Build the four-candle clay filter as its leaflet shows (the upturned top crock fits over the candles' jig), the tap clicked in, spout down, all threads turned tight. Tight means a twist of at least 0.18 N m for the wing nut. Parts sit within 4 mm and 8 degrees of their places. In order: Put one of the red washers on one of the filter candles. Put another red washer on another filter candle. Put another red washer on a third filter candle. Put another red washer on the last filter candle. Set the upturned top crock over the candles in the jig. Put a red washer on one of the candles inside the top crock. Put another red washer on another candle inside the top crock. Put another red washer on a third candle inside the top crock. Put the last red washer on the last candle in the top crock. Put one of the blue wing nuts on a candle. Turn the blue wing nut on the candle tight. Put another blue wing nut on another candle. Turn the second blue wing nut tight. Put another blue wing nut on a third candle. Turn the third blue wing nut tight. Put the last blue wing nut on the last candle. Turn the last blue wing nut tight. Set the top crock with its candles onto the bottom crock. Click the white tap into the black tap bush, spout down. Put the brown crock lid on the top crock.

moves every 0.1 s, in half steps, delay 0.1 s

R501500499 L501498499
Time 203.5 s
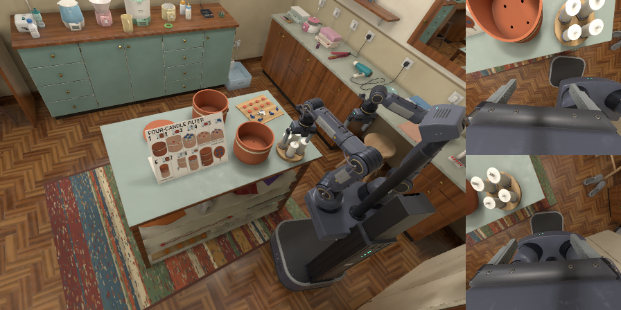C551 R696727493500600500599500517110e765676458 L617735469500600500599500517110e657679402

R501494499 L501494499
R501480499e500482500 L501480499e500482500
R501464499e500464500 L501464499e500464500
R503452497e500456500 L501452499e500456500
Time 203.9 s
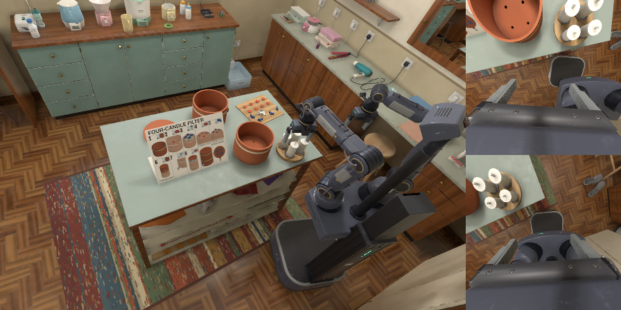C551 R696722493500600500599500517110e765672458 L617731469500600500599500517110e657675402

R504448499e500458500 L503448497e500458500
R501452499e500458500 L503452497e500458500
R501462499e500460500 L501460499e500460500
R501470499e501460499 L501470499e500460500
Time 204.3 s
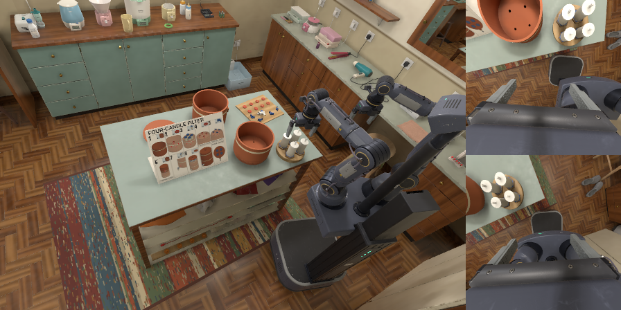C551 R696712493500600500599500517110e765663458 L617721469500600500599500517110e657666402

Re501472499 L501484499e500472500
hold
hold
hold
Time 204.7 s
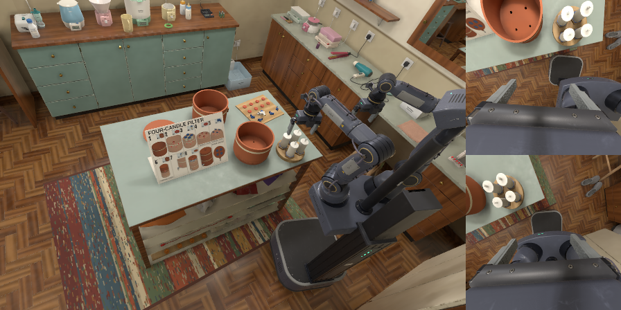C551 R696710493500600500599500517110e765660457 L617719469500600500599500517110e657662402

hold
hold
B500499503
B501498510
B501497518
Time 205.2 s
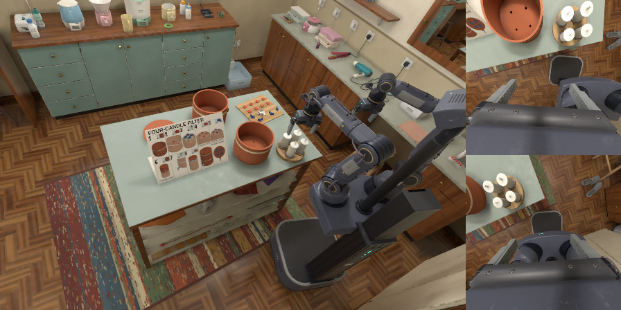C551 R695710493500600500598500518110e765660458 L616719468500600500598500518110e657662401

B502496525
B502495531
B503494538
B503493545
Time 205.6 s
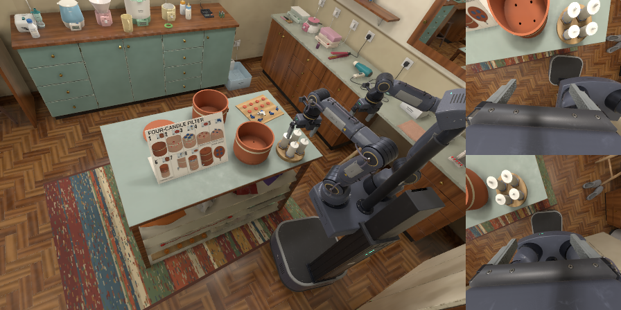C551 R691710492500600500597500526110e763660464 L615719461500600500597500526110e661662397

B503491551
B504490556
B505490561
B505489568
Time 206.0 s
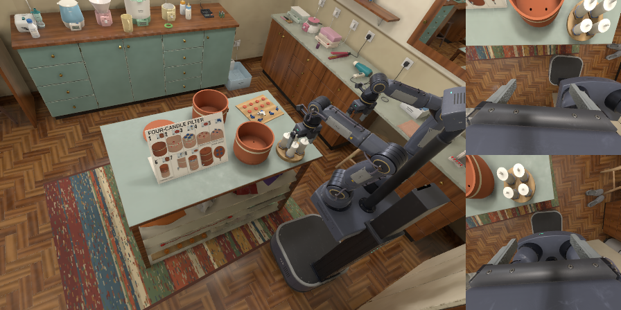C551 R683710490500600500591500541110e758660474 L613719446500600500591500541110e670662390

B505489571
B506488574
B506487576
L503500501 B506487580
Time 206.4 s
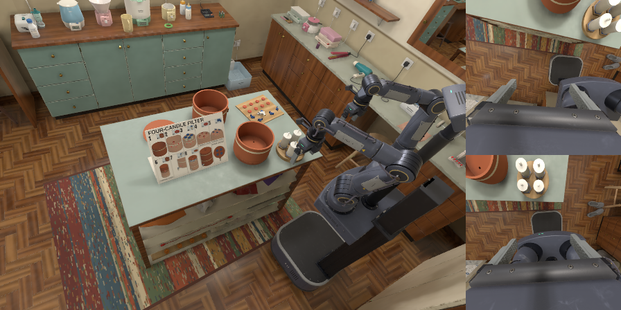C551 R673710484500600500580500561110e749660485 L614719425500600500580500561110e682662384

B506487580
R502498500 B506487581
B506486584
B506487581
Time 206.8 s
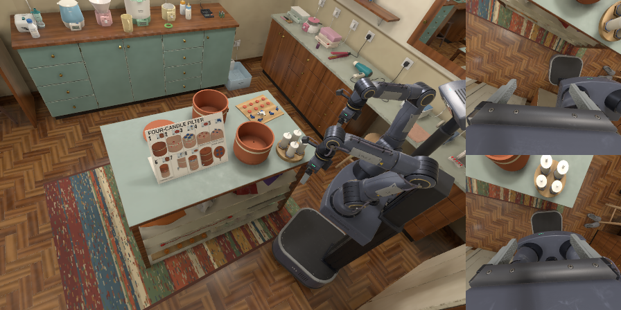C551 R663710475500600500562500579110e737660495 L621719404500600500562500579110e697662380

B506487579
B506487579
B506487576
B505488572
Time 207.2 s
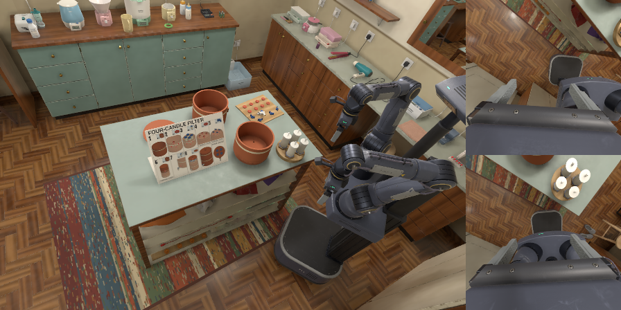C551 R656710464500600500541500591110e723660502 L632719385500600500541500591110e712662381

B505489571
B505490564
B505490561
B504491554
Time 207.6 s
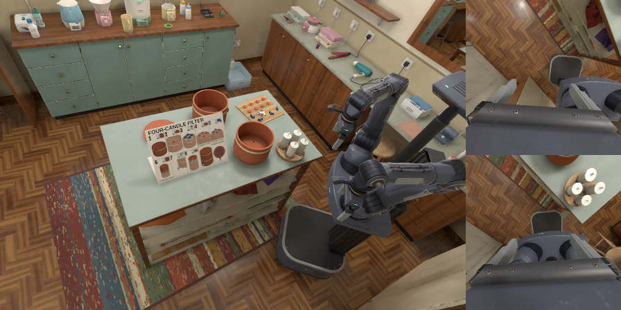C551 R652710454500600500521500598110e710660504 L646719371500600500521500598110e724662384

B503491550
B502493541
B502494534
B502495528
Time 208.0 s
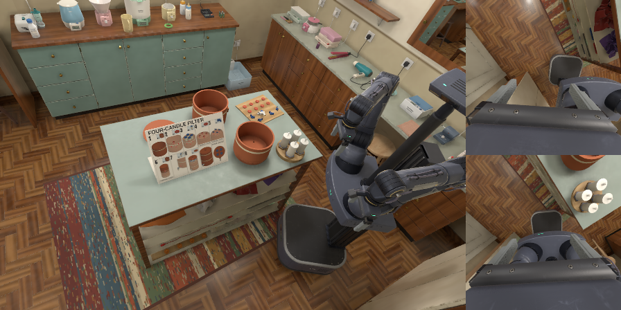C551 R651710447500600500507500600110e702660505 L657719364500600500507500600110e732662387

B502496523
B501498514
B501499507
hold
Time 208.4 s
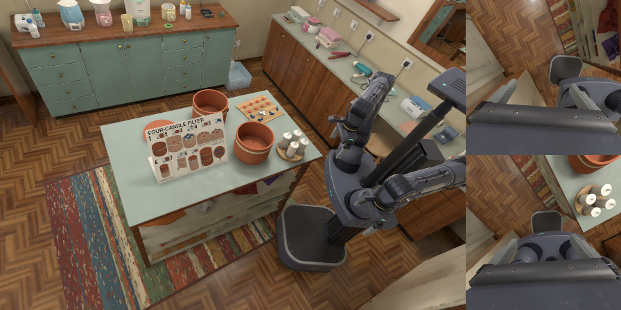C551 R651710443500600500501500600110e699660505 L661719361500600500501500600110e735662388

hold
hold
hold
E490500
E468500
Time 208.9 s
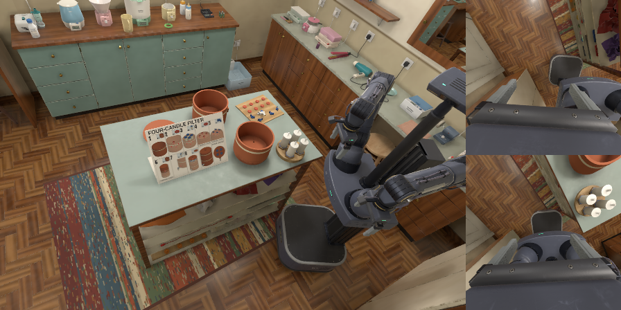C551 R651710443500600500501500600110e699660505 L661719361500600500501500600110e734662389

E437500
E405499
E377499
E359499
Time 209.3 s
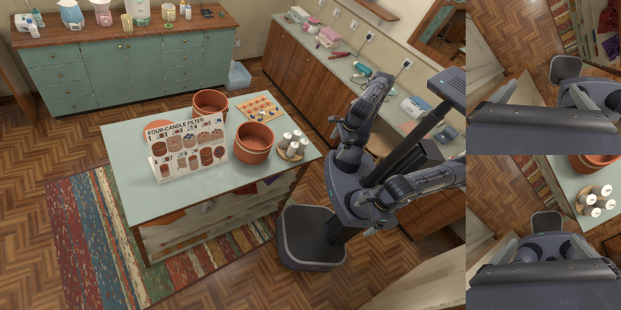C551 R651710443500600500501500600110e699660505 L661719361500600500501500600110e734662388

E352499
E356499
E370499
E393500
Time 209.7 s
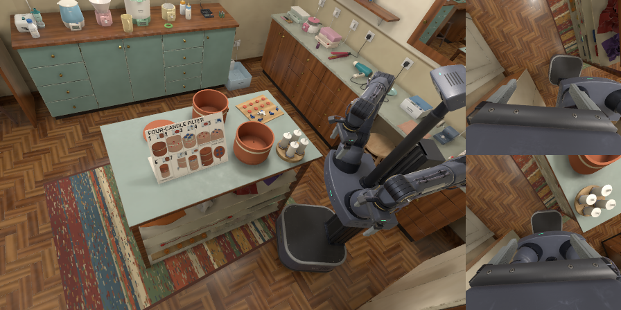C551 R651710443500600500501500600110e699660505 L661719361500600500501500600110e734662388

E425500
hold
hold
hold
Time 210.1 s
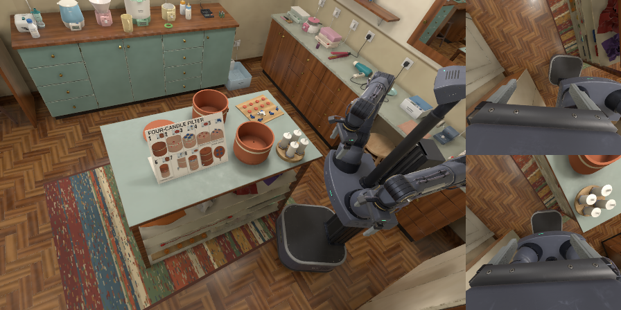C551 R651710443500600500501500600110e699660505 L661719361500600500501500600110e734662389

hold
hold
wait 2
R491512529501500502460
R479524560500500503460
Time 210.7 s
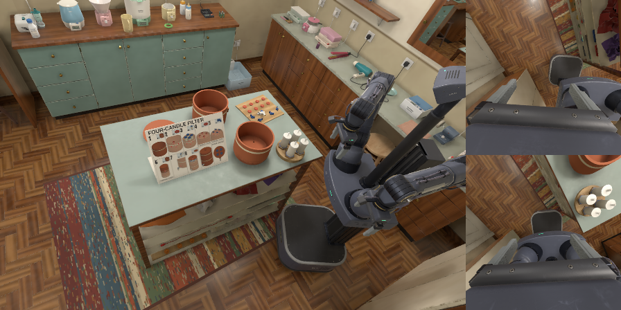C551 R651710444500600501501499600110e699660506 L661719361500600500501500600110e734662389

R470534588498502504460
R466542603501502504500
R464544607502502506460
R462544607501502504460
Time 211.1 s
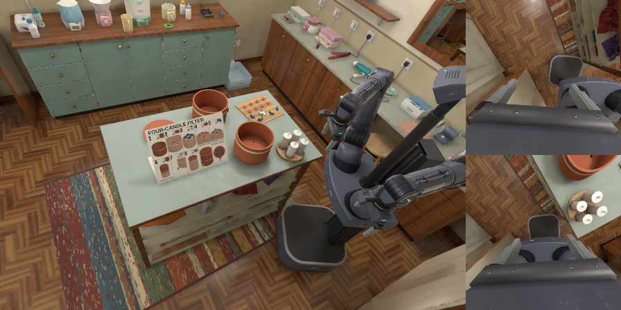C551 R643719463497600500502500600080e703661518 L661719361500600500501500600110e734662388

R462544607501502504466
R461546610502502506500
R463546609502502506500
R463544609501502504500
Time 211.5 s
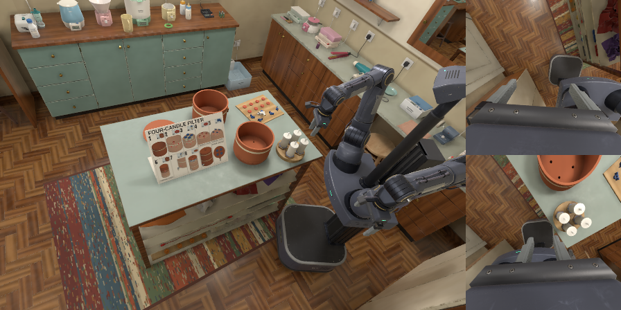C551 R634729487494600501503499600039e707662524 L661719361500600500501500600110e734662388

R463544606501502504500
R462546607502502506500
R462544604500502507500
R462544607
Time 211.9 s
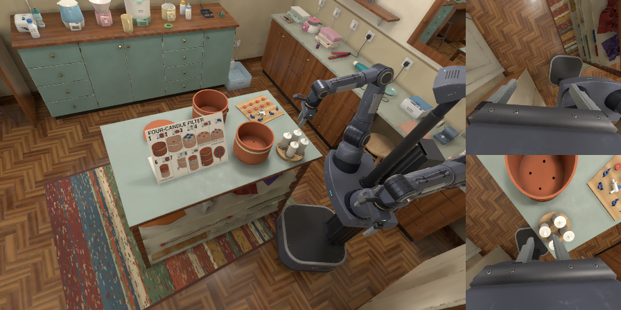C551 R625740511490600501505499600039e705662525 L661719361500600500501500600110e734662389

R462544607501502504500
R460544608502502506500
R460544605502502506500
R462544607502502506500
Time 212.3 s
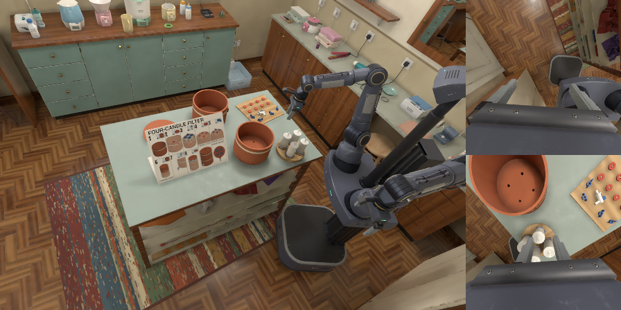C551 R617750535487599501506500600039e695664524 L661719361500600500501500600110e734662389

R462544607500502507500
R462544607500502507500
R462544607502502506500
R459544607502502506500e427544528
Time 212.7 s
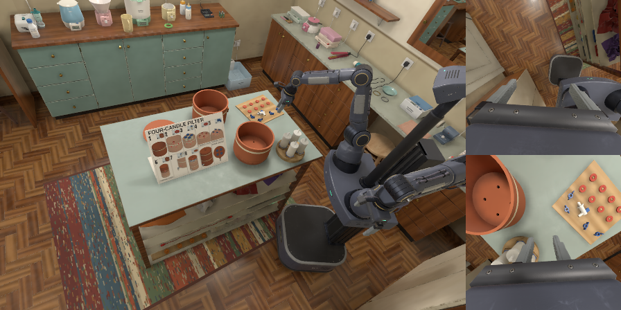C551 R608760559483599502507500600039e680670529 L661719361500600500501500600110e734662389

R459544604499502506500
R460544605499502506500
R460544605502502506500
R461544603502502506500
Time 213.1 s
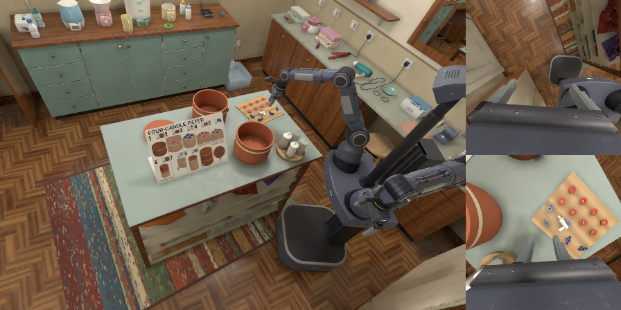C551 R599770583480598502509500600039e666684538 L661719361500600500501500600110e734662389

R463552599500502507500
R464558590
R471562568501500504500
R479562542
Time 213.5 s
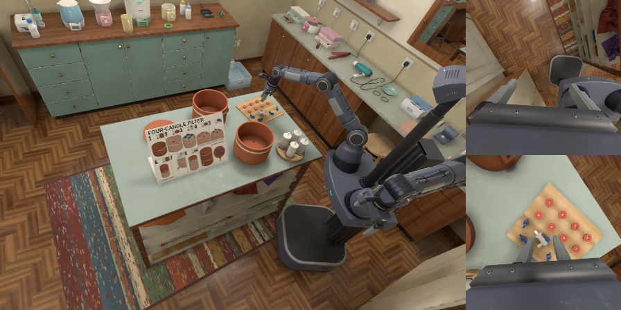C551 R591783604477597502510500600039e657704551 L661719362500600500501500600110e735662389

R489552518
R498542504
R500528497
R500518497
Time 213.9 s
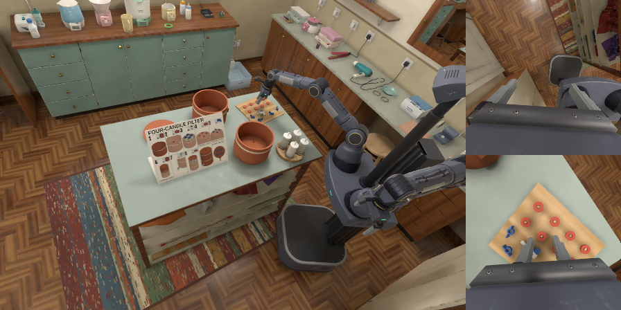C551 R589794608476597502510500600039e655712554 L661719362500600500501500600110e735662389

R500508497
R500502497
hold
hold
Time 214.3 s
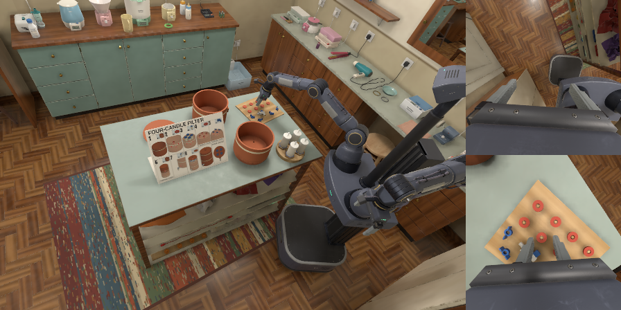C551 R589796608476597502510500600039e655713554 L661719362500600500501500600110e735662389

R502498499
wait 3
R503496498
hold
R502496496
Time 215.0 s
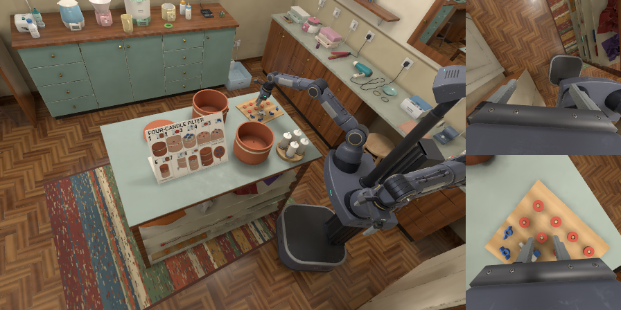C551 R589796608476597502510500600039e655712554 L661719362500600500501500600110e735662389

hold
hold
hold
R502524496
R503550490499502498500
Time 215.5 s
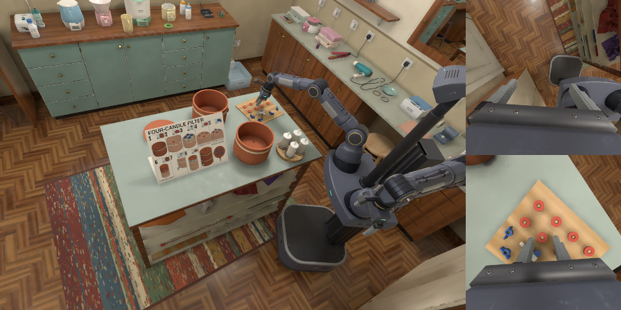C551 R589797608476597503510500600039e655713554 L661719362500600500501500600110e735662389

R503552490
R502534496
R502522499
R502512499
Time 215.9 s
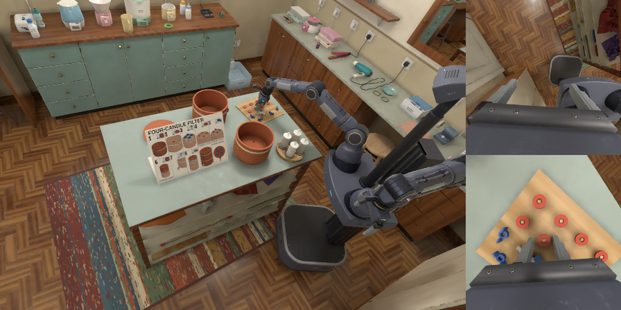C551 R589807607477597502511500599039e653718555 L661719362500600500501500600110e735662389

R502506499
hold
R502498499
hold
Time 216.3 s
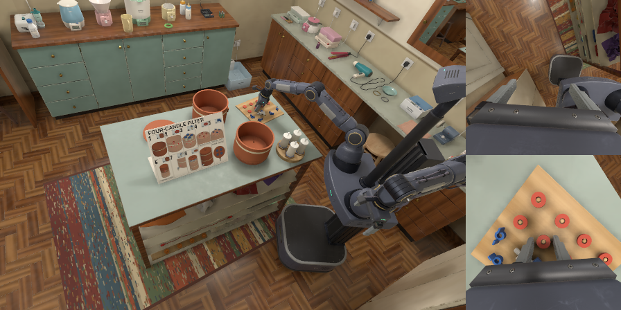C551 R589809607477597502511500599039e653718555 L661719362500600500501500600110e735662389

hold
R502498499501500502483
hold
hold
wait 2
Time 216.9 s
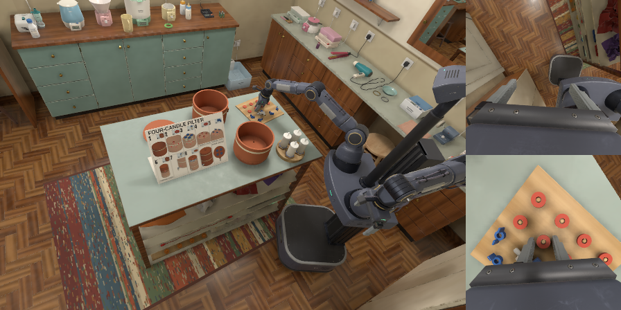C551 R589809607476597503511500599027e653718555 L661719362500600500501500600110e735662389

hold
R502480496
R506452491500500500494
R513430471500490497500
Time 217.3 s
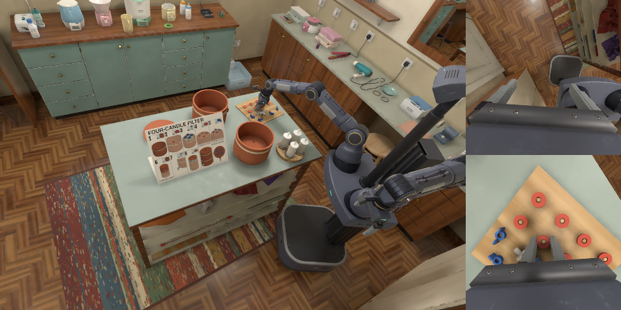C551 R589806606476597503511500599027e654714554 L661719362500600500501500600110e735662389

R528420440502476496500
R539424415501460494500e532398455
R546432403501446492500e537408456
R546442397501438492500
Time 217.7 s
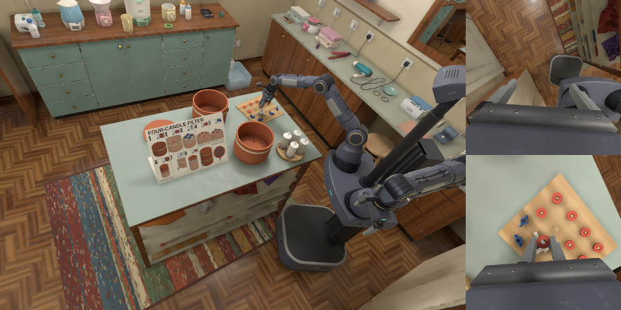C551 R595790593479598499488499599027e661694546 L661719361500600500501500600110e735662389

R548444396503436493500
R548446396501436494500
R547444394498434494500
R548446396496434495500
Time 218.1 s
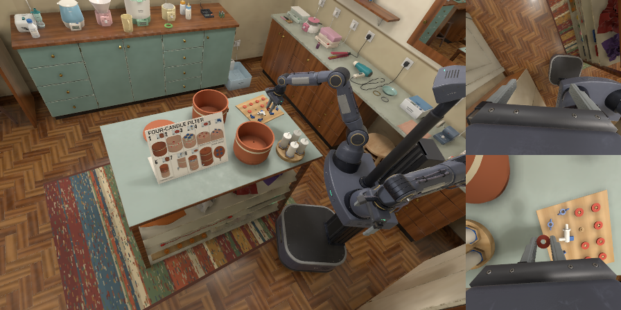C551 R605778570485599492444498583027e673679539 L661719361500600500501500600110e734662389

R549446398496434498500
R548446399494436499500
R548444396494436499500
R548446396494434502500
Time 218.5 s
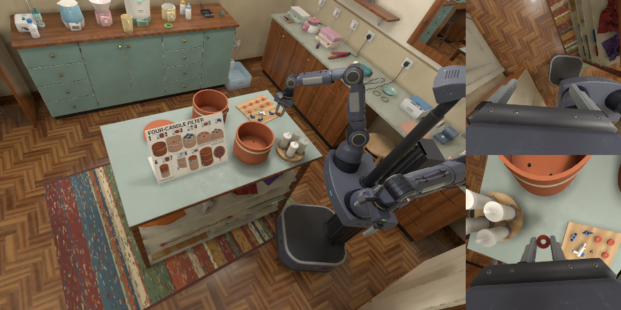C551 R616766548493598484411501546027e687670534 L661719361500600500501500600110e734662388

R546448397492436503500
R544462404492446503500
R537484419494466502500
R526506444496482501500
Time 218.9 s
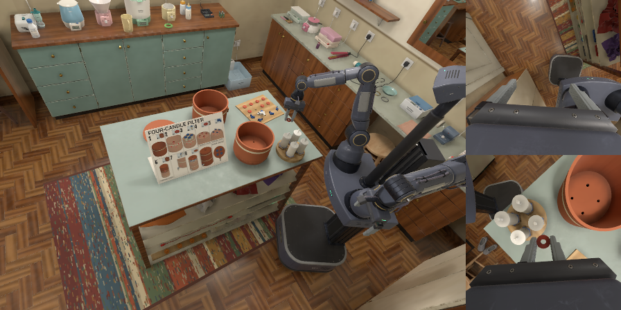C551 R626757527499597477400500505027e697666532 L661719361500600500501500600110e734662388

R513526473
R505530489
R502520499
R503512500
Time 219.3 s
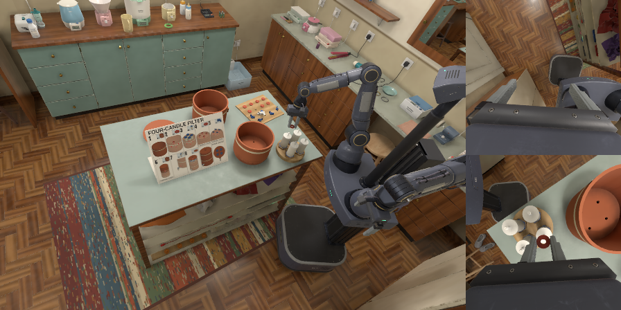C551 R628762521500597476400500500027e696666532 L661719361500600500501500600110e734662388

hold
hold
R500498500
hold
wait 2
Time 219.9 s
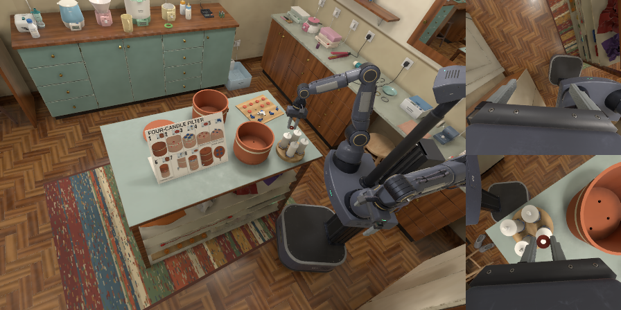C551 R628763521500597476400500500027e695666532 L661719361500600500501500600110e734662389

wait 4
R503500500
hold
hold
hold
R502514506
R502530513
R501534512
R502530506
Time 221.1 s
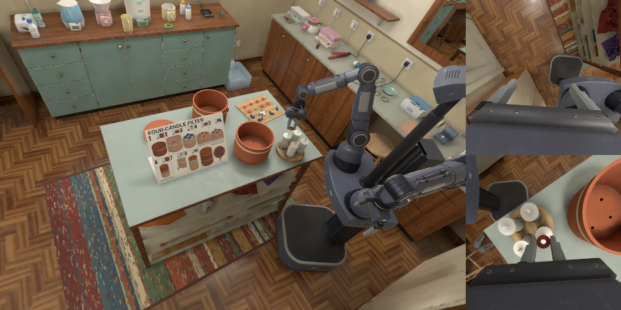C551 R628768523500597476400500500027e693667533 L661719361500600500501500600110e734662389

R503524500
R502518496
R501514492
R500512490
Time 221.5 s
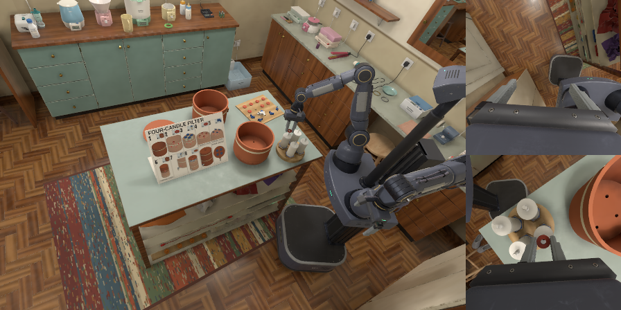C551 R628773523500597476400500500027e690668533 L661719361500600500501500600110e734662389

R502512496
R503514500
R502520503
R501522502
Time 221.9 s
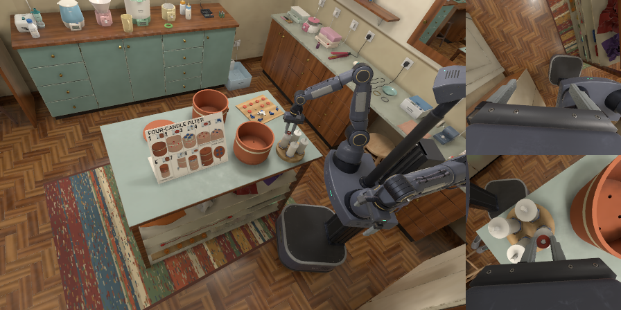C551 R628776522500597476400500500027e688669534 L661719361500600500501500600110e734662389

R503516500
R503508500
hold
hold
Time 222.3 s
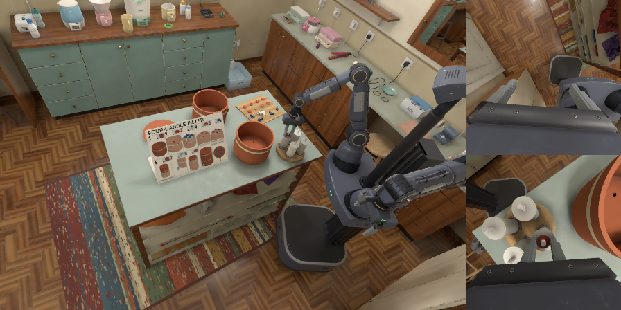C551 R628779522500597476400500500027e686670534 L661719361500600500501500600110e734662389

R500500500500500500512
hold
hold
R503500500
hold
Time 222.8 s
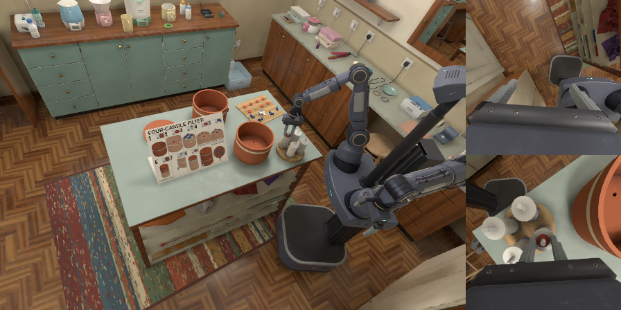C551 R628779522500597476400500500039e686670534 L661719361500600500501500600110e734662389

hold
R503494500
R503466500
R500440510
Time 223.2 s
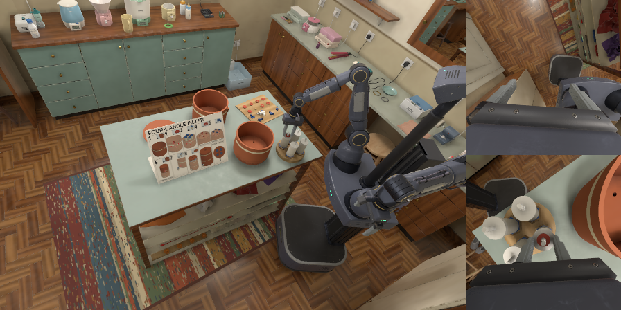C551 R628778523500597476400500500039e688669534 L661719361500600500501500600110e734662388

R493446552503508498500
R487468598505516496500
R485500619506522495500
R484524628508528494500
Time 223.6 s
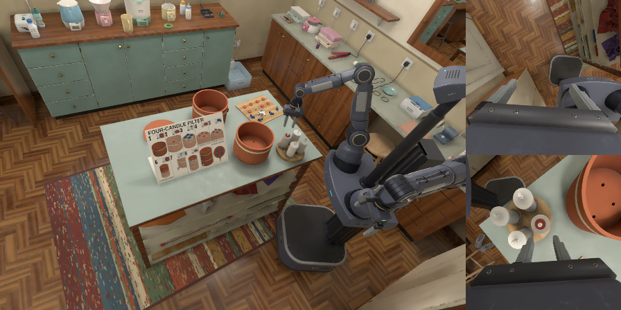C551 R626769537500598478400502508039e689670536 L661719361500600500501500600110e734662389

R483534626510530493500
R484536628511532495500e446538524
R484538628512532496500
R483538626512532496500
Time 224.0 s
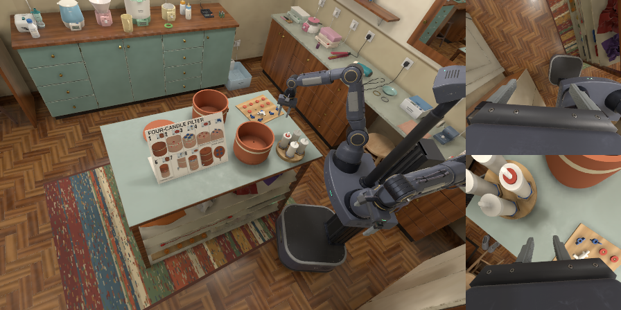C551 R622776566500599485405505532039e677678542 L661719361500600500501500600110e734662389

R484536625510530497500
R484534625510530497500
R484536625510532497500
R483538626512532499500
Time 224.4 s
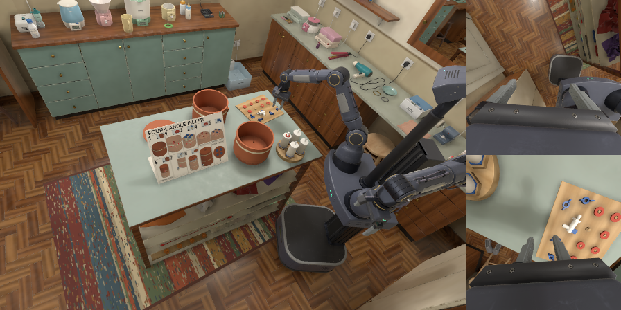C551 R617784594501600492415505553039e667693551 L661719361500600500501500600110e734662389

R485542619510530500500
R485546609510528500500
R487554588508520501500
R491560563504510502500
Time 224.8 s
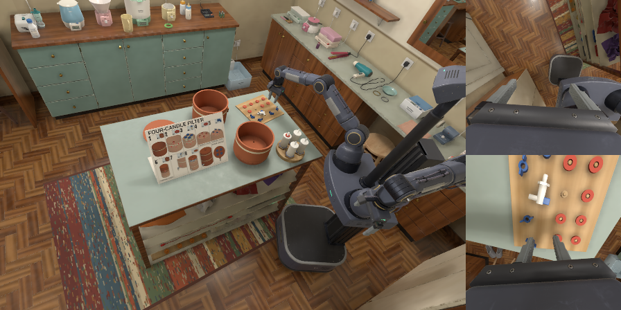C551 R614794619501600499429501570039e661717562 L661719362500600500501500600110e734662389

R495556534
R498548511
R498532501
R500520500
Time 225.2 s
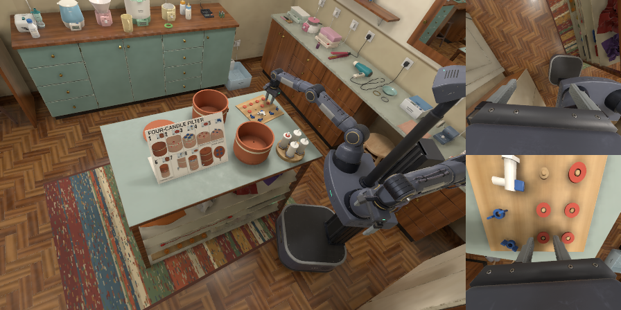C551 R613806626500600500431501572039e660731566 L661719362500600500501500600110e734662389

R502510499
R503506498
hold
hold
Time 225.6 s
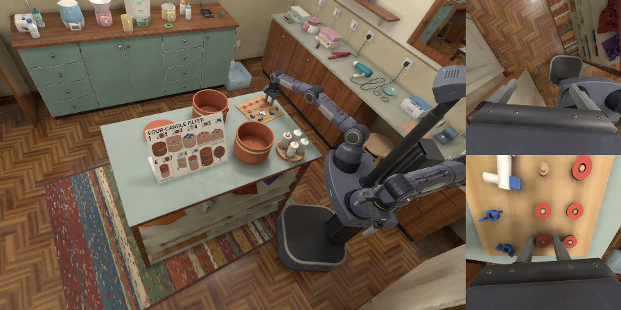C551 R613809626500600500431500572039e660732566 L661719362500600500501500600110e734662389

hold
hold
R500496497
hold
R500496497
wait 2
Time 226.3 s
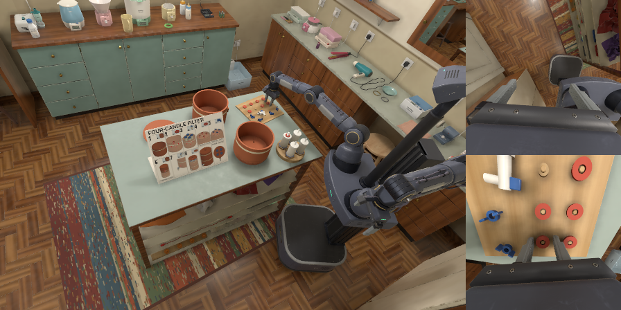C551 R613809625500600500431500572039e660732566 L661719362500600500501500600110e734662389

R503498498500500500483
hold
hold
hold
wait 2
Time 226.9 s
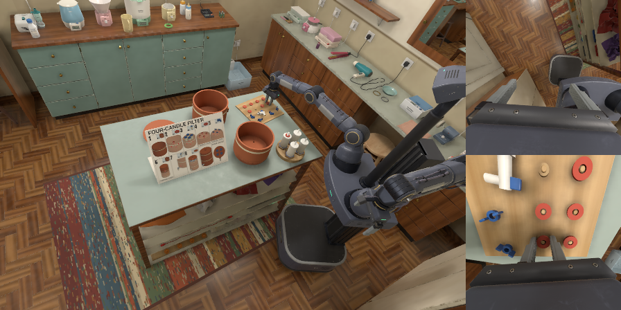C551 R613809625500600500431500572027e660732566 L661719362500600500501500600110e734662389

R500494497
R503472493500500500494
R503444488
R507434465
R513440439
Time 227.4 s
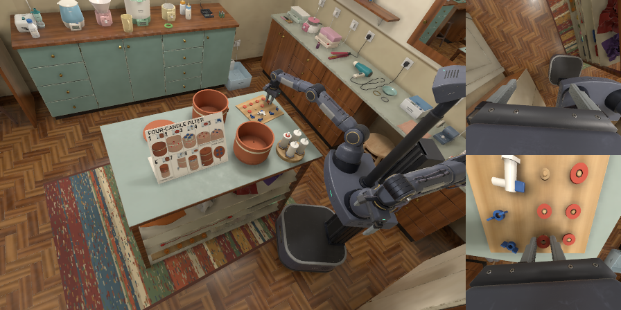C551 R613801624500600500431500572027e661720563 L661719362500600500501500600110e734662389

R516446424
R518448405e515388439
R522452390500502500500
R524454386
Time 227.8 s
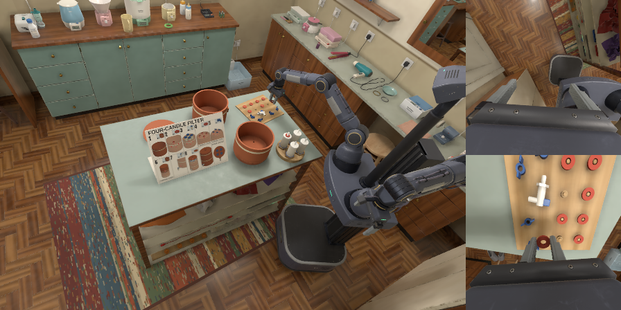C551 R616790605499600501431499572027e665694550 L661719362500600500501500600110e734662389

R524456386499502498500
R523458385
R523458385
R523456385499502498500
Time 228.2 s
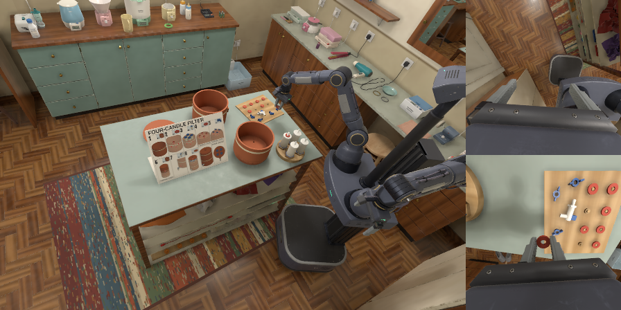C551 R621780581500600501432499573027e674677538 L661719361500600500501500600110e734662389

R524456384
R524456386499502498500
R522456388
R521458386
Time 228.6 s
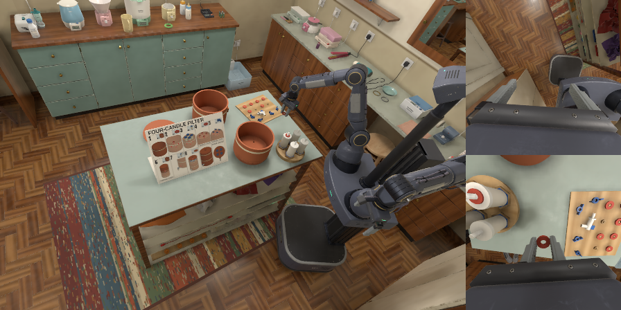C551 R626771555500600501433499574027e688667529 L661719361500600500501500600110e734662388

R523456385499502498500
R522456388
R522458388
R521460383499502498500
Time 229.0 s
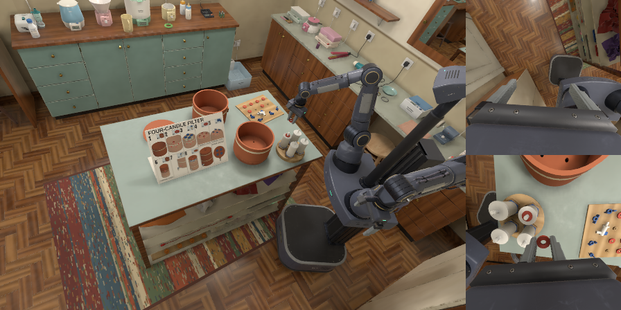C551 R631761530500600501434499575027e700664527 L661719361500600500501500600110e734662388

R521468389
R518486405
R515506425
R508524460
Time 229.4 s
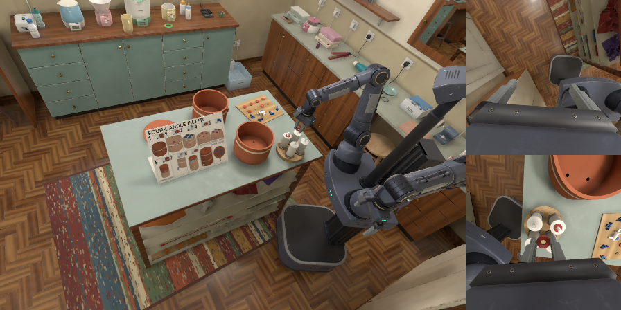C551 R635756508500600501434499575027e702663525 L661719361500600500501500600110e734662388

R504532485
R502526499
R501514502
R501506502
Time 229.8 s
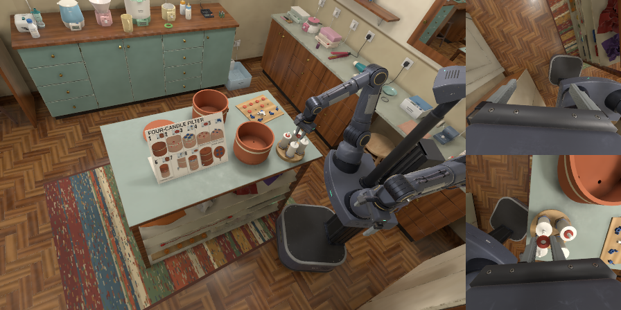C551 R635762504501600501434500575027e699663524 L661719361500600500501500600110e734662389

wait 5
R503500500
hold
R501500502
hold
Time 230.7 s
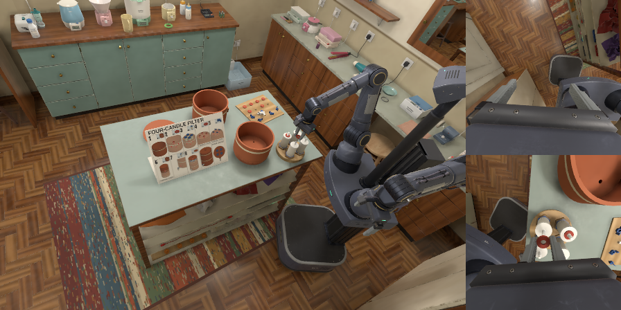C551 R635763505501600501434500575027e699663524 L661719361500600500501500600110e734662388

hold
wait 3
R508516504
R514532509
R511536509
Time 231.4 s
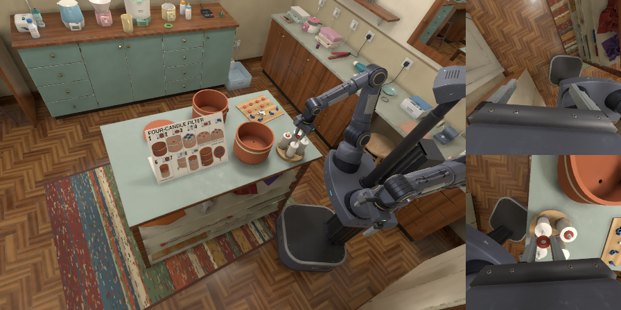C551 R636766505501600501434500575027e698663524 L661719361500600500501500600110e734662388

R505532504
R503524500
R500518497
R498514497
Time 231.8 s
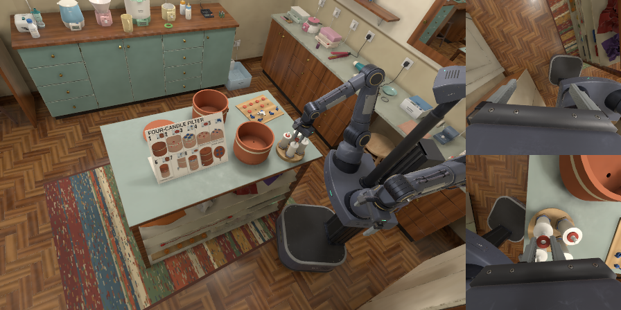C551 R637772506501600501434500575027e694663523 L661719361500600500501500600110e734662389

R495512496
R499512498
R503514500
R504520502
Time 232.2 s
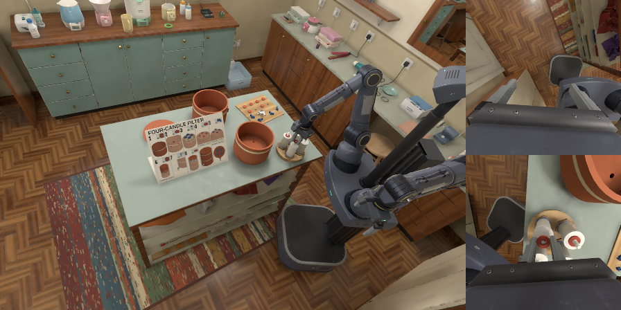C551 R636776506501600501434500575027e691664522 L661719361500600500501500600110e734662389

R503524500
R503520500e486500488
R503510500
hold
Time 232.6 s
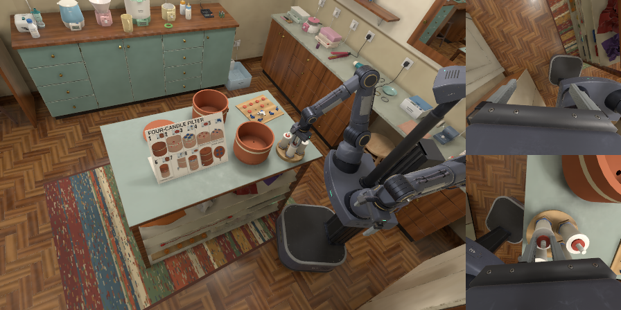C551 R637780506501600501434500575027e688664520 L661719361500600500501500600110e734662389

hold
R501500502
hold
hold
R501502502
hold
hold
R501502502500500500512
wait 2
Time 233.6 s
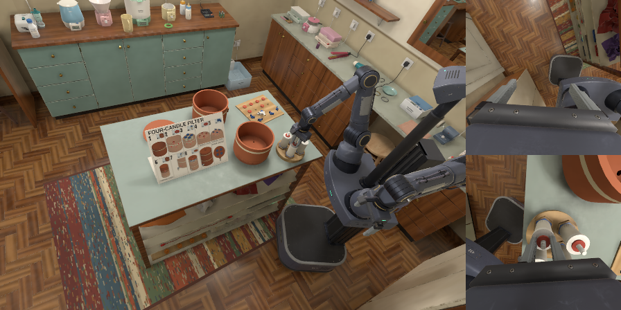C551 R636780506500600500434500575027e688664520 L661719361500600500501500600110e734662388

hold
hold
hold
R503484500
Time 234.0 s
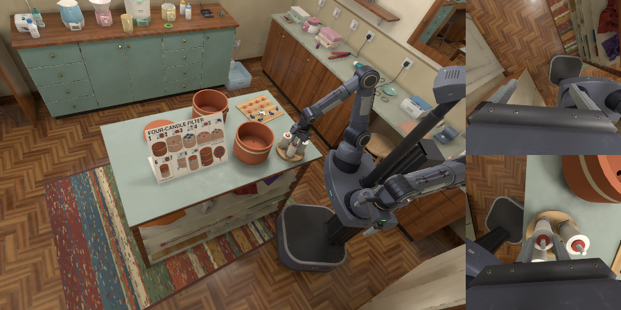C551 R636780506501600500434500575038e688664520 L661719361500600500501500600110e734662389

R502454503
R495436524501502502500
R483438562500504503500
R474456593498508504500
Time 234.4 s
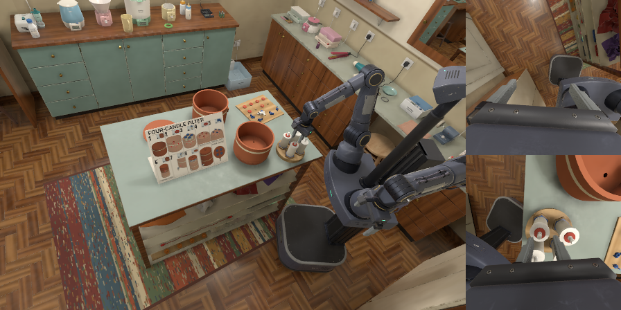C551 R635769512500600500435499576039e697663524 L661719361500600500501500600110e734662388

R467480611499512506500
R464498617499516506500
R465506615499516506500
R464506617500516507500
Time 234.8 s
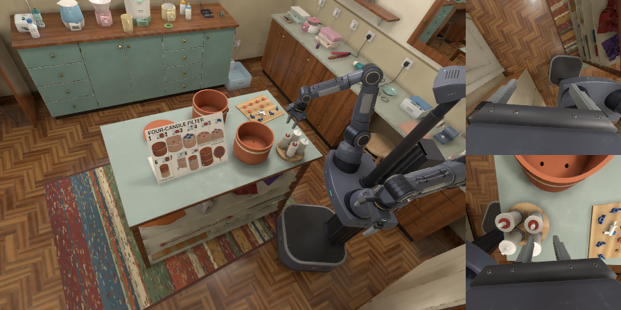C551 R627767537496600499444498583039e694665527 L661719361500600500501500600110e734662389

R466506616499514508500
R466506616499514508500
R464506617499516508500
R464506617497516507500
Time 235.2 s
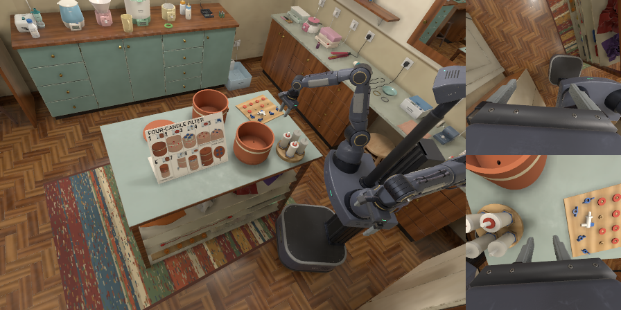C551 R618768563490599498454497589039e684670532 L661719361500600500501500600110e734662389

R465506615497516507500
R466504613499516508500
R466504613499514508500
R466508616497514507500
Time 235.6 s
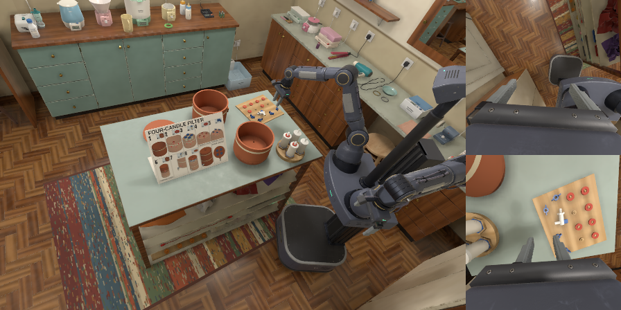C551 R610770589485599497465497594039e673681542 L661719361500600500501500600110e734662389

R465512612497516507500
R468526605497516507500
R470548596497516507500
R479576570496516508500
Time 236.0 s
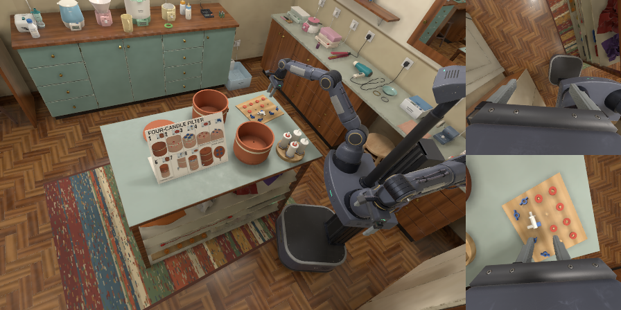C551 R602777612481598496476499597039e663702556 L661719361500600500501500600110e734662389

R488602531496514508500
R495606506497512507500
R498590497501506504500
R500572497
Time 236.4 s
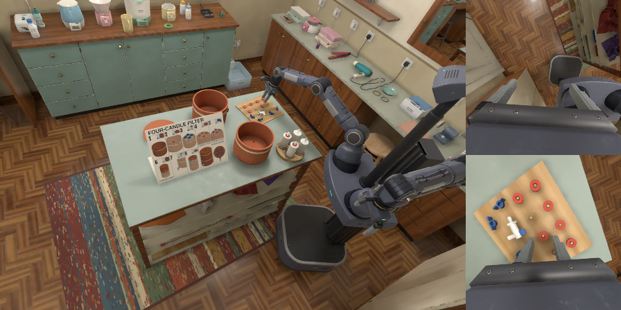C551 R601799617476597496484501599039e661715561 L661719362500600500501500600110e735662389

R500552497
R502534499
R503522498
R503512498
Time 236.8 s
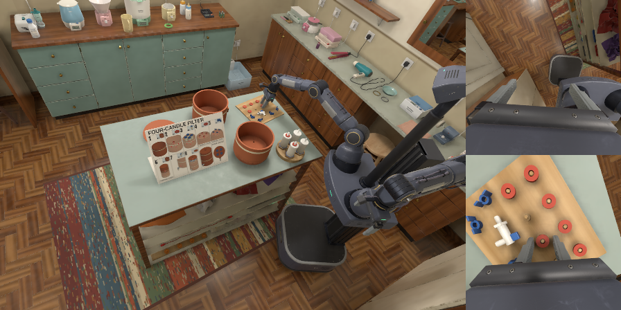C551 R601808616476597496484500599039e660720563 L661719362500600500501500600110e734662389

hold
R502500499
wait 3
R500498497
R501496494
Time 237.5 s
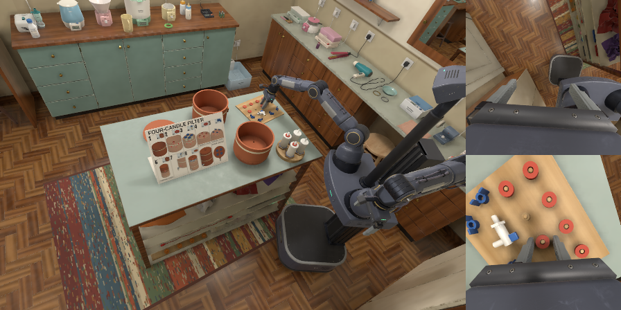C551 R601809616476597496484500599039e660720563 L661719362500600500501500600110e734662389

R501494494
hold
hold
R502498499500500500483
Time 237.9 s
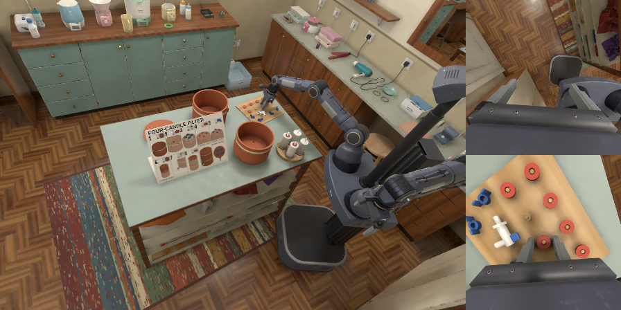C551 R601809616476597496484500599039e660720562 L661719362500600500501500600110e734662389

hold
hold
hold
R502496499
R505472494e497478490
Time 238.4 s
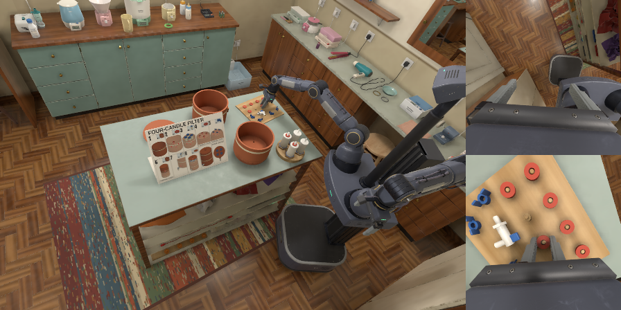C551 R601809616476597496484500599026e660720562 L661719362500600500501500600110e734662389

R508442487500500500495
R521424458502488499500
R540426422502472496500
R550430399504458495500
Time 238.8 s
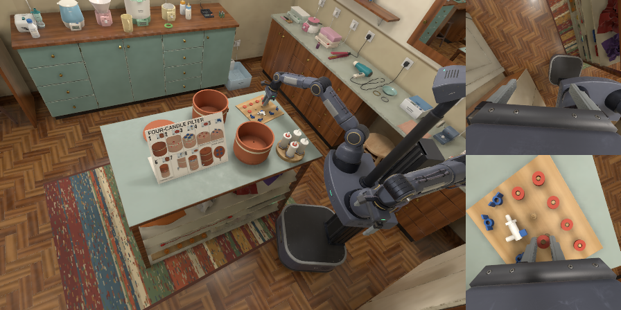C551 R604797610477597495478499597025e663702556 L661719362500600500501500600110e734662389

R554442394504450492500
R556450390504444492500
R557452387503442493500
R556452390501442494500
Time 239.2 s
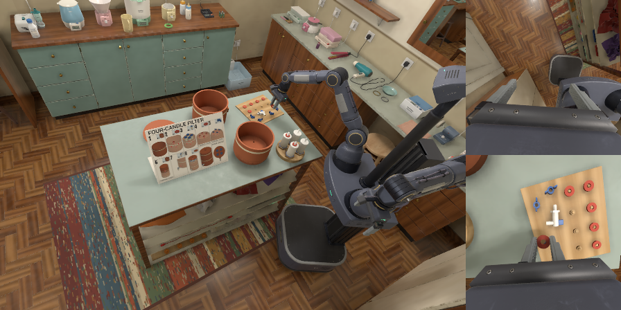C551 R616785587484598491443498582025e675682546 L661719361500600500501500600110e734662389

R556452390499442496500
R558450389499442496500
R556452390498444497500
R556452390496442495500
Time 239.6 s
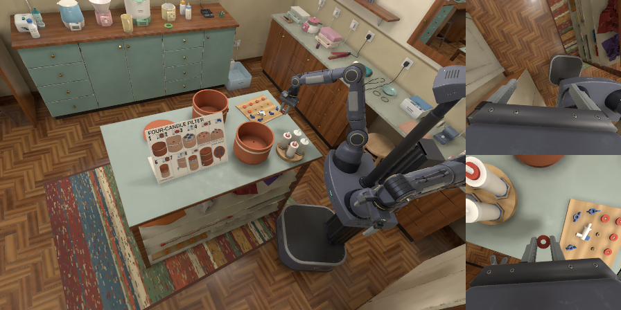C551 R628774563491599486414499550025e691670537 L661719361500600500501500600110e734662388

R556452393495444496500
R558450389494442499500
R557452392494442499500
R556454390493444500500
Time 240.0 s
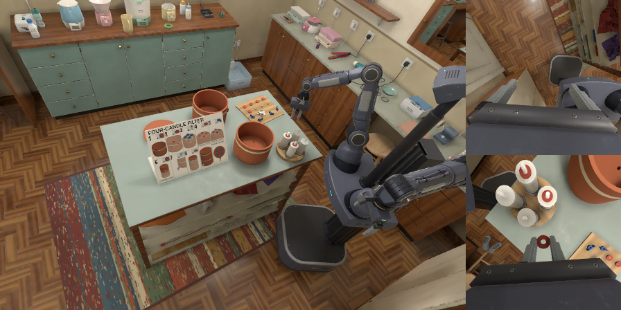C551 R640764539499598481400501510025e707664531 L661719361500600500501500600110e734662388

R555458391490446500500
R550474405492458499500
R540494419494472499500
R525516450
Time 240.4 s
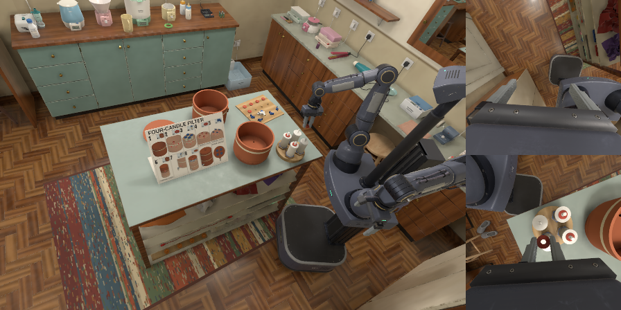C551 R652757518507597478403501475025e718663529 L661719361500600500501500600110e734662388

R511532477498496501500
R503530493
R502518499
R501508502
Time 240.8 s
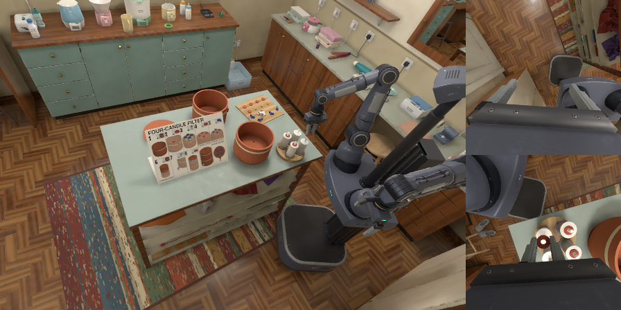C551 R654762512507597477404500471025e716663530 L661719361500600500501500600110e734662389

hold
hold
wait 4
R501502502
hold
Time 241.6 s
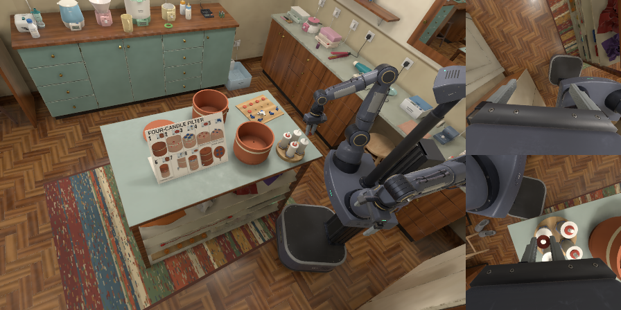C551 R654763513507597477404500471025e715663530 L661719361500600500501500600110e734662389

hold
R502498499
hold
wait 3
R499516506
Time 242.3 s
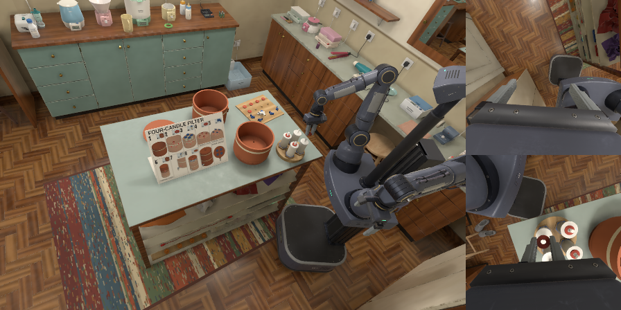C551 R654763513507597477404500471025e715663530 L661719361500600500501500600110e734662389

R497532510
R499534508
R499530506
R501524502
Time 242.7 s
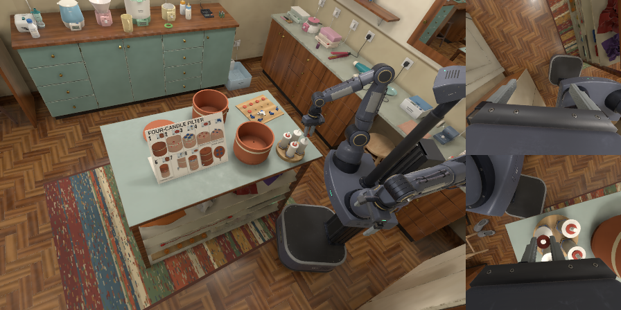C551 R653770514507597477404500471025e710664531 L661719361500600500501500600110e734662389

R503520498
R504514492500500500500
R503512490
R501512494
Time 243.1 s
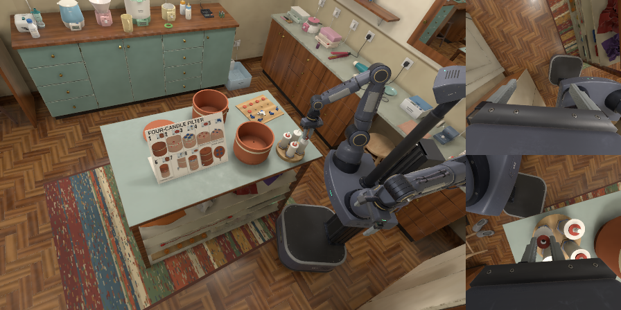C551 R654774514507597477404500471025e707664531 L661719361500600500501500600110e734662389

R501514502
R502518503
R501520502
R500516500
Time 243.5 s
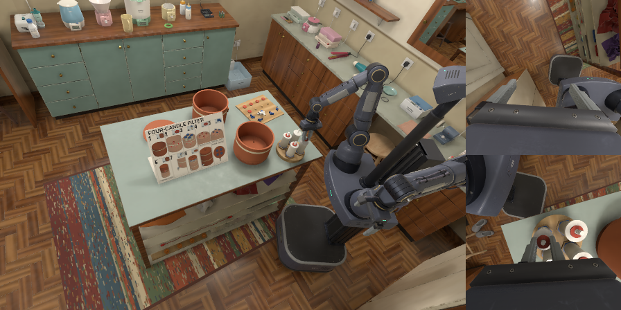C551 R654778514507597477404500471025e703665532 L661719361500600500501500600110e734662389

R502508499
hold
hold
R500500500500500500514
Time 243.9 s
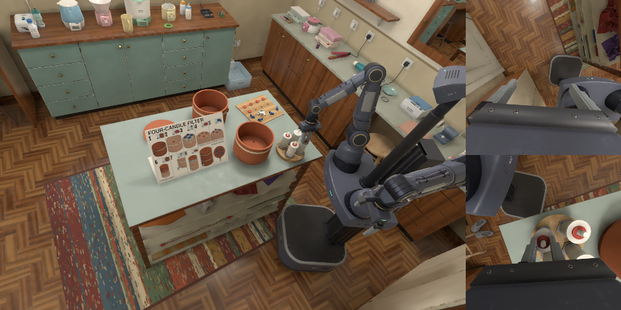C551 R653779513507597477404500471025e702665532 L661719361500600500501500600110e734662389

hold
hold
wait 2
R503500500
R503494500
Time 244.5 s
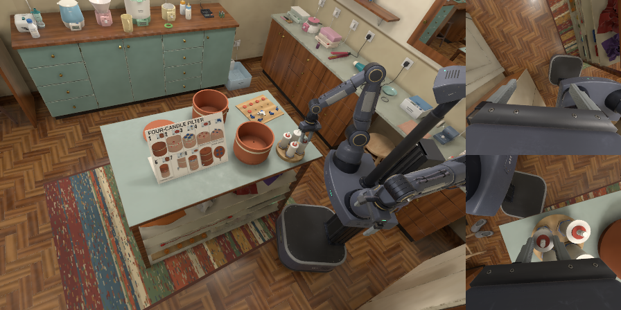C551 R653779513507597477404500471039e702665532 L661719361500600500501500600110e734662389

R503468500
R495442506500502500500
R470440534503510500500
R444456563504522499500
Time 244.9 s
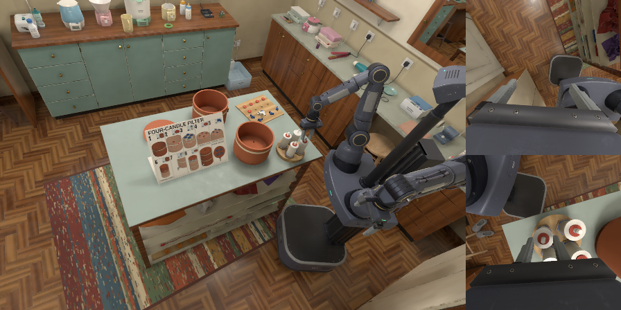C551 R652771515507597477404500473039e708664531 L661719361500600500501500600110e734662388

R427480583506538498500
R420504590508550497500
R420516590508556497500
R419520593507558500500
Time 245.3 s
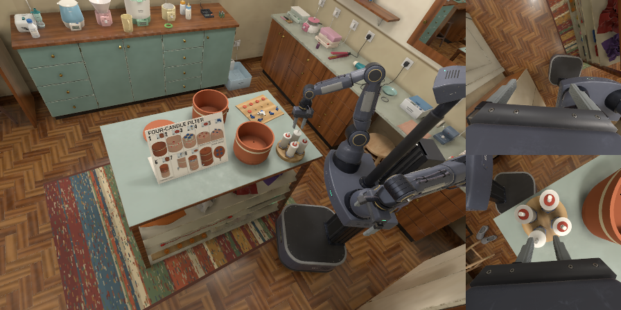C551 R635768533502598480400503504039e696667533 L661719361500600500501500600110e734662389

R419522593508558501500
R420520590506556501500
R418520592504556502500
R420520590505558504500
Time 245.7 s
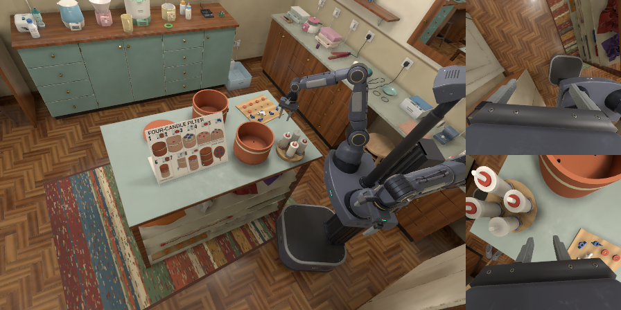C551 R617773553495599485411502546039e680674538 L661719361500600500501500600110e734662389

R421520592505558504500e428550513
R419520593504558505500e426558514
R418520592502558506500
R420520590500558507500
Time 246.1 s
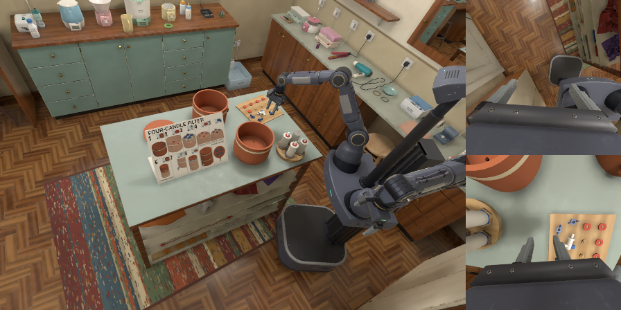C551 R599777574488599492439499579039e664687541 L661719361500600500501500600110e734662389

R420522590499556508500
R423532588499558508500
R437558570497558510500
R454580548495554511500
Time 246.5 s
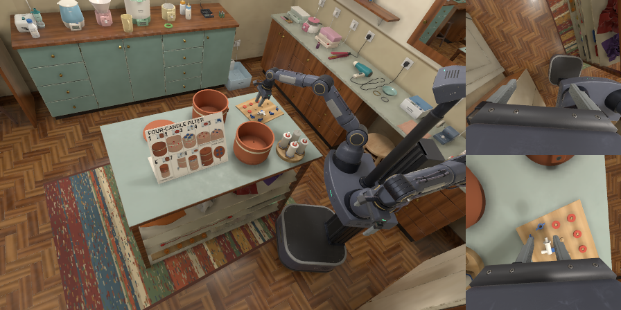C551 R582784593481598497478498598039e652709548 L661719362500600500501500600110e735662389

R476586528497536507500
R491580509500518503500
R500562500
R503546498
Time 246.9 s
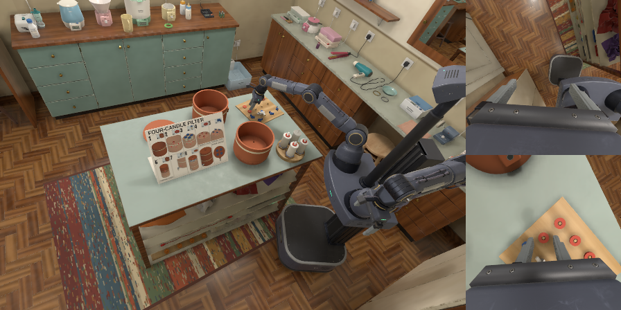C551 R577802598477597500501500600039e648722550 L661719362500600500501500600110e735662389

R503528498
R502518499
R502510499
hold
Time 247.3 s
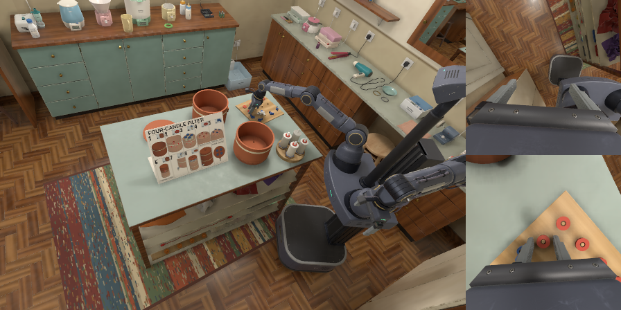C551 R577808598477597500501500600039e648724551 L661719362500600500501500600110e735662389

hold
hold
R502498499
R502498499500500500483
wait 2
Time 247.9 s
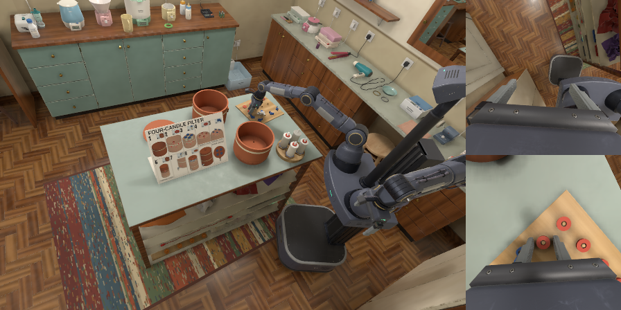C551 R577809598477597500501500600032e648724551 L661719362500600500501500600110e735662389

hold
hold
hold
R503492498501500502494
R505468494
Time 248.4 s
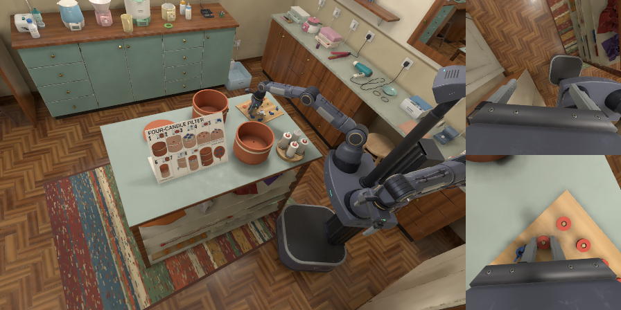C551 R577808598476597500501500600027e648724551 L661719362500600500501500600110e735662389

R512438486500498500500
R534422465499492498500
R558422441499484498500
R571430424500474497500
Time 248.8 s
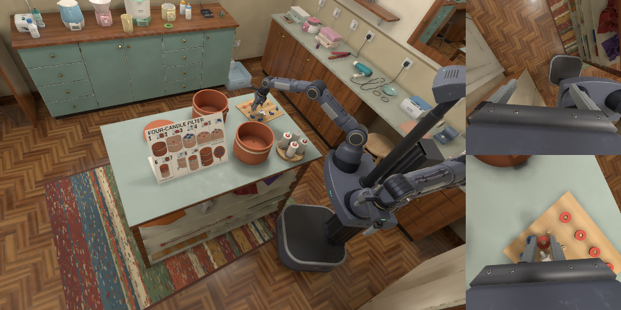C551 R584794591476597499494500600027e654704547 L661719362500600500501500600110e735662389

R577438419500468497500
R581442417500466497500
R581444417499464498500
R579446415499464498500
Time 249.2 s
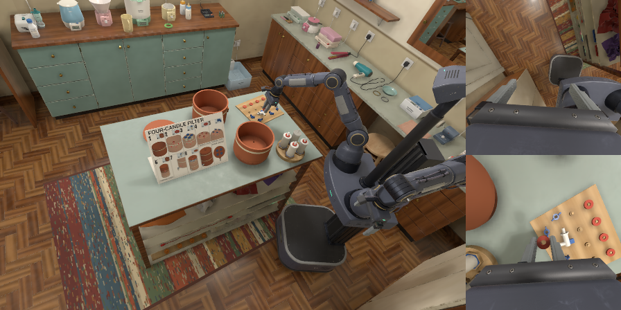C551 R601781573478597494470499595027e670682540 L661719361500600500501500600110e734662389

R581446417499466498500
R579446418499466498500
R581444417499464498500
R579446418499466498500
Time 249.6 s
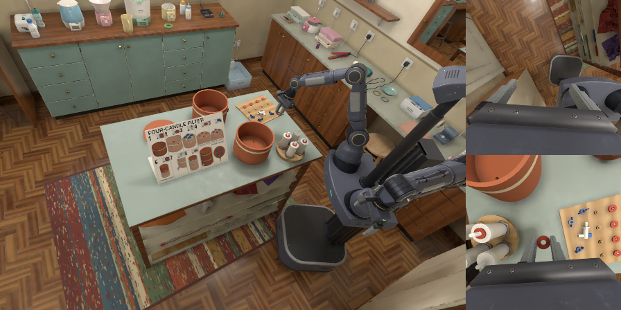C551 R618769555481597488446499584027e689669535 L661719361500600500501500600110e734662388

R581444417497466500500
R581448417498466501500
R581452417498466501500
R570472429498476501500
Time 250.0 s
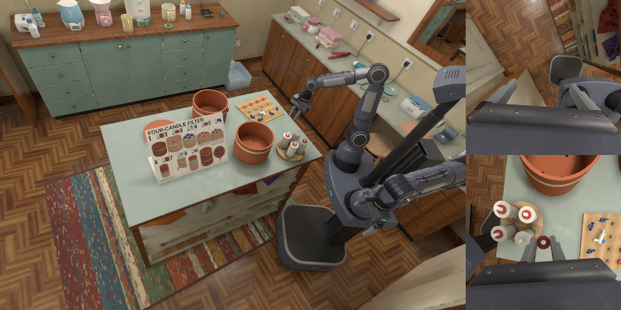C551 R636758537483597483427499568027e712664530 L661719361500600500501500600110e734662388

R556496444497486500500
R533518467
R512530486
R502526499
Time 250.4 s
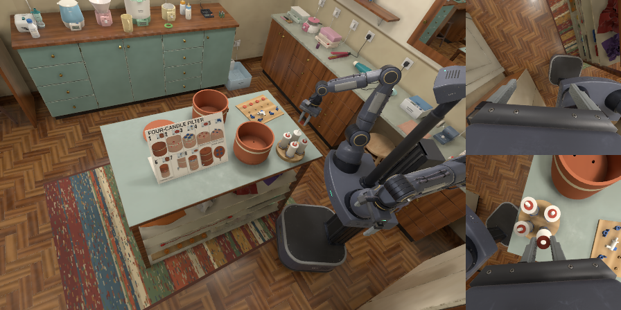C551 R644761529485597481422500563027e719663529 L661719361500600500501500600110e734662388

R500516500
hold
hold
hold
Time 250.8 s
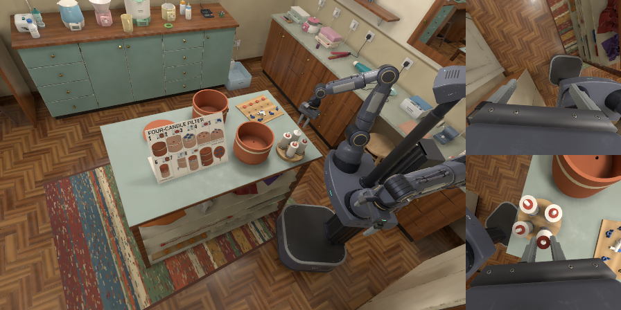C551 R644763529485597481423500563027e718663529 L661719361500600500501500600110e734662389

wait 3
R506516508
R511534515
R509538513
R506532508
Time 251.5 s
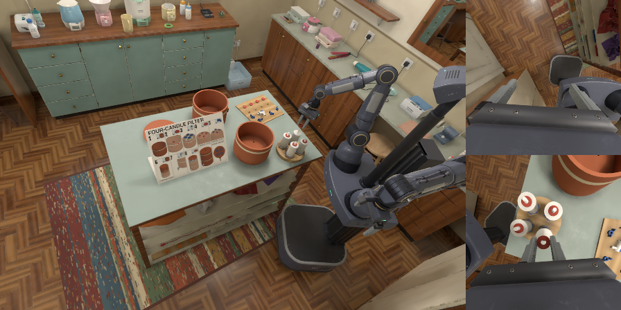C551 R645768531485597481423500563027e714663530 L661719361500600500501500600110e734662389

R503524500
R499518496
R496514495
R495512494
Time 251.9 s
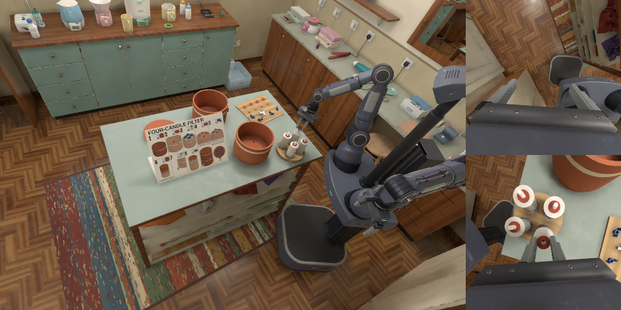C551 R645773531485597481423500563027e710664530 L661719361500600500501500600110e734662389

R498512497
R501514502
R504518502
R503520500
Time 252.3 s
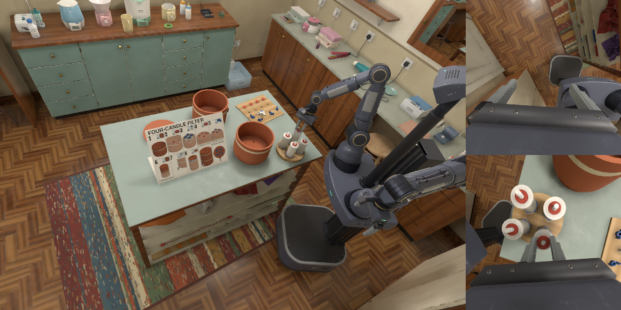C551 R644776531485597481423500563027e707664531 L661719361500600500501500600110e734662389

R502516499
R500510500
hold
hold
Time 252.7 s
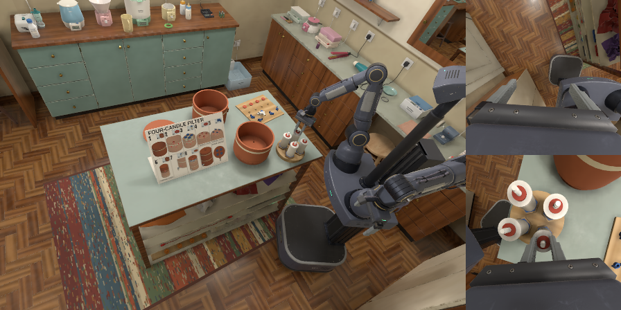C551 R644779531485597481423500563027e705664531 L661719361500600500501500600110e734662389

R502500499501500502510 L502500499500500500460
R502500499500500500509 L502500499500500500460
L503500500500500500460
hold
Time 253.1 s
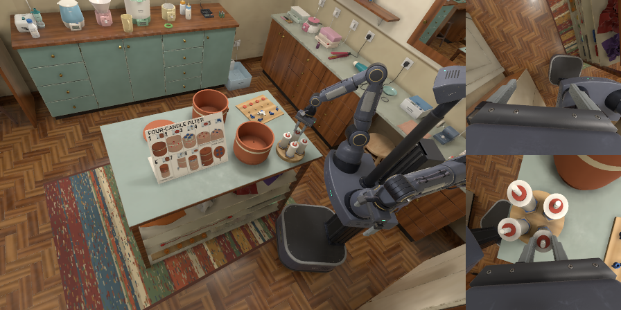C551 R644779530485597481423500563036e705664531 L661719361500600500501500600097e734662389

L500498500500500500460
L500498500500500500460
L502500499500500500466
hold
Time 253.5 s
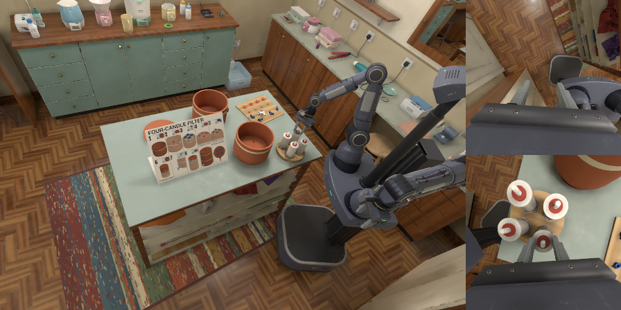C551 R644779530485597481423500563036e705664531 L661719361500600500501500600040e734662388

hold
hold
L499500506500502500500
L491506529500510500500
R501494502 L480512557500518500500
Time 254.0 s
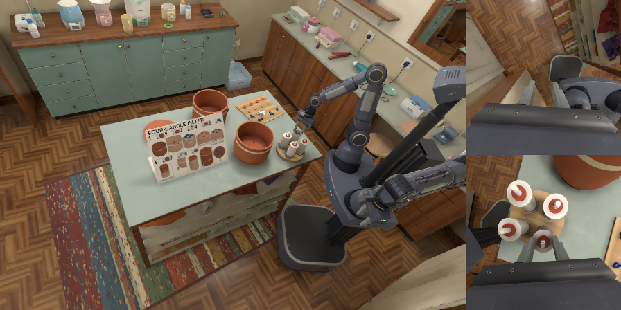C551 R644779530485597481423500563036e705664531 L661719362500600500502500600034e734662388

R501470502 L468520582500528500500
R501440502 L461524600501534502500
R504412509502500499500 L460526608501536502500
R506396523503506498500 L460526608501536502500
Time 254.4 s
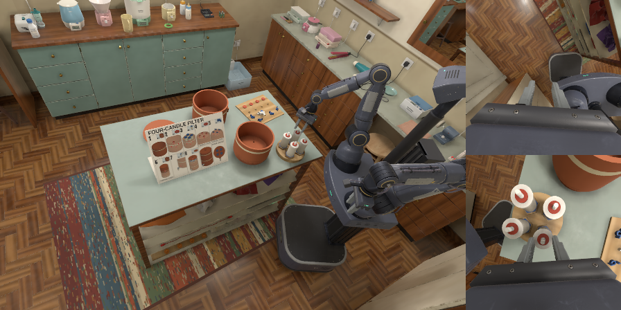C551 R645770531485597481423500563036e715663530 L653724382500600500524500597034e730662381

R509392536506518491500 L458526609500536500500
R511392546510528483500 L458526612500536500500
R512394551513534481500 L457526611503538500500
R513396552514536482500 L458528612503538500500
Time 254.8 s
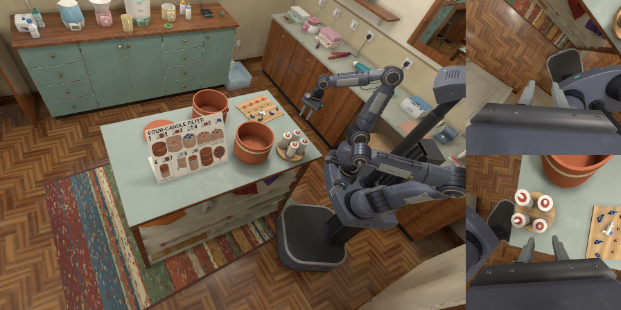C551 R646747540491599489433502575036e724664528 L644730406500600499550501586034e709664370

R513414545512530486500 L458526609501536502500
R509434536510522490500 L458526609501536502500
R507450527507516493500 L458526612501538502500e360540525
R505468516504512495500 L458526609501538502500
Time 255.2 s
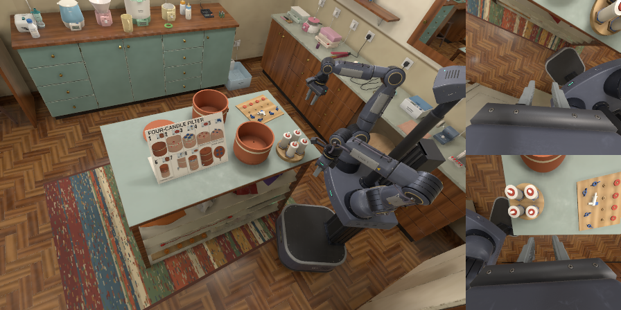C551 R648729549498600499450500587036e724664528 L634736430500600499573500569034e679671371

R503484508 L458526609503536500500
L458526609500536500500
L460526608501536502500
L459526607501536502500
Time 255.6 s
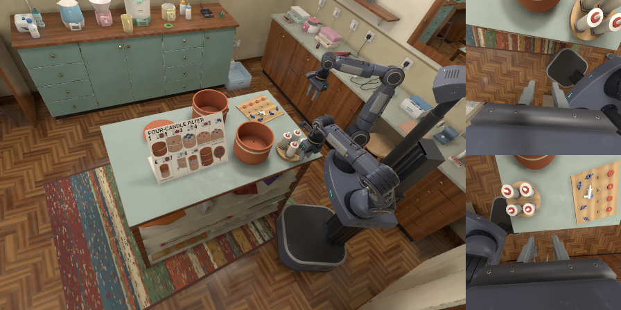C551 R648726550500600500454500589036e724663528 L624742455501600499589500546034e657680387

L457526608501538502500
L457526608501536502500e448558605
L457526608501536502500
R503498498 L457528608501538502500
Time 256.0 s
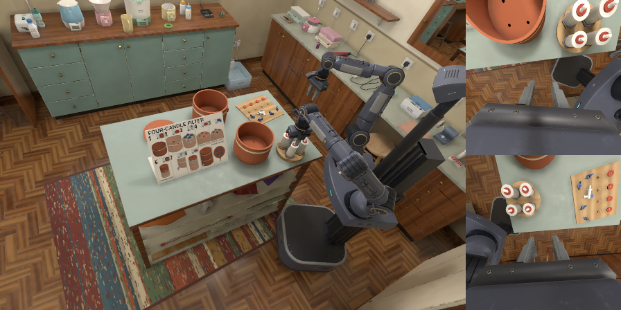C551 R648726551500600500454500589036e724663528 L615748479501600500598500520034e645693411

L456532606501538502500
L458536599501534502500
L468544578501522502500
L476548555501510502500
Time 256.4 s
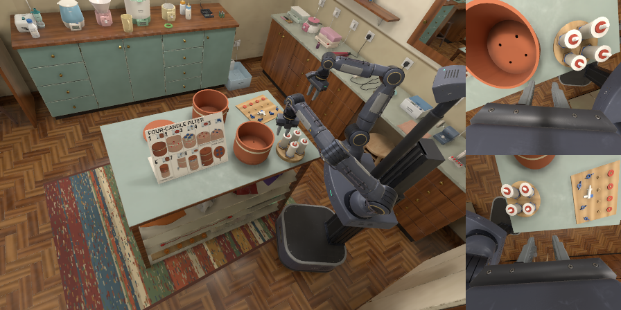C551 R649726551500600500454500589036e724664528 L606756502501600500600499494034e645708438

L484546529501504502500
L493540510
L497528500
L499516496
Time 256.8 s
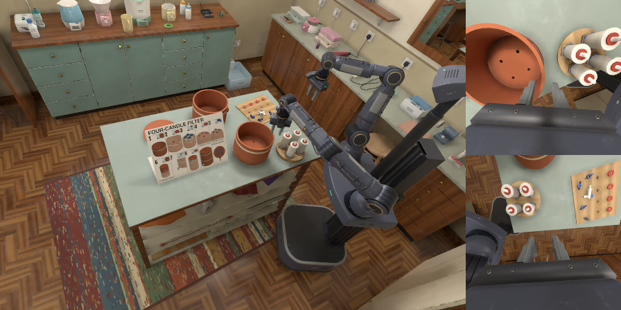C551 R649726551500600500454500589036e724664528 L603766509501600500600499491034e645714443

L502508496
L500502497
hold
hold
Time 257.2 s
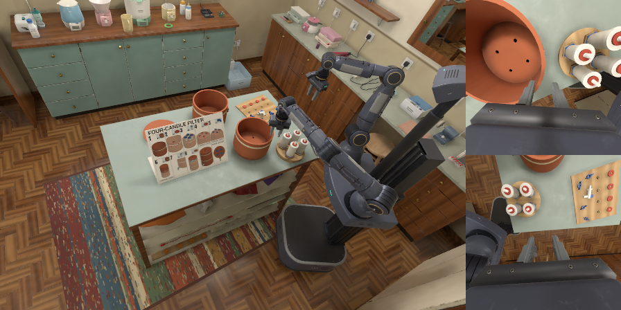C551 R649726551500600500454500589036e724664528 L603768508500600500600500491034e645714443

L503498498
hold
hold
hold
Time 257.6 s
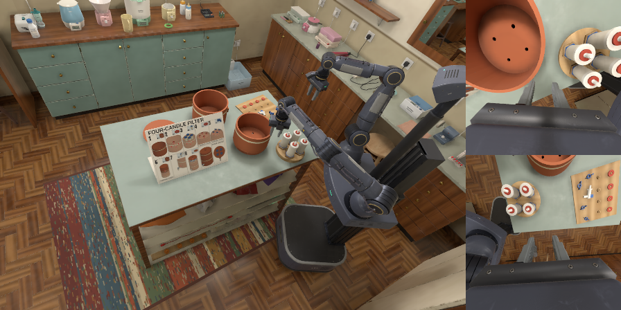C551 R649726551500600500454500589036e724664528 L603768508500600500600500491034e645714443

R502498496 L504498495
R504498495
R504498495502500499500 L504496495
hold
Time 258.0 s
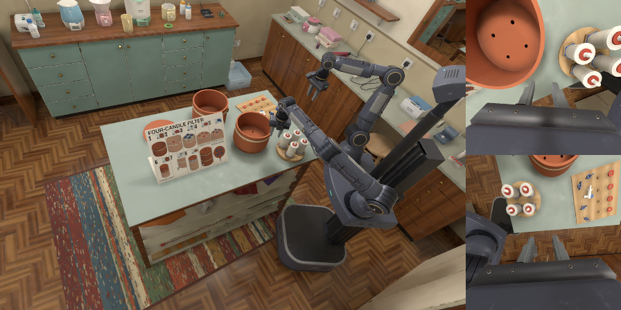C551 R649726550500600500454500589036e724664528 L603768508500600500600500491034e645713442

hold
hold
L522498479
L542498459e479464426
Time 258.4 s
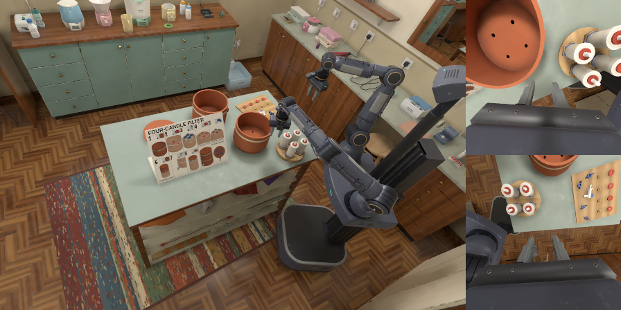C551 R649726550500600500454500589036e724664528 L604768508500600500600500491034e644711438

L548498448e480462421
L548498450e489466434
L540498463500500500500e496474451
L525498477
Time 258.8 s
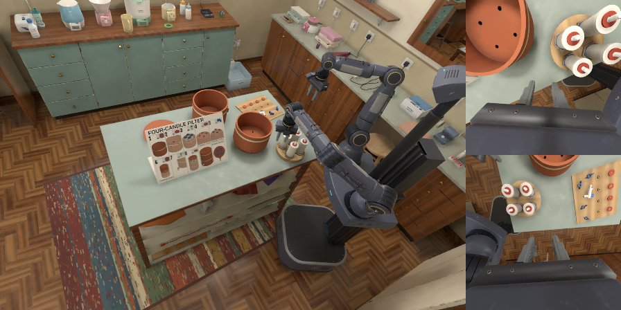C551 R649726550500600500454500589036e724664528 L613768497500600500600500491034e641704423

L513498488
hold
hold
hold
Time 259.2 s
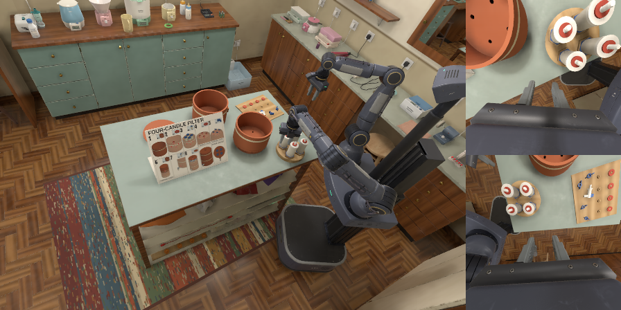C551 R649726550500600500454500589036e724664528 L616768496500600500600500491034e641703422

B503502495
B510507481
B520513463
B527517450
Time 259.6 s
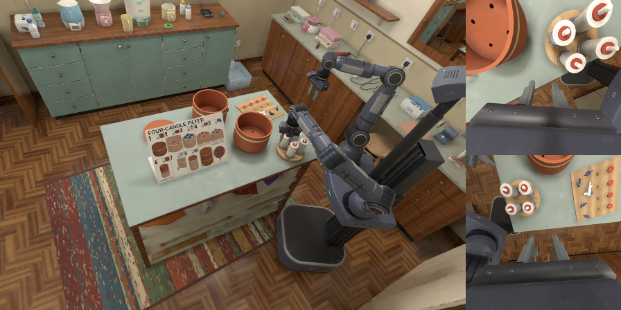C551 R651726552500600500459500591036e724664525 L615767499500600500599500485034e635703424

B530518446
B528517450
B520512463
B510506479
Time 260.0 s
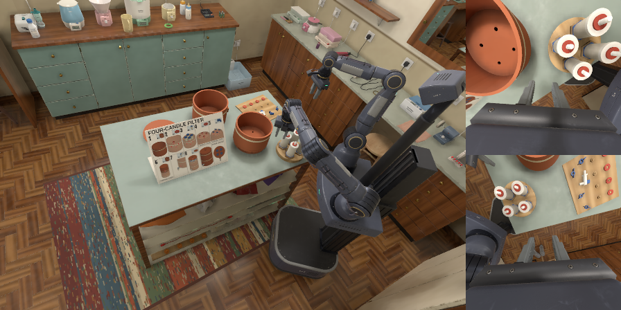C551 R653726555501600500473500596036e723664518 L610768508500600500596500471034e620703431

L506496497
hold
hold
hold
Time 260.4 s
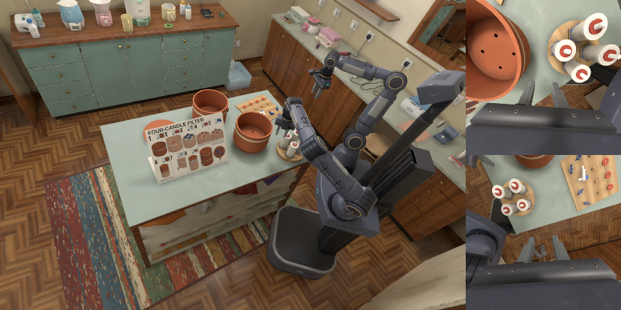C551 R655726556500600500474500596036e724664518 L611767509500600500595500470034e620702432

hold
hold
hold
L490492496500516500500
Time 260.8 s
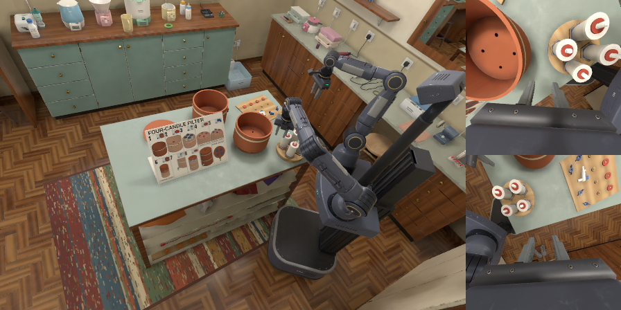C551 R655726556501600500474500596036e724664518 L611768509500600500595500470034e620703432

L476486494500532500500
L464480492500544500500
L457478494500554500500
L454476491500558500500
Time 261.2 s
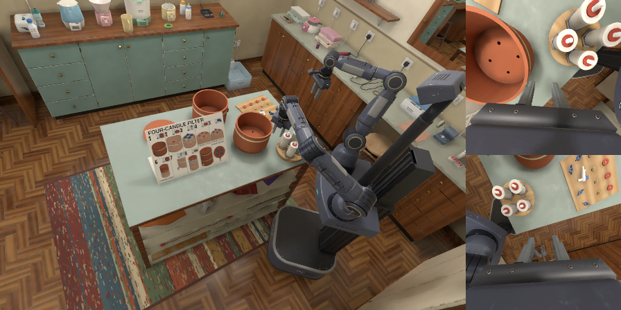C551 R655726556501600500474500596036e724664518 L603764508500600500581500441034e619704432

L451478491501560501500
L451480491501560501500
L451484491500556500500
L453498493500542500500
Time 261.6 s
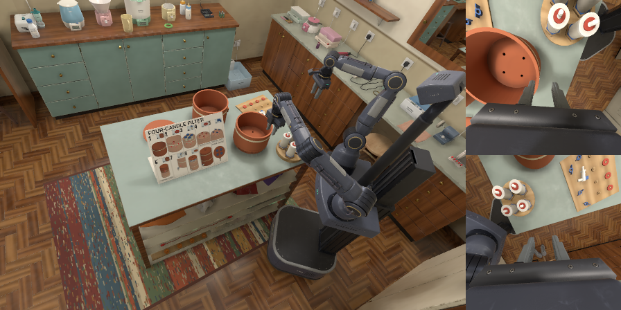C551 R655726556501600500474500596036e724664518 L592760507500600500547500412034e618707433

L456512493501524501500
L471524493501510501500e489526503
L490532496
L500528497
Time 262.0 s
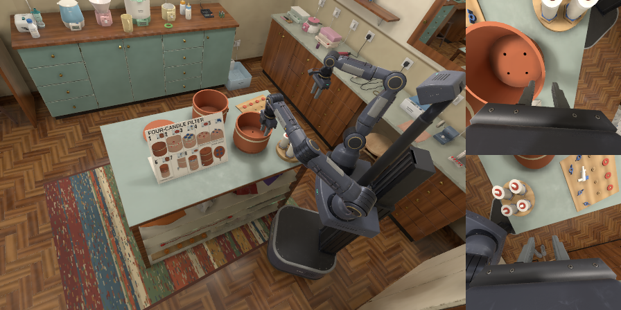C551 R655726556501600500474500596036e724664518 L585765506500600500537500407034e616712434

L503518497
L503508497
hold
L501500499
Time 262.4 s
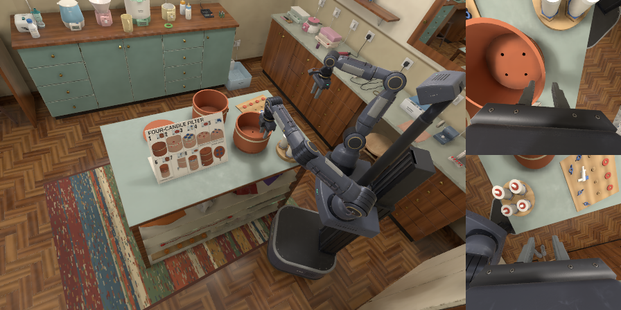C551 R655726556501600500474500596036e724664518 L585768506500600500538500407034e615713433

hold
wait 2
L503508497
L504520496499500499500
L504534496
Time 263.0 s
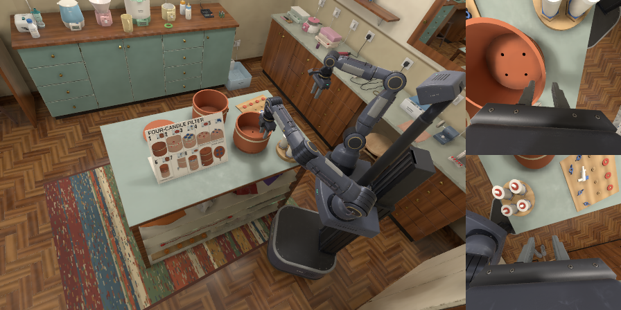C551 R655726556501600500474500596036e724664518 L586769506500600500538500407034e615714433

L503540497
L503546497
L503550497
L501550499
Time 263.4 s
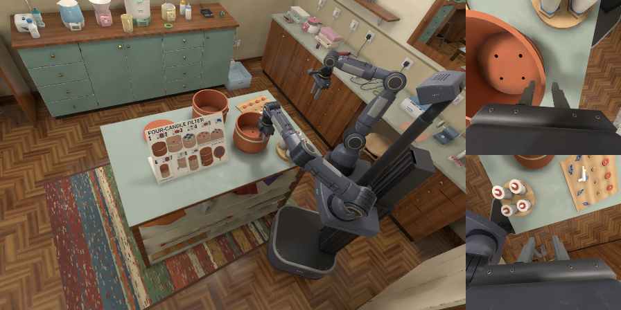C551 R655726556501600500474500596036e724664518 L586779506501600500538499407034e613718433

L501546499
L501536499
L501526499
L503516497
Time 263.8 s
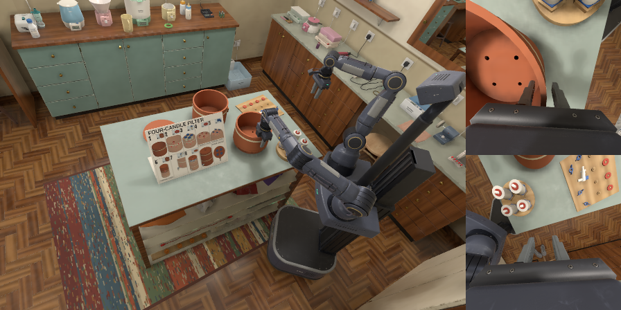C551 R655726556501600500474500596036e724664518 L586788506501600500538499407034e612721433

L501508496
hold
hold
hold
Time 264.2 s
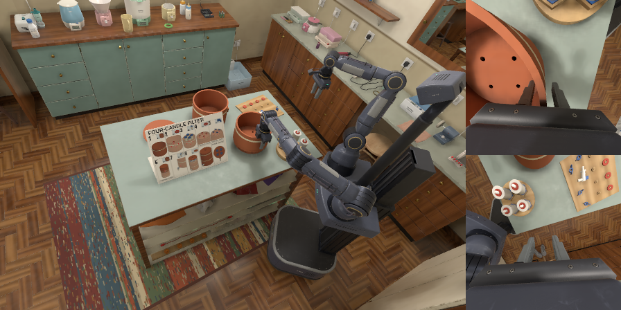C551 R655726556501600500474500596036e724664518 L586791506501600500538499407034e612722433

R501498499500500500490 L501496499501500501466
hold
R501498496
hold
hold
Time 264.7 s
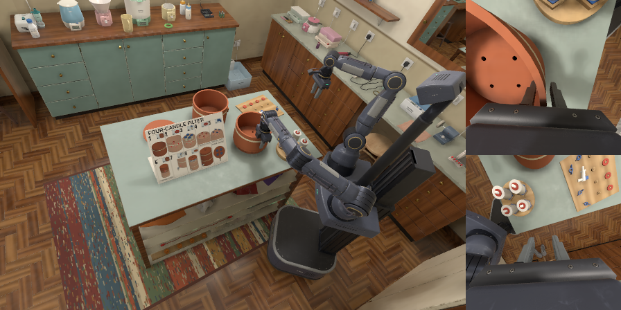C551 R654726556501600500474500596036e723664518 L586790506500600500538500407013e612721433

hold
R503498497
L500500497
R498500496500508500500 L500500497500494500500e497508503
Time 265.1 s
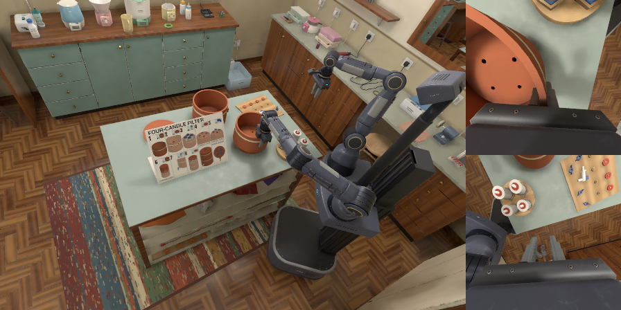C551 R655726556501600500474500596026e724664518 L586790506500600500535500406007e612722433

R494504492500524500500 Le497508503
R488508489500540500500
R482512487501554501500
R479512484501562501500 L500486497
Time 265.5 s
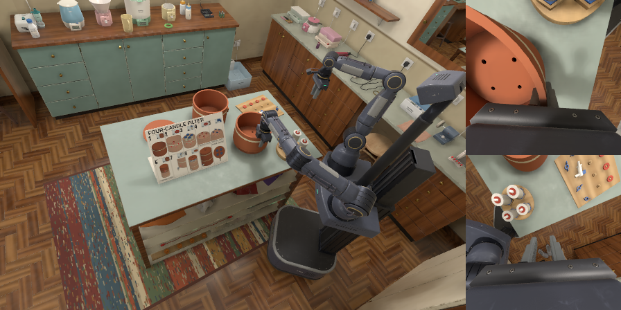C551 R652728554501600500496500600026e722663519 L586790506500600500535500406007e612722433

R481512486500562500500 L500462497
R482512484500562500500 L501430487
R483512483500564500500 L506404476
R483512483500564503500 L508388473515492508500
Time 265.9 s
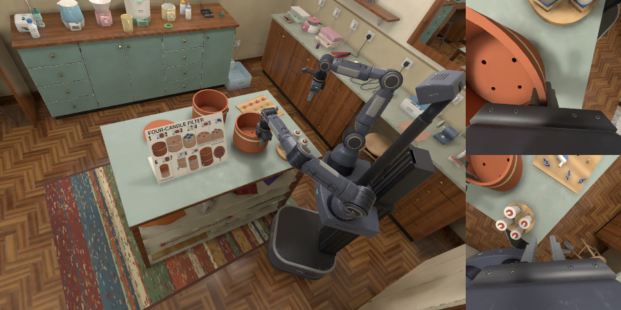C551 R647731552501600500542499591026e719663520 L587784503504600493538492408006e613718433

R482510481500564503500 L507412471516480509500e489448431
R482512484500562500500 L505446470516468509500e485466436
R479514487500562500500 L504462471513466506500e492468440
R481512486501562501500 L506462473513466506500e497464444
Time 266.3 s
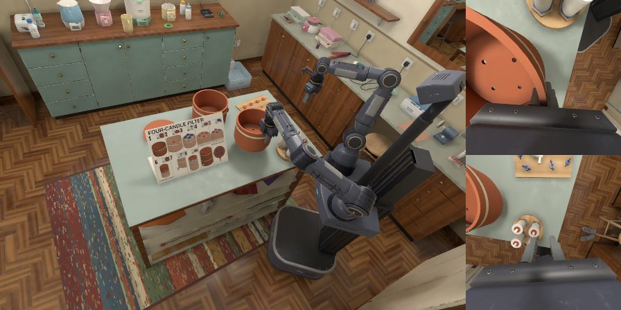C551 R643734549501600500580499560026e715663521 L589770496503600495555494416006e612710423

R482512484501564501500 L508462470515466508500e499460441
R483512483499564501500 L507464466513466509500e501462439
R482512484499562501500 L507468466510466509500e502464443
R481512486500562500500 L505468467510466509500e507464444
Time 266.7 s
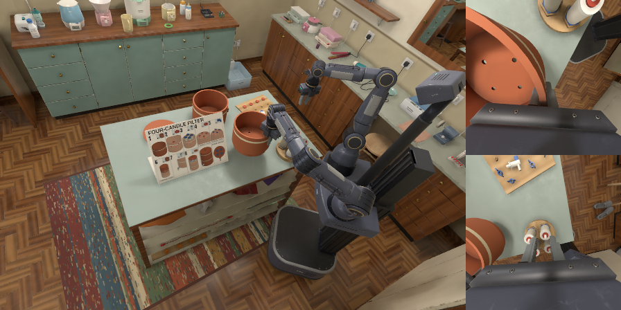C551 R638737546500600500599500515026e712663523 L591766488505600497576494435006e612704414

R482514484500562500500 L507470466510468509500e510464444
R482512484501562501500 L506470463509468511500e513462447
R482512484501562501500 L508468464508466512500e516462450
R481512486499562501500 L505468464506466511500e519462452
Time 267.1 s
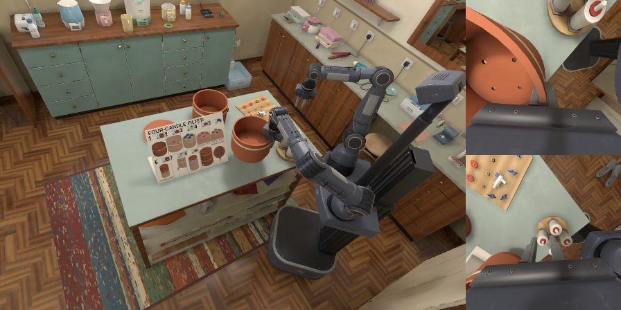C551 R633741543500600500595500468026e708664524 L593762480507600501590494458006e613699404

R481512486499564501500 L505470464506466511500
R484510485500558500500 L505472464505466512500
R488508489500548500500 L506470463502466513500
R491508492501540501500 L506468460502466513500
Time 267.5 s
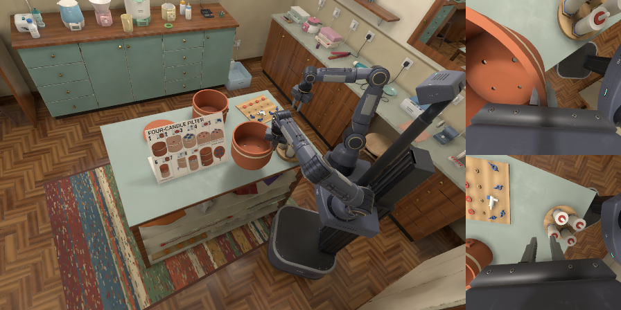C551 R629743540500600500571499430026e703664525 L595759473508600503599493485006e617693396

R494504492501530501500 L506468460502468513500
R495502493500520500500 L506470460501466511500
R498502496500512500500 L506470463501466511500
R500500497500506500500 L506470463498466511500
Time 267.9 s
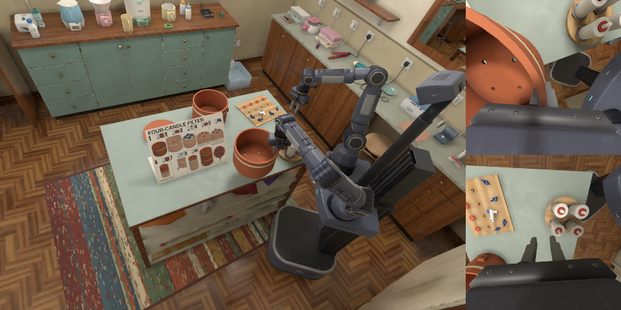C551 R627745539500600500555500417026e702664525 L597755464508599506599491513006e622687387

R501498499500504500500 L508470461498466511500
L506470460496466510500
R503500497 L506470460496466510500
L506470460493468510500e534474477
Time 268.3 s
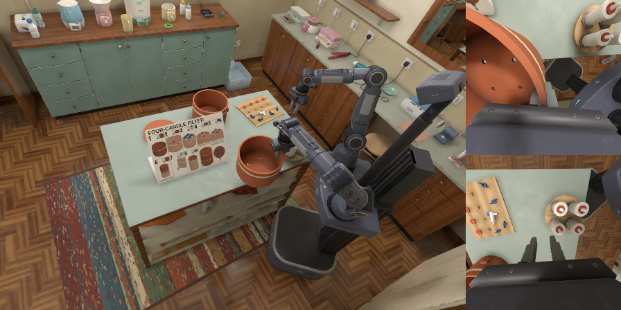C551 R627745539501600500553500415026e702665525 L599751456509599510591488540006e629681380

L509472460493468510500e534476480
R503498500 L509472460492466509500e540472482
L508470458493466507500e542472486
L508470458492466506500e543472488
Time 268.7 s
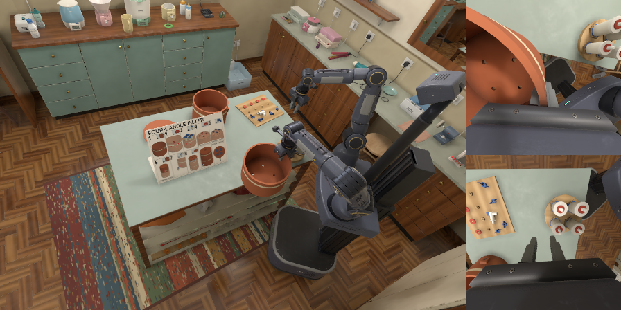C551 R627745539501600500553500415026e701664525 L601748448508599512576487563006e636677373

L508472458491466508500e543474490
L510472458489466506500e544476493
L510470458490468505500e542476495
L511472461489470503500e537480498
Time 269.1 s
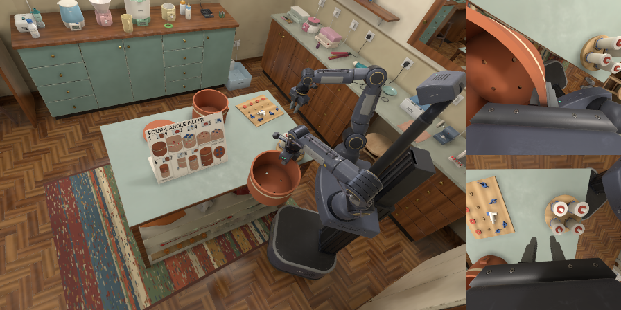C551 R627745539501600500553500415026e701664525 L603744441507599514556484581006e646673369

L508476467488476505500e528484501
L506480476488484505500e519490506
L503482481489490503500e510492507
L504486487489494503500e503496508
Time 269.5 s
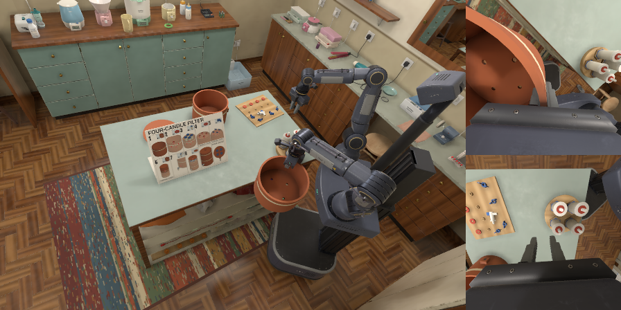C551 R627745539500600500553500415026e701664525 L604742435506599515540484590006e652670367

L504488493488498505500
L503488494483500507500
L503486494481500507500
L503488494482502508500
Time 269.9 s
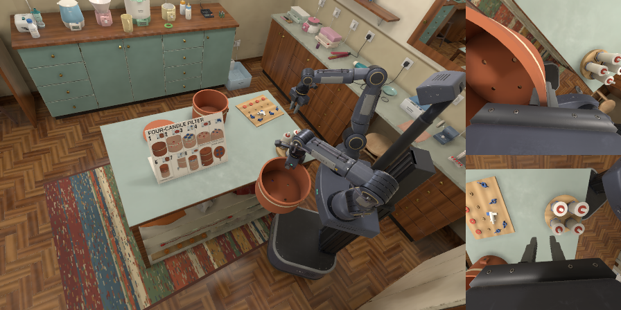C551 R627745539500600500553500415026e701664525 L604741434505599514538486591006e652670368

L504488496486502506500
L503488494
L503488494486500504500
L501488496485500505500
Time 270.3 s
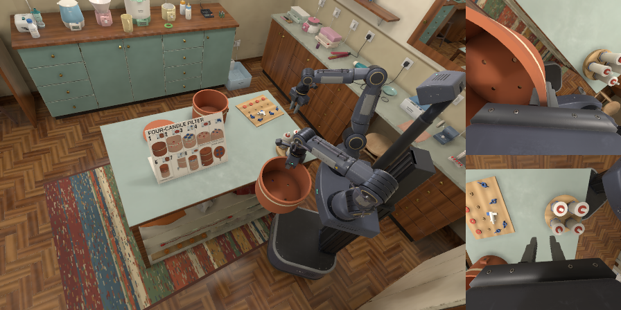C551 R627745539500600500553500415026e701664525 L604741434504599512539487591006e652670368

R504498501
R506498503
hold
hold
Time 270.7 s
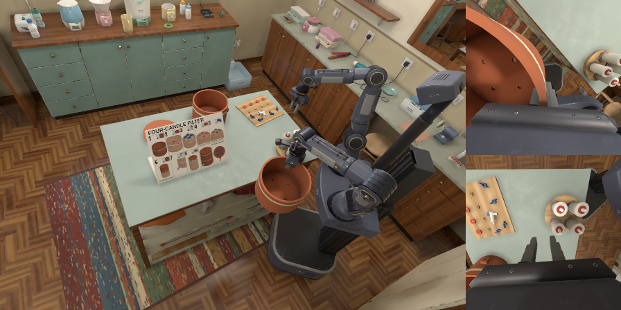C551 R627745539500600500553500415026e702664525 L604741434504599511539488591006e652670368

hold
R494484500492486506500 L500474508493500502500
R486468501485470511500 L497456524504502498500
R477454501480456517500 L494440540512504495500
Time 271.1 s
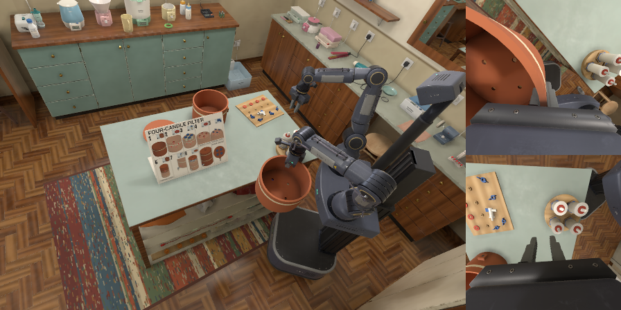C551 R625741539497600494562498422026e702665525 L604738437507598517538482591006e651671368

R473444500479448521500 L490434547517502493500
R473440500480446525500 L490434547518502492500
R472440499479444530500 L490432547521502492500
R472440499480446531500 L488434543521502492500
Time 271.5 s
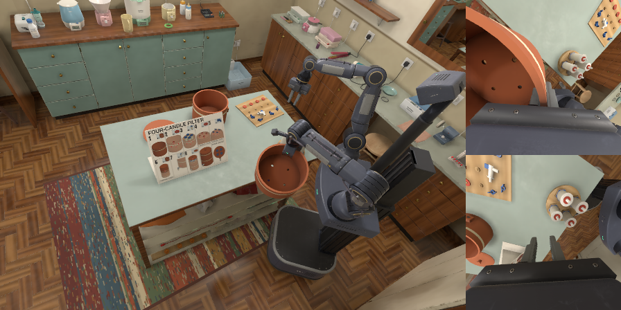C551 R619729539485595474588501453026e701665527 L601725449516591538537459583006e645673369

R472438499482446535500 L487436542522502490500
R472438499484448536500 L485438543522502490500
R473438500487450539500 L485440540522502490500
R473438500487452542500 L485442538523502489500
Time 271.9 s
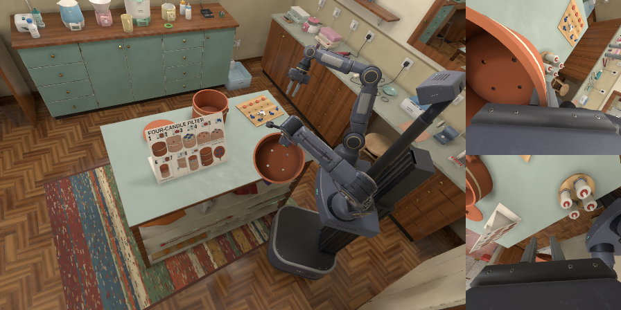C551 R612715539474585455597524490026e697667530 L597714459526578557533437570006e637678370

R473436500488452546500 L485442538525502487500
R473438500490456547500 L484446536523500489500
R473436500490458550500 L484450536525500490500
R475436501492462551500 L482456535526502489500
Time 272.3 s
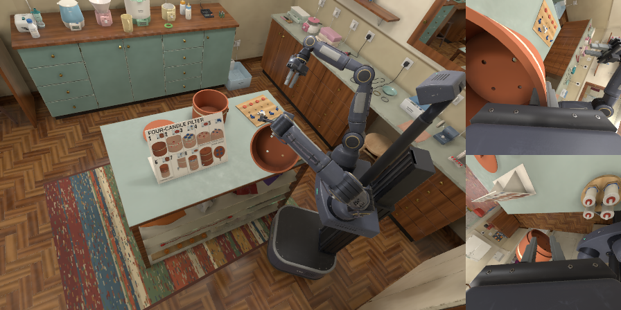C551 R605701540465569437580557518026e692670535 L593704469534560573526420553006e629684373

R475434501493464553500 L481460536527502484500
R473436500495468554500 L479466535527500484500
R474436499495470557500 L481468536529500486500
R479444500497476551500 L479474535529502486500
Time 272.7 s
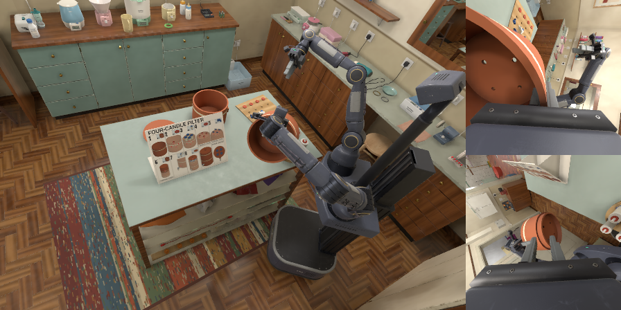C551 R599687540458550424544584531026e687675540 L588698478541537583517407533006e621692376

R483456501498482541500 L482478535530502484500
R490466499497488530500 L479480535532500483500
R494476497498492520500 L479480535532502483500
R500486497499496510500 L479484535532502483500
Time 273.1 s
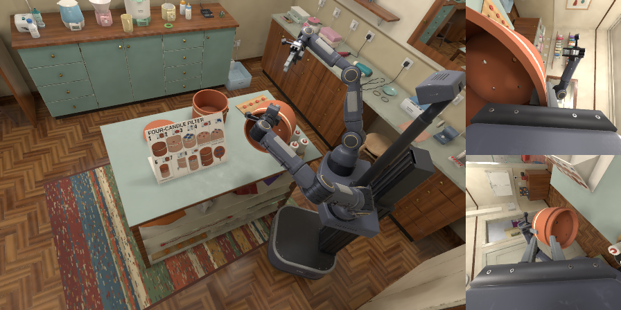C551 R595680541455538419519593533026e683679543 L583696486545512588506401511006e612702381

R500498494500500503500 L481484536532502483500
R492508476 L481486536533502481500
R481516456 L482488535534502480500
R474520445 L483490531531502480500
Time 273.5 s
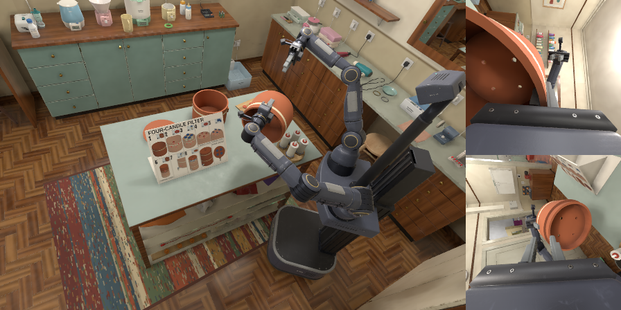C551 R592682537455537419518593533026e684677542 L577695495546488588495401489006e606714389

R474522442 L487490523526502483500
R480518453 L492488517520502486500
R487512464 L495486512518502489500
R492506476 L499486507516500491500
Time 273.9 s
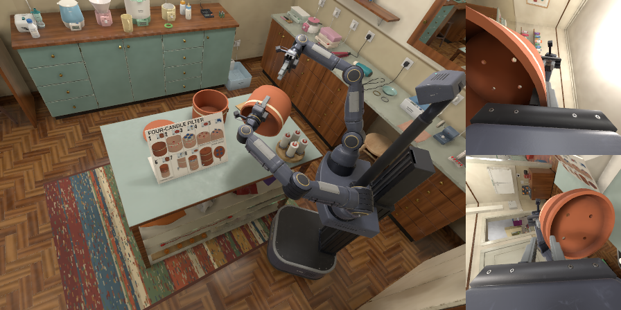C551 R587686527455537419518593533026e684676540 L574696500546475585488403478006e603721396

R496504483 L500486503514500491500
R499502489 L501486499512500492500
hold
L504486498
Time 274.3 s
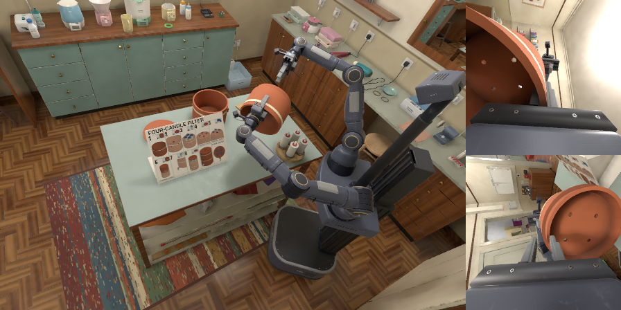C551 R586687525455537419518593533026e684675539 L574696501545472585487404475006e603723396

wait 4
R504496493
hold
R503498494
hold
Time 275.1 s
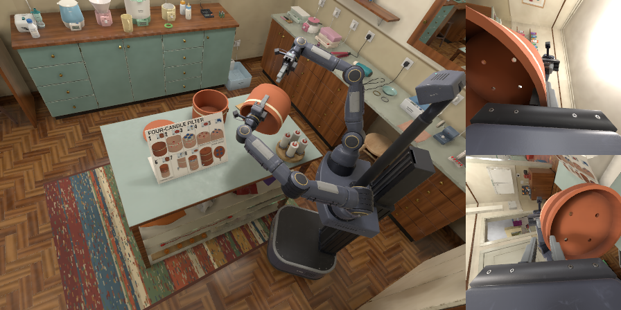C551 R586687524455537419518593533026e684675539 L574696501545472585487404475006e603723397

hold
R496518478489498506500
R491536459479498511500
R486532455485500508500
R485516460
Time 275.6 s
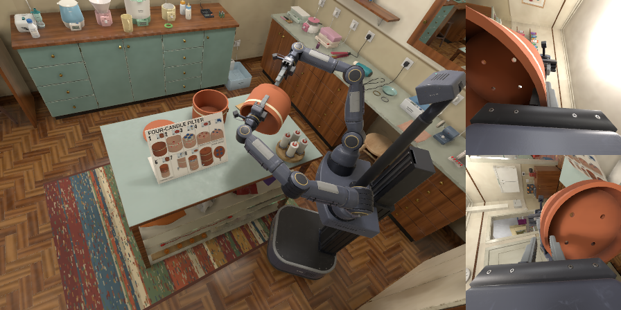C551 R584692519454527415513596524026e685675540 L574696501545472585487404475006e603723397

R490508467
R495504479
hold
hold
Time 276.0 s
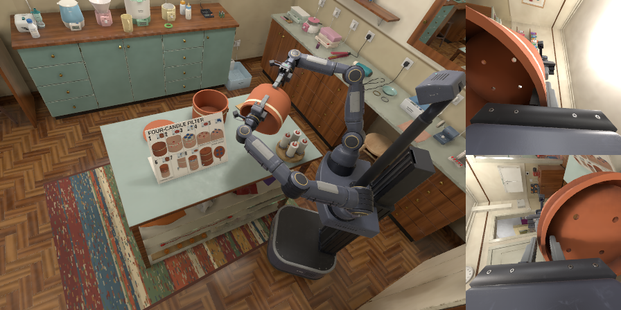C551 R581694514454527415513596523026e684675539 L574696501545472585487404475006e603723397

hold
R504496496500500500474
hold
R503498497
hold
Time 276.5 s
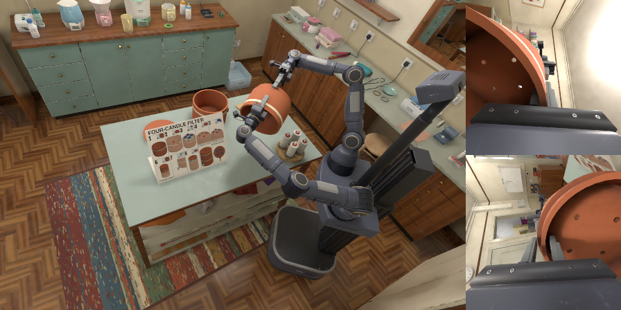C551 R582694514454527415513596523016e684675539 L574696501545472585487404475006e603723397

hold
hold
hold
hold
L504492496523502489519
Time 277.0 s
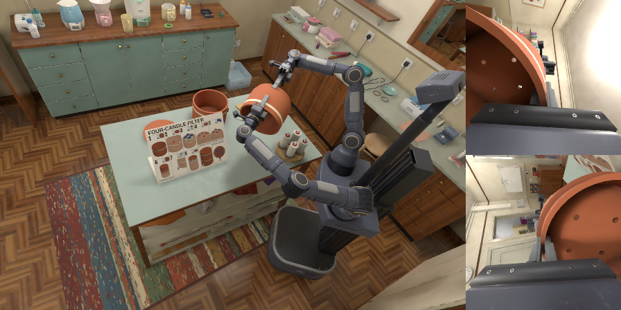C551 R581695514454527415513596524006e684675539 L574696501545473585487404476006e603722397

hold
hold
L504482493514500494500
hold
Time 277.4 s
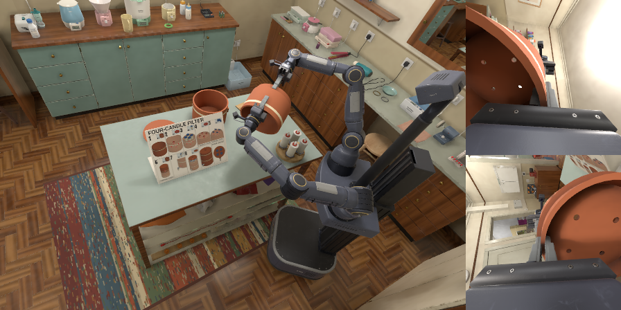C551 R582695514454528416513596525006e684675539 L574695501545466583485406470023e602725396

hold
L496506486
L482518460
L465530428
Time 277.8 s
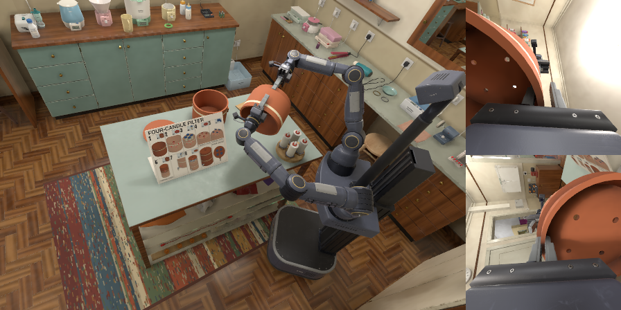C551 R581696514454529416514596525006e684675539 L572697497544462581483407467025e602727394

L457536408e495528466
L462516399496494502500e502512443
L477480396488484505500
R504486496497504503500 L493444400476474508500
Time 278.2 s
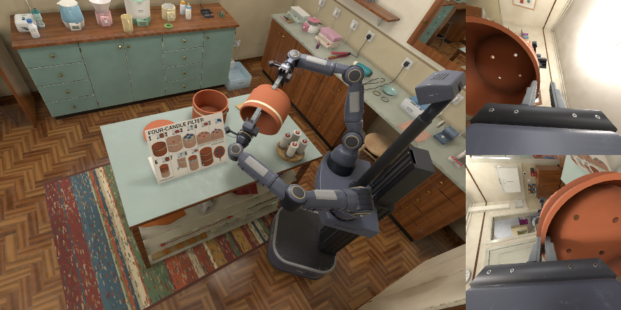C551 R581696514454529416514596525006e684675539 L563699477540466585486406469025e603728380

R501484496499512501500 L505426410468464512500
R497482495500522500500 L516420428464460513500
R493480496501530499500 L524414441461460514500
R490482496503534497500 L533408463461460514500
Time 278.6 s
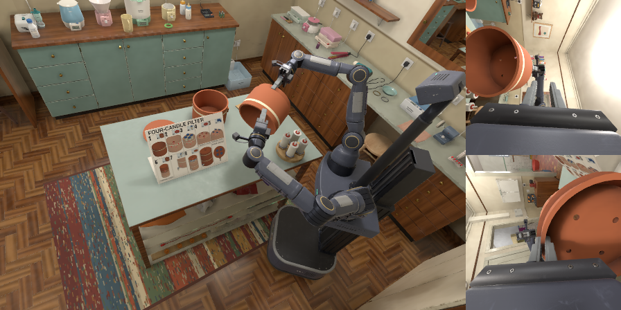C551 R580694513442533426520595526006e690671535 L566682460514494599500400494025e621701359

R487482499503534497500 L546406490461460514500
R489474501503534497500 L558416519458460514500
R490474502503532497500 L565440547458460514500
R487478502501532496500 L560482562457460515500
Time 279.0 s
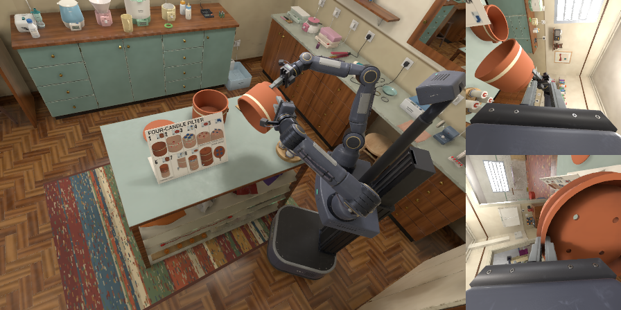C551 R576692513426539446532592523006e698667529 L577665463483525595507404526025e647675363

R483482501501534496500 L546544563455462514500
R482482500503534497500 L526590552457464512500
R482482500503532497500 L511612542457464512500
R483480501500532497500 L502620534455464511500
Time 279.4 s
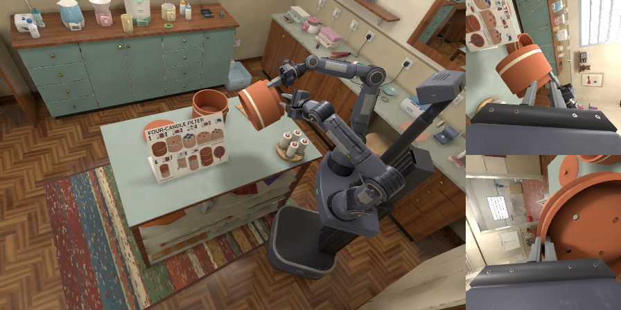C551 R572691513416545469542589516006e700665525 L582681476455551574503419558025e658666373

R482480502498534496500 L498622533454464510500
R482480502498532496500 L495608533462472509500e463500566
R482480502498530496500 L489584530480486504500
R482480502501532496500 L486566525492494500500
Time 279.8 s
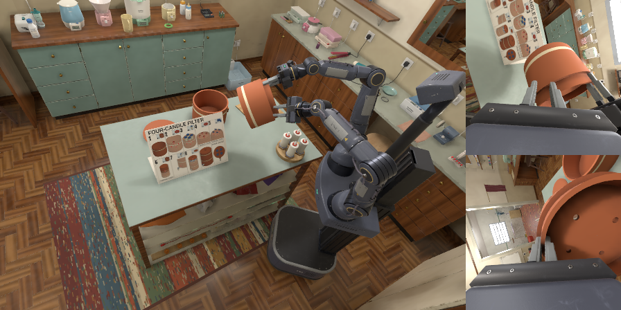C551 R567690515414551493551586504006e696664521 L580704483440564548494436577025e652666385

R482480502501534496500 L484546521
R483480504498534496500 L485528516
R482476502491536498500 L492520515
R482476502489536498500 L499512510
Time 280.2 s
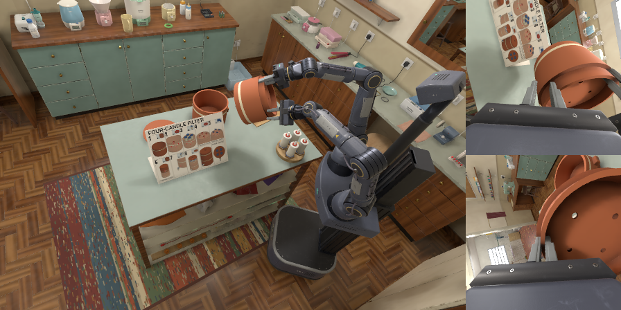C551 R562689517419556517556583494008e688663514 L576711486438564546493437578025e648667390

R480478504489538498500 L503508508
R481478507490540499500
R481480507492540500500
R482484508491538498500
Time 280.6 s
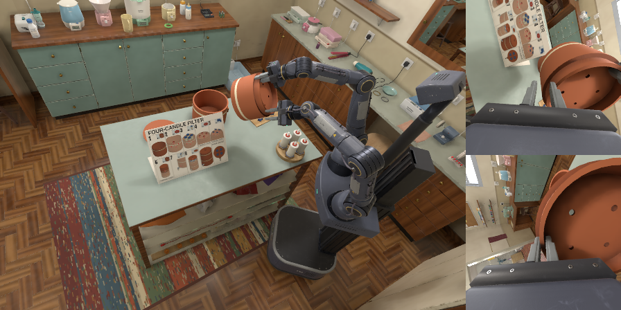C551 R557687520429560536555580475007e677665506 L576713488439564546493437578025e647667391

R486486506493530496500
R497488521500524494500
R499488510499516499500
R503490505499510499500
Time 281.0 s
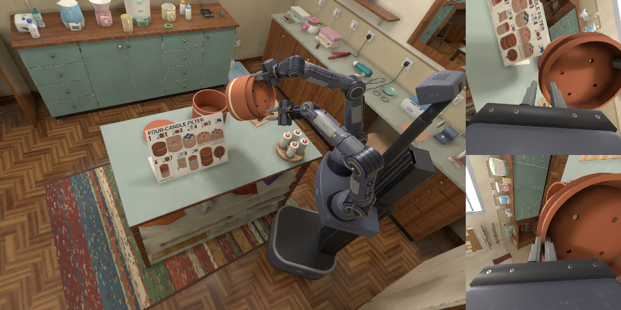C551 R554686522438564546551577462006e667669500 L576713488439564547493437578025e647667391

R504490501499504499500
L503498497
hold
hold
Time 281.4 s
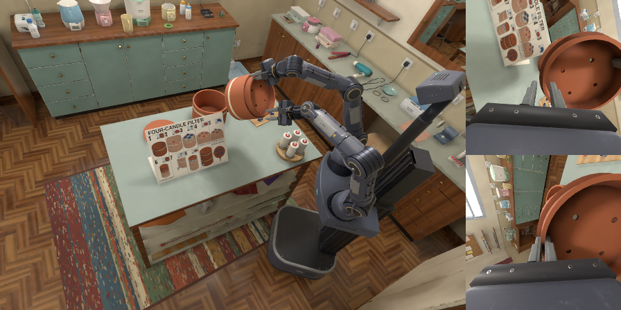C551 R554686523440564547551577461006e665670499 L576713488439564547493437578025e647667390

hold
hold
L506498500
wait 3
L485512511500496503500
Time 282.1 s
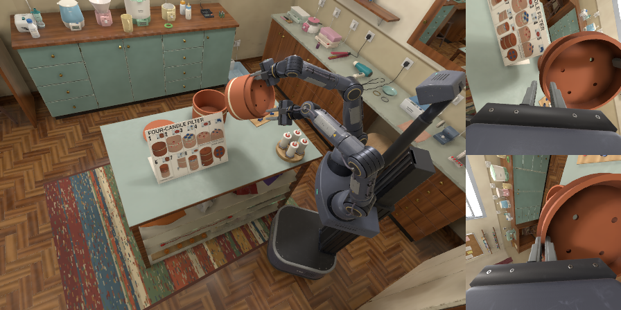C551 R554686523440564547551577461006e665670499 L576713488439564547493437578025e647667391

L467526525499494504500
L468530527
L476524518
L486514509
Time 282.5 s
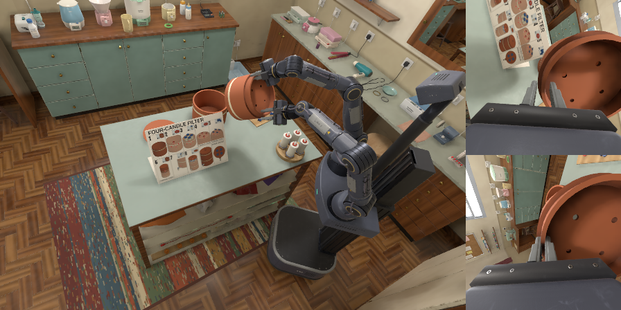C551 R553686523440564547551577461006e665670500 L569718493437564545492438578025e642670398

L495506503
R508488494 L500502500
L503500500
hold
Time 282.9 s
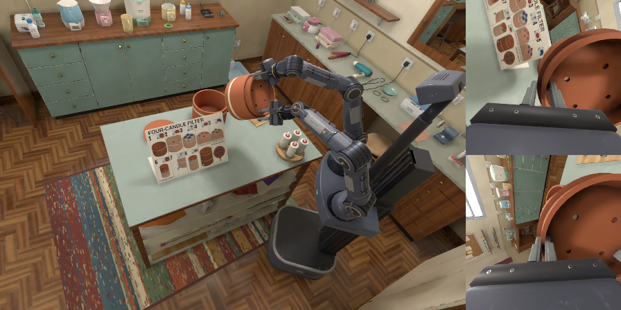C551 R554686523440564547551577461006e665670499 L568720494437564545492438578025e641671399

hold
L503498497500498500474
hold
hold
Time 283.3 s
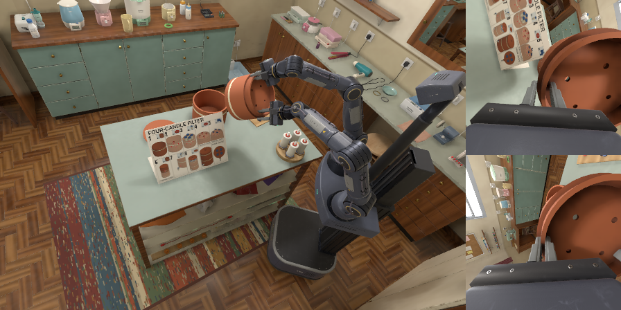C551 R554686523440564547551577461006e665670499 L568720494437564544492438578020e641670399

hold
hold
L503496497
hold
hold
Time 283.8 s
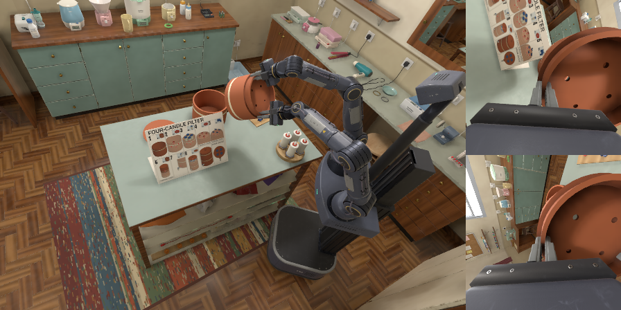C551 R554686523440564547551577461006e665670499 L568720494437564544493438578006e641670399

R510490498497502500500 L505498497501500499500
R528498501494504495500 L525498496497502495500
R551508506489508488500 L551498494492504488500
R574516513482510481500 L573498493489506482500
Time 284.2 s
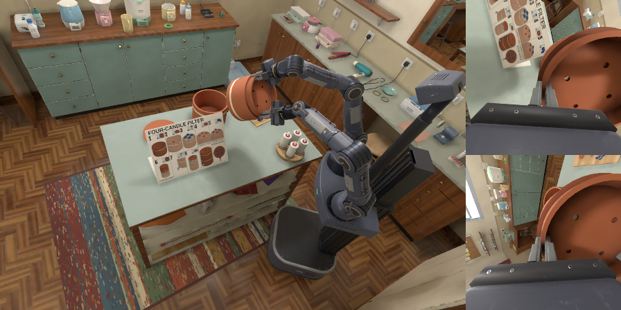C551 R558688524444568546553573457006e668668501 L573721494441568543493442581006e642670398

R589526515479512476500 L587498492485508478500
R594530517477512474500 L587498492483508477500
R596532516474512475500 L585500492482506478500
R596534516474510475500 L583498494482506478500e500500508
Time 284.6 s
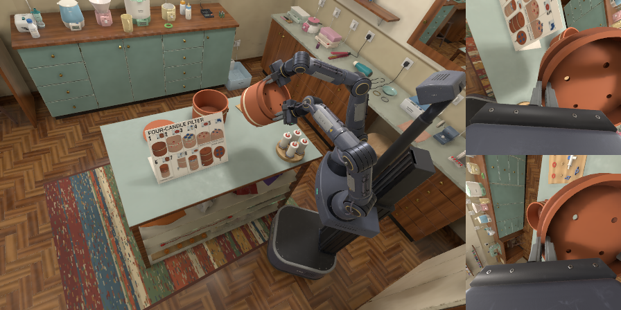C551 R577696529460583539558556441006e677665507 L592721492457583537493457590006e645668397

R597534514476510473500 L585498495482504478500e498502514
R596536513474510475500 L582498495482504478500
R596536513476510476500 L581498497480504480500
R596536513474510475500 L581498500480504480500
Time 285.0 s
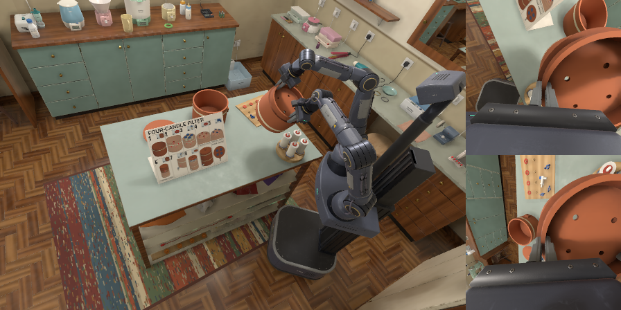C551 R596706533476593527560536428006e688663513 L611722492473593525495473596006e645669401

R596536513475508477500 L582498501479504481500
R591536512476508479500 L580500504479506481500
R590536511476510479500 L578502503478506483500
R584546508478510480500 L575518503478506483500
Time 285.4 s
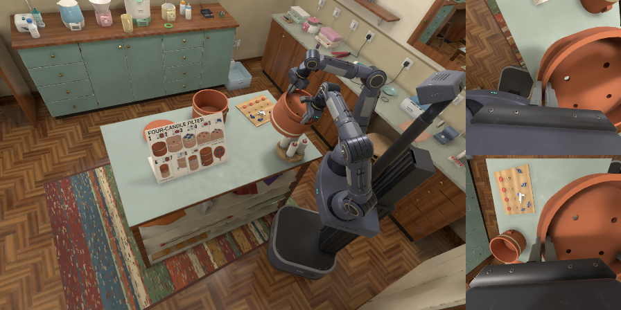C551 R615716538490599512558515420006e698663519 L629723493488599510500490599006e645669409

R573554506479508484500 L568538505479506487500
R552564501482506487500 L548560503484504491500e485518538
R537570498488506489500 L530578500488502492500
R519578493490504491500 L514588496
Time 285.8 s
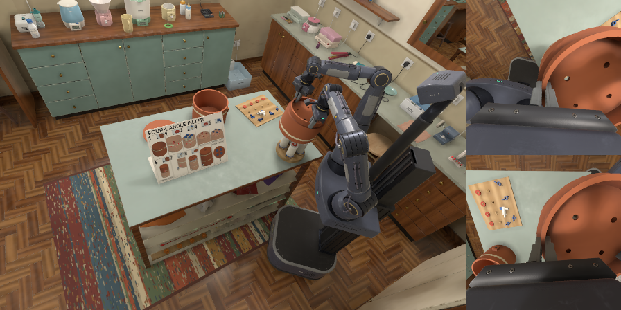C551 R627733540497600503555505417006e704663521 L639735495495600502504498600006e644672415

R509578492 L505588494
R505580491 L503588494
R504576493 L503582497
R504568493 L503572497
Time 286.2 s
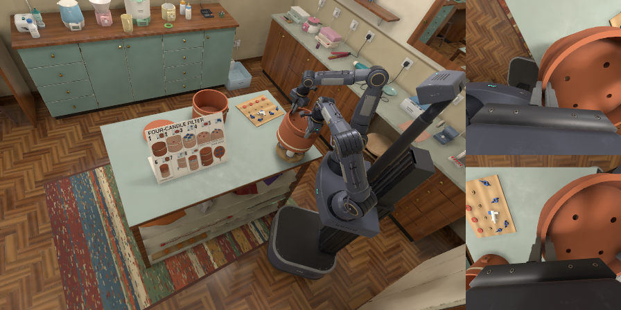C551 R627752540498600502555503416006e699663521 L640754495495600501504499600006e641675418

R504554493 L503558497e480522525
R504538493 L503542497
R504526493 L503530497
R503514494 L501518499
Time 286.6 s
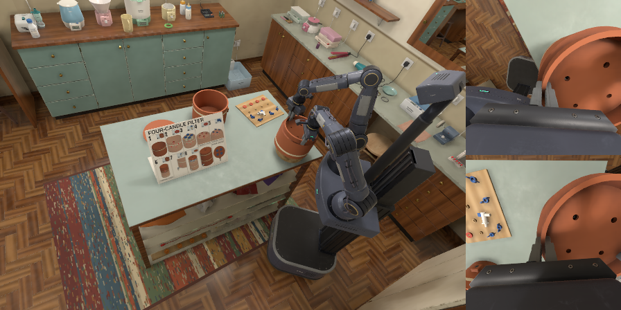C551 R627764540498600501555502416006e693664521 L640765495496600500504500600006e638678422

R504504493 L501508499
R504498493 L501502499
hold
L501496499
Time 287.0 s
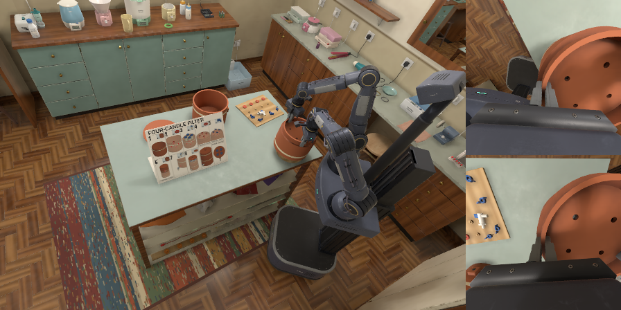C551 R627766540498600501555502416006e692664521 L640767495496600500504500600006e637678422

hold
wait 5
R502496489497496489500 L507496495497494495500
R498500485495494485500 L509498492497490489500
R499500486496496486500 L507500493497492492500
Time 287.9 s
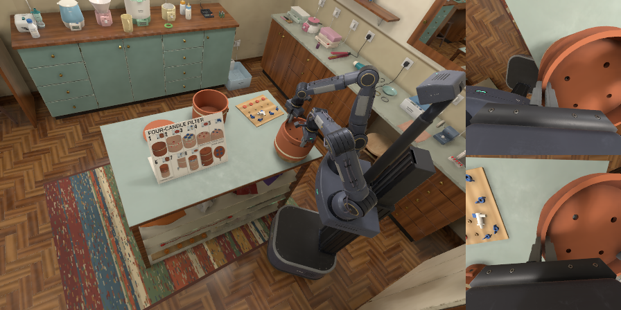C551 R627767539502600501557499418006e689665521 L641768494500600499501501600006e636679422

R501498490 L503502497
R505498494 L504502498
R505498494 L504502498
R503498494 L501504499499498499500
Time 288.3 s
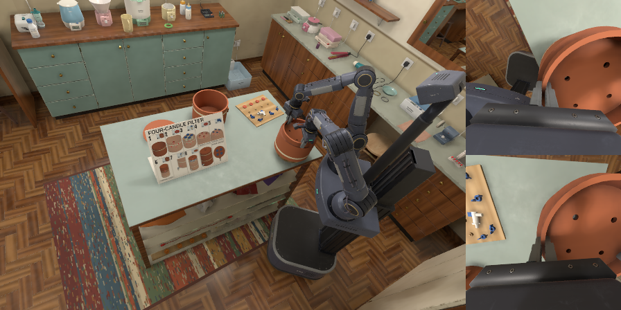C551 R627769538503600501558499419006e687665521 L641769494501600499500501600006e636679422

R503498494 L501504499
R503498494 L501504499
R504500493 L503504497
R504500493 L503504497
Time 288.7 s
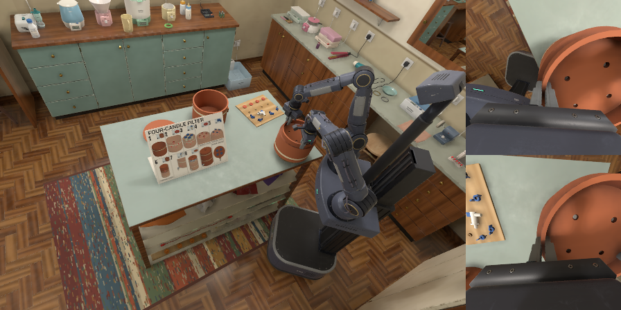C551 R627771538503600501558499419006e686666521 L641772494501600499500501600006e635680423

R504498496 L501502499
R504494496 L501500499
hold
hold
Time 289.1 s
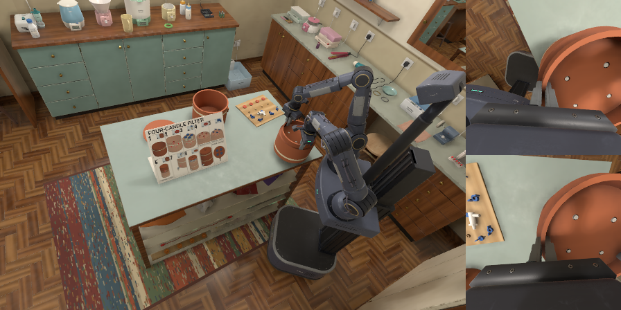C551 R627772539504600501558499419006e685666521 L641773494501600499500501600006e635680423

hold
R503496494 L501502499
R503502494 L501508499
R504506496 L501510499
R505504494 L504508498
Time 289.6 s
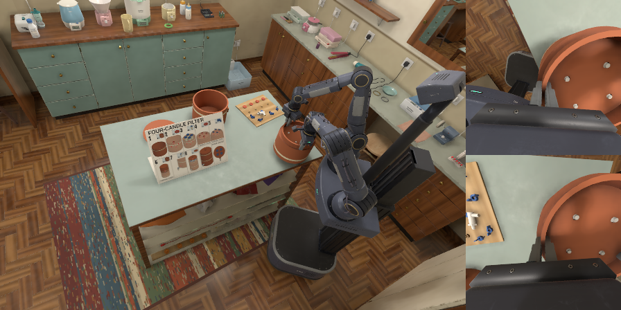C551 R627774538504600501558499418006e683666521 L641774494501600499500501600006e635681424

R505502494 L504508498
R503500494 L503506497
R503496494
R503496494496502496500 L501500499
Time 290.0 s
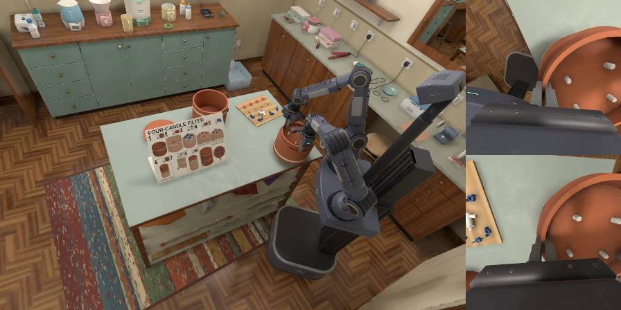C551 R627776538504600501558499419006e682667521 L641777494502600500500500600006e634681425

hold
hold
R504508493496502496533 L501500499497498500522
hold
hold
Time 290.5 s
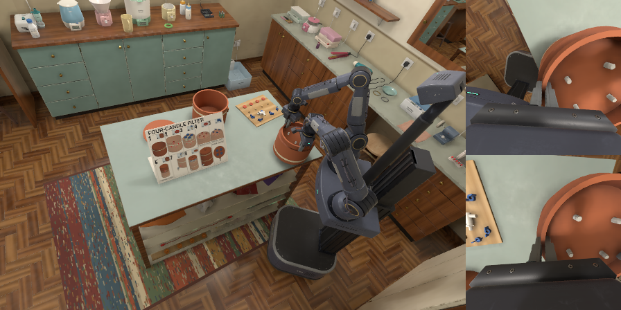C551 R627776539504600501558499419006e682667521 L641776494502600499500501600006e634682425

hold
hold
hold
hold
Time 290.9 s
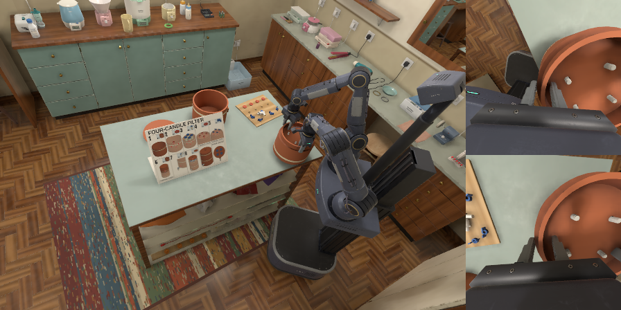C551 R627777538505600500558497418039e681667521 L641777494502600499499501600028e634682426

hold
R503484500 L503482497
R503456500 L503452497
R495436512501498501500 L498426485e508478464
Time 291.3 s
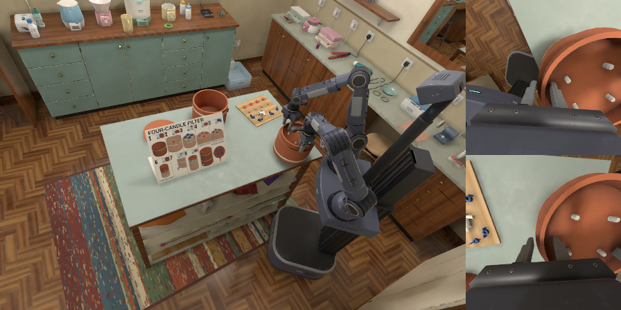C551 R627773538506600499557496418039e684666521 L641772494502600498499502600028e636680424

R481432534501496501500 L492414461e509470441
R464454562504482501500 L486422431e514464418
R450490586511460502500 L479442403
R443516600516446503500 L474460388
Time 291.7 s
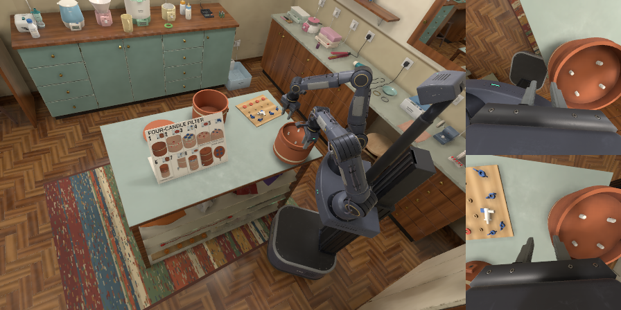C551 R619764551504600504569500428039e681668523 L638756480501600499499501600028e639673407

R441524605517444505500 L474466383
R442526604519444503500 L476470382
R441528605521442500500 L475472381
R439528604523442499500 L475472381
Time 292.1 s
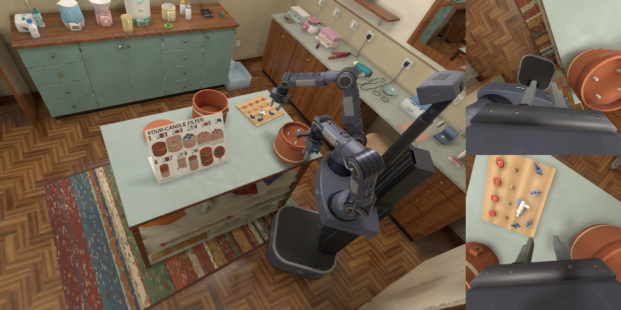C551 R606770574498598517593508465039e668677529 L632749455501600499499501600028e651666383

R442526604521444497500 L476470382
R441526605522444496500 L475470381
R441526603524446494500 L475472384
R439534604524446492500 L475472381499500501500
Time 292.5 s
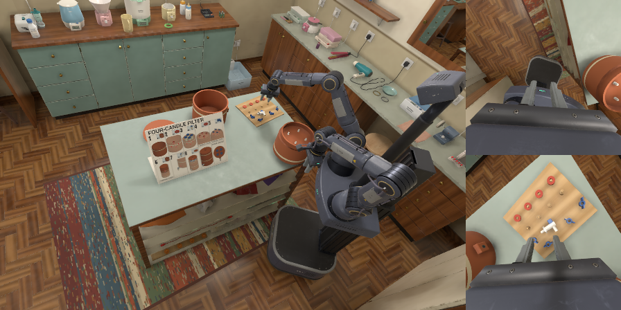C551 R592776597492595531600506507039e657691538 L627743429502600499499501600028e671664369

R443540600525448490500 L475470384
R452550586521458492500 L473470380
R465556560510480498500 L474470383
R479554532 L475472384
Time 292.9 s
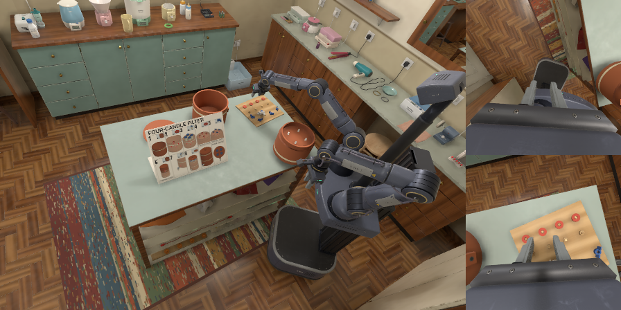C551 R582787616487591539594498535039e649711547 L621736404501600499499501600028e688663367

R491548513 L474472383
R499536501 L473470380
R500522497 L473470380
R503512497 L477474391
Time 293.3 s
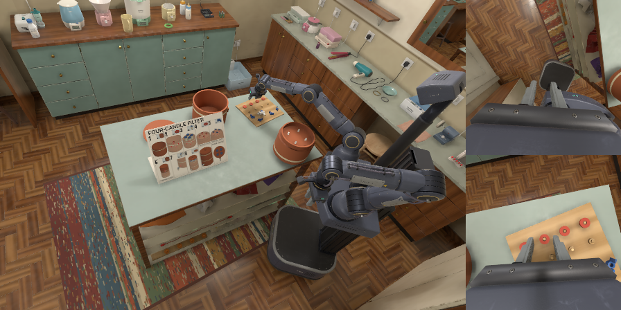C551 R580795617487591539594498535039e647718548 L615730378501600499499501600028e692663369

R501506499 L479480409
R501502499 L485484433
L490488457
L496494475
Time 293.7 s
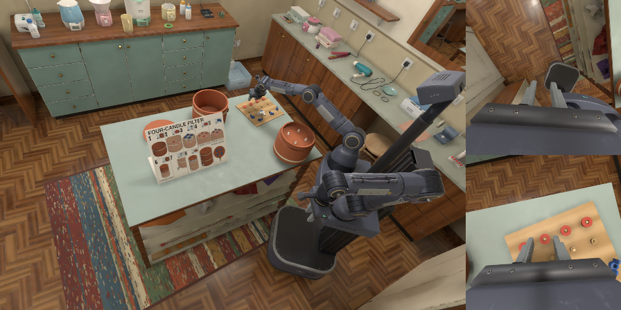C551 R580797617487591539594499535039e647718548 L612726363501600499499501600028e690663369

L499498489
hold
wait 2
L503500500501500501500
R501498501
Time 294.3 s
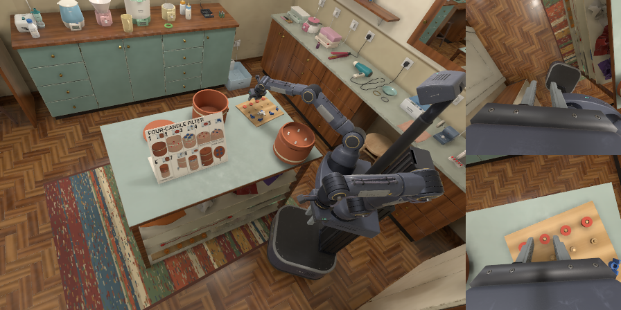C551 R580796617487591539594499535039e647718548 L612726362501600499499501600028e689663369

hold
L501498499
hold
R501498499
hold
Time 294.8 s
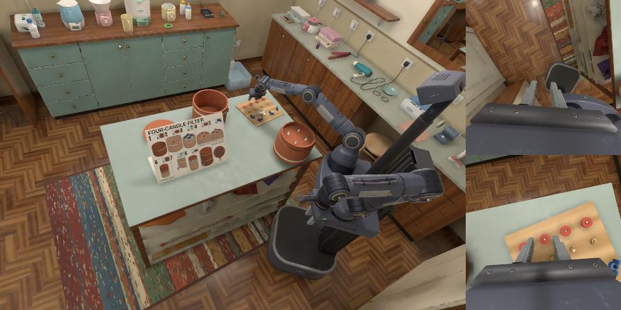C551 R580796618487591539594499535039e647719548 L612726362500600499499501600028e689663369

R503512500501500501500
R504538504503498503500
R504550504503498503500
R504542501
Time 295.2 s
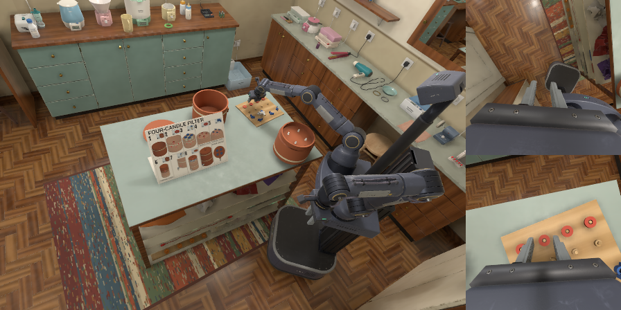C551 R580803618485590541593499536039e647721549 L612726362500600499499501600028e689663369

R503528500
R501516499
R500510497
R501504499
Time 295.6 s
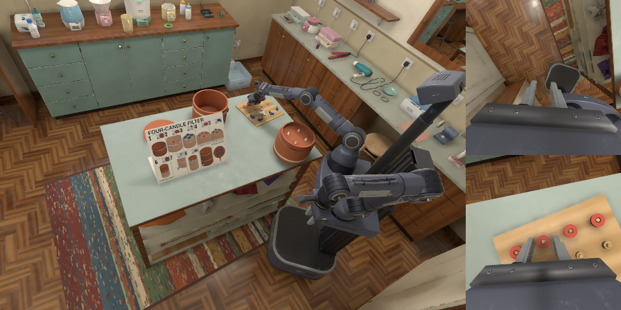C551 R580809618485590541593499536039e646724549 L612726362500600499499501600028e689663369

hold
hold
R501498493
R501498487
hold
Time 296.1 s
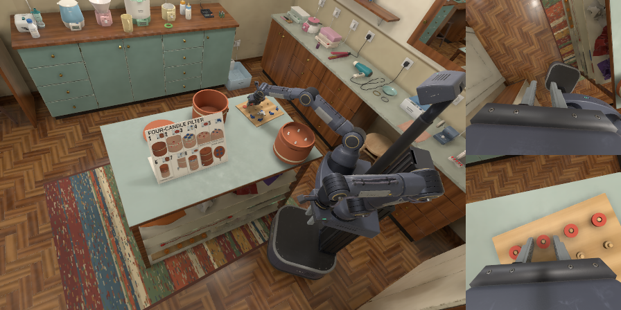C551 R580809618485590541593499536039e646723549 L612726362500600499499501600028e689663369

R501498496
hold
hold
R501498499500500500483
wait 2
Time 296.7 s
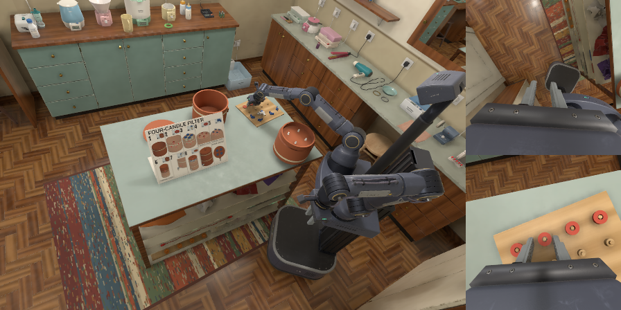C551 R580809617485590541593499536039e646723548 L612726362500600499499501600028e689663369

hold
hold
hold
R504482496
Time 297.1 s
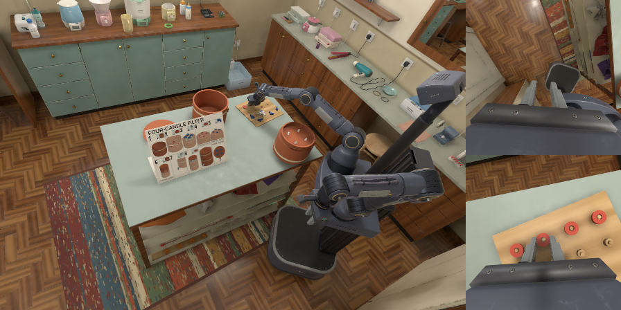C551 R580809617485590541593499536025e646723548 L612726362500600499499501600028e689663369

R507454493500500500496
R516434474500502500500
R529426443500506500500e524400470
R542428420500510500500
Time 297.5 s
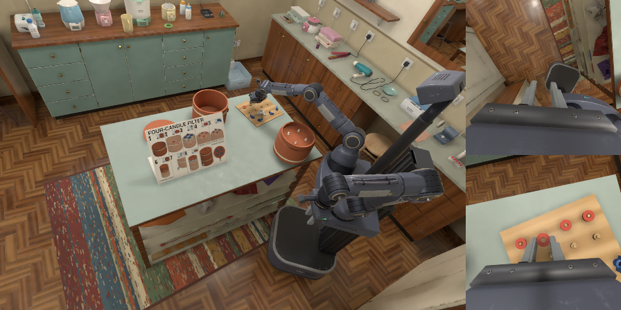C551 R584797611485590541594499534025e649708545 L612726362501600499499501600028e689663369

R547436405500512500500
R550446402499514499500
R553450402499516499500
R553452402499516499500
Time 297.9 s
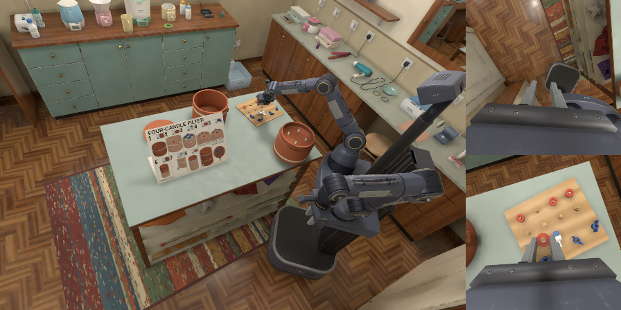C551 R594784590489590542597500525025e656686531 L611726362501600499499501600028e689663369

R551452404499516499500
R553452402499516499500
R551452404500516500500
R553452402500516500500
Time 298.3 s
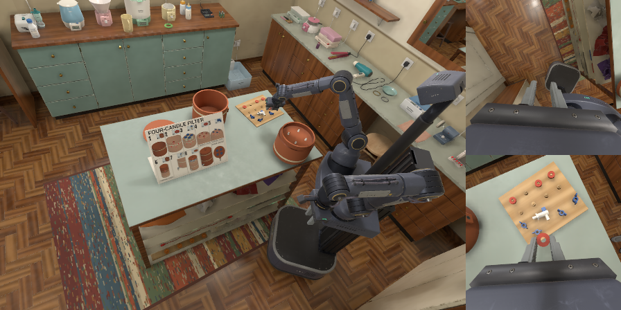C551 R605773568494590543599500513025e666673518 L611726362501600499499501600028e689663369

R551452404499516499500
R551450404500516497500
R550452405501516499500
R551454404500516500500
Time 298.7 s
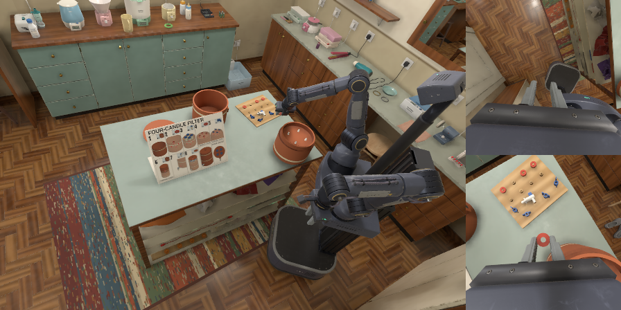C551 R617763547499590544600500502025e680664510 L611726361501600499499501600028e689663369

R553456402500516500500
R547470411501512499500
R538490424501508499500
R525512448
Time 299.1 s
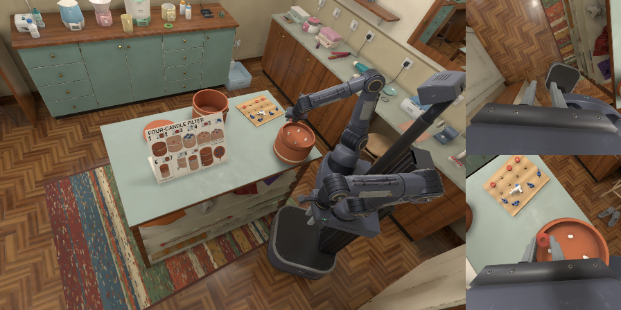C551 R627757528503590544600500493025e690661508 L612726361501600499499501600028e689663369

R514528475
R507530493
R503520500
R501510501
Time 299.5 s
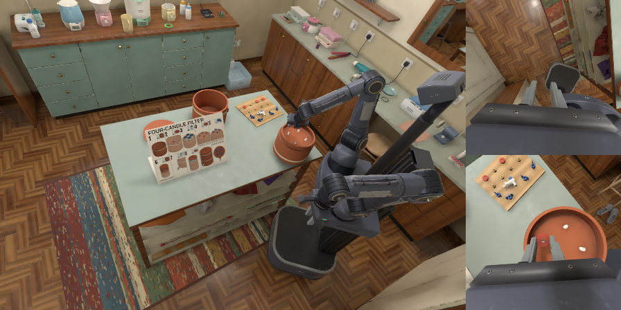C551 R628763524503590544600500492025e688661505 L611726361501600499499501600028e689663369

hold
hold
hold
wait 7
R500518492
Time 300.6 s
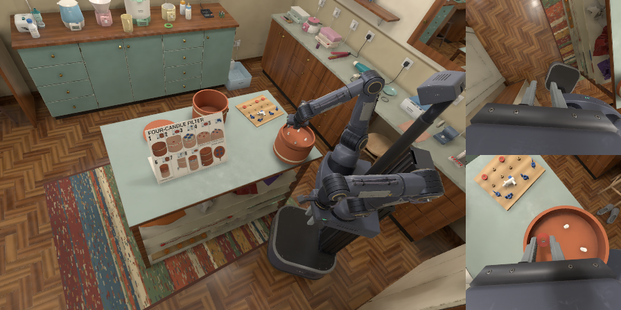C551 R628763524503590544600500492025e687661505 L611726361500600499499501600028e689663369

R496534483
R498536485e468508488
R500532492e476508494
R503526500
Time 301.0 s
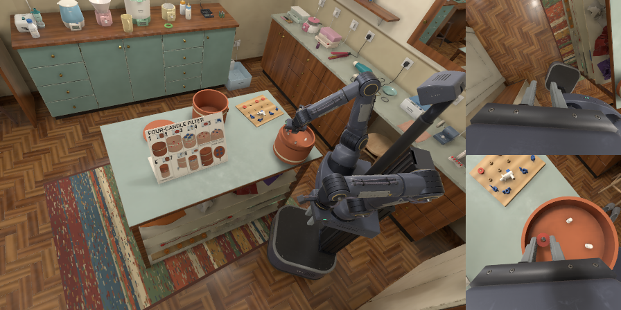C551 R627771522504590544600500492025e681663502 L611726361501600499499501600028e689663369

R504516504
R503512508
R503512511
R503514505
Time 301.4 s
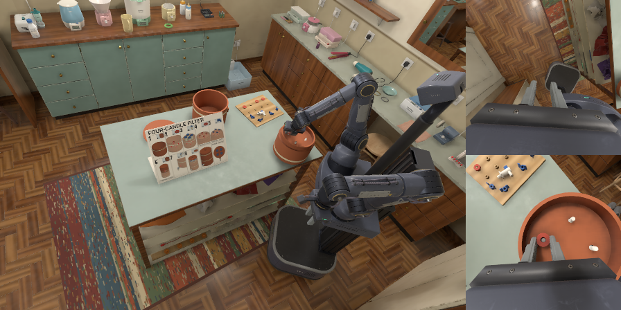C551 R628774523503590544600500492025e679664502 L612726361500600499499501600028e689663369

R503518500
R501516501
hold
hold
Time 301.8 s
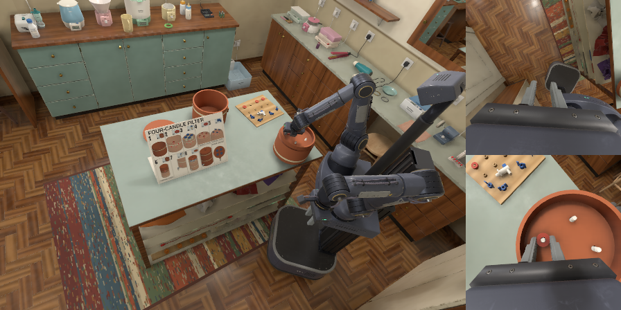C551 R628776522504590544600500492025e677664501 L612726361500600499499501600028e689663369

R501504501500500500514
hold
hold
R500504500499500501500
hold
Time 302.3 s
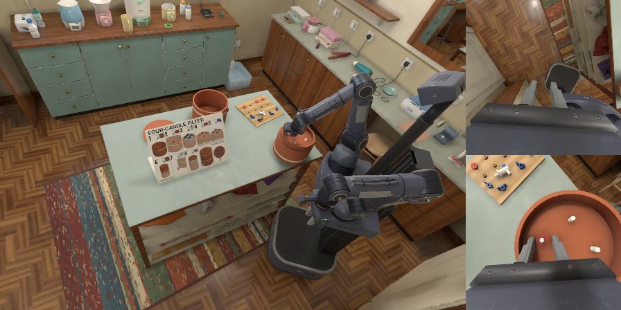C551 R628776522504589544600500492039e677664501 L612726361500600499499501600028e689663369

R499504501
R499486501
R497456503
R497438527497498500500
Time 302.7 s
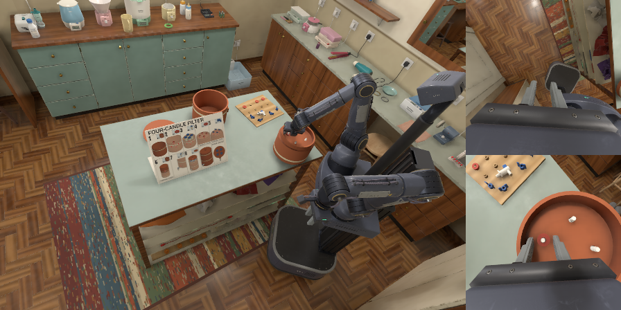C551 R627772523503590544600500492039e680663502 L611726361501600499499501600028e689663369

R493446568497494500500
R485470604496490499500
R481498617494486497500
R481514620494484497500
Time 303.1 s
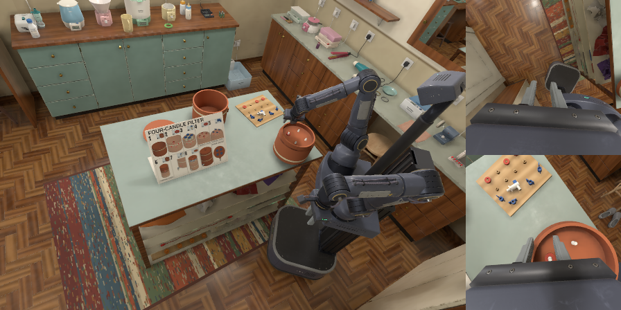C551 R624765542501591541600499500039e685663511 L611726362500600499499501600028e689663369

R480520619494482497500
R480522619494480497500
R481524620493480499500
R480524622493480499500
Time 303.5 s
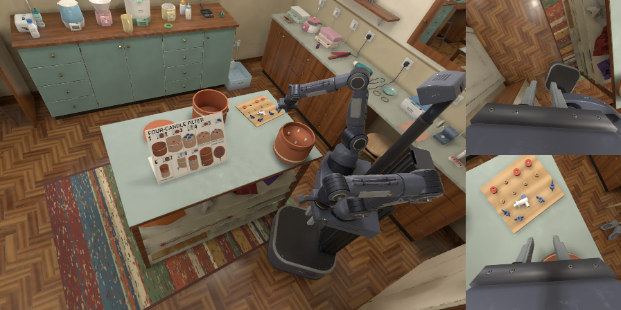C551 R619770569498593536599497514039e677668521 L611726362500600499499501600028e689663369

R481522620494482500500
R480522616494482500500
R480522616494480500500
R478524617494480500500
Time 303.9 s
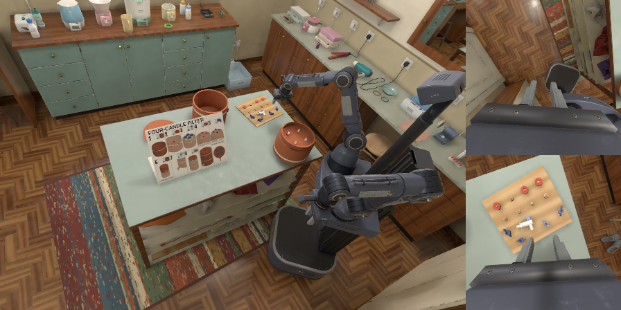C551 R614775595494595530596497528039e670679535 L611726362500600499499501600028e689663369

R478524617494480500500
R480526616494480500500
R478528606494482500500
R478534593496484502500
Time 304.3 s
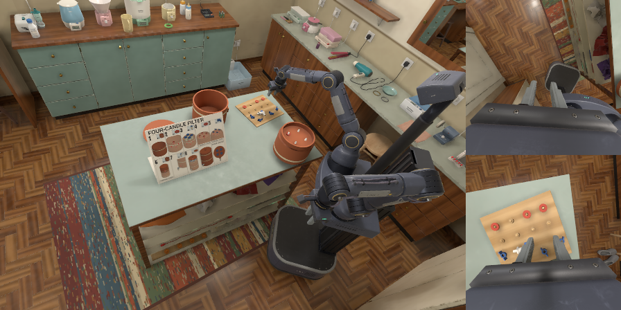C551 R609781621491597524591498541039e664698552 L612726362500600499499501600028e689663369

R480548571497484500500
R479558554497486500500
R479568538499488501500
R488572519
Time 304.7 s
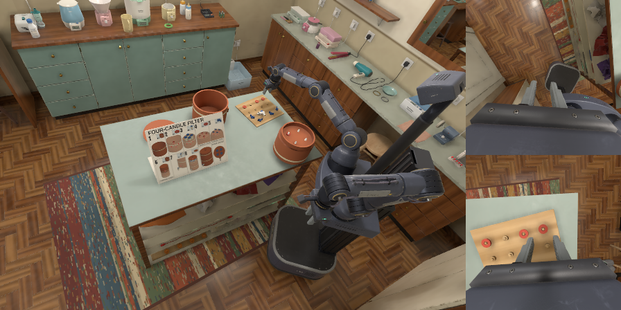C551 R605794634489597520586499551039e659724561 L611726362500600499499501600028e689663369

R495564506500498503500
R499552501
R500536500
R500524497
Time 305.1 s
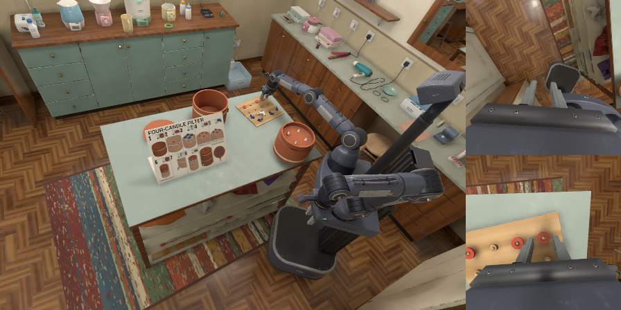C551 R604807635488597520586500552039e658734562 L612726362500600499499501600028e689663369

R501512499
R501506499
R501500499
hold
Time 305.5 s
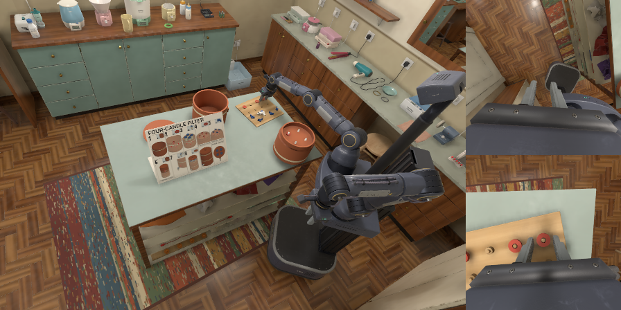C551 R604809635487597520586500552039e658736563 L612726362500600499499501600028e689663369

hold
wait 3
R501496496
hold
hold
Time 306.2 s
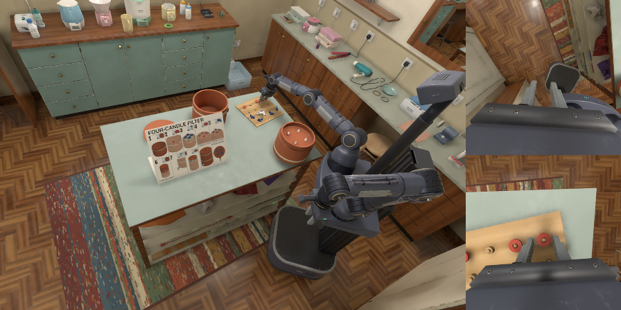C551 R604809635488597520586500552039e658735562 L612726362500600499499501600028e689663369

hold
R501498501
R502498504
hold
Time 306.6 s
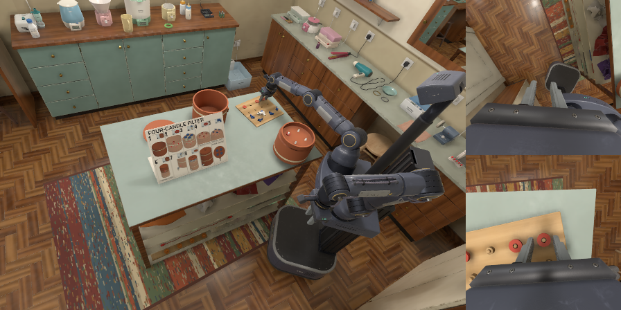C551 R604809636488597520586500552039e658737563 L612726362500600499499501600028e689663369

hold
hold
R501496499500500500483
hold
hold
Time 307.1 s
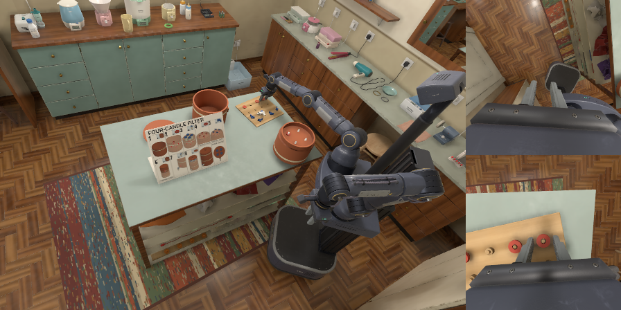C551 R604808636488597520586500552039e658738563 L612726362500600499499501600028e689663369

hold
hold
hold
R503492497
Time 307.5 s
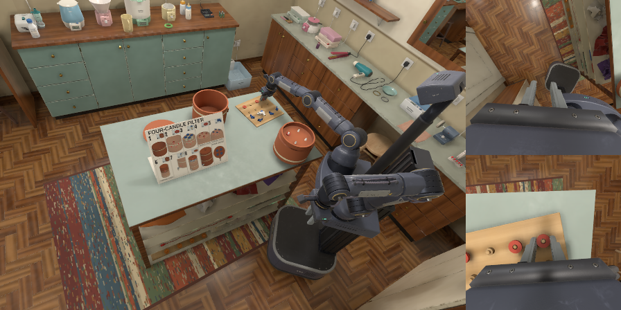C551 R604809636488597520586500552027e658738563 L612726362500600499499501600028e689663369

R502466491501500499494
R505440483
R509440463500502500500
R514450445
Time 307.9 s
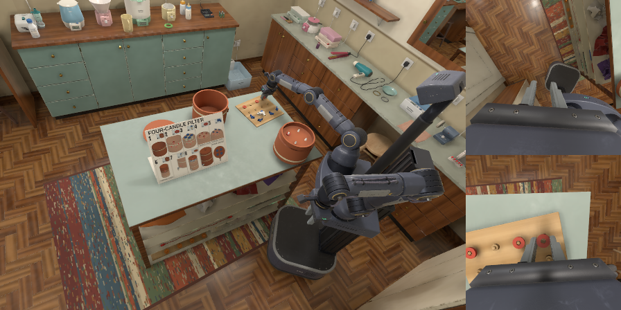C551 R604800633488597521586499552027e659722561 L612726362500600499499501600028e689663369

R516456437500504500500
R521458422500508500500
R528458399499510499500
R532456381499512499500
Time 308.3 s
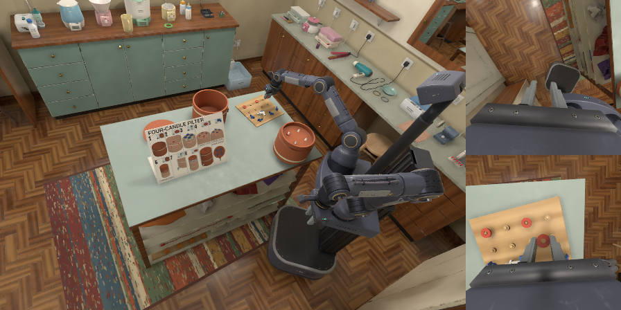C551 R608791618488597522588500547027e664698551 L612726362501600499499501600028e689663369

R533458379499514499500
R531458378499514499500
R532460381499512499500
R533458379499512499500e546438442
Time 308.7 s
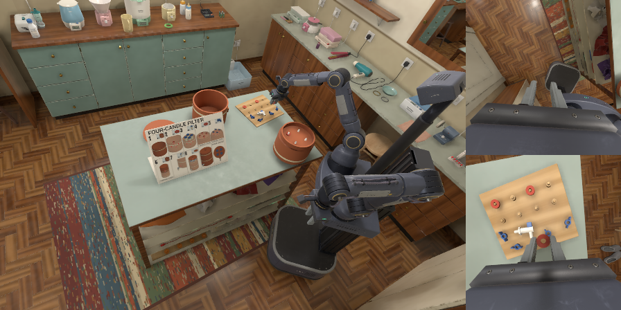C551 R615781592491597523592500538027e672678535 L612726362501600499499501600028e689663369

R532458381497512497500
R531458378499514499500
R530460379499514499500
R533458379499512499500
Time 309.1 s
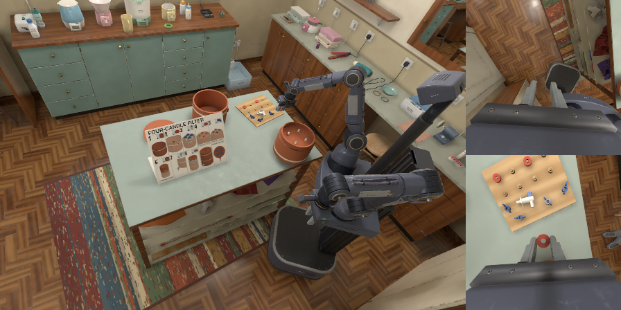C551 R622772565493597523596500529027e685667524 L611726362501600499499501600028e689663369

R533458382500512497500
R531456378500514497500
R530456379499514499500
R531460381499514499500
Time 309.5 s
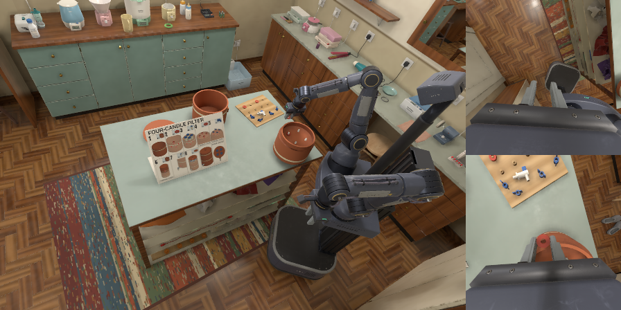C551 R628763539495597524598500520027e698663519 L612726361501600499499501600028e689663369

R533462379501514499500
R530472388501510499500
R524492407499506499500
R516514434499504499500
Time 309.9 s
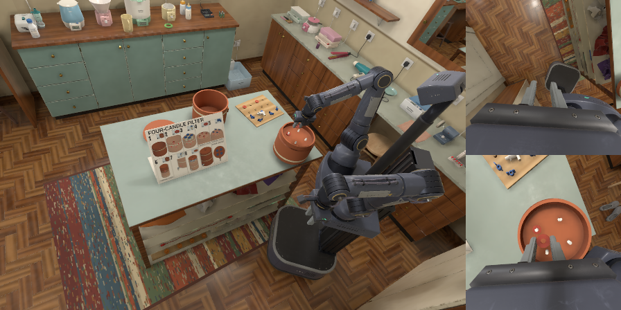C551 R635756514497597525599500512027e703662518 L612726361500600499499501600028e689663369

R508530467
R504532490
R501522499
R500510500
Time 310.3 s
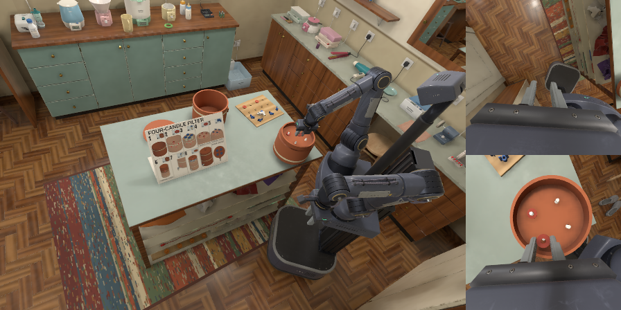C551 R636762507498597524599499510027e699662515 L611726361500600499499501600028e689663369

hold
R503500500
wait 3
R501500501
R502500504
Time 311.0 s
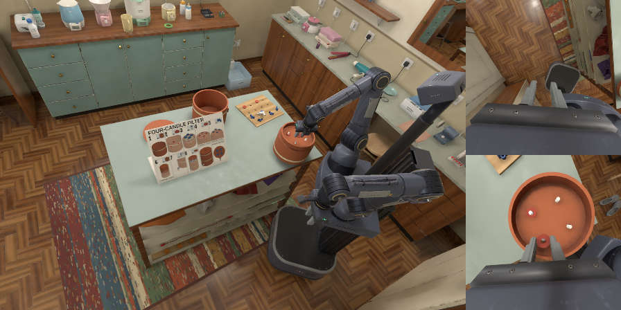C551 R636763507498597524599499510027e698662515 L611726361500600499499501600028e689663369

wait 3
R503500500
hold
hold
R504516490
R503532481
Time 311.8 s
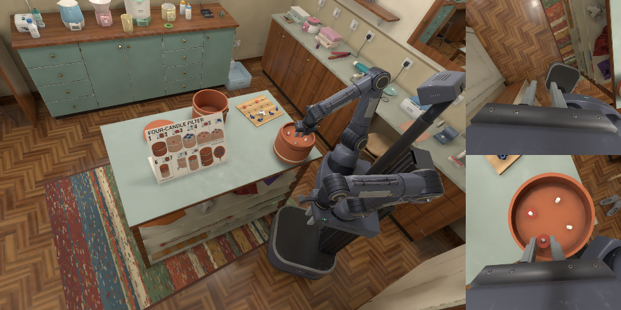C551 R636764508498597524599500510027e697662515 L612726361500600499499501600028e689663369

R502536483
R501530490
R501526499
R502520504
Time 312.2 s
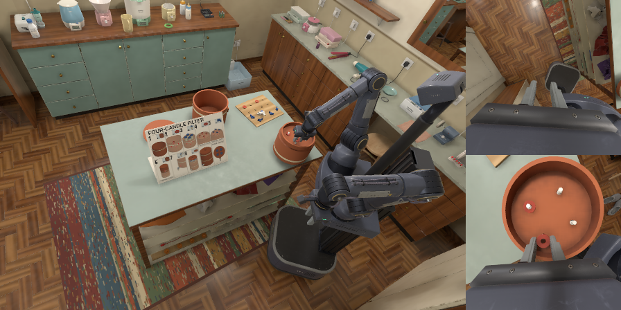C551 R636771504498597525599499510027e691662512 L611726361500600499499501600028e689663369

R503514508
R503512511
R502512504
R501512499
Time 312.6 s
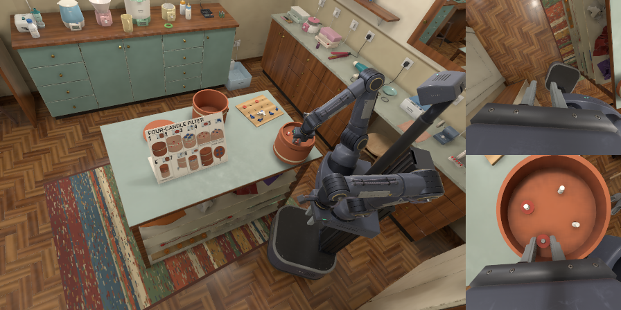C551 R636775506498597524599499510027e689662511 L611726361500600499499501600028e689663369

R501510499
R503506500
R503502500
hold
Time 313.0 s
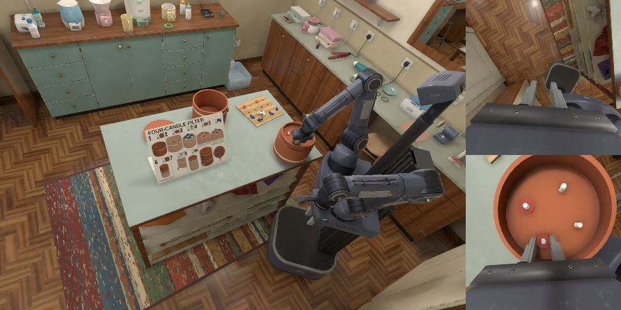C551 R636776506498597524599500510027e688662511 L612726361500600499499501600028e689663369

hold
R503502500500500500512
hold
hold
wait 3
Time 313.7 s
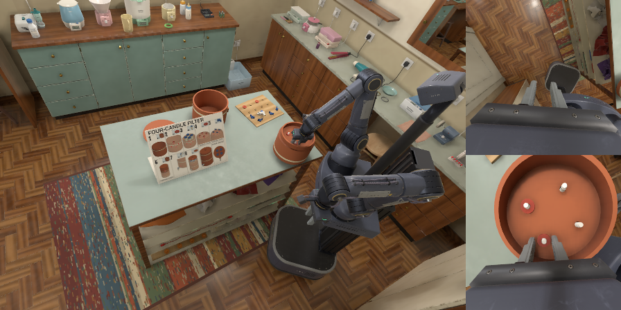C551 R636776505497597524599500510038e688662511 L611726361501600499499501600028e689663369

R506484503
R506454503
R488436522500498500500
R462442560501494501500
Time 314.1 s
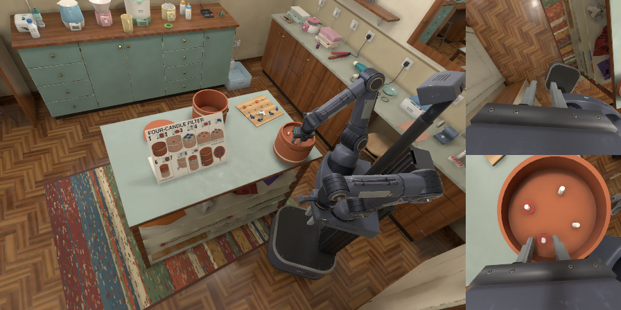C551 R636770506498597524599500511039e694662514 L611726361501600499499501600028e689663369

R443464591501488501500
R436492601503482503500
R432506609504480504500
R432512606504478504500
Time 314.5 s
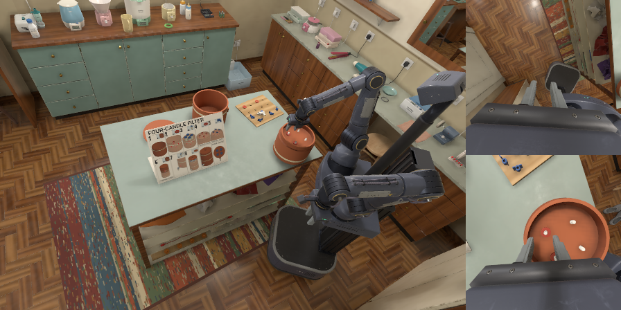C551 R623764526494597525598501521039e690663517 L611726362500600499499501600028e689663369

R432514606506478505500
R431514607506478505500
R432514606506478505500
R432514606506478505500
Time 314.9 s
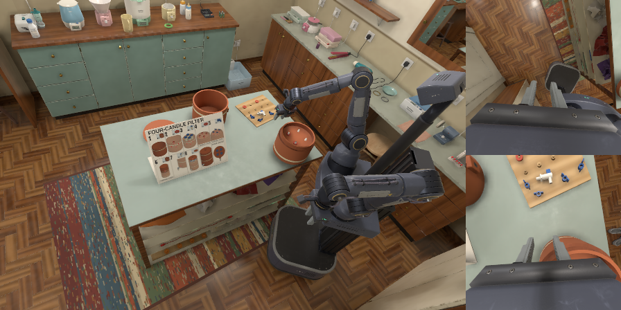C551 R607767549487595527593502537039e677669522 L611726362500600499499501600028e689663369

R434518604507478504500
R432524606507478504500
R433530601507478504500
R435538600507478507500
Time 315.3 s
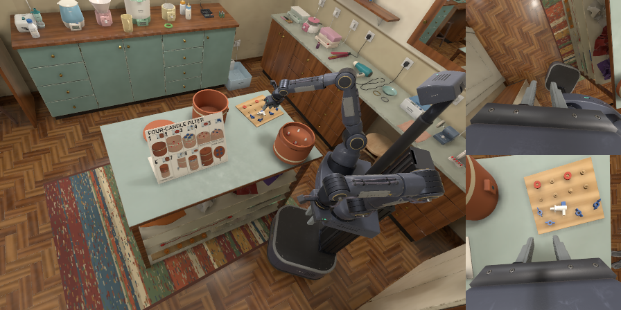C551 R592772572481594528585502552039e665679531 L611726362500600499499501600028e689663369

R435548597507480507500
R437556594507480504500
R440564588509478502500
R444576584510478504500
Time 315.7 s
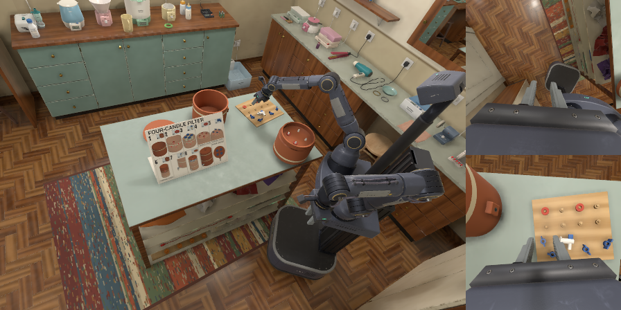C551 R578783594474592529576501565039e654699543 L611726362500600499499501600028e689663369

R453578568507484504500
R467576549
R482566527
R492554506500500503500
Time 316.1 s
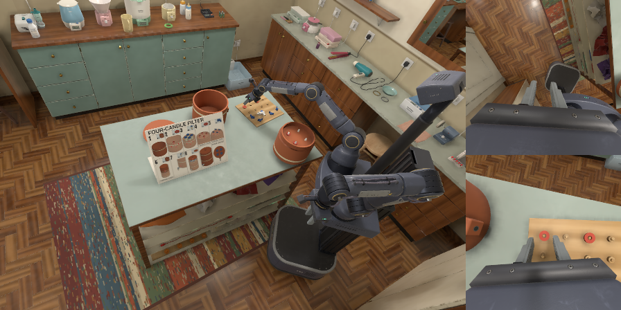C551 R569800608470590530570499572039e648720550 L611726362500600499499501600028e689663369

R497540497
R500524497
R501514499
R501506499
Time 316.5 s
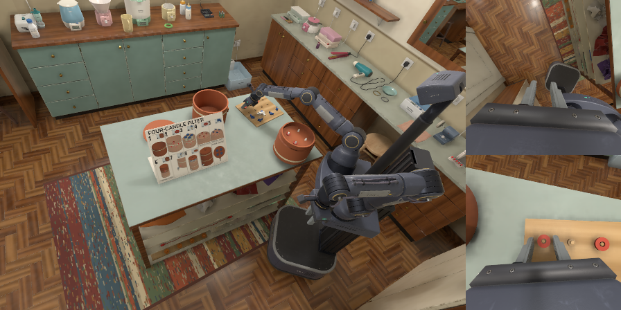C551 R568808608469590530570500572039e647724550 L612726362500600499499501600028e689663369

R501502499
hold
hold
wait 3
R503498497
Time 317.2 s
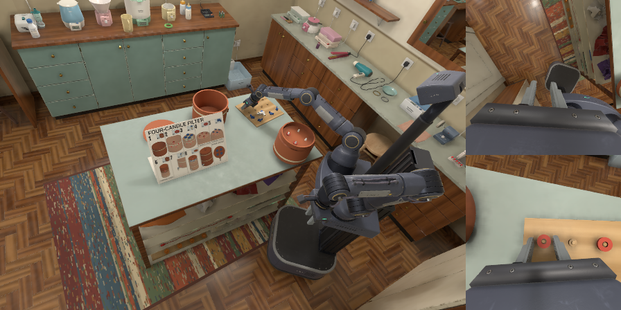C551 R568809608469590530570500572039e647725550 L612726362500600499499501600028e689663369

hold
hold
hold
R501498501
hold
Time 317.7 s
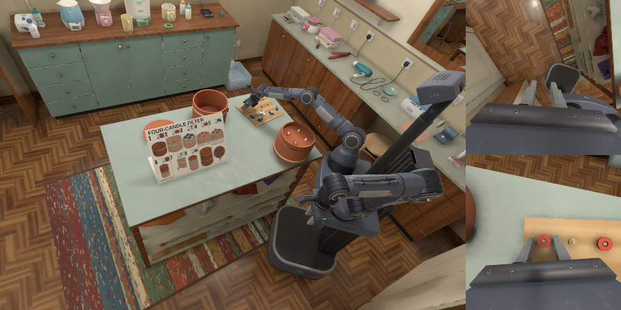C551 R568809608469590530570500572039e647725550 L612726362500600499499501600028e689663369

hold
R503498500
hold
hold
R501498499500500500483
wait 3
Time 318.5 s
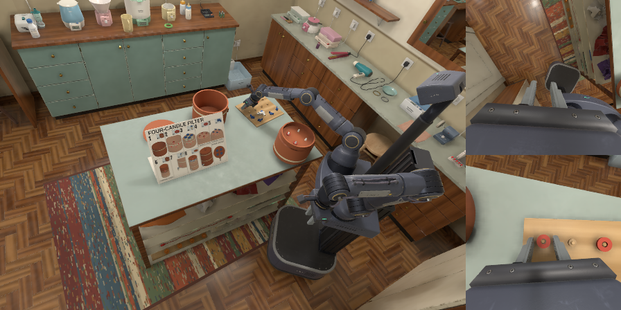C551 R568809608469590530570500572027e647725550 L612726362500600499499501600028e689663369

hold
hold
R503480500501500501494
R503448500
R505416494500488494500
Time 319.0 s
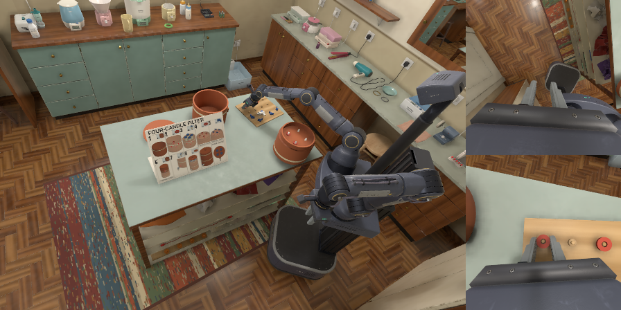C551 R568806608469590531570500572027e648721550 L611726362500600499499501600028e689663369

R512400484498468485500
R531406466499452477500
R555428439499442477500
R570450418497438479500
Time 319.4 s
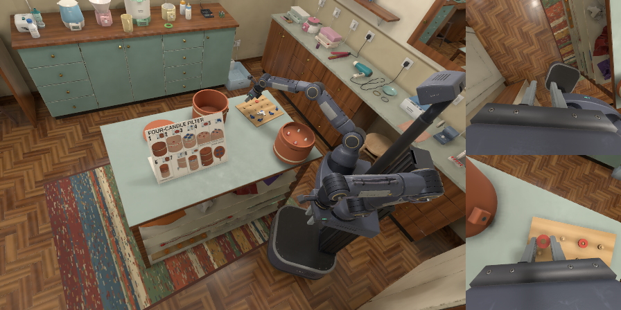C551 R573786603472594522547493588027e655706550 L611726362501600499499501600028e689663369

R577462413496438480500e567424500
R580468410493436481500e569436500
R581470409492434482500
R580470408492432485500
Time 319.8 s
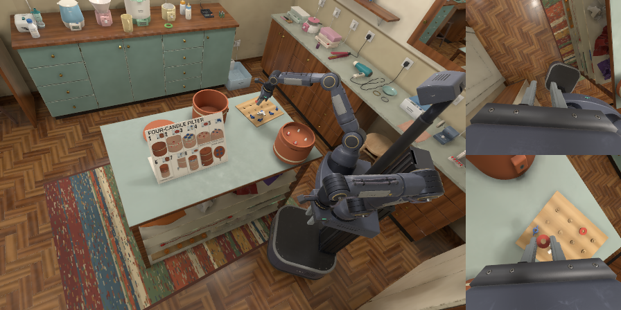C551 R590778584479597507500492600027e670690549 L612726362501600499499501600028e689663369

R580470410492434488500
R580470410490436491500
R581470409488434492500
R580470410488434495500
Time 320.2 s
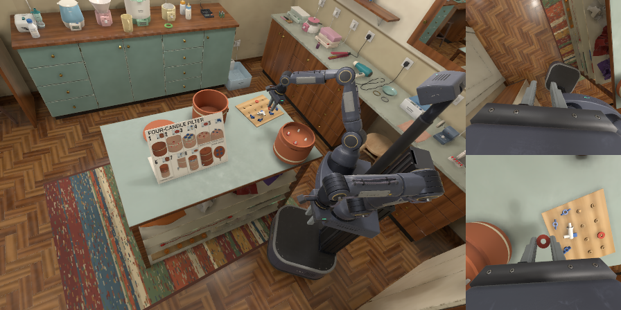C551 R607771565487599493452500588027e684680546 L612726362501600499499501600028e689663369

R583468408486432498500
R580468410484436499500
R580468410483436501500
R580468410480436504500
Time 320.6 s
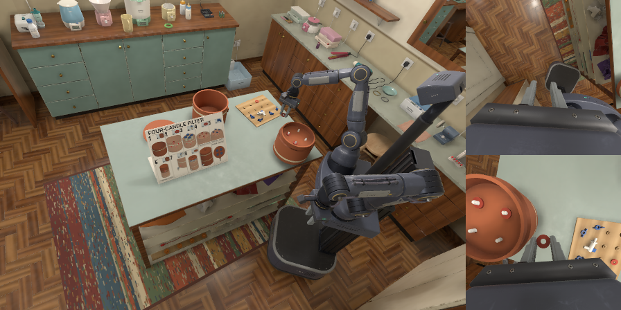C551 R624764545495598479415507553027e697672539 L612726362501600499499501600028e689663369

R581468409479434508500
R581468409479436511500
R581472409479438511500
R575484416481448510500
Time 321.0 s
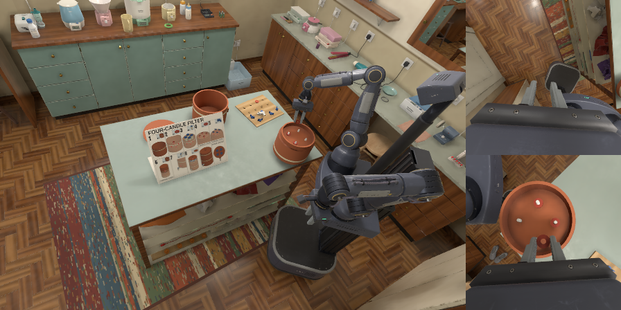C551 R642757526503593464400505506027e709666528 L611726362501600499499501600028e689663369

R564502431486468506500
R544518454492484503500
R523532477
R505532494
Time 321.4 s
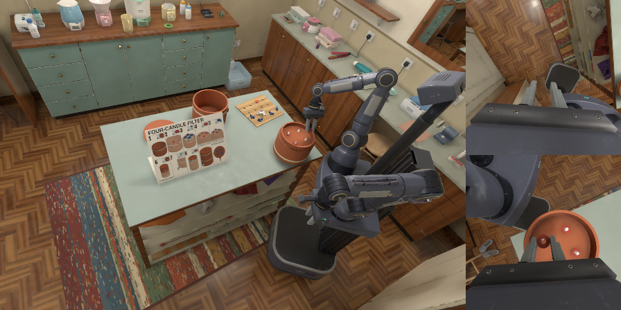C551 R654759513507590457401500483027e713664523 L612726361500600499499501600028e689663369

R501522499
R503512500
hold
hold
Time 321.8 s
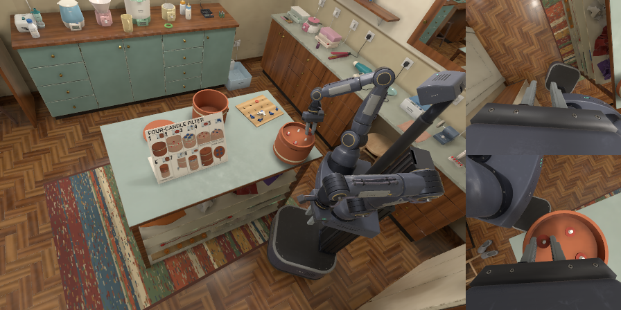C551 R654763512508590457401500483027e712664525 L612726362500600499499501600028e689663369

hold
hold
hold
hold
R501500501
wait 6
R499514504
R496530510
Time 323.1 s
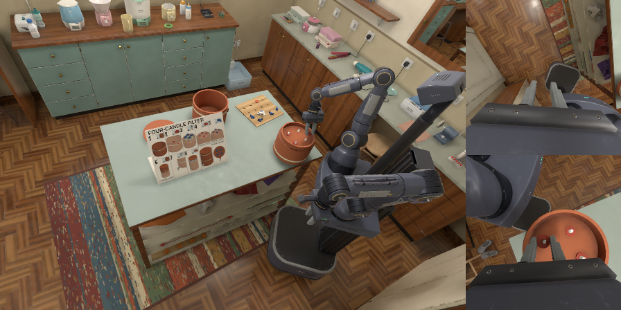C551 R654764513507590457401500483027e711665526 L612726362500600499499501600028e689663369

R498534511
R502532507
R503526500
R501518496
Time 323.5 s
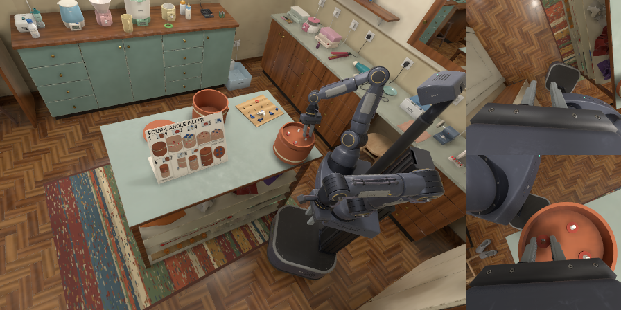C551 R653771515508590457401500483027e707667531 L612726362500600499499501600028e689663369

R502512491
R504512490
R503512497
R501514501
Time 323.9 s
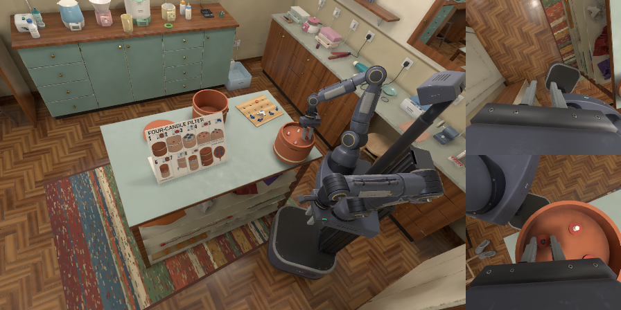C551 R653774513508590457401500483027e706668533 L612726362500600499499501600028e689663369

R501512501
hold
hold
R501500501500500500512
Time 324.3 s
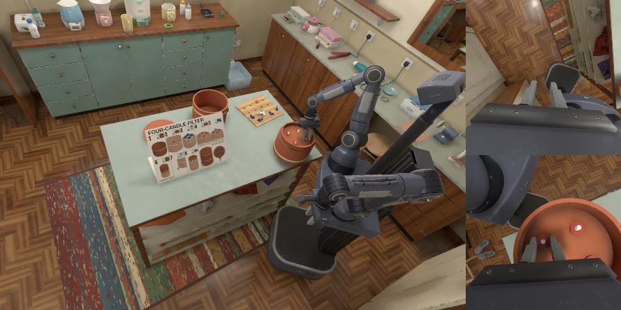C551 R653776513508590457401500483027e705669534 L612726362500600499499501600028e689663369

hold
hold
hold
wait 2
R500482500
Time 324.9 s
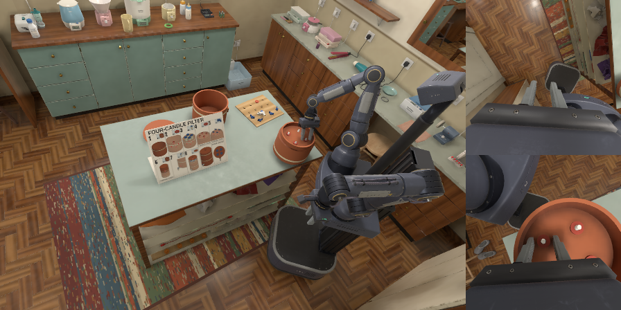C551 R653776514507590457401500483038e705669534 L612726362500600499499501600028e689663369

R500452500
R488436522503506500500
R467442564507518498500
R450466598510534495500
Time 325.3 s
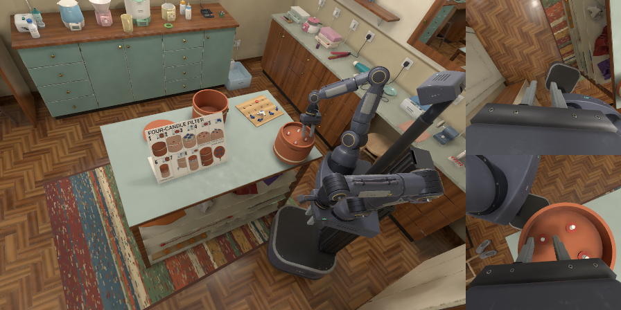C551 R651766518506591458401501487039e709666529 L612726361500600499499501600028e689663369

R443494612514548494500
R439510620515558495500
R439514617514560496500e472528550
R439516617513562498500
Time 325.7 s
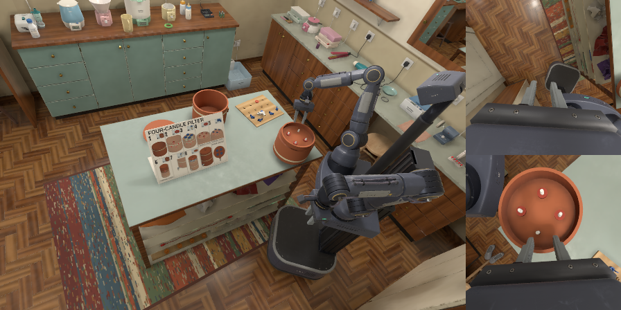C551 R638764542496594467403504524039e703671538 L611726362500600499499501600028e689663369

R439518617511562499500
R437516618510562501500
R437516618509562502500
R437520618509564505500
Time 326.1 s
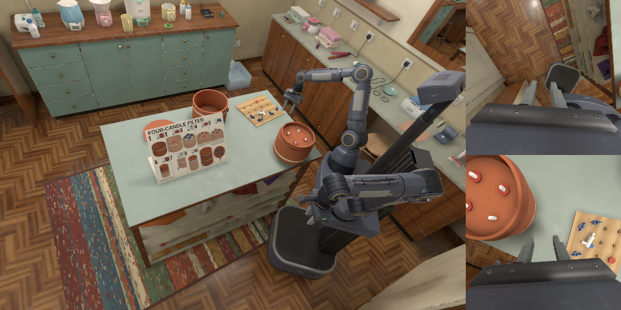C551 R624768568484596479424502565039e694679548 L611726362500600499499501600028e689663369

R439524617506564508500
R439530617503564511500
R441538611501562511500
R442548607499560513500
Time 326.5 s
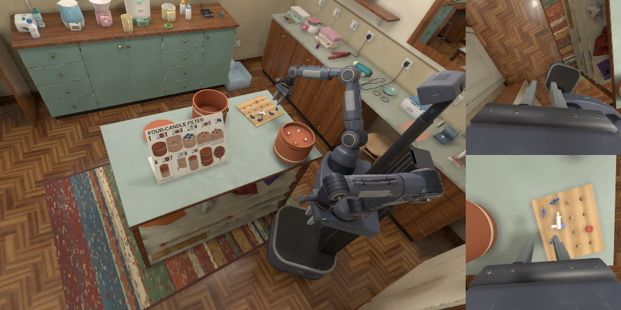C551 R610774593472596492463497593039e684690556 L611726362500600499499501600028e689663369

R444556605499560516500
R448564601498560517500
R449572596497562519500
R458578580497548516500
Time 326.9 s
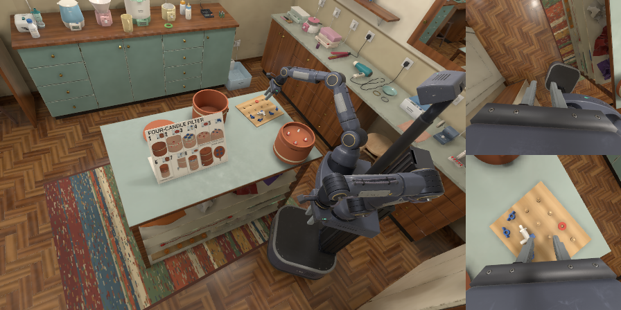C551 R598787616461592505508498600039e672708563 L612726362500600499499501600028e689663369

R472576555
R485566532500506503500
R493552510
R499538501
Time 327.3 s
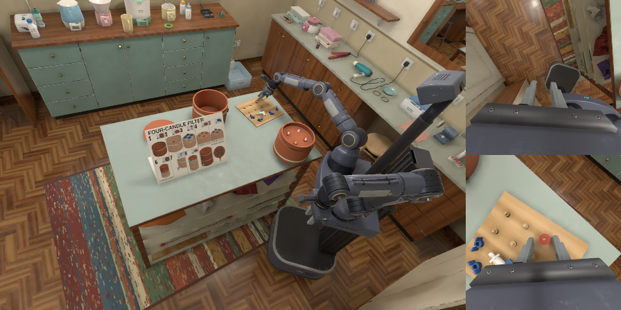C551 R592803627458590510524501597039e667725566 L611726362500600499499501600028e689663369

R501524499
R501514499
R501506499
hold
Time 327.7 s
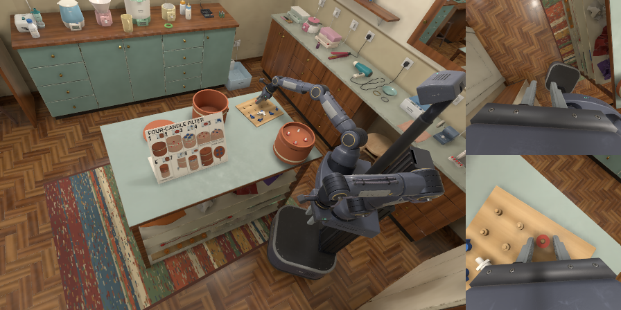C551 R592808627458590510524500597039e666728566 L612726362500600499499501600028e689663369

hold
hold
R500498497
hold
R501498496
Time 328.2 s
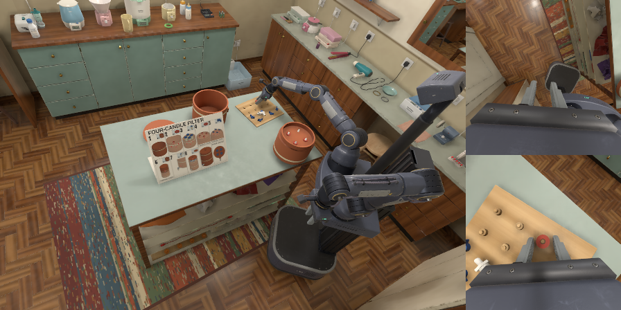C551 R591809627458590510524500597039e666728566 L612726362500600499499501600028e689663369

R501498496
hold
hold
R501498499501500501483
hold
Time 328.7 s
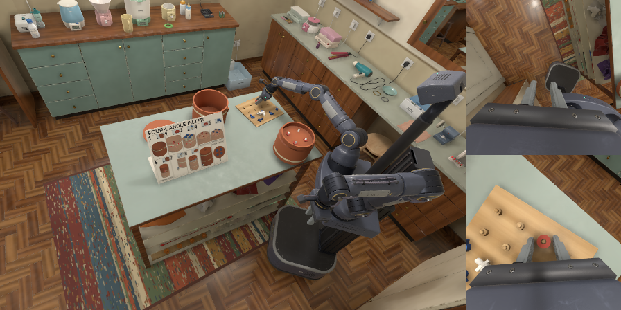C551 R591809626458590510524500597039e666728566 L612726362500600499499501600028e689663369

hold
hold
hold
hold
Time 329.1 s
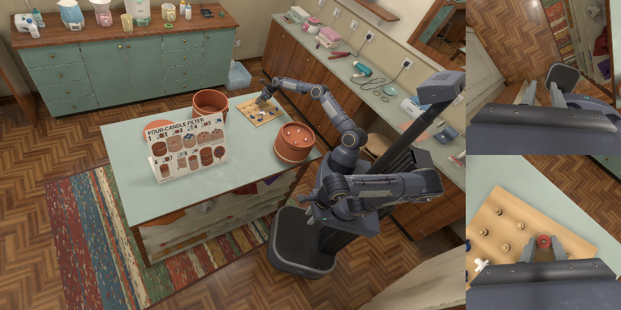C551 R591809626457590511524500597027e666727566 L612726362500600499499501600028e689663369

hold
R501498499500500500494
R503482497
R505452491
R515428471500494497500
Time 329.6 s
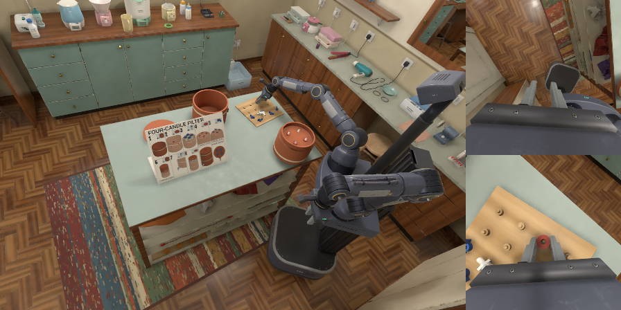C551 R592804626457590511524500597027e667723566 L611726362500600499499501600028e689663369

R533424439501484496500
R546430412500472494500
R553440402498464493500
R552448399500460492500 L501500499
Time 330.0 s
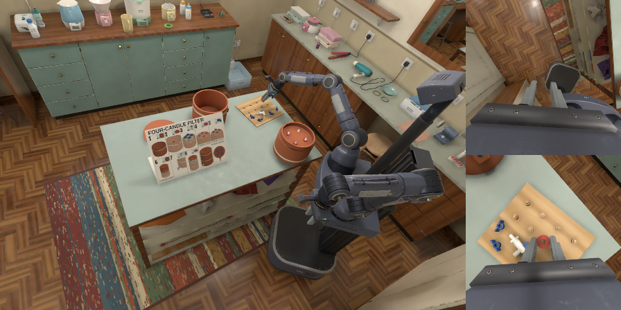C551 R601789609459591503505499600027e678701561 L612726362500600499499501600028e689663369

R554450395501456493500
R555452396500456494500
R556452395498456496500
R556452395497456497500
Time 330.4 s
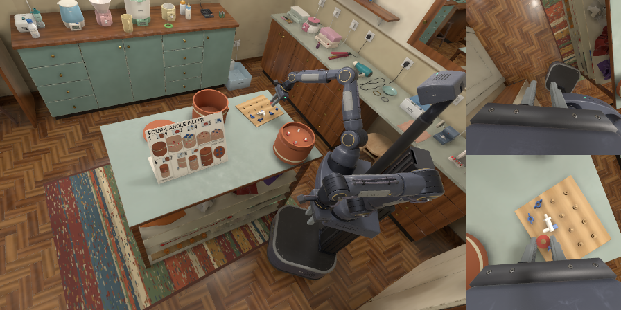C551 R613779587464593492473498596027e690685553 L612726362501600499499501600028e689663369

R555452396497456497500
R555452396496456499500
R555452396494456500500
R555450396496456502500
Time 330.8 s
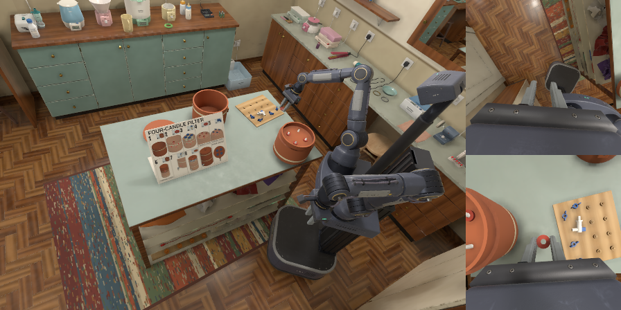C551 R625768564470593479443500582027e701674543 L611726362501600499499501600028e689663369

R555450396495456503500
R556452395495456503500
R555454393495456506500
R553468402495464506500
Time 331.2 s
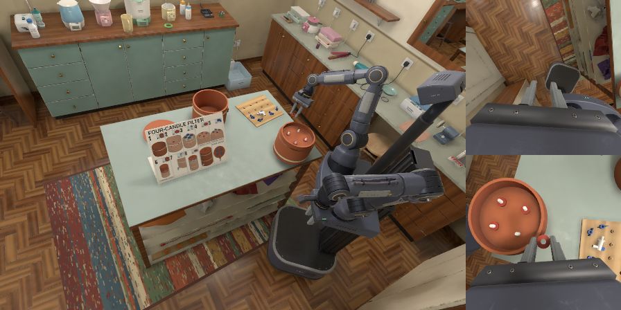C551 R637758541476591467420500560027e711665528 L611726362501600499499501600028e689663369

R545490420495476503500
R530510446496488502500
R513526474
R504530493
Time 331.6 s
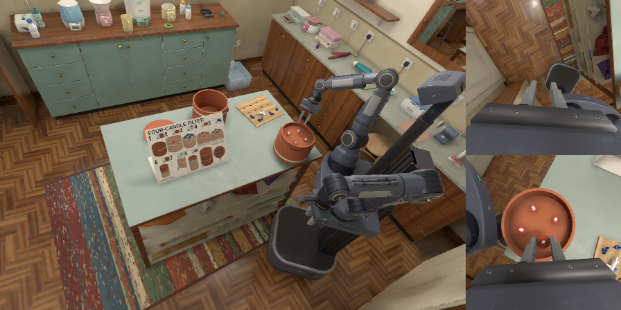C551 R644760529478590463414500550027e714663521 L612726361500600499499501600028e689663369

R501522499
R501510501
hold
hold
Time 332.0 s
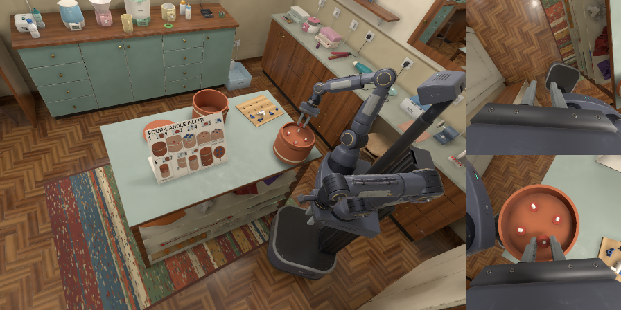C551 R644763529478590462414500550027e713664523 L612726362500600499499501600028e689663369

hold
hold
hold
R501500501
R503500503
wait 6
R506516505
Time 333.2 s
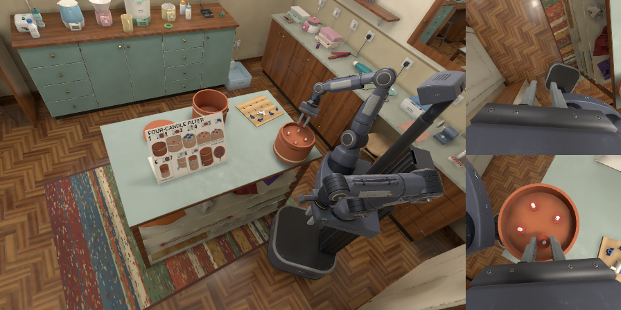C551 R644763529478590462414500550027e713664523 L612726362500600499499501600028e689663369

R511532512
R509536511
R505532507
R501524501
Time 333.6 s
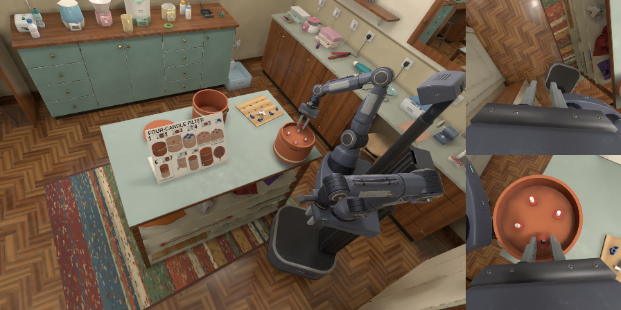C551 R645770531478590462414500550027e711666528 L612726362500600499499501600028e689663369

R500518497
R498514493
R497512492
R498512496
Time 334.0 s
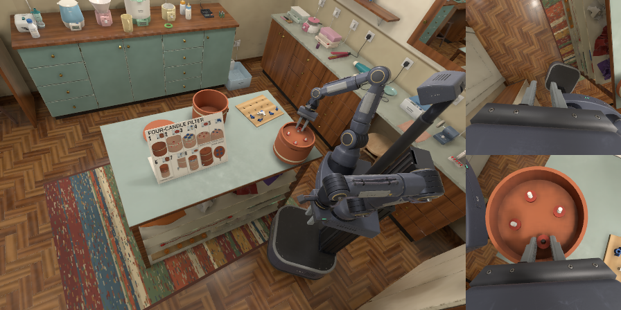C551 R645774530478590462414500550027e709667531 L612726362500600499499501600028e689663369

R503512500
R504508501
hold
R501500501
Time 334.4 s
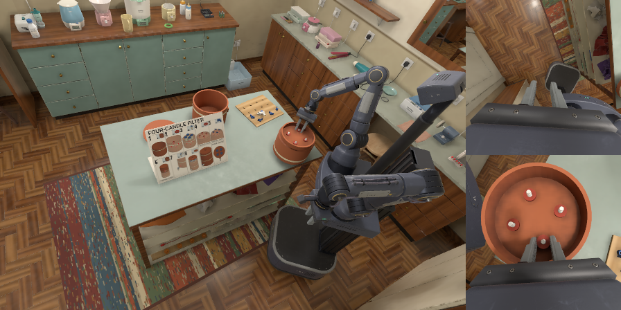C551 R645776530478590462414500550027e709667532 L612726362500600499499501600028e689663369

hold
hold
R501500499500498500510
hold
hold
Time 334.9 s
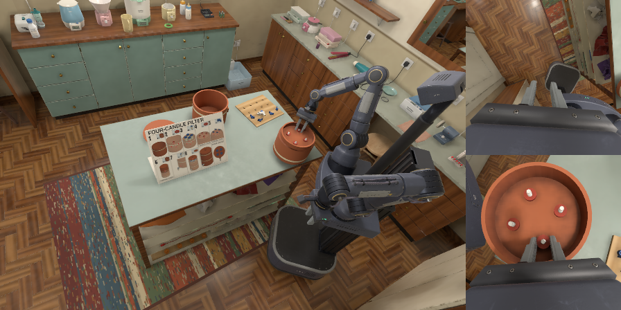C551 R645776530479590462413500550027e709667532 L612726362500600499499501600028e689663369

hold
hold
hold
R500496500
R500474500
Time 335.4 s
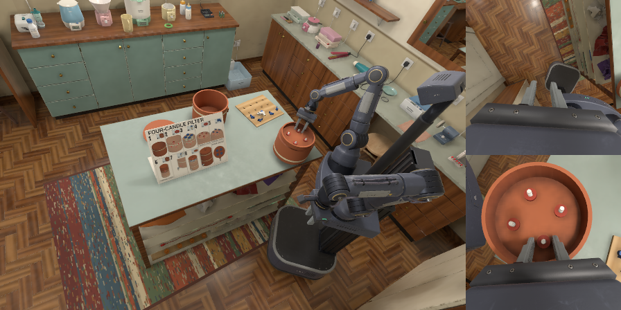C551 R645776530479590462413500550037e709667532 L612726362500600499499501600028e689663369

R503452500
R504442498
R501442499
R500454500
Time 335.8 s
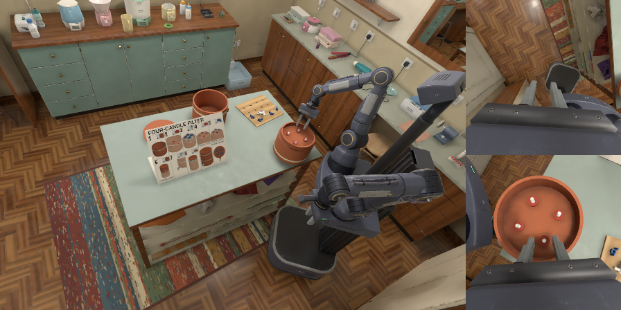C551 R645764530478590462413500550037e713664524 L612726362500600499499501600028e689663369

R501472499
R501486499
hold
hold
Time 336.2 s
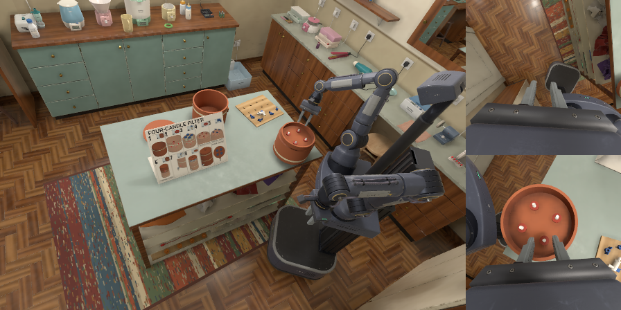C551 R645760530479590462413500550037e714663521 L612726362500600499499501600028e689663369

hold
B497497497
B487489490
B476480481
B468474475
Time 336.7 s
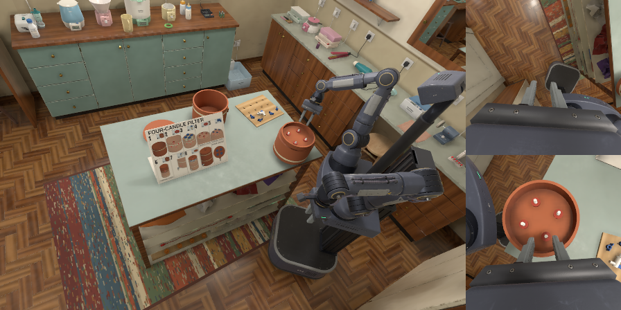C551 R653760535478590463415500552037e722663524 L614727367501600499502501600028e693663373

B469475476
B479483484
hold
hold
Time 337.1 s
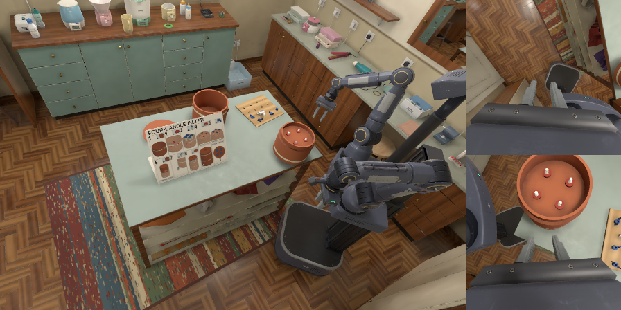C551 R671760544475590464418500557037e738663529 L624726379500600499508501600028e701663379

hold
hold
hold
hold
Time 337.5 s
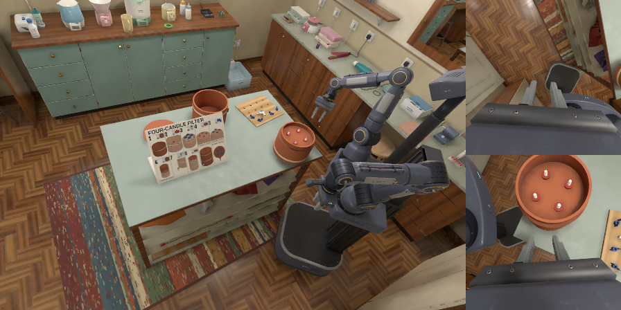C551 R669760543476590464417500556037e737663529 L622726378500600499507501600028e700663379

hold
hold
R473508512505502496496
R443518529508504493500
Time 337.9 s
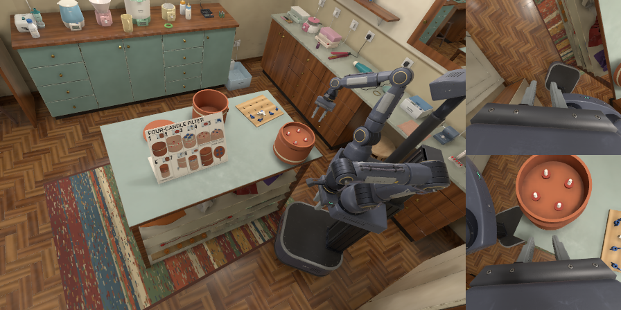C551 R667761544476591466418500557037e736664532 L623726378500600499507501600028e700663379

R416528544510506490500
R397534553514508488500
R389534554515508486500
R392534553515508486500
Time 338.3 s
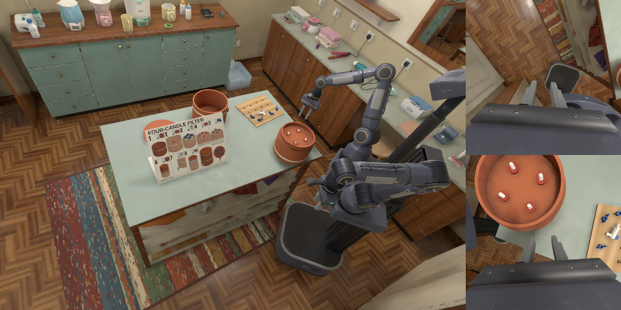C551 R645768555484595475421503561033e721674551 L622726378500600499507501600028e700663379

R393534555517508488500
R393532555518510489500
R391534555518510489500
R396534554517508488500
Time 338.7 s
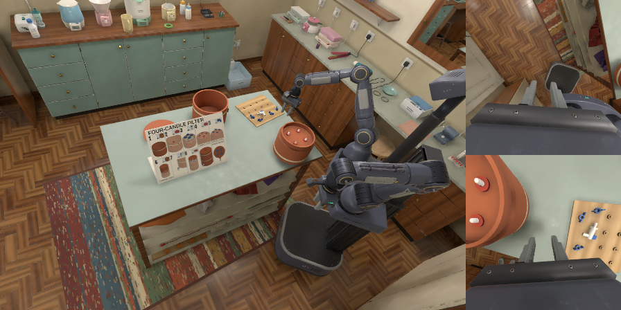C551 R621776567492599488425502566033e696688558 L622726378500600499507501600028e700663379

R399538554517508488500
R400542552518508489500
R421546541513506492500
R443550529
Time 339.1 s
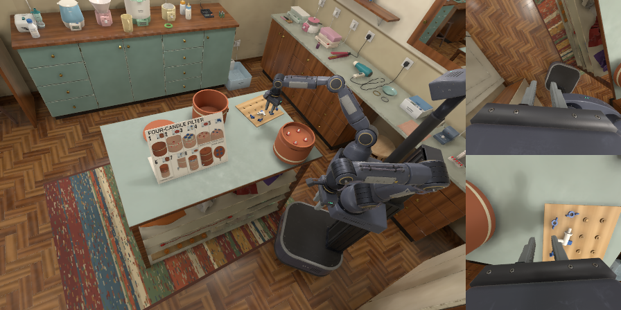C551 R600786577500600499429501570033e672708555 L622726378500600499507501600028e701663379

R467550520
R490542510
R499532502502500501500
R502520501
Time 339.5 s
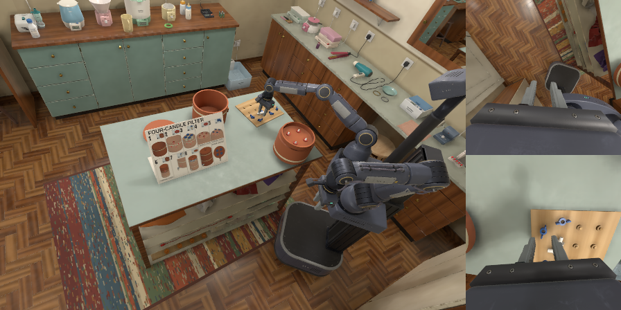C551 R595795579500600499429501571033e666718554 L622726378500600499507501600028e701663379

R502510501502500501500
R502504501
R503500500
hold
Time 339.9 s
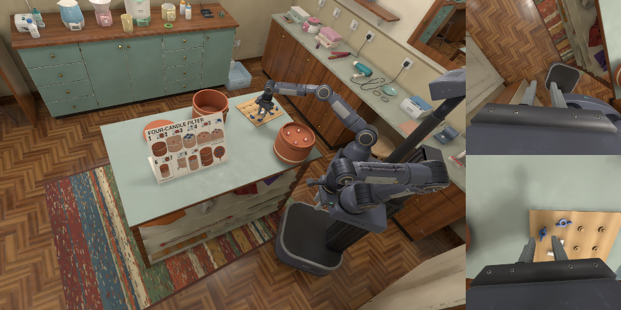C551 R595797580500600500429500571033e666718554 L622726378500600499507501600028e701663379

hold
R503526500500502500500
R506550499500504500500
R506550499
R503534500
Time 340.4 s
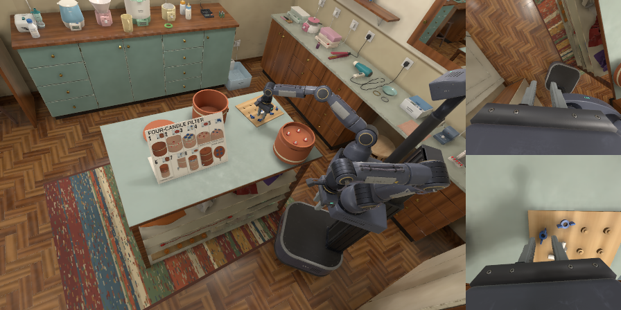C551 R595804580500600500430500572033e666722555 L622726378500600499507501600028e701663379

R503522500
R503512500
R501506498
R501502498
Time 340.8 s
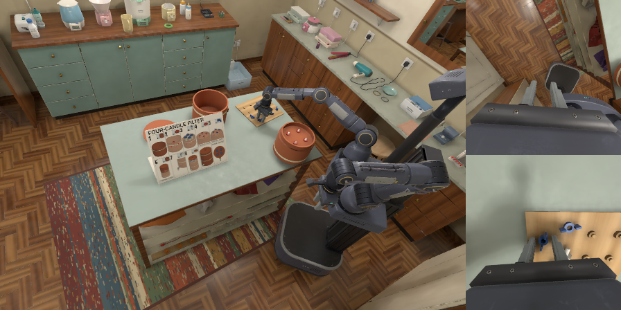C551 R595809580500600500430500572033e665724555 L622726378500600499507501600028e701663379

hold
hold
R503498500500500500467
hold
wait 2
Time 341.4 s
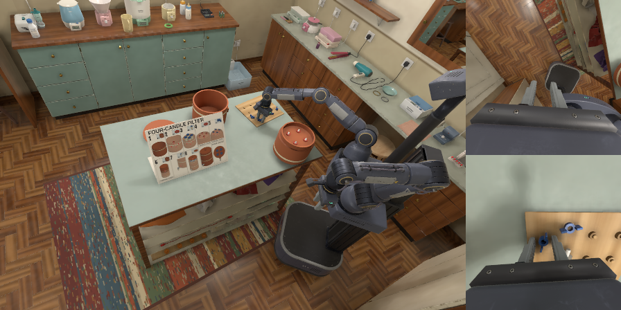C551 R595809580500600500430500572018e665724555 L622726378500600499507501600028e701663379

hold
hold
R502482497
R505450494
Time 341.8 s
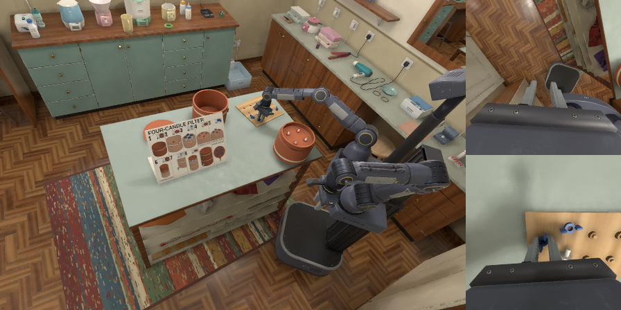C551 R595808579500600500430500572017e665723555 L622726378500600499507501600028e701663379

R514420478500496500500
R529406449500490500500
R541406426500482500500
R548412413500474500500e554406488
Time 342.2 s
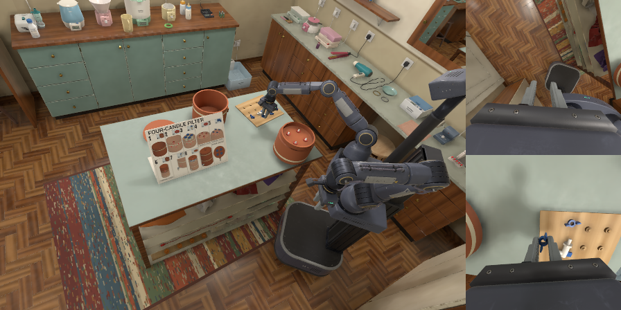C551 R601789570500600501425499566017e673704553 L622726378500600499507501600028e701663379

R550422407498468499500
R553422404498468499500
R553424407498468499500
R554422403498468499500
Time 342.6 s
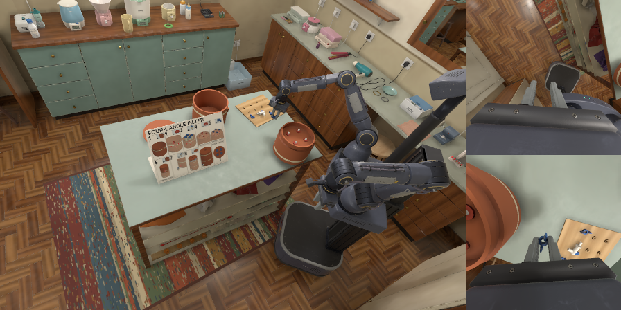C551 R612772550499600500412499547017e686686549 L622726378501600499507501600028e700663379

R554424403500468497500
R553426404500468497500
R549438409498472499500
R546460419498480499500
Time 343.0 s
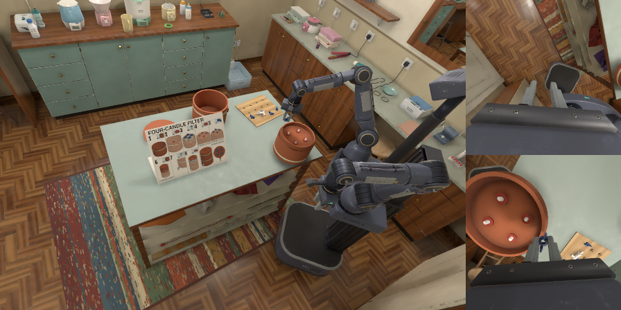C551 R623757529500600501403500525017e697675542 L622726378500600499507501600028e700663379

R532492444498488499500
R517520470
R504530491
R501522498
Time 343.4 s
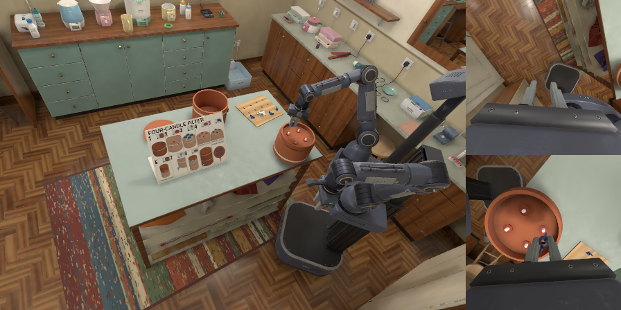C551 R627759521501600500402501520017e698674541 L622726378500600499507501600028e700663379

R503510500
hold
hold
hold
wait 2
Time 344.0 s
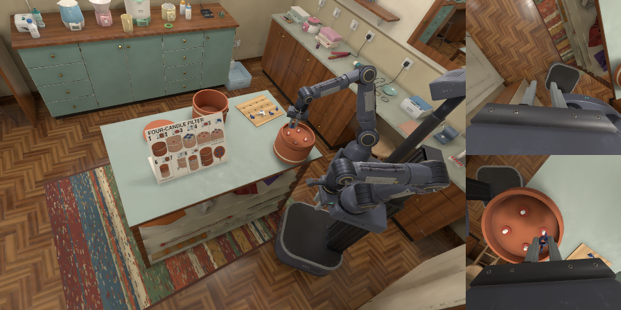C551 R628761521501600500402501520017e698674541 L622726378500600499507501600028e700663379

hold
R504524508502500501500
R505546514
R504548511
R505538504499500502500
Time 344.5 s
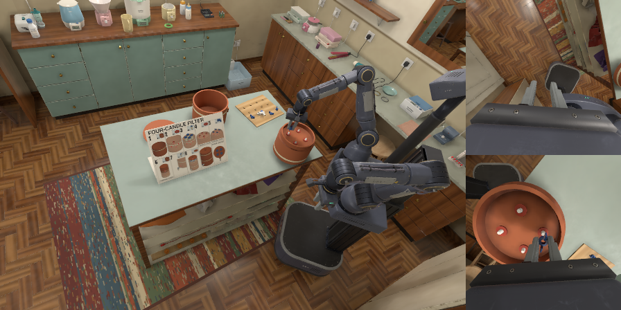C551 R628768523501600501402500520017e696676542 L622726378500600499507501600028e700663379

R502526497
R499518494
R500514497
R503512500
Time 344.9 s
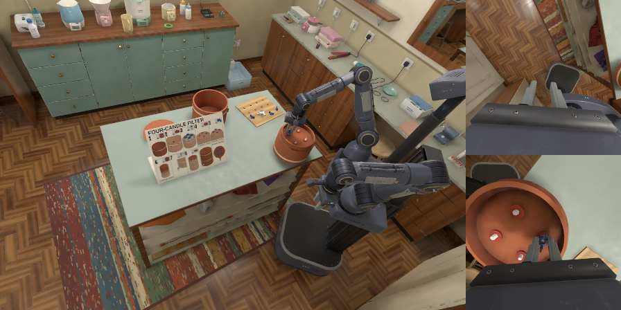C551 R628773523500600500402500520017e694677543 L622726378500600499507501600028e700663379

R503508500
R503504500500508500500
R502502501500548500500
R503502500500592500500
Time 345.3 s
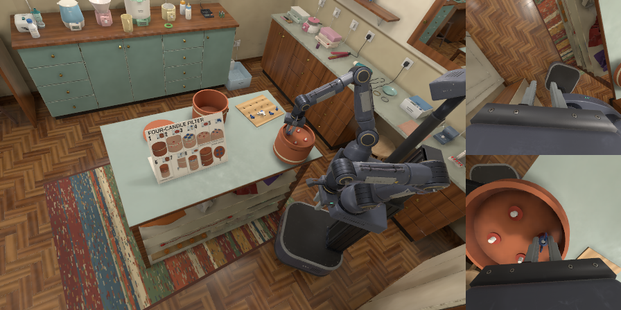C551 R628774523500600500406500535017e693677542 L622726378500600499507501600028e700663379

R503502500500612500500
R503502500500616500500
R503502500500614500500
R502502501500608500500e498494483
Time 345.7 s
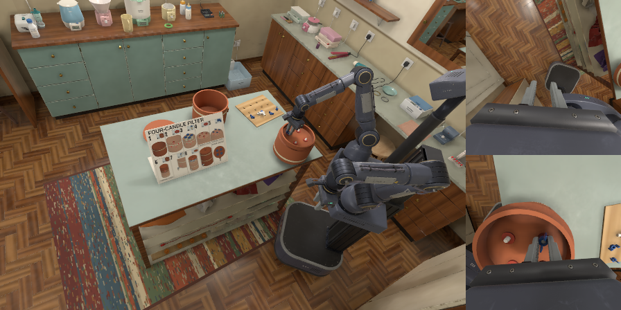C551 R628775523500600500465500594017e693674537 L622726378500600499507501600028e700663379

R502502501500568500500
hold
hold
hold
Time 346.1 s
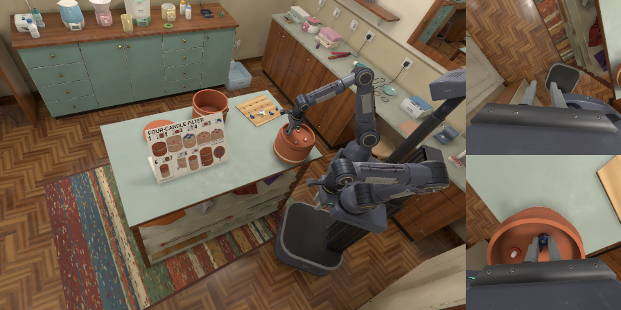C551 R628775523500600500494500600017e693674536 L622726378500600499507501600028e700663379

R502502501502502501510
hold
hold
hold
hold
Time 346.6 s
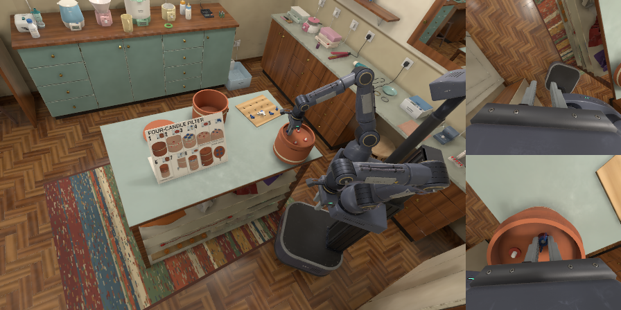C551 R628775523500600500495500600024e693674535 L622726378500600499507501600028e700663379

hold
R504486498
R503466500
R502464501
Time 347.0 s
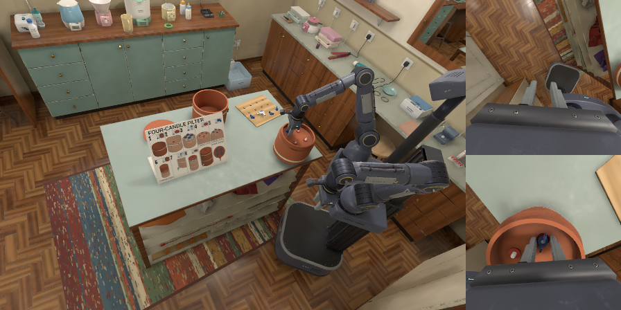C551 R628773523500600501495499600027e694673535 L622726378500600499507501600028e700663379

R502480501
hold
hold
R497498488500492500473
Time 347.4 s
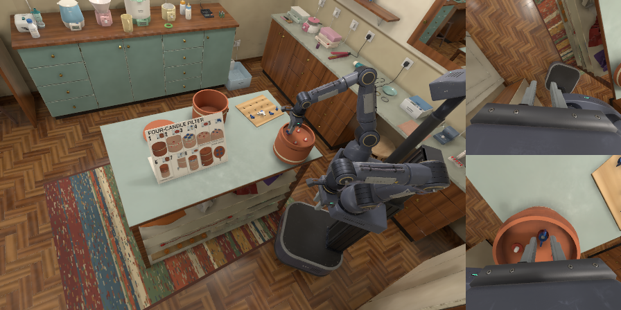C551 R628769523500600501495499600027e695672535 L622726378500600499507501600028e700663379

R494498475500484500500
R492500474500482500500
R496500479500482500500
R498500489499482502500
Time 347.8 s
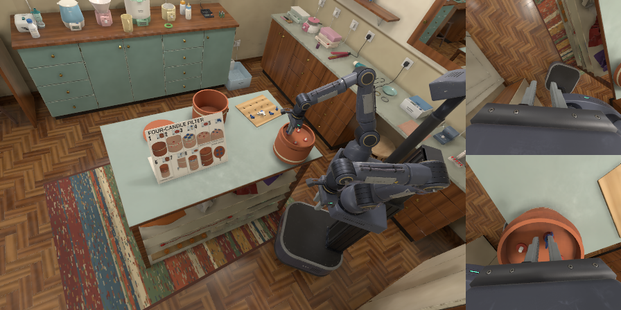C551 R626770518500600501484499599003e693673534 L622726378500600499507501600028e700663379

R501502496499480502500
R502510501500482500500
R499514504500482500500
R484510515500482500500
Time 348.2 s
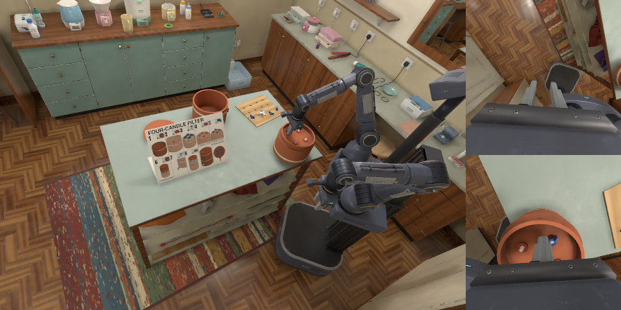C551 R626771517500600500470499595000e692674535 L622726378500600499507501600028e700663379

R471502531500482500500
R483500545500482500500
R510500550500482500500
R534498541500482500500
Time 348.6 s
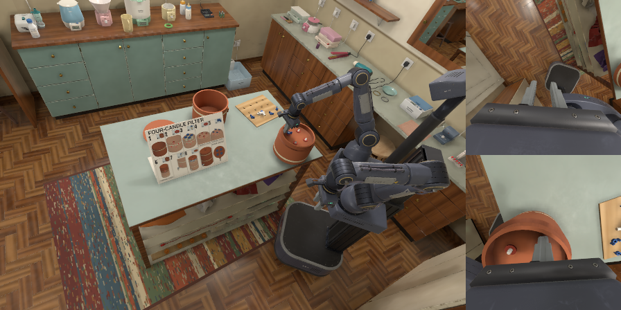C551 R622772524500600500457500590000e691676538 L622726378500600499507501600028e700663379

R553498523500482500500
R555500497502482501500
R549500472502482501500
R528500453501482498500
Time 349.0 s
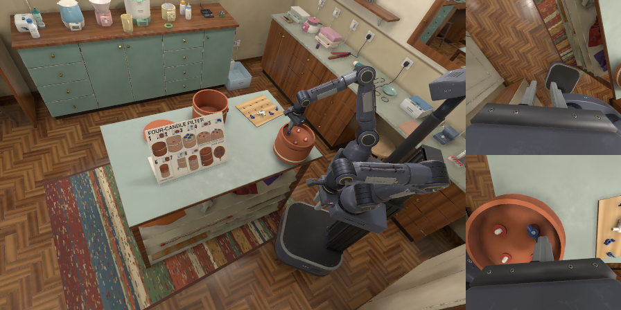C551 R632772527499600500445499583000e699673539 L622726378500600499507501600028e700663379

R505498444500482497500
R475498453498482499500
R456500469499482502500
R448500493500480500500
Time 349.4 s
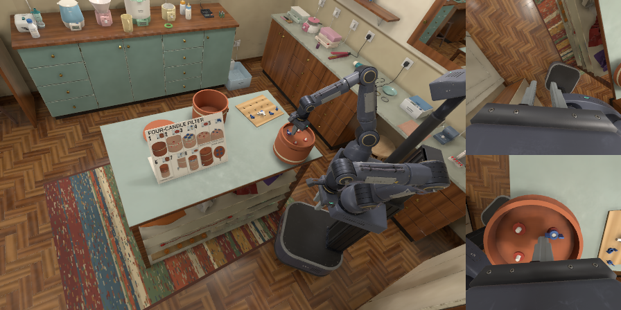C551 R630772518500600500434500575000e694674537 L622726378500600499507501600028e700663379

R451500518500480500500
R470498543499482502500
R493498555499482502500
R520500553500482500500
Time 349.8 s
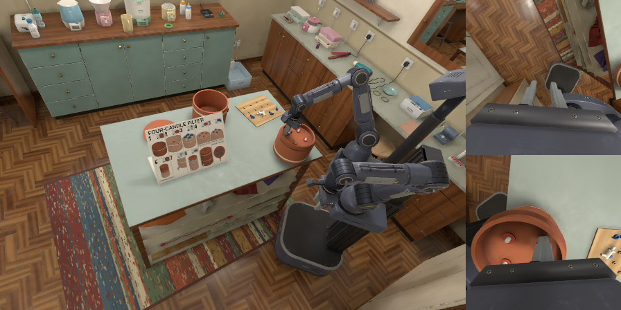C551 R622772522500600500423500564000e690678540 L622726378500600499507501600028e700663379

R541500539502482501500
R554500516502482501500
R555498487500482500500
R542498464501482498500
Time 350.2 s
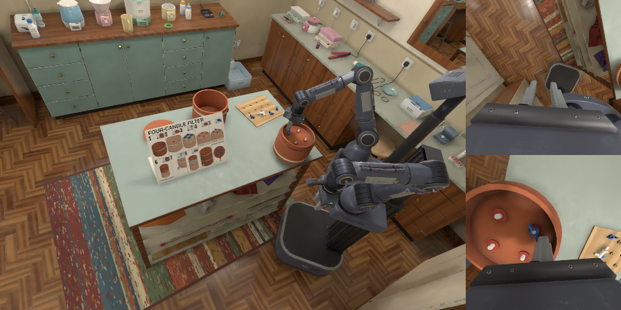C551 R630773528499600500415499553000e698675542 L622726378500600499507501600028e700663379

R521500449501482498500
R493500447500482500500
R468500456500482500500
R453498477498482499500
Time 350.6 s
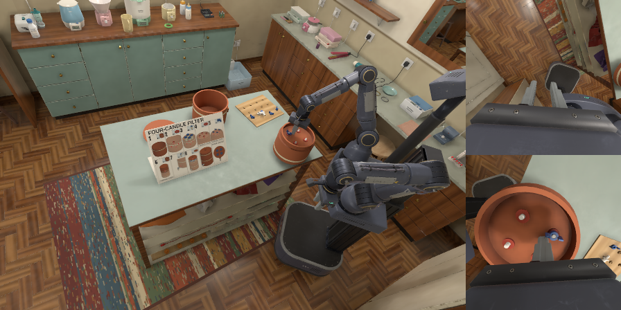C551 R632773519500600501409499541000e695675540 L622726378500600499507501600028e700663379

R448498503498482499500
R458500529499482502500
R477500547500482503500
R503498555500482503500
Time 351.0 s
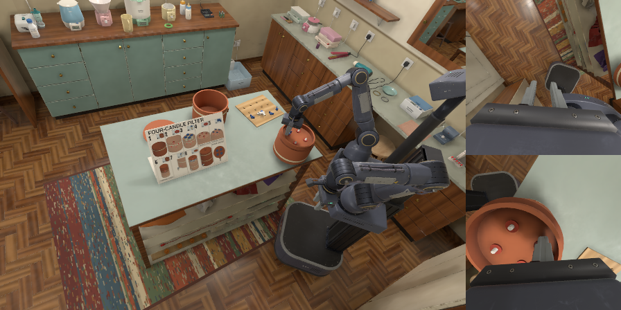C551 R622773521500600500404500528000e689679542 L622726378500600499507501600028e700663379

R528498549500482500500e531500526
R547500531500482500500
R555500504500482500500
R550500477500482500500
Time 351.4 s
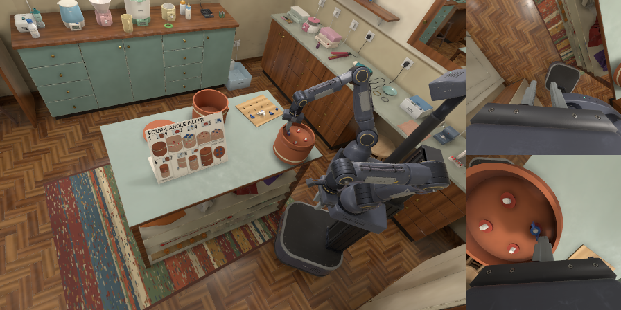C551 R628773529500600500401500514000e697677546 L622726378500600499507501600028e700663379

R535500457500482500500
R507498450501482498500
R485496454501482498500
R485488471500482500500
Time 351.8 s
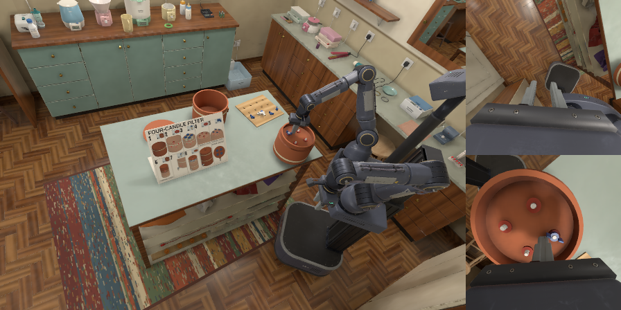C551 R633773521500600501400500500000e697676543 L622726378500600499507501600028e700663379

R494478491499482502500
R502482501499490502500
hold
hold
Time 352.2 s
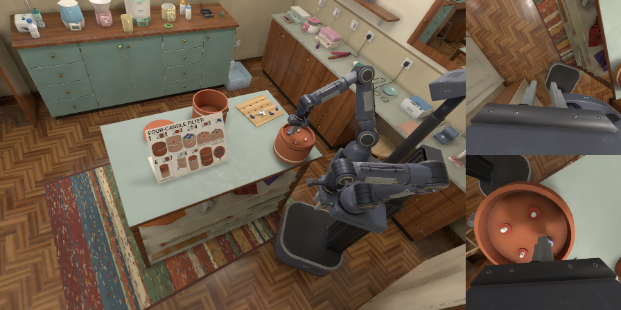C551 R632770518499600500401500490000e697676543 L622726378500600499507501600028e700663379

hold
R488500519500500500528
R477500533
R483500525
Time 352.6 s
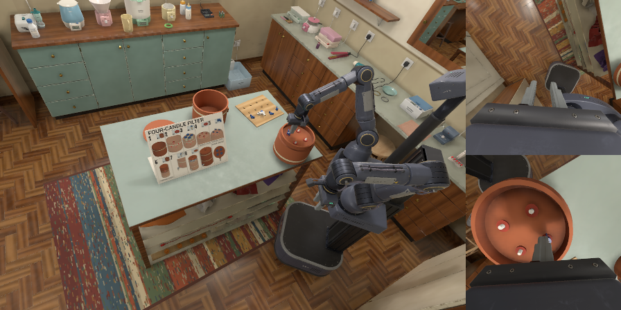C551 R629770522500600500401500490005e696677544 L622726378500600499507501600028e700663379

R497502508
R503512500
R503522500
R500522500
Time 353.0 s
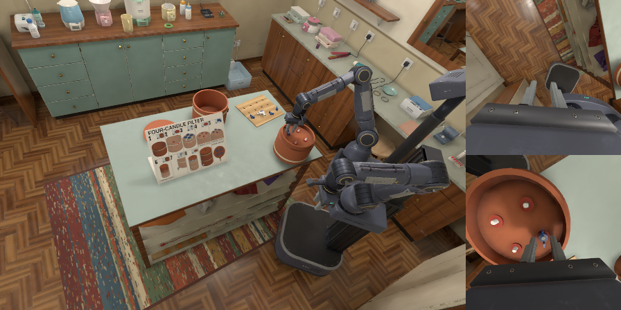C551 R628773523500600500401500490028e694678545 L622726378500600499507501600028e700663379

R502520501
R503512500
hold
hold
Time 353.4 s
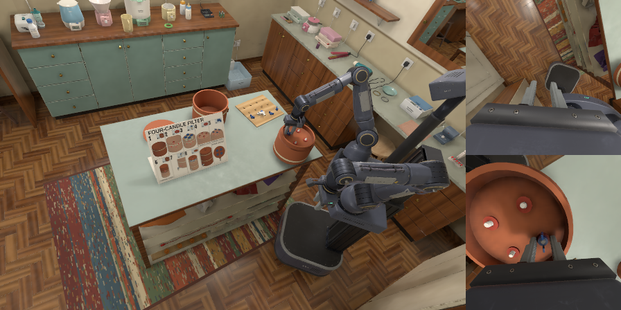C551 R628776523500600500401500490028e693679545 L622726378500600499507501600028e700663379

R503498500500500500472
hold
hold
hold
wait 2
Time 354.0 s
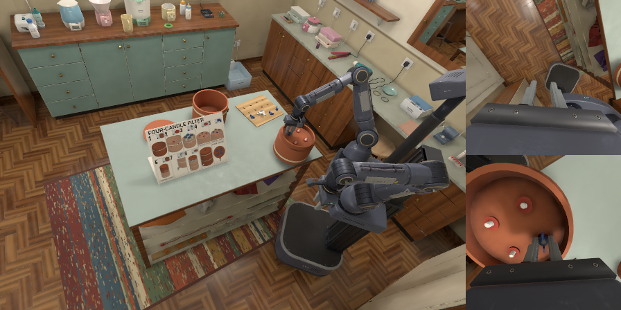C551 R628776523500600500401500490019e693679545 L622726378500600499507501600028e700663379

R502500501500508500500
R500500500500546500500
R500500500500586500500
R500500500500604500500
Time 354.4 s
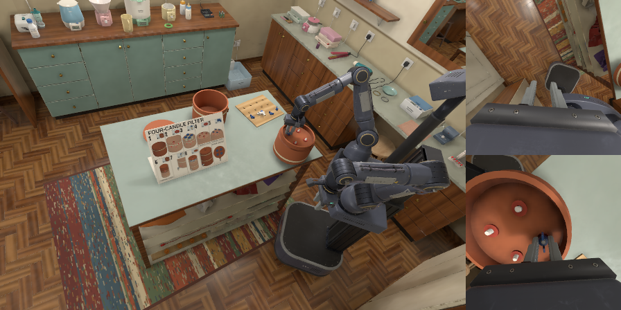C551 R628776523500600500403500524019e693678543 L622726378500600499507501600028e700663379

R500500500499608502500
R500500500499606502500
R500500500499610502500
R499498502500610500500
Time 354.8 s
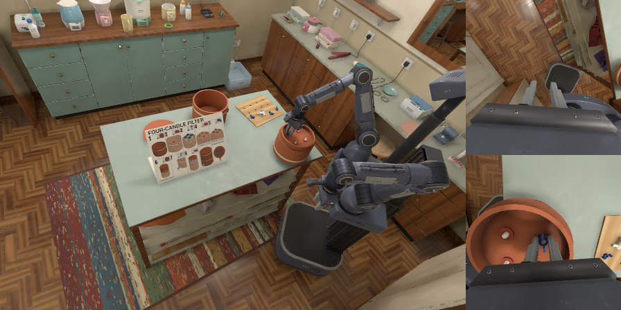C551 R628776522500600500450500586019e693675538 L622726378500600499507501600028e700663379

R500498503500612500500
R500498503502608501500
R502498501500604503500
R502498501499566502500e500496493
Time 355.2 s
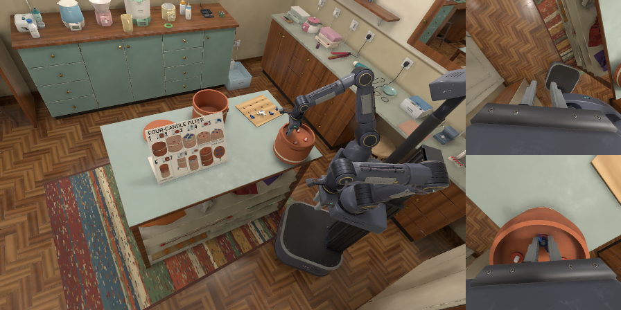C551 R628776523500600500527500596019e692673533 L622726378500600499507501600028e700663379

R503498502500526500500
hold
R502498501
R502498501500504500514
hold
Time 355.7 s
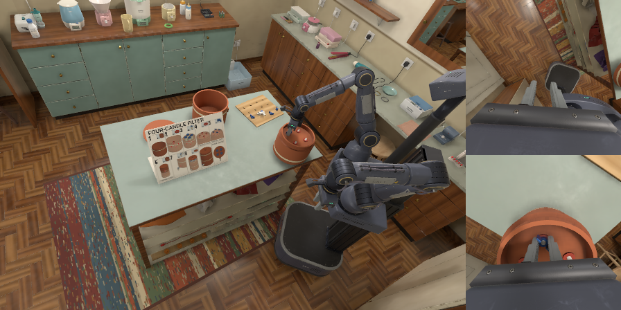C551 R628776523500600500536500593019e692673533 L622726378500600499507501600028e700663379

hold
hold
hold
R503500500500502500500
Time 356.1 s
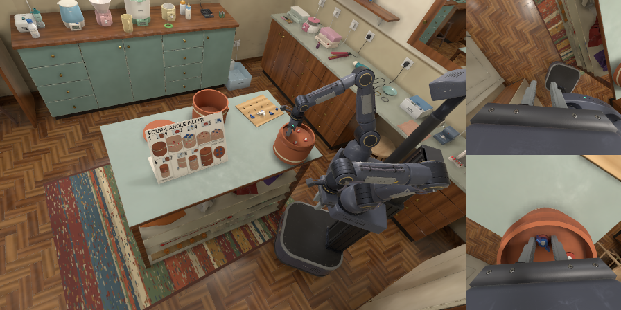C551 R628776523500600500537500593033e692673533 L622726378500600499507501600028e700663379

R503494500
R502466501
R502440511
R496444552500496500500
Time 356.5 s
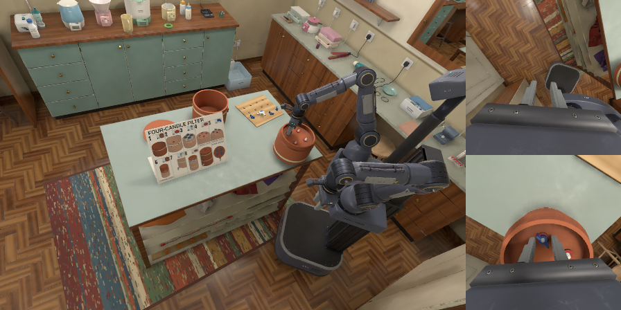C551 R628769524500600500538500593033e695671533 L622726378500600499507501600028e700663379

R490462596500494500500
R487490620500490500500
R485512626500488500500
R484522624500488500500
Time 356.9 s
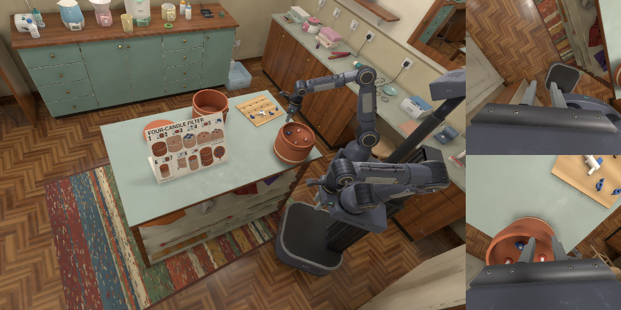C551 R624766548500600500531500595033e695675539 L622726378500600499507501600028e700663379

R485526622502486501500
R487536620502486501500
R487544616502488501500
R487558613502486501500
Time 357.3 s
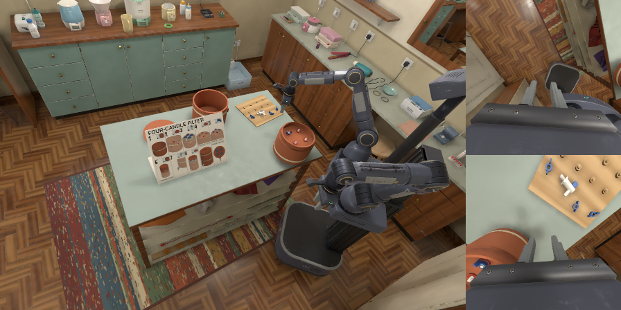C551 R620774574500600500521500598033e689685549 L622726378500600499507501600028e700663379

R488568602502486501500
R488582592502488501500
R489592577502488501500
R493592555
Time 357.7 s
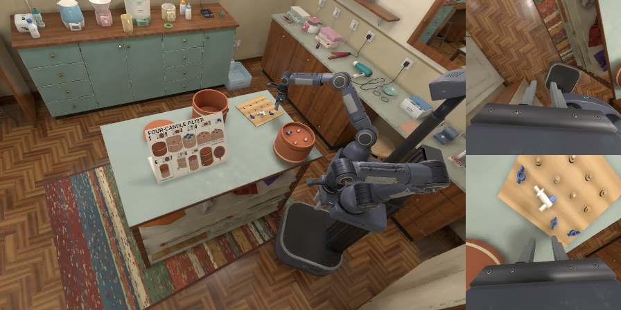C551 R617791595500600500511500599033e681703559 L622726378500600499507501600028e701663379

R496580532
R499562512
R500546503
R501530498
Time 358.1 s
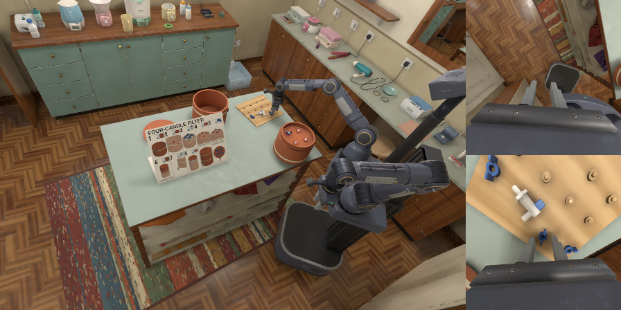C551 R617806600500600500511500599033e677713563 L622726378500600499507501600028e701663379

R501518498
R501510498
R501506498
hold
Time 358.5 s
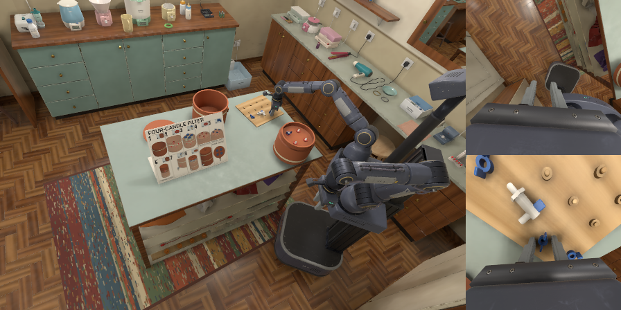C551 R617809600499600500511500599033e677715563 L622726378500600499507501600028e701663379

hold
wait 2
R496496499500498497500
R493496500
R496498499
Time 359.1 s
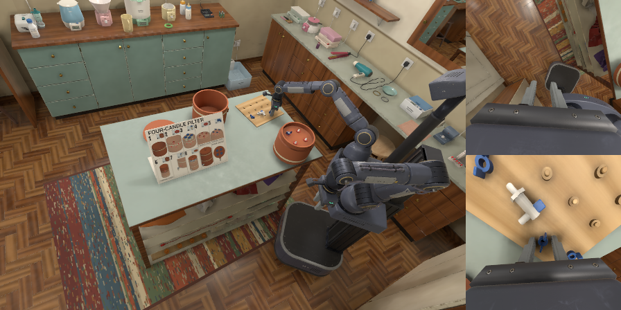C551 R616809600501600500510500600033e675716562 L622726378500600499507501600028e701663379

hold
hold
R501498498500500500467
hold
hold
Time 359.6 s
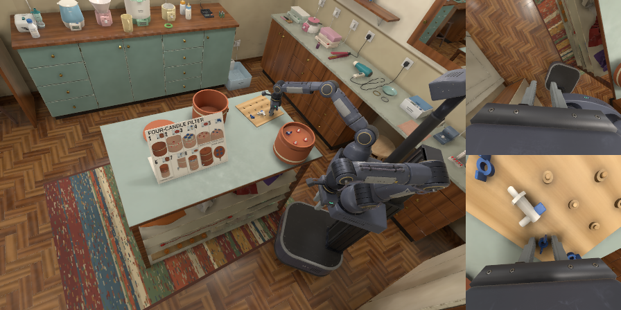C551 R615809600501600500510500600032e675716562 L622726378500600499507501600028e701663379

hold
hold
hold
R501494498
R501468498
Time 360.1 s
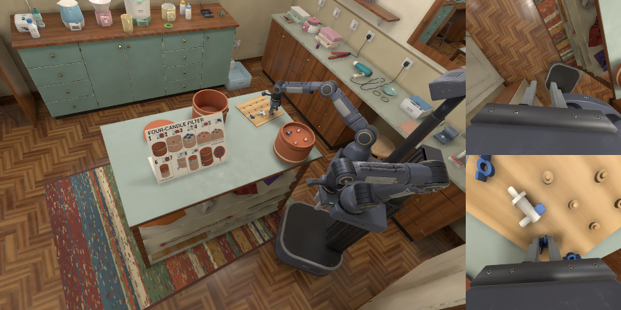C551 R615809600501600500510500600017e675716562 L622726378500600499507501600028e701663379

R501436498
R502406494500498500500
R506394482
R513404450e533428480
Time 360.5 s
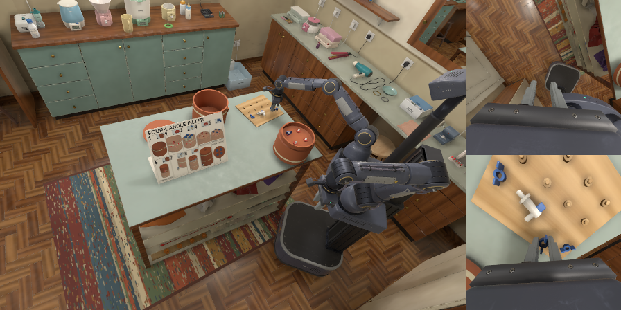C551 R616794599501600500509500600017e679706560 L622726378500600499507501600028e701663379

R518424416500498500500e540418470
R522444399e536420462
R523450390498498499500
R523454387
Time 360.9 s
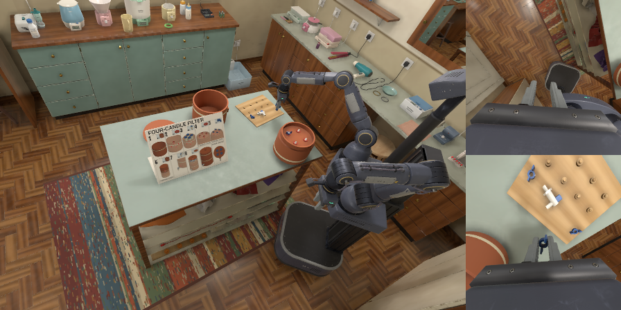C551 R619778580500600501508499600017e688687552 L622726378500600499507501600028e700663379

R523458390498498499500
R523458390
R523458390499498502500
R523456387499498502500
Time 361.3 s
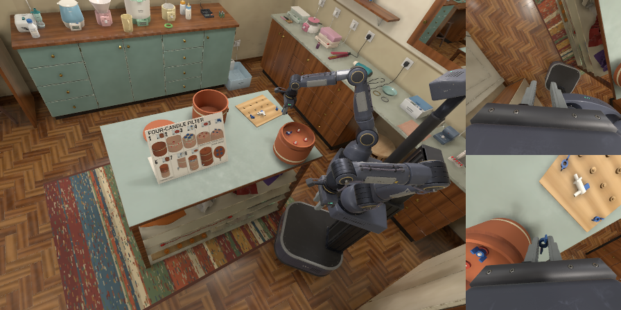C551 R625769556501600500507499600017e696676542 L622726378500600499507501600028e700663379

R523456390498498499500
R523456390498498499500
R523458387498498499500
R523462390
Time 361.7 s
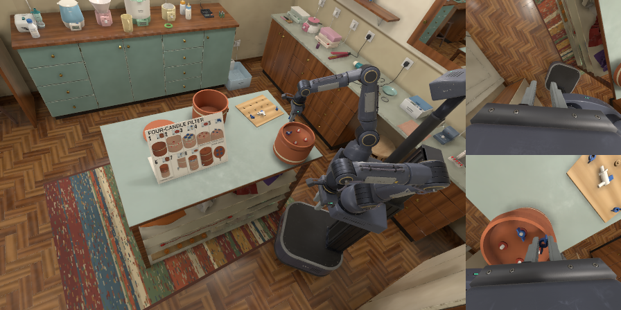C551 R630759531500600500505500600017e702669535 L622726378500600499507501600028e700663379

R523466390500498500500
R523484404
R517506428
R510524457
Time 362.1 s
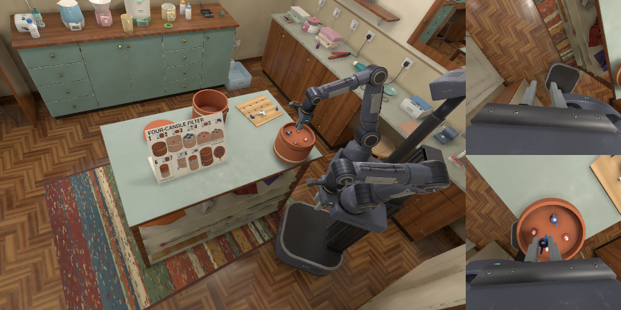C551 R634754509500600501504499600017e703667530 L622726378500600499507501600028e700663379

R504532485
R503526500
R504514501
R503504500
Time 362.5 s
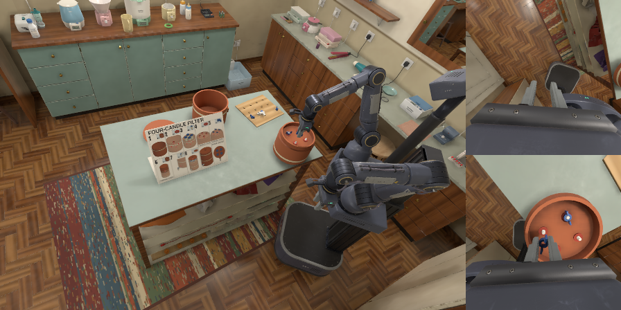C551 R635760506501600500504500600017e701667529 L622726378500600499507501600028e700663379

hold
R502500501
hold
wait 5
R504522501
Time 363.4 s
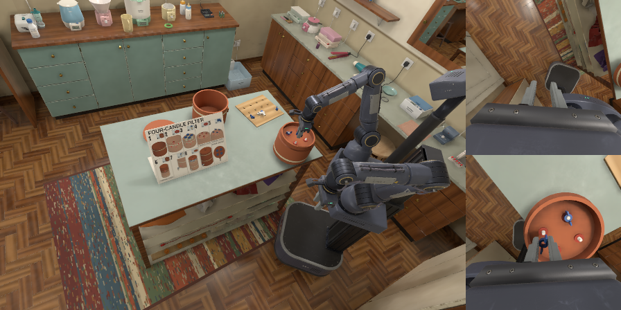C551 R635761506501600500504500600017e701667529 L622726378500600499507501600028e700663379

R507546500
R507546500
R507536500
R502528501
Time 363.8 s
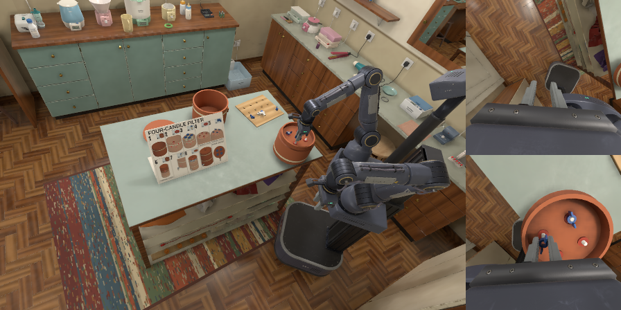C551 R636769506501600500504500600017e697669529 L622726378500600499507501600028e700663379

R497520500
R497514500
R502510501
R503508500
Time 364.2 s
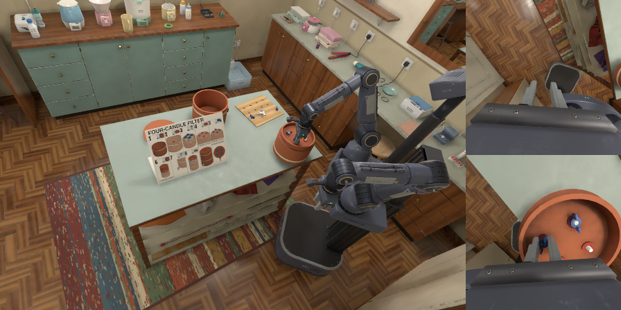C551 R635774506501600500504500600017e695670529 L622726378500600499507501600028e700663379

R503506500499508502500
R503504502500548500500
R502504504500592500500
R504504505500610500500
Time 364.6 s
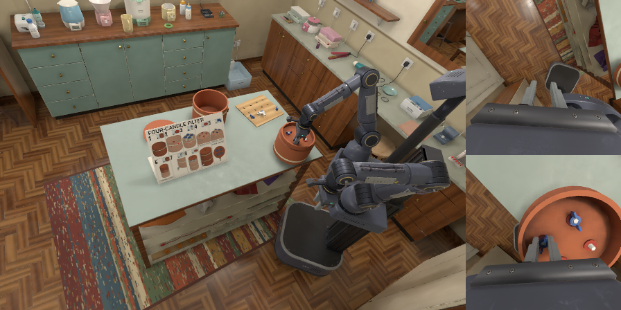C551 R635774506501600500528500596017e695669527 L622726378500600499507501600028e700663379

R505504504500616500500
R505504504500614500500
R505504504500608500500e502494481
R503504502500566500500
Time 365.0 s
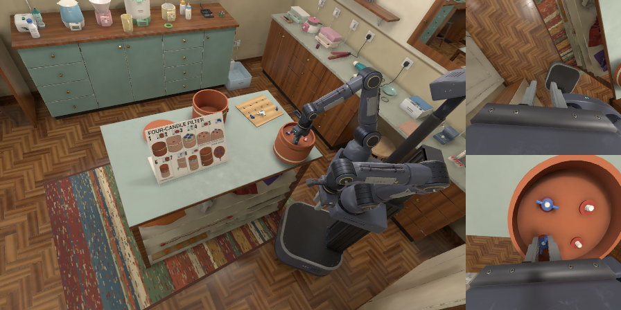C551 R636774507501600500591499541017e695667522 L622726378500600499507501600028e700663379

R503504502500524500500
hold
R502504501
R502504501500500500510
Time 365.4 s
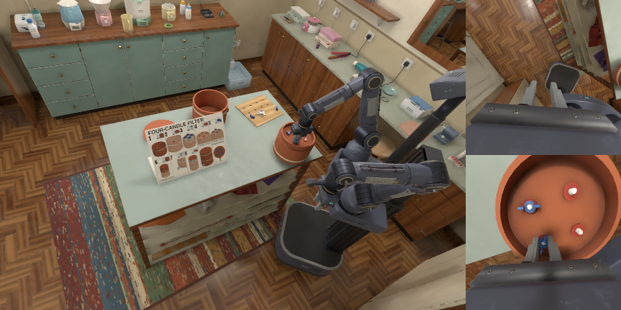C551 R636774507501600500597499523017e695667522 L622726378500600499507501600028e700663379

hold
hold
hold
R503494500
R505476496
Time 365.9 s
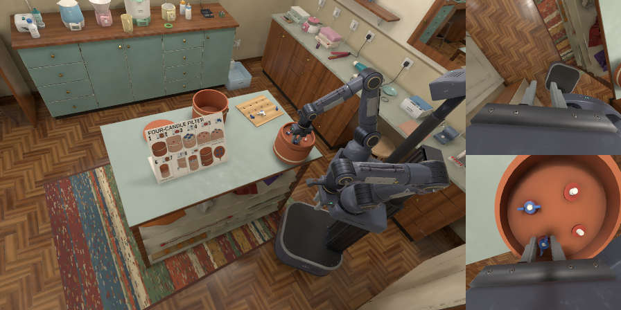C551 R636775507501600500597499523027e695667522 L622726378500600499507501600028e700663379

R506460492
R504470495
hold
hold
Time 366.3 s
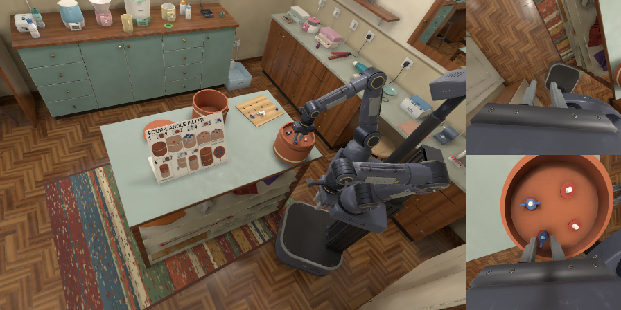C551 R636769506501600500597499523027e699666522 L622726378500600499507501600028e700663379

R503500500
hold
hold
hold
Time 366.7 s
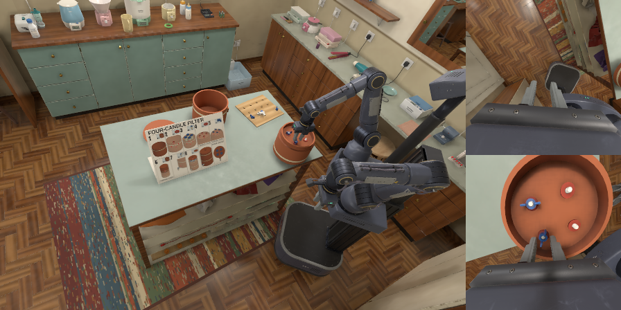C551 R636769506501600500597499523027e699666522 L622726378500600499507501600028e700663379

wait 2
R490500503502492501473
R476500505502484501500
R474498505500482500500
R481498505500482500500
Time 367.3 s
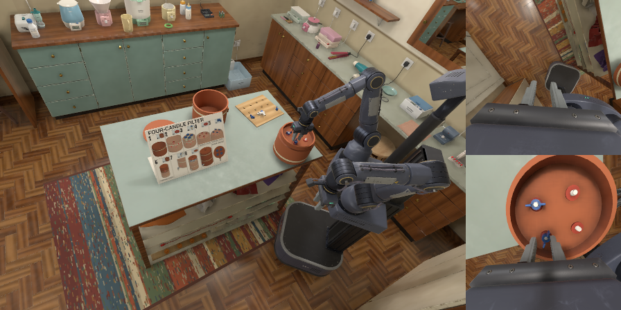C551 R633770506501600500595499530025e695667522 L622726378500600499507501600028e700663379

R490500503499482502500
R500504500499482502500
R503510500500482500500
R504514505500482500500
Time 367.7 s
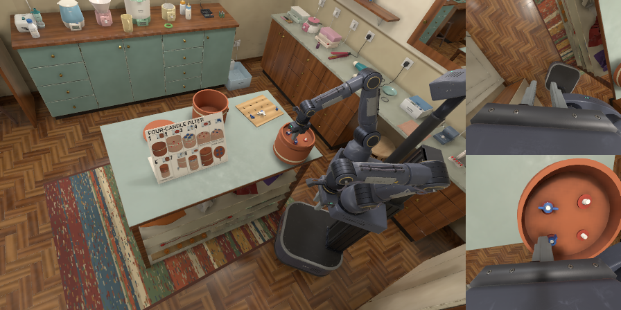C551 R631770507500600500590500543000e694668522 L622726378500600499507501600028e700663379

R514510521500482500500
R526502535500482500500
R543500525500482500500
R553498503500482500500
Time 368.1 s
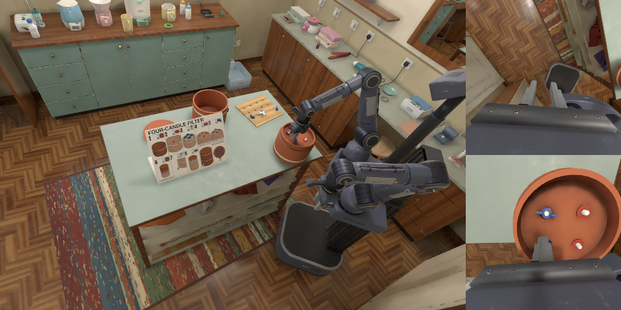C551 R634772511501600500584500555000e698667526 L622726378500600499507501600028e700663379

R551498476500482500500
R534500455500482500500
R507500448500482500500
R480500450500482500500
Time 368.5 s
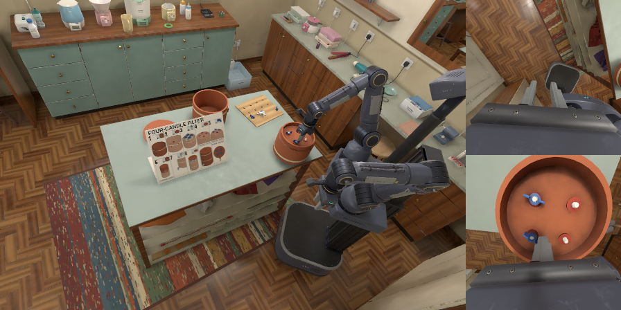C551 R643772505500600500575500566000e701666525 L623726378500600499507501600028e700663379

R459500469500482500500
R448498489500482500500
R454498518499482502500
R464500541499480502500
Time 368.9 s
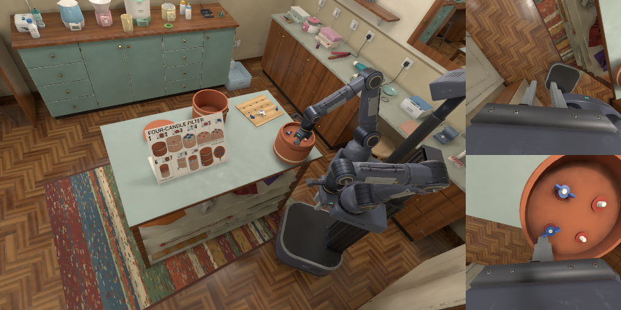C551 R634772500501600500565499576000e693669523 L622726378500600499507501600028e700663379

R489500554500482500500
R515500554500482500500
R540498540499482502500
R555498520500482500500
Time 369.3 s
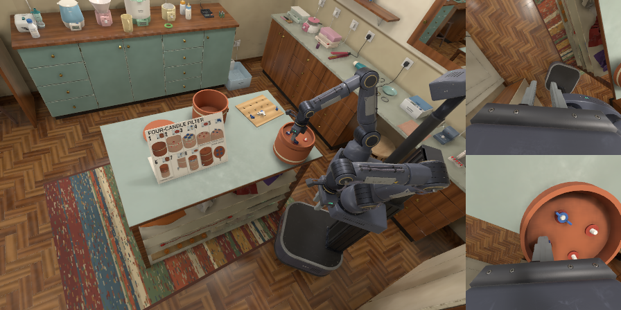C551 R632772510500600500554500584000e696669528 L622726378500600499507501600028e700663379

R556500492502482501500
R544500468502482501500
R525500451501482498500
R498500443498482499500
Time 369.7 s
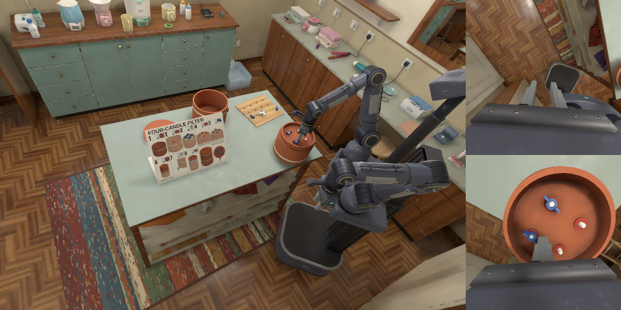C551 R643772507500600500541500591000e702667528 L622726378500600499507501600028e700663379

R471500455498482499500
R453498472500480500500
R450498500500482500500
R453498525499482502500
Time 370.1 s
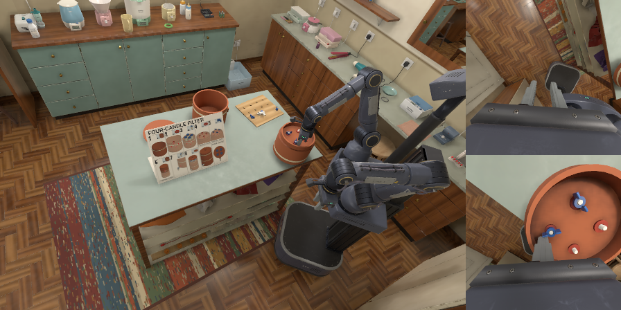C551 R636773499501600500528499596000e693669525 L622726378500600499507501600028e700663379

R475500546499482502500
R498500556500482500500
R525500549502482501500
R545500537502482501500
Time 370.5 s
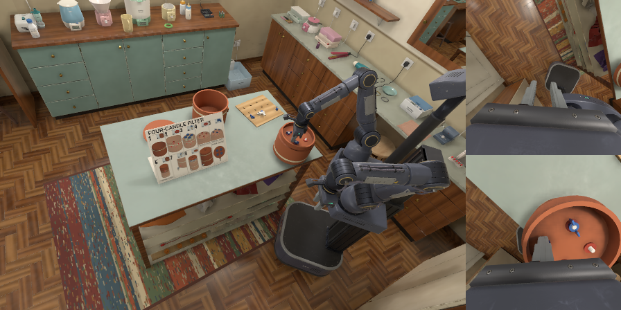C551 R631773509501600500514500599000e694670530 L622726378500600499507501600028e700663379

R556498510500482500500
R555498484500482500500
R537500461500482500500
R514500448500482500500
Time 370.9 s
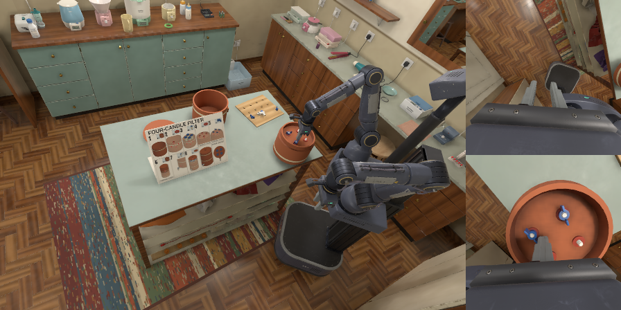C551 R642773509500600500500500600000e701668531 L622726378500600499507501600028e700663379

R489500449500482500500
R466500459500482500500e458516496
R454500485500482500500
R453498509498482499500
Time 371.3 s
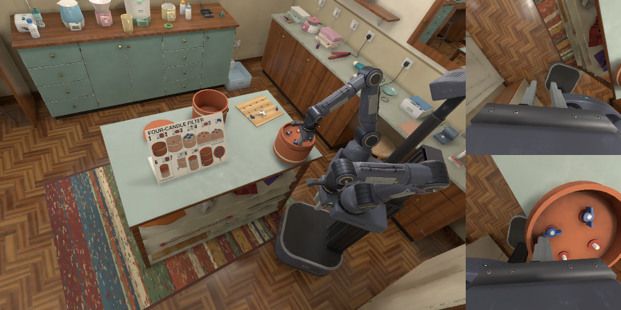C551 R638773500500600500486500599000e694670529 L622726378500600499507501600028e700663379

R473486512500482500500
R496478505499484502500
R504482501499490502500
hold
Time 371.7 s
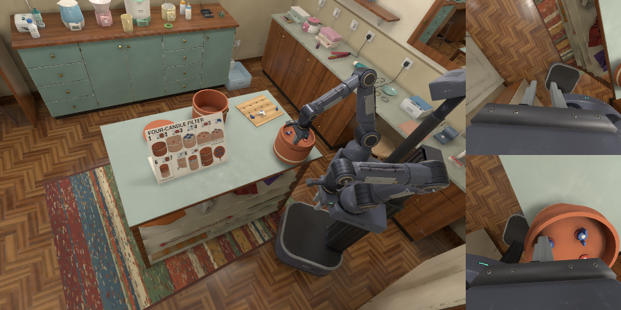C551 R633770501500600499474501597000e694671530 L622726378500600499507501600028e700663379

hold
hold
hold
R518500516500500500528
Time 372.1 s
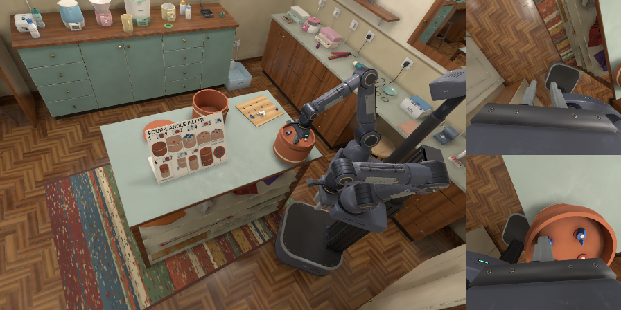C551 R633770501501600500473501596000e694671530 L622726378500600499507501600028e700663379

R530500530
R525500524
R508502509
R502512501
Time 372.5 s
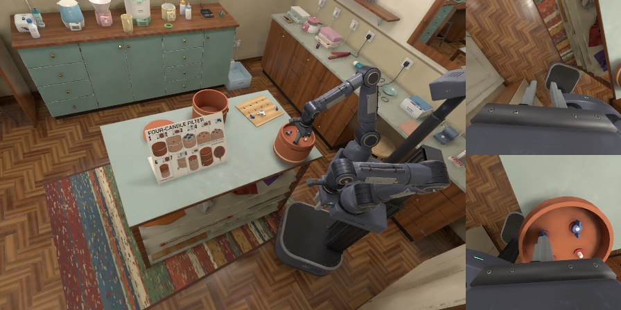C551 R637770506501600500473501596011e697670532 L622726378500600499507501600028e700663379

R503520500
R503522500
R502520501
R502512501
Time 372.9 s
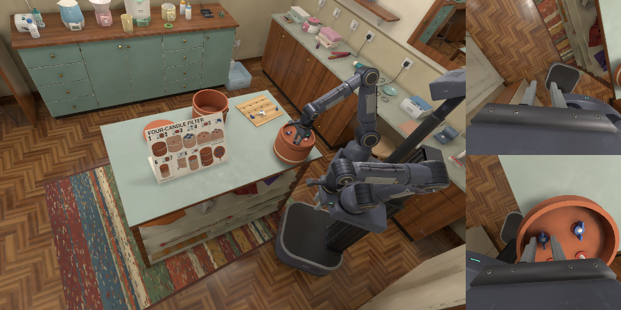C551 R637774506501600500473501596028e695671532 L622726378500600499507501600028e700663379

R503504500
hold
hold
R502498501500500500472
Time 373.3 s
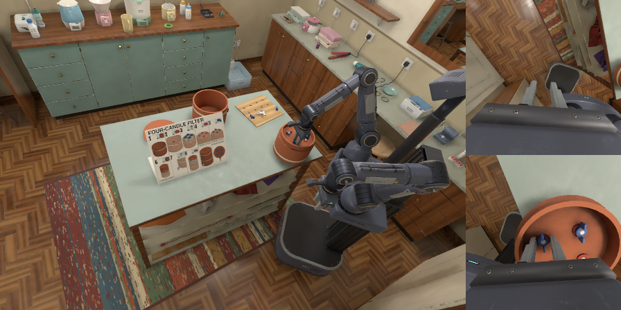C551 R637776506501600500473501596028e694671532 L622726378500600499507501600028e700663379

hold
hold
R503500500
hold
hold
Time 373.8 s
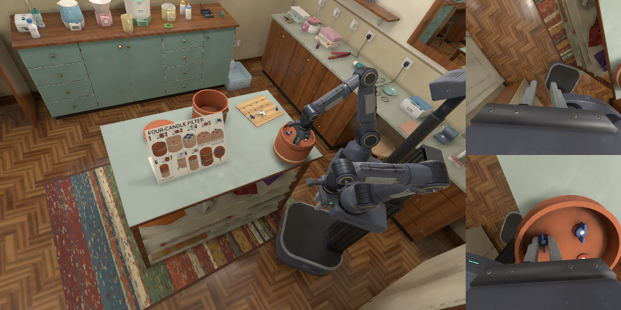C551 R637776506501600500473501596019e694671532 L622726378500600499507501600028e700663379

R502500501500506500500
R502500501500544500500
R502500501502586501500
R502500501502604501500
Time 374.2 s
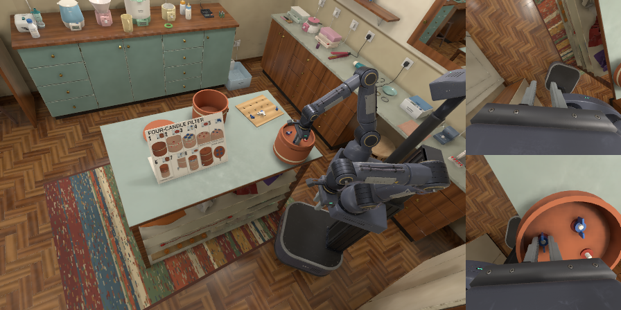C551 R637776506501600500507500600019e695670530 L622726378500600499507501600028e700663379

R502500501500606500500
R502500501500608500500
R503500502500608500500
R503500502500608500500
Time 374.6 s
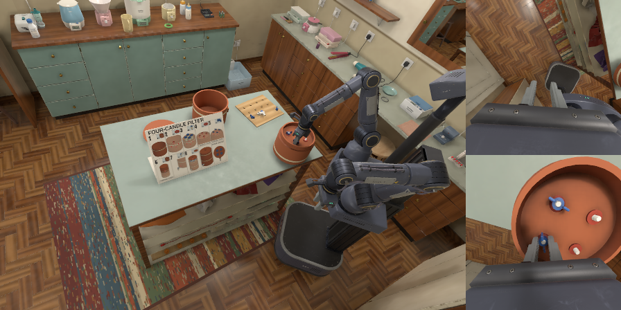C551 R636776506500600499577500564019e695668524 L622726378500600499507501600028e700663379

R504498501500610500500
R504498501501608498500
R504498501501602498500
R504498501500566500500
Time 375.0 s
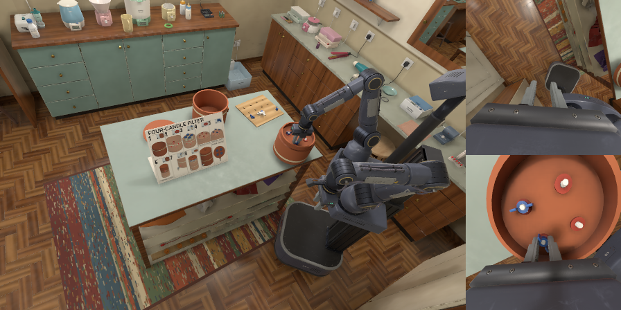C551 R636776506500600500599500489019e695667518 L622726378500600499507501600028e700663379

hold
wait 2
R504498501500504500515
hold
hold
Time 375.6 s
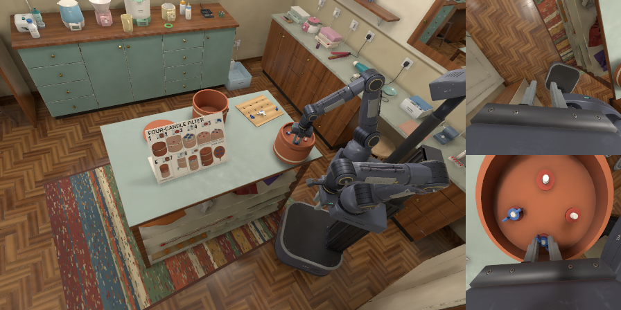C551 R636776506500600500598500480019e696666517 L622726378500600499507501600028e700663379

R502498501
hold
hold
R502482501
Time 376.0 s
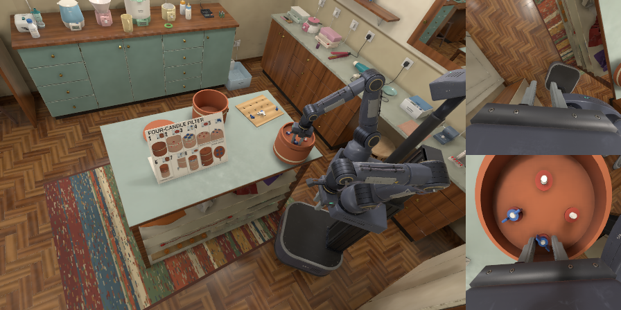C551 R637776506500600500598500478034e695666517 L622726378500600499507501600028e700663379

R503452502
R501438528500496500500
R498444576500492500500
R495468612500486500500
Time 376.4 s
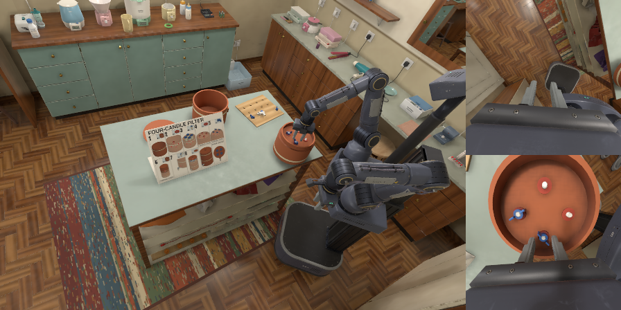C551 R636766510500600500598500481034e702665521 L622726377500600499507501600028e700663379

R493496622500480500500
R494512624500478500500
R495516629502476501500
R495516626502476501500
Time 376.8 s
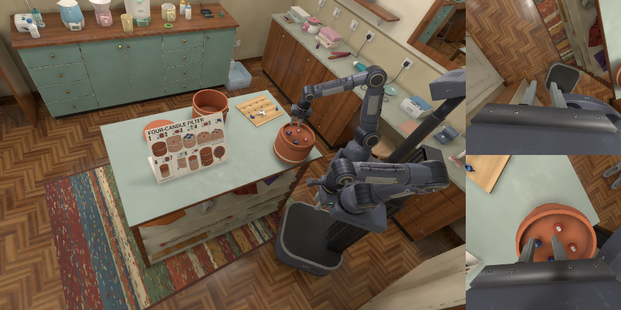C551 R634765537501600499600499495034e701668529 L622726378500600499507501600028e700663379

R493516628502476501500
R493520628500476500500
R495524626500476500500
R494530621502476501500
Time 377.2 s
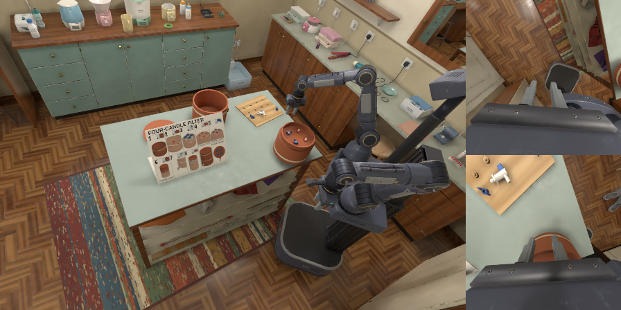C551 R632770566501600499599500513034e694675539 L622726378500600499507501600028e700663379

R495538616502476501500e468554559
R493548615502476501500e467566563
R494558611502476501500
R494568604502476501500
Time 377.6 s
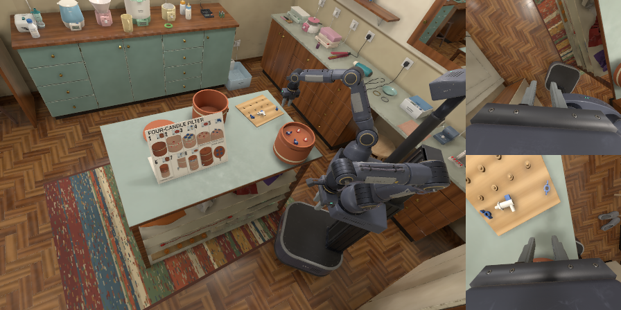C551 R630779592500600499595500531034e687689553 L622726378500600499507501600028e700663379

R495580596502476501500
R496584578502482501500
R496578552
R497566528502498501500
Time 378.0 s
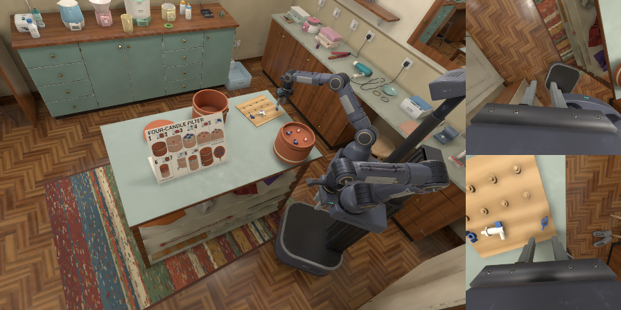C551 R629797611501600499590500545034e681708563 L622726378500600499507501600028e701663379

R498554509
R500538500
R501524498
R501514498
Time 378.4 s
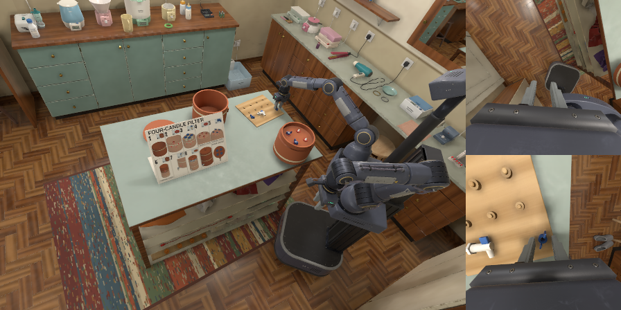C551 R629808614500600499589500545034e679714565 L622726378500600499507501600028e701663379

hold
R501502498
hold
hold
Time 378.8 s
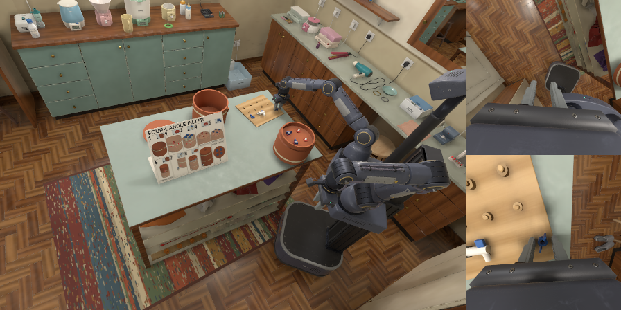C551 R629809614500600500589500545034e679715565 L622726378500600499507501600028e701663379

hold
hold
hold
R500496497
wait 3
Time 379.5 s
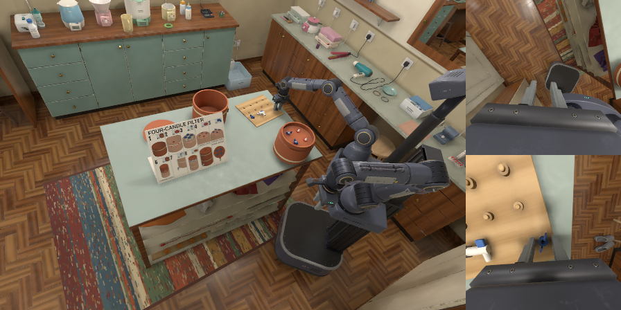C551 R628809613500600500589500545034e679715565 L622726378500600499507501600028e700663379

R501498498500500500467
hold
hold
hold
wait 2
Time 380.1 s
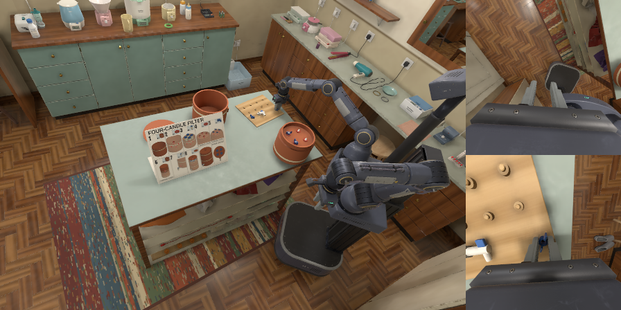C551 R628809613500600500589500545018e679715565 L622726378500600499507501600028e700663379

R502482497
R504454495
R507430475500496500500
R514420442500490500500
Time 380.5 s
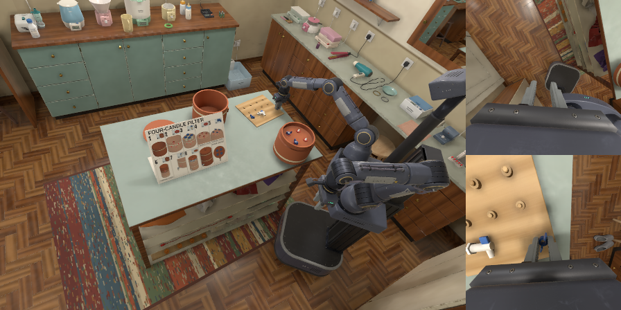C551 R629803613500600500589500545017e681708563 L622726378500600499507501600028e701663379

R520422415500482500500
R524434403500474500500
R525444398498470499500
R525446394498468499500
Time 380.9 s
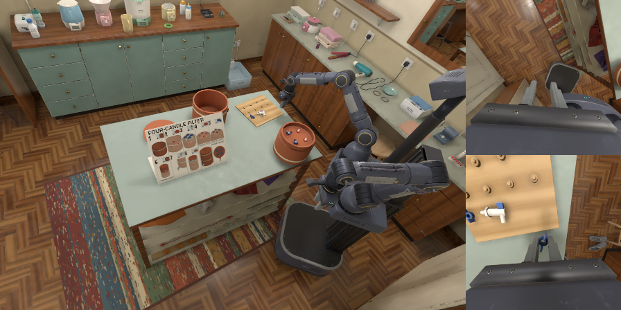C551 R633787594500600500581500559017e690687553 L622726378500600499507501600028e700663379

R527448392498468499500
R527448392498468499500
R525450394498468499500
R524448393500468500500
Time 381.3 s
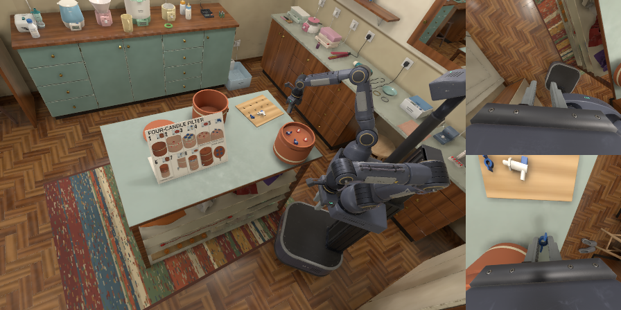C551 R639776571500600500565500576017e701674543 L622726378500600499507501600028e700663379

R526450397500468500500
R525448394498468499500
R525450398500468497500
R524448395498468499500
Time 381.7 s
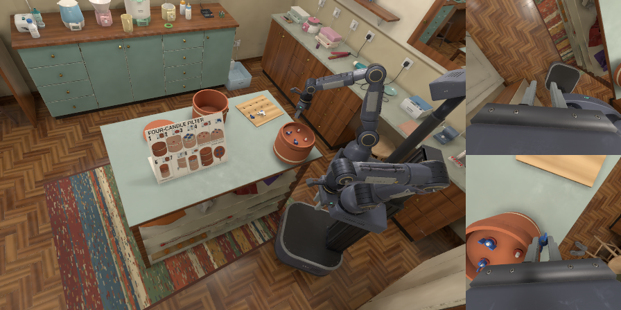C551 R644765548500600500544500590017e713667535 L622726378500600499507501600028e700663379

R524452395498470499500
R525454394500468500500
R525468401500474500500
R521488416498484499500
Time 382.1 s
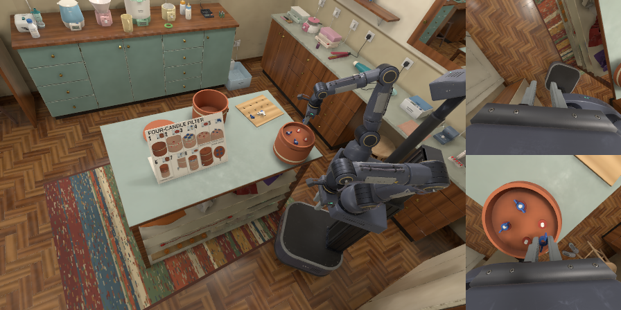C551 R649755525500600501521499598017e721664531 L622726378500600499507501600028e700663379

R514510442498492499500
R507528475
R503530492
R503520500
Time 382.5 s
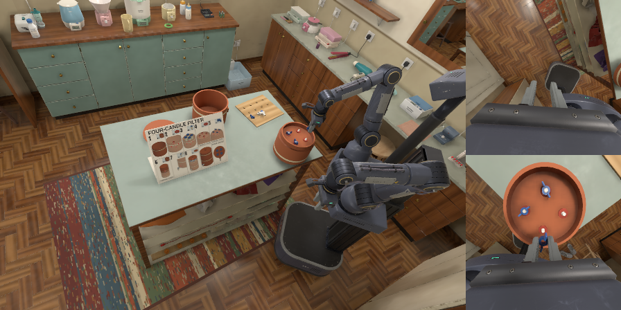C551 R652758514501600500516499599017e719664531 L622726378500600499507501600028e700663379

R502510501
R502504501
hold
hold
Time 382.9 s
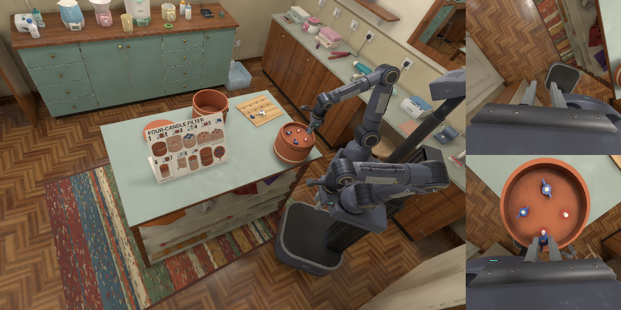C551 R652761514501600500516500599017e718664531 L622726378500600499507501600028e700663379

hold
hold
hold
R503498502
hold
hold
R503500500
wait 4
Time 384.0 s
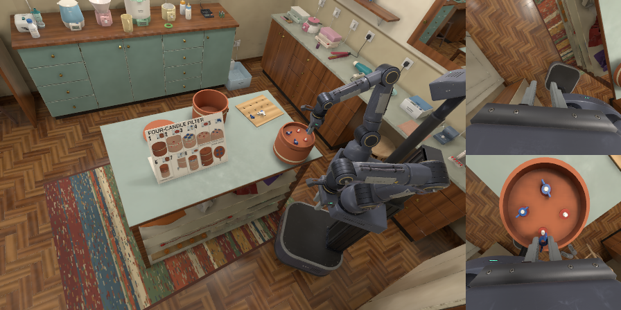C551 R652761515501600500516500599017e718664531 L622726378500600499507501600028e700663379

hold
R510522497
R514546495499500502500
R512546497
R508538499
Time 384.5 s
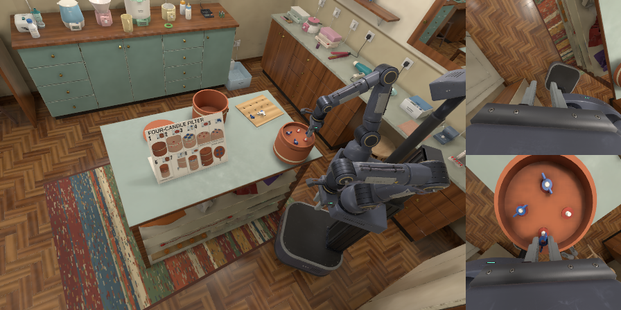C551 R654768514500600500516500599017e716664531 L622726378500600499507501600028e700663379

R502528501
R497520500
R497514500
R502510501
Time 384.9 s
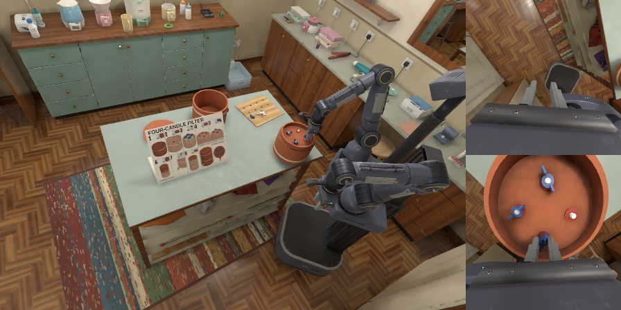C551 R653773514500600500516500599017e712665531 L622726378500600499507501600028e700663379

R503508500
R503506500500508500500
R503504500500548500500
R503504500500592500500
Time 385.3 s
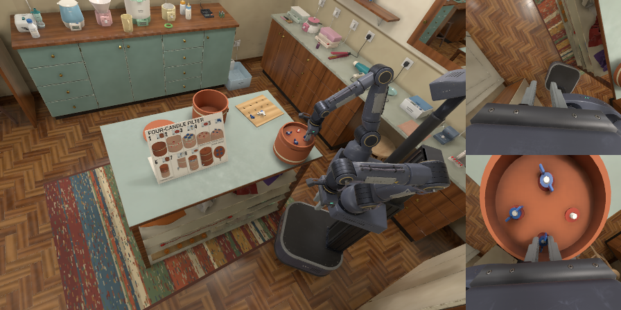C551 R653774514500600500531500595017e711665531 L622726378500600499507501600028e700663379

R502504501500610500500
R502504501500614500500
R502504501500618500500
R502504501500608500500
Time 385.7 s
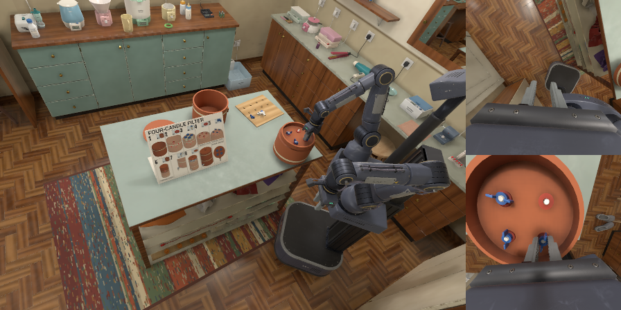C551 R653774514500600500592500539017e711664528 L622726378500600499507501600028e700663379

R502504501500566500500
R502504501500526500500
hold
hold
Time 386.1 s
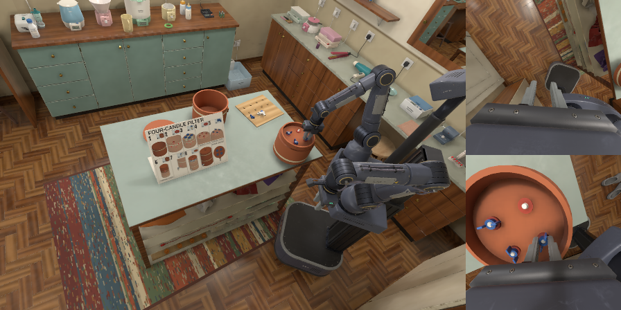C551 R653774514500600500599500510017e711664526 L622726378500600499507501600028e700663379

R502504501500500500510
hold
hold
hold
R503494500
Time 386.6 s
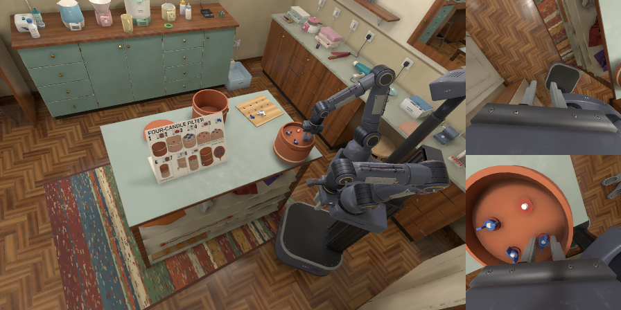C551 R653775514500600500599500510027e710664526 L622726378500600499507501600028e700663379

R504476498
R504462498
R503472500
R502490501
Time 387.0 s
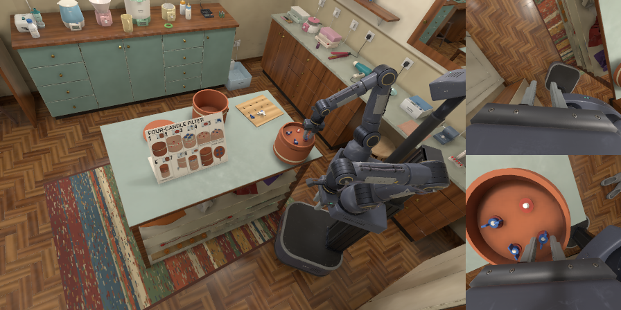C551 R653770514500600500599500510027e714663527 L622726378500600499507501600028e700663379

hold
hold
hold
R489500504500492500473
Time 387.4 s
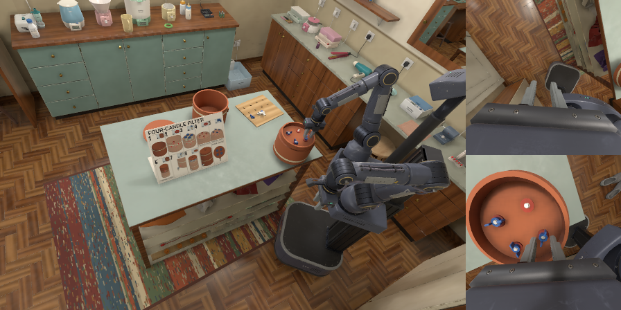C551 R653769514500600500599500510027e714663527 L622726378500600499507501600028e700663379

R477500507500484500500
R477498507500482500500
R482498507502482501500
R489500504502482501500
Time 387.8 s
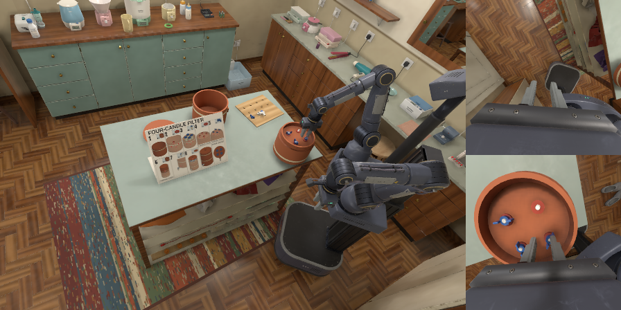C551 R648769516500600500597500523018e710664527 L622726378500600499507501600028e700663379

R499504502500482500500e494504511
R503510500500482500500
R505514504500482500500
R517510518499482502500
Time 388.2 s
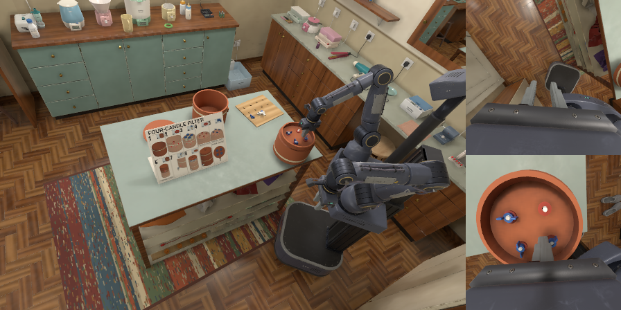C551 R648772516501600500593499536000e709665528 L622726378500600499507501600028e700663379

R531502531499482502500
R547498521500482500500
R554500495500482500500
R546500469500482500500
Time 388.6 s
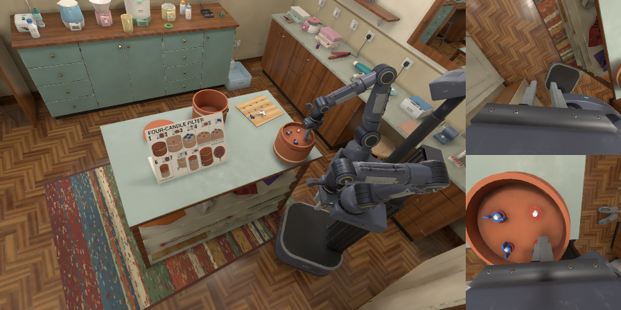C551 R657772519500600500587500549000e717664530 L622726378500600499507501600028e700663379

R526498452500482500500
R500500447501482498500
R476500452500482500500
R456500472500482500500
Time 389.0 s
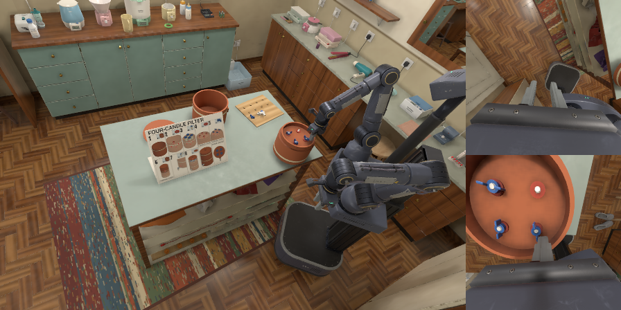C551 R657772509500600500580500560000e715664528 L622726378500600499507501600028e700663379

R446498495500480500500
R455500523500482500500
R471500545499482502500
R496500555499482502500
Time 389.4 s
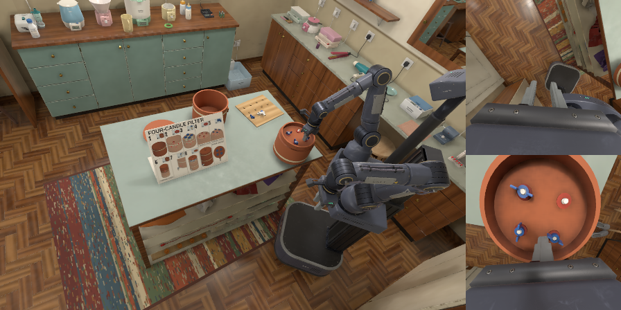C551 R647772513500600500570500571000e707666529 L622726378500600499507501600028e700663379

R521500551500482500500
R543498535500482500500
R556498515500482500500
R554500486500482500500
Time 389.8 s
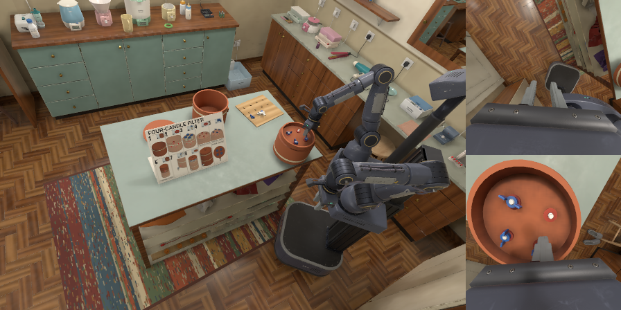C551 R655772520500600499559500580000e715665532 L622726378500600499507501600028e700663379

R540500460502482501500
R519500449501482498500
R493500447500482500500
R467500460500482500500
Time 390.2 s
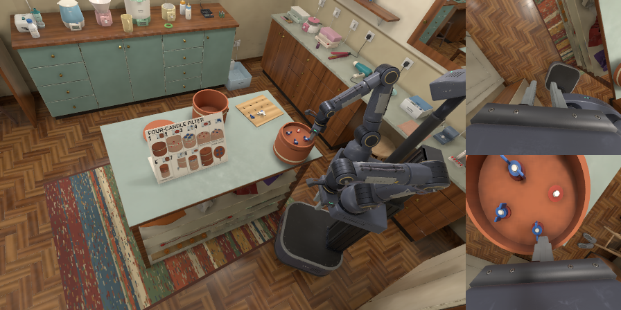C551 R659773511500600500548500588000e716664530 L622726378500600499507501600028e700663379

R450498477500482500500
R448498506500482500500
R456500532499482502500
R478500549499480502500
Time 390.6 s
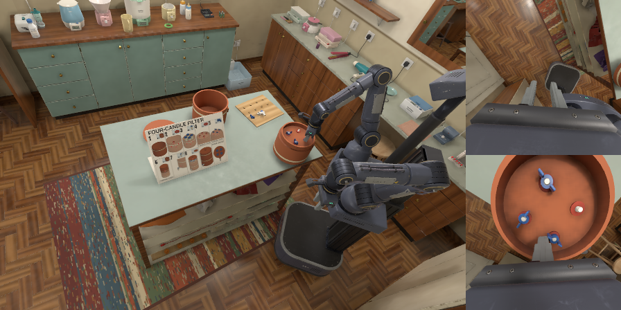C551 R648773511500600500535500594000e707666530 L622726378500600499507501600028e700663379

R505500554500482500500
R529498547502482501500
R550500530502482501500
R556500500500482500500
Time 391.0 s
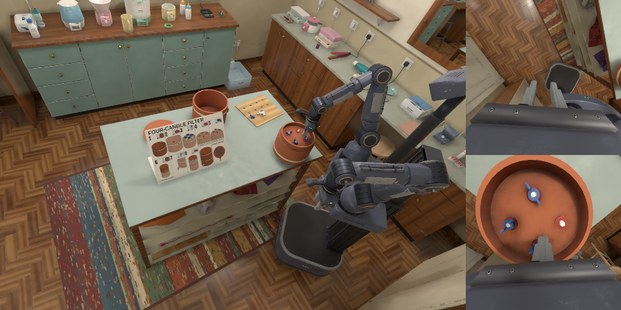C551 R653773520500600500521500598000e713665533 L622726378500600499507501600028e700663379

R551500476500482500500
R533500457500482500500
R508498446501482498500
R483500450500482497500
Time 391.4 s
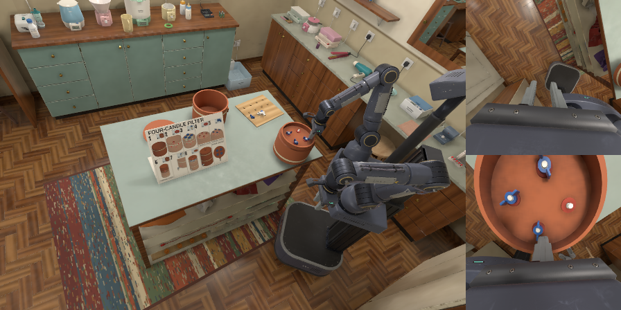C551 R659773513500600501508499600000e717664532 L622726378500600499507501600028e700663379

R462500464498482499500
R450500493499482502500
R454496515499482502500
R474486515500482500500
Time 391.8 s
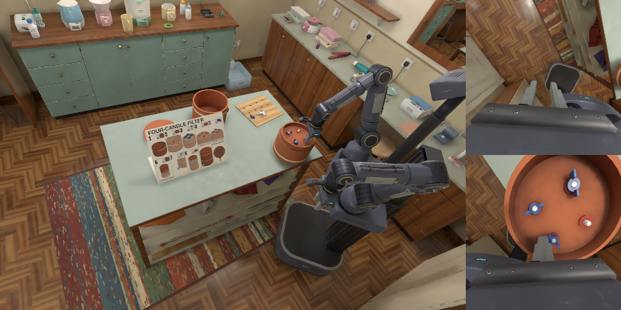C551 R650773509500600500494500600000e708666532 L622726378500600499507501600028e700663379

R495480506500482500500
R504484501
hold
hold
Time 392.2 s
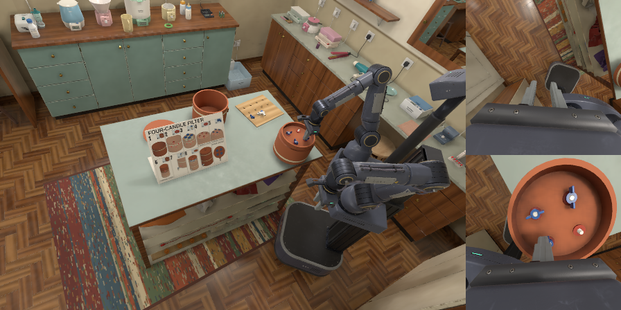C551 R649770510500600500486500599000e709666532 L622726378500600499507501600028e700663379

hold
R519498515500498500528
R535498527
R527500521
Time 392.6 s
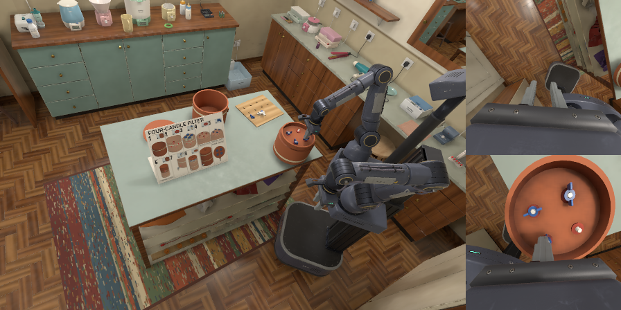C551 R652770513500600500485500599000e713665533 L622726378500600499507501600028e700663379

R510504507
R502512501
R503522500
R503524500
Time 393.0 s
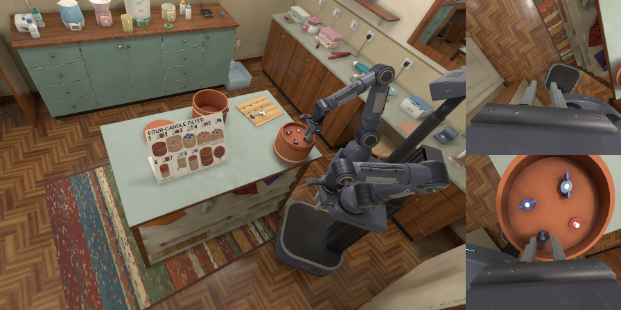C551 R653773514500600500485500599028e712666533 L622726378500600499507501600028e700663379

R502520501
R502512501
R503502500
hold
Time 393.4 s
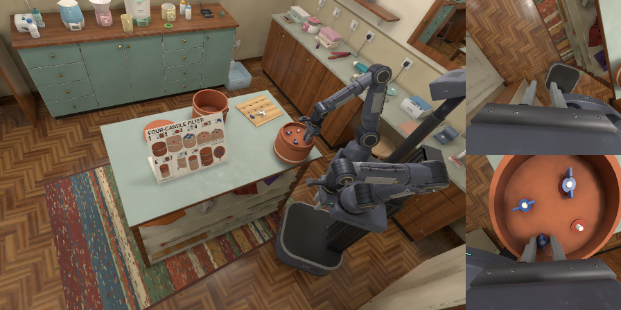C551 R653776514500600500485500599028e710666533 L622726378500600499507501600028e700663379

hold
R503498500500500500472
hold
hold
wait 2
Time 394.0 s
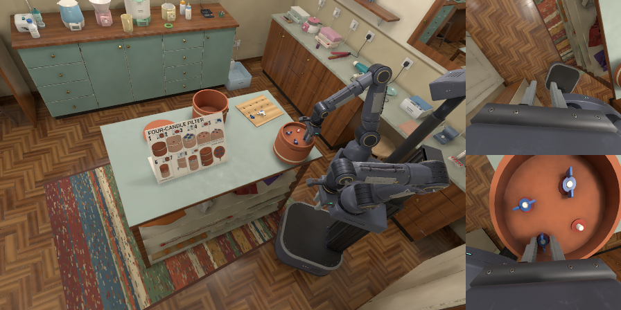C551 R654776514501600500485500599019e710666533 L622726378500600499507501600028e700663379

hold
R502500501502508501500
R502500501502546501500
R502500501500586500500
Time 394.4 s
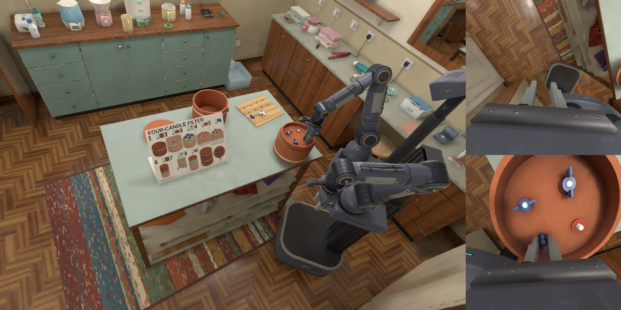C551 R654776514500600500492500600019e710666532 L622726378500600499507501600028e700663379

R502500501500604500500
R502500501500608500500
R502500501500610500500
R502500501500608500500
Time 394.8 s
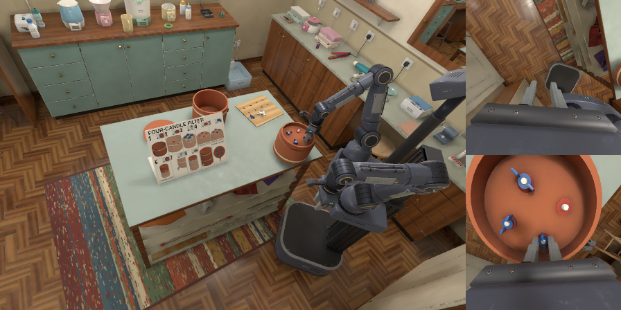C551 R654776514500600500565500576019e710665529 L622726378500600499507501600028e700663379

R502500501500608500500
R502500501500606500500
R503500500500608500500
R503500500500602500500
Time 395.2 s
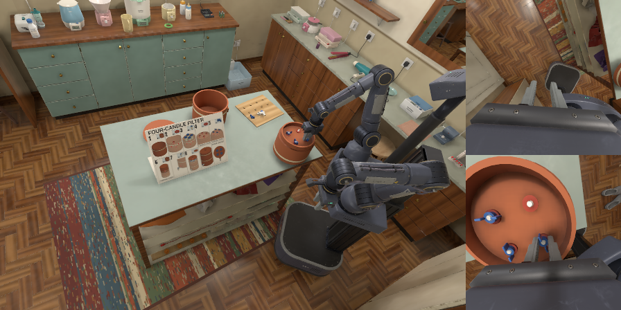C551 R653776514500600500600500506018e710664526 L622726378500600499507501600028e700663379

R503500500500566500500
R502498501500526500500
hold
hold
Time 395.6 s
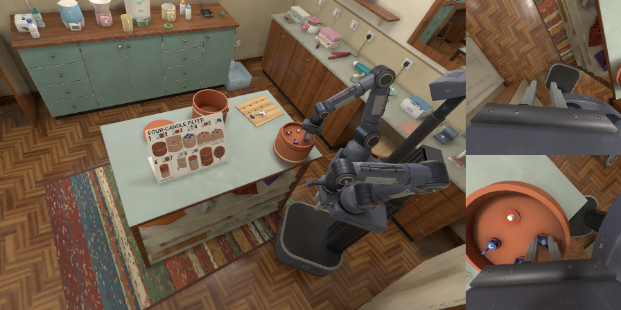C551 R653776514500600500595500468019e710664525 L622726378500600499507501600028e700663379

R502498501500504500514
hold
hold
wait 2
R503500500
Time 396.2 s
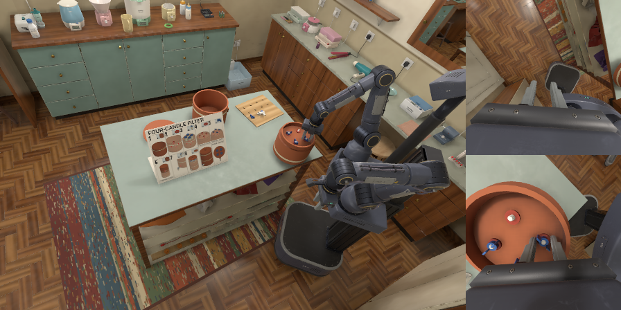C551 R653775514500600500594500467033e710664525 L622726378500600499507501600028e700663379

R503484500
R502454501
R485438519502498501500
R457446547503490502500
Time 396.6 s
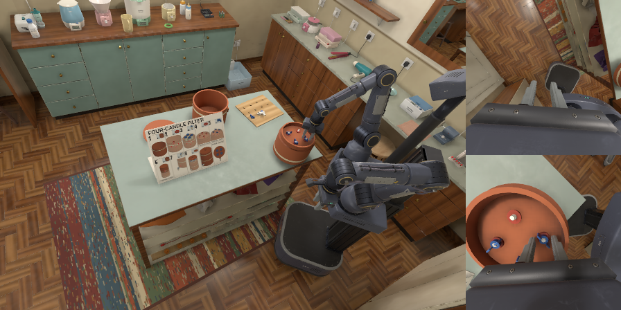C551 R653769515500600500594500467033e715663526 L622726378500600499507501600028e700663379

R430468572503482502500
R420494580506474502500
R415508586509468504500
R418514586509468504500e433530522
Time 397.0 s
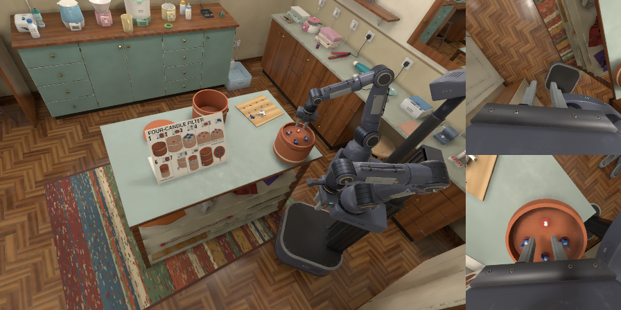C551 R637764530498600503598502483033e703666527 L622726378500600499507501600028e700663379

R419516584509468504500
R418518586509466504500
R418520586510466503500
R418526586510466503500
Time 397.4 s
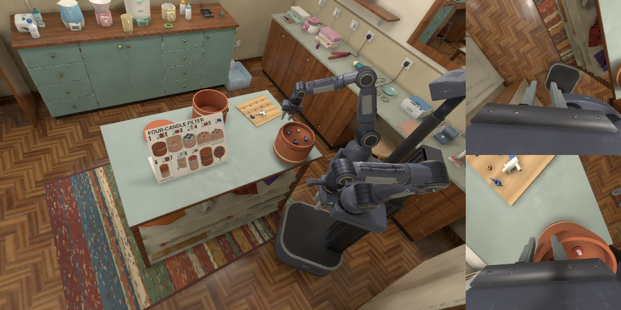C551 R618768549494599509600505508033e688675533 L622726378500600499507501600028e700663379

R417534583510466503500
R421540581510468503500
R422550579512468501500
R426560574512466501500
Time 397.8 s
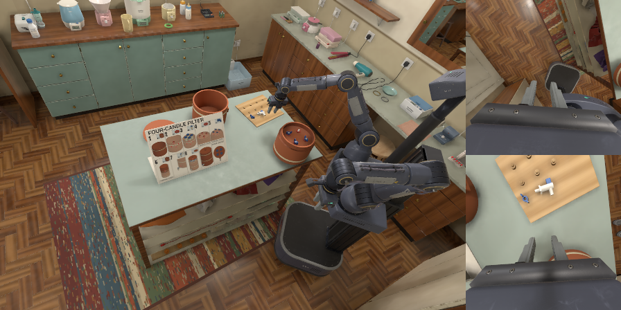C551 R600776567491599514594504533033e673691540 L622726378500600499507501600028e701663379

R434570568512468501500
R438580561512470501500
R450584550509476502500
R467578533506488502500
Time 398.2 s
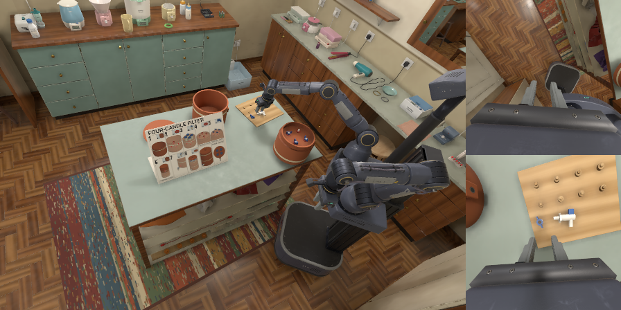C551 R585792581488598519584500554033e662713544 L622726378500600499507501600028e701663379

R482568517
R494552505
R500536500
R501524498
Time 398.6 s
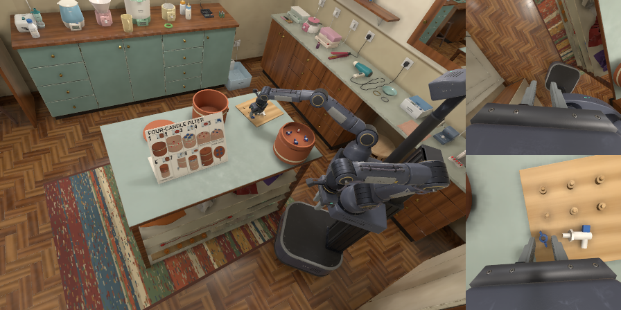C551 R582806585487597520583500556033e658723545 L622726378500600499507501600028e701663379

R503514500
R503506500
R501502498
hold
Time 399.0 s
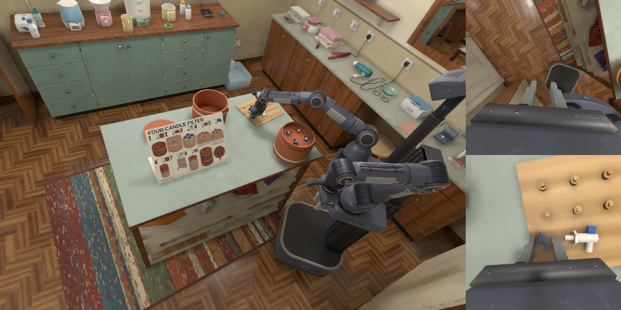C551 R582809585486597520583500556033e658724545 L622726378500600499507501600028e701663379

hold
R503498500
hold
R503498500500500500467
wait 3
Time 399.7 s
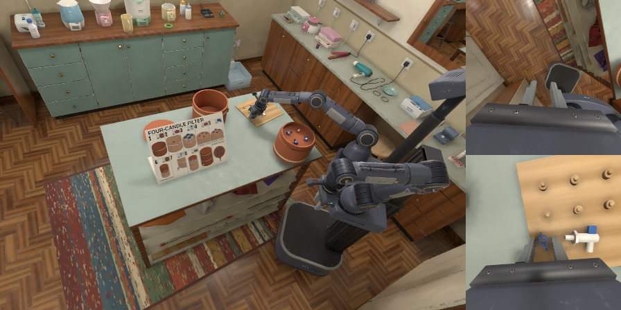C551 R582809585486597520583500556033e658724545 L622726378500600499507501600028e701663379

hold
hold
hold
hold
R504480498
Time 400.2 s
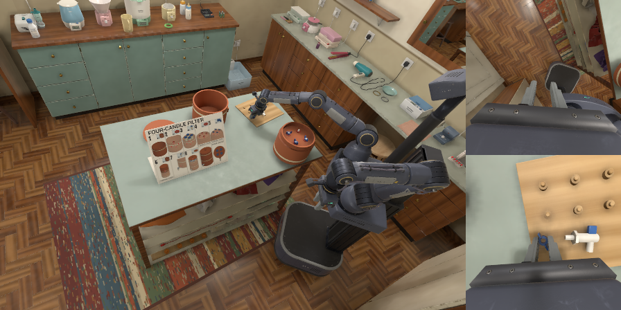C551 R582809585486597520583500556018e658724545 L622726378500600499507501600028e701663379

R506450495
R522424481500496500500
R547414461498486499500
R568414444498476499500e568378499
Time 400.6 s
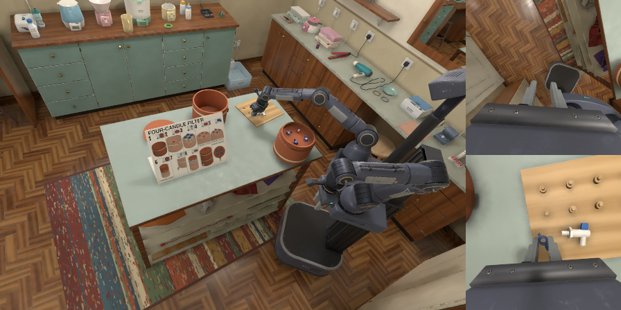C551 R585797582486597520581500559018e664708544 L622726378500600499507501600028e701663379

R579424432498468496500e578388499
R581430426498462496500
R584434426497460498500
R587436425497460498500
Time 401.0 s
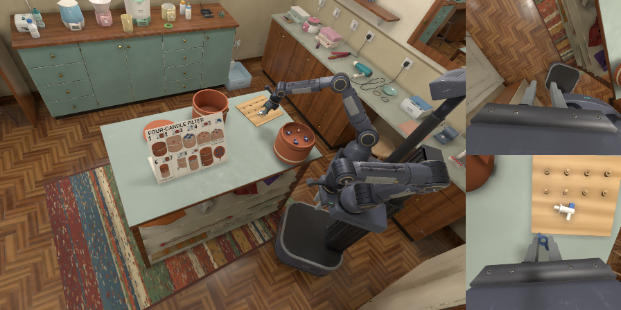C551 R602781567483597515564500577018e683684543 L622726378500600499507501600028e700662379

R585434424498458499500
R585434424500458500500
R585434424500460500500
R585436424500460500500
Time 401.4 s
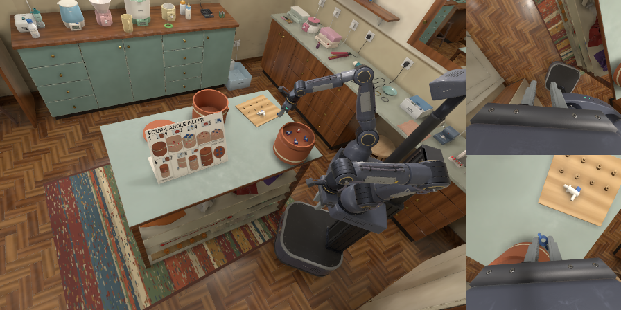C551 R621766551479597509537500593018e705670539 L622726378501600499507501600028e700662379

R584440426500460500500
R580452430500466500500
R572472439500476500500
R548500456498488499500
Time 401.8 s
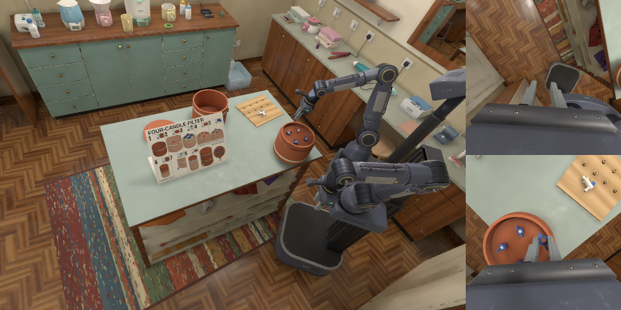C551 R639755535476597504512499599018e725664533 L622726378500600499507501600028e700662379

R524522478498494499500
R506530495
R502522501
R503510500
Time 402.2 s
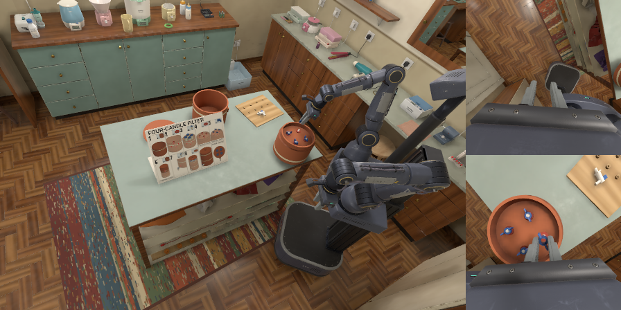C551 R643759531477597502507500600018e725664533 L622726378500600499507501600028e700662379

hold
R501500498
hold
hold
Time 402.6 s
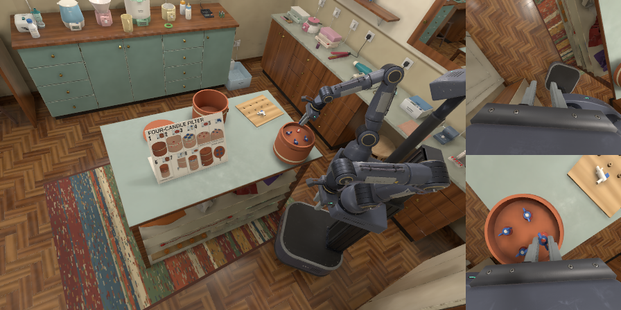C551 R643760531477597502507500600018e725664534 L622726378500600499507501600028e700662379

hold
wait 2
R512522501
R520544500499500502500
R517546498
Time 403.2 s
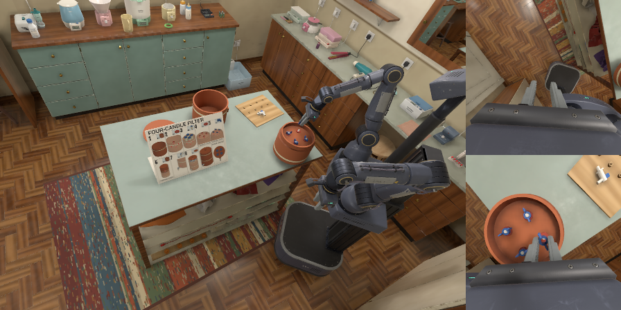C551 R645764531477597502507500600018e724664534 L622726378500600499507501600028e700662379

R510538500
R500528500
R492520501
R494514501
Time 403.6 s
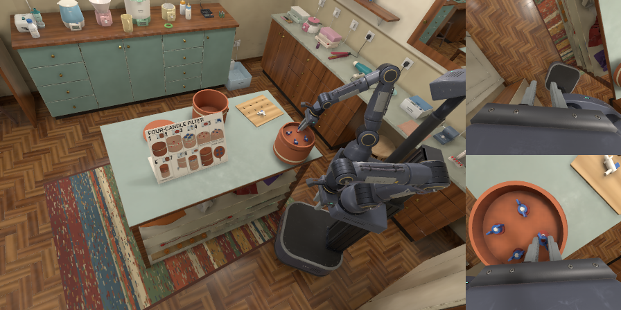C551 R645772531476597501507500600018e720665536 L622726378500600499507501600028e700662379

R503512500
R504512501
R502510501500508500500
R503502500500538500500
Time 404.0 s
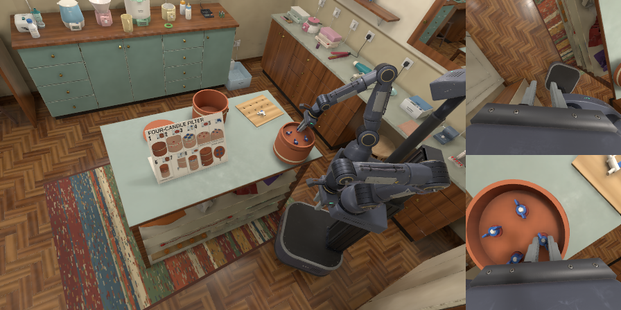C551 R645774531476597502508500600018e718666536 L622726378500600499507501600028e700662379

R503502500500568500500
R501502498500582500500
R501502498500586500500
R500502500500588500500
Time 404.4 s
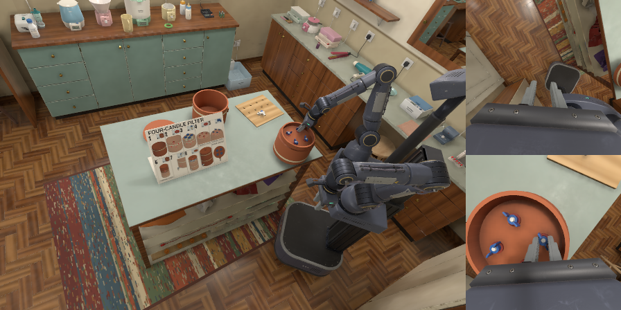C551 R645774531480597514555500583018e714665532 L622726378500600499507501600028e700662379

R500502500498588499500
R500502500499586502500
R502502501499580502500e467506490
R502502501500552500500
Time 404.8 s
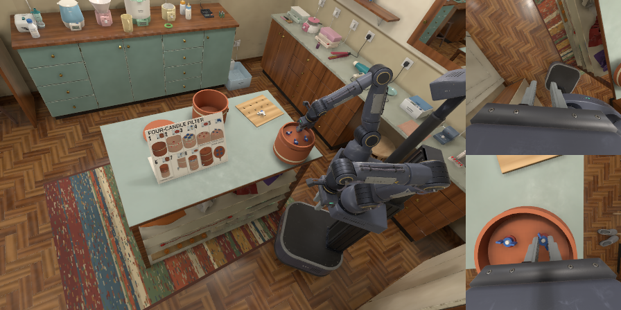C551 R645774531492597523594500533018e706665528 L622726378500600499507501600028e700663379

R500502500500518500500
R502502501499504502500
hold
R500502500500500500510
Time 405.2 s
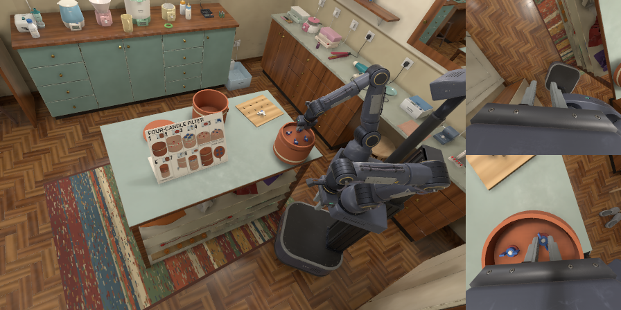C551 R645774531496597524598500518018e705665528 L622726378500600499507501600028e700663379

hold
hold
hold
R503500500
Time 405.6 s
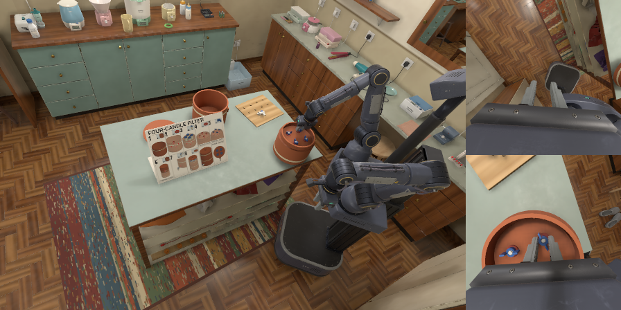C551 R645774531496597524598500518028e705666528 L622726378500600499507501600028e700663379

hold
R503494500494500501500
R503480502474500495500
R504466505454500491500
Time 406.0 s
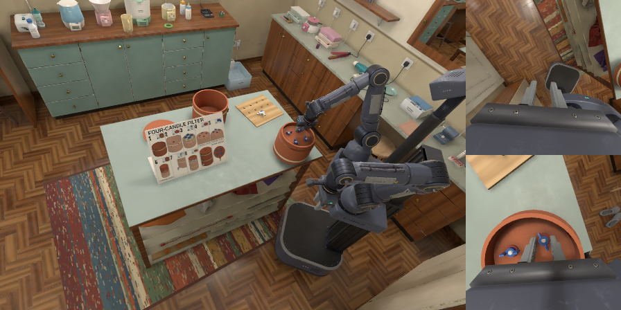C551 R645774531496598520598500519028e707666530 L622726378500600499507501600028e700663379

R502472504464500495500
hold
R502498497
hold
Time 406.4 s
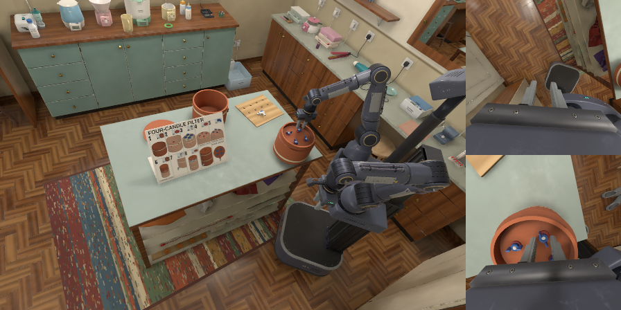C551 R645769531500600500598500518028e710666533 L622726378500600499507501600028e700663379

R501500498500498500472
R492500494500488500500
R482498487500478500500
R479498484500474500500
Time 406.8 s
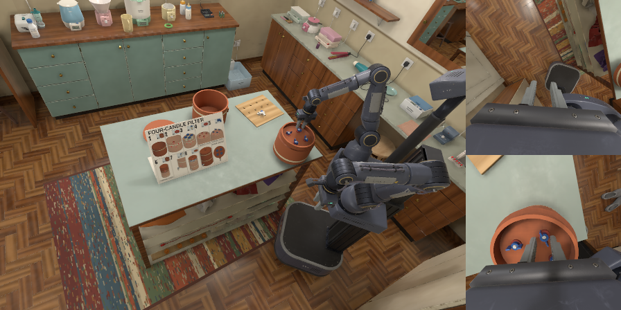C551 R643769530500600500597500524026e708667533 L622726378500600499507501600028e700663379

R484500485500472500500
R493500492500472500500
R498502499499474502500
R502508501499474502500
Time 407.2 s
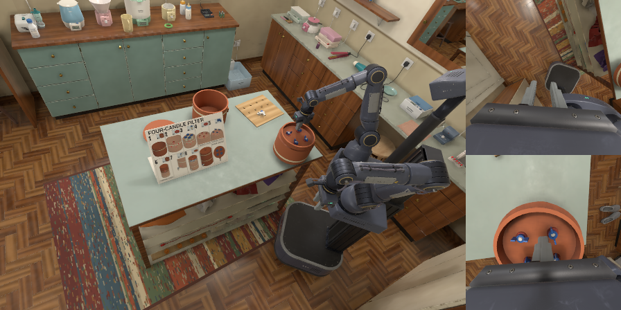C551 R640770528500600500590500544000e705668534 L622726378500600499507501600028e700663379

R502514504502472501500
R497510523502472501500
R496504542500474500500
R514500548500474500500
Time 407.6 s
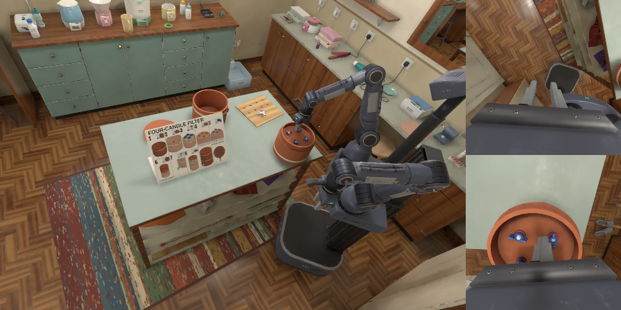C551 R639772531500600500578500562000e704669536 L622726378500600499507501600028e700663379

R538500536500474500500
R554498515500472500500
R556498490500472500500
R541500466500472500500
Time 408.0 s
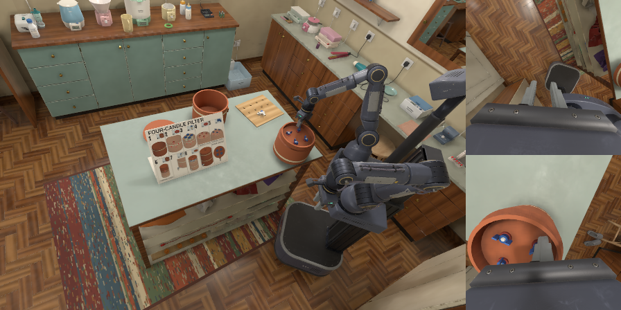C551 R647772537499600499564501577000e712667537 L622726378500600499507501600028e700663379

R523500450501472498500
R494498445501472498500
R469498454500474500500
R454500475500474500500
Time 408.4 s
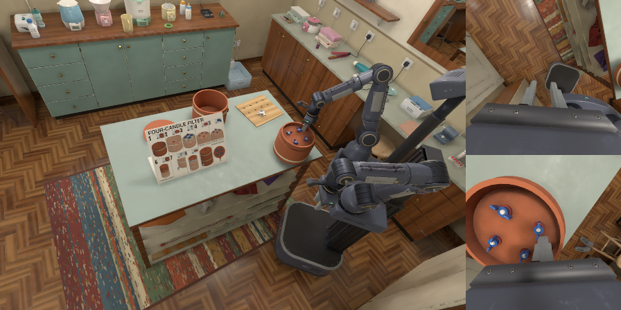C551 R649772527500600500546500589000e711667536 L622726378500600499507501600028e700663379

R449500501500472500500
R458500529499472502500
R472498547499474502500
R502498554500474500500
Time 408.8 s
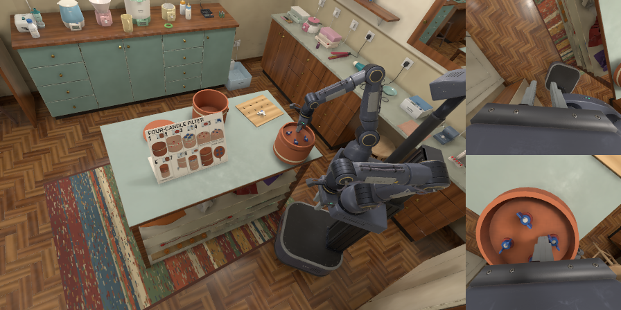C551 R639772529500600500526500597000e704670538 L622726378500600499507501600028e700663379

R525500549502474501500
R546500532502472501500
R557500508502472501500
R553498480500472500500
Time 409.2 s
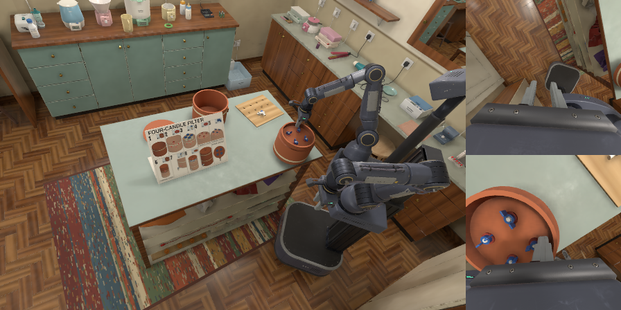C551 R645772537500600500505500600000e711669539 L622726378500600499507501600028e700663379

R537498458500474500500
R511500446500472500500
R487500448500472500500
R465500463500474500500
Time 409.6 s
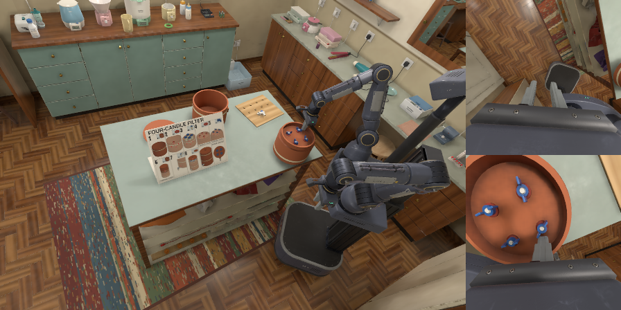C551 R650772529499600500484500599000e713668538 L622726378500600499507501600028e700663379

R449498484498474499500
R447498510498472499500
R459500534500472500500
R484500551502474501500
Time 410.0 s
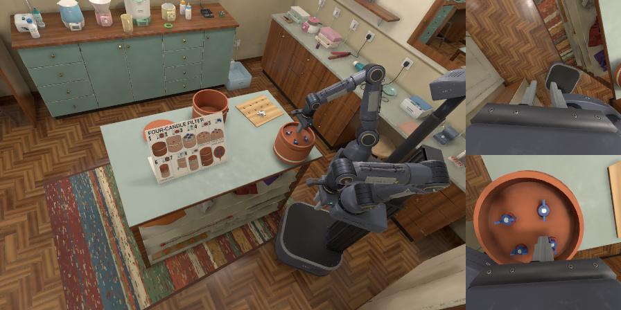C551 R640773527501600500464501593000e704671540 L622726378500600499507501600028e700663379

R509500557500474503500
R536498542499472502500
R553498523500472500500
R555500497503474500500
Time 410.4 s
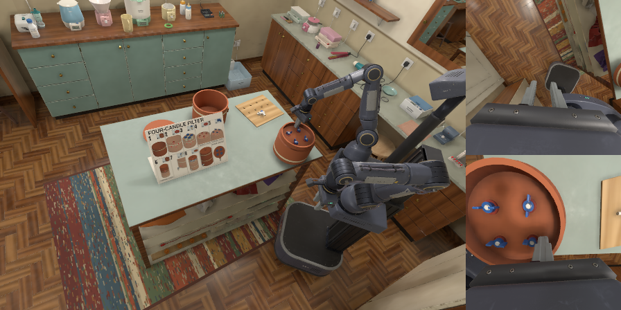C551 R643773537500600499446501584000e710670542 L622726378500600499507501600028e700663379

R549500472502472501500
R528500453500472500500
R504500445500474497500
R477500455500474497500e470512510
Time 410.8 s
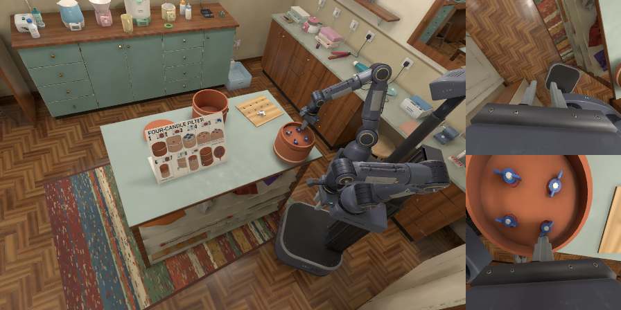C551 R651773531499600500429500571000e714669540 L623726378500600499507501600028e700663379

R459496471500472500500
R472486487499472502500
R492478497499474502500
R503484502500486500500
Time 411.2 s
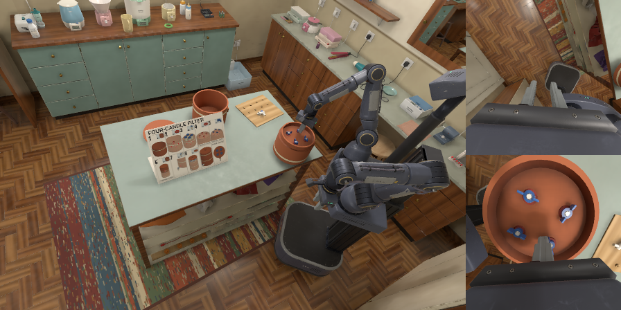C551 R645771525500600500416500554000e710670542 L622726378500600499507501600028e700663379

R504494501500496500500
hold
hold
R500500523500500500528
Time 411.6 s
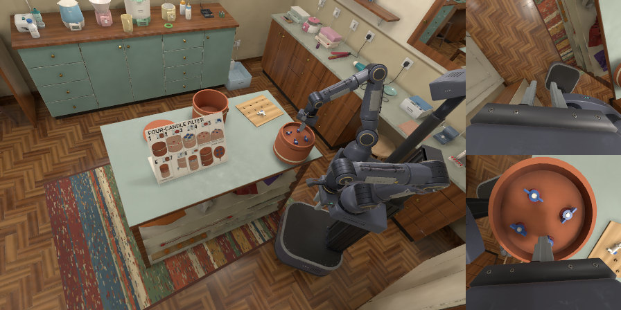C551 R645770525500600500414500550000e710670542 L622726378500600499507501600028e700663379

R500500543
R501500531
R503502510
R503512500
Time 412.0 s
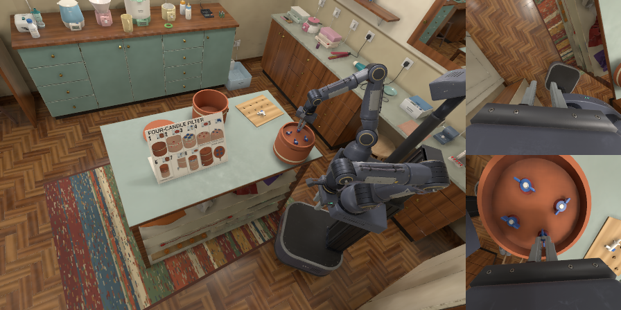C551 R645770531500600500414500550022e711671543 L622726378500600499507501600028e700663379

R503522500
R503524500
R503520500
R503510500
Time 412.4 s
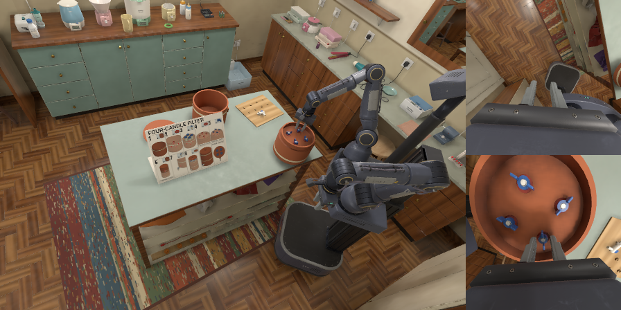C551 R645775531500600500414500550028e708672544 L622726378500600499507501600028e700663379

hold
hold
hold
R500500500500500500472
hold
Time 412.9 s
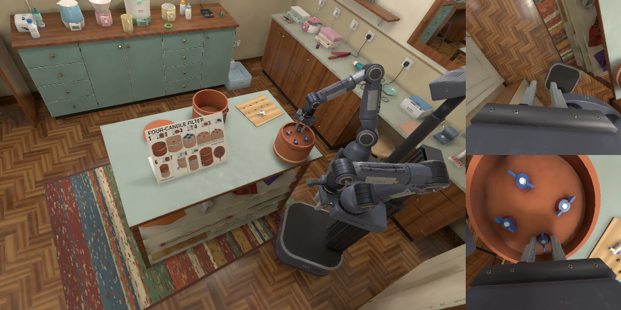C551 R645776531500600500414500550028e708672544 L622726378500600499507501600028e700663379

hold
R503498500
hold
hold
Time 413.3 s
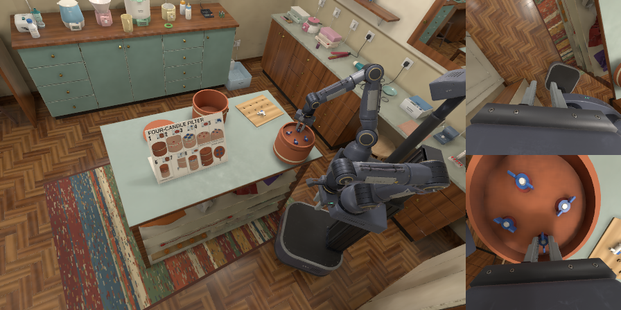C551 R645776531500600500414501550019e708672544 L622726378500600499507501600028e700663379

R502498501502524501500
R502498501502568501500
R502498501500598500500
R500498500500608500500
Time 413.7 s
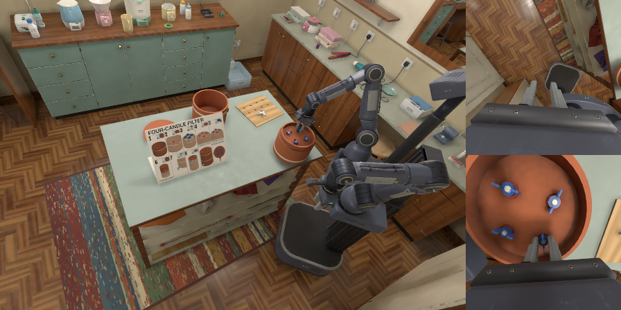C551 R645776531500600500443500582019e708671542 L622726378500600499507501600028e700663379

R500498500502610501500
R500498503500610500500
R500498503499610502500
R500498503502610501500
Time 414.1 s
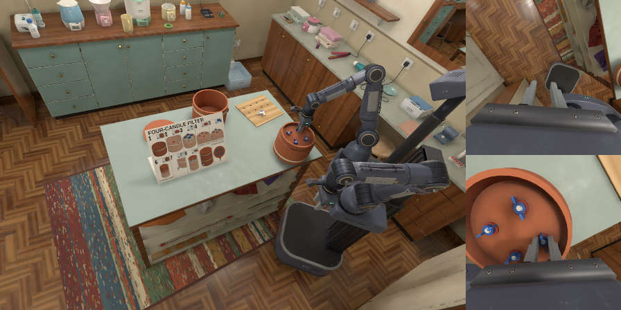C551 R645776531500600499522501597018e707669538 L622726378500600499507501600028e700663379

R500498503502608501500
R502498504500614500500
R503498502500588500500
R503498502500544500500
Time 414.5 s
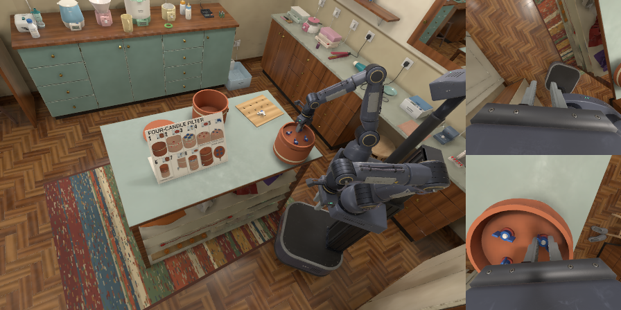C551 R645776531500600500581500558019e706668535 L622726378500600499507501600028e700663379

hold
hold
R503498502499506502514 L503498500500500500497
hold
hold
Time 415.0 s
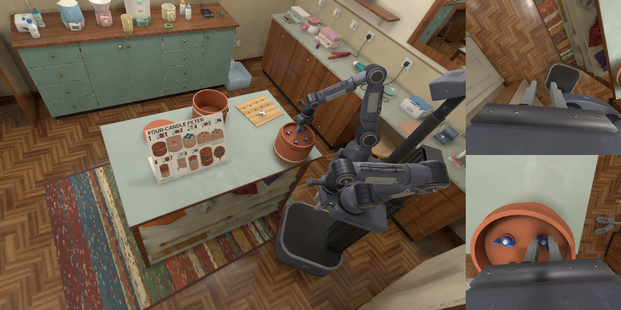C551 R645776531500600500584500554019e706668535 L622726378500600499507501600027e700663379

hold
L502500507
R501498498500500500500 L507506533
R501494498 L513512565
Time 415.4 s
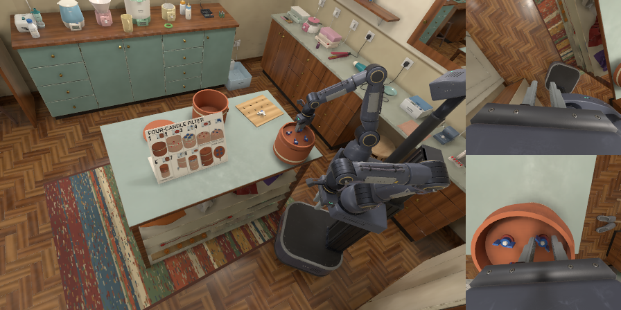C551 R645776531500600500585500552033e706668535 L622727379501600499507501600025e701663379

R502466501 L519516594
R499438502500502500500 L522520617500498500500
R489430504500516500500 L523524625
R481436508500532500500 L522524627502498501500
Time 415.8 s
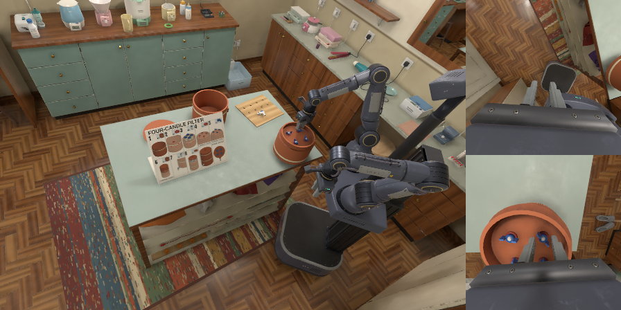C551 R644767532500600500586500551033e711666534 L626731401501600499507501600025e699663378

R480454510500548500500 L519524627
R484472508500558500500 L521524624
R484480508500564500500 L523524628
R484484508500566500500 L522524627503498500500
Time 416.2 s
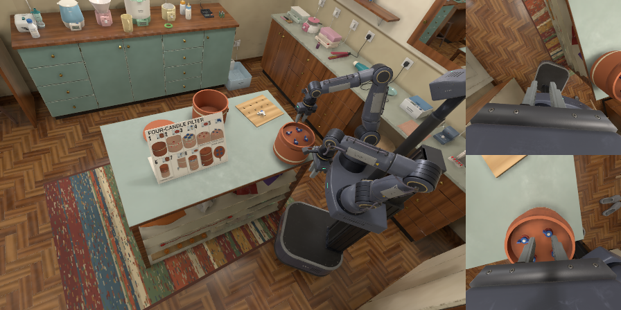C551 R640758534500600500599500514033e711666532 L630736429500600499506501600025e685664380

R484486508500566500500 L520522626
R482484507500566500500 L522522627
R483484510500566500500e486504499 L522524627
R481486508500566500500e484504501 L520524629502498501500
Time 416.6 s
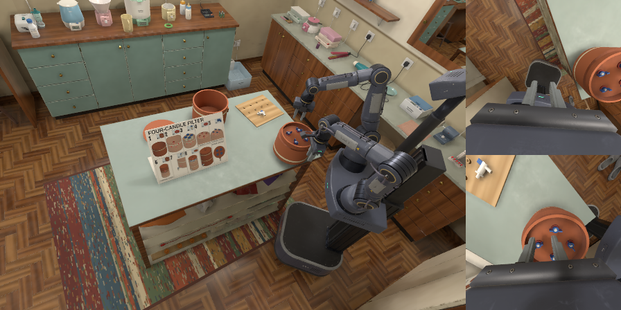C551 R635754535500600500593500464033e708666531 L634742457500600499505501600025e666666392

R480488510500566500500 L522526627
R481490508500564500500 L521530619
R481494508500554500500 L517534600
R481500508502540501500 L512536577503498500500
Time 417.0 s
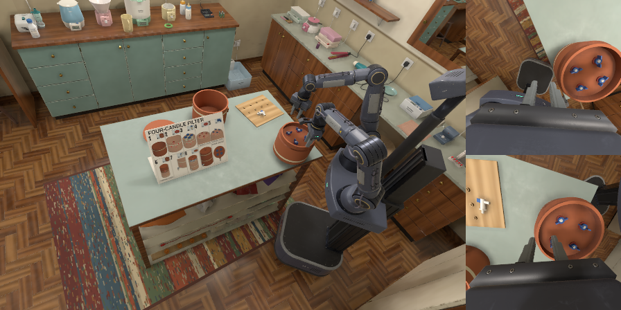C551 R631752538500600500565499424033e704667530 L638748484500600499504501600025e654671413

R484516505502522501500 L507538548
R488530503500508500500 L503538522
R494528501 L501530506e484512511
R501518498 L503520500
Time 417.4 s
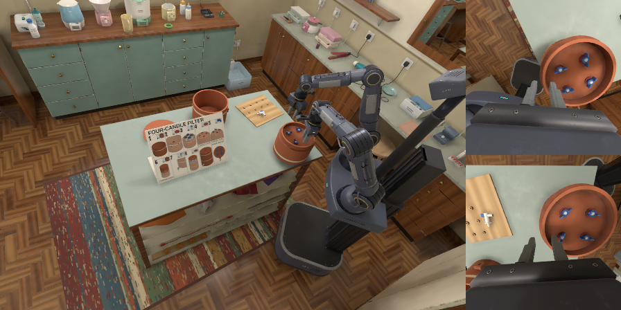C551 R627757539500600500554500416033e699668530 L640757494500600500503500600025e650675420

R502510497 L502510497
R501504498 L500504497
R501500498
hold
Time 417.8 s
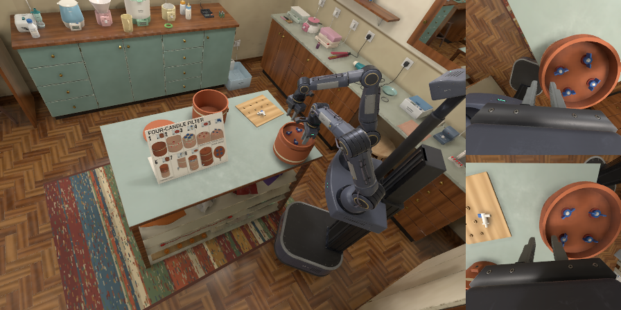C551 R627759539500600500554500416033e698668530 L640759494500600500503500600025e649675420

hold
hold
hold
R502498497
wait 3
R501520496500500500493 L501520498
R502542494 L500542497500502500500
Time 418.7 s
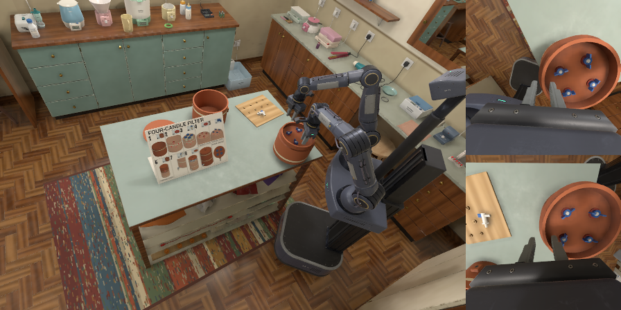C551 R627759539500600500554500416033e698669530 L639759494500600500503500600025e649675421

R502558497 L501558496
R502560497 L502562497
R502550497 L501550498
R501536498 L501534498
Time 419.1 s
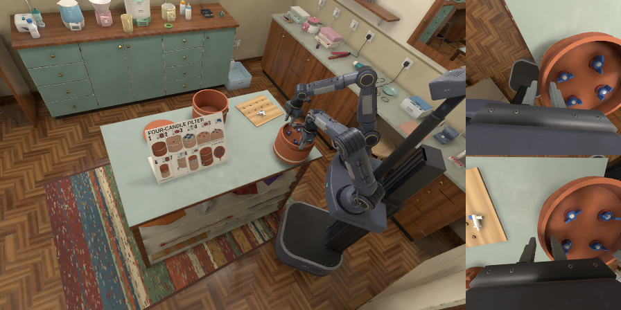C551 R627772539501600500554499416026e693671530 L639772493500600500504500600025e646679424

R503520500 L504520498
R503510500 L504512498
R501504498
L501500498
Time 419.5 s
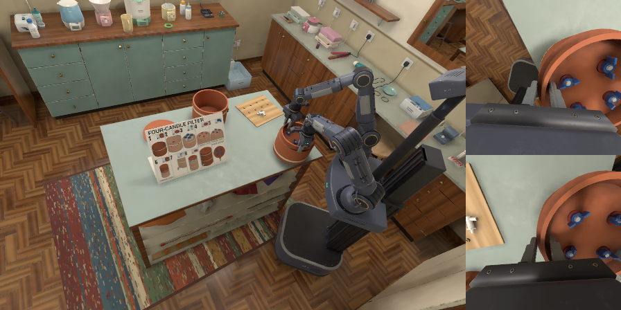C551 R627777539500600500554500416026e691672531 L639777494500600500504500600025e645680425

hold
hold
R502498497502500501474 L501498498500500500475
hold
hold
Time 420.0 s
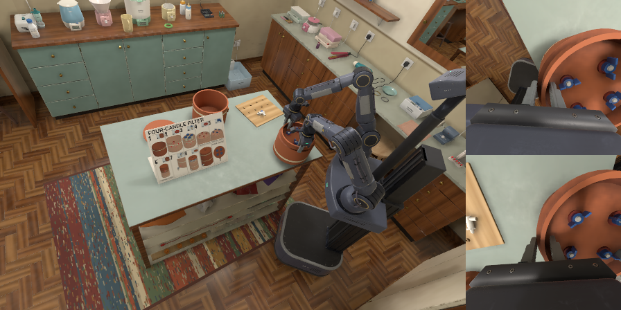C551 R627777538500600500554500416026e691672530 L639777494500600500504500600025e645680425

hold
hold
hold
R502498497
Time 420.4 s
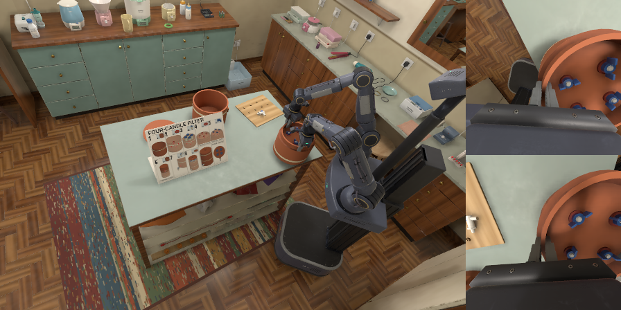C551 R627777539500600500555500417007e691672531 L639777494500600500503500600007e645680425

hold
hold
hold
R501484496 L502488497
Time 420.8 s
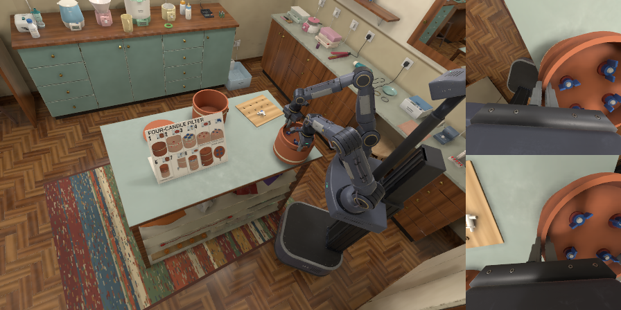C551 R627777539500600500556500417007e691672531 L639777494500600500501500600006e645679425

R501460496 L502466497
R495426496 L504436498502504501500
R486398495503504502500 L501414498503502502500e515480471
R473390492506500505500 L490408497508498503500
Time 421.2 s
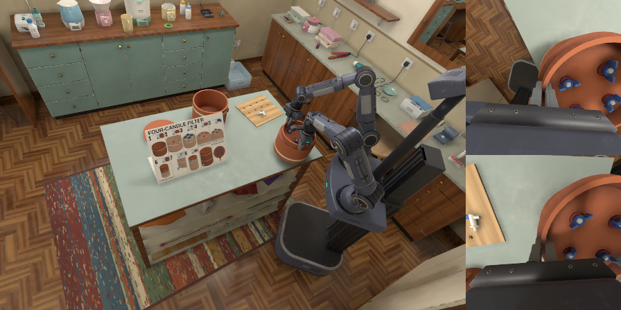C551 R627768539499600501556501417006e697669529 L638769494499600500503500600006e648676421

R454394488511498508500 L471416495512496507500
R440402487516496512500 L455428496519492512500
R432408484519494515500 L447440497524490515500
R430412482521494516500 L444436498527488518500
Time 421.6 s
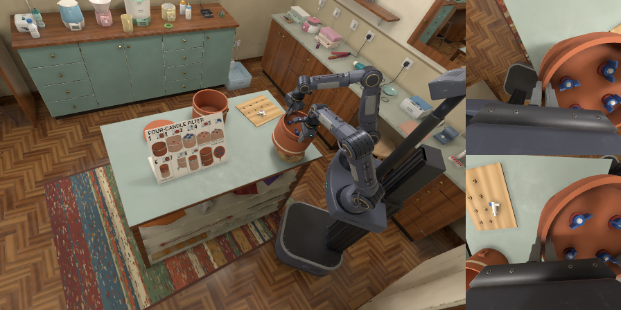C551 R617748537492599510561513421006e697667525 L630754493491599510497490599006e652672412

R432414481520492517500 L443438499527486518500
R432414484521492519500 L441442505528486519500
R430414482523490520500 L437444507531486521500
R433414479523490520500e471510475 L437444507531484521500
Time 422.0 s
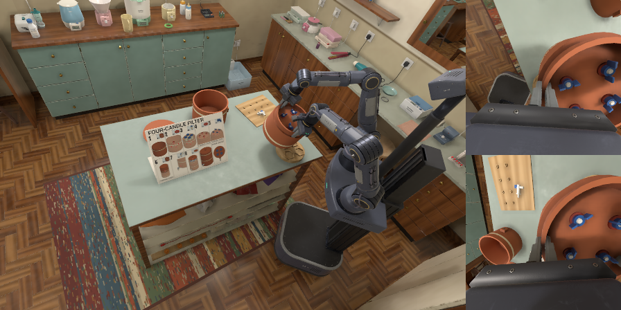C551 R601731534478595523564532430006e693668519 L617745492477595523491475596006e656669406

R434414478521488521500e471510478 L438444508529486522500
R434414478521488521500 L436444512527484523500
R433412476520488523500 L435444513529484525500
R434412475521488526500 L435446513527486523500
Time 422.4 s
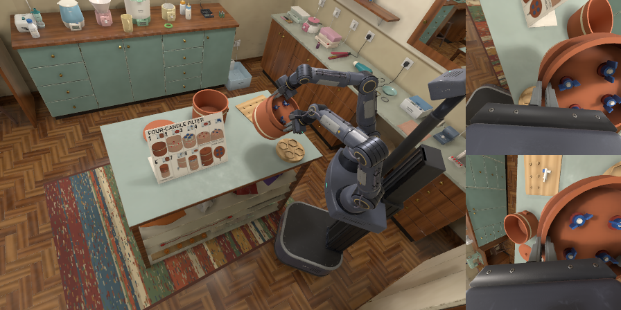C551 R586715531461585535564552444006e687670514 L603737494459585533486458590006e659668404

R434408475522486527500 L434444515526486525500
R441414475518488526500 L441448515523488523500
R453426479515490524500 L452456514520492520500
R465442483511492521500 L466464512516496515500e490506507
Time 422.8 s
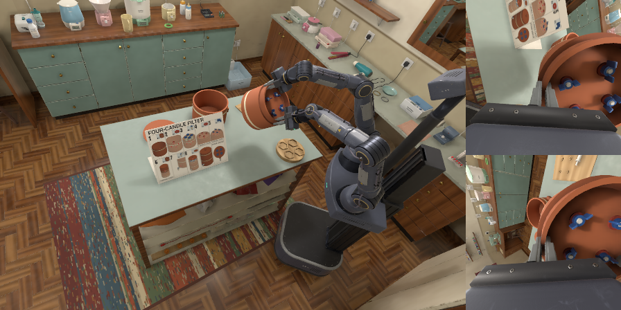C551 R572699527444572541559569459006e681673509 L588729495442571539485444581006e659668406

R475452486508494516500 L479472511512498511500
R484462488505496514500 L488476509510500507500
hold
hold
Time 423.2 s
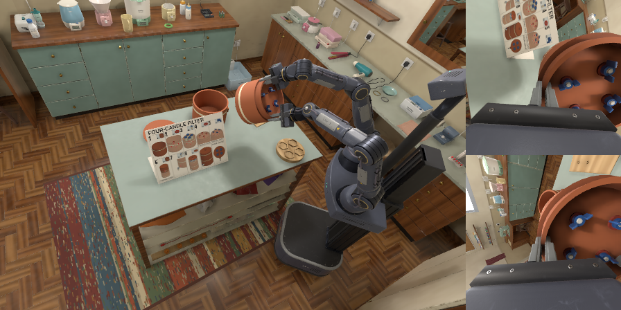C551 R566693526438566542557575465006e679674508 L582726496436566540485439578006e659668407

hold
L507494508505504504520
hold
hold
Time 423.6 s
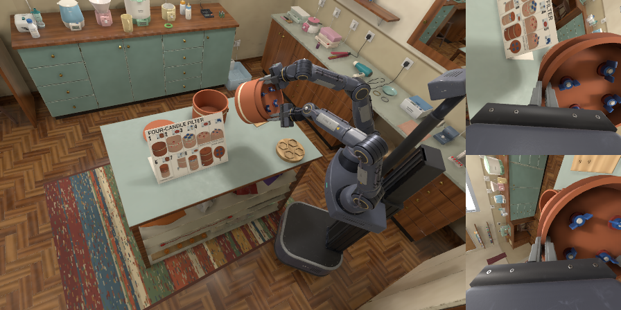C551 R566694526438566542556575466006e679674508 L582726497436565540486438577006e658668407

R503478492
hold
hold
L518486493
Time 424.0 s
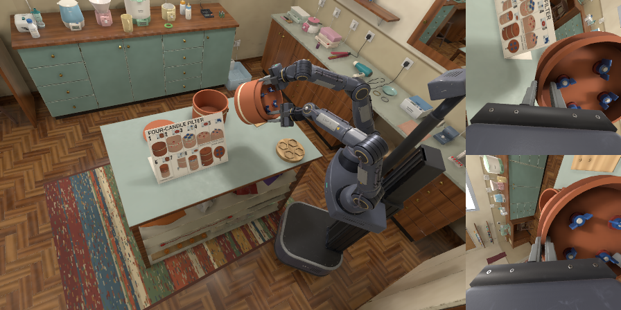C551 R566694525437566541556575466006e679674508 L582725497436564541487437577026e659668407

L536466479
L544434465506504499500
L538406456512510497500
R511474496501498506500 L523402453522518494500
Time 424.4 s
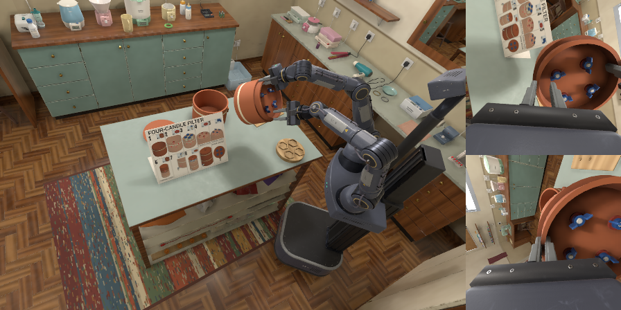C551 R565694525436564542554577465006e680674508 L589712491438563547489434574026e666665397

R517476488500490503500 L509406462534528491500
R521478486500484503500 L503406467541532489500
R526480482500478503500 L497402468544534488500
R533468480501474506500 L494400468545536487500
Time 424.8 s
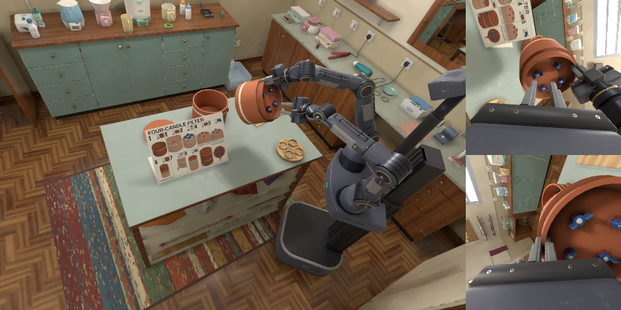C551 R568693523430562535556578473006e687670511 L590691483456549575498416554026e670667382

R537466478501470506500 L485400461546540485500e441540455
R538470476500468507500 L470406447549544482500e409562458
R537480478500468507500 L451442433550548480500
R537478478500468507500 L436496432550550480500
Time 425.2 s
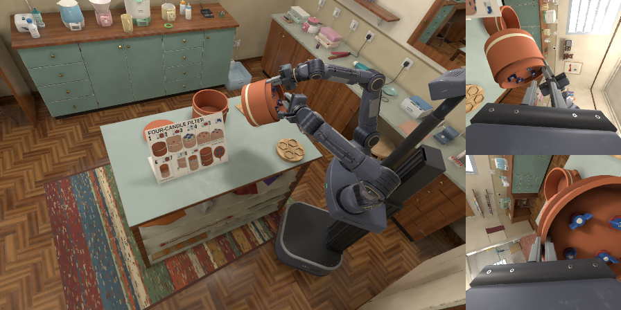C551 R575691518421559516558581489006e699665519 L583673472488521597498402521026e654679373

R536476479500468507500 L435544440550550480500
R537476481500468510500 L445574453549552479500
R538476483500466510500 L471594473546554479500
R539476485498466509500 L508604503543554480500
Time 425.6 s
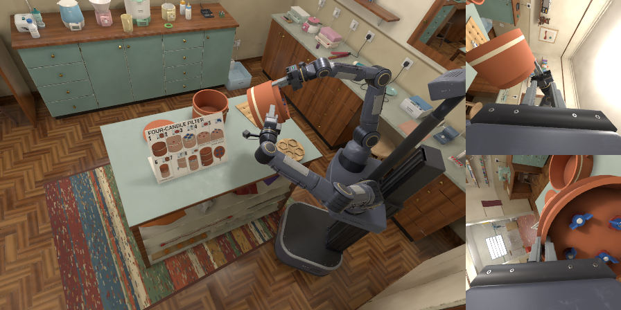C551 R581690513417555494555584505006e708665527 L570686461526484595486402488026e627709375

R541478486498468509500 L535594527535548484500
R538478486497468510500 L550564543524536488500
R537476488497468510500 L546530545514520495500
R538476486496468509500 L537508541506510499500
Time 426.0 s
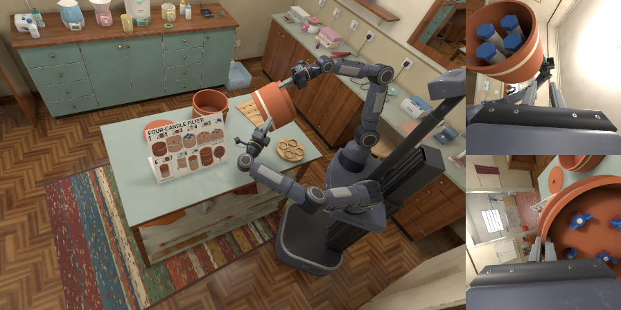C551 R588689510419551470548586518006e714666534 L578700469547463580472408474026e619726383

R537478488496468509500 L527494531
R534482488496466509500 L519490522498500499500
R533480490496466509500 L512492511
R533480490494468508500e494514528 L508496506
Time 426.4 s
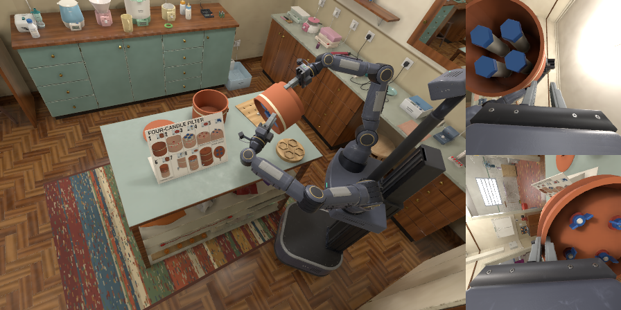C551 R595688508429546447537589528006e716668539 L581699474548462579471408474026e619725383

R531480489493468510500
R531480489491468508500
R528482489492470507500
R524482491491472506500
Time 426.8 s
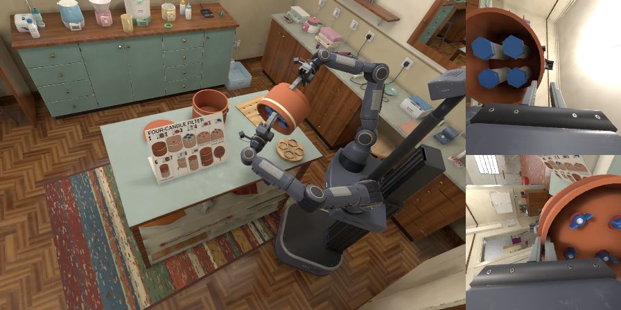C551 R601687506443543430526590533006e713671544 L582699474548462579471408474026e619725383

R519482495491478506500
R516482495491484506500
R511484496494492505500
R507482498492498504500
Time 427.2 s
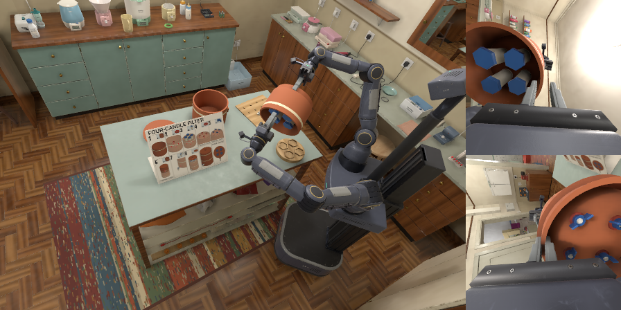C551 R603687505452540422520592534006e710673547 L582699474548462579471408474026e619725383

hold
R506484499492500504500
R506486499
hold
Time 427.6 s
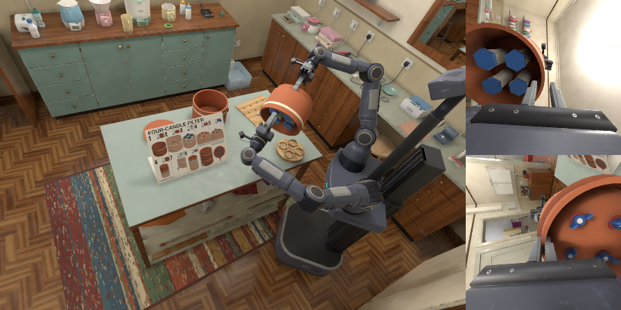C551 R604686505452538421519592533006e710673547 L582699474548462579471408474026e619725383

hold
R504484498493500502500
hold
L506496499
R504486501
hold
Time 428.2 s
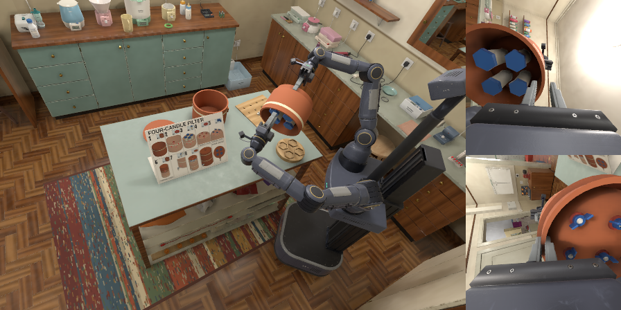C551 R603686505452538421520592533006e710673547 L582699474548462579471408474026e619725383

hold
hold
L523486520
L541472541502500501500
L551464559
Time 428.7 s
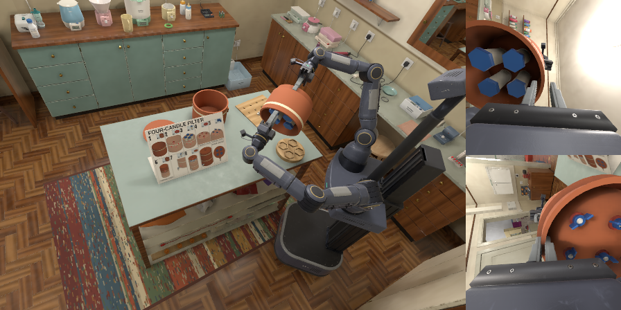C551 R603686505452538421520592533006e710673547 L586696479548462579471408473026e619723384

L549464565e497488523
L540470556
L530478540
L519486522
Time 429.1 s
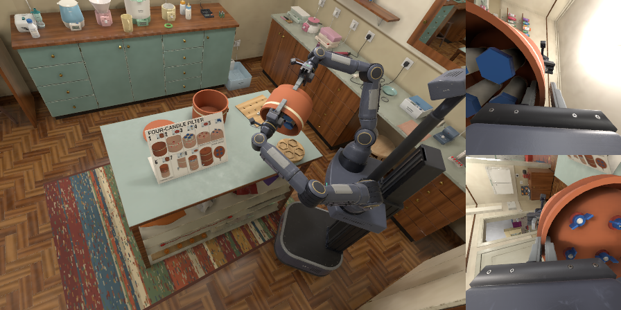C551 R603686505452538421520592533006e710673547 L594690492548462579471408473026e619720388

L514490511
L508494503
hold
hold
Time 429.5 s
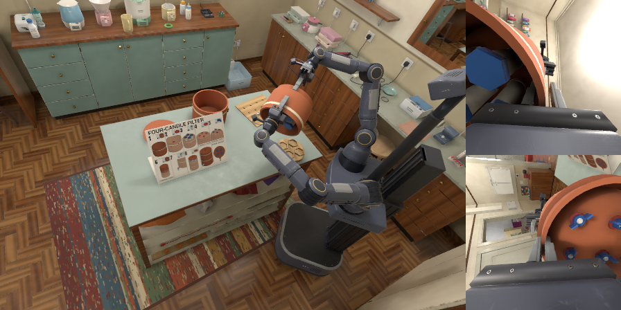C551 R603686505452538421520592533006e710673547 L595689493548462579471408473026e619720388

hold
hold
L502498497
hold
hold
hold
L504498498500500500474
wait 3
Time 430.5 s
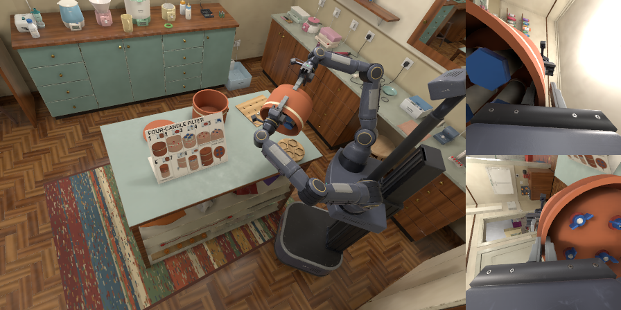C551 R603686505452538421520592533006e710673547 L595689493548462579471408473026e619720388

hold
hold
hold
hold
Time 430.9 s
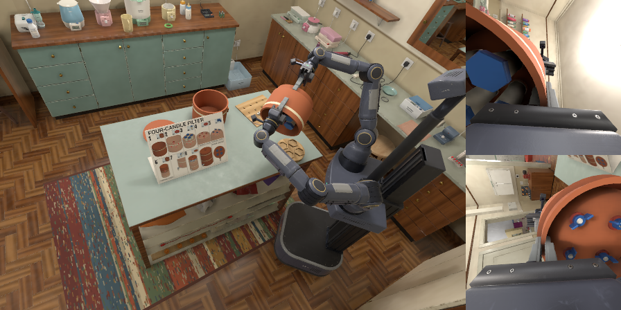C551 R603686505452538421521593531006e710673547 L595690493548462579473408473008e619720388

hold
hold
R504494498502498504520
hold
hold
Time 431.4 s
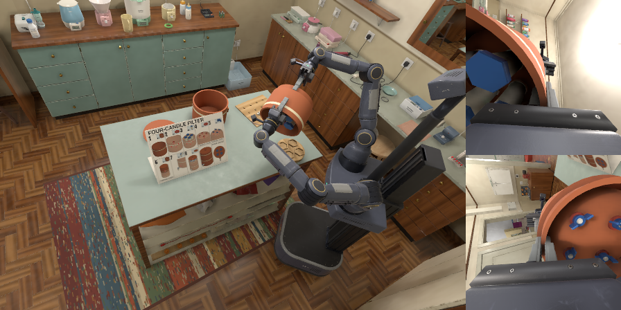C551 R603687505452538421521592532008e710673547 L595690493548462579473408472008e619720388

hold
hold
hold
R512492514
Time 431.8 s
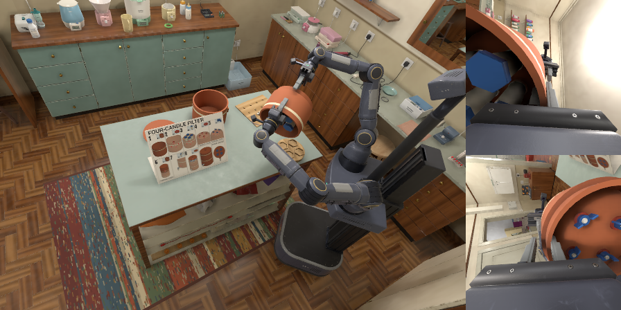C551 R603686505452537421519593532027e710673547 L595691493549466580474406476008e619719388

R527480538
R550480563503500500500
R576494588508502496500
R592522587518502489500 L504482491505500496500
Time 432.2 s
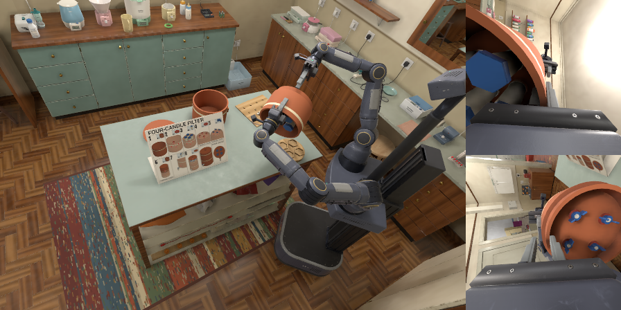C551 R613683517452539422520592534026e718672546 L595692493550469581475405479008e619718388

R600546581533500480500 L513472490504500498500
R602564575541498473500 L518472483494500501500
R602572570545500471500 L520476477486498505500
R602574567546500469500 L521478476484496508500
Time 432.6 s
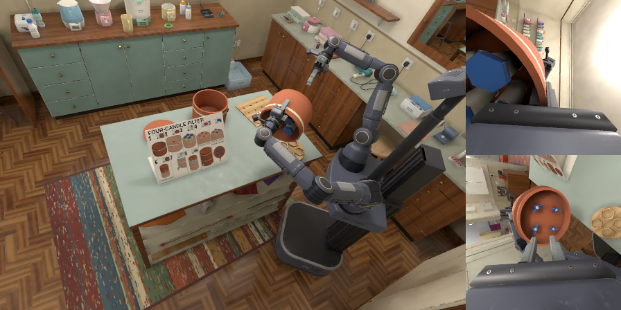C551 R633695534460566436534575557026e728667540 L597691490551484584483402492008e623710385

R604574571546500469500 L524482475483498510500
R603572573543500470500 L524476478483500510500
R604570571543500470500 L523478480483498510500
R606570573545500471500 L523484480483498510500
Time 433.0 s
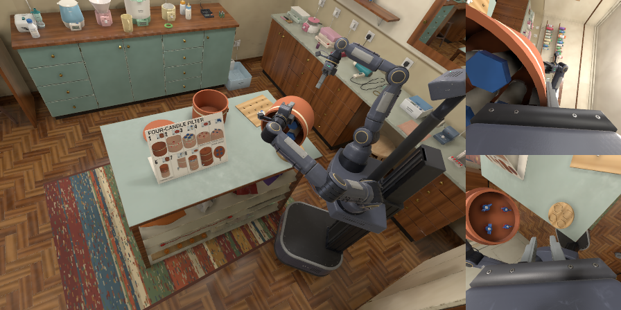C551 R654710550476590462546544577026e736664531 L602690485551509586496401512008e630698383

R607568574546500469500 L521494476479498511500
R598560567542500471500 L521494473476498512500
R580548553534500478500 L521496476476498512500
R561534542525500484500 L523502477476498512500
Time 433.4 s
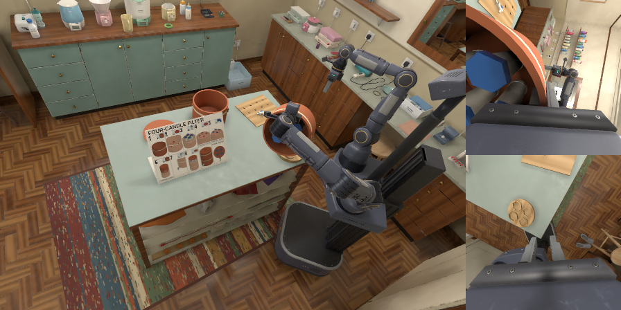C551 R674722564494599491551511585026e741662523 L606692479547533582507406533008e637689382

R544522528517500488500 L521506476475498513500
R526514515510500493500 L518510473472498514500
L517512470471500515500
L519514472470500517500
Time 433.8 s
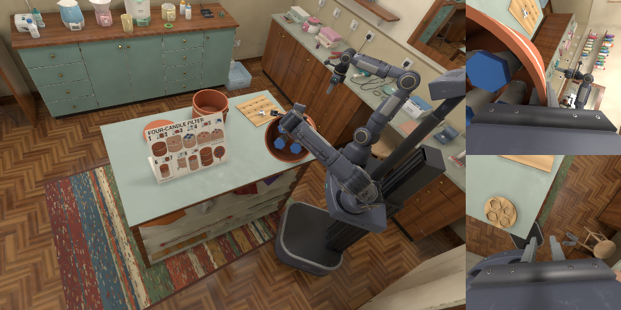C551 R680726568500600500552500586026e743662520 L609696474541554573518416552008e644682382

L517518470468498516500
L517522468466498515500
L515522466465498516500
L515522466464500518500
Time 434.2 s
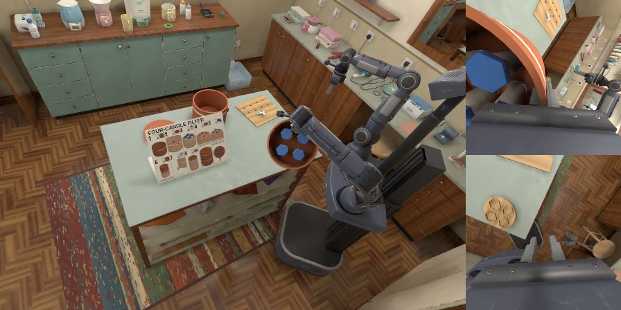C551 R680726568500600500552500586026e743662520 L613703469532573560525432569008e651677382

L514526465461500518500
L512528461461498518500e519486505
L511530458460498520500
L510530457460498520500
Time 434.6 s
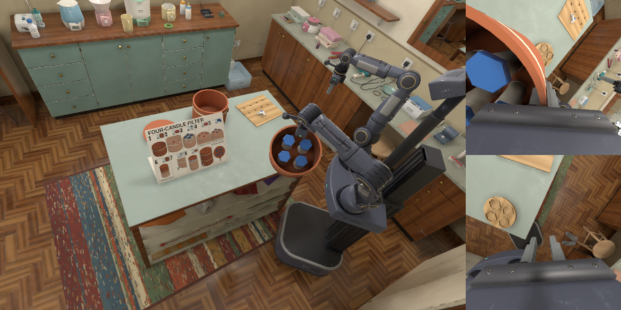C551 R680726568500600500552500586026e742661520 L615713462521588543531453582008e657673381

L511528458458500519500
L509526459460500517500
L506520462462500517500
L504514468466500515500
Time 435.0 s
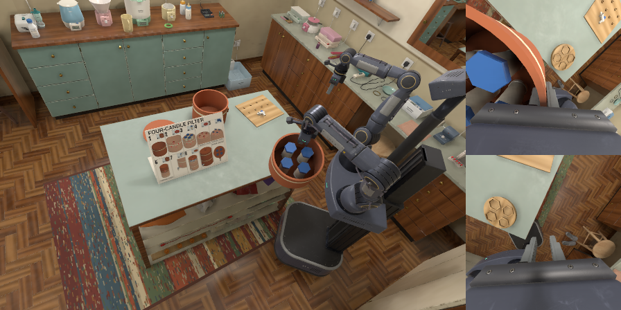C551 R680726568500600500552500586026e742661520 L617722455512596524534473590008e662670382

L507506475472500511500
L506500479476500509500
L503494482478500509500
L502490487480502507500
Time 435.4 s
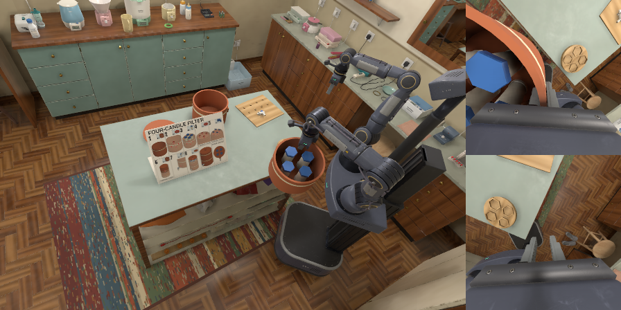C551 R680726568500600500552500586026e742661521 L617725452508598518534481592008e664669382

L503488490
L503486492482500507500
L503486492482500507500
hold
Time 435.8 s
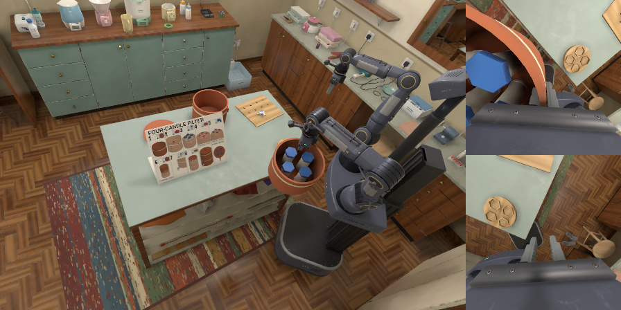C551 R680726568500600500552500586026e742661521 L617726451507598516534482592008e664669382

hold
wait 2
R504500501
R506500502 L505486494
hold
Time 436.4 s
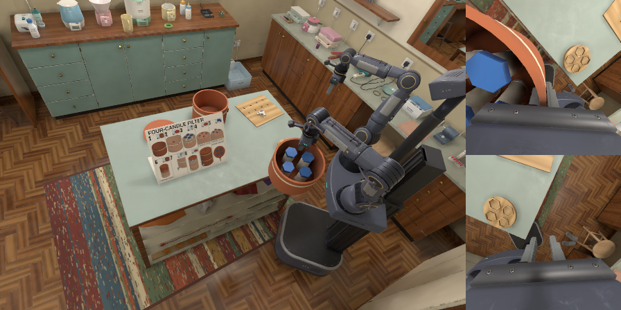C551 R680726568500600500552500586026e742661520 L617726451507598516535482592008e664669382

hold
hold
R482512507500516500538
R460528517500534500500
R439544524500548500500
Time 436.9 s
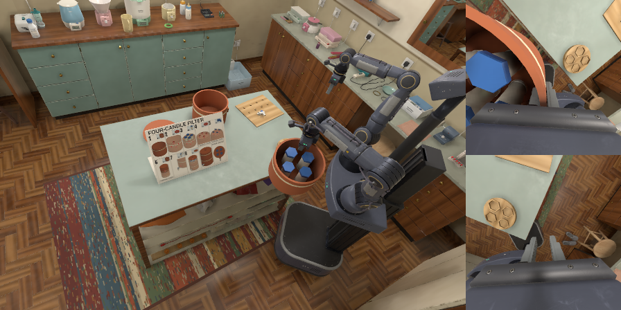C551 R677728569500600500559500581026e740662525 L617726451507598516535482592008e664669382

R429552527500560500500
R427554527500562500500
R425554529502564501500
R425552529500562503500e442538569
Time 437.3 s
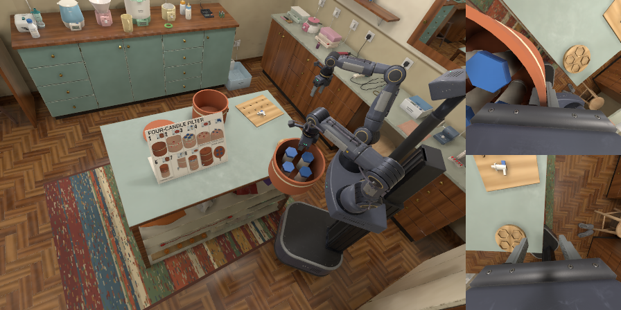C551 R661740575501600500588499548064e728668541 L617726452507598516535482592008e664669382

R425554529500564503500
R427554530502564501500
R424554528502564501500
R424554528500564503500
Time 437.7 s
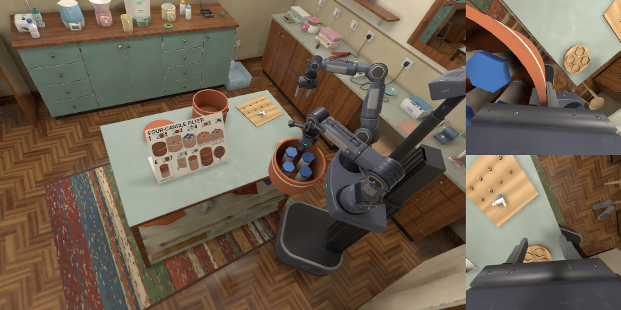C551 R643752582500600500600500502064e713677553 L617726452507598516534482592008e664669382

R424554530499564502500
R424554530500564500500
R424554528502564501500
R424554528502564501500
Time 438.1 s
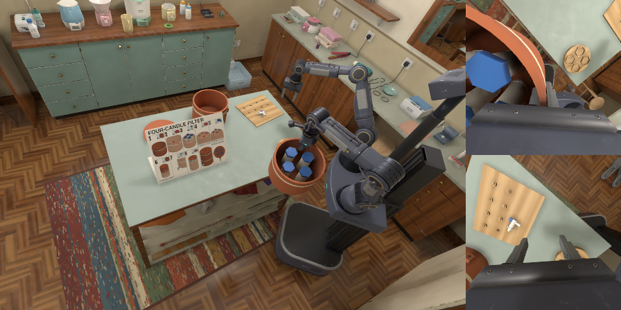C551 R626765588501600499589499455064e694689558 L617726452507598516534482592008e664669382

R425554529502564501500
R428556528502564501500e421588505
R435560526500558503500
R446564522500538503500
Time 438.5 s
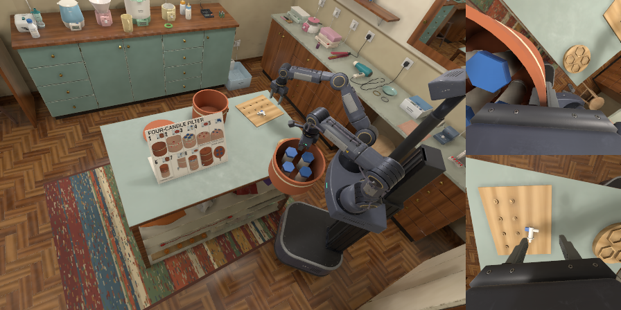C551 R609778594501600500558500418064e677708559 L617726452507598516535482592008e664669382

R461560515502516501500
R478552509
R495542504
R502528501
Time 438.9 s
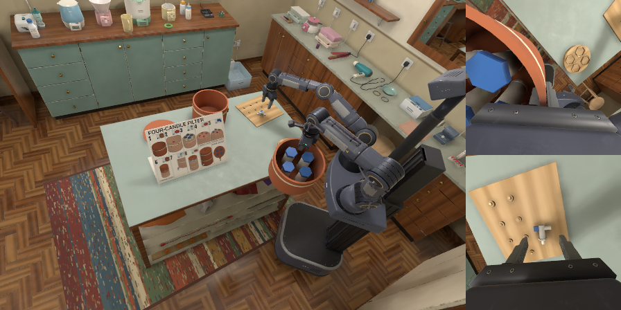C551 R601791597500600500547500412064e669721558 L617726452507598516535482592008e664669382

R503516500
R503508500
hold
R504500498
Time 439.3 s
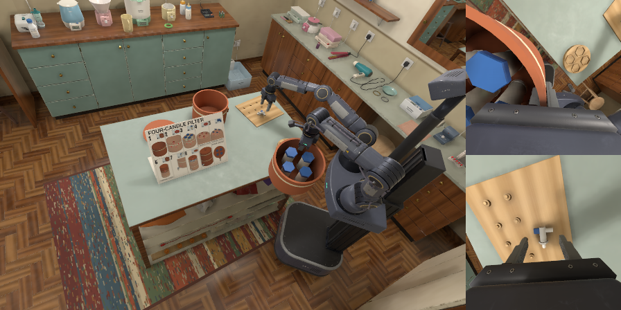C551 R601795597500600500548500412064e669722558 L617726452507598516535482592008e664669382

R504498498
hold
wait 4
R504496498
hold
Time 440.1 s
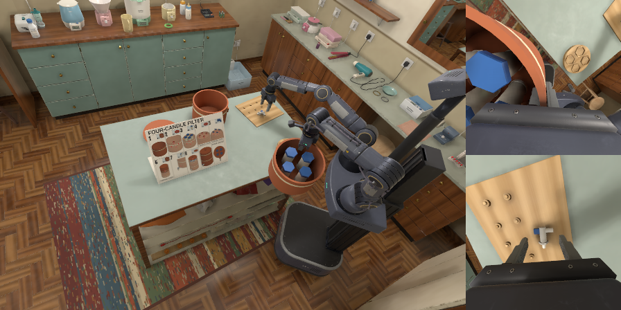C551 R601795597500600500548500412064e669722558 L617726452507598516535482592008e664669382

hold
hold
R506516499
R506536499
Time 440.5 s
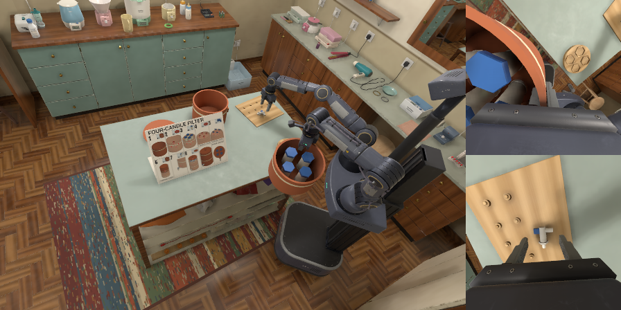C551 R601796597500600500548500412064e669722559 L617726452507598516535482592008e664669382

R507550500498502499500
R507550500
R506542499
R506530499
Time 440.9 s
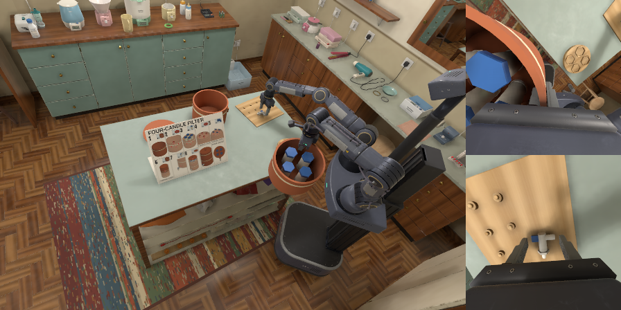C551 R602807597501600500547499412064e668728559 L617726452507598516535482592008e664669382

R503516500
R504508498
hold
hold
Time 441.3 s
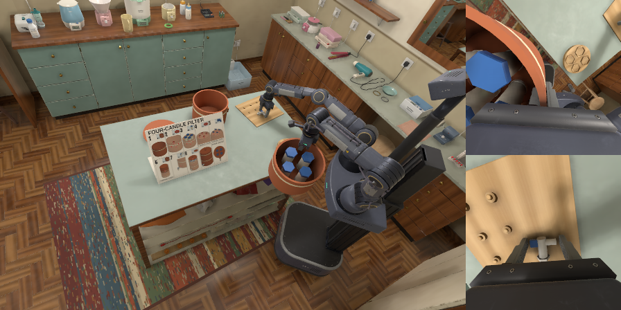C551 R602810597501600500547499412064e668729560 L617726452507598516535482592008e664669382

hold
R501498498499500502460
R503498500499500502460
R504498498500500500460
hold
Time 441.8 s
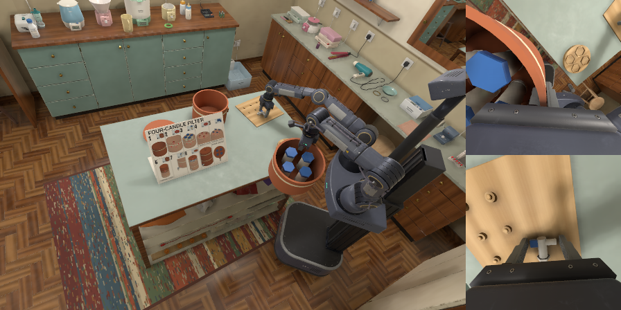C551 R602810597500600499547499412064e668730560 L617726452507598516535482592008e664669382

hold
R503498500502500501460
R503498500502500501490
R504498498500500500490
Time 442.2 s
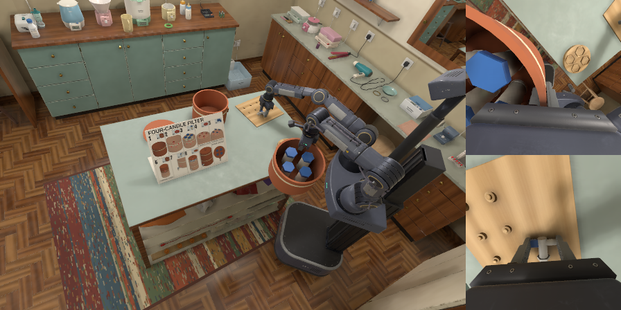C551 R602809597500600500547500412051e668729560 L617726452507598516535482592008e664669382

R504498498500500500490
R503498500
hold
hold
hold
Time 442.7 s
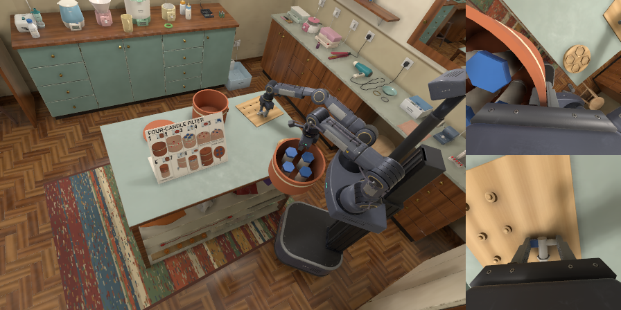C551 R602809597500600500547500412051e668729560 L617726452507598516535482592008e664669382

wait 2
R504470498
R508438496
R521414486
R536404472
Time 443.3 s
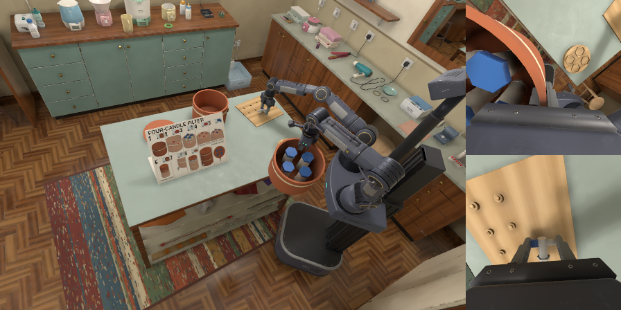C551 R603799596500600500547500412051e671720560 L617726452507598516535482592008e664669382

R548402463e553402500
R556410460
R560414458
R561414453
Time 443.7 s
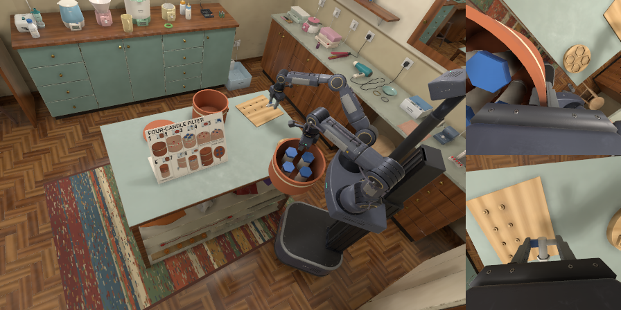C551 R614778588500600501547501412051e685697558 L617726452507598516535482592008e664669382

R561418453
R561418453
R552430461
R540446470
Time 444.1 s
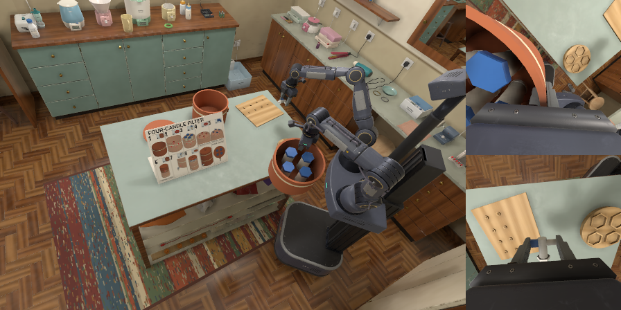C551 R626762578500600500547501412051e698681552 L617726451507598516535482592008e664669382

R529462479
R520476487
R512486494
hold
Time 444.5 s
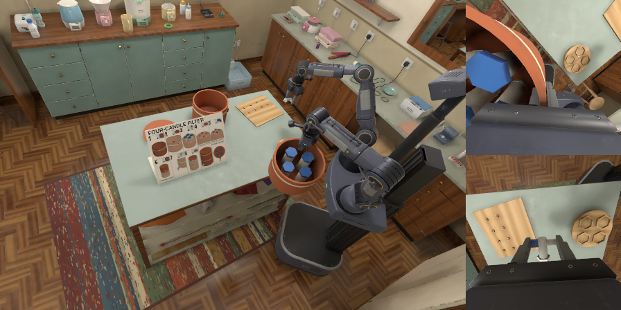C551 R631756575500600500547500412051e703677549 L617726452507598516535482592008e664669382

hold
R503498500
E502500
E518500
E548500
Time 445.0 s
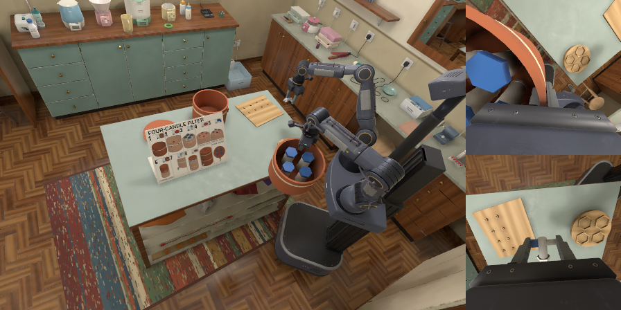C551 R631756575500600500547500412051e703677549 L617726452507598516535482592008e664669382

E582500
E609500
E622500
E619500
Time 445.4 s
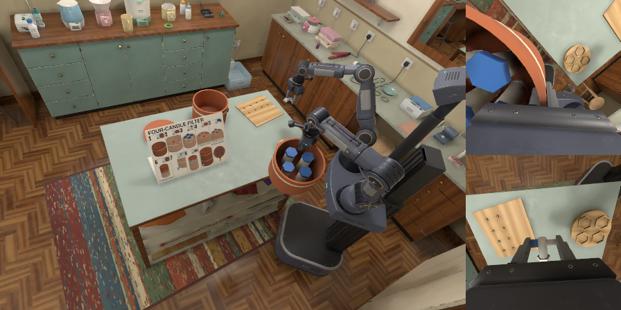C551 R631756575500600500547500412051e703677549 L617726452507598516535482592008e664669382

E597500
E563500
hold
hold
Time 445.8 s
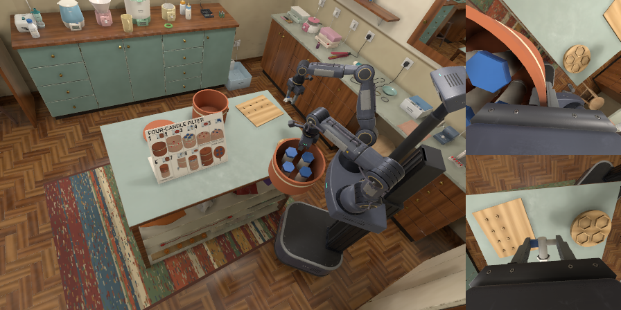C551 R631756575500600500547500412051e703677549 L617726452507598516535482592008e664669382

hold
hold
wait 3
B501501499
B502504498
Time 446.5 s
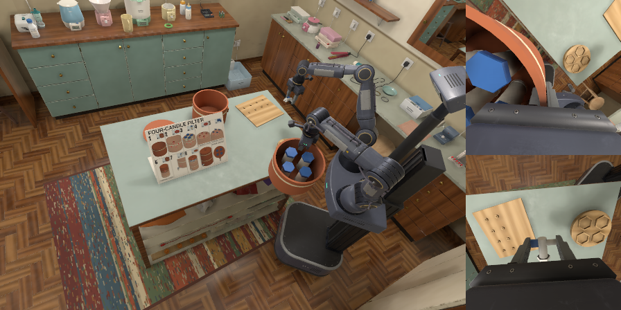C551 R631756575500600500547500412051e703677549 L617726452507598516535482592008e664669382

B503508497
B505512496
B507516494
B508520492
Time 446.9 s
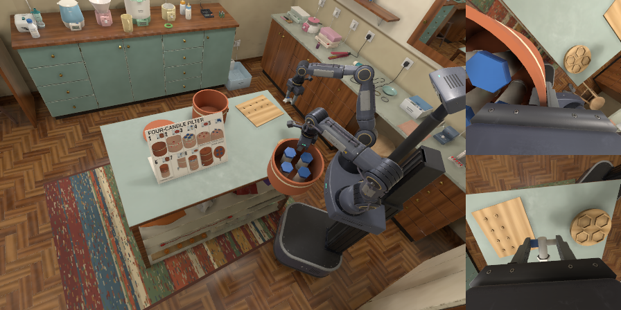C551 R629756573500600500546500411051e701677546 L615726450507598516536482592008e659669379

B509523491
B511527489
B513529488
B514532487
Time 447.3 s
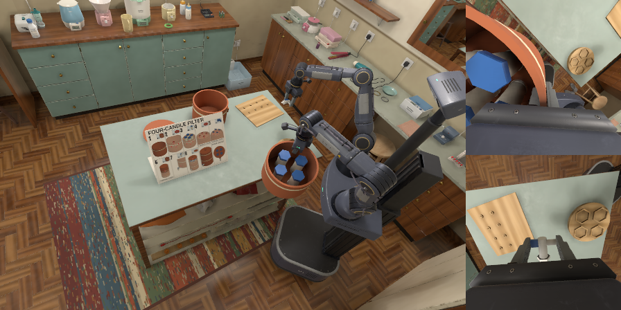C551 R626756567500600500543500410051e696677537 L607726444508598516538482591008e649669371

B515536486
B516539484
B518541483
B520545481
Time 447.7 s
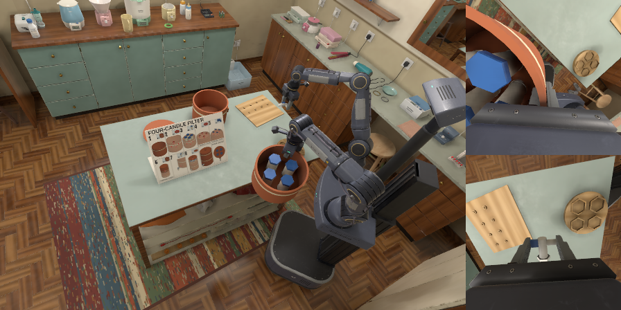C551 R620756558500600500539500408051e688677524 L595726436509598515543482589008e633669361

B521548481
B522550480
B523553479
B523554478
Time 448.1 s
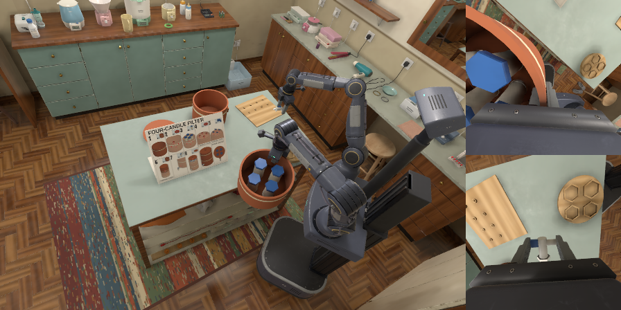C551 R610756547500600500533500406051e676677509 L579726427510598515548482586008e612669349

B525557477
B526559476
B526560476
B528563474
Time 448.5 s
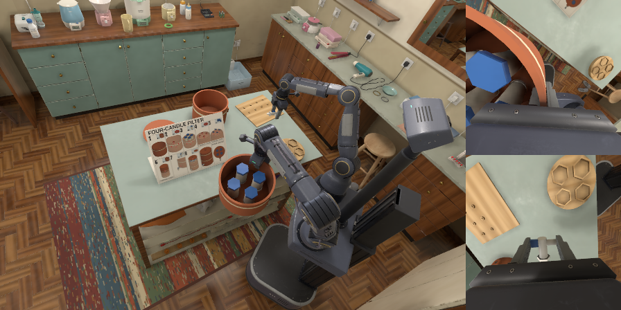C551 R599756534500600500526500404051e662678491 L559726417511598514554482582008e586669337

B528563474
B528565474
B529566473
B530567472
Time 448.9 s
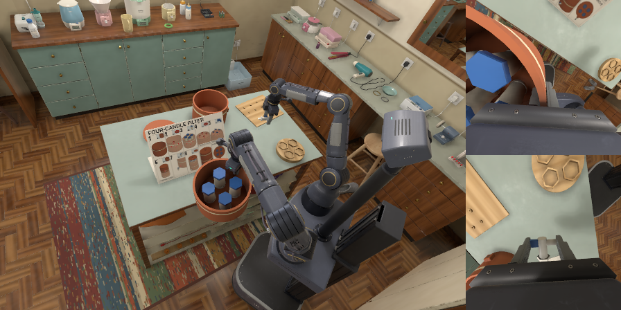C551 R586756521500600500518500402051e645677473 L536726407512598513560482578008e556669326

B530567473
B530568472
B530569472
B530568473
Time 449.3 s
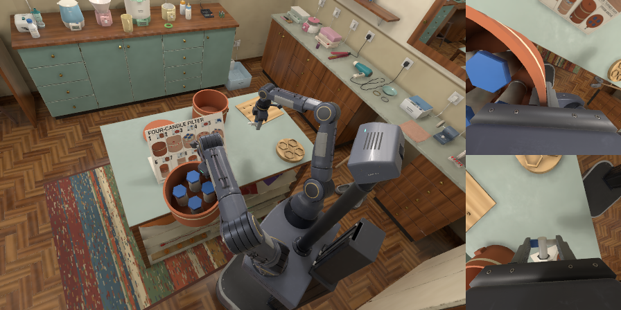C551 R570756509500600500510500400051e625677455 L511726400513598512567482572008e524669316

B530567473
B530568472
B530567472
B530567473
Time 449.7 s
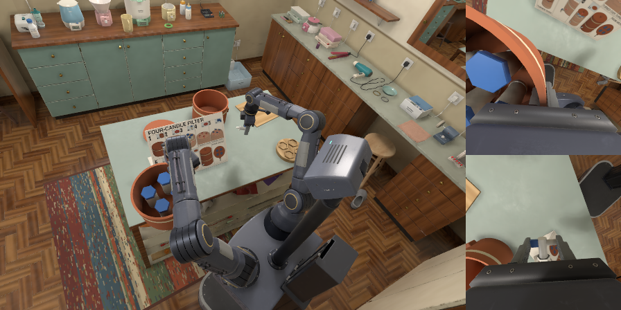C551 R554756498500600500501500400051e604677440 L485726394514598511573482566008e491669310

B529567473
B528565474
L500484490485500517500 B527562475
B527561475
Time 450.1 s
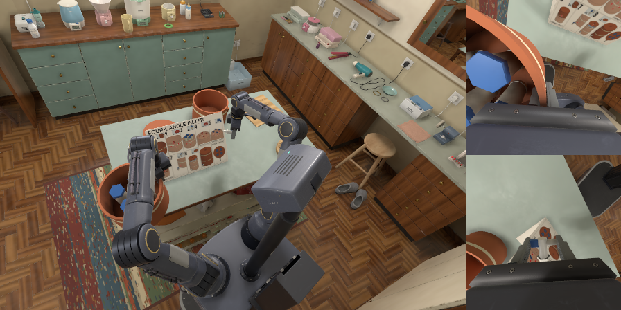C551 R537755488500600500493500400051e582677427 L460726390514598510578483560008e460669306

B527561475
B526559476
L496486493490502512500 B525557477
B524555478
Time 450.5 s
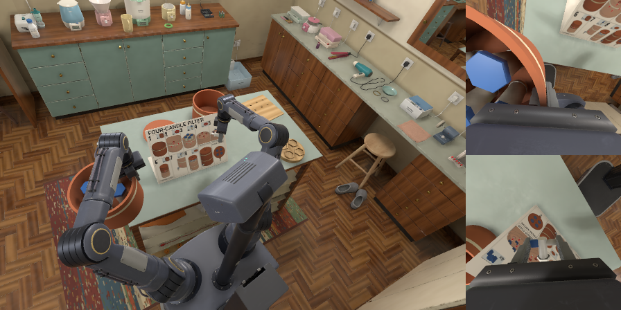C551 R521756481500600500486500401051e562677416 L437726389514599508582484554008e430669306

B522551479
B521548480
B520546481
L498486493 B519543482
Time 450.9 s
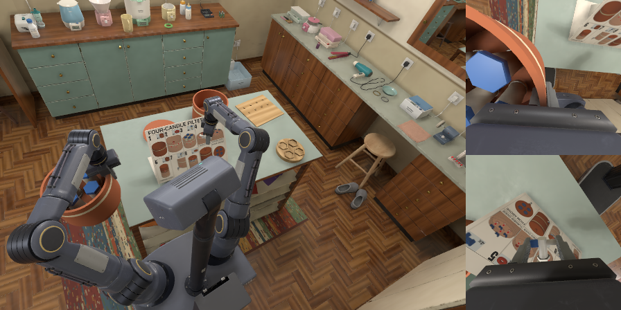C551 R507755475500600500479500402051e544677409 L417726389515599507586484549008e406669307

B518542483
B516538485
B515536486
B514532487
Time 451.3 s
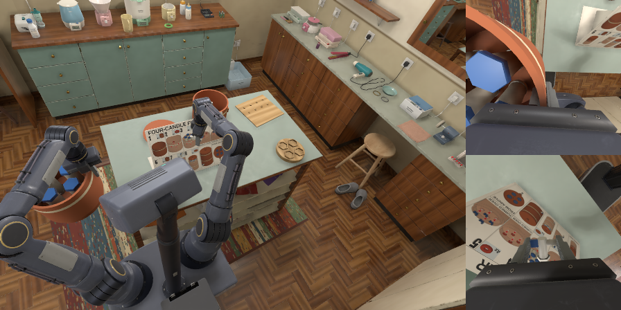C551 R496756472500600500474500403051e530677403 L402726390515599506588484544008e387669308

B512529488
B510524490
B509522491
B508518493
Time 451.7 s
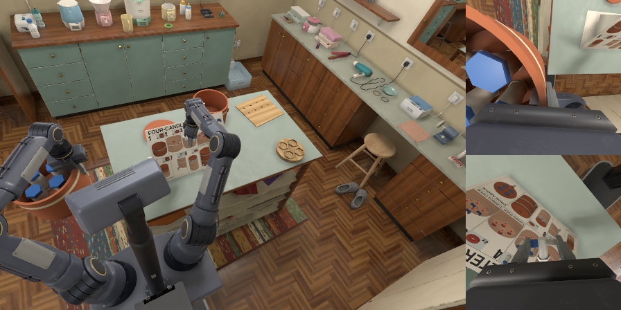C551 R488755470500600500471500404051e521677400 L391726391515599505590484541008e374669310

B507515494
B505511495
B503507497
B501504499
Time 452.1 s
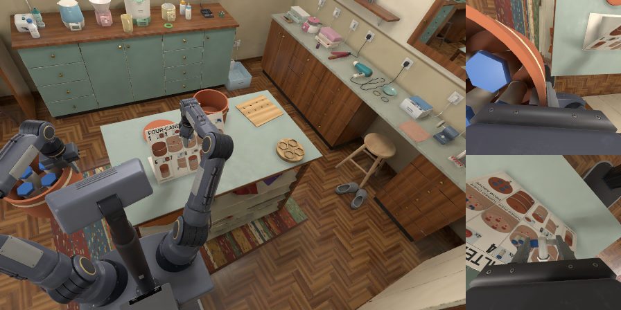C551 R484756469500600500469500405051e516677399 L386726392515599505590484539008e369669311

B500502499
B500503496
B500507493
B501511489
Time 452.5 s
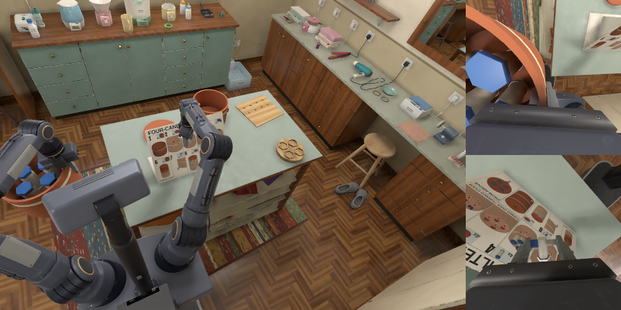C551 R485756468500600500468500405051e516677398 L386726393515599505591484539008e367669311

B501515485
B501519481
B502522478
B502525474
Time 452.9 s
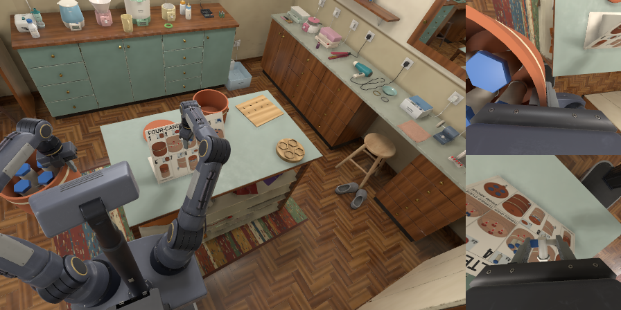C551 R486756464500600500464500407051e513677392 L383726394516599504593484534008e360670314

B502528472
B503533467
B504535465
R499498497 B504538461
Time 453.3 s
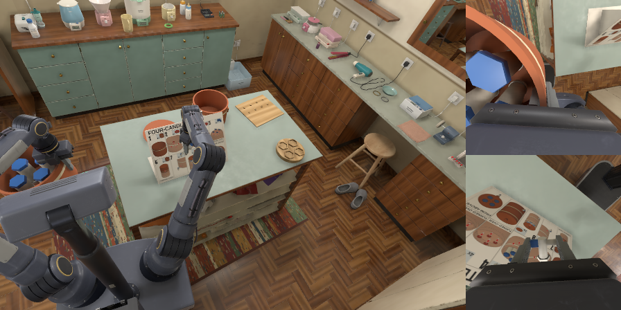C551 R487756457500600500455500411051e507677382 L379726396516599503595484525008e347670319

B504542457
L494484493495502515500 B504544455
B504547452
B505550450
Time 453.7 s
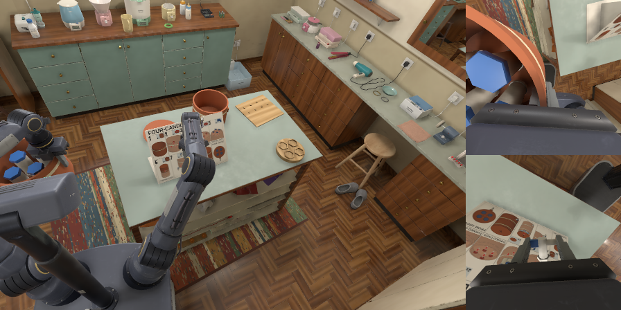C551 R488756445500600500444500417051e498677368 L373725400517599500598483512008e331670328

L494486494496500518500 B506553447
B506556444
B506558441
B507561438
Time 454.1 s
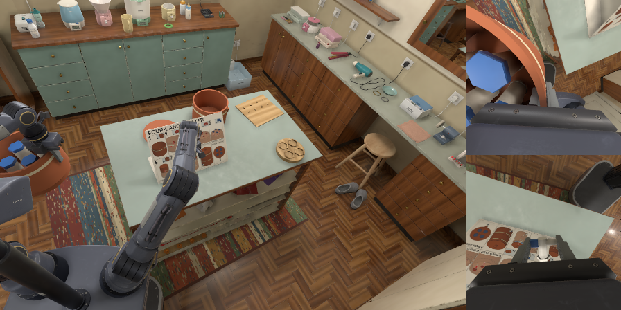C551 R488756431500600500431500428051e483678353 L366726406516599497599484496008e312670343

B507560438
L496486496500500516500 B507564435
B508566433
B508568431
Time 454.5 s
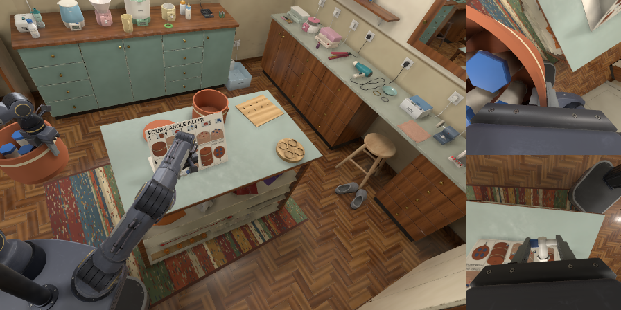C551 R484756415500600500418500443051e465678339 L360726413516598494596483477008e294670363

B509570429
L492484499 B509571428
L490486500504502516500 B508570429
L495486497508502519500 B509573426
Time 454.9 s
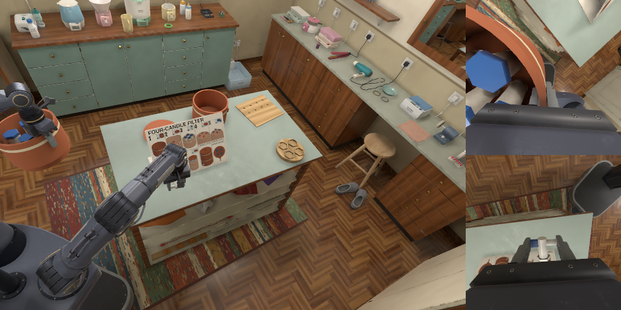C551 R476756399500600500408500462051e440678328 L354726424514599490589483457008e280670389

B509573426
B509573426
L495484498509500518500 B509575424
B509573426
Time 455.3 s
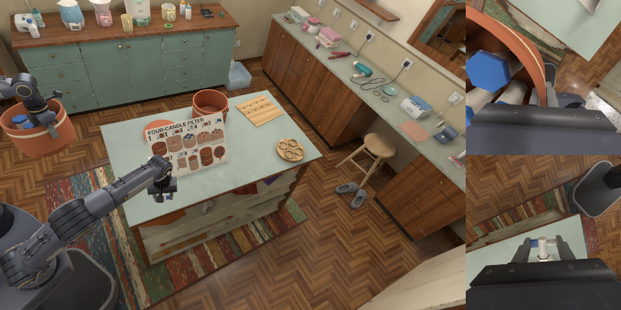C551 R464756383500600500401500484051e413678323 L352726436511599488576484437008e271670419

L495486498 B510575423
B510573425
L494486499515500514500 B510575423
B509575424
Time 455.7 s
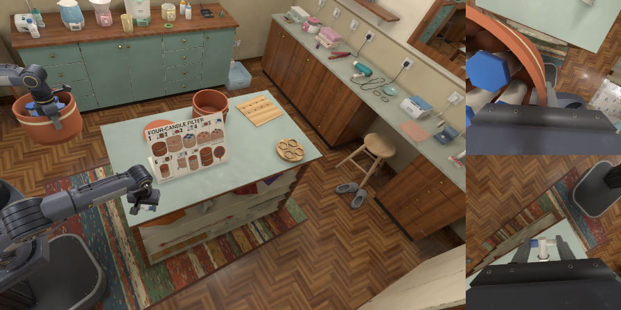C551 R449756371500600500400500508051e385678324 L352726448507599487560486421008e270670451

L490484504513502512500 B509573427
B509572427
L494486500515500511500 B509572426
B509571427
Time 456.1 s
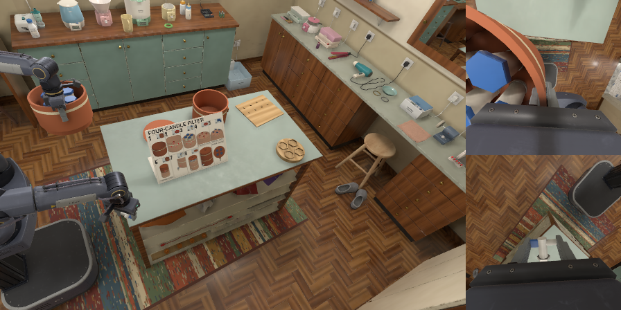C551 R432756363500600500405500530051e359678332 L354726460503599486540486410008e276670481

L493484503516500509500 B509570429
B508567432
B507564435
B507564435
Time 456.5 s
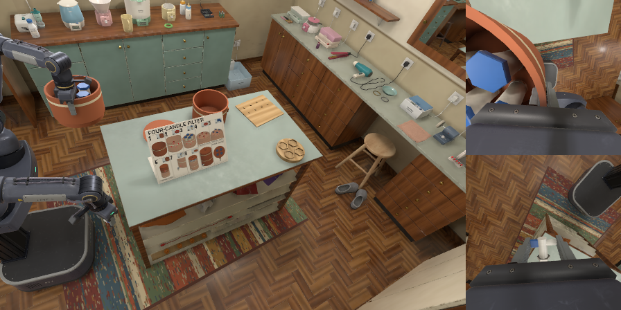C551 R414756359500600500413500550051e337678344 L360726471499599486520487403008e287670508

B507562437
L493486506 B507559440
L495486503517502505500 B507558441
B506554445
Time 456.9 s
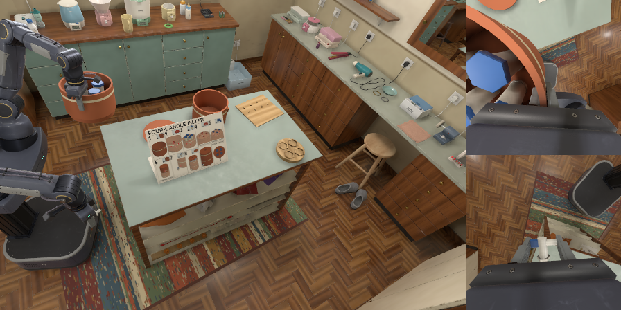C551 R398756359500600500425500566051e320677358 L366726479497599486501486401008e302670529

L495484505518500500500 B505552447
B505549450
B505547453
B504544455
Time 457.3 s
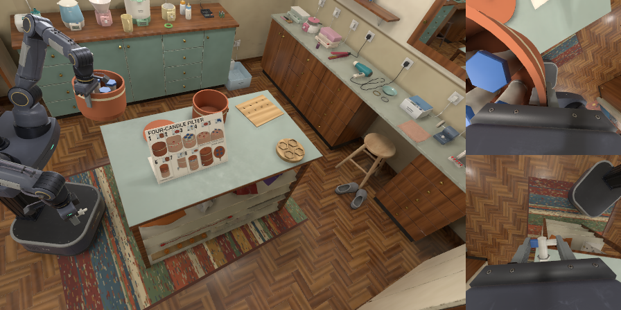C551 R385755361500600500436500577051e307677373 L372725485494599487485487402008e317670544

B504541458
B503538462
B503535465
B503532467
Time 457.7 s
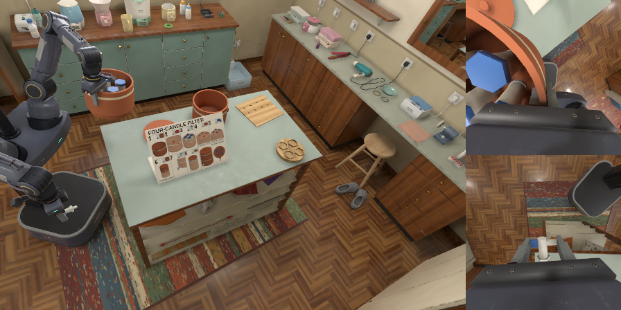C551 R375756364500600500446500584051e300677385 L378726489493599488473487405008e330670554

B503528471
L496486504 B502525475
B501522478
L495484507518500496500 B501518481
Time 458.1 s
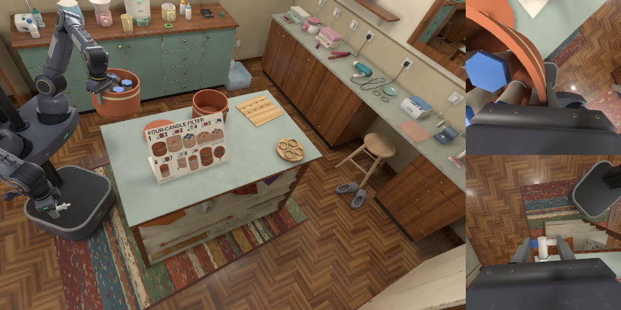C551 R368756367500600500454500589051e295677394 L382726491492599489465487407008e339670559

L497484507 B501515485
B501511489
L497486505517502491500 B501507493
B500503497
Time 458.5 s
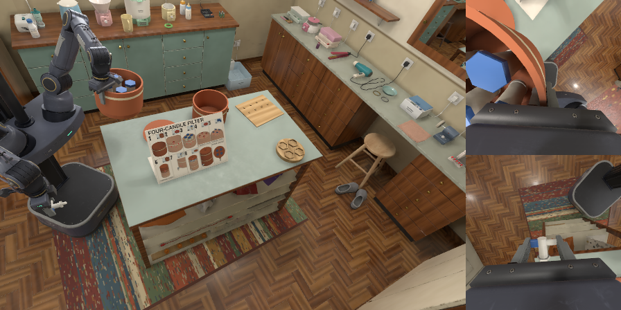C551 R365756369500600500458500591051e294677398 L384726491491599489461487409008e343670561

hold
hold
L499484506517500495500
L500486508
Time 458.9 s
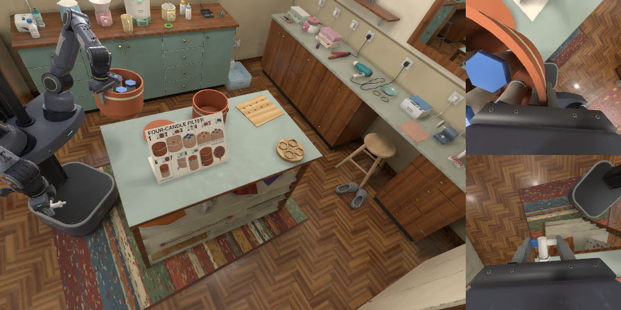C551 R364756369500600500458500591051e294677398 L384726491492599489461487409008e343670561

hold
hold
hold
hold
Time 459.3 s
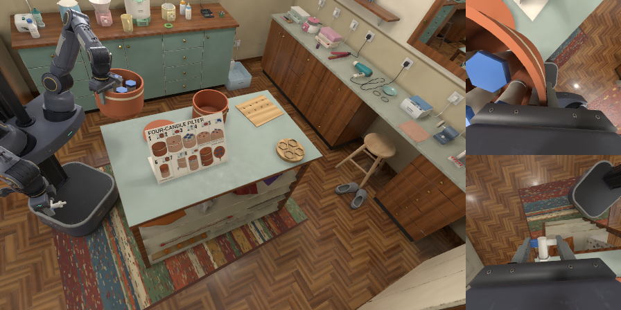C551 R364756369500600500458500591051e294677398 L384726491491599490461487409008e343670562

L498484500514500501500
B498504496
L497486505517500493500 B493515485
L496484513 B489524477
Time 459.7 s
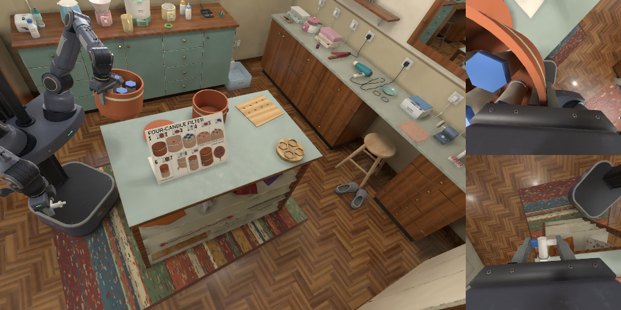C551 R363756369500600500459500591051e291677400 L384726490488599489461485409008e345670563

B489524477
B494513487
hold
B500500499
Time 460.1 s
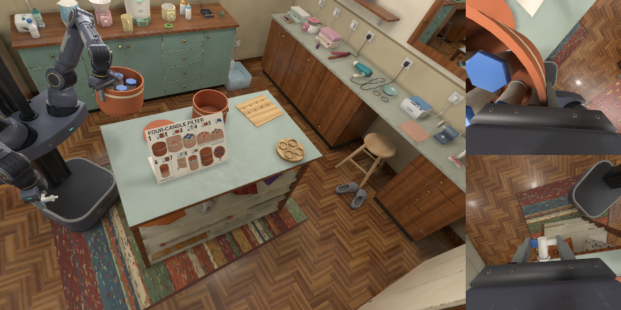C551 R355755375500600499464501593051e287678407 L383725496489599490456486411008e348670567

B500501498
B499502497
B498504497
B498505496
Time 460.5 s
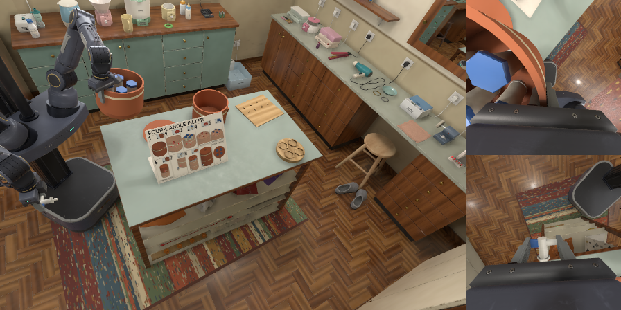C551 R354756373500600500464500593051e286677408 L383725494489599490455486412008e348670567

B498505495
B497506494
B497506494
B497507493
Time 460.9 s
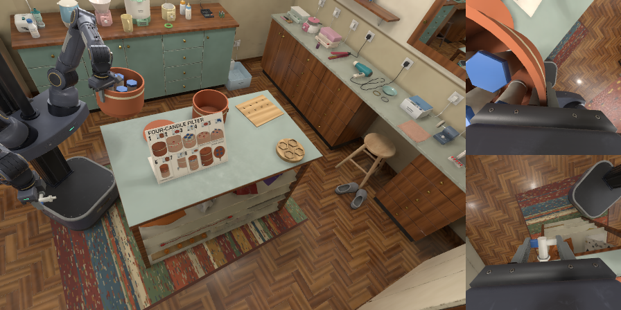C551 R352756375500600500466500594051e284677411 L382726495489599490454486413008e349670569

B496508493
B496508492
B496508491
B496509491
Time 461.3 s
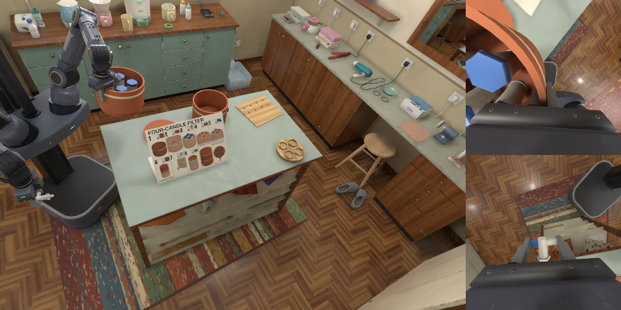C551 R349756377500600500468500595051e281677414 L382725496489599490452486414008e350670571

B496509491
B496509491
B495510490
B495510490
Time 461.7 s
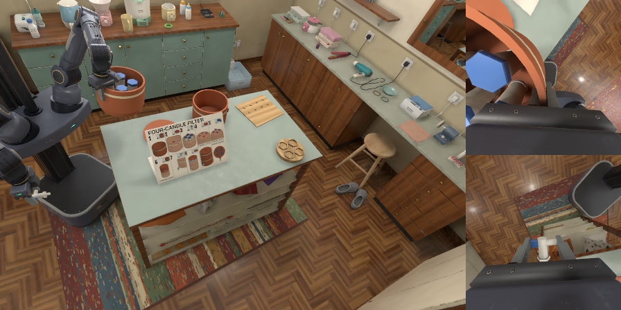C551 R345756379500600500471500596051e279677419 L382725497488599491449486415008e352670573

B495510491
B496509491
B496509490
B496509491
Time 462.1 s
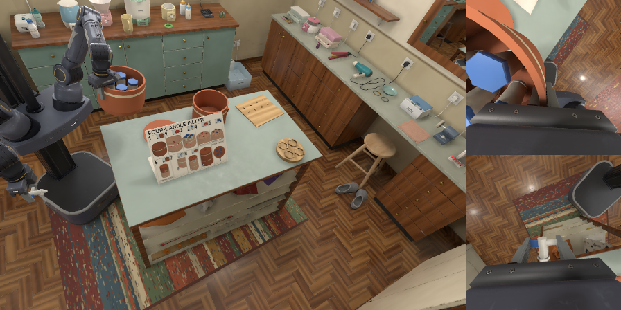C551 R341756382500600500474500596051e276677423 L381725499488599491447486416008e354670575

B496509491
B496509492
B496508492
B496508492
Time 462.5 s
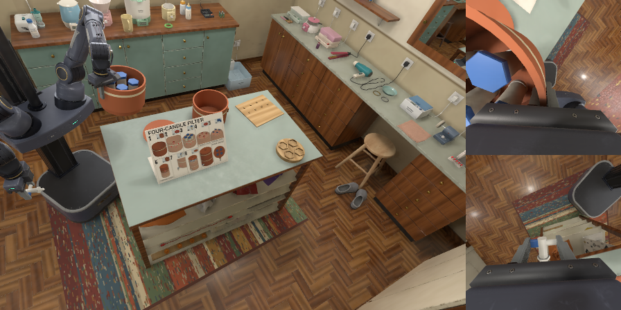C551 R338756384500600500476500597051e274677427 L381725500488599491445486418008e355670577

L499486507516502491500 B497507493
B497507493
B497506494
L499484507514500492500 B497505495
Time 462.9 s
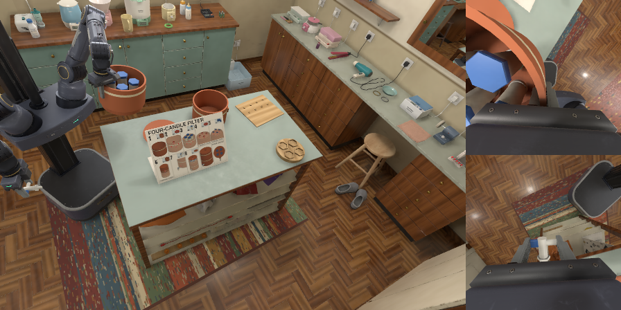C551 R335756386500600500478500598051e272677431 L381726501487599492442486420008e357670579

B498504496
B499503496
B499503497
B499502498
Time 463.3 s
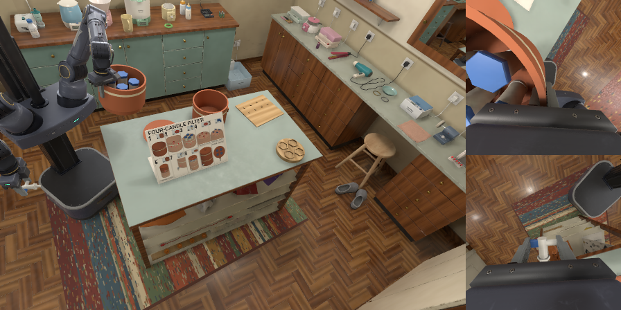C551 R333756388500600500480500598051e271677432 L380725502487599492442485420008e358670579

hold
hold
hold
L498484501516500497500
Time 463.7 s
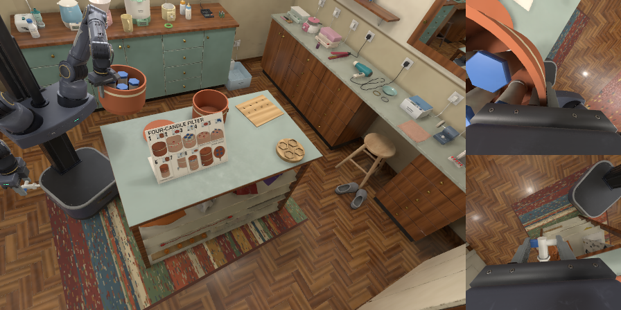C551 R333756388500600500480500598051e271677433 L380725502487599492442485420008e358670580

hold
L498486505513500490500
hold
hold
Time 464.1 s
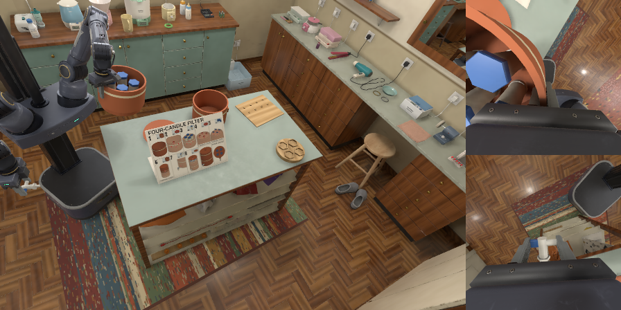C551 R333756388500600500480500598051e271677433 L380725501485598491442484420008e358671579

hold
hold
hold
hold
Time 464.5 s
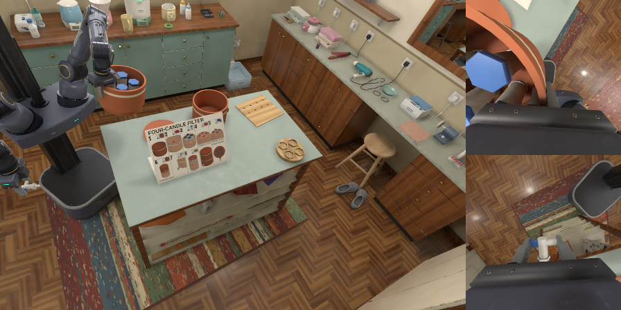C551 R333756388500600500480500598051e271677433 L380725501485598491442484420008e359671579

hold
L499484503515500495500
hold
L498484505513500490500
hold
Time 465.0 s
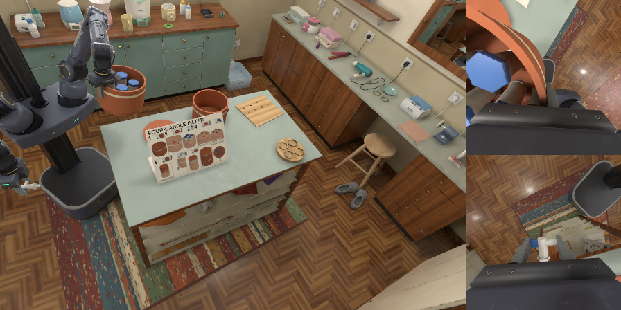C551 R333756388500600500480500598051e271677433 L380725500483598491443483420008e359671579

hold
L501486508
L501486506516502491500
hold
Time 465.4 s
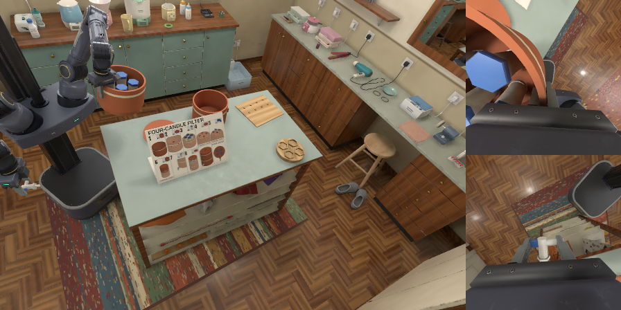C551 R333756388500600500480500598051e271677433 L380725501484598491443483420008e359671578

hold
B500499501
B501498502
B500500500
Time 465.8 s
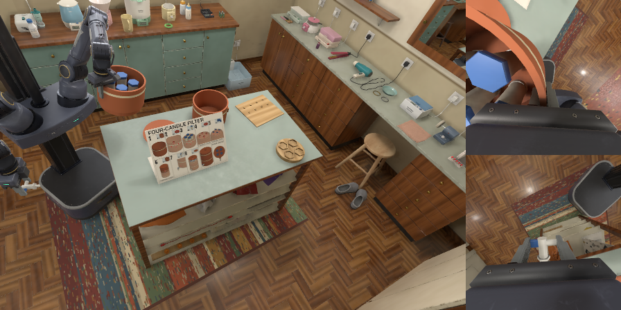C551 R333756388500600500480500598051e271677432 L380725501484598491443484420008e359671578

hold
hold
B499502499
B496508493
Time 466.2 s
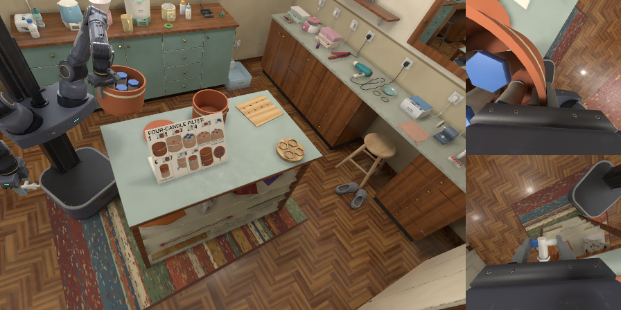C551 R333756388500600500480500598051e271677433 L380725500484598491443484420008e359671578

B492518483
B487529473
B483538466
B480546459
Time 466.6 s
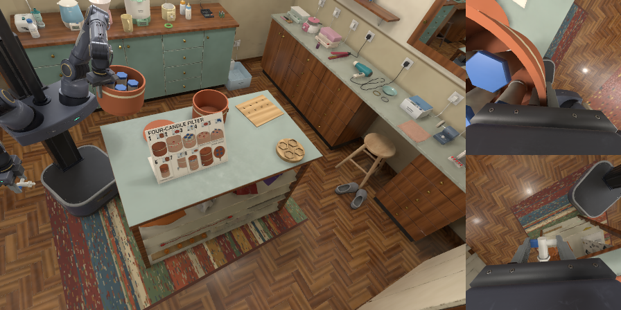C551 R324756394500600500486500599051e265677446 L378725503484598492437484424008e364671585

L504486512516500491500 B478553452
B476556447
B475557444
B475558443
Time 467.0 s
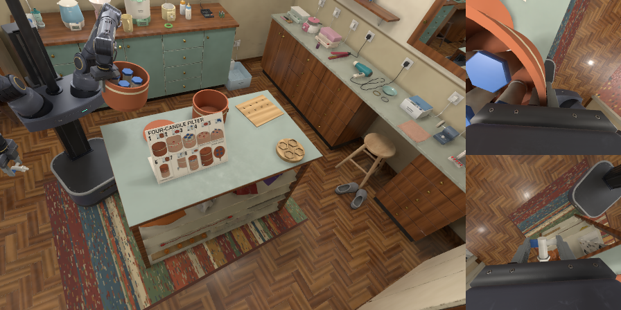C551 R309756414500600500501500600051e257677475 L379725514482598496427484433008e377671595

B476557445
B476555447
L505486509512502489500 B478549454
B481543459
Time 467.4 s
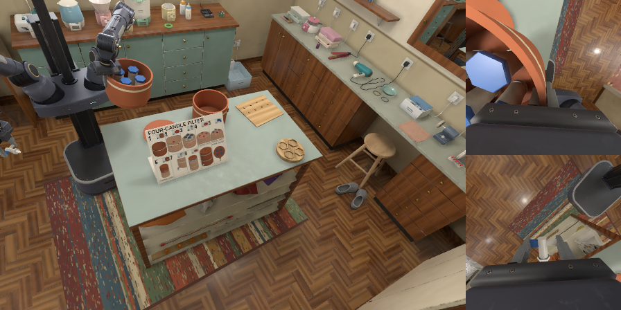C551 R294755437500600500518500598051e253677504 L380725524481598499417483447008e391671604

B485534467
L500486503510500485500 B489525476
B493514486
B497506494
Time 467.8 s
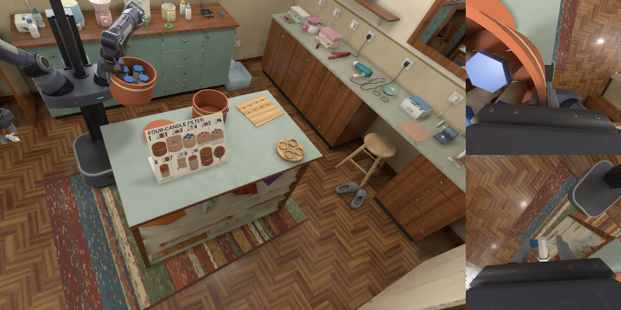C551 R288755450500600500527500596051e253678518 L381725529480598501413483454008e398671607

B499505498
B499509497
B498516494
B498523492
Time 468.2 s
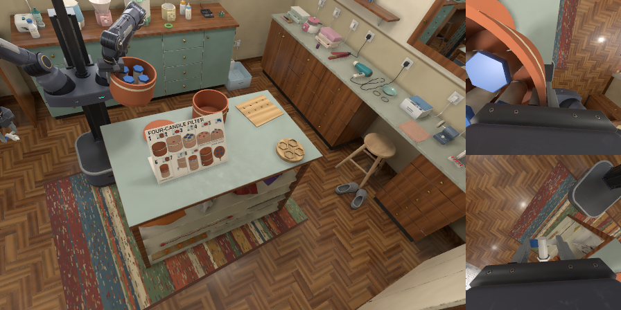C551 R288756452500600500528500596051e255677522 L381725530480598501412483456008e401671608

L509486512510500487500 B497529490
L508486509 B496534488
L507486508 B495539486
B495545483
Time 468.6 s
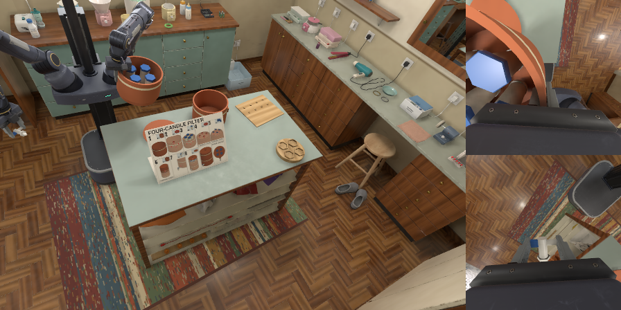C551 R294756461500600500531500595051e264677532 L390725535479598502411482458008e414671613

B495549481
B495553480
B494557479
B494561478
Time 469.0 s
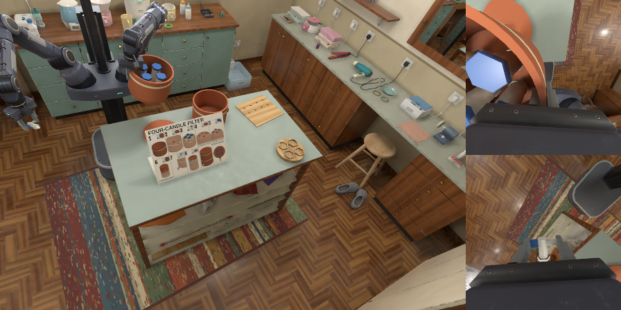C551 R304756474500600500537500593051e279677548 L405725543480598503409482464008e433672620

B494564476
B493567475
B493569474
B493570474
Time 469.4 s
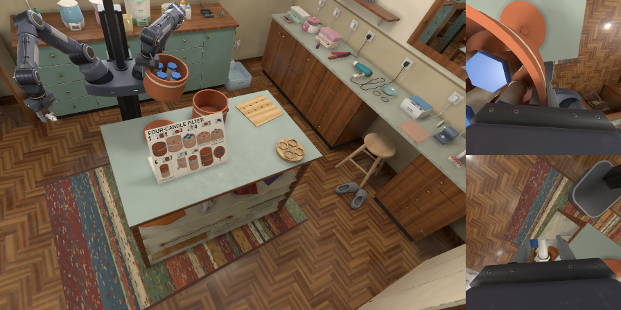C551 R318756491500600500543500590051e299677567 L424725552480598505406482471008e458672626

L504486505508500486500 B493571474
L508486506 B493570474
L502486505504502482500 B493573473
B493571474
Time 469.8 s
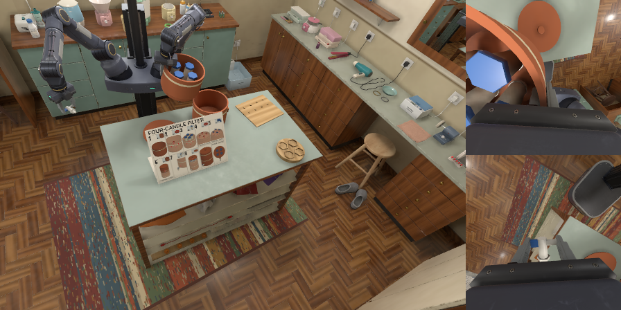C551 R335756508500600500551500586051e322677585 L445725560480598507404481478008e486672631

L506484507 B493569475
B493567475
B493565475
B494564476
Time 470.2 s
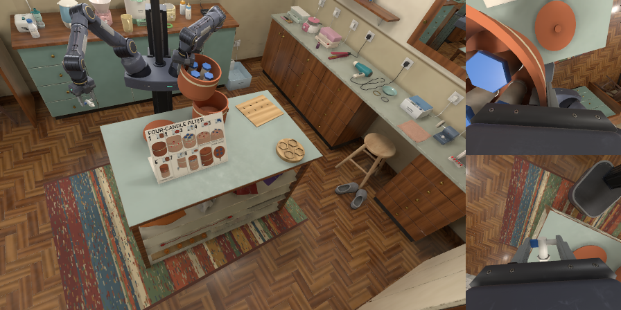C551 R352756523500600500557500582051e345677600 L467725566481598508403482486008e512671634

B494561478
L509486505506500483500 B494556480
B494551481
L498484506503500484500 B495547482
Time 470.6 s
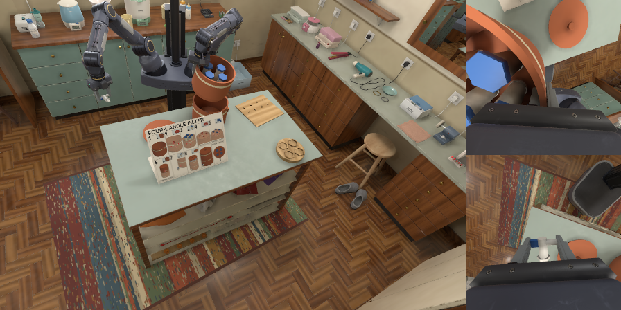C551 R369755534500600500562500578051e366677612 L486725570482598510402482493008e535672634

B496543484
B496537486
L505486503 B496531488
B497525491
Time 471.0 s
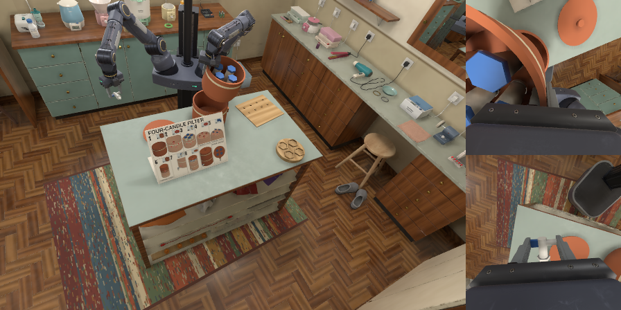C551 R380755542500600500566500575051e379677619 L499725572481598510402482497008e549672634

B498520493
B499514495
B499508497
hold
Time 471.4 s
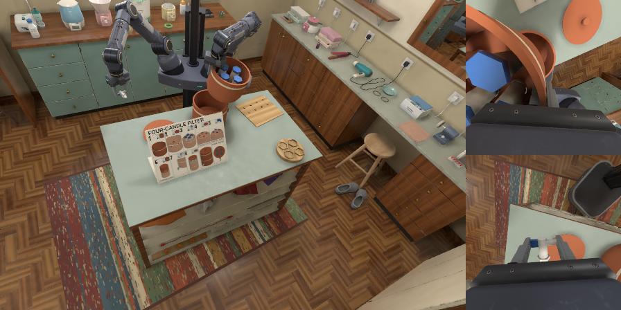C551 R385755545500600500568500574051e385677621 L504725573481598511402481499008e555672634

hold
hold
hold
hold
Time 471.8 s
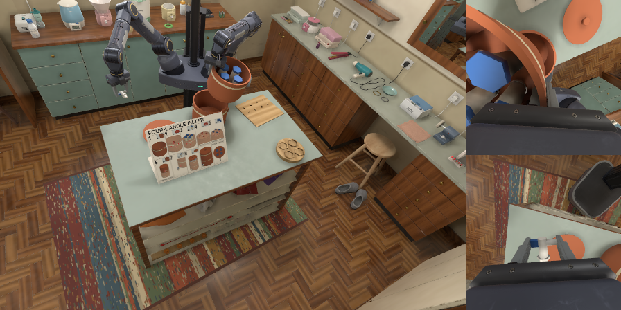C551 R385756545500600500568500574051e385677621 L503725573482598511402482499008e555672634

R494482529500484500500 L505486505510510490500
R488466559500466500500 L507486506508520489500
R481452580500452500500 L513490507499528485500
R478442596500442500500 L518490510493532482500
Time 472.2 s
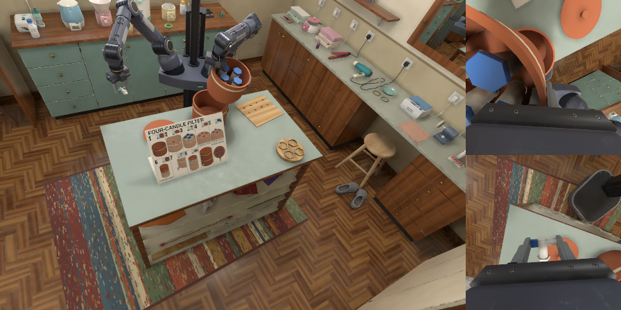C551 R383751553500600500554500584051e385672632 L504725573480597516403478509008e556673631

R478438604500436500500 L520490512493534484500
R478438606502434500500 L519490508493534484500
R479438602502436500500 L519492506491534484500
R477440599502438500500 L517492506491534484500
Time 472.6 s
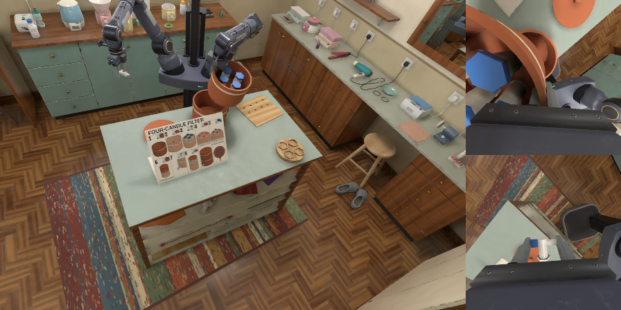C551 R378738575499600500508501600051e390665655 L507727574484597517409479535008e557673632

R480448588502448498500 L517490508491534486500
R486460569500458498500 L517490508489534485500
R488472549500470500500 L517490506489534485500
R491480533502482500500 L517488506489534485500
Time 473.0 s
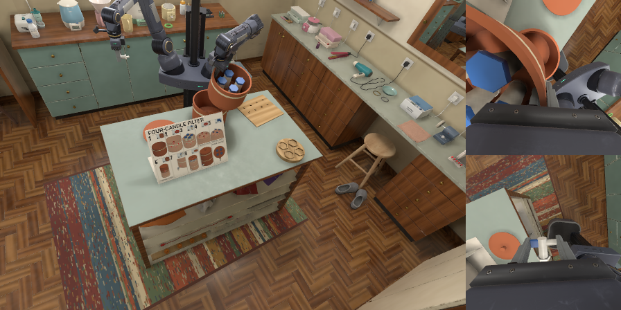C551 R374728591500600499471501596051e397662668 L510728576487598518423479560008e558674632

R494490517502490500500 L518490504486534487500
R498496508 L516490503484534488500
L515488505484532488500
L515488505484534487500
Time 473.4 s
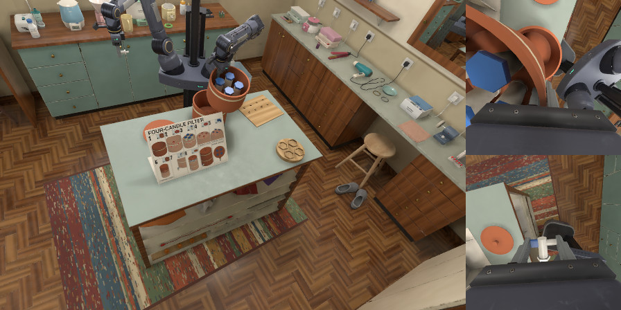C551 R373726594500600500465500594051e397662669 L513729577492598519442480579008e560674632

L515488505484534488500
L511488504485534493500
L514490503485534493500
L514490503483534492500
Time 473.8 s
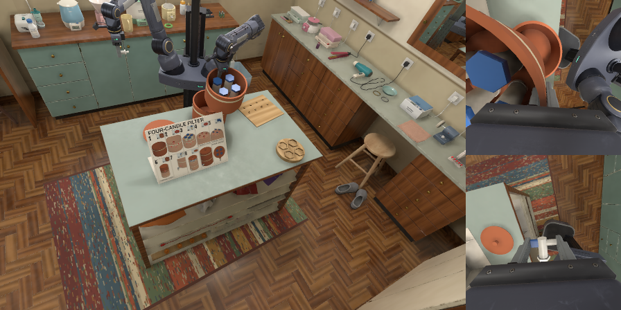C551 R373726594500600500465500594051e397662669 L516731578497598520467480592008e561675632

L514488503483534494500e512482558
L514486503482534496500e512482558
L512488500483534494500e514488552
L511488498485534495500e514490548
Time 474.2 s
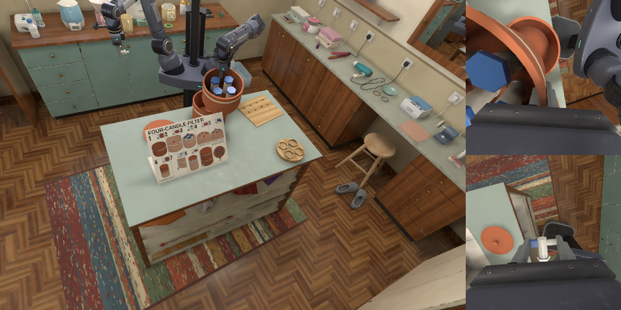C551 R373726594500600500465500594051e397662669 L519732580502598519494481598008e561675634

L508488500486532497500e514488550
L508488500486534499500e515488554
L510488500485534501500e517488555
L510486500485534501500e519488557
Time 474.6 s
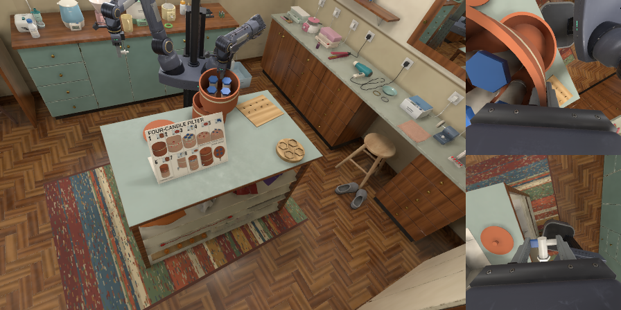C551 R373726594500600500465500594051e397662669 L522733581508598518521480596008e562675635

L508488500487534501500e517486555
L508488500489532504500e517488555
L506488499489532506500e519488555
L508488500489534506500e521488557
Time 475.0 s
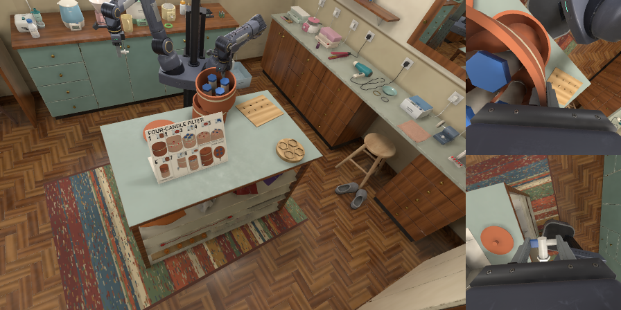C551 R373726594500600500465500594051e397662669 L525734582514598517546478586008e564675636

L506488501491534506500e519488555
L506488501492532509500e519488557
L506488499492534509500e521490555
L504490499492534509500e523490556
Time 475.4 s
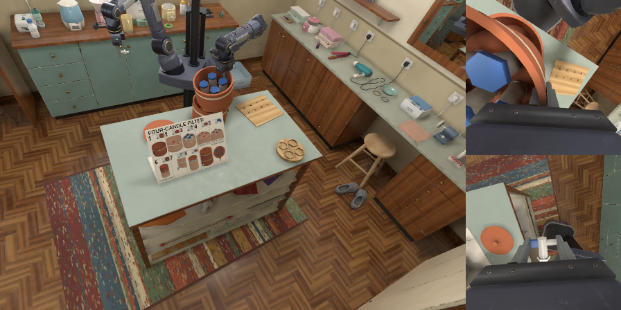C551 R373726594500600500465500594051e397662669 L528736583519597515568476569008e565675637

L504490501494532511500e522492554
L504488501498532512500e522492554
L504488501498528512500e520492551
L502488500498522512500e520492549
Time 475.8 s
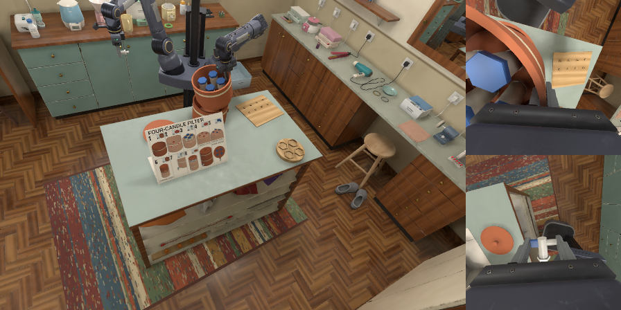C551 R373726594500600500466500594051e397662669 L531737584523596513584474548008e566676639

L498488500495516513500e521494547
L496488499495510513500e521494545
L494486499497506514500e518494543
L494484499497504514500e517496544
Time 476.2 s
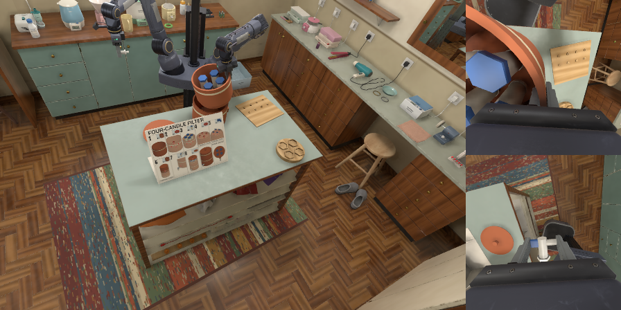C551 R373726594500600500465500594051e397662669 L533737585525596511589473537008e567676640

Le517494544
L492484498495502513500e518492543
Le517494544
Le518496543
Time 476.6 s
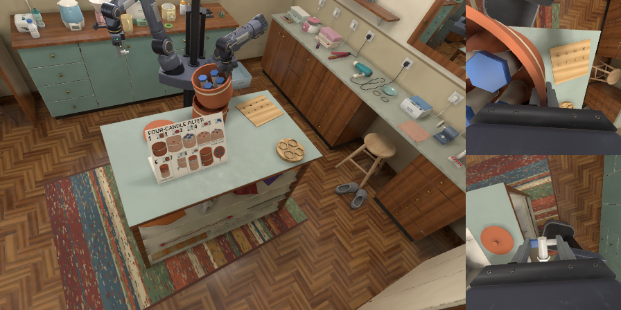C551 R373726594500600500465500594051e397662669 L533737585526596511589472535008e567676640

Le518496543
Le518496543
Le518496543
Le518496543
L491486496e518494541
L486488489494506517500e521498537
L483492484494512521500e526500534
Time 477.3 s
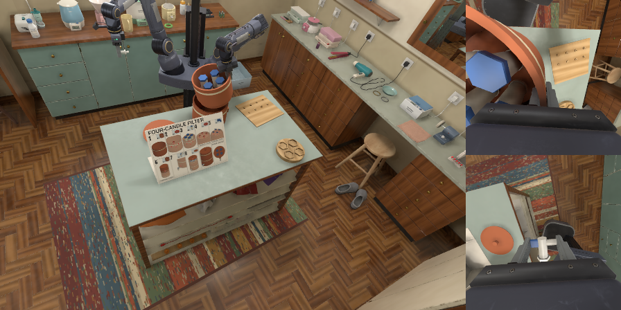C551 R373726594500600500465500594051e397662669 L532738584525596510590473533008e567676639

L481492482494512521500e526502534
L483494484494510519500e526502532
L486498489494506517500e526502532
L489504496e528500534
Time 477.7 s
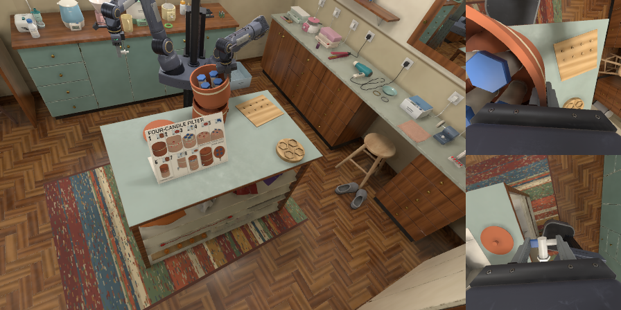C551 R373726594500600500465500594051e397662669 L531740581522597506594477526008e568678638

L490506498e526502534
L488506498e526502532
L483502494e525502528
L478498495e524500523
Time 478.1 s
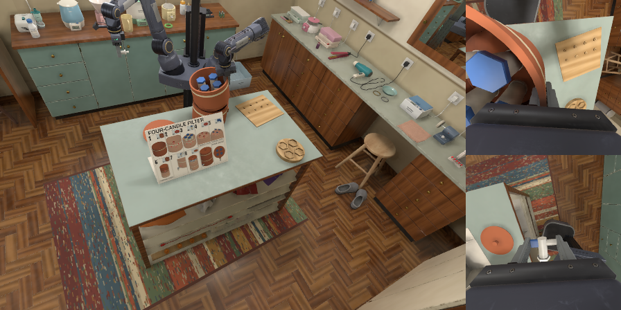C551 R373726594500600500465500594051e397663669 L530745581522597506594477526008e569679636

L477500495e526502524
L478504495e526502524
L484506497490500527500e528502532
L489508496490502531500e536502542
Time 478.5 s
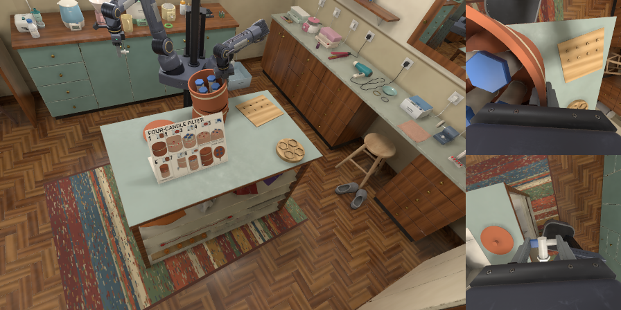C551 R374726594500600500465500594051e397662669 L529748581520598505594479527008e570680634

L494518499489502534500e538502555
L500528500488500538500e545506567
L504524503491500535500
L504516503492500527500
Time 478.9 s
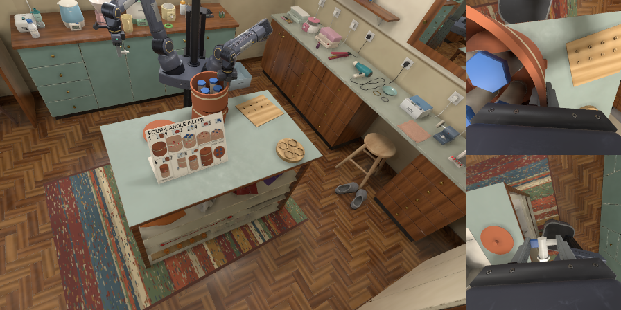C551 R374726594500600500466500594051e397662669 L531756581506600501596494527008e575682641

L505512503494500521500
L507512506494500519500
L505504505
hold
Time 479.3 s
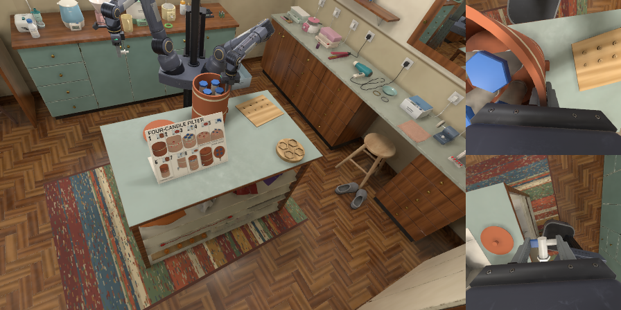C551 R373726594500600500466500594051e397662669 L533760582500600500596500527008e578683644

hold
hold
L498512502487500512528
hold
L498512502491502512500
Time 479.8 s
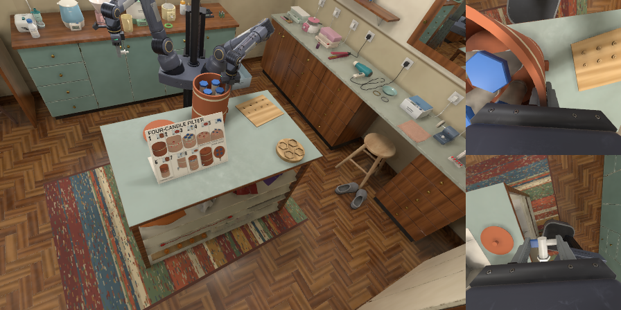C551 R373726594500600500465500594051e397662669 L533759582500600497596501528008e578682645

hold
hold
hold
R502498500498498500500
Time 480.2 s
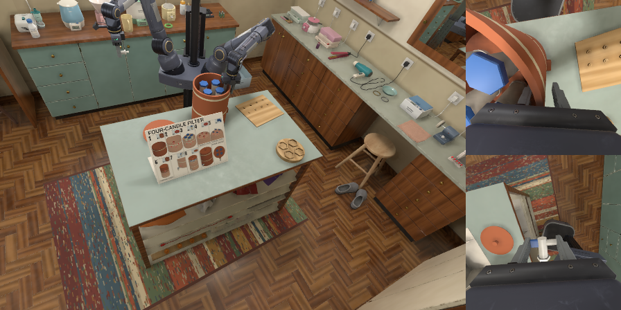C551 R373726594500600500465500594051e397662669 L533761582495600495596506527036e579683647

R516496493498484500500
R532494482500468500500 L500494502
R549494471500452498500 L500466502
R558494465498442498500 L500434502
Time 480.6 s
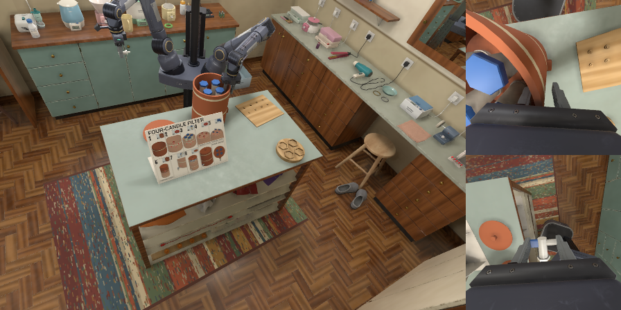C551 R378725591500600500450500587051e396663667 L533760582495600494596507527036e578682649

R563492464496438497500 L497406504
R563492464496436497500 L492392500500498500500
R563492464498438500500 L471402492501490506500
R563492464498438500500 L450426485503480513500
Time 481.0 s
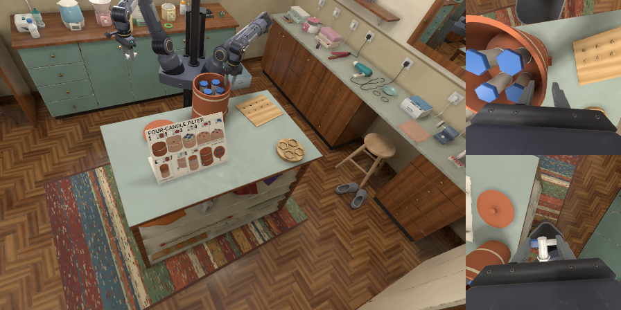C551 R392724583502600499415502553051e393663661 L531739581494600494596508528036e573676653

R563492462496438499500 L444452484508466522500
R563492464496438499500 L446472485510454531500
R565490464496436499500 L446480485513448535500
R565492464496436499500 L444486486517448536500
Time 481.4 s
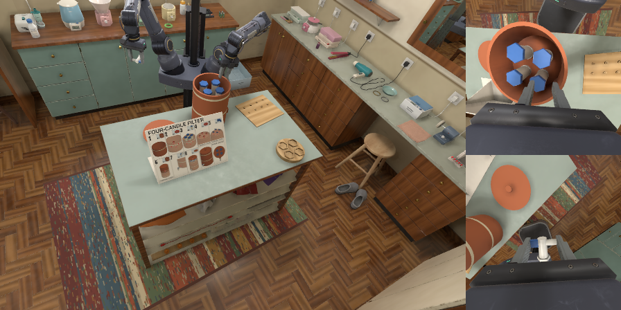C551 R407723574503600498400503507051e391665651 L519730577477597495581522555036e571677648

R561492464496440499500 L446490487520452533500
R561492464496440499500 L446490485522452533500
R563492464496436499500e497518438 L444490484526452534500
R563492464496436499500e499520436 L446492487528454532500
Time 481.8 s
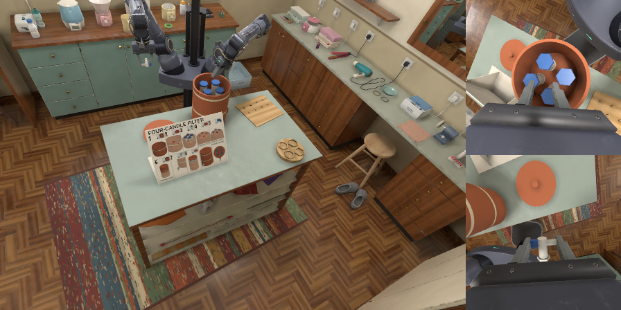C551 R421721566504600497408503460051e390667639 L507728573454589497547528584036e572679643

R563492462494438501500e505518436 L446490487532456533500
R560492466494440501500 L448490487534458534500
R553494470496448499500 L446490485536460532500
R539496478496460499500 L446490485539464531500
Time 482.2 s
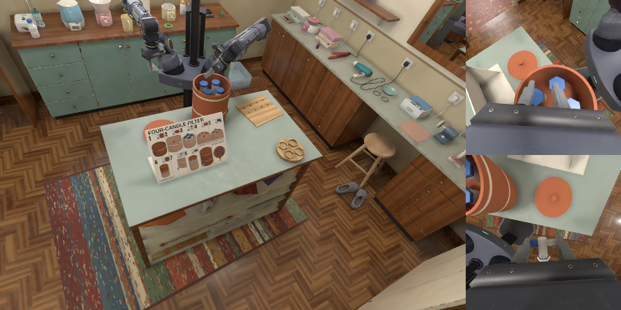C551 R434720557506600497437501423051e392672626 L495726569434575499511511599036e573681637

R528496485496472499500 L448488485541466531500
R518496492498482500500 L448488487544466532500e509528465
L446488487546468532500
R502498500500498500500 L448488485546472532500
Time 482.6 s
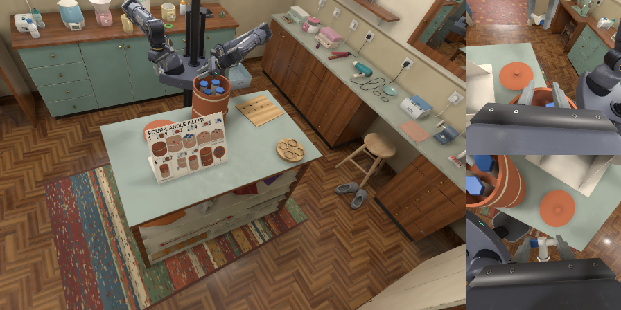C551 R440719554507600496453500412051e394673621 L483724566418557501486478596036e574687630

L450488487549476531500
L450488485551478531500
L450488485551482529500
L450488485553486529500
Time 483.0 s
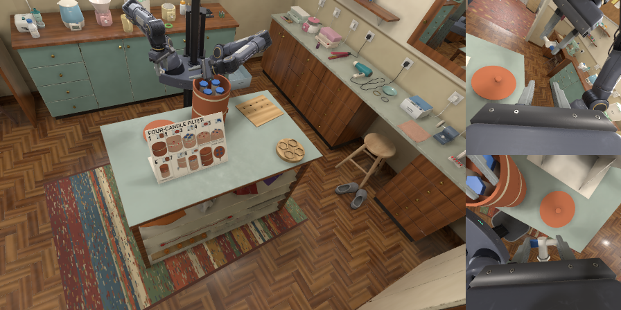C551 R440719554507600496453500412051e394673621 L472721562406535502479439577036e574693621

L450486485553488529500
L452488486553490529500
L454488486553494529500
L454488486555498528500
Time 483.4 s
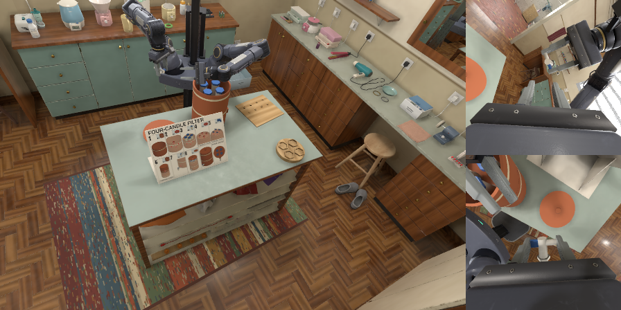C551 R440719554507600496453500412051e394673621 L461719558401511504492410544036e573703610

L460488487548500524500
L469490491535502520500
L478492495524502513500
L486494497515500507500
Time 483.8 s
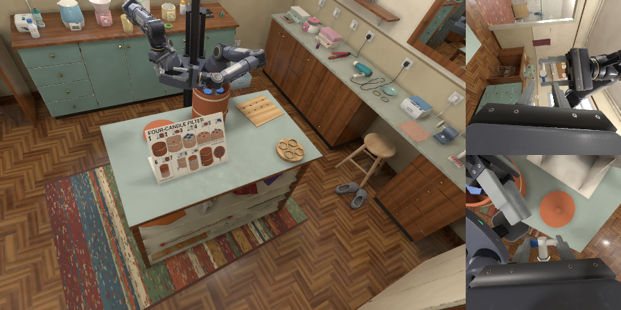C551 R440719554507600496453500412051e394673621 L453717555400492506508401512036e569711603

L494498501507500504500
hold
L502498502
hold
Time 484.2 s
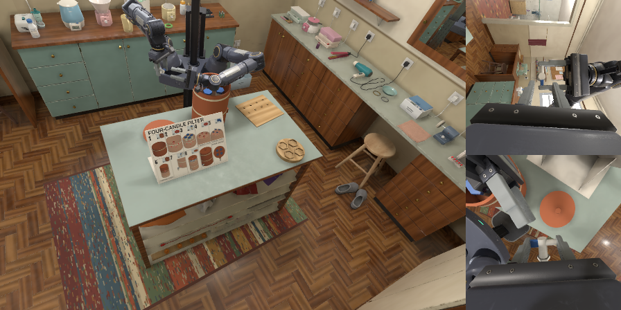C551 R440719554507600496453500412051e394673621 L452717554401490505511401507036e569712602

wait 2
R500500502 L500498502
L498498500
hold
L500498502
hold
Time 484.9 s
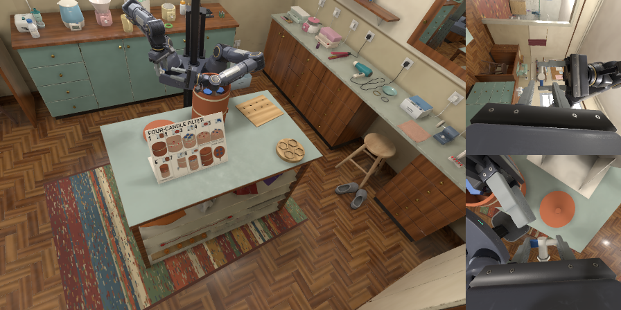C551 R440719554507600496453500412051e394673621 L452717554401490505511401507036e569712602

R500498502
L485500505503500495500
L455502509512500482500
L443502510512500480500
L453502509506500489500
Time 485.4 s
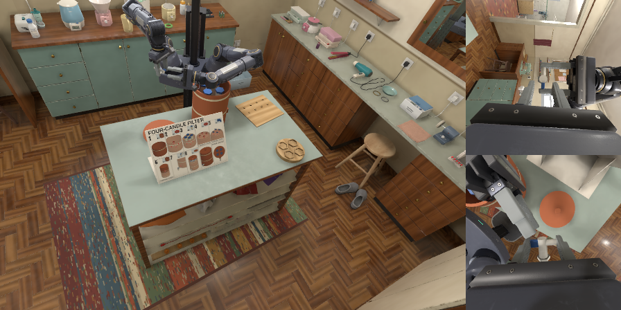C551 R440719554507600496453500412051e394673621 L444717555400499505501400501036e563705601

L470502506
L481500504
L489498502
L493498503
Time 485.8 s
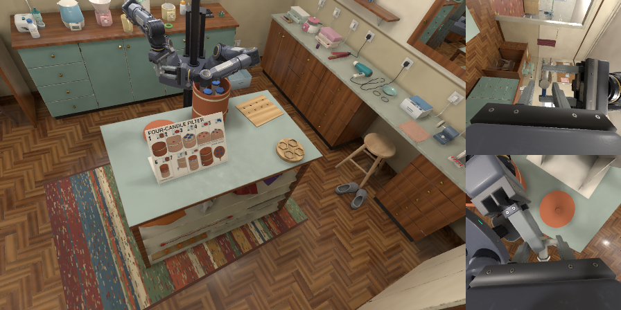C551 R440719554507600496453500412051e394673621 L439717555400500505500400500036e559705599

hold
hold
hold
L502498502500500500464
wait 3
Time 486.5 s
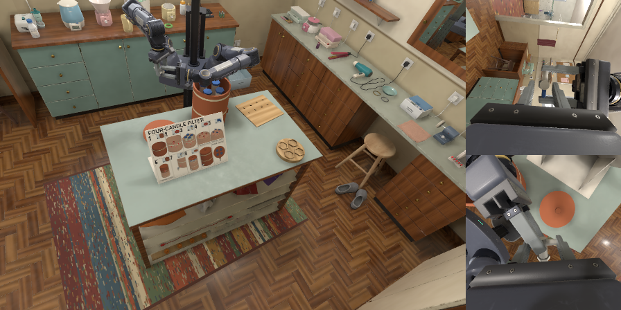C551 R440719554507600496453500412051e394673621 L439717555400500505500400499029e559705599

hold
hold
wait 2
R500496502500500502511
hold
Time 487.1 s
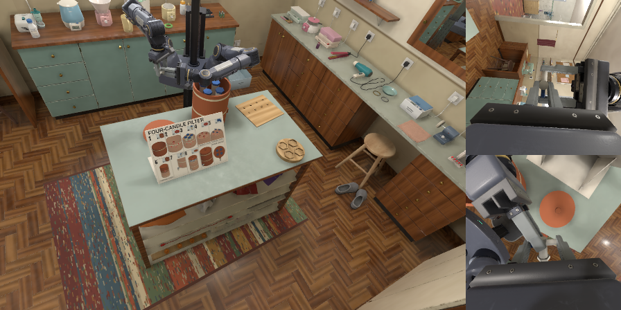C551 R440719554507600496453500412051e394673621 L439717555400500505500400500016e559705599

R500498502498500500500
hold
R499496504
hold
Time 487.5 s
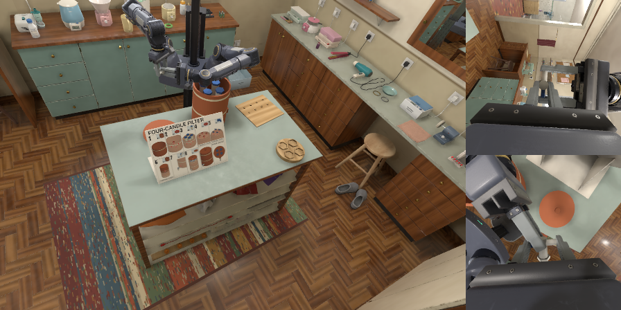C551 R440720554507600496453500412051e394673621 L439717555400500505500400500016e559705599

hold
hold
hold
hold
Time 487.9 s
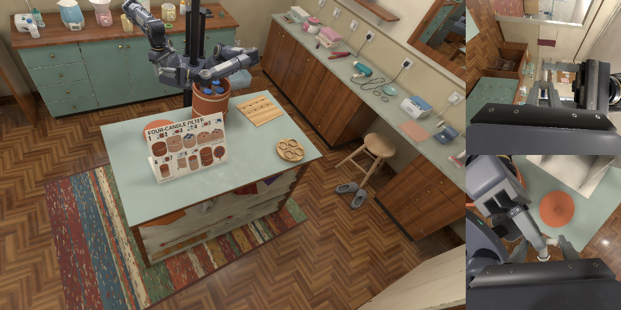C551 R440719554507600496453499412062e394673622 L439717555400500505500400499016e559705599

R501482504 L500498502
R501452506
R518440520502508500500
R546450542502524500500
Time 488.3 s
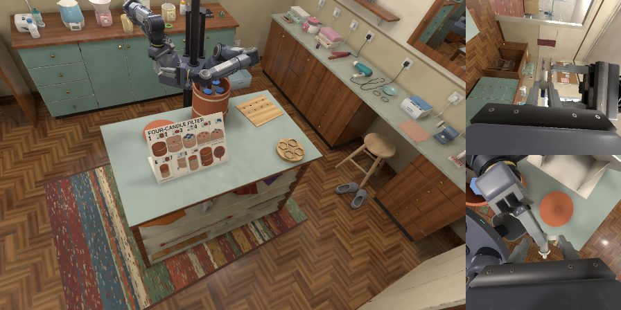C551 R441711555507600496451500413062e396672622 L438717555400500505500400499016e559705599

R564470554502542498500 L520500504504498499500
R566490557504558499500 L549500508511496496500
R566504555506566499500 L584502509520494494500
R565510550504566499500 L612506511526494493500
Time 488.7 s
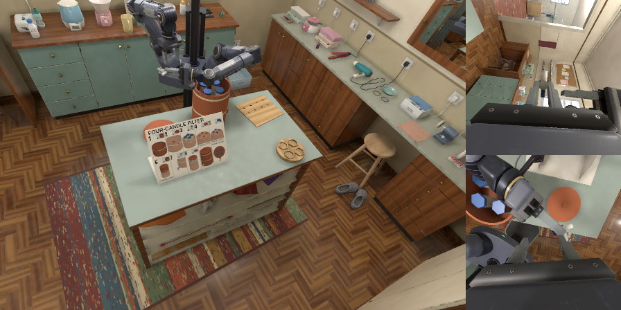C551 R455708567505600496421502439062e401669626 L449718556400503502497400491016e566701605

R565512550504566499500 L624508512530492492500
R565512550504568499500 L628506513531492490500
R563512550504566499500 L626506514530492492500
R563514552504568499500 L630508513532490492500
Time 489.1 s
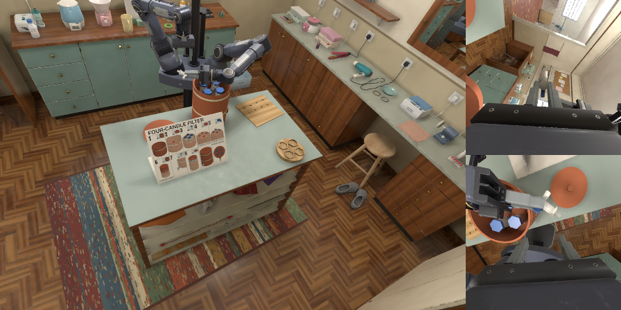C551 R470711578504600497401503486062e407666628 L477720559400509496493406468016e576692624

R563512550504568499500 L625506516530490492500
R565512550504568499500 L627506520530490492500
R561514550504566501500 L623506528530490494500
R561516550502568500500e538500496 L623504536531488496500e503476564
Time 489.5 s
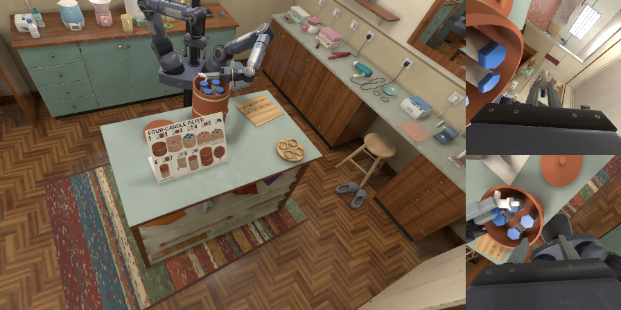C551 R484714589502600499407502536062e415665628 L505721563402516491492416446016e578685640

R559520549502568500500 L619502545531488496500e497476565
R557526549502566500500 L613502554530488494500e487472561
R545540538502566500500 L609502564530488494500
R526560524502568500500 L606502569529488496500
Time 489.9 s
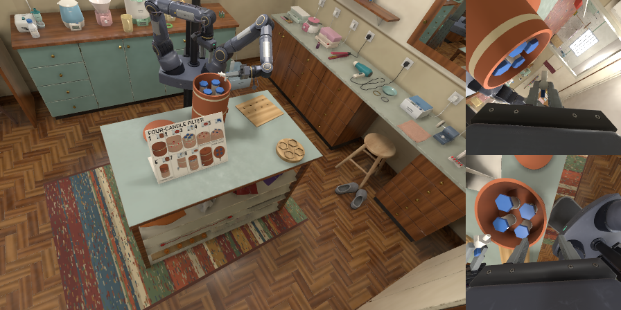C551 R497721598500600499437501577062e424665628 L531722575404522485496432427016e575678654

R508580510500556500500 L604500571529486498500
R501598504500534500500 L604502571529486496500
R498598502500518498500 L602514570529486496500
R498580502 L600534568529486498500
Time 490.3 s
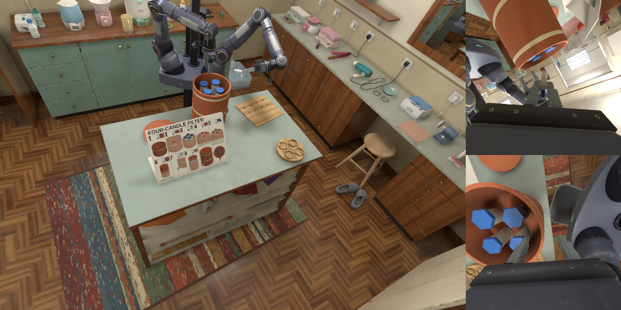C551 R498741600499600500463500593062e427666627 L554724590406528479504450414016e571674662

R498556502 L584562556529484500500
R498536502 L559594541529484500500
R496520501 L535618526529484498500e547540500
L512626511529482498500e548544496
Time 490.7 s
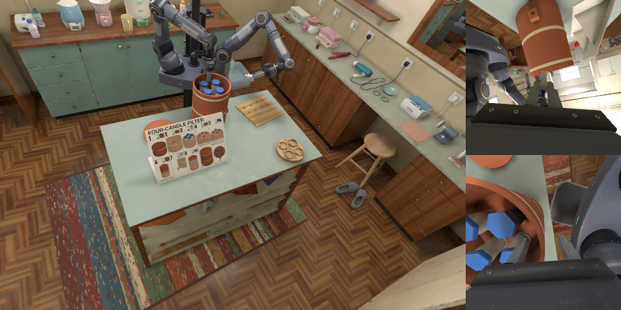C551 R498751599500600500463500593062e428667625 L569743599409533474515469406016e578680662

R497500504 L504630503529480498500e547546491
L500626500527482497500
L496626499527482499500
L491626496527480499500
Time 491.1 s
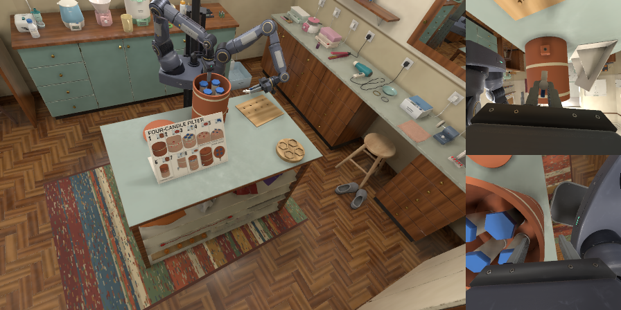C551 R498751600500600500463500593062e428667625 L569772599413539469529490405016e589691659

L483616494521482498500
L473594492511490498500
L469564490504496499500e524544485
L466538489e516530493
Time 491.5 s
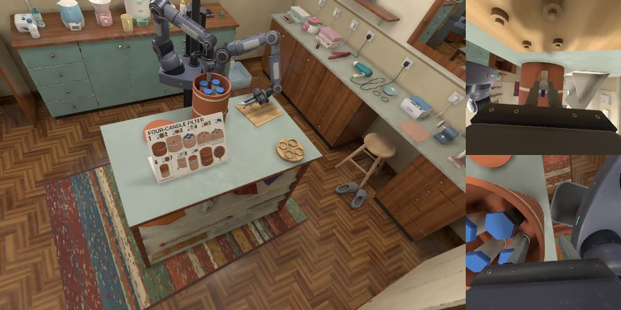C551 R498751600500600500463500593062e428666625 L564794597416542466537500407016e596703655

L469522491e508518491
L478512495e504508493
L486506497
L492500498
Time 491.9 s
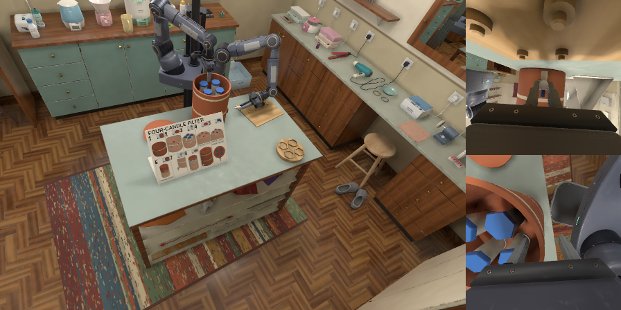C551 R498751600500600500463500593062e428666625 L559797595416542466537500407016e597706654

hold
L498498502
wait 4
R496498501 L498498500
L496498499
hold
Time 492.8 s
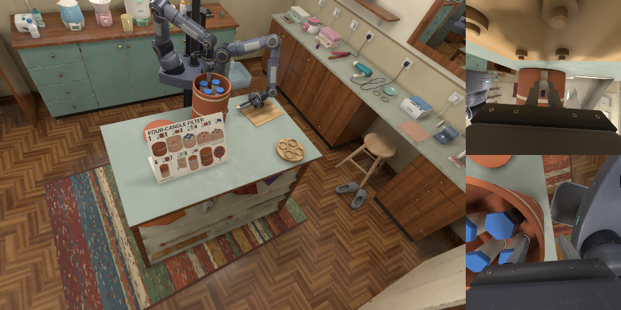C551 R498751600500600500463500593062e428666625 L559798594416542466537500407016e597706653

R498500502
hold
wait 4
R498498500500500500460 L483494494500502500500
R496498499500500500460 L468488487
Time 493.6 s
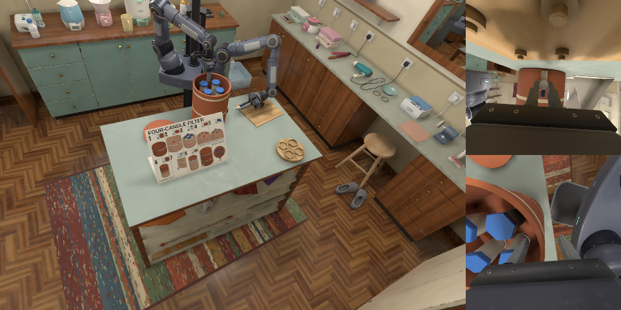C551 R498751599500600500463500593062e428666625 L558797594416542466537500407016e597706653

R496500499500500500460 L462486484500504498500
L464488484
R498498502 L471494490
R498498502500500500460 L480500496
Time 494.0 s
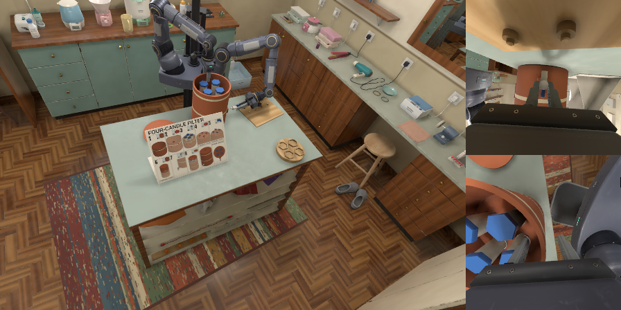C551 R498751599500600500463500593045e428666625 L551795590415543468535500406016e595704650

R498498502500500500463 L486500497
L488502498
L490502498
R497500504 L492500500
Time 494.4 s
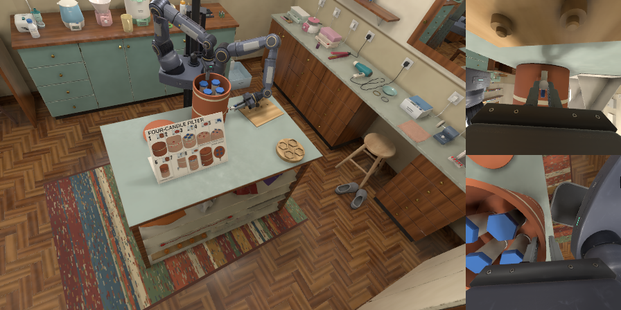C551 R498751599500600500463500593019e428666625 L548796589415543468535500406016e596704649

R499504504 L492500500
R500508502 L490500498
R502512502 L488498498
R502516502 L486498497
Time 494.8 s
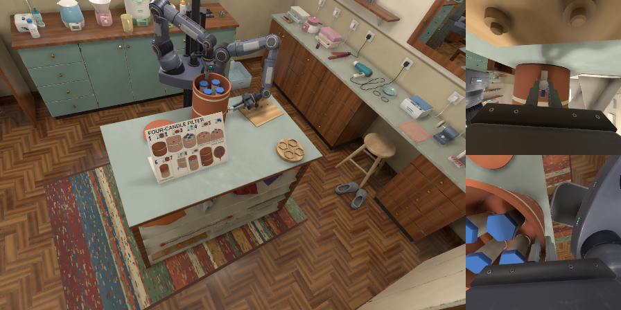C551 R498751599500600500463500593008e428666625 L547796589415543468535500406016e596705649

R504520503 L486498497
R504522503 L488498500
L492498500
L496498501
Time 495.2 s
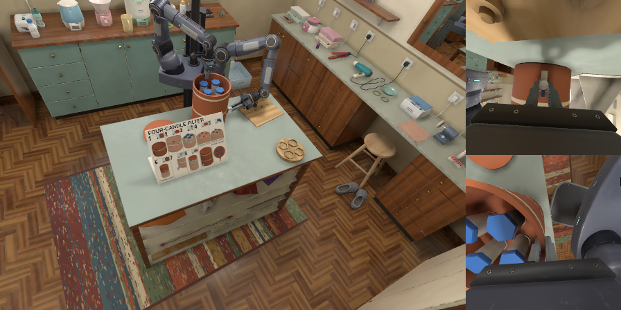C551 R498751599500600500463500593008e429667625 L544796588416543468536500407016e595705648

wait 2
L488500500
L480502496
L471504494
L465504491
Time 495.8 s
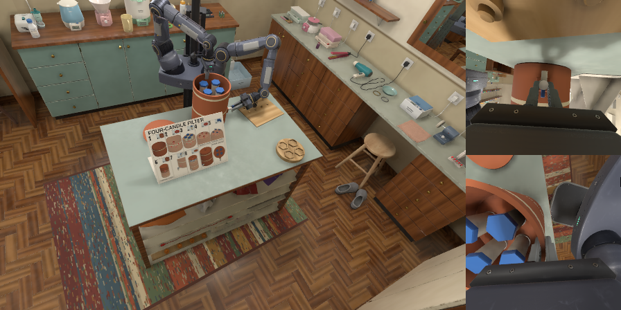C551 R498751599500600500463500593008e428667625 L544796588416543467536500407016e595705648

L463504490
L461506490
hold
hold
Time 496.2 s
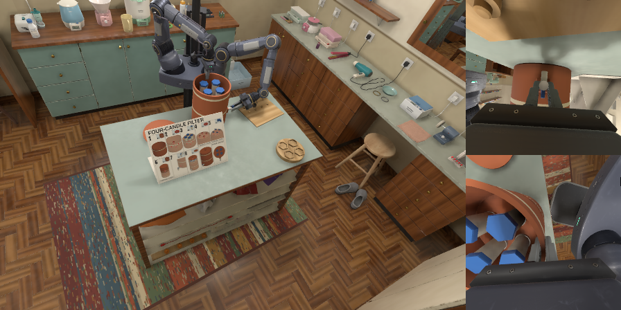C551 R498751599500600500464500593008e428667625 L544797587416544468536500407016e595704647

L461504490
L457504489
hold
hold
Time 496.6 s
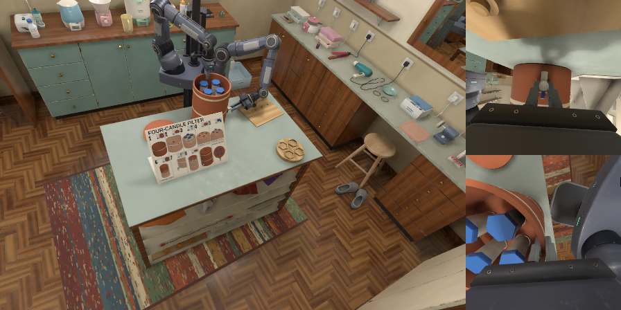C551 R498751599500600500464500593008e428667625 L543797587417545468536500407016e595704647

hold
L473500494
L484496499
L491496502
L497494504
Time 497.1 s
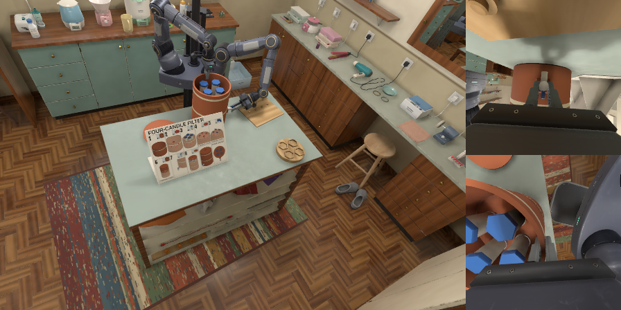C551 R498751599500600500464500593008e428667625 L543797587417545468536500407016e595704647

L501494504
L503494507
hold
hold
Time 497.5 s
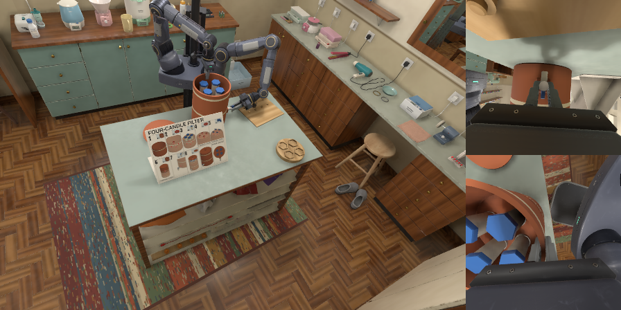C551 R498751599500600500464500593008e429667625 L543796587416544468535500406016e595704647

R498522502500498500540 L505494507499502504524
R500522502500498500540
R500522502500498500540
R500522502500498500540
R500522502500498500540 L504498503
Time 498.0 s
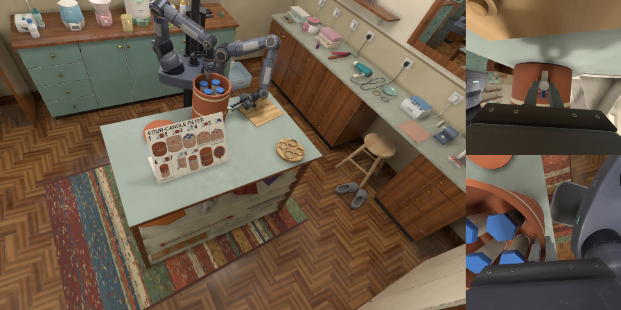C551 R498751599500600500464500593012e429667624 L544796588416543468535500406035e595704648

R500508502498498500537
hold
hold
hold
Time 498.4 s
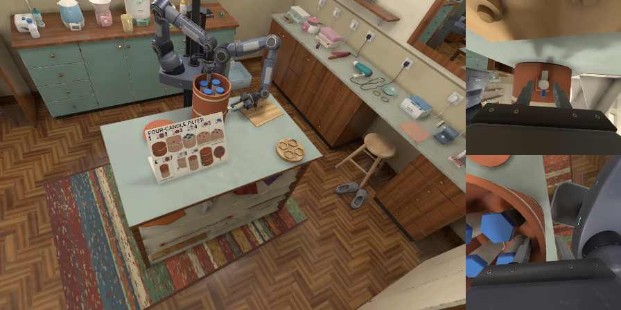C551 R498754599499600500463500593048e430667624 L544796588415543469535500406040e595704648

hold
R498482502 L513492507
R496452501e485498505 L538478516e497486524
R484428488 L554452524499500494500
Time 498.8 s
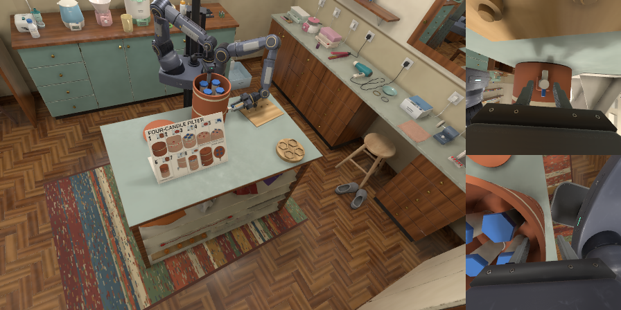C551 R498751599499600500463500593056e428667625 L547795589415543469535500406040e595703650

R463418464 L558424526497502485500
R439438438497498504500 L550408525496508471500
R423476419496496507500 L539402520496516452500
R417508409496494511500 L529402518496520442500
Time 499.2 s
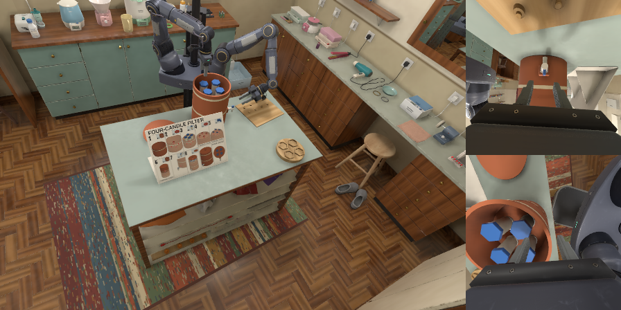C551 R489736589498600498462501592056e421666626 L559778594423556471530493405040e579681657

R415522407494494511500 L525402516498522440500
R417526409492494511500 L525402516502524441500
R417528409494494511500 L527398518504526444500
R415528407494494511500 L529394518504528442500
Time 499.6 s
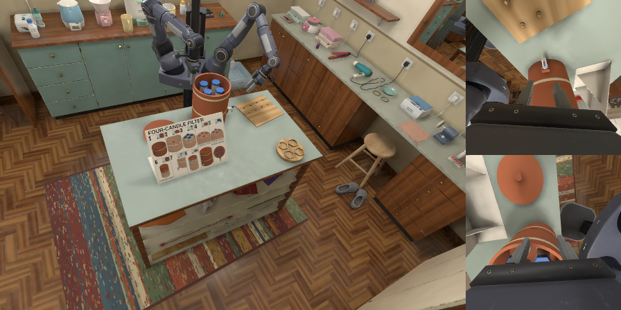C551 R471741568490599494457501590056e418669620 L565756597452586482507484402040e553664665

R417528409494494511500 L527396516508530444500
R415528407494494511500 L525402516511528449500
R417530407494494511500e489530457 L522418513511524459500
R422538412494494511500 L516442510510518471500e478496506
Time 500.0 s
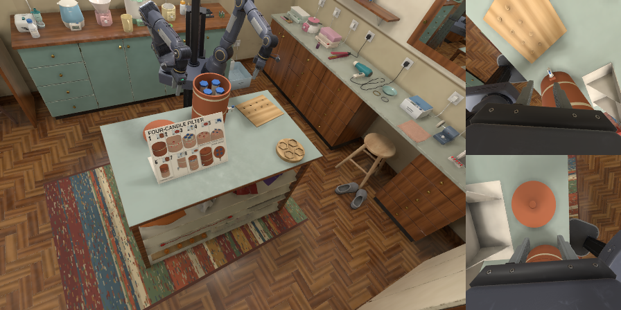C551 R453748547482598490453501588056e416674612 L571734601487599495481492402040e540661671

R424552415494494511500 L511460508508512479500e485496501
R439572432494492511500 L505476507504506489500e495498503
R462598459494494511500
R483606482494494509500
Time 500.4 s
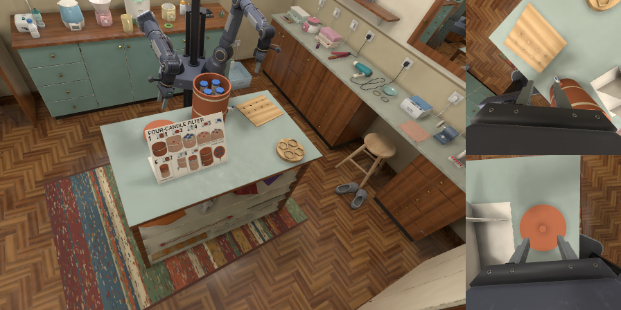C551 R438762530475596485449500586056e416682602 L573726602500600500473500404040e538660672

R496594497494496507500 L500500502500500500500
R499576504 L500500502
R501556504
R500538502
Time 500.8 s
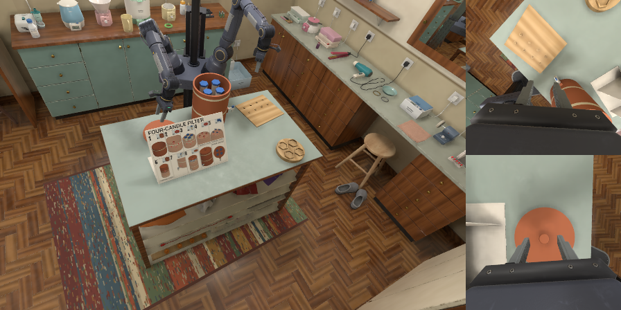C551 R437781528471594482447500585056e419687597 L574726602500600500473500404040e538660672

R500524502
R500514502
R500506502
R500502502
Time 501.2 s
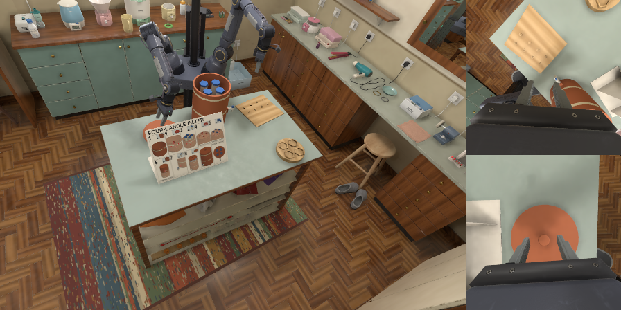C551 R437786528471594482447500585056e420689596 L574726602500600500473500404040e538660672

hold
hold
hold
R501520504
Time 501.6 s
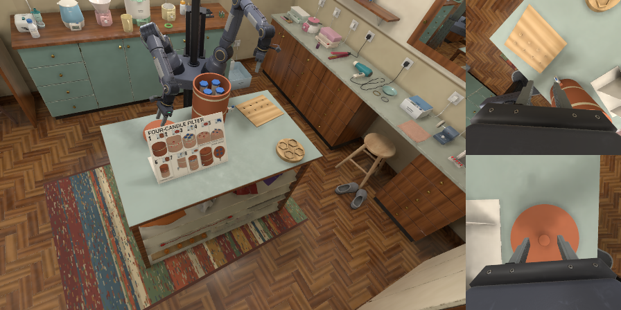C551 R437786528471594482447500585056e420689596 L574726602500600500473500404040e538660672

R503542505e504522482
R503558505
R504564503
R502554502
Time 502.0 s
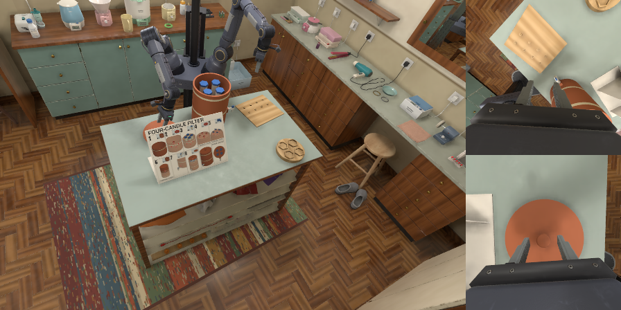C551 R438798529471594482447500585056e422694592 L574726602500600500473500404040e538660672

R500538502
R498522502
R500512502
R498504502
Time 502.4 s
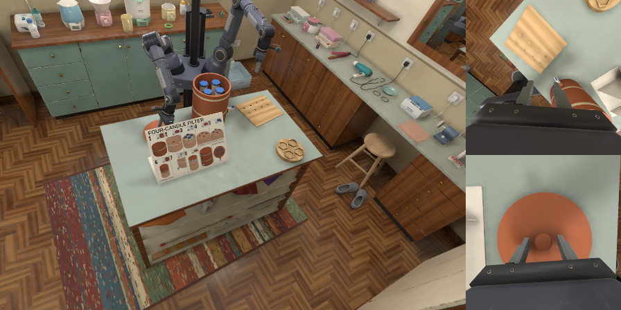C551 R438805529471594482447500585056e423698589 L574726602500600500473500404040e538660672

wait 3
R500498502500500500460
R500498502500500500460
R500500502500500500460
hold
hold
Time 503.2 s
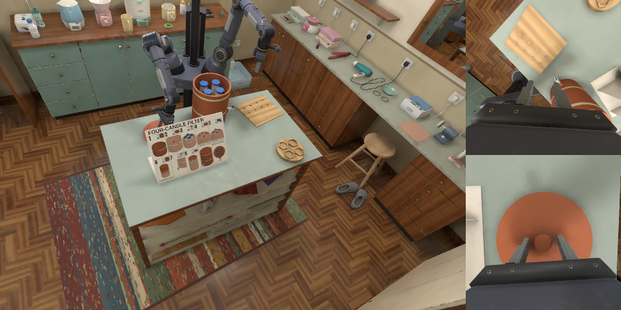C551 R438805529471594482447500585056e423698589 L574726602500600500473500404040e538660672

hold
R500498502500500500460
R499498504500500500465
hold
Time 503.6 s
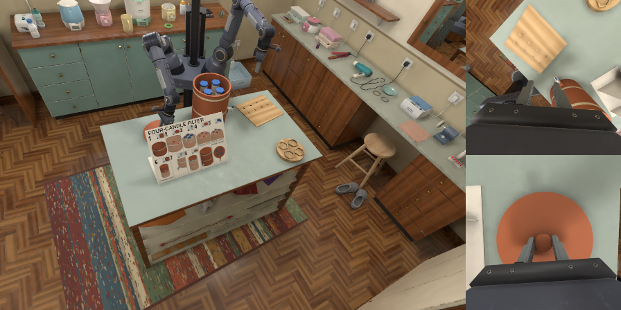C551 R438805529471594482447500585035e423698589 L574726602500600500473500404040e538660672

hold
R499480504
R499450504
R500410500500496500500
R502380500502490498500e470454535
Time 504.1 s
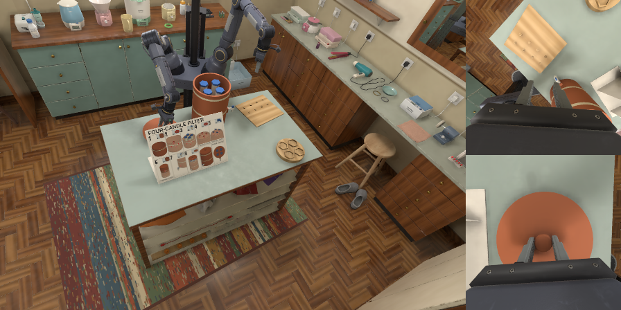C551 R438796529471594482446499584035e421693593 L574726602500600500473500404040e538660672

R504368501505476497500
R502366500509456496500
R502370500511444494500
R502372500509442494500
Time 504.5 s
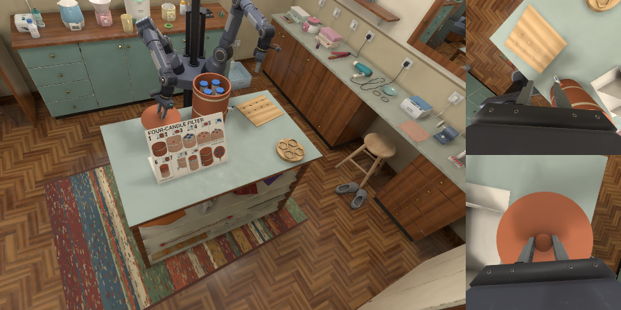C551 R439768529480596482423496564035e412683602 L574726602500600500473500404040e538660672

R507372504508442493500
R518370510506440493500
R536382522503440495500
R559400539503440495500e492486521
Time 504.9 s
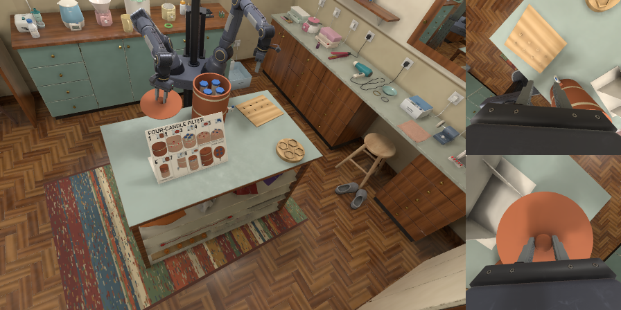C551 R443742531494598482403498522035e406678609 L573726602500600500473500404040e538660672

R581422554501440494500
R595446563499440494500
R603466566497440493500
R604474569495440493500
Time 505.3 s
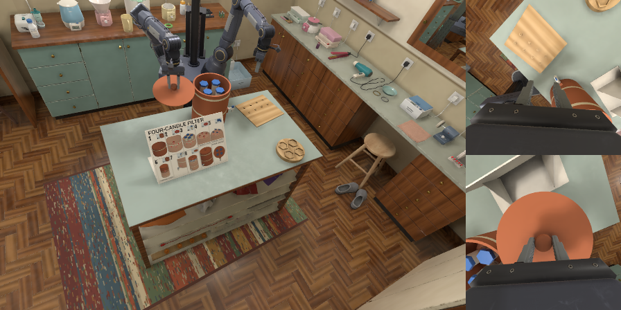C551 R463730544507598482403502475035e407675613 L574726602500600500473500404040e538660672

R602478570493442492500
R603478573491440492500
R602478570489442494500
R608478572489442494500e523502488
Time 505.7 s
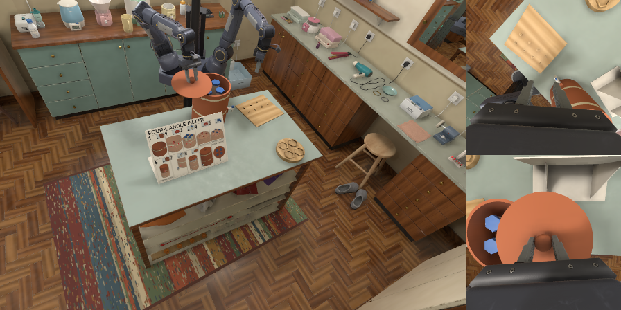C551 R486727559521596482425504434035e410673615 L574726602500600500473500404040e538660672

R597484565489448494500
R578492555491460494500
R558500545493476496500
R535508528
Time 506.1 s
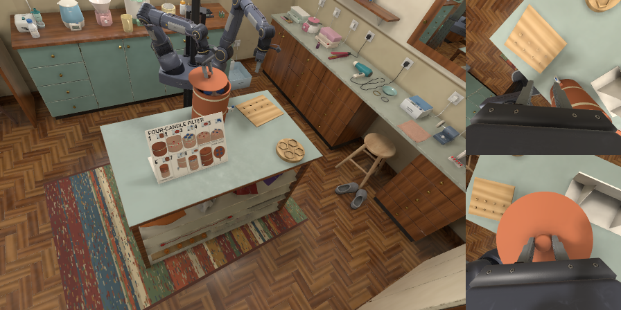C551 R505726572529594483449500414035e415673613 L574726602500600500473500404040e538660672

R517514516
R505514507
R498506502500500498500
R496500501
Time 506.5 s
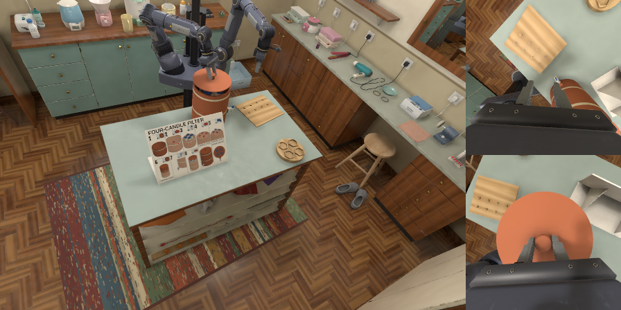C551 R508730573530594483449501414035e417674612 L574726602500600500473500404040e538660672

R495496503
hold
hold
R499506504498500500500
R501518504
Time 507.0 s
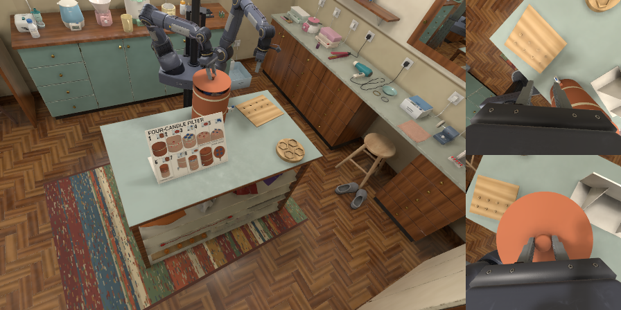C551 R508731573530594483449501414035e417674612 L574726602500600500473500404040e538660672

R501518506
R499510504
R497504504
R497504504
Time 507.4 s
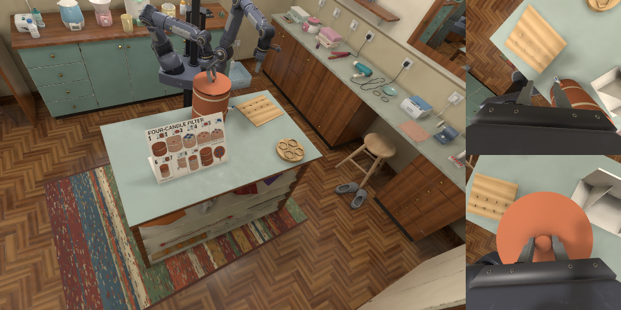C551 R508736574530594483449500414035e417674611 L574726602500600500473500404040e538660672

R497502504
R495500503
hold
hold
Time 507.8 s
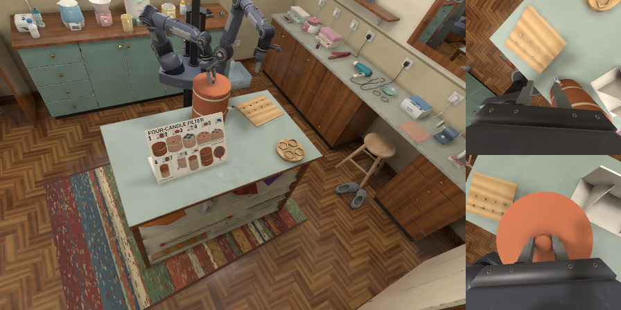C551 R508737574530594483449500414035e417674611 L574726602500600500473500404040e538660672

R497502504500500500521
hold
hold
hold
hold
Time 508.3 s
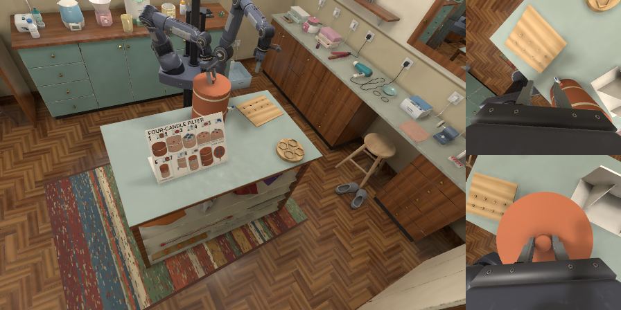C551 R508737574530594483449500414049e417675611 L574726602500600500473500404040e538660672

hold
hold
R498498502
R498494502
R498468502
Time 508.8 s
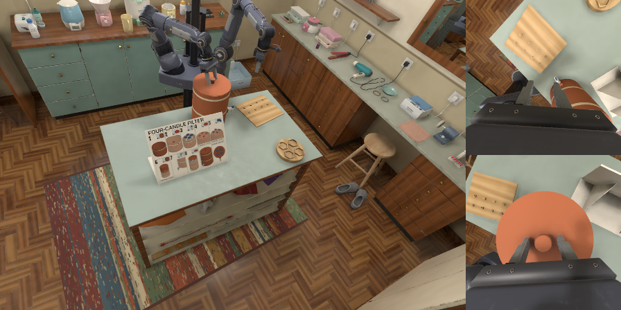C551 R508737574530594483449500414056e417675611 L574726602500600500473500404040e538660672

R494440507
R478424526
R457420548
R439434567e442472561
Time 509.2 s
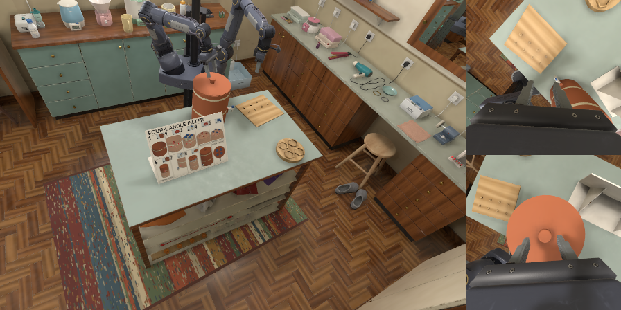C551 R504722579530594483449500414056e413670618 L574726602500600500473500404040e538660672

R431458577e436476572
R439478569e444480572
R449486557e456484564
R465492540e472490547
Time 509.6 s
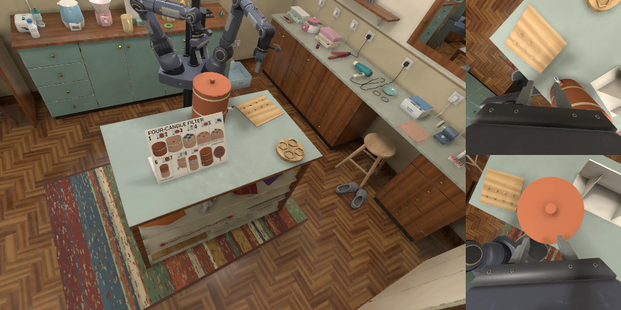C551 R490716593530594482449500414056e401666633 L574726602500600500473500404040e538660672

R476494528e483494533
R487496516e490498516
hold
hold
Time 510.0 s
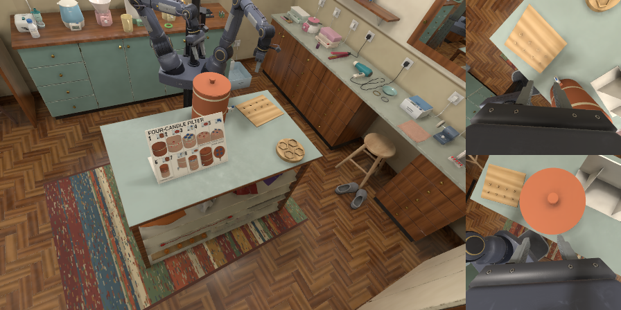C551 R487715597530594483449500414056e398665638 L574726602500600500473500404040e538660672

hold
hold
hold
hold
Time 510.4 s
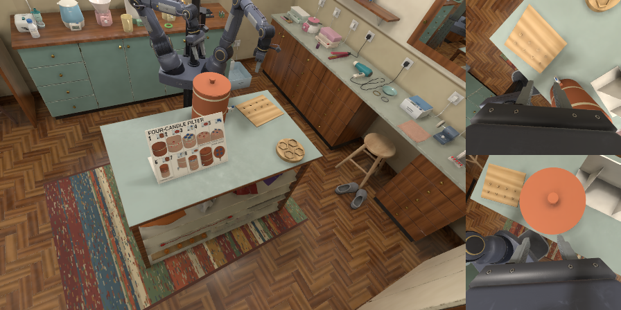C551 R487715597530594483449500414056e398665638 L574726602500600500473500404040e538660672

hold
hold
hold
hold
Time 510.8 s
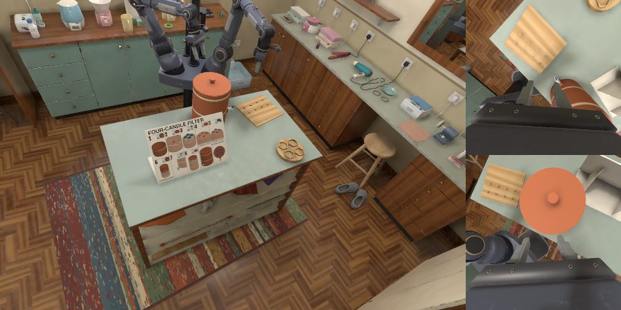C551 R487715597530594483449500414056e398665638 L574726602500600500473500404040e538660672

done
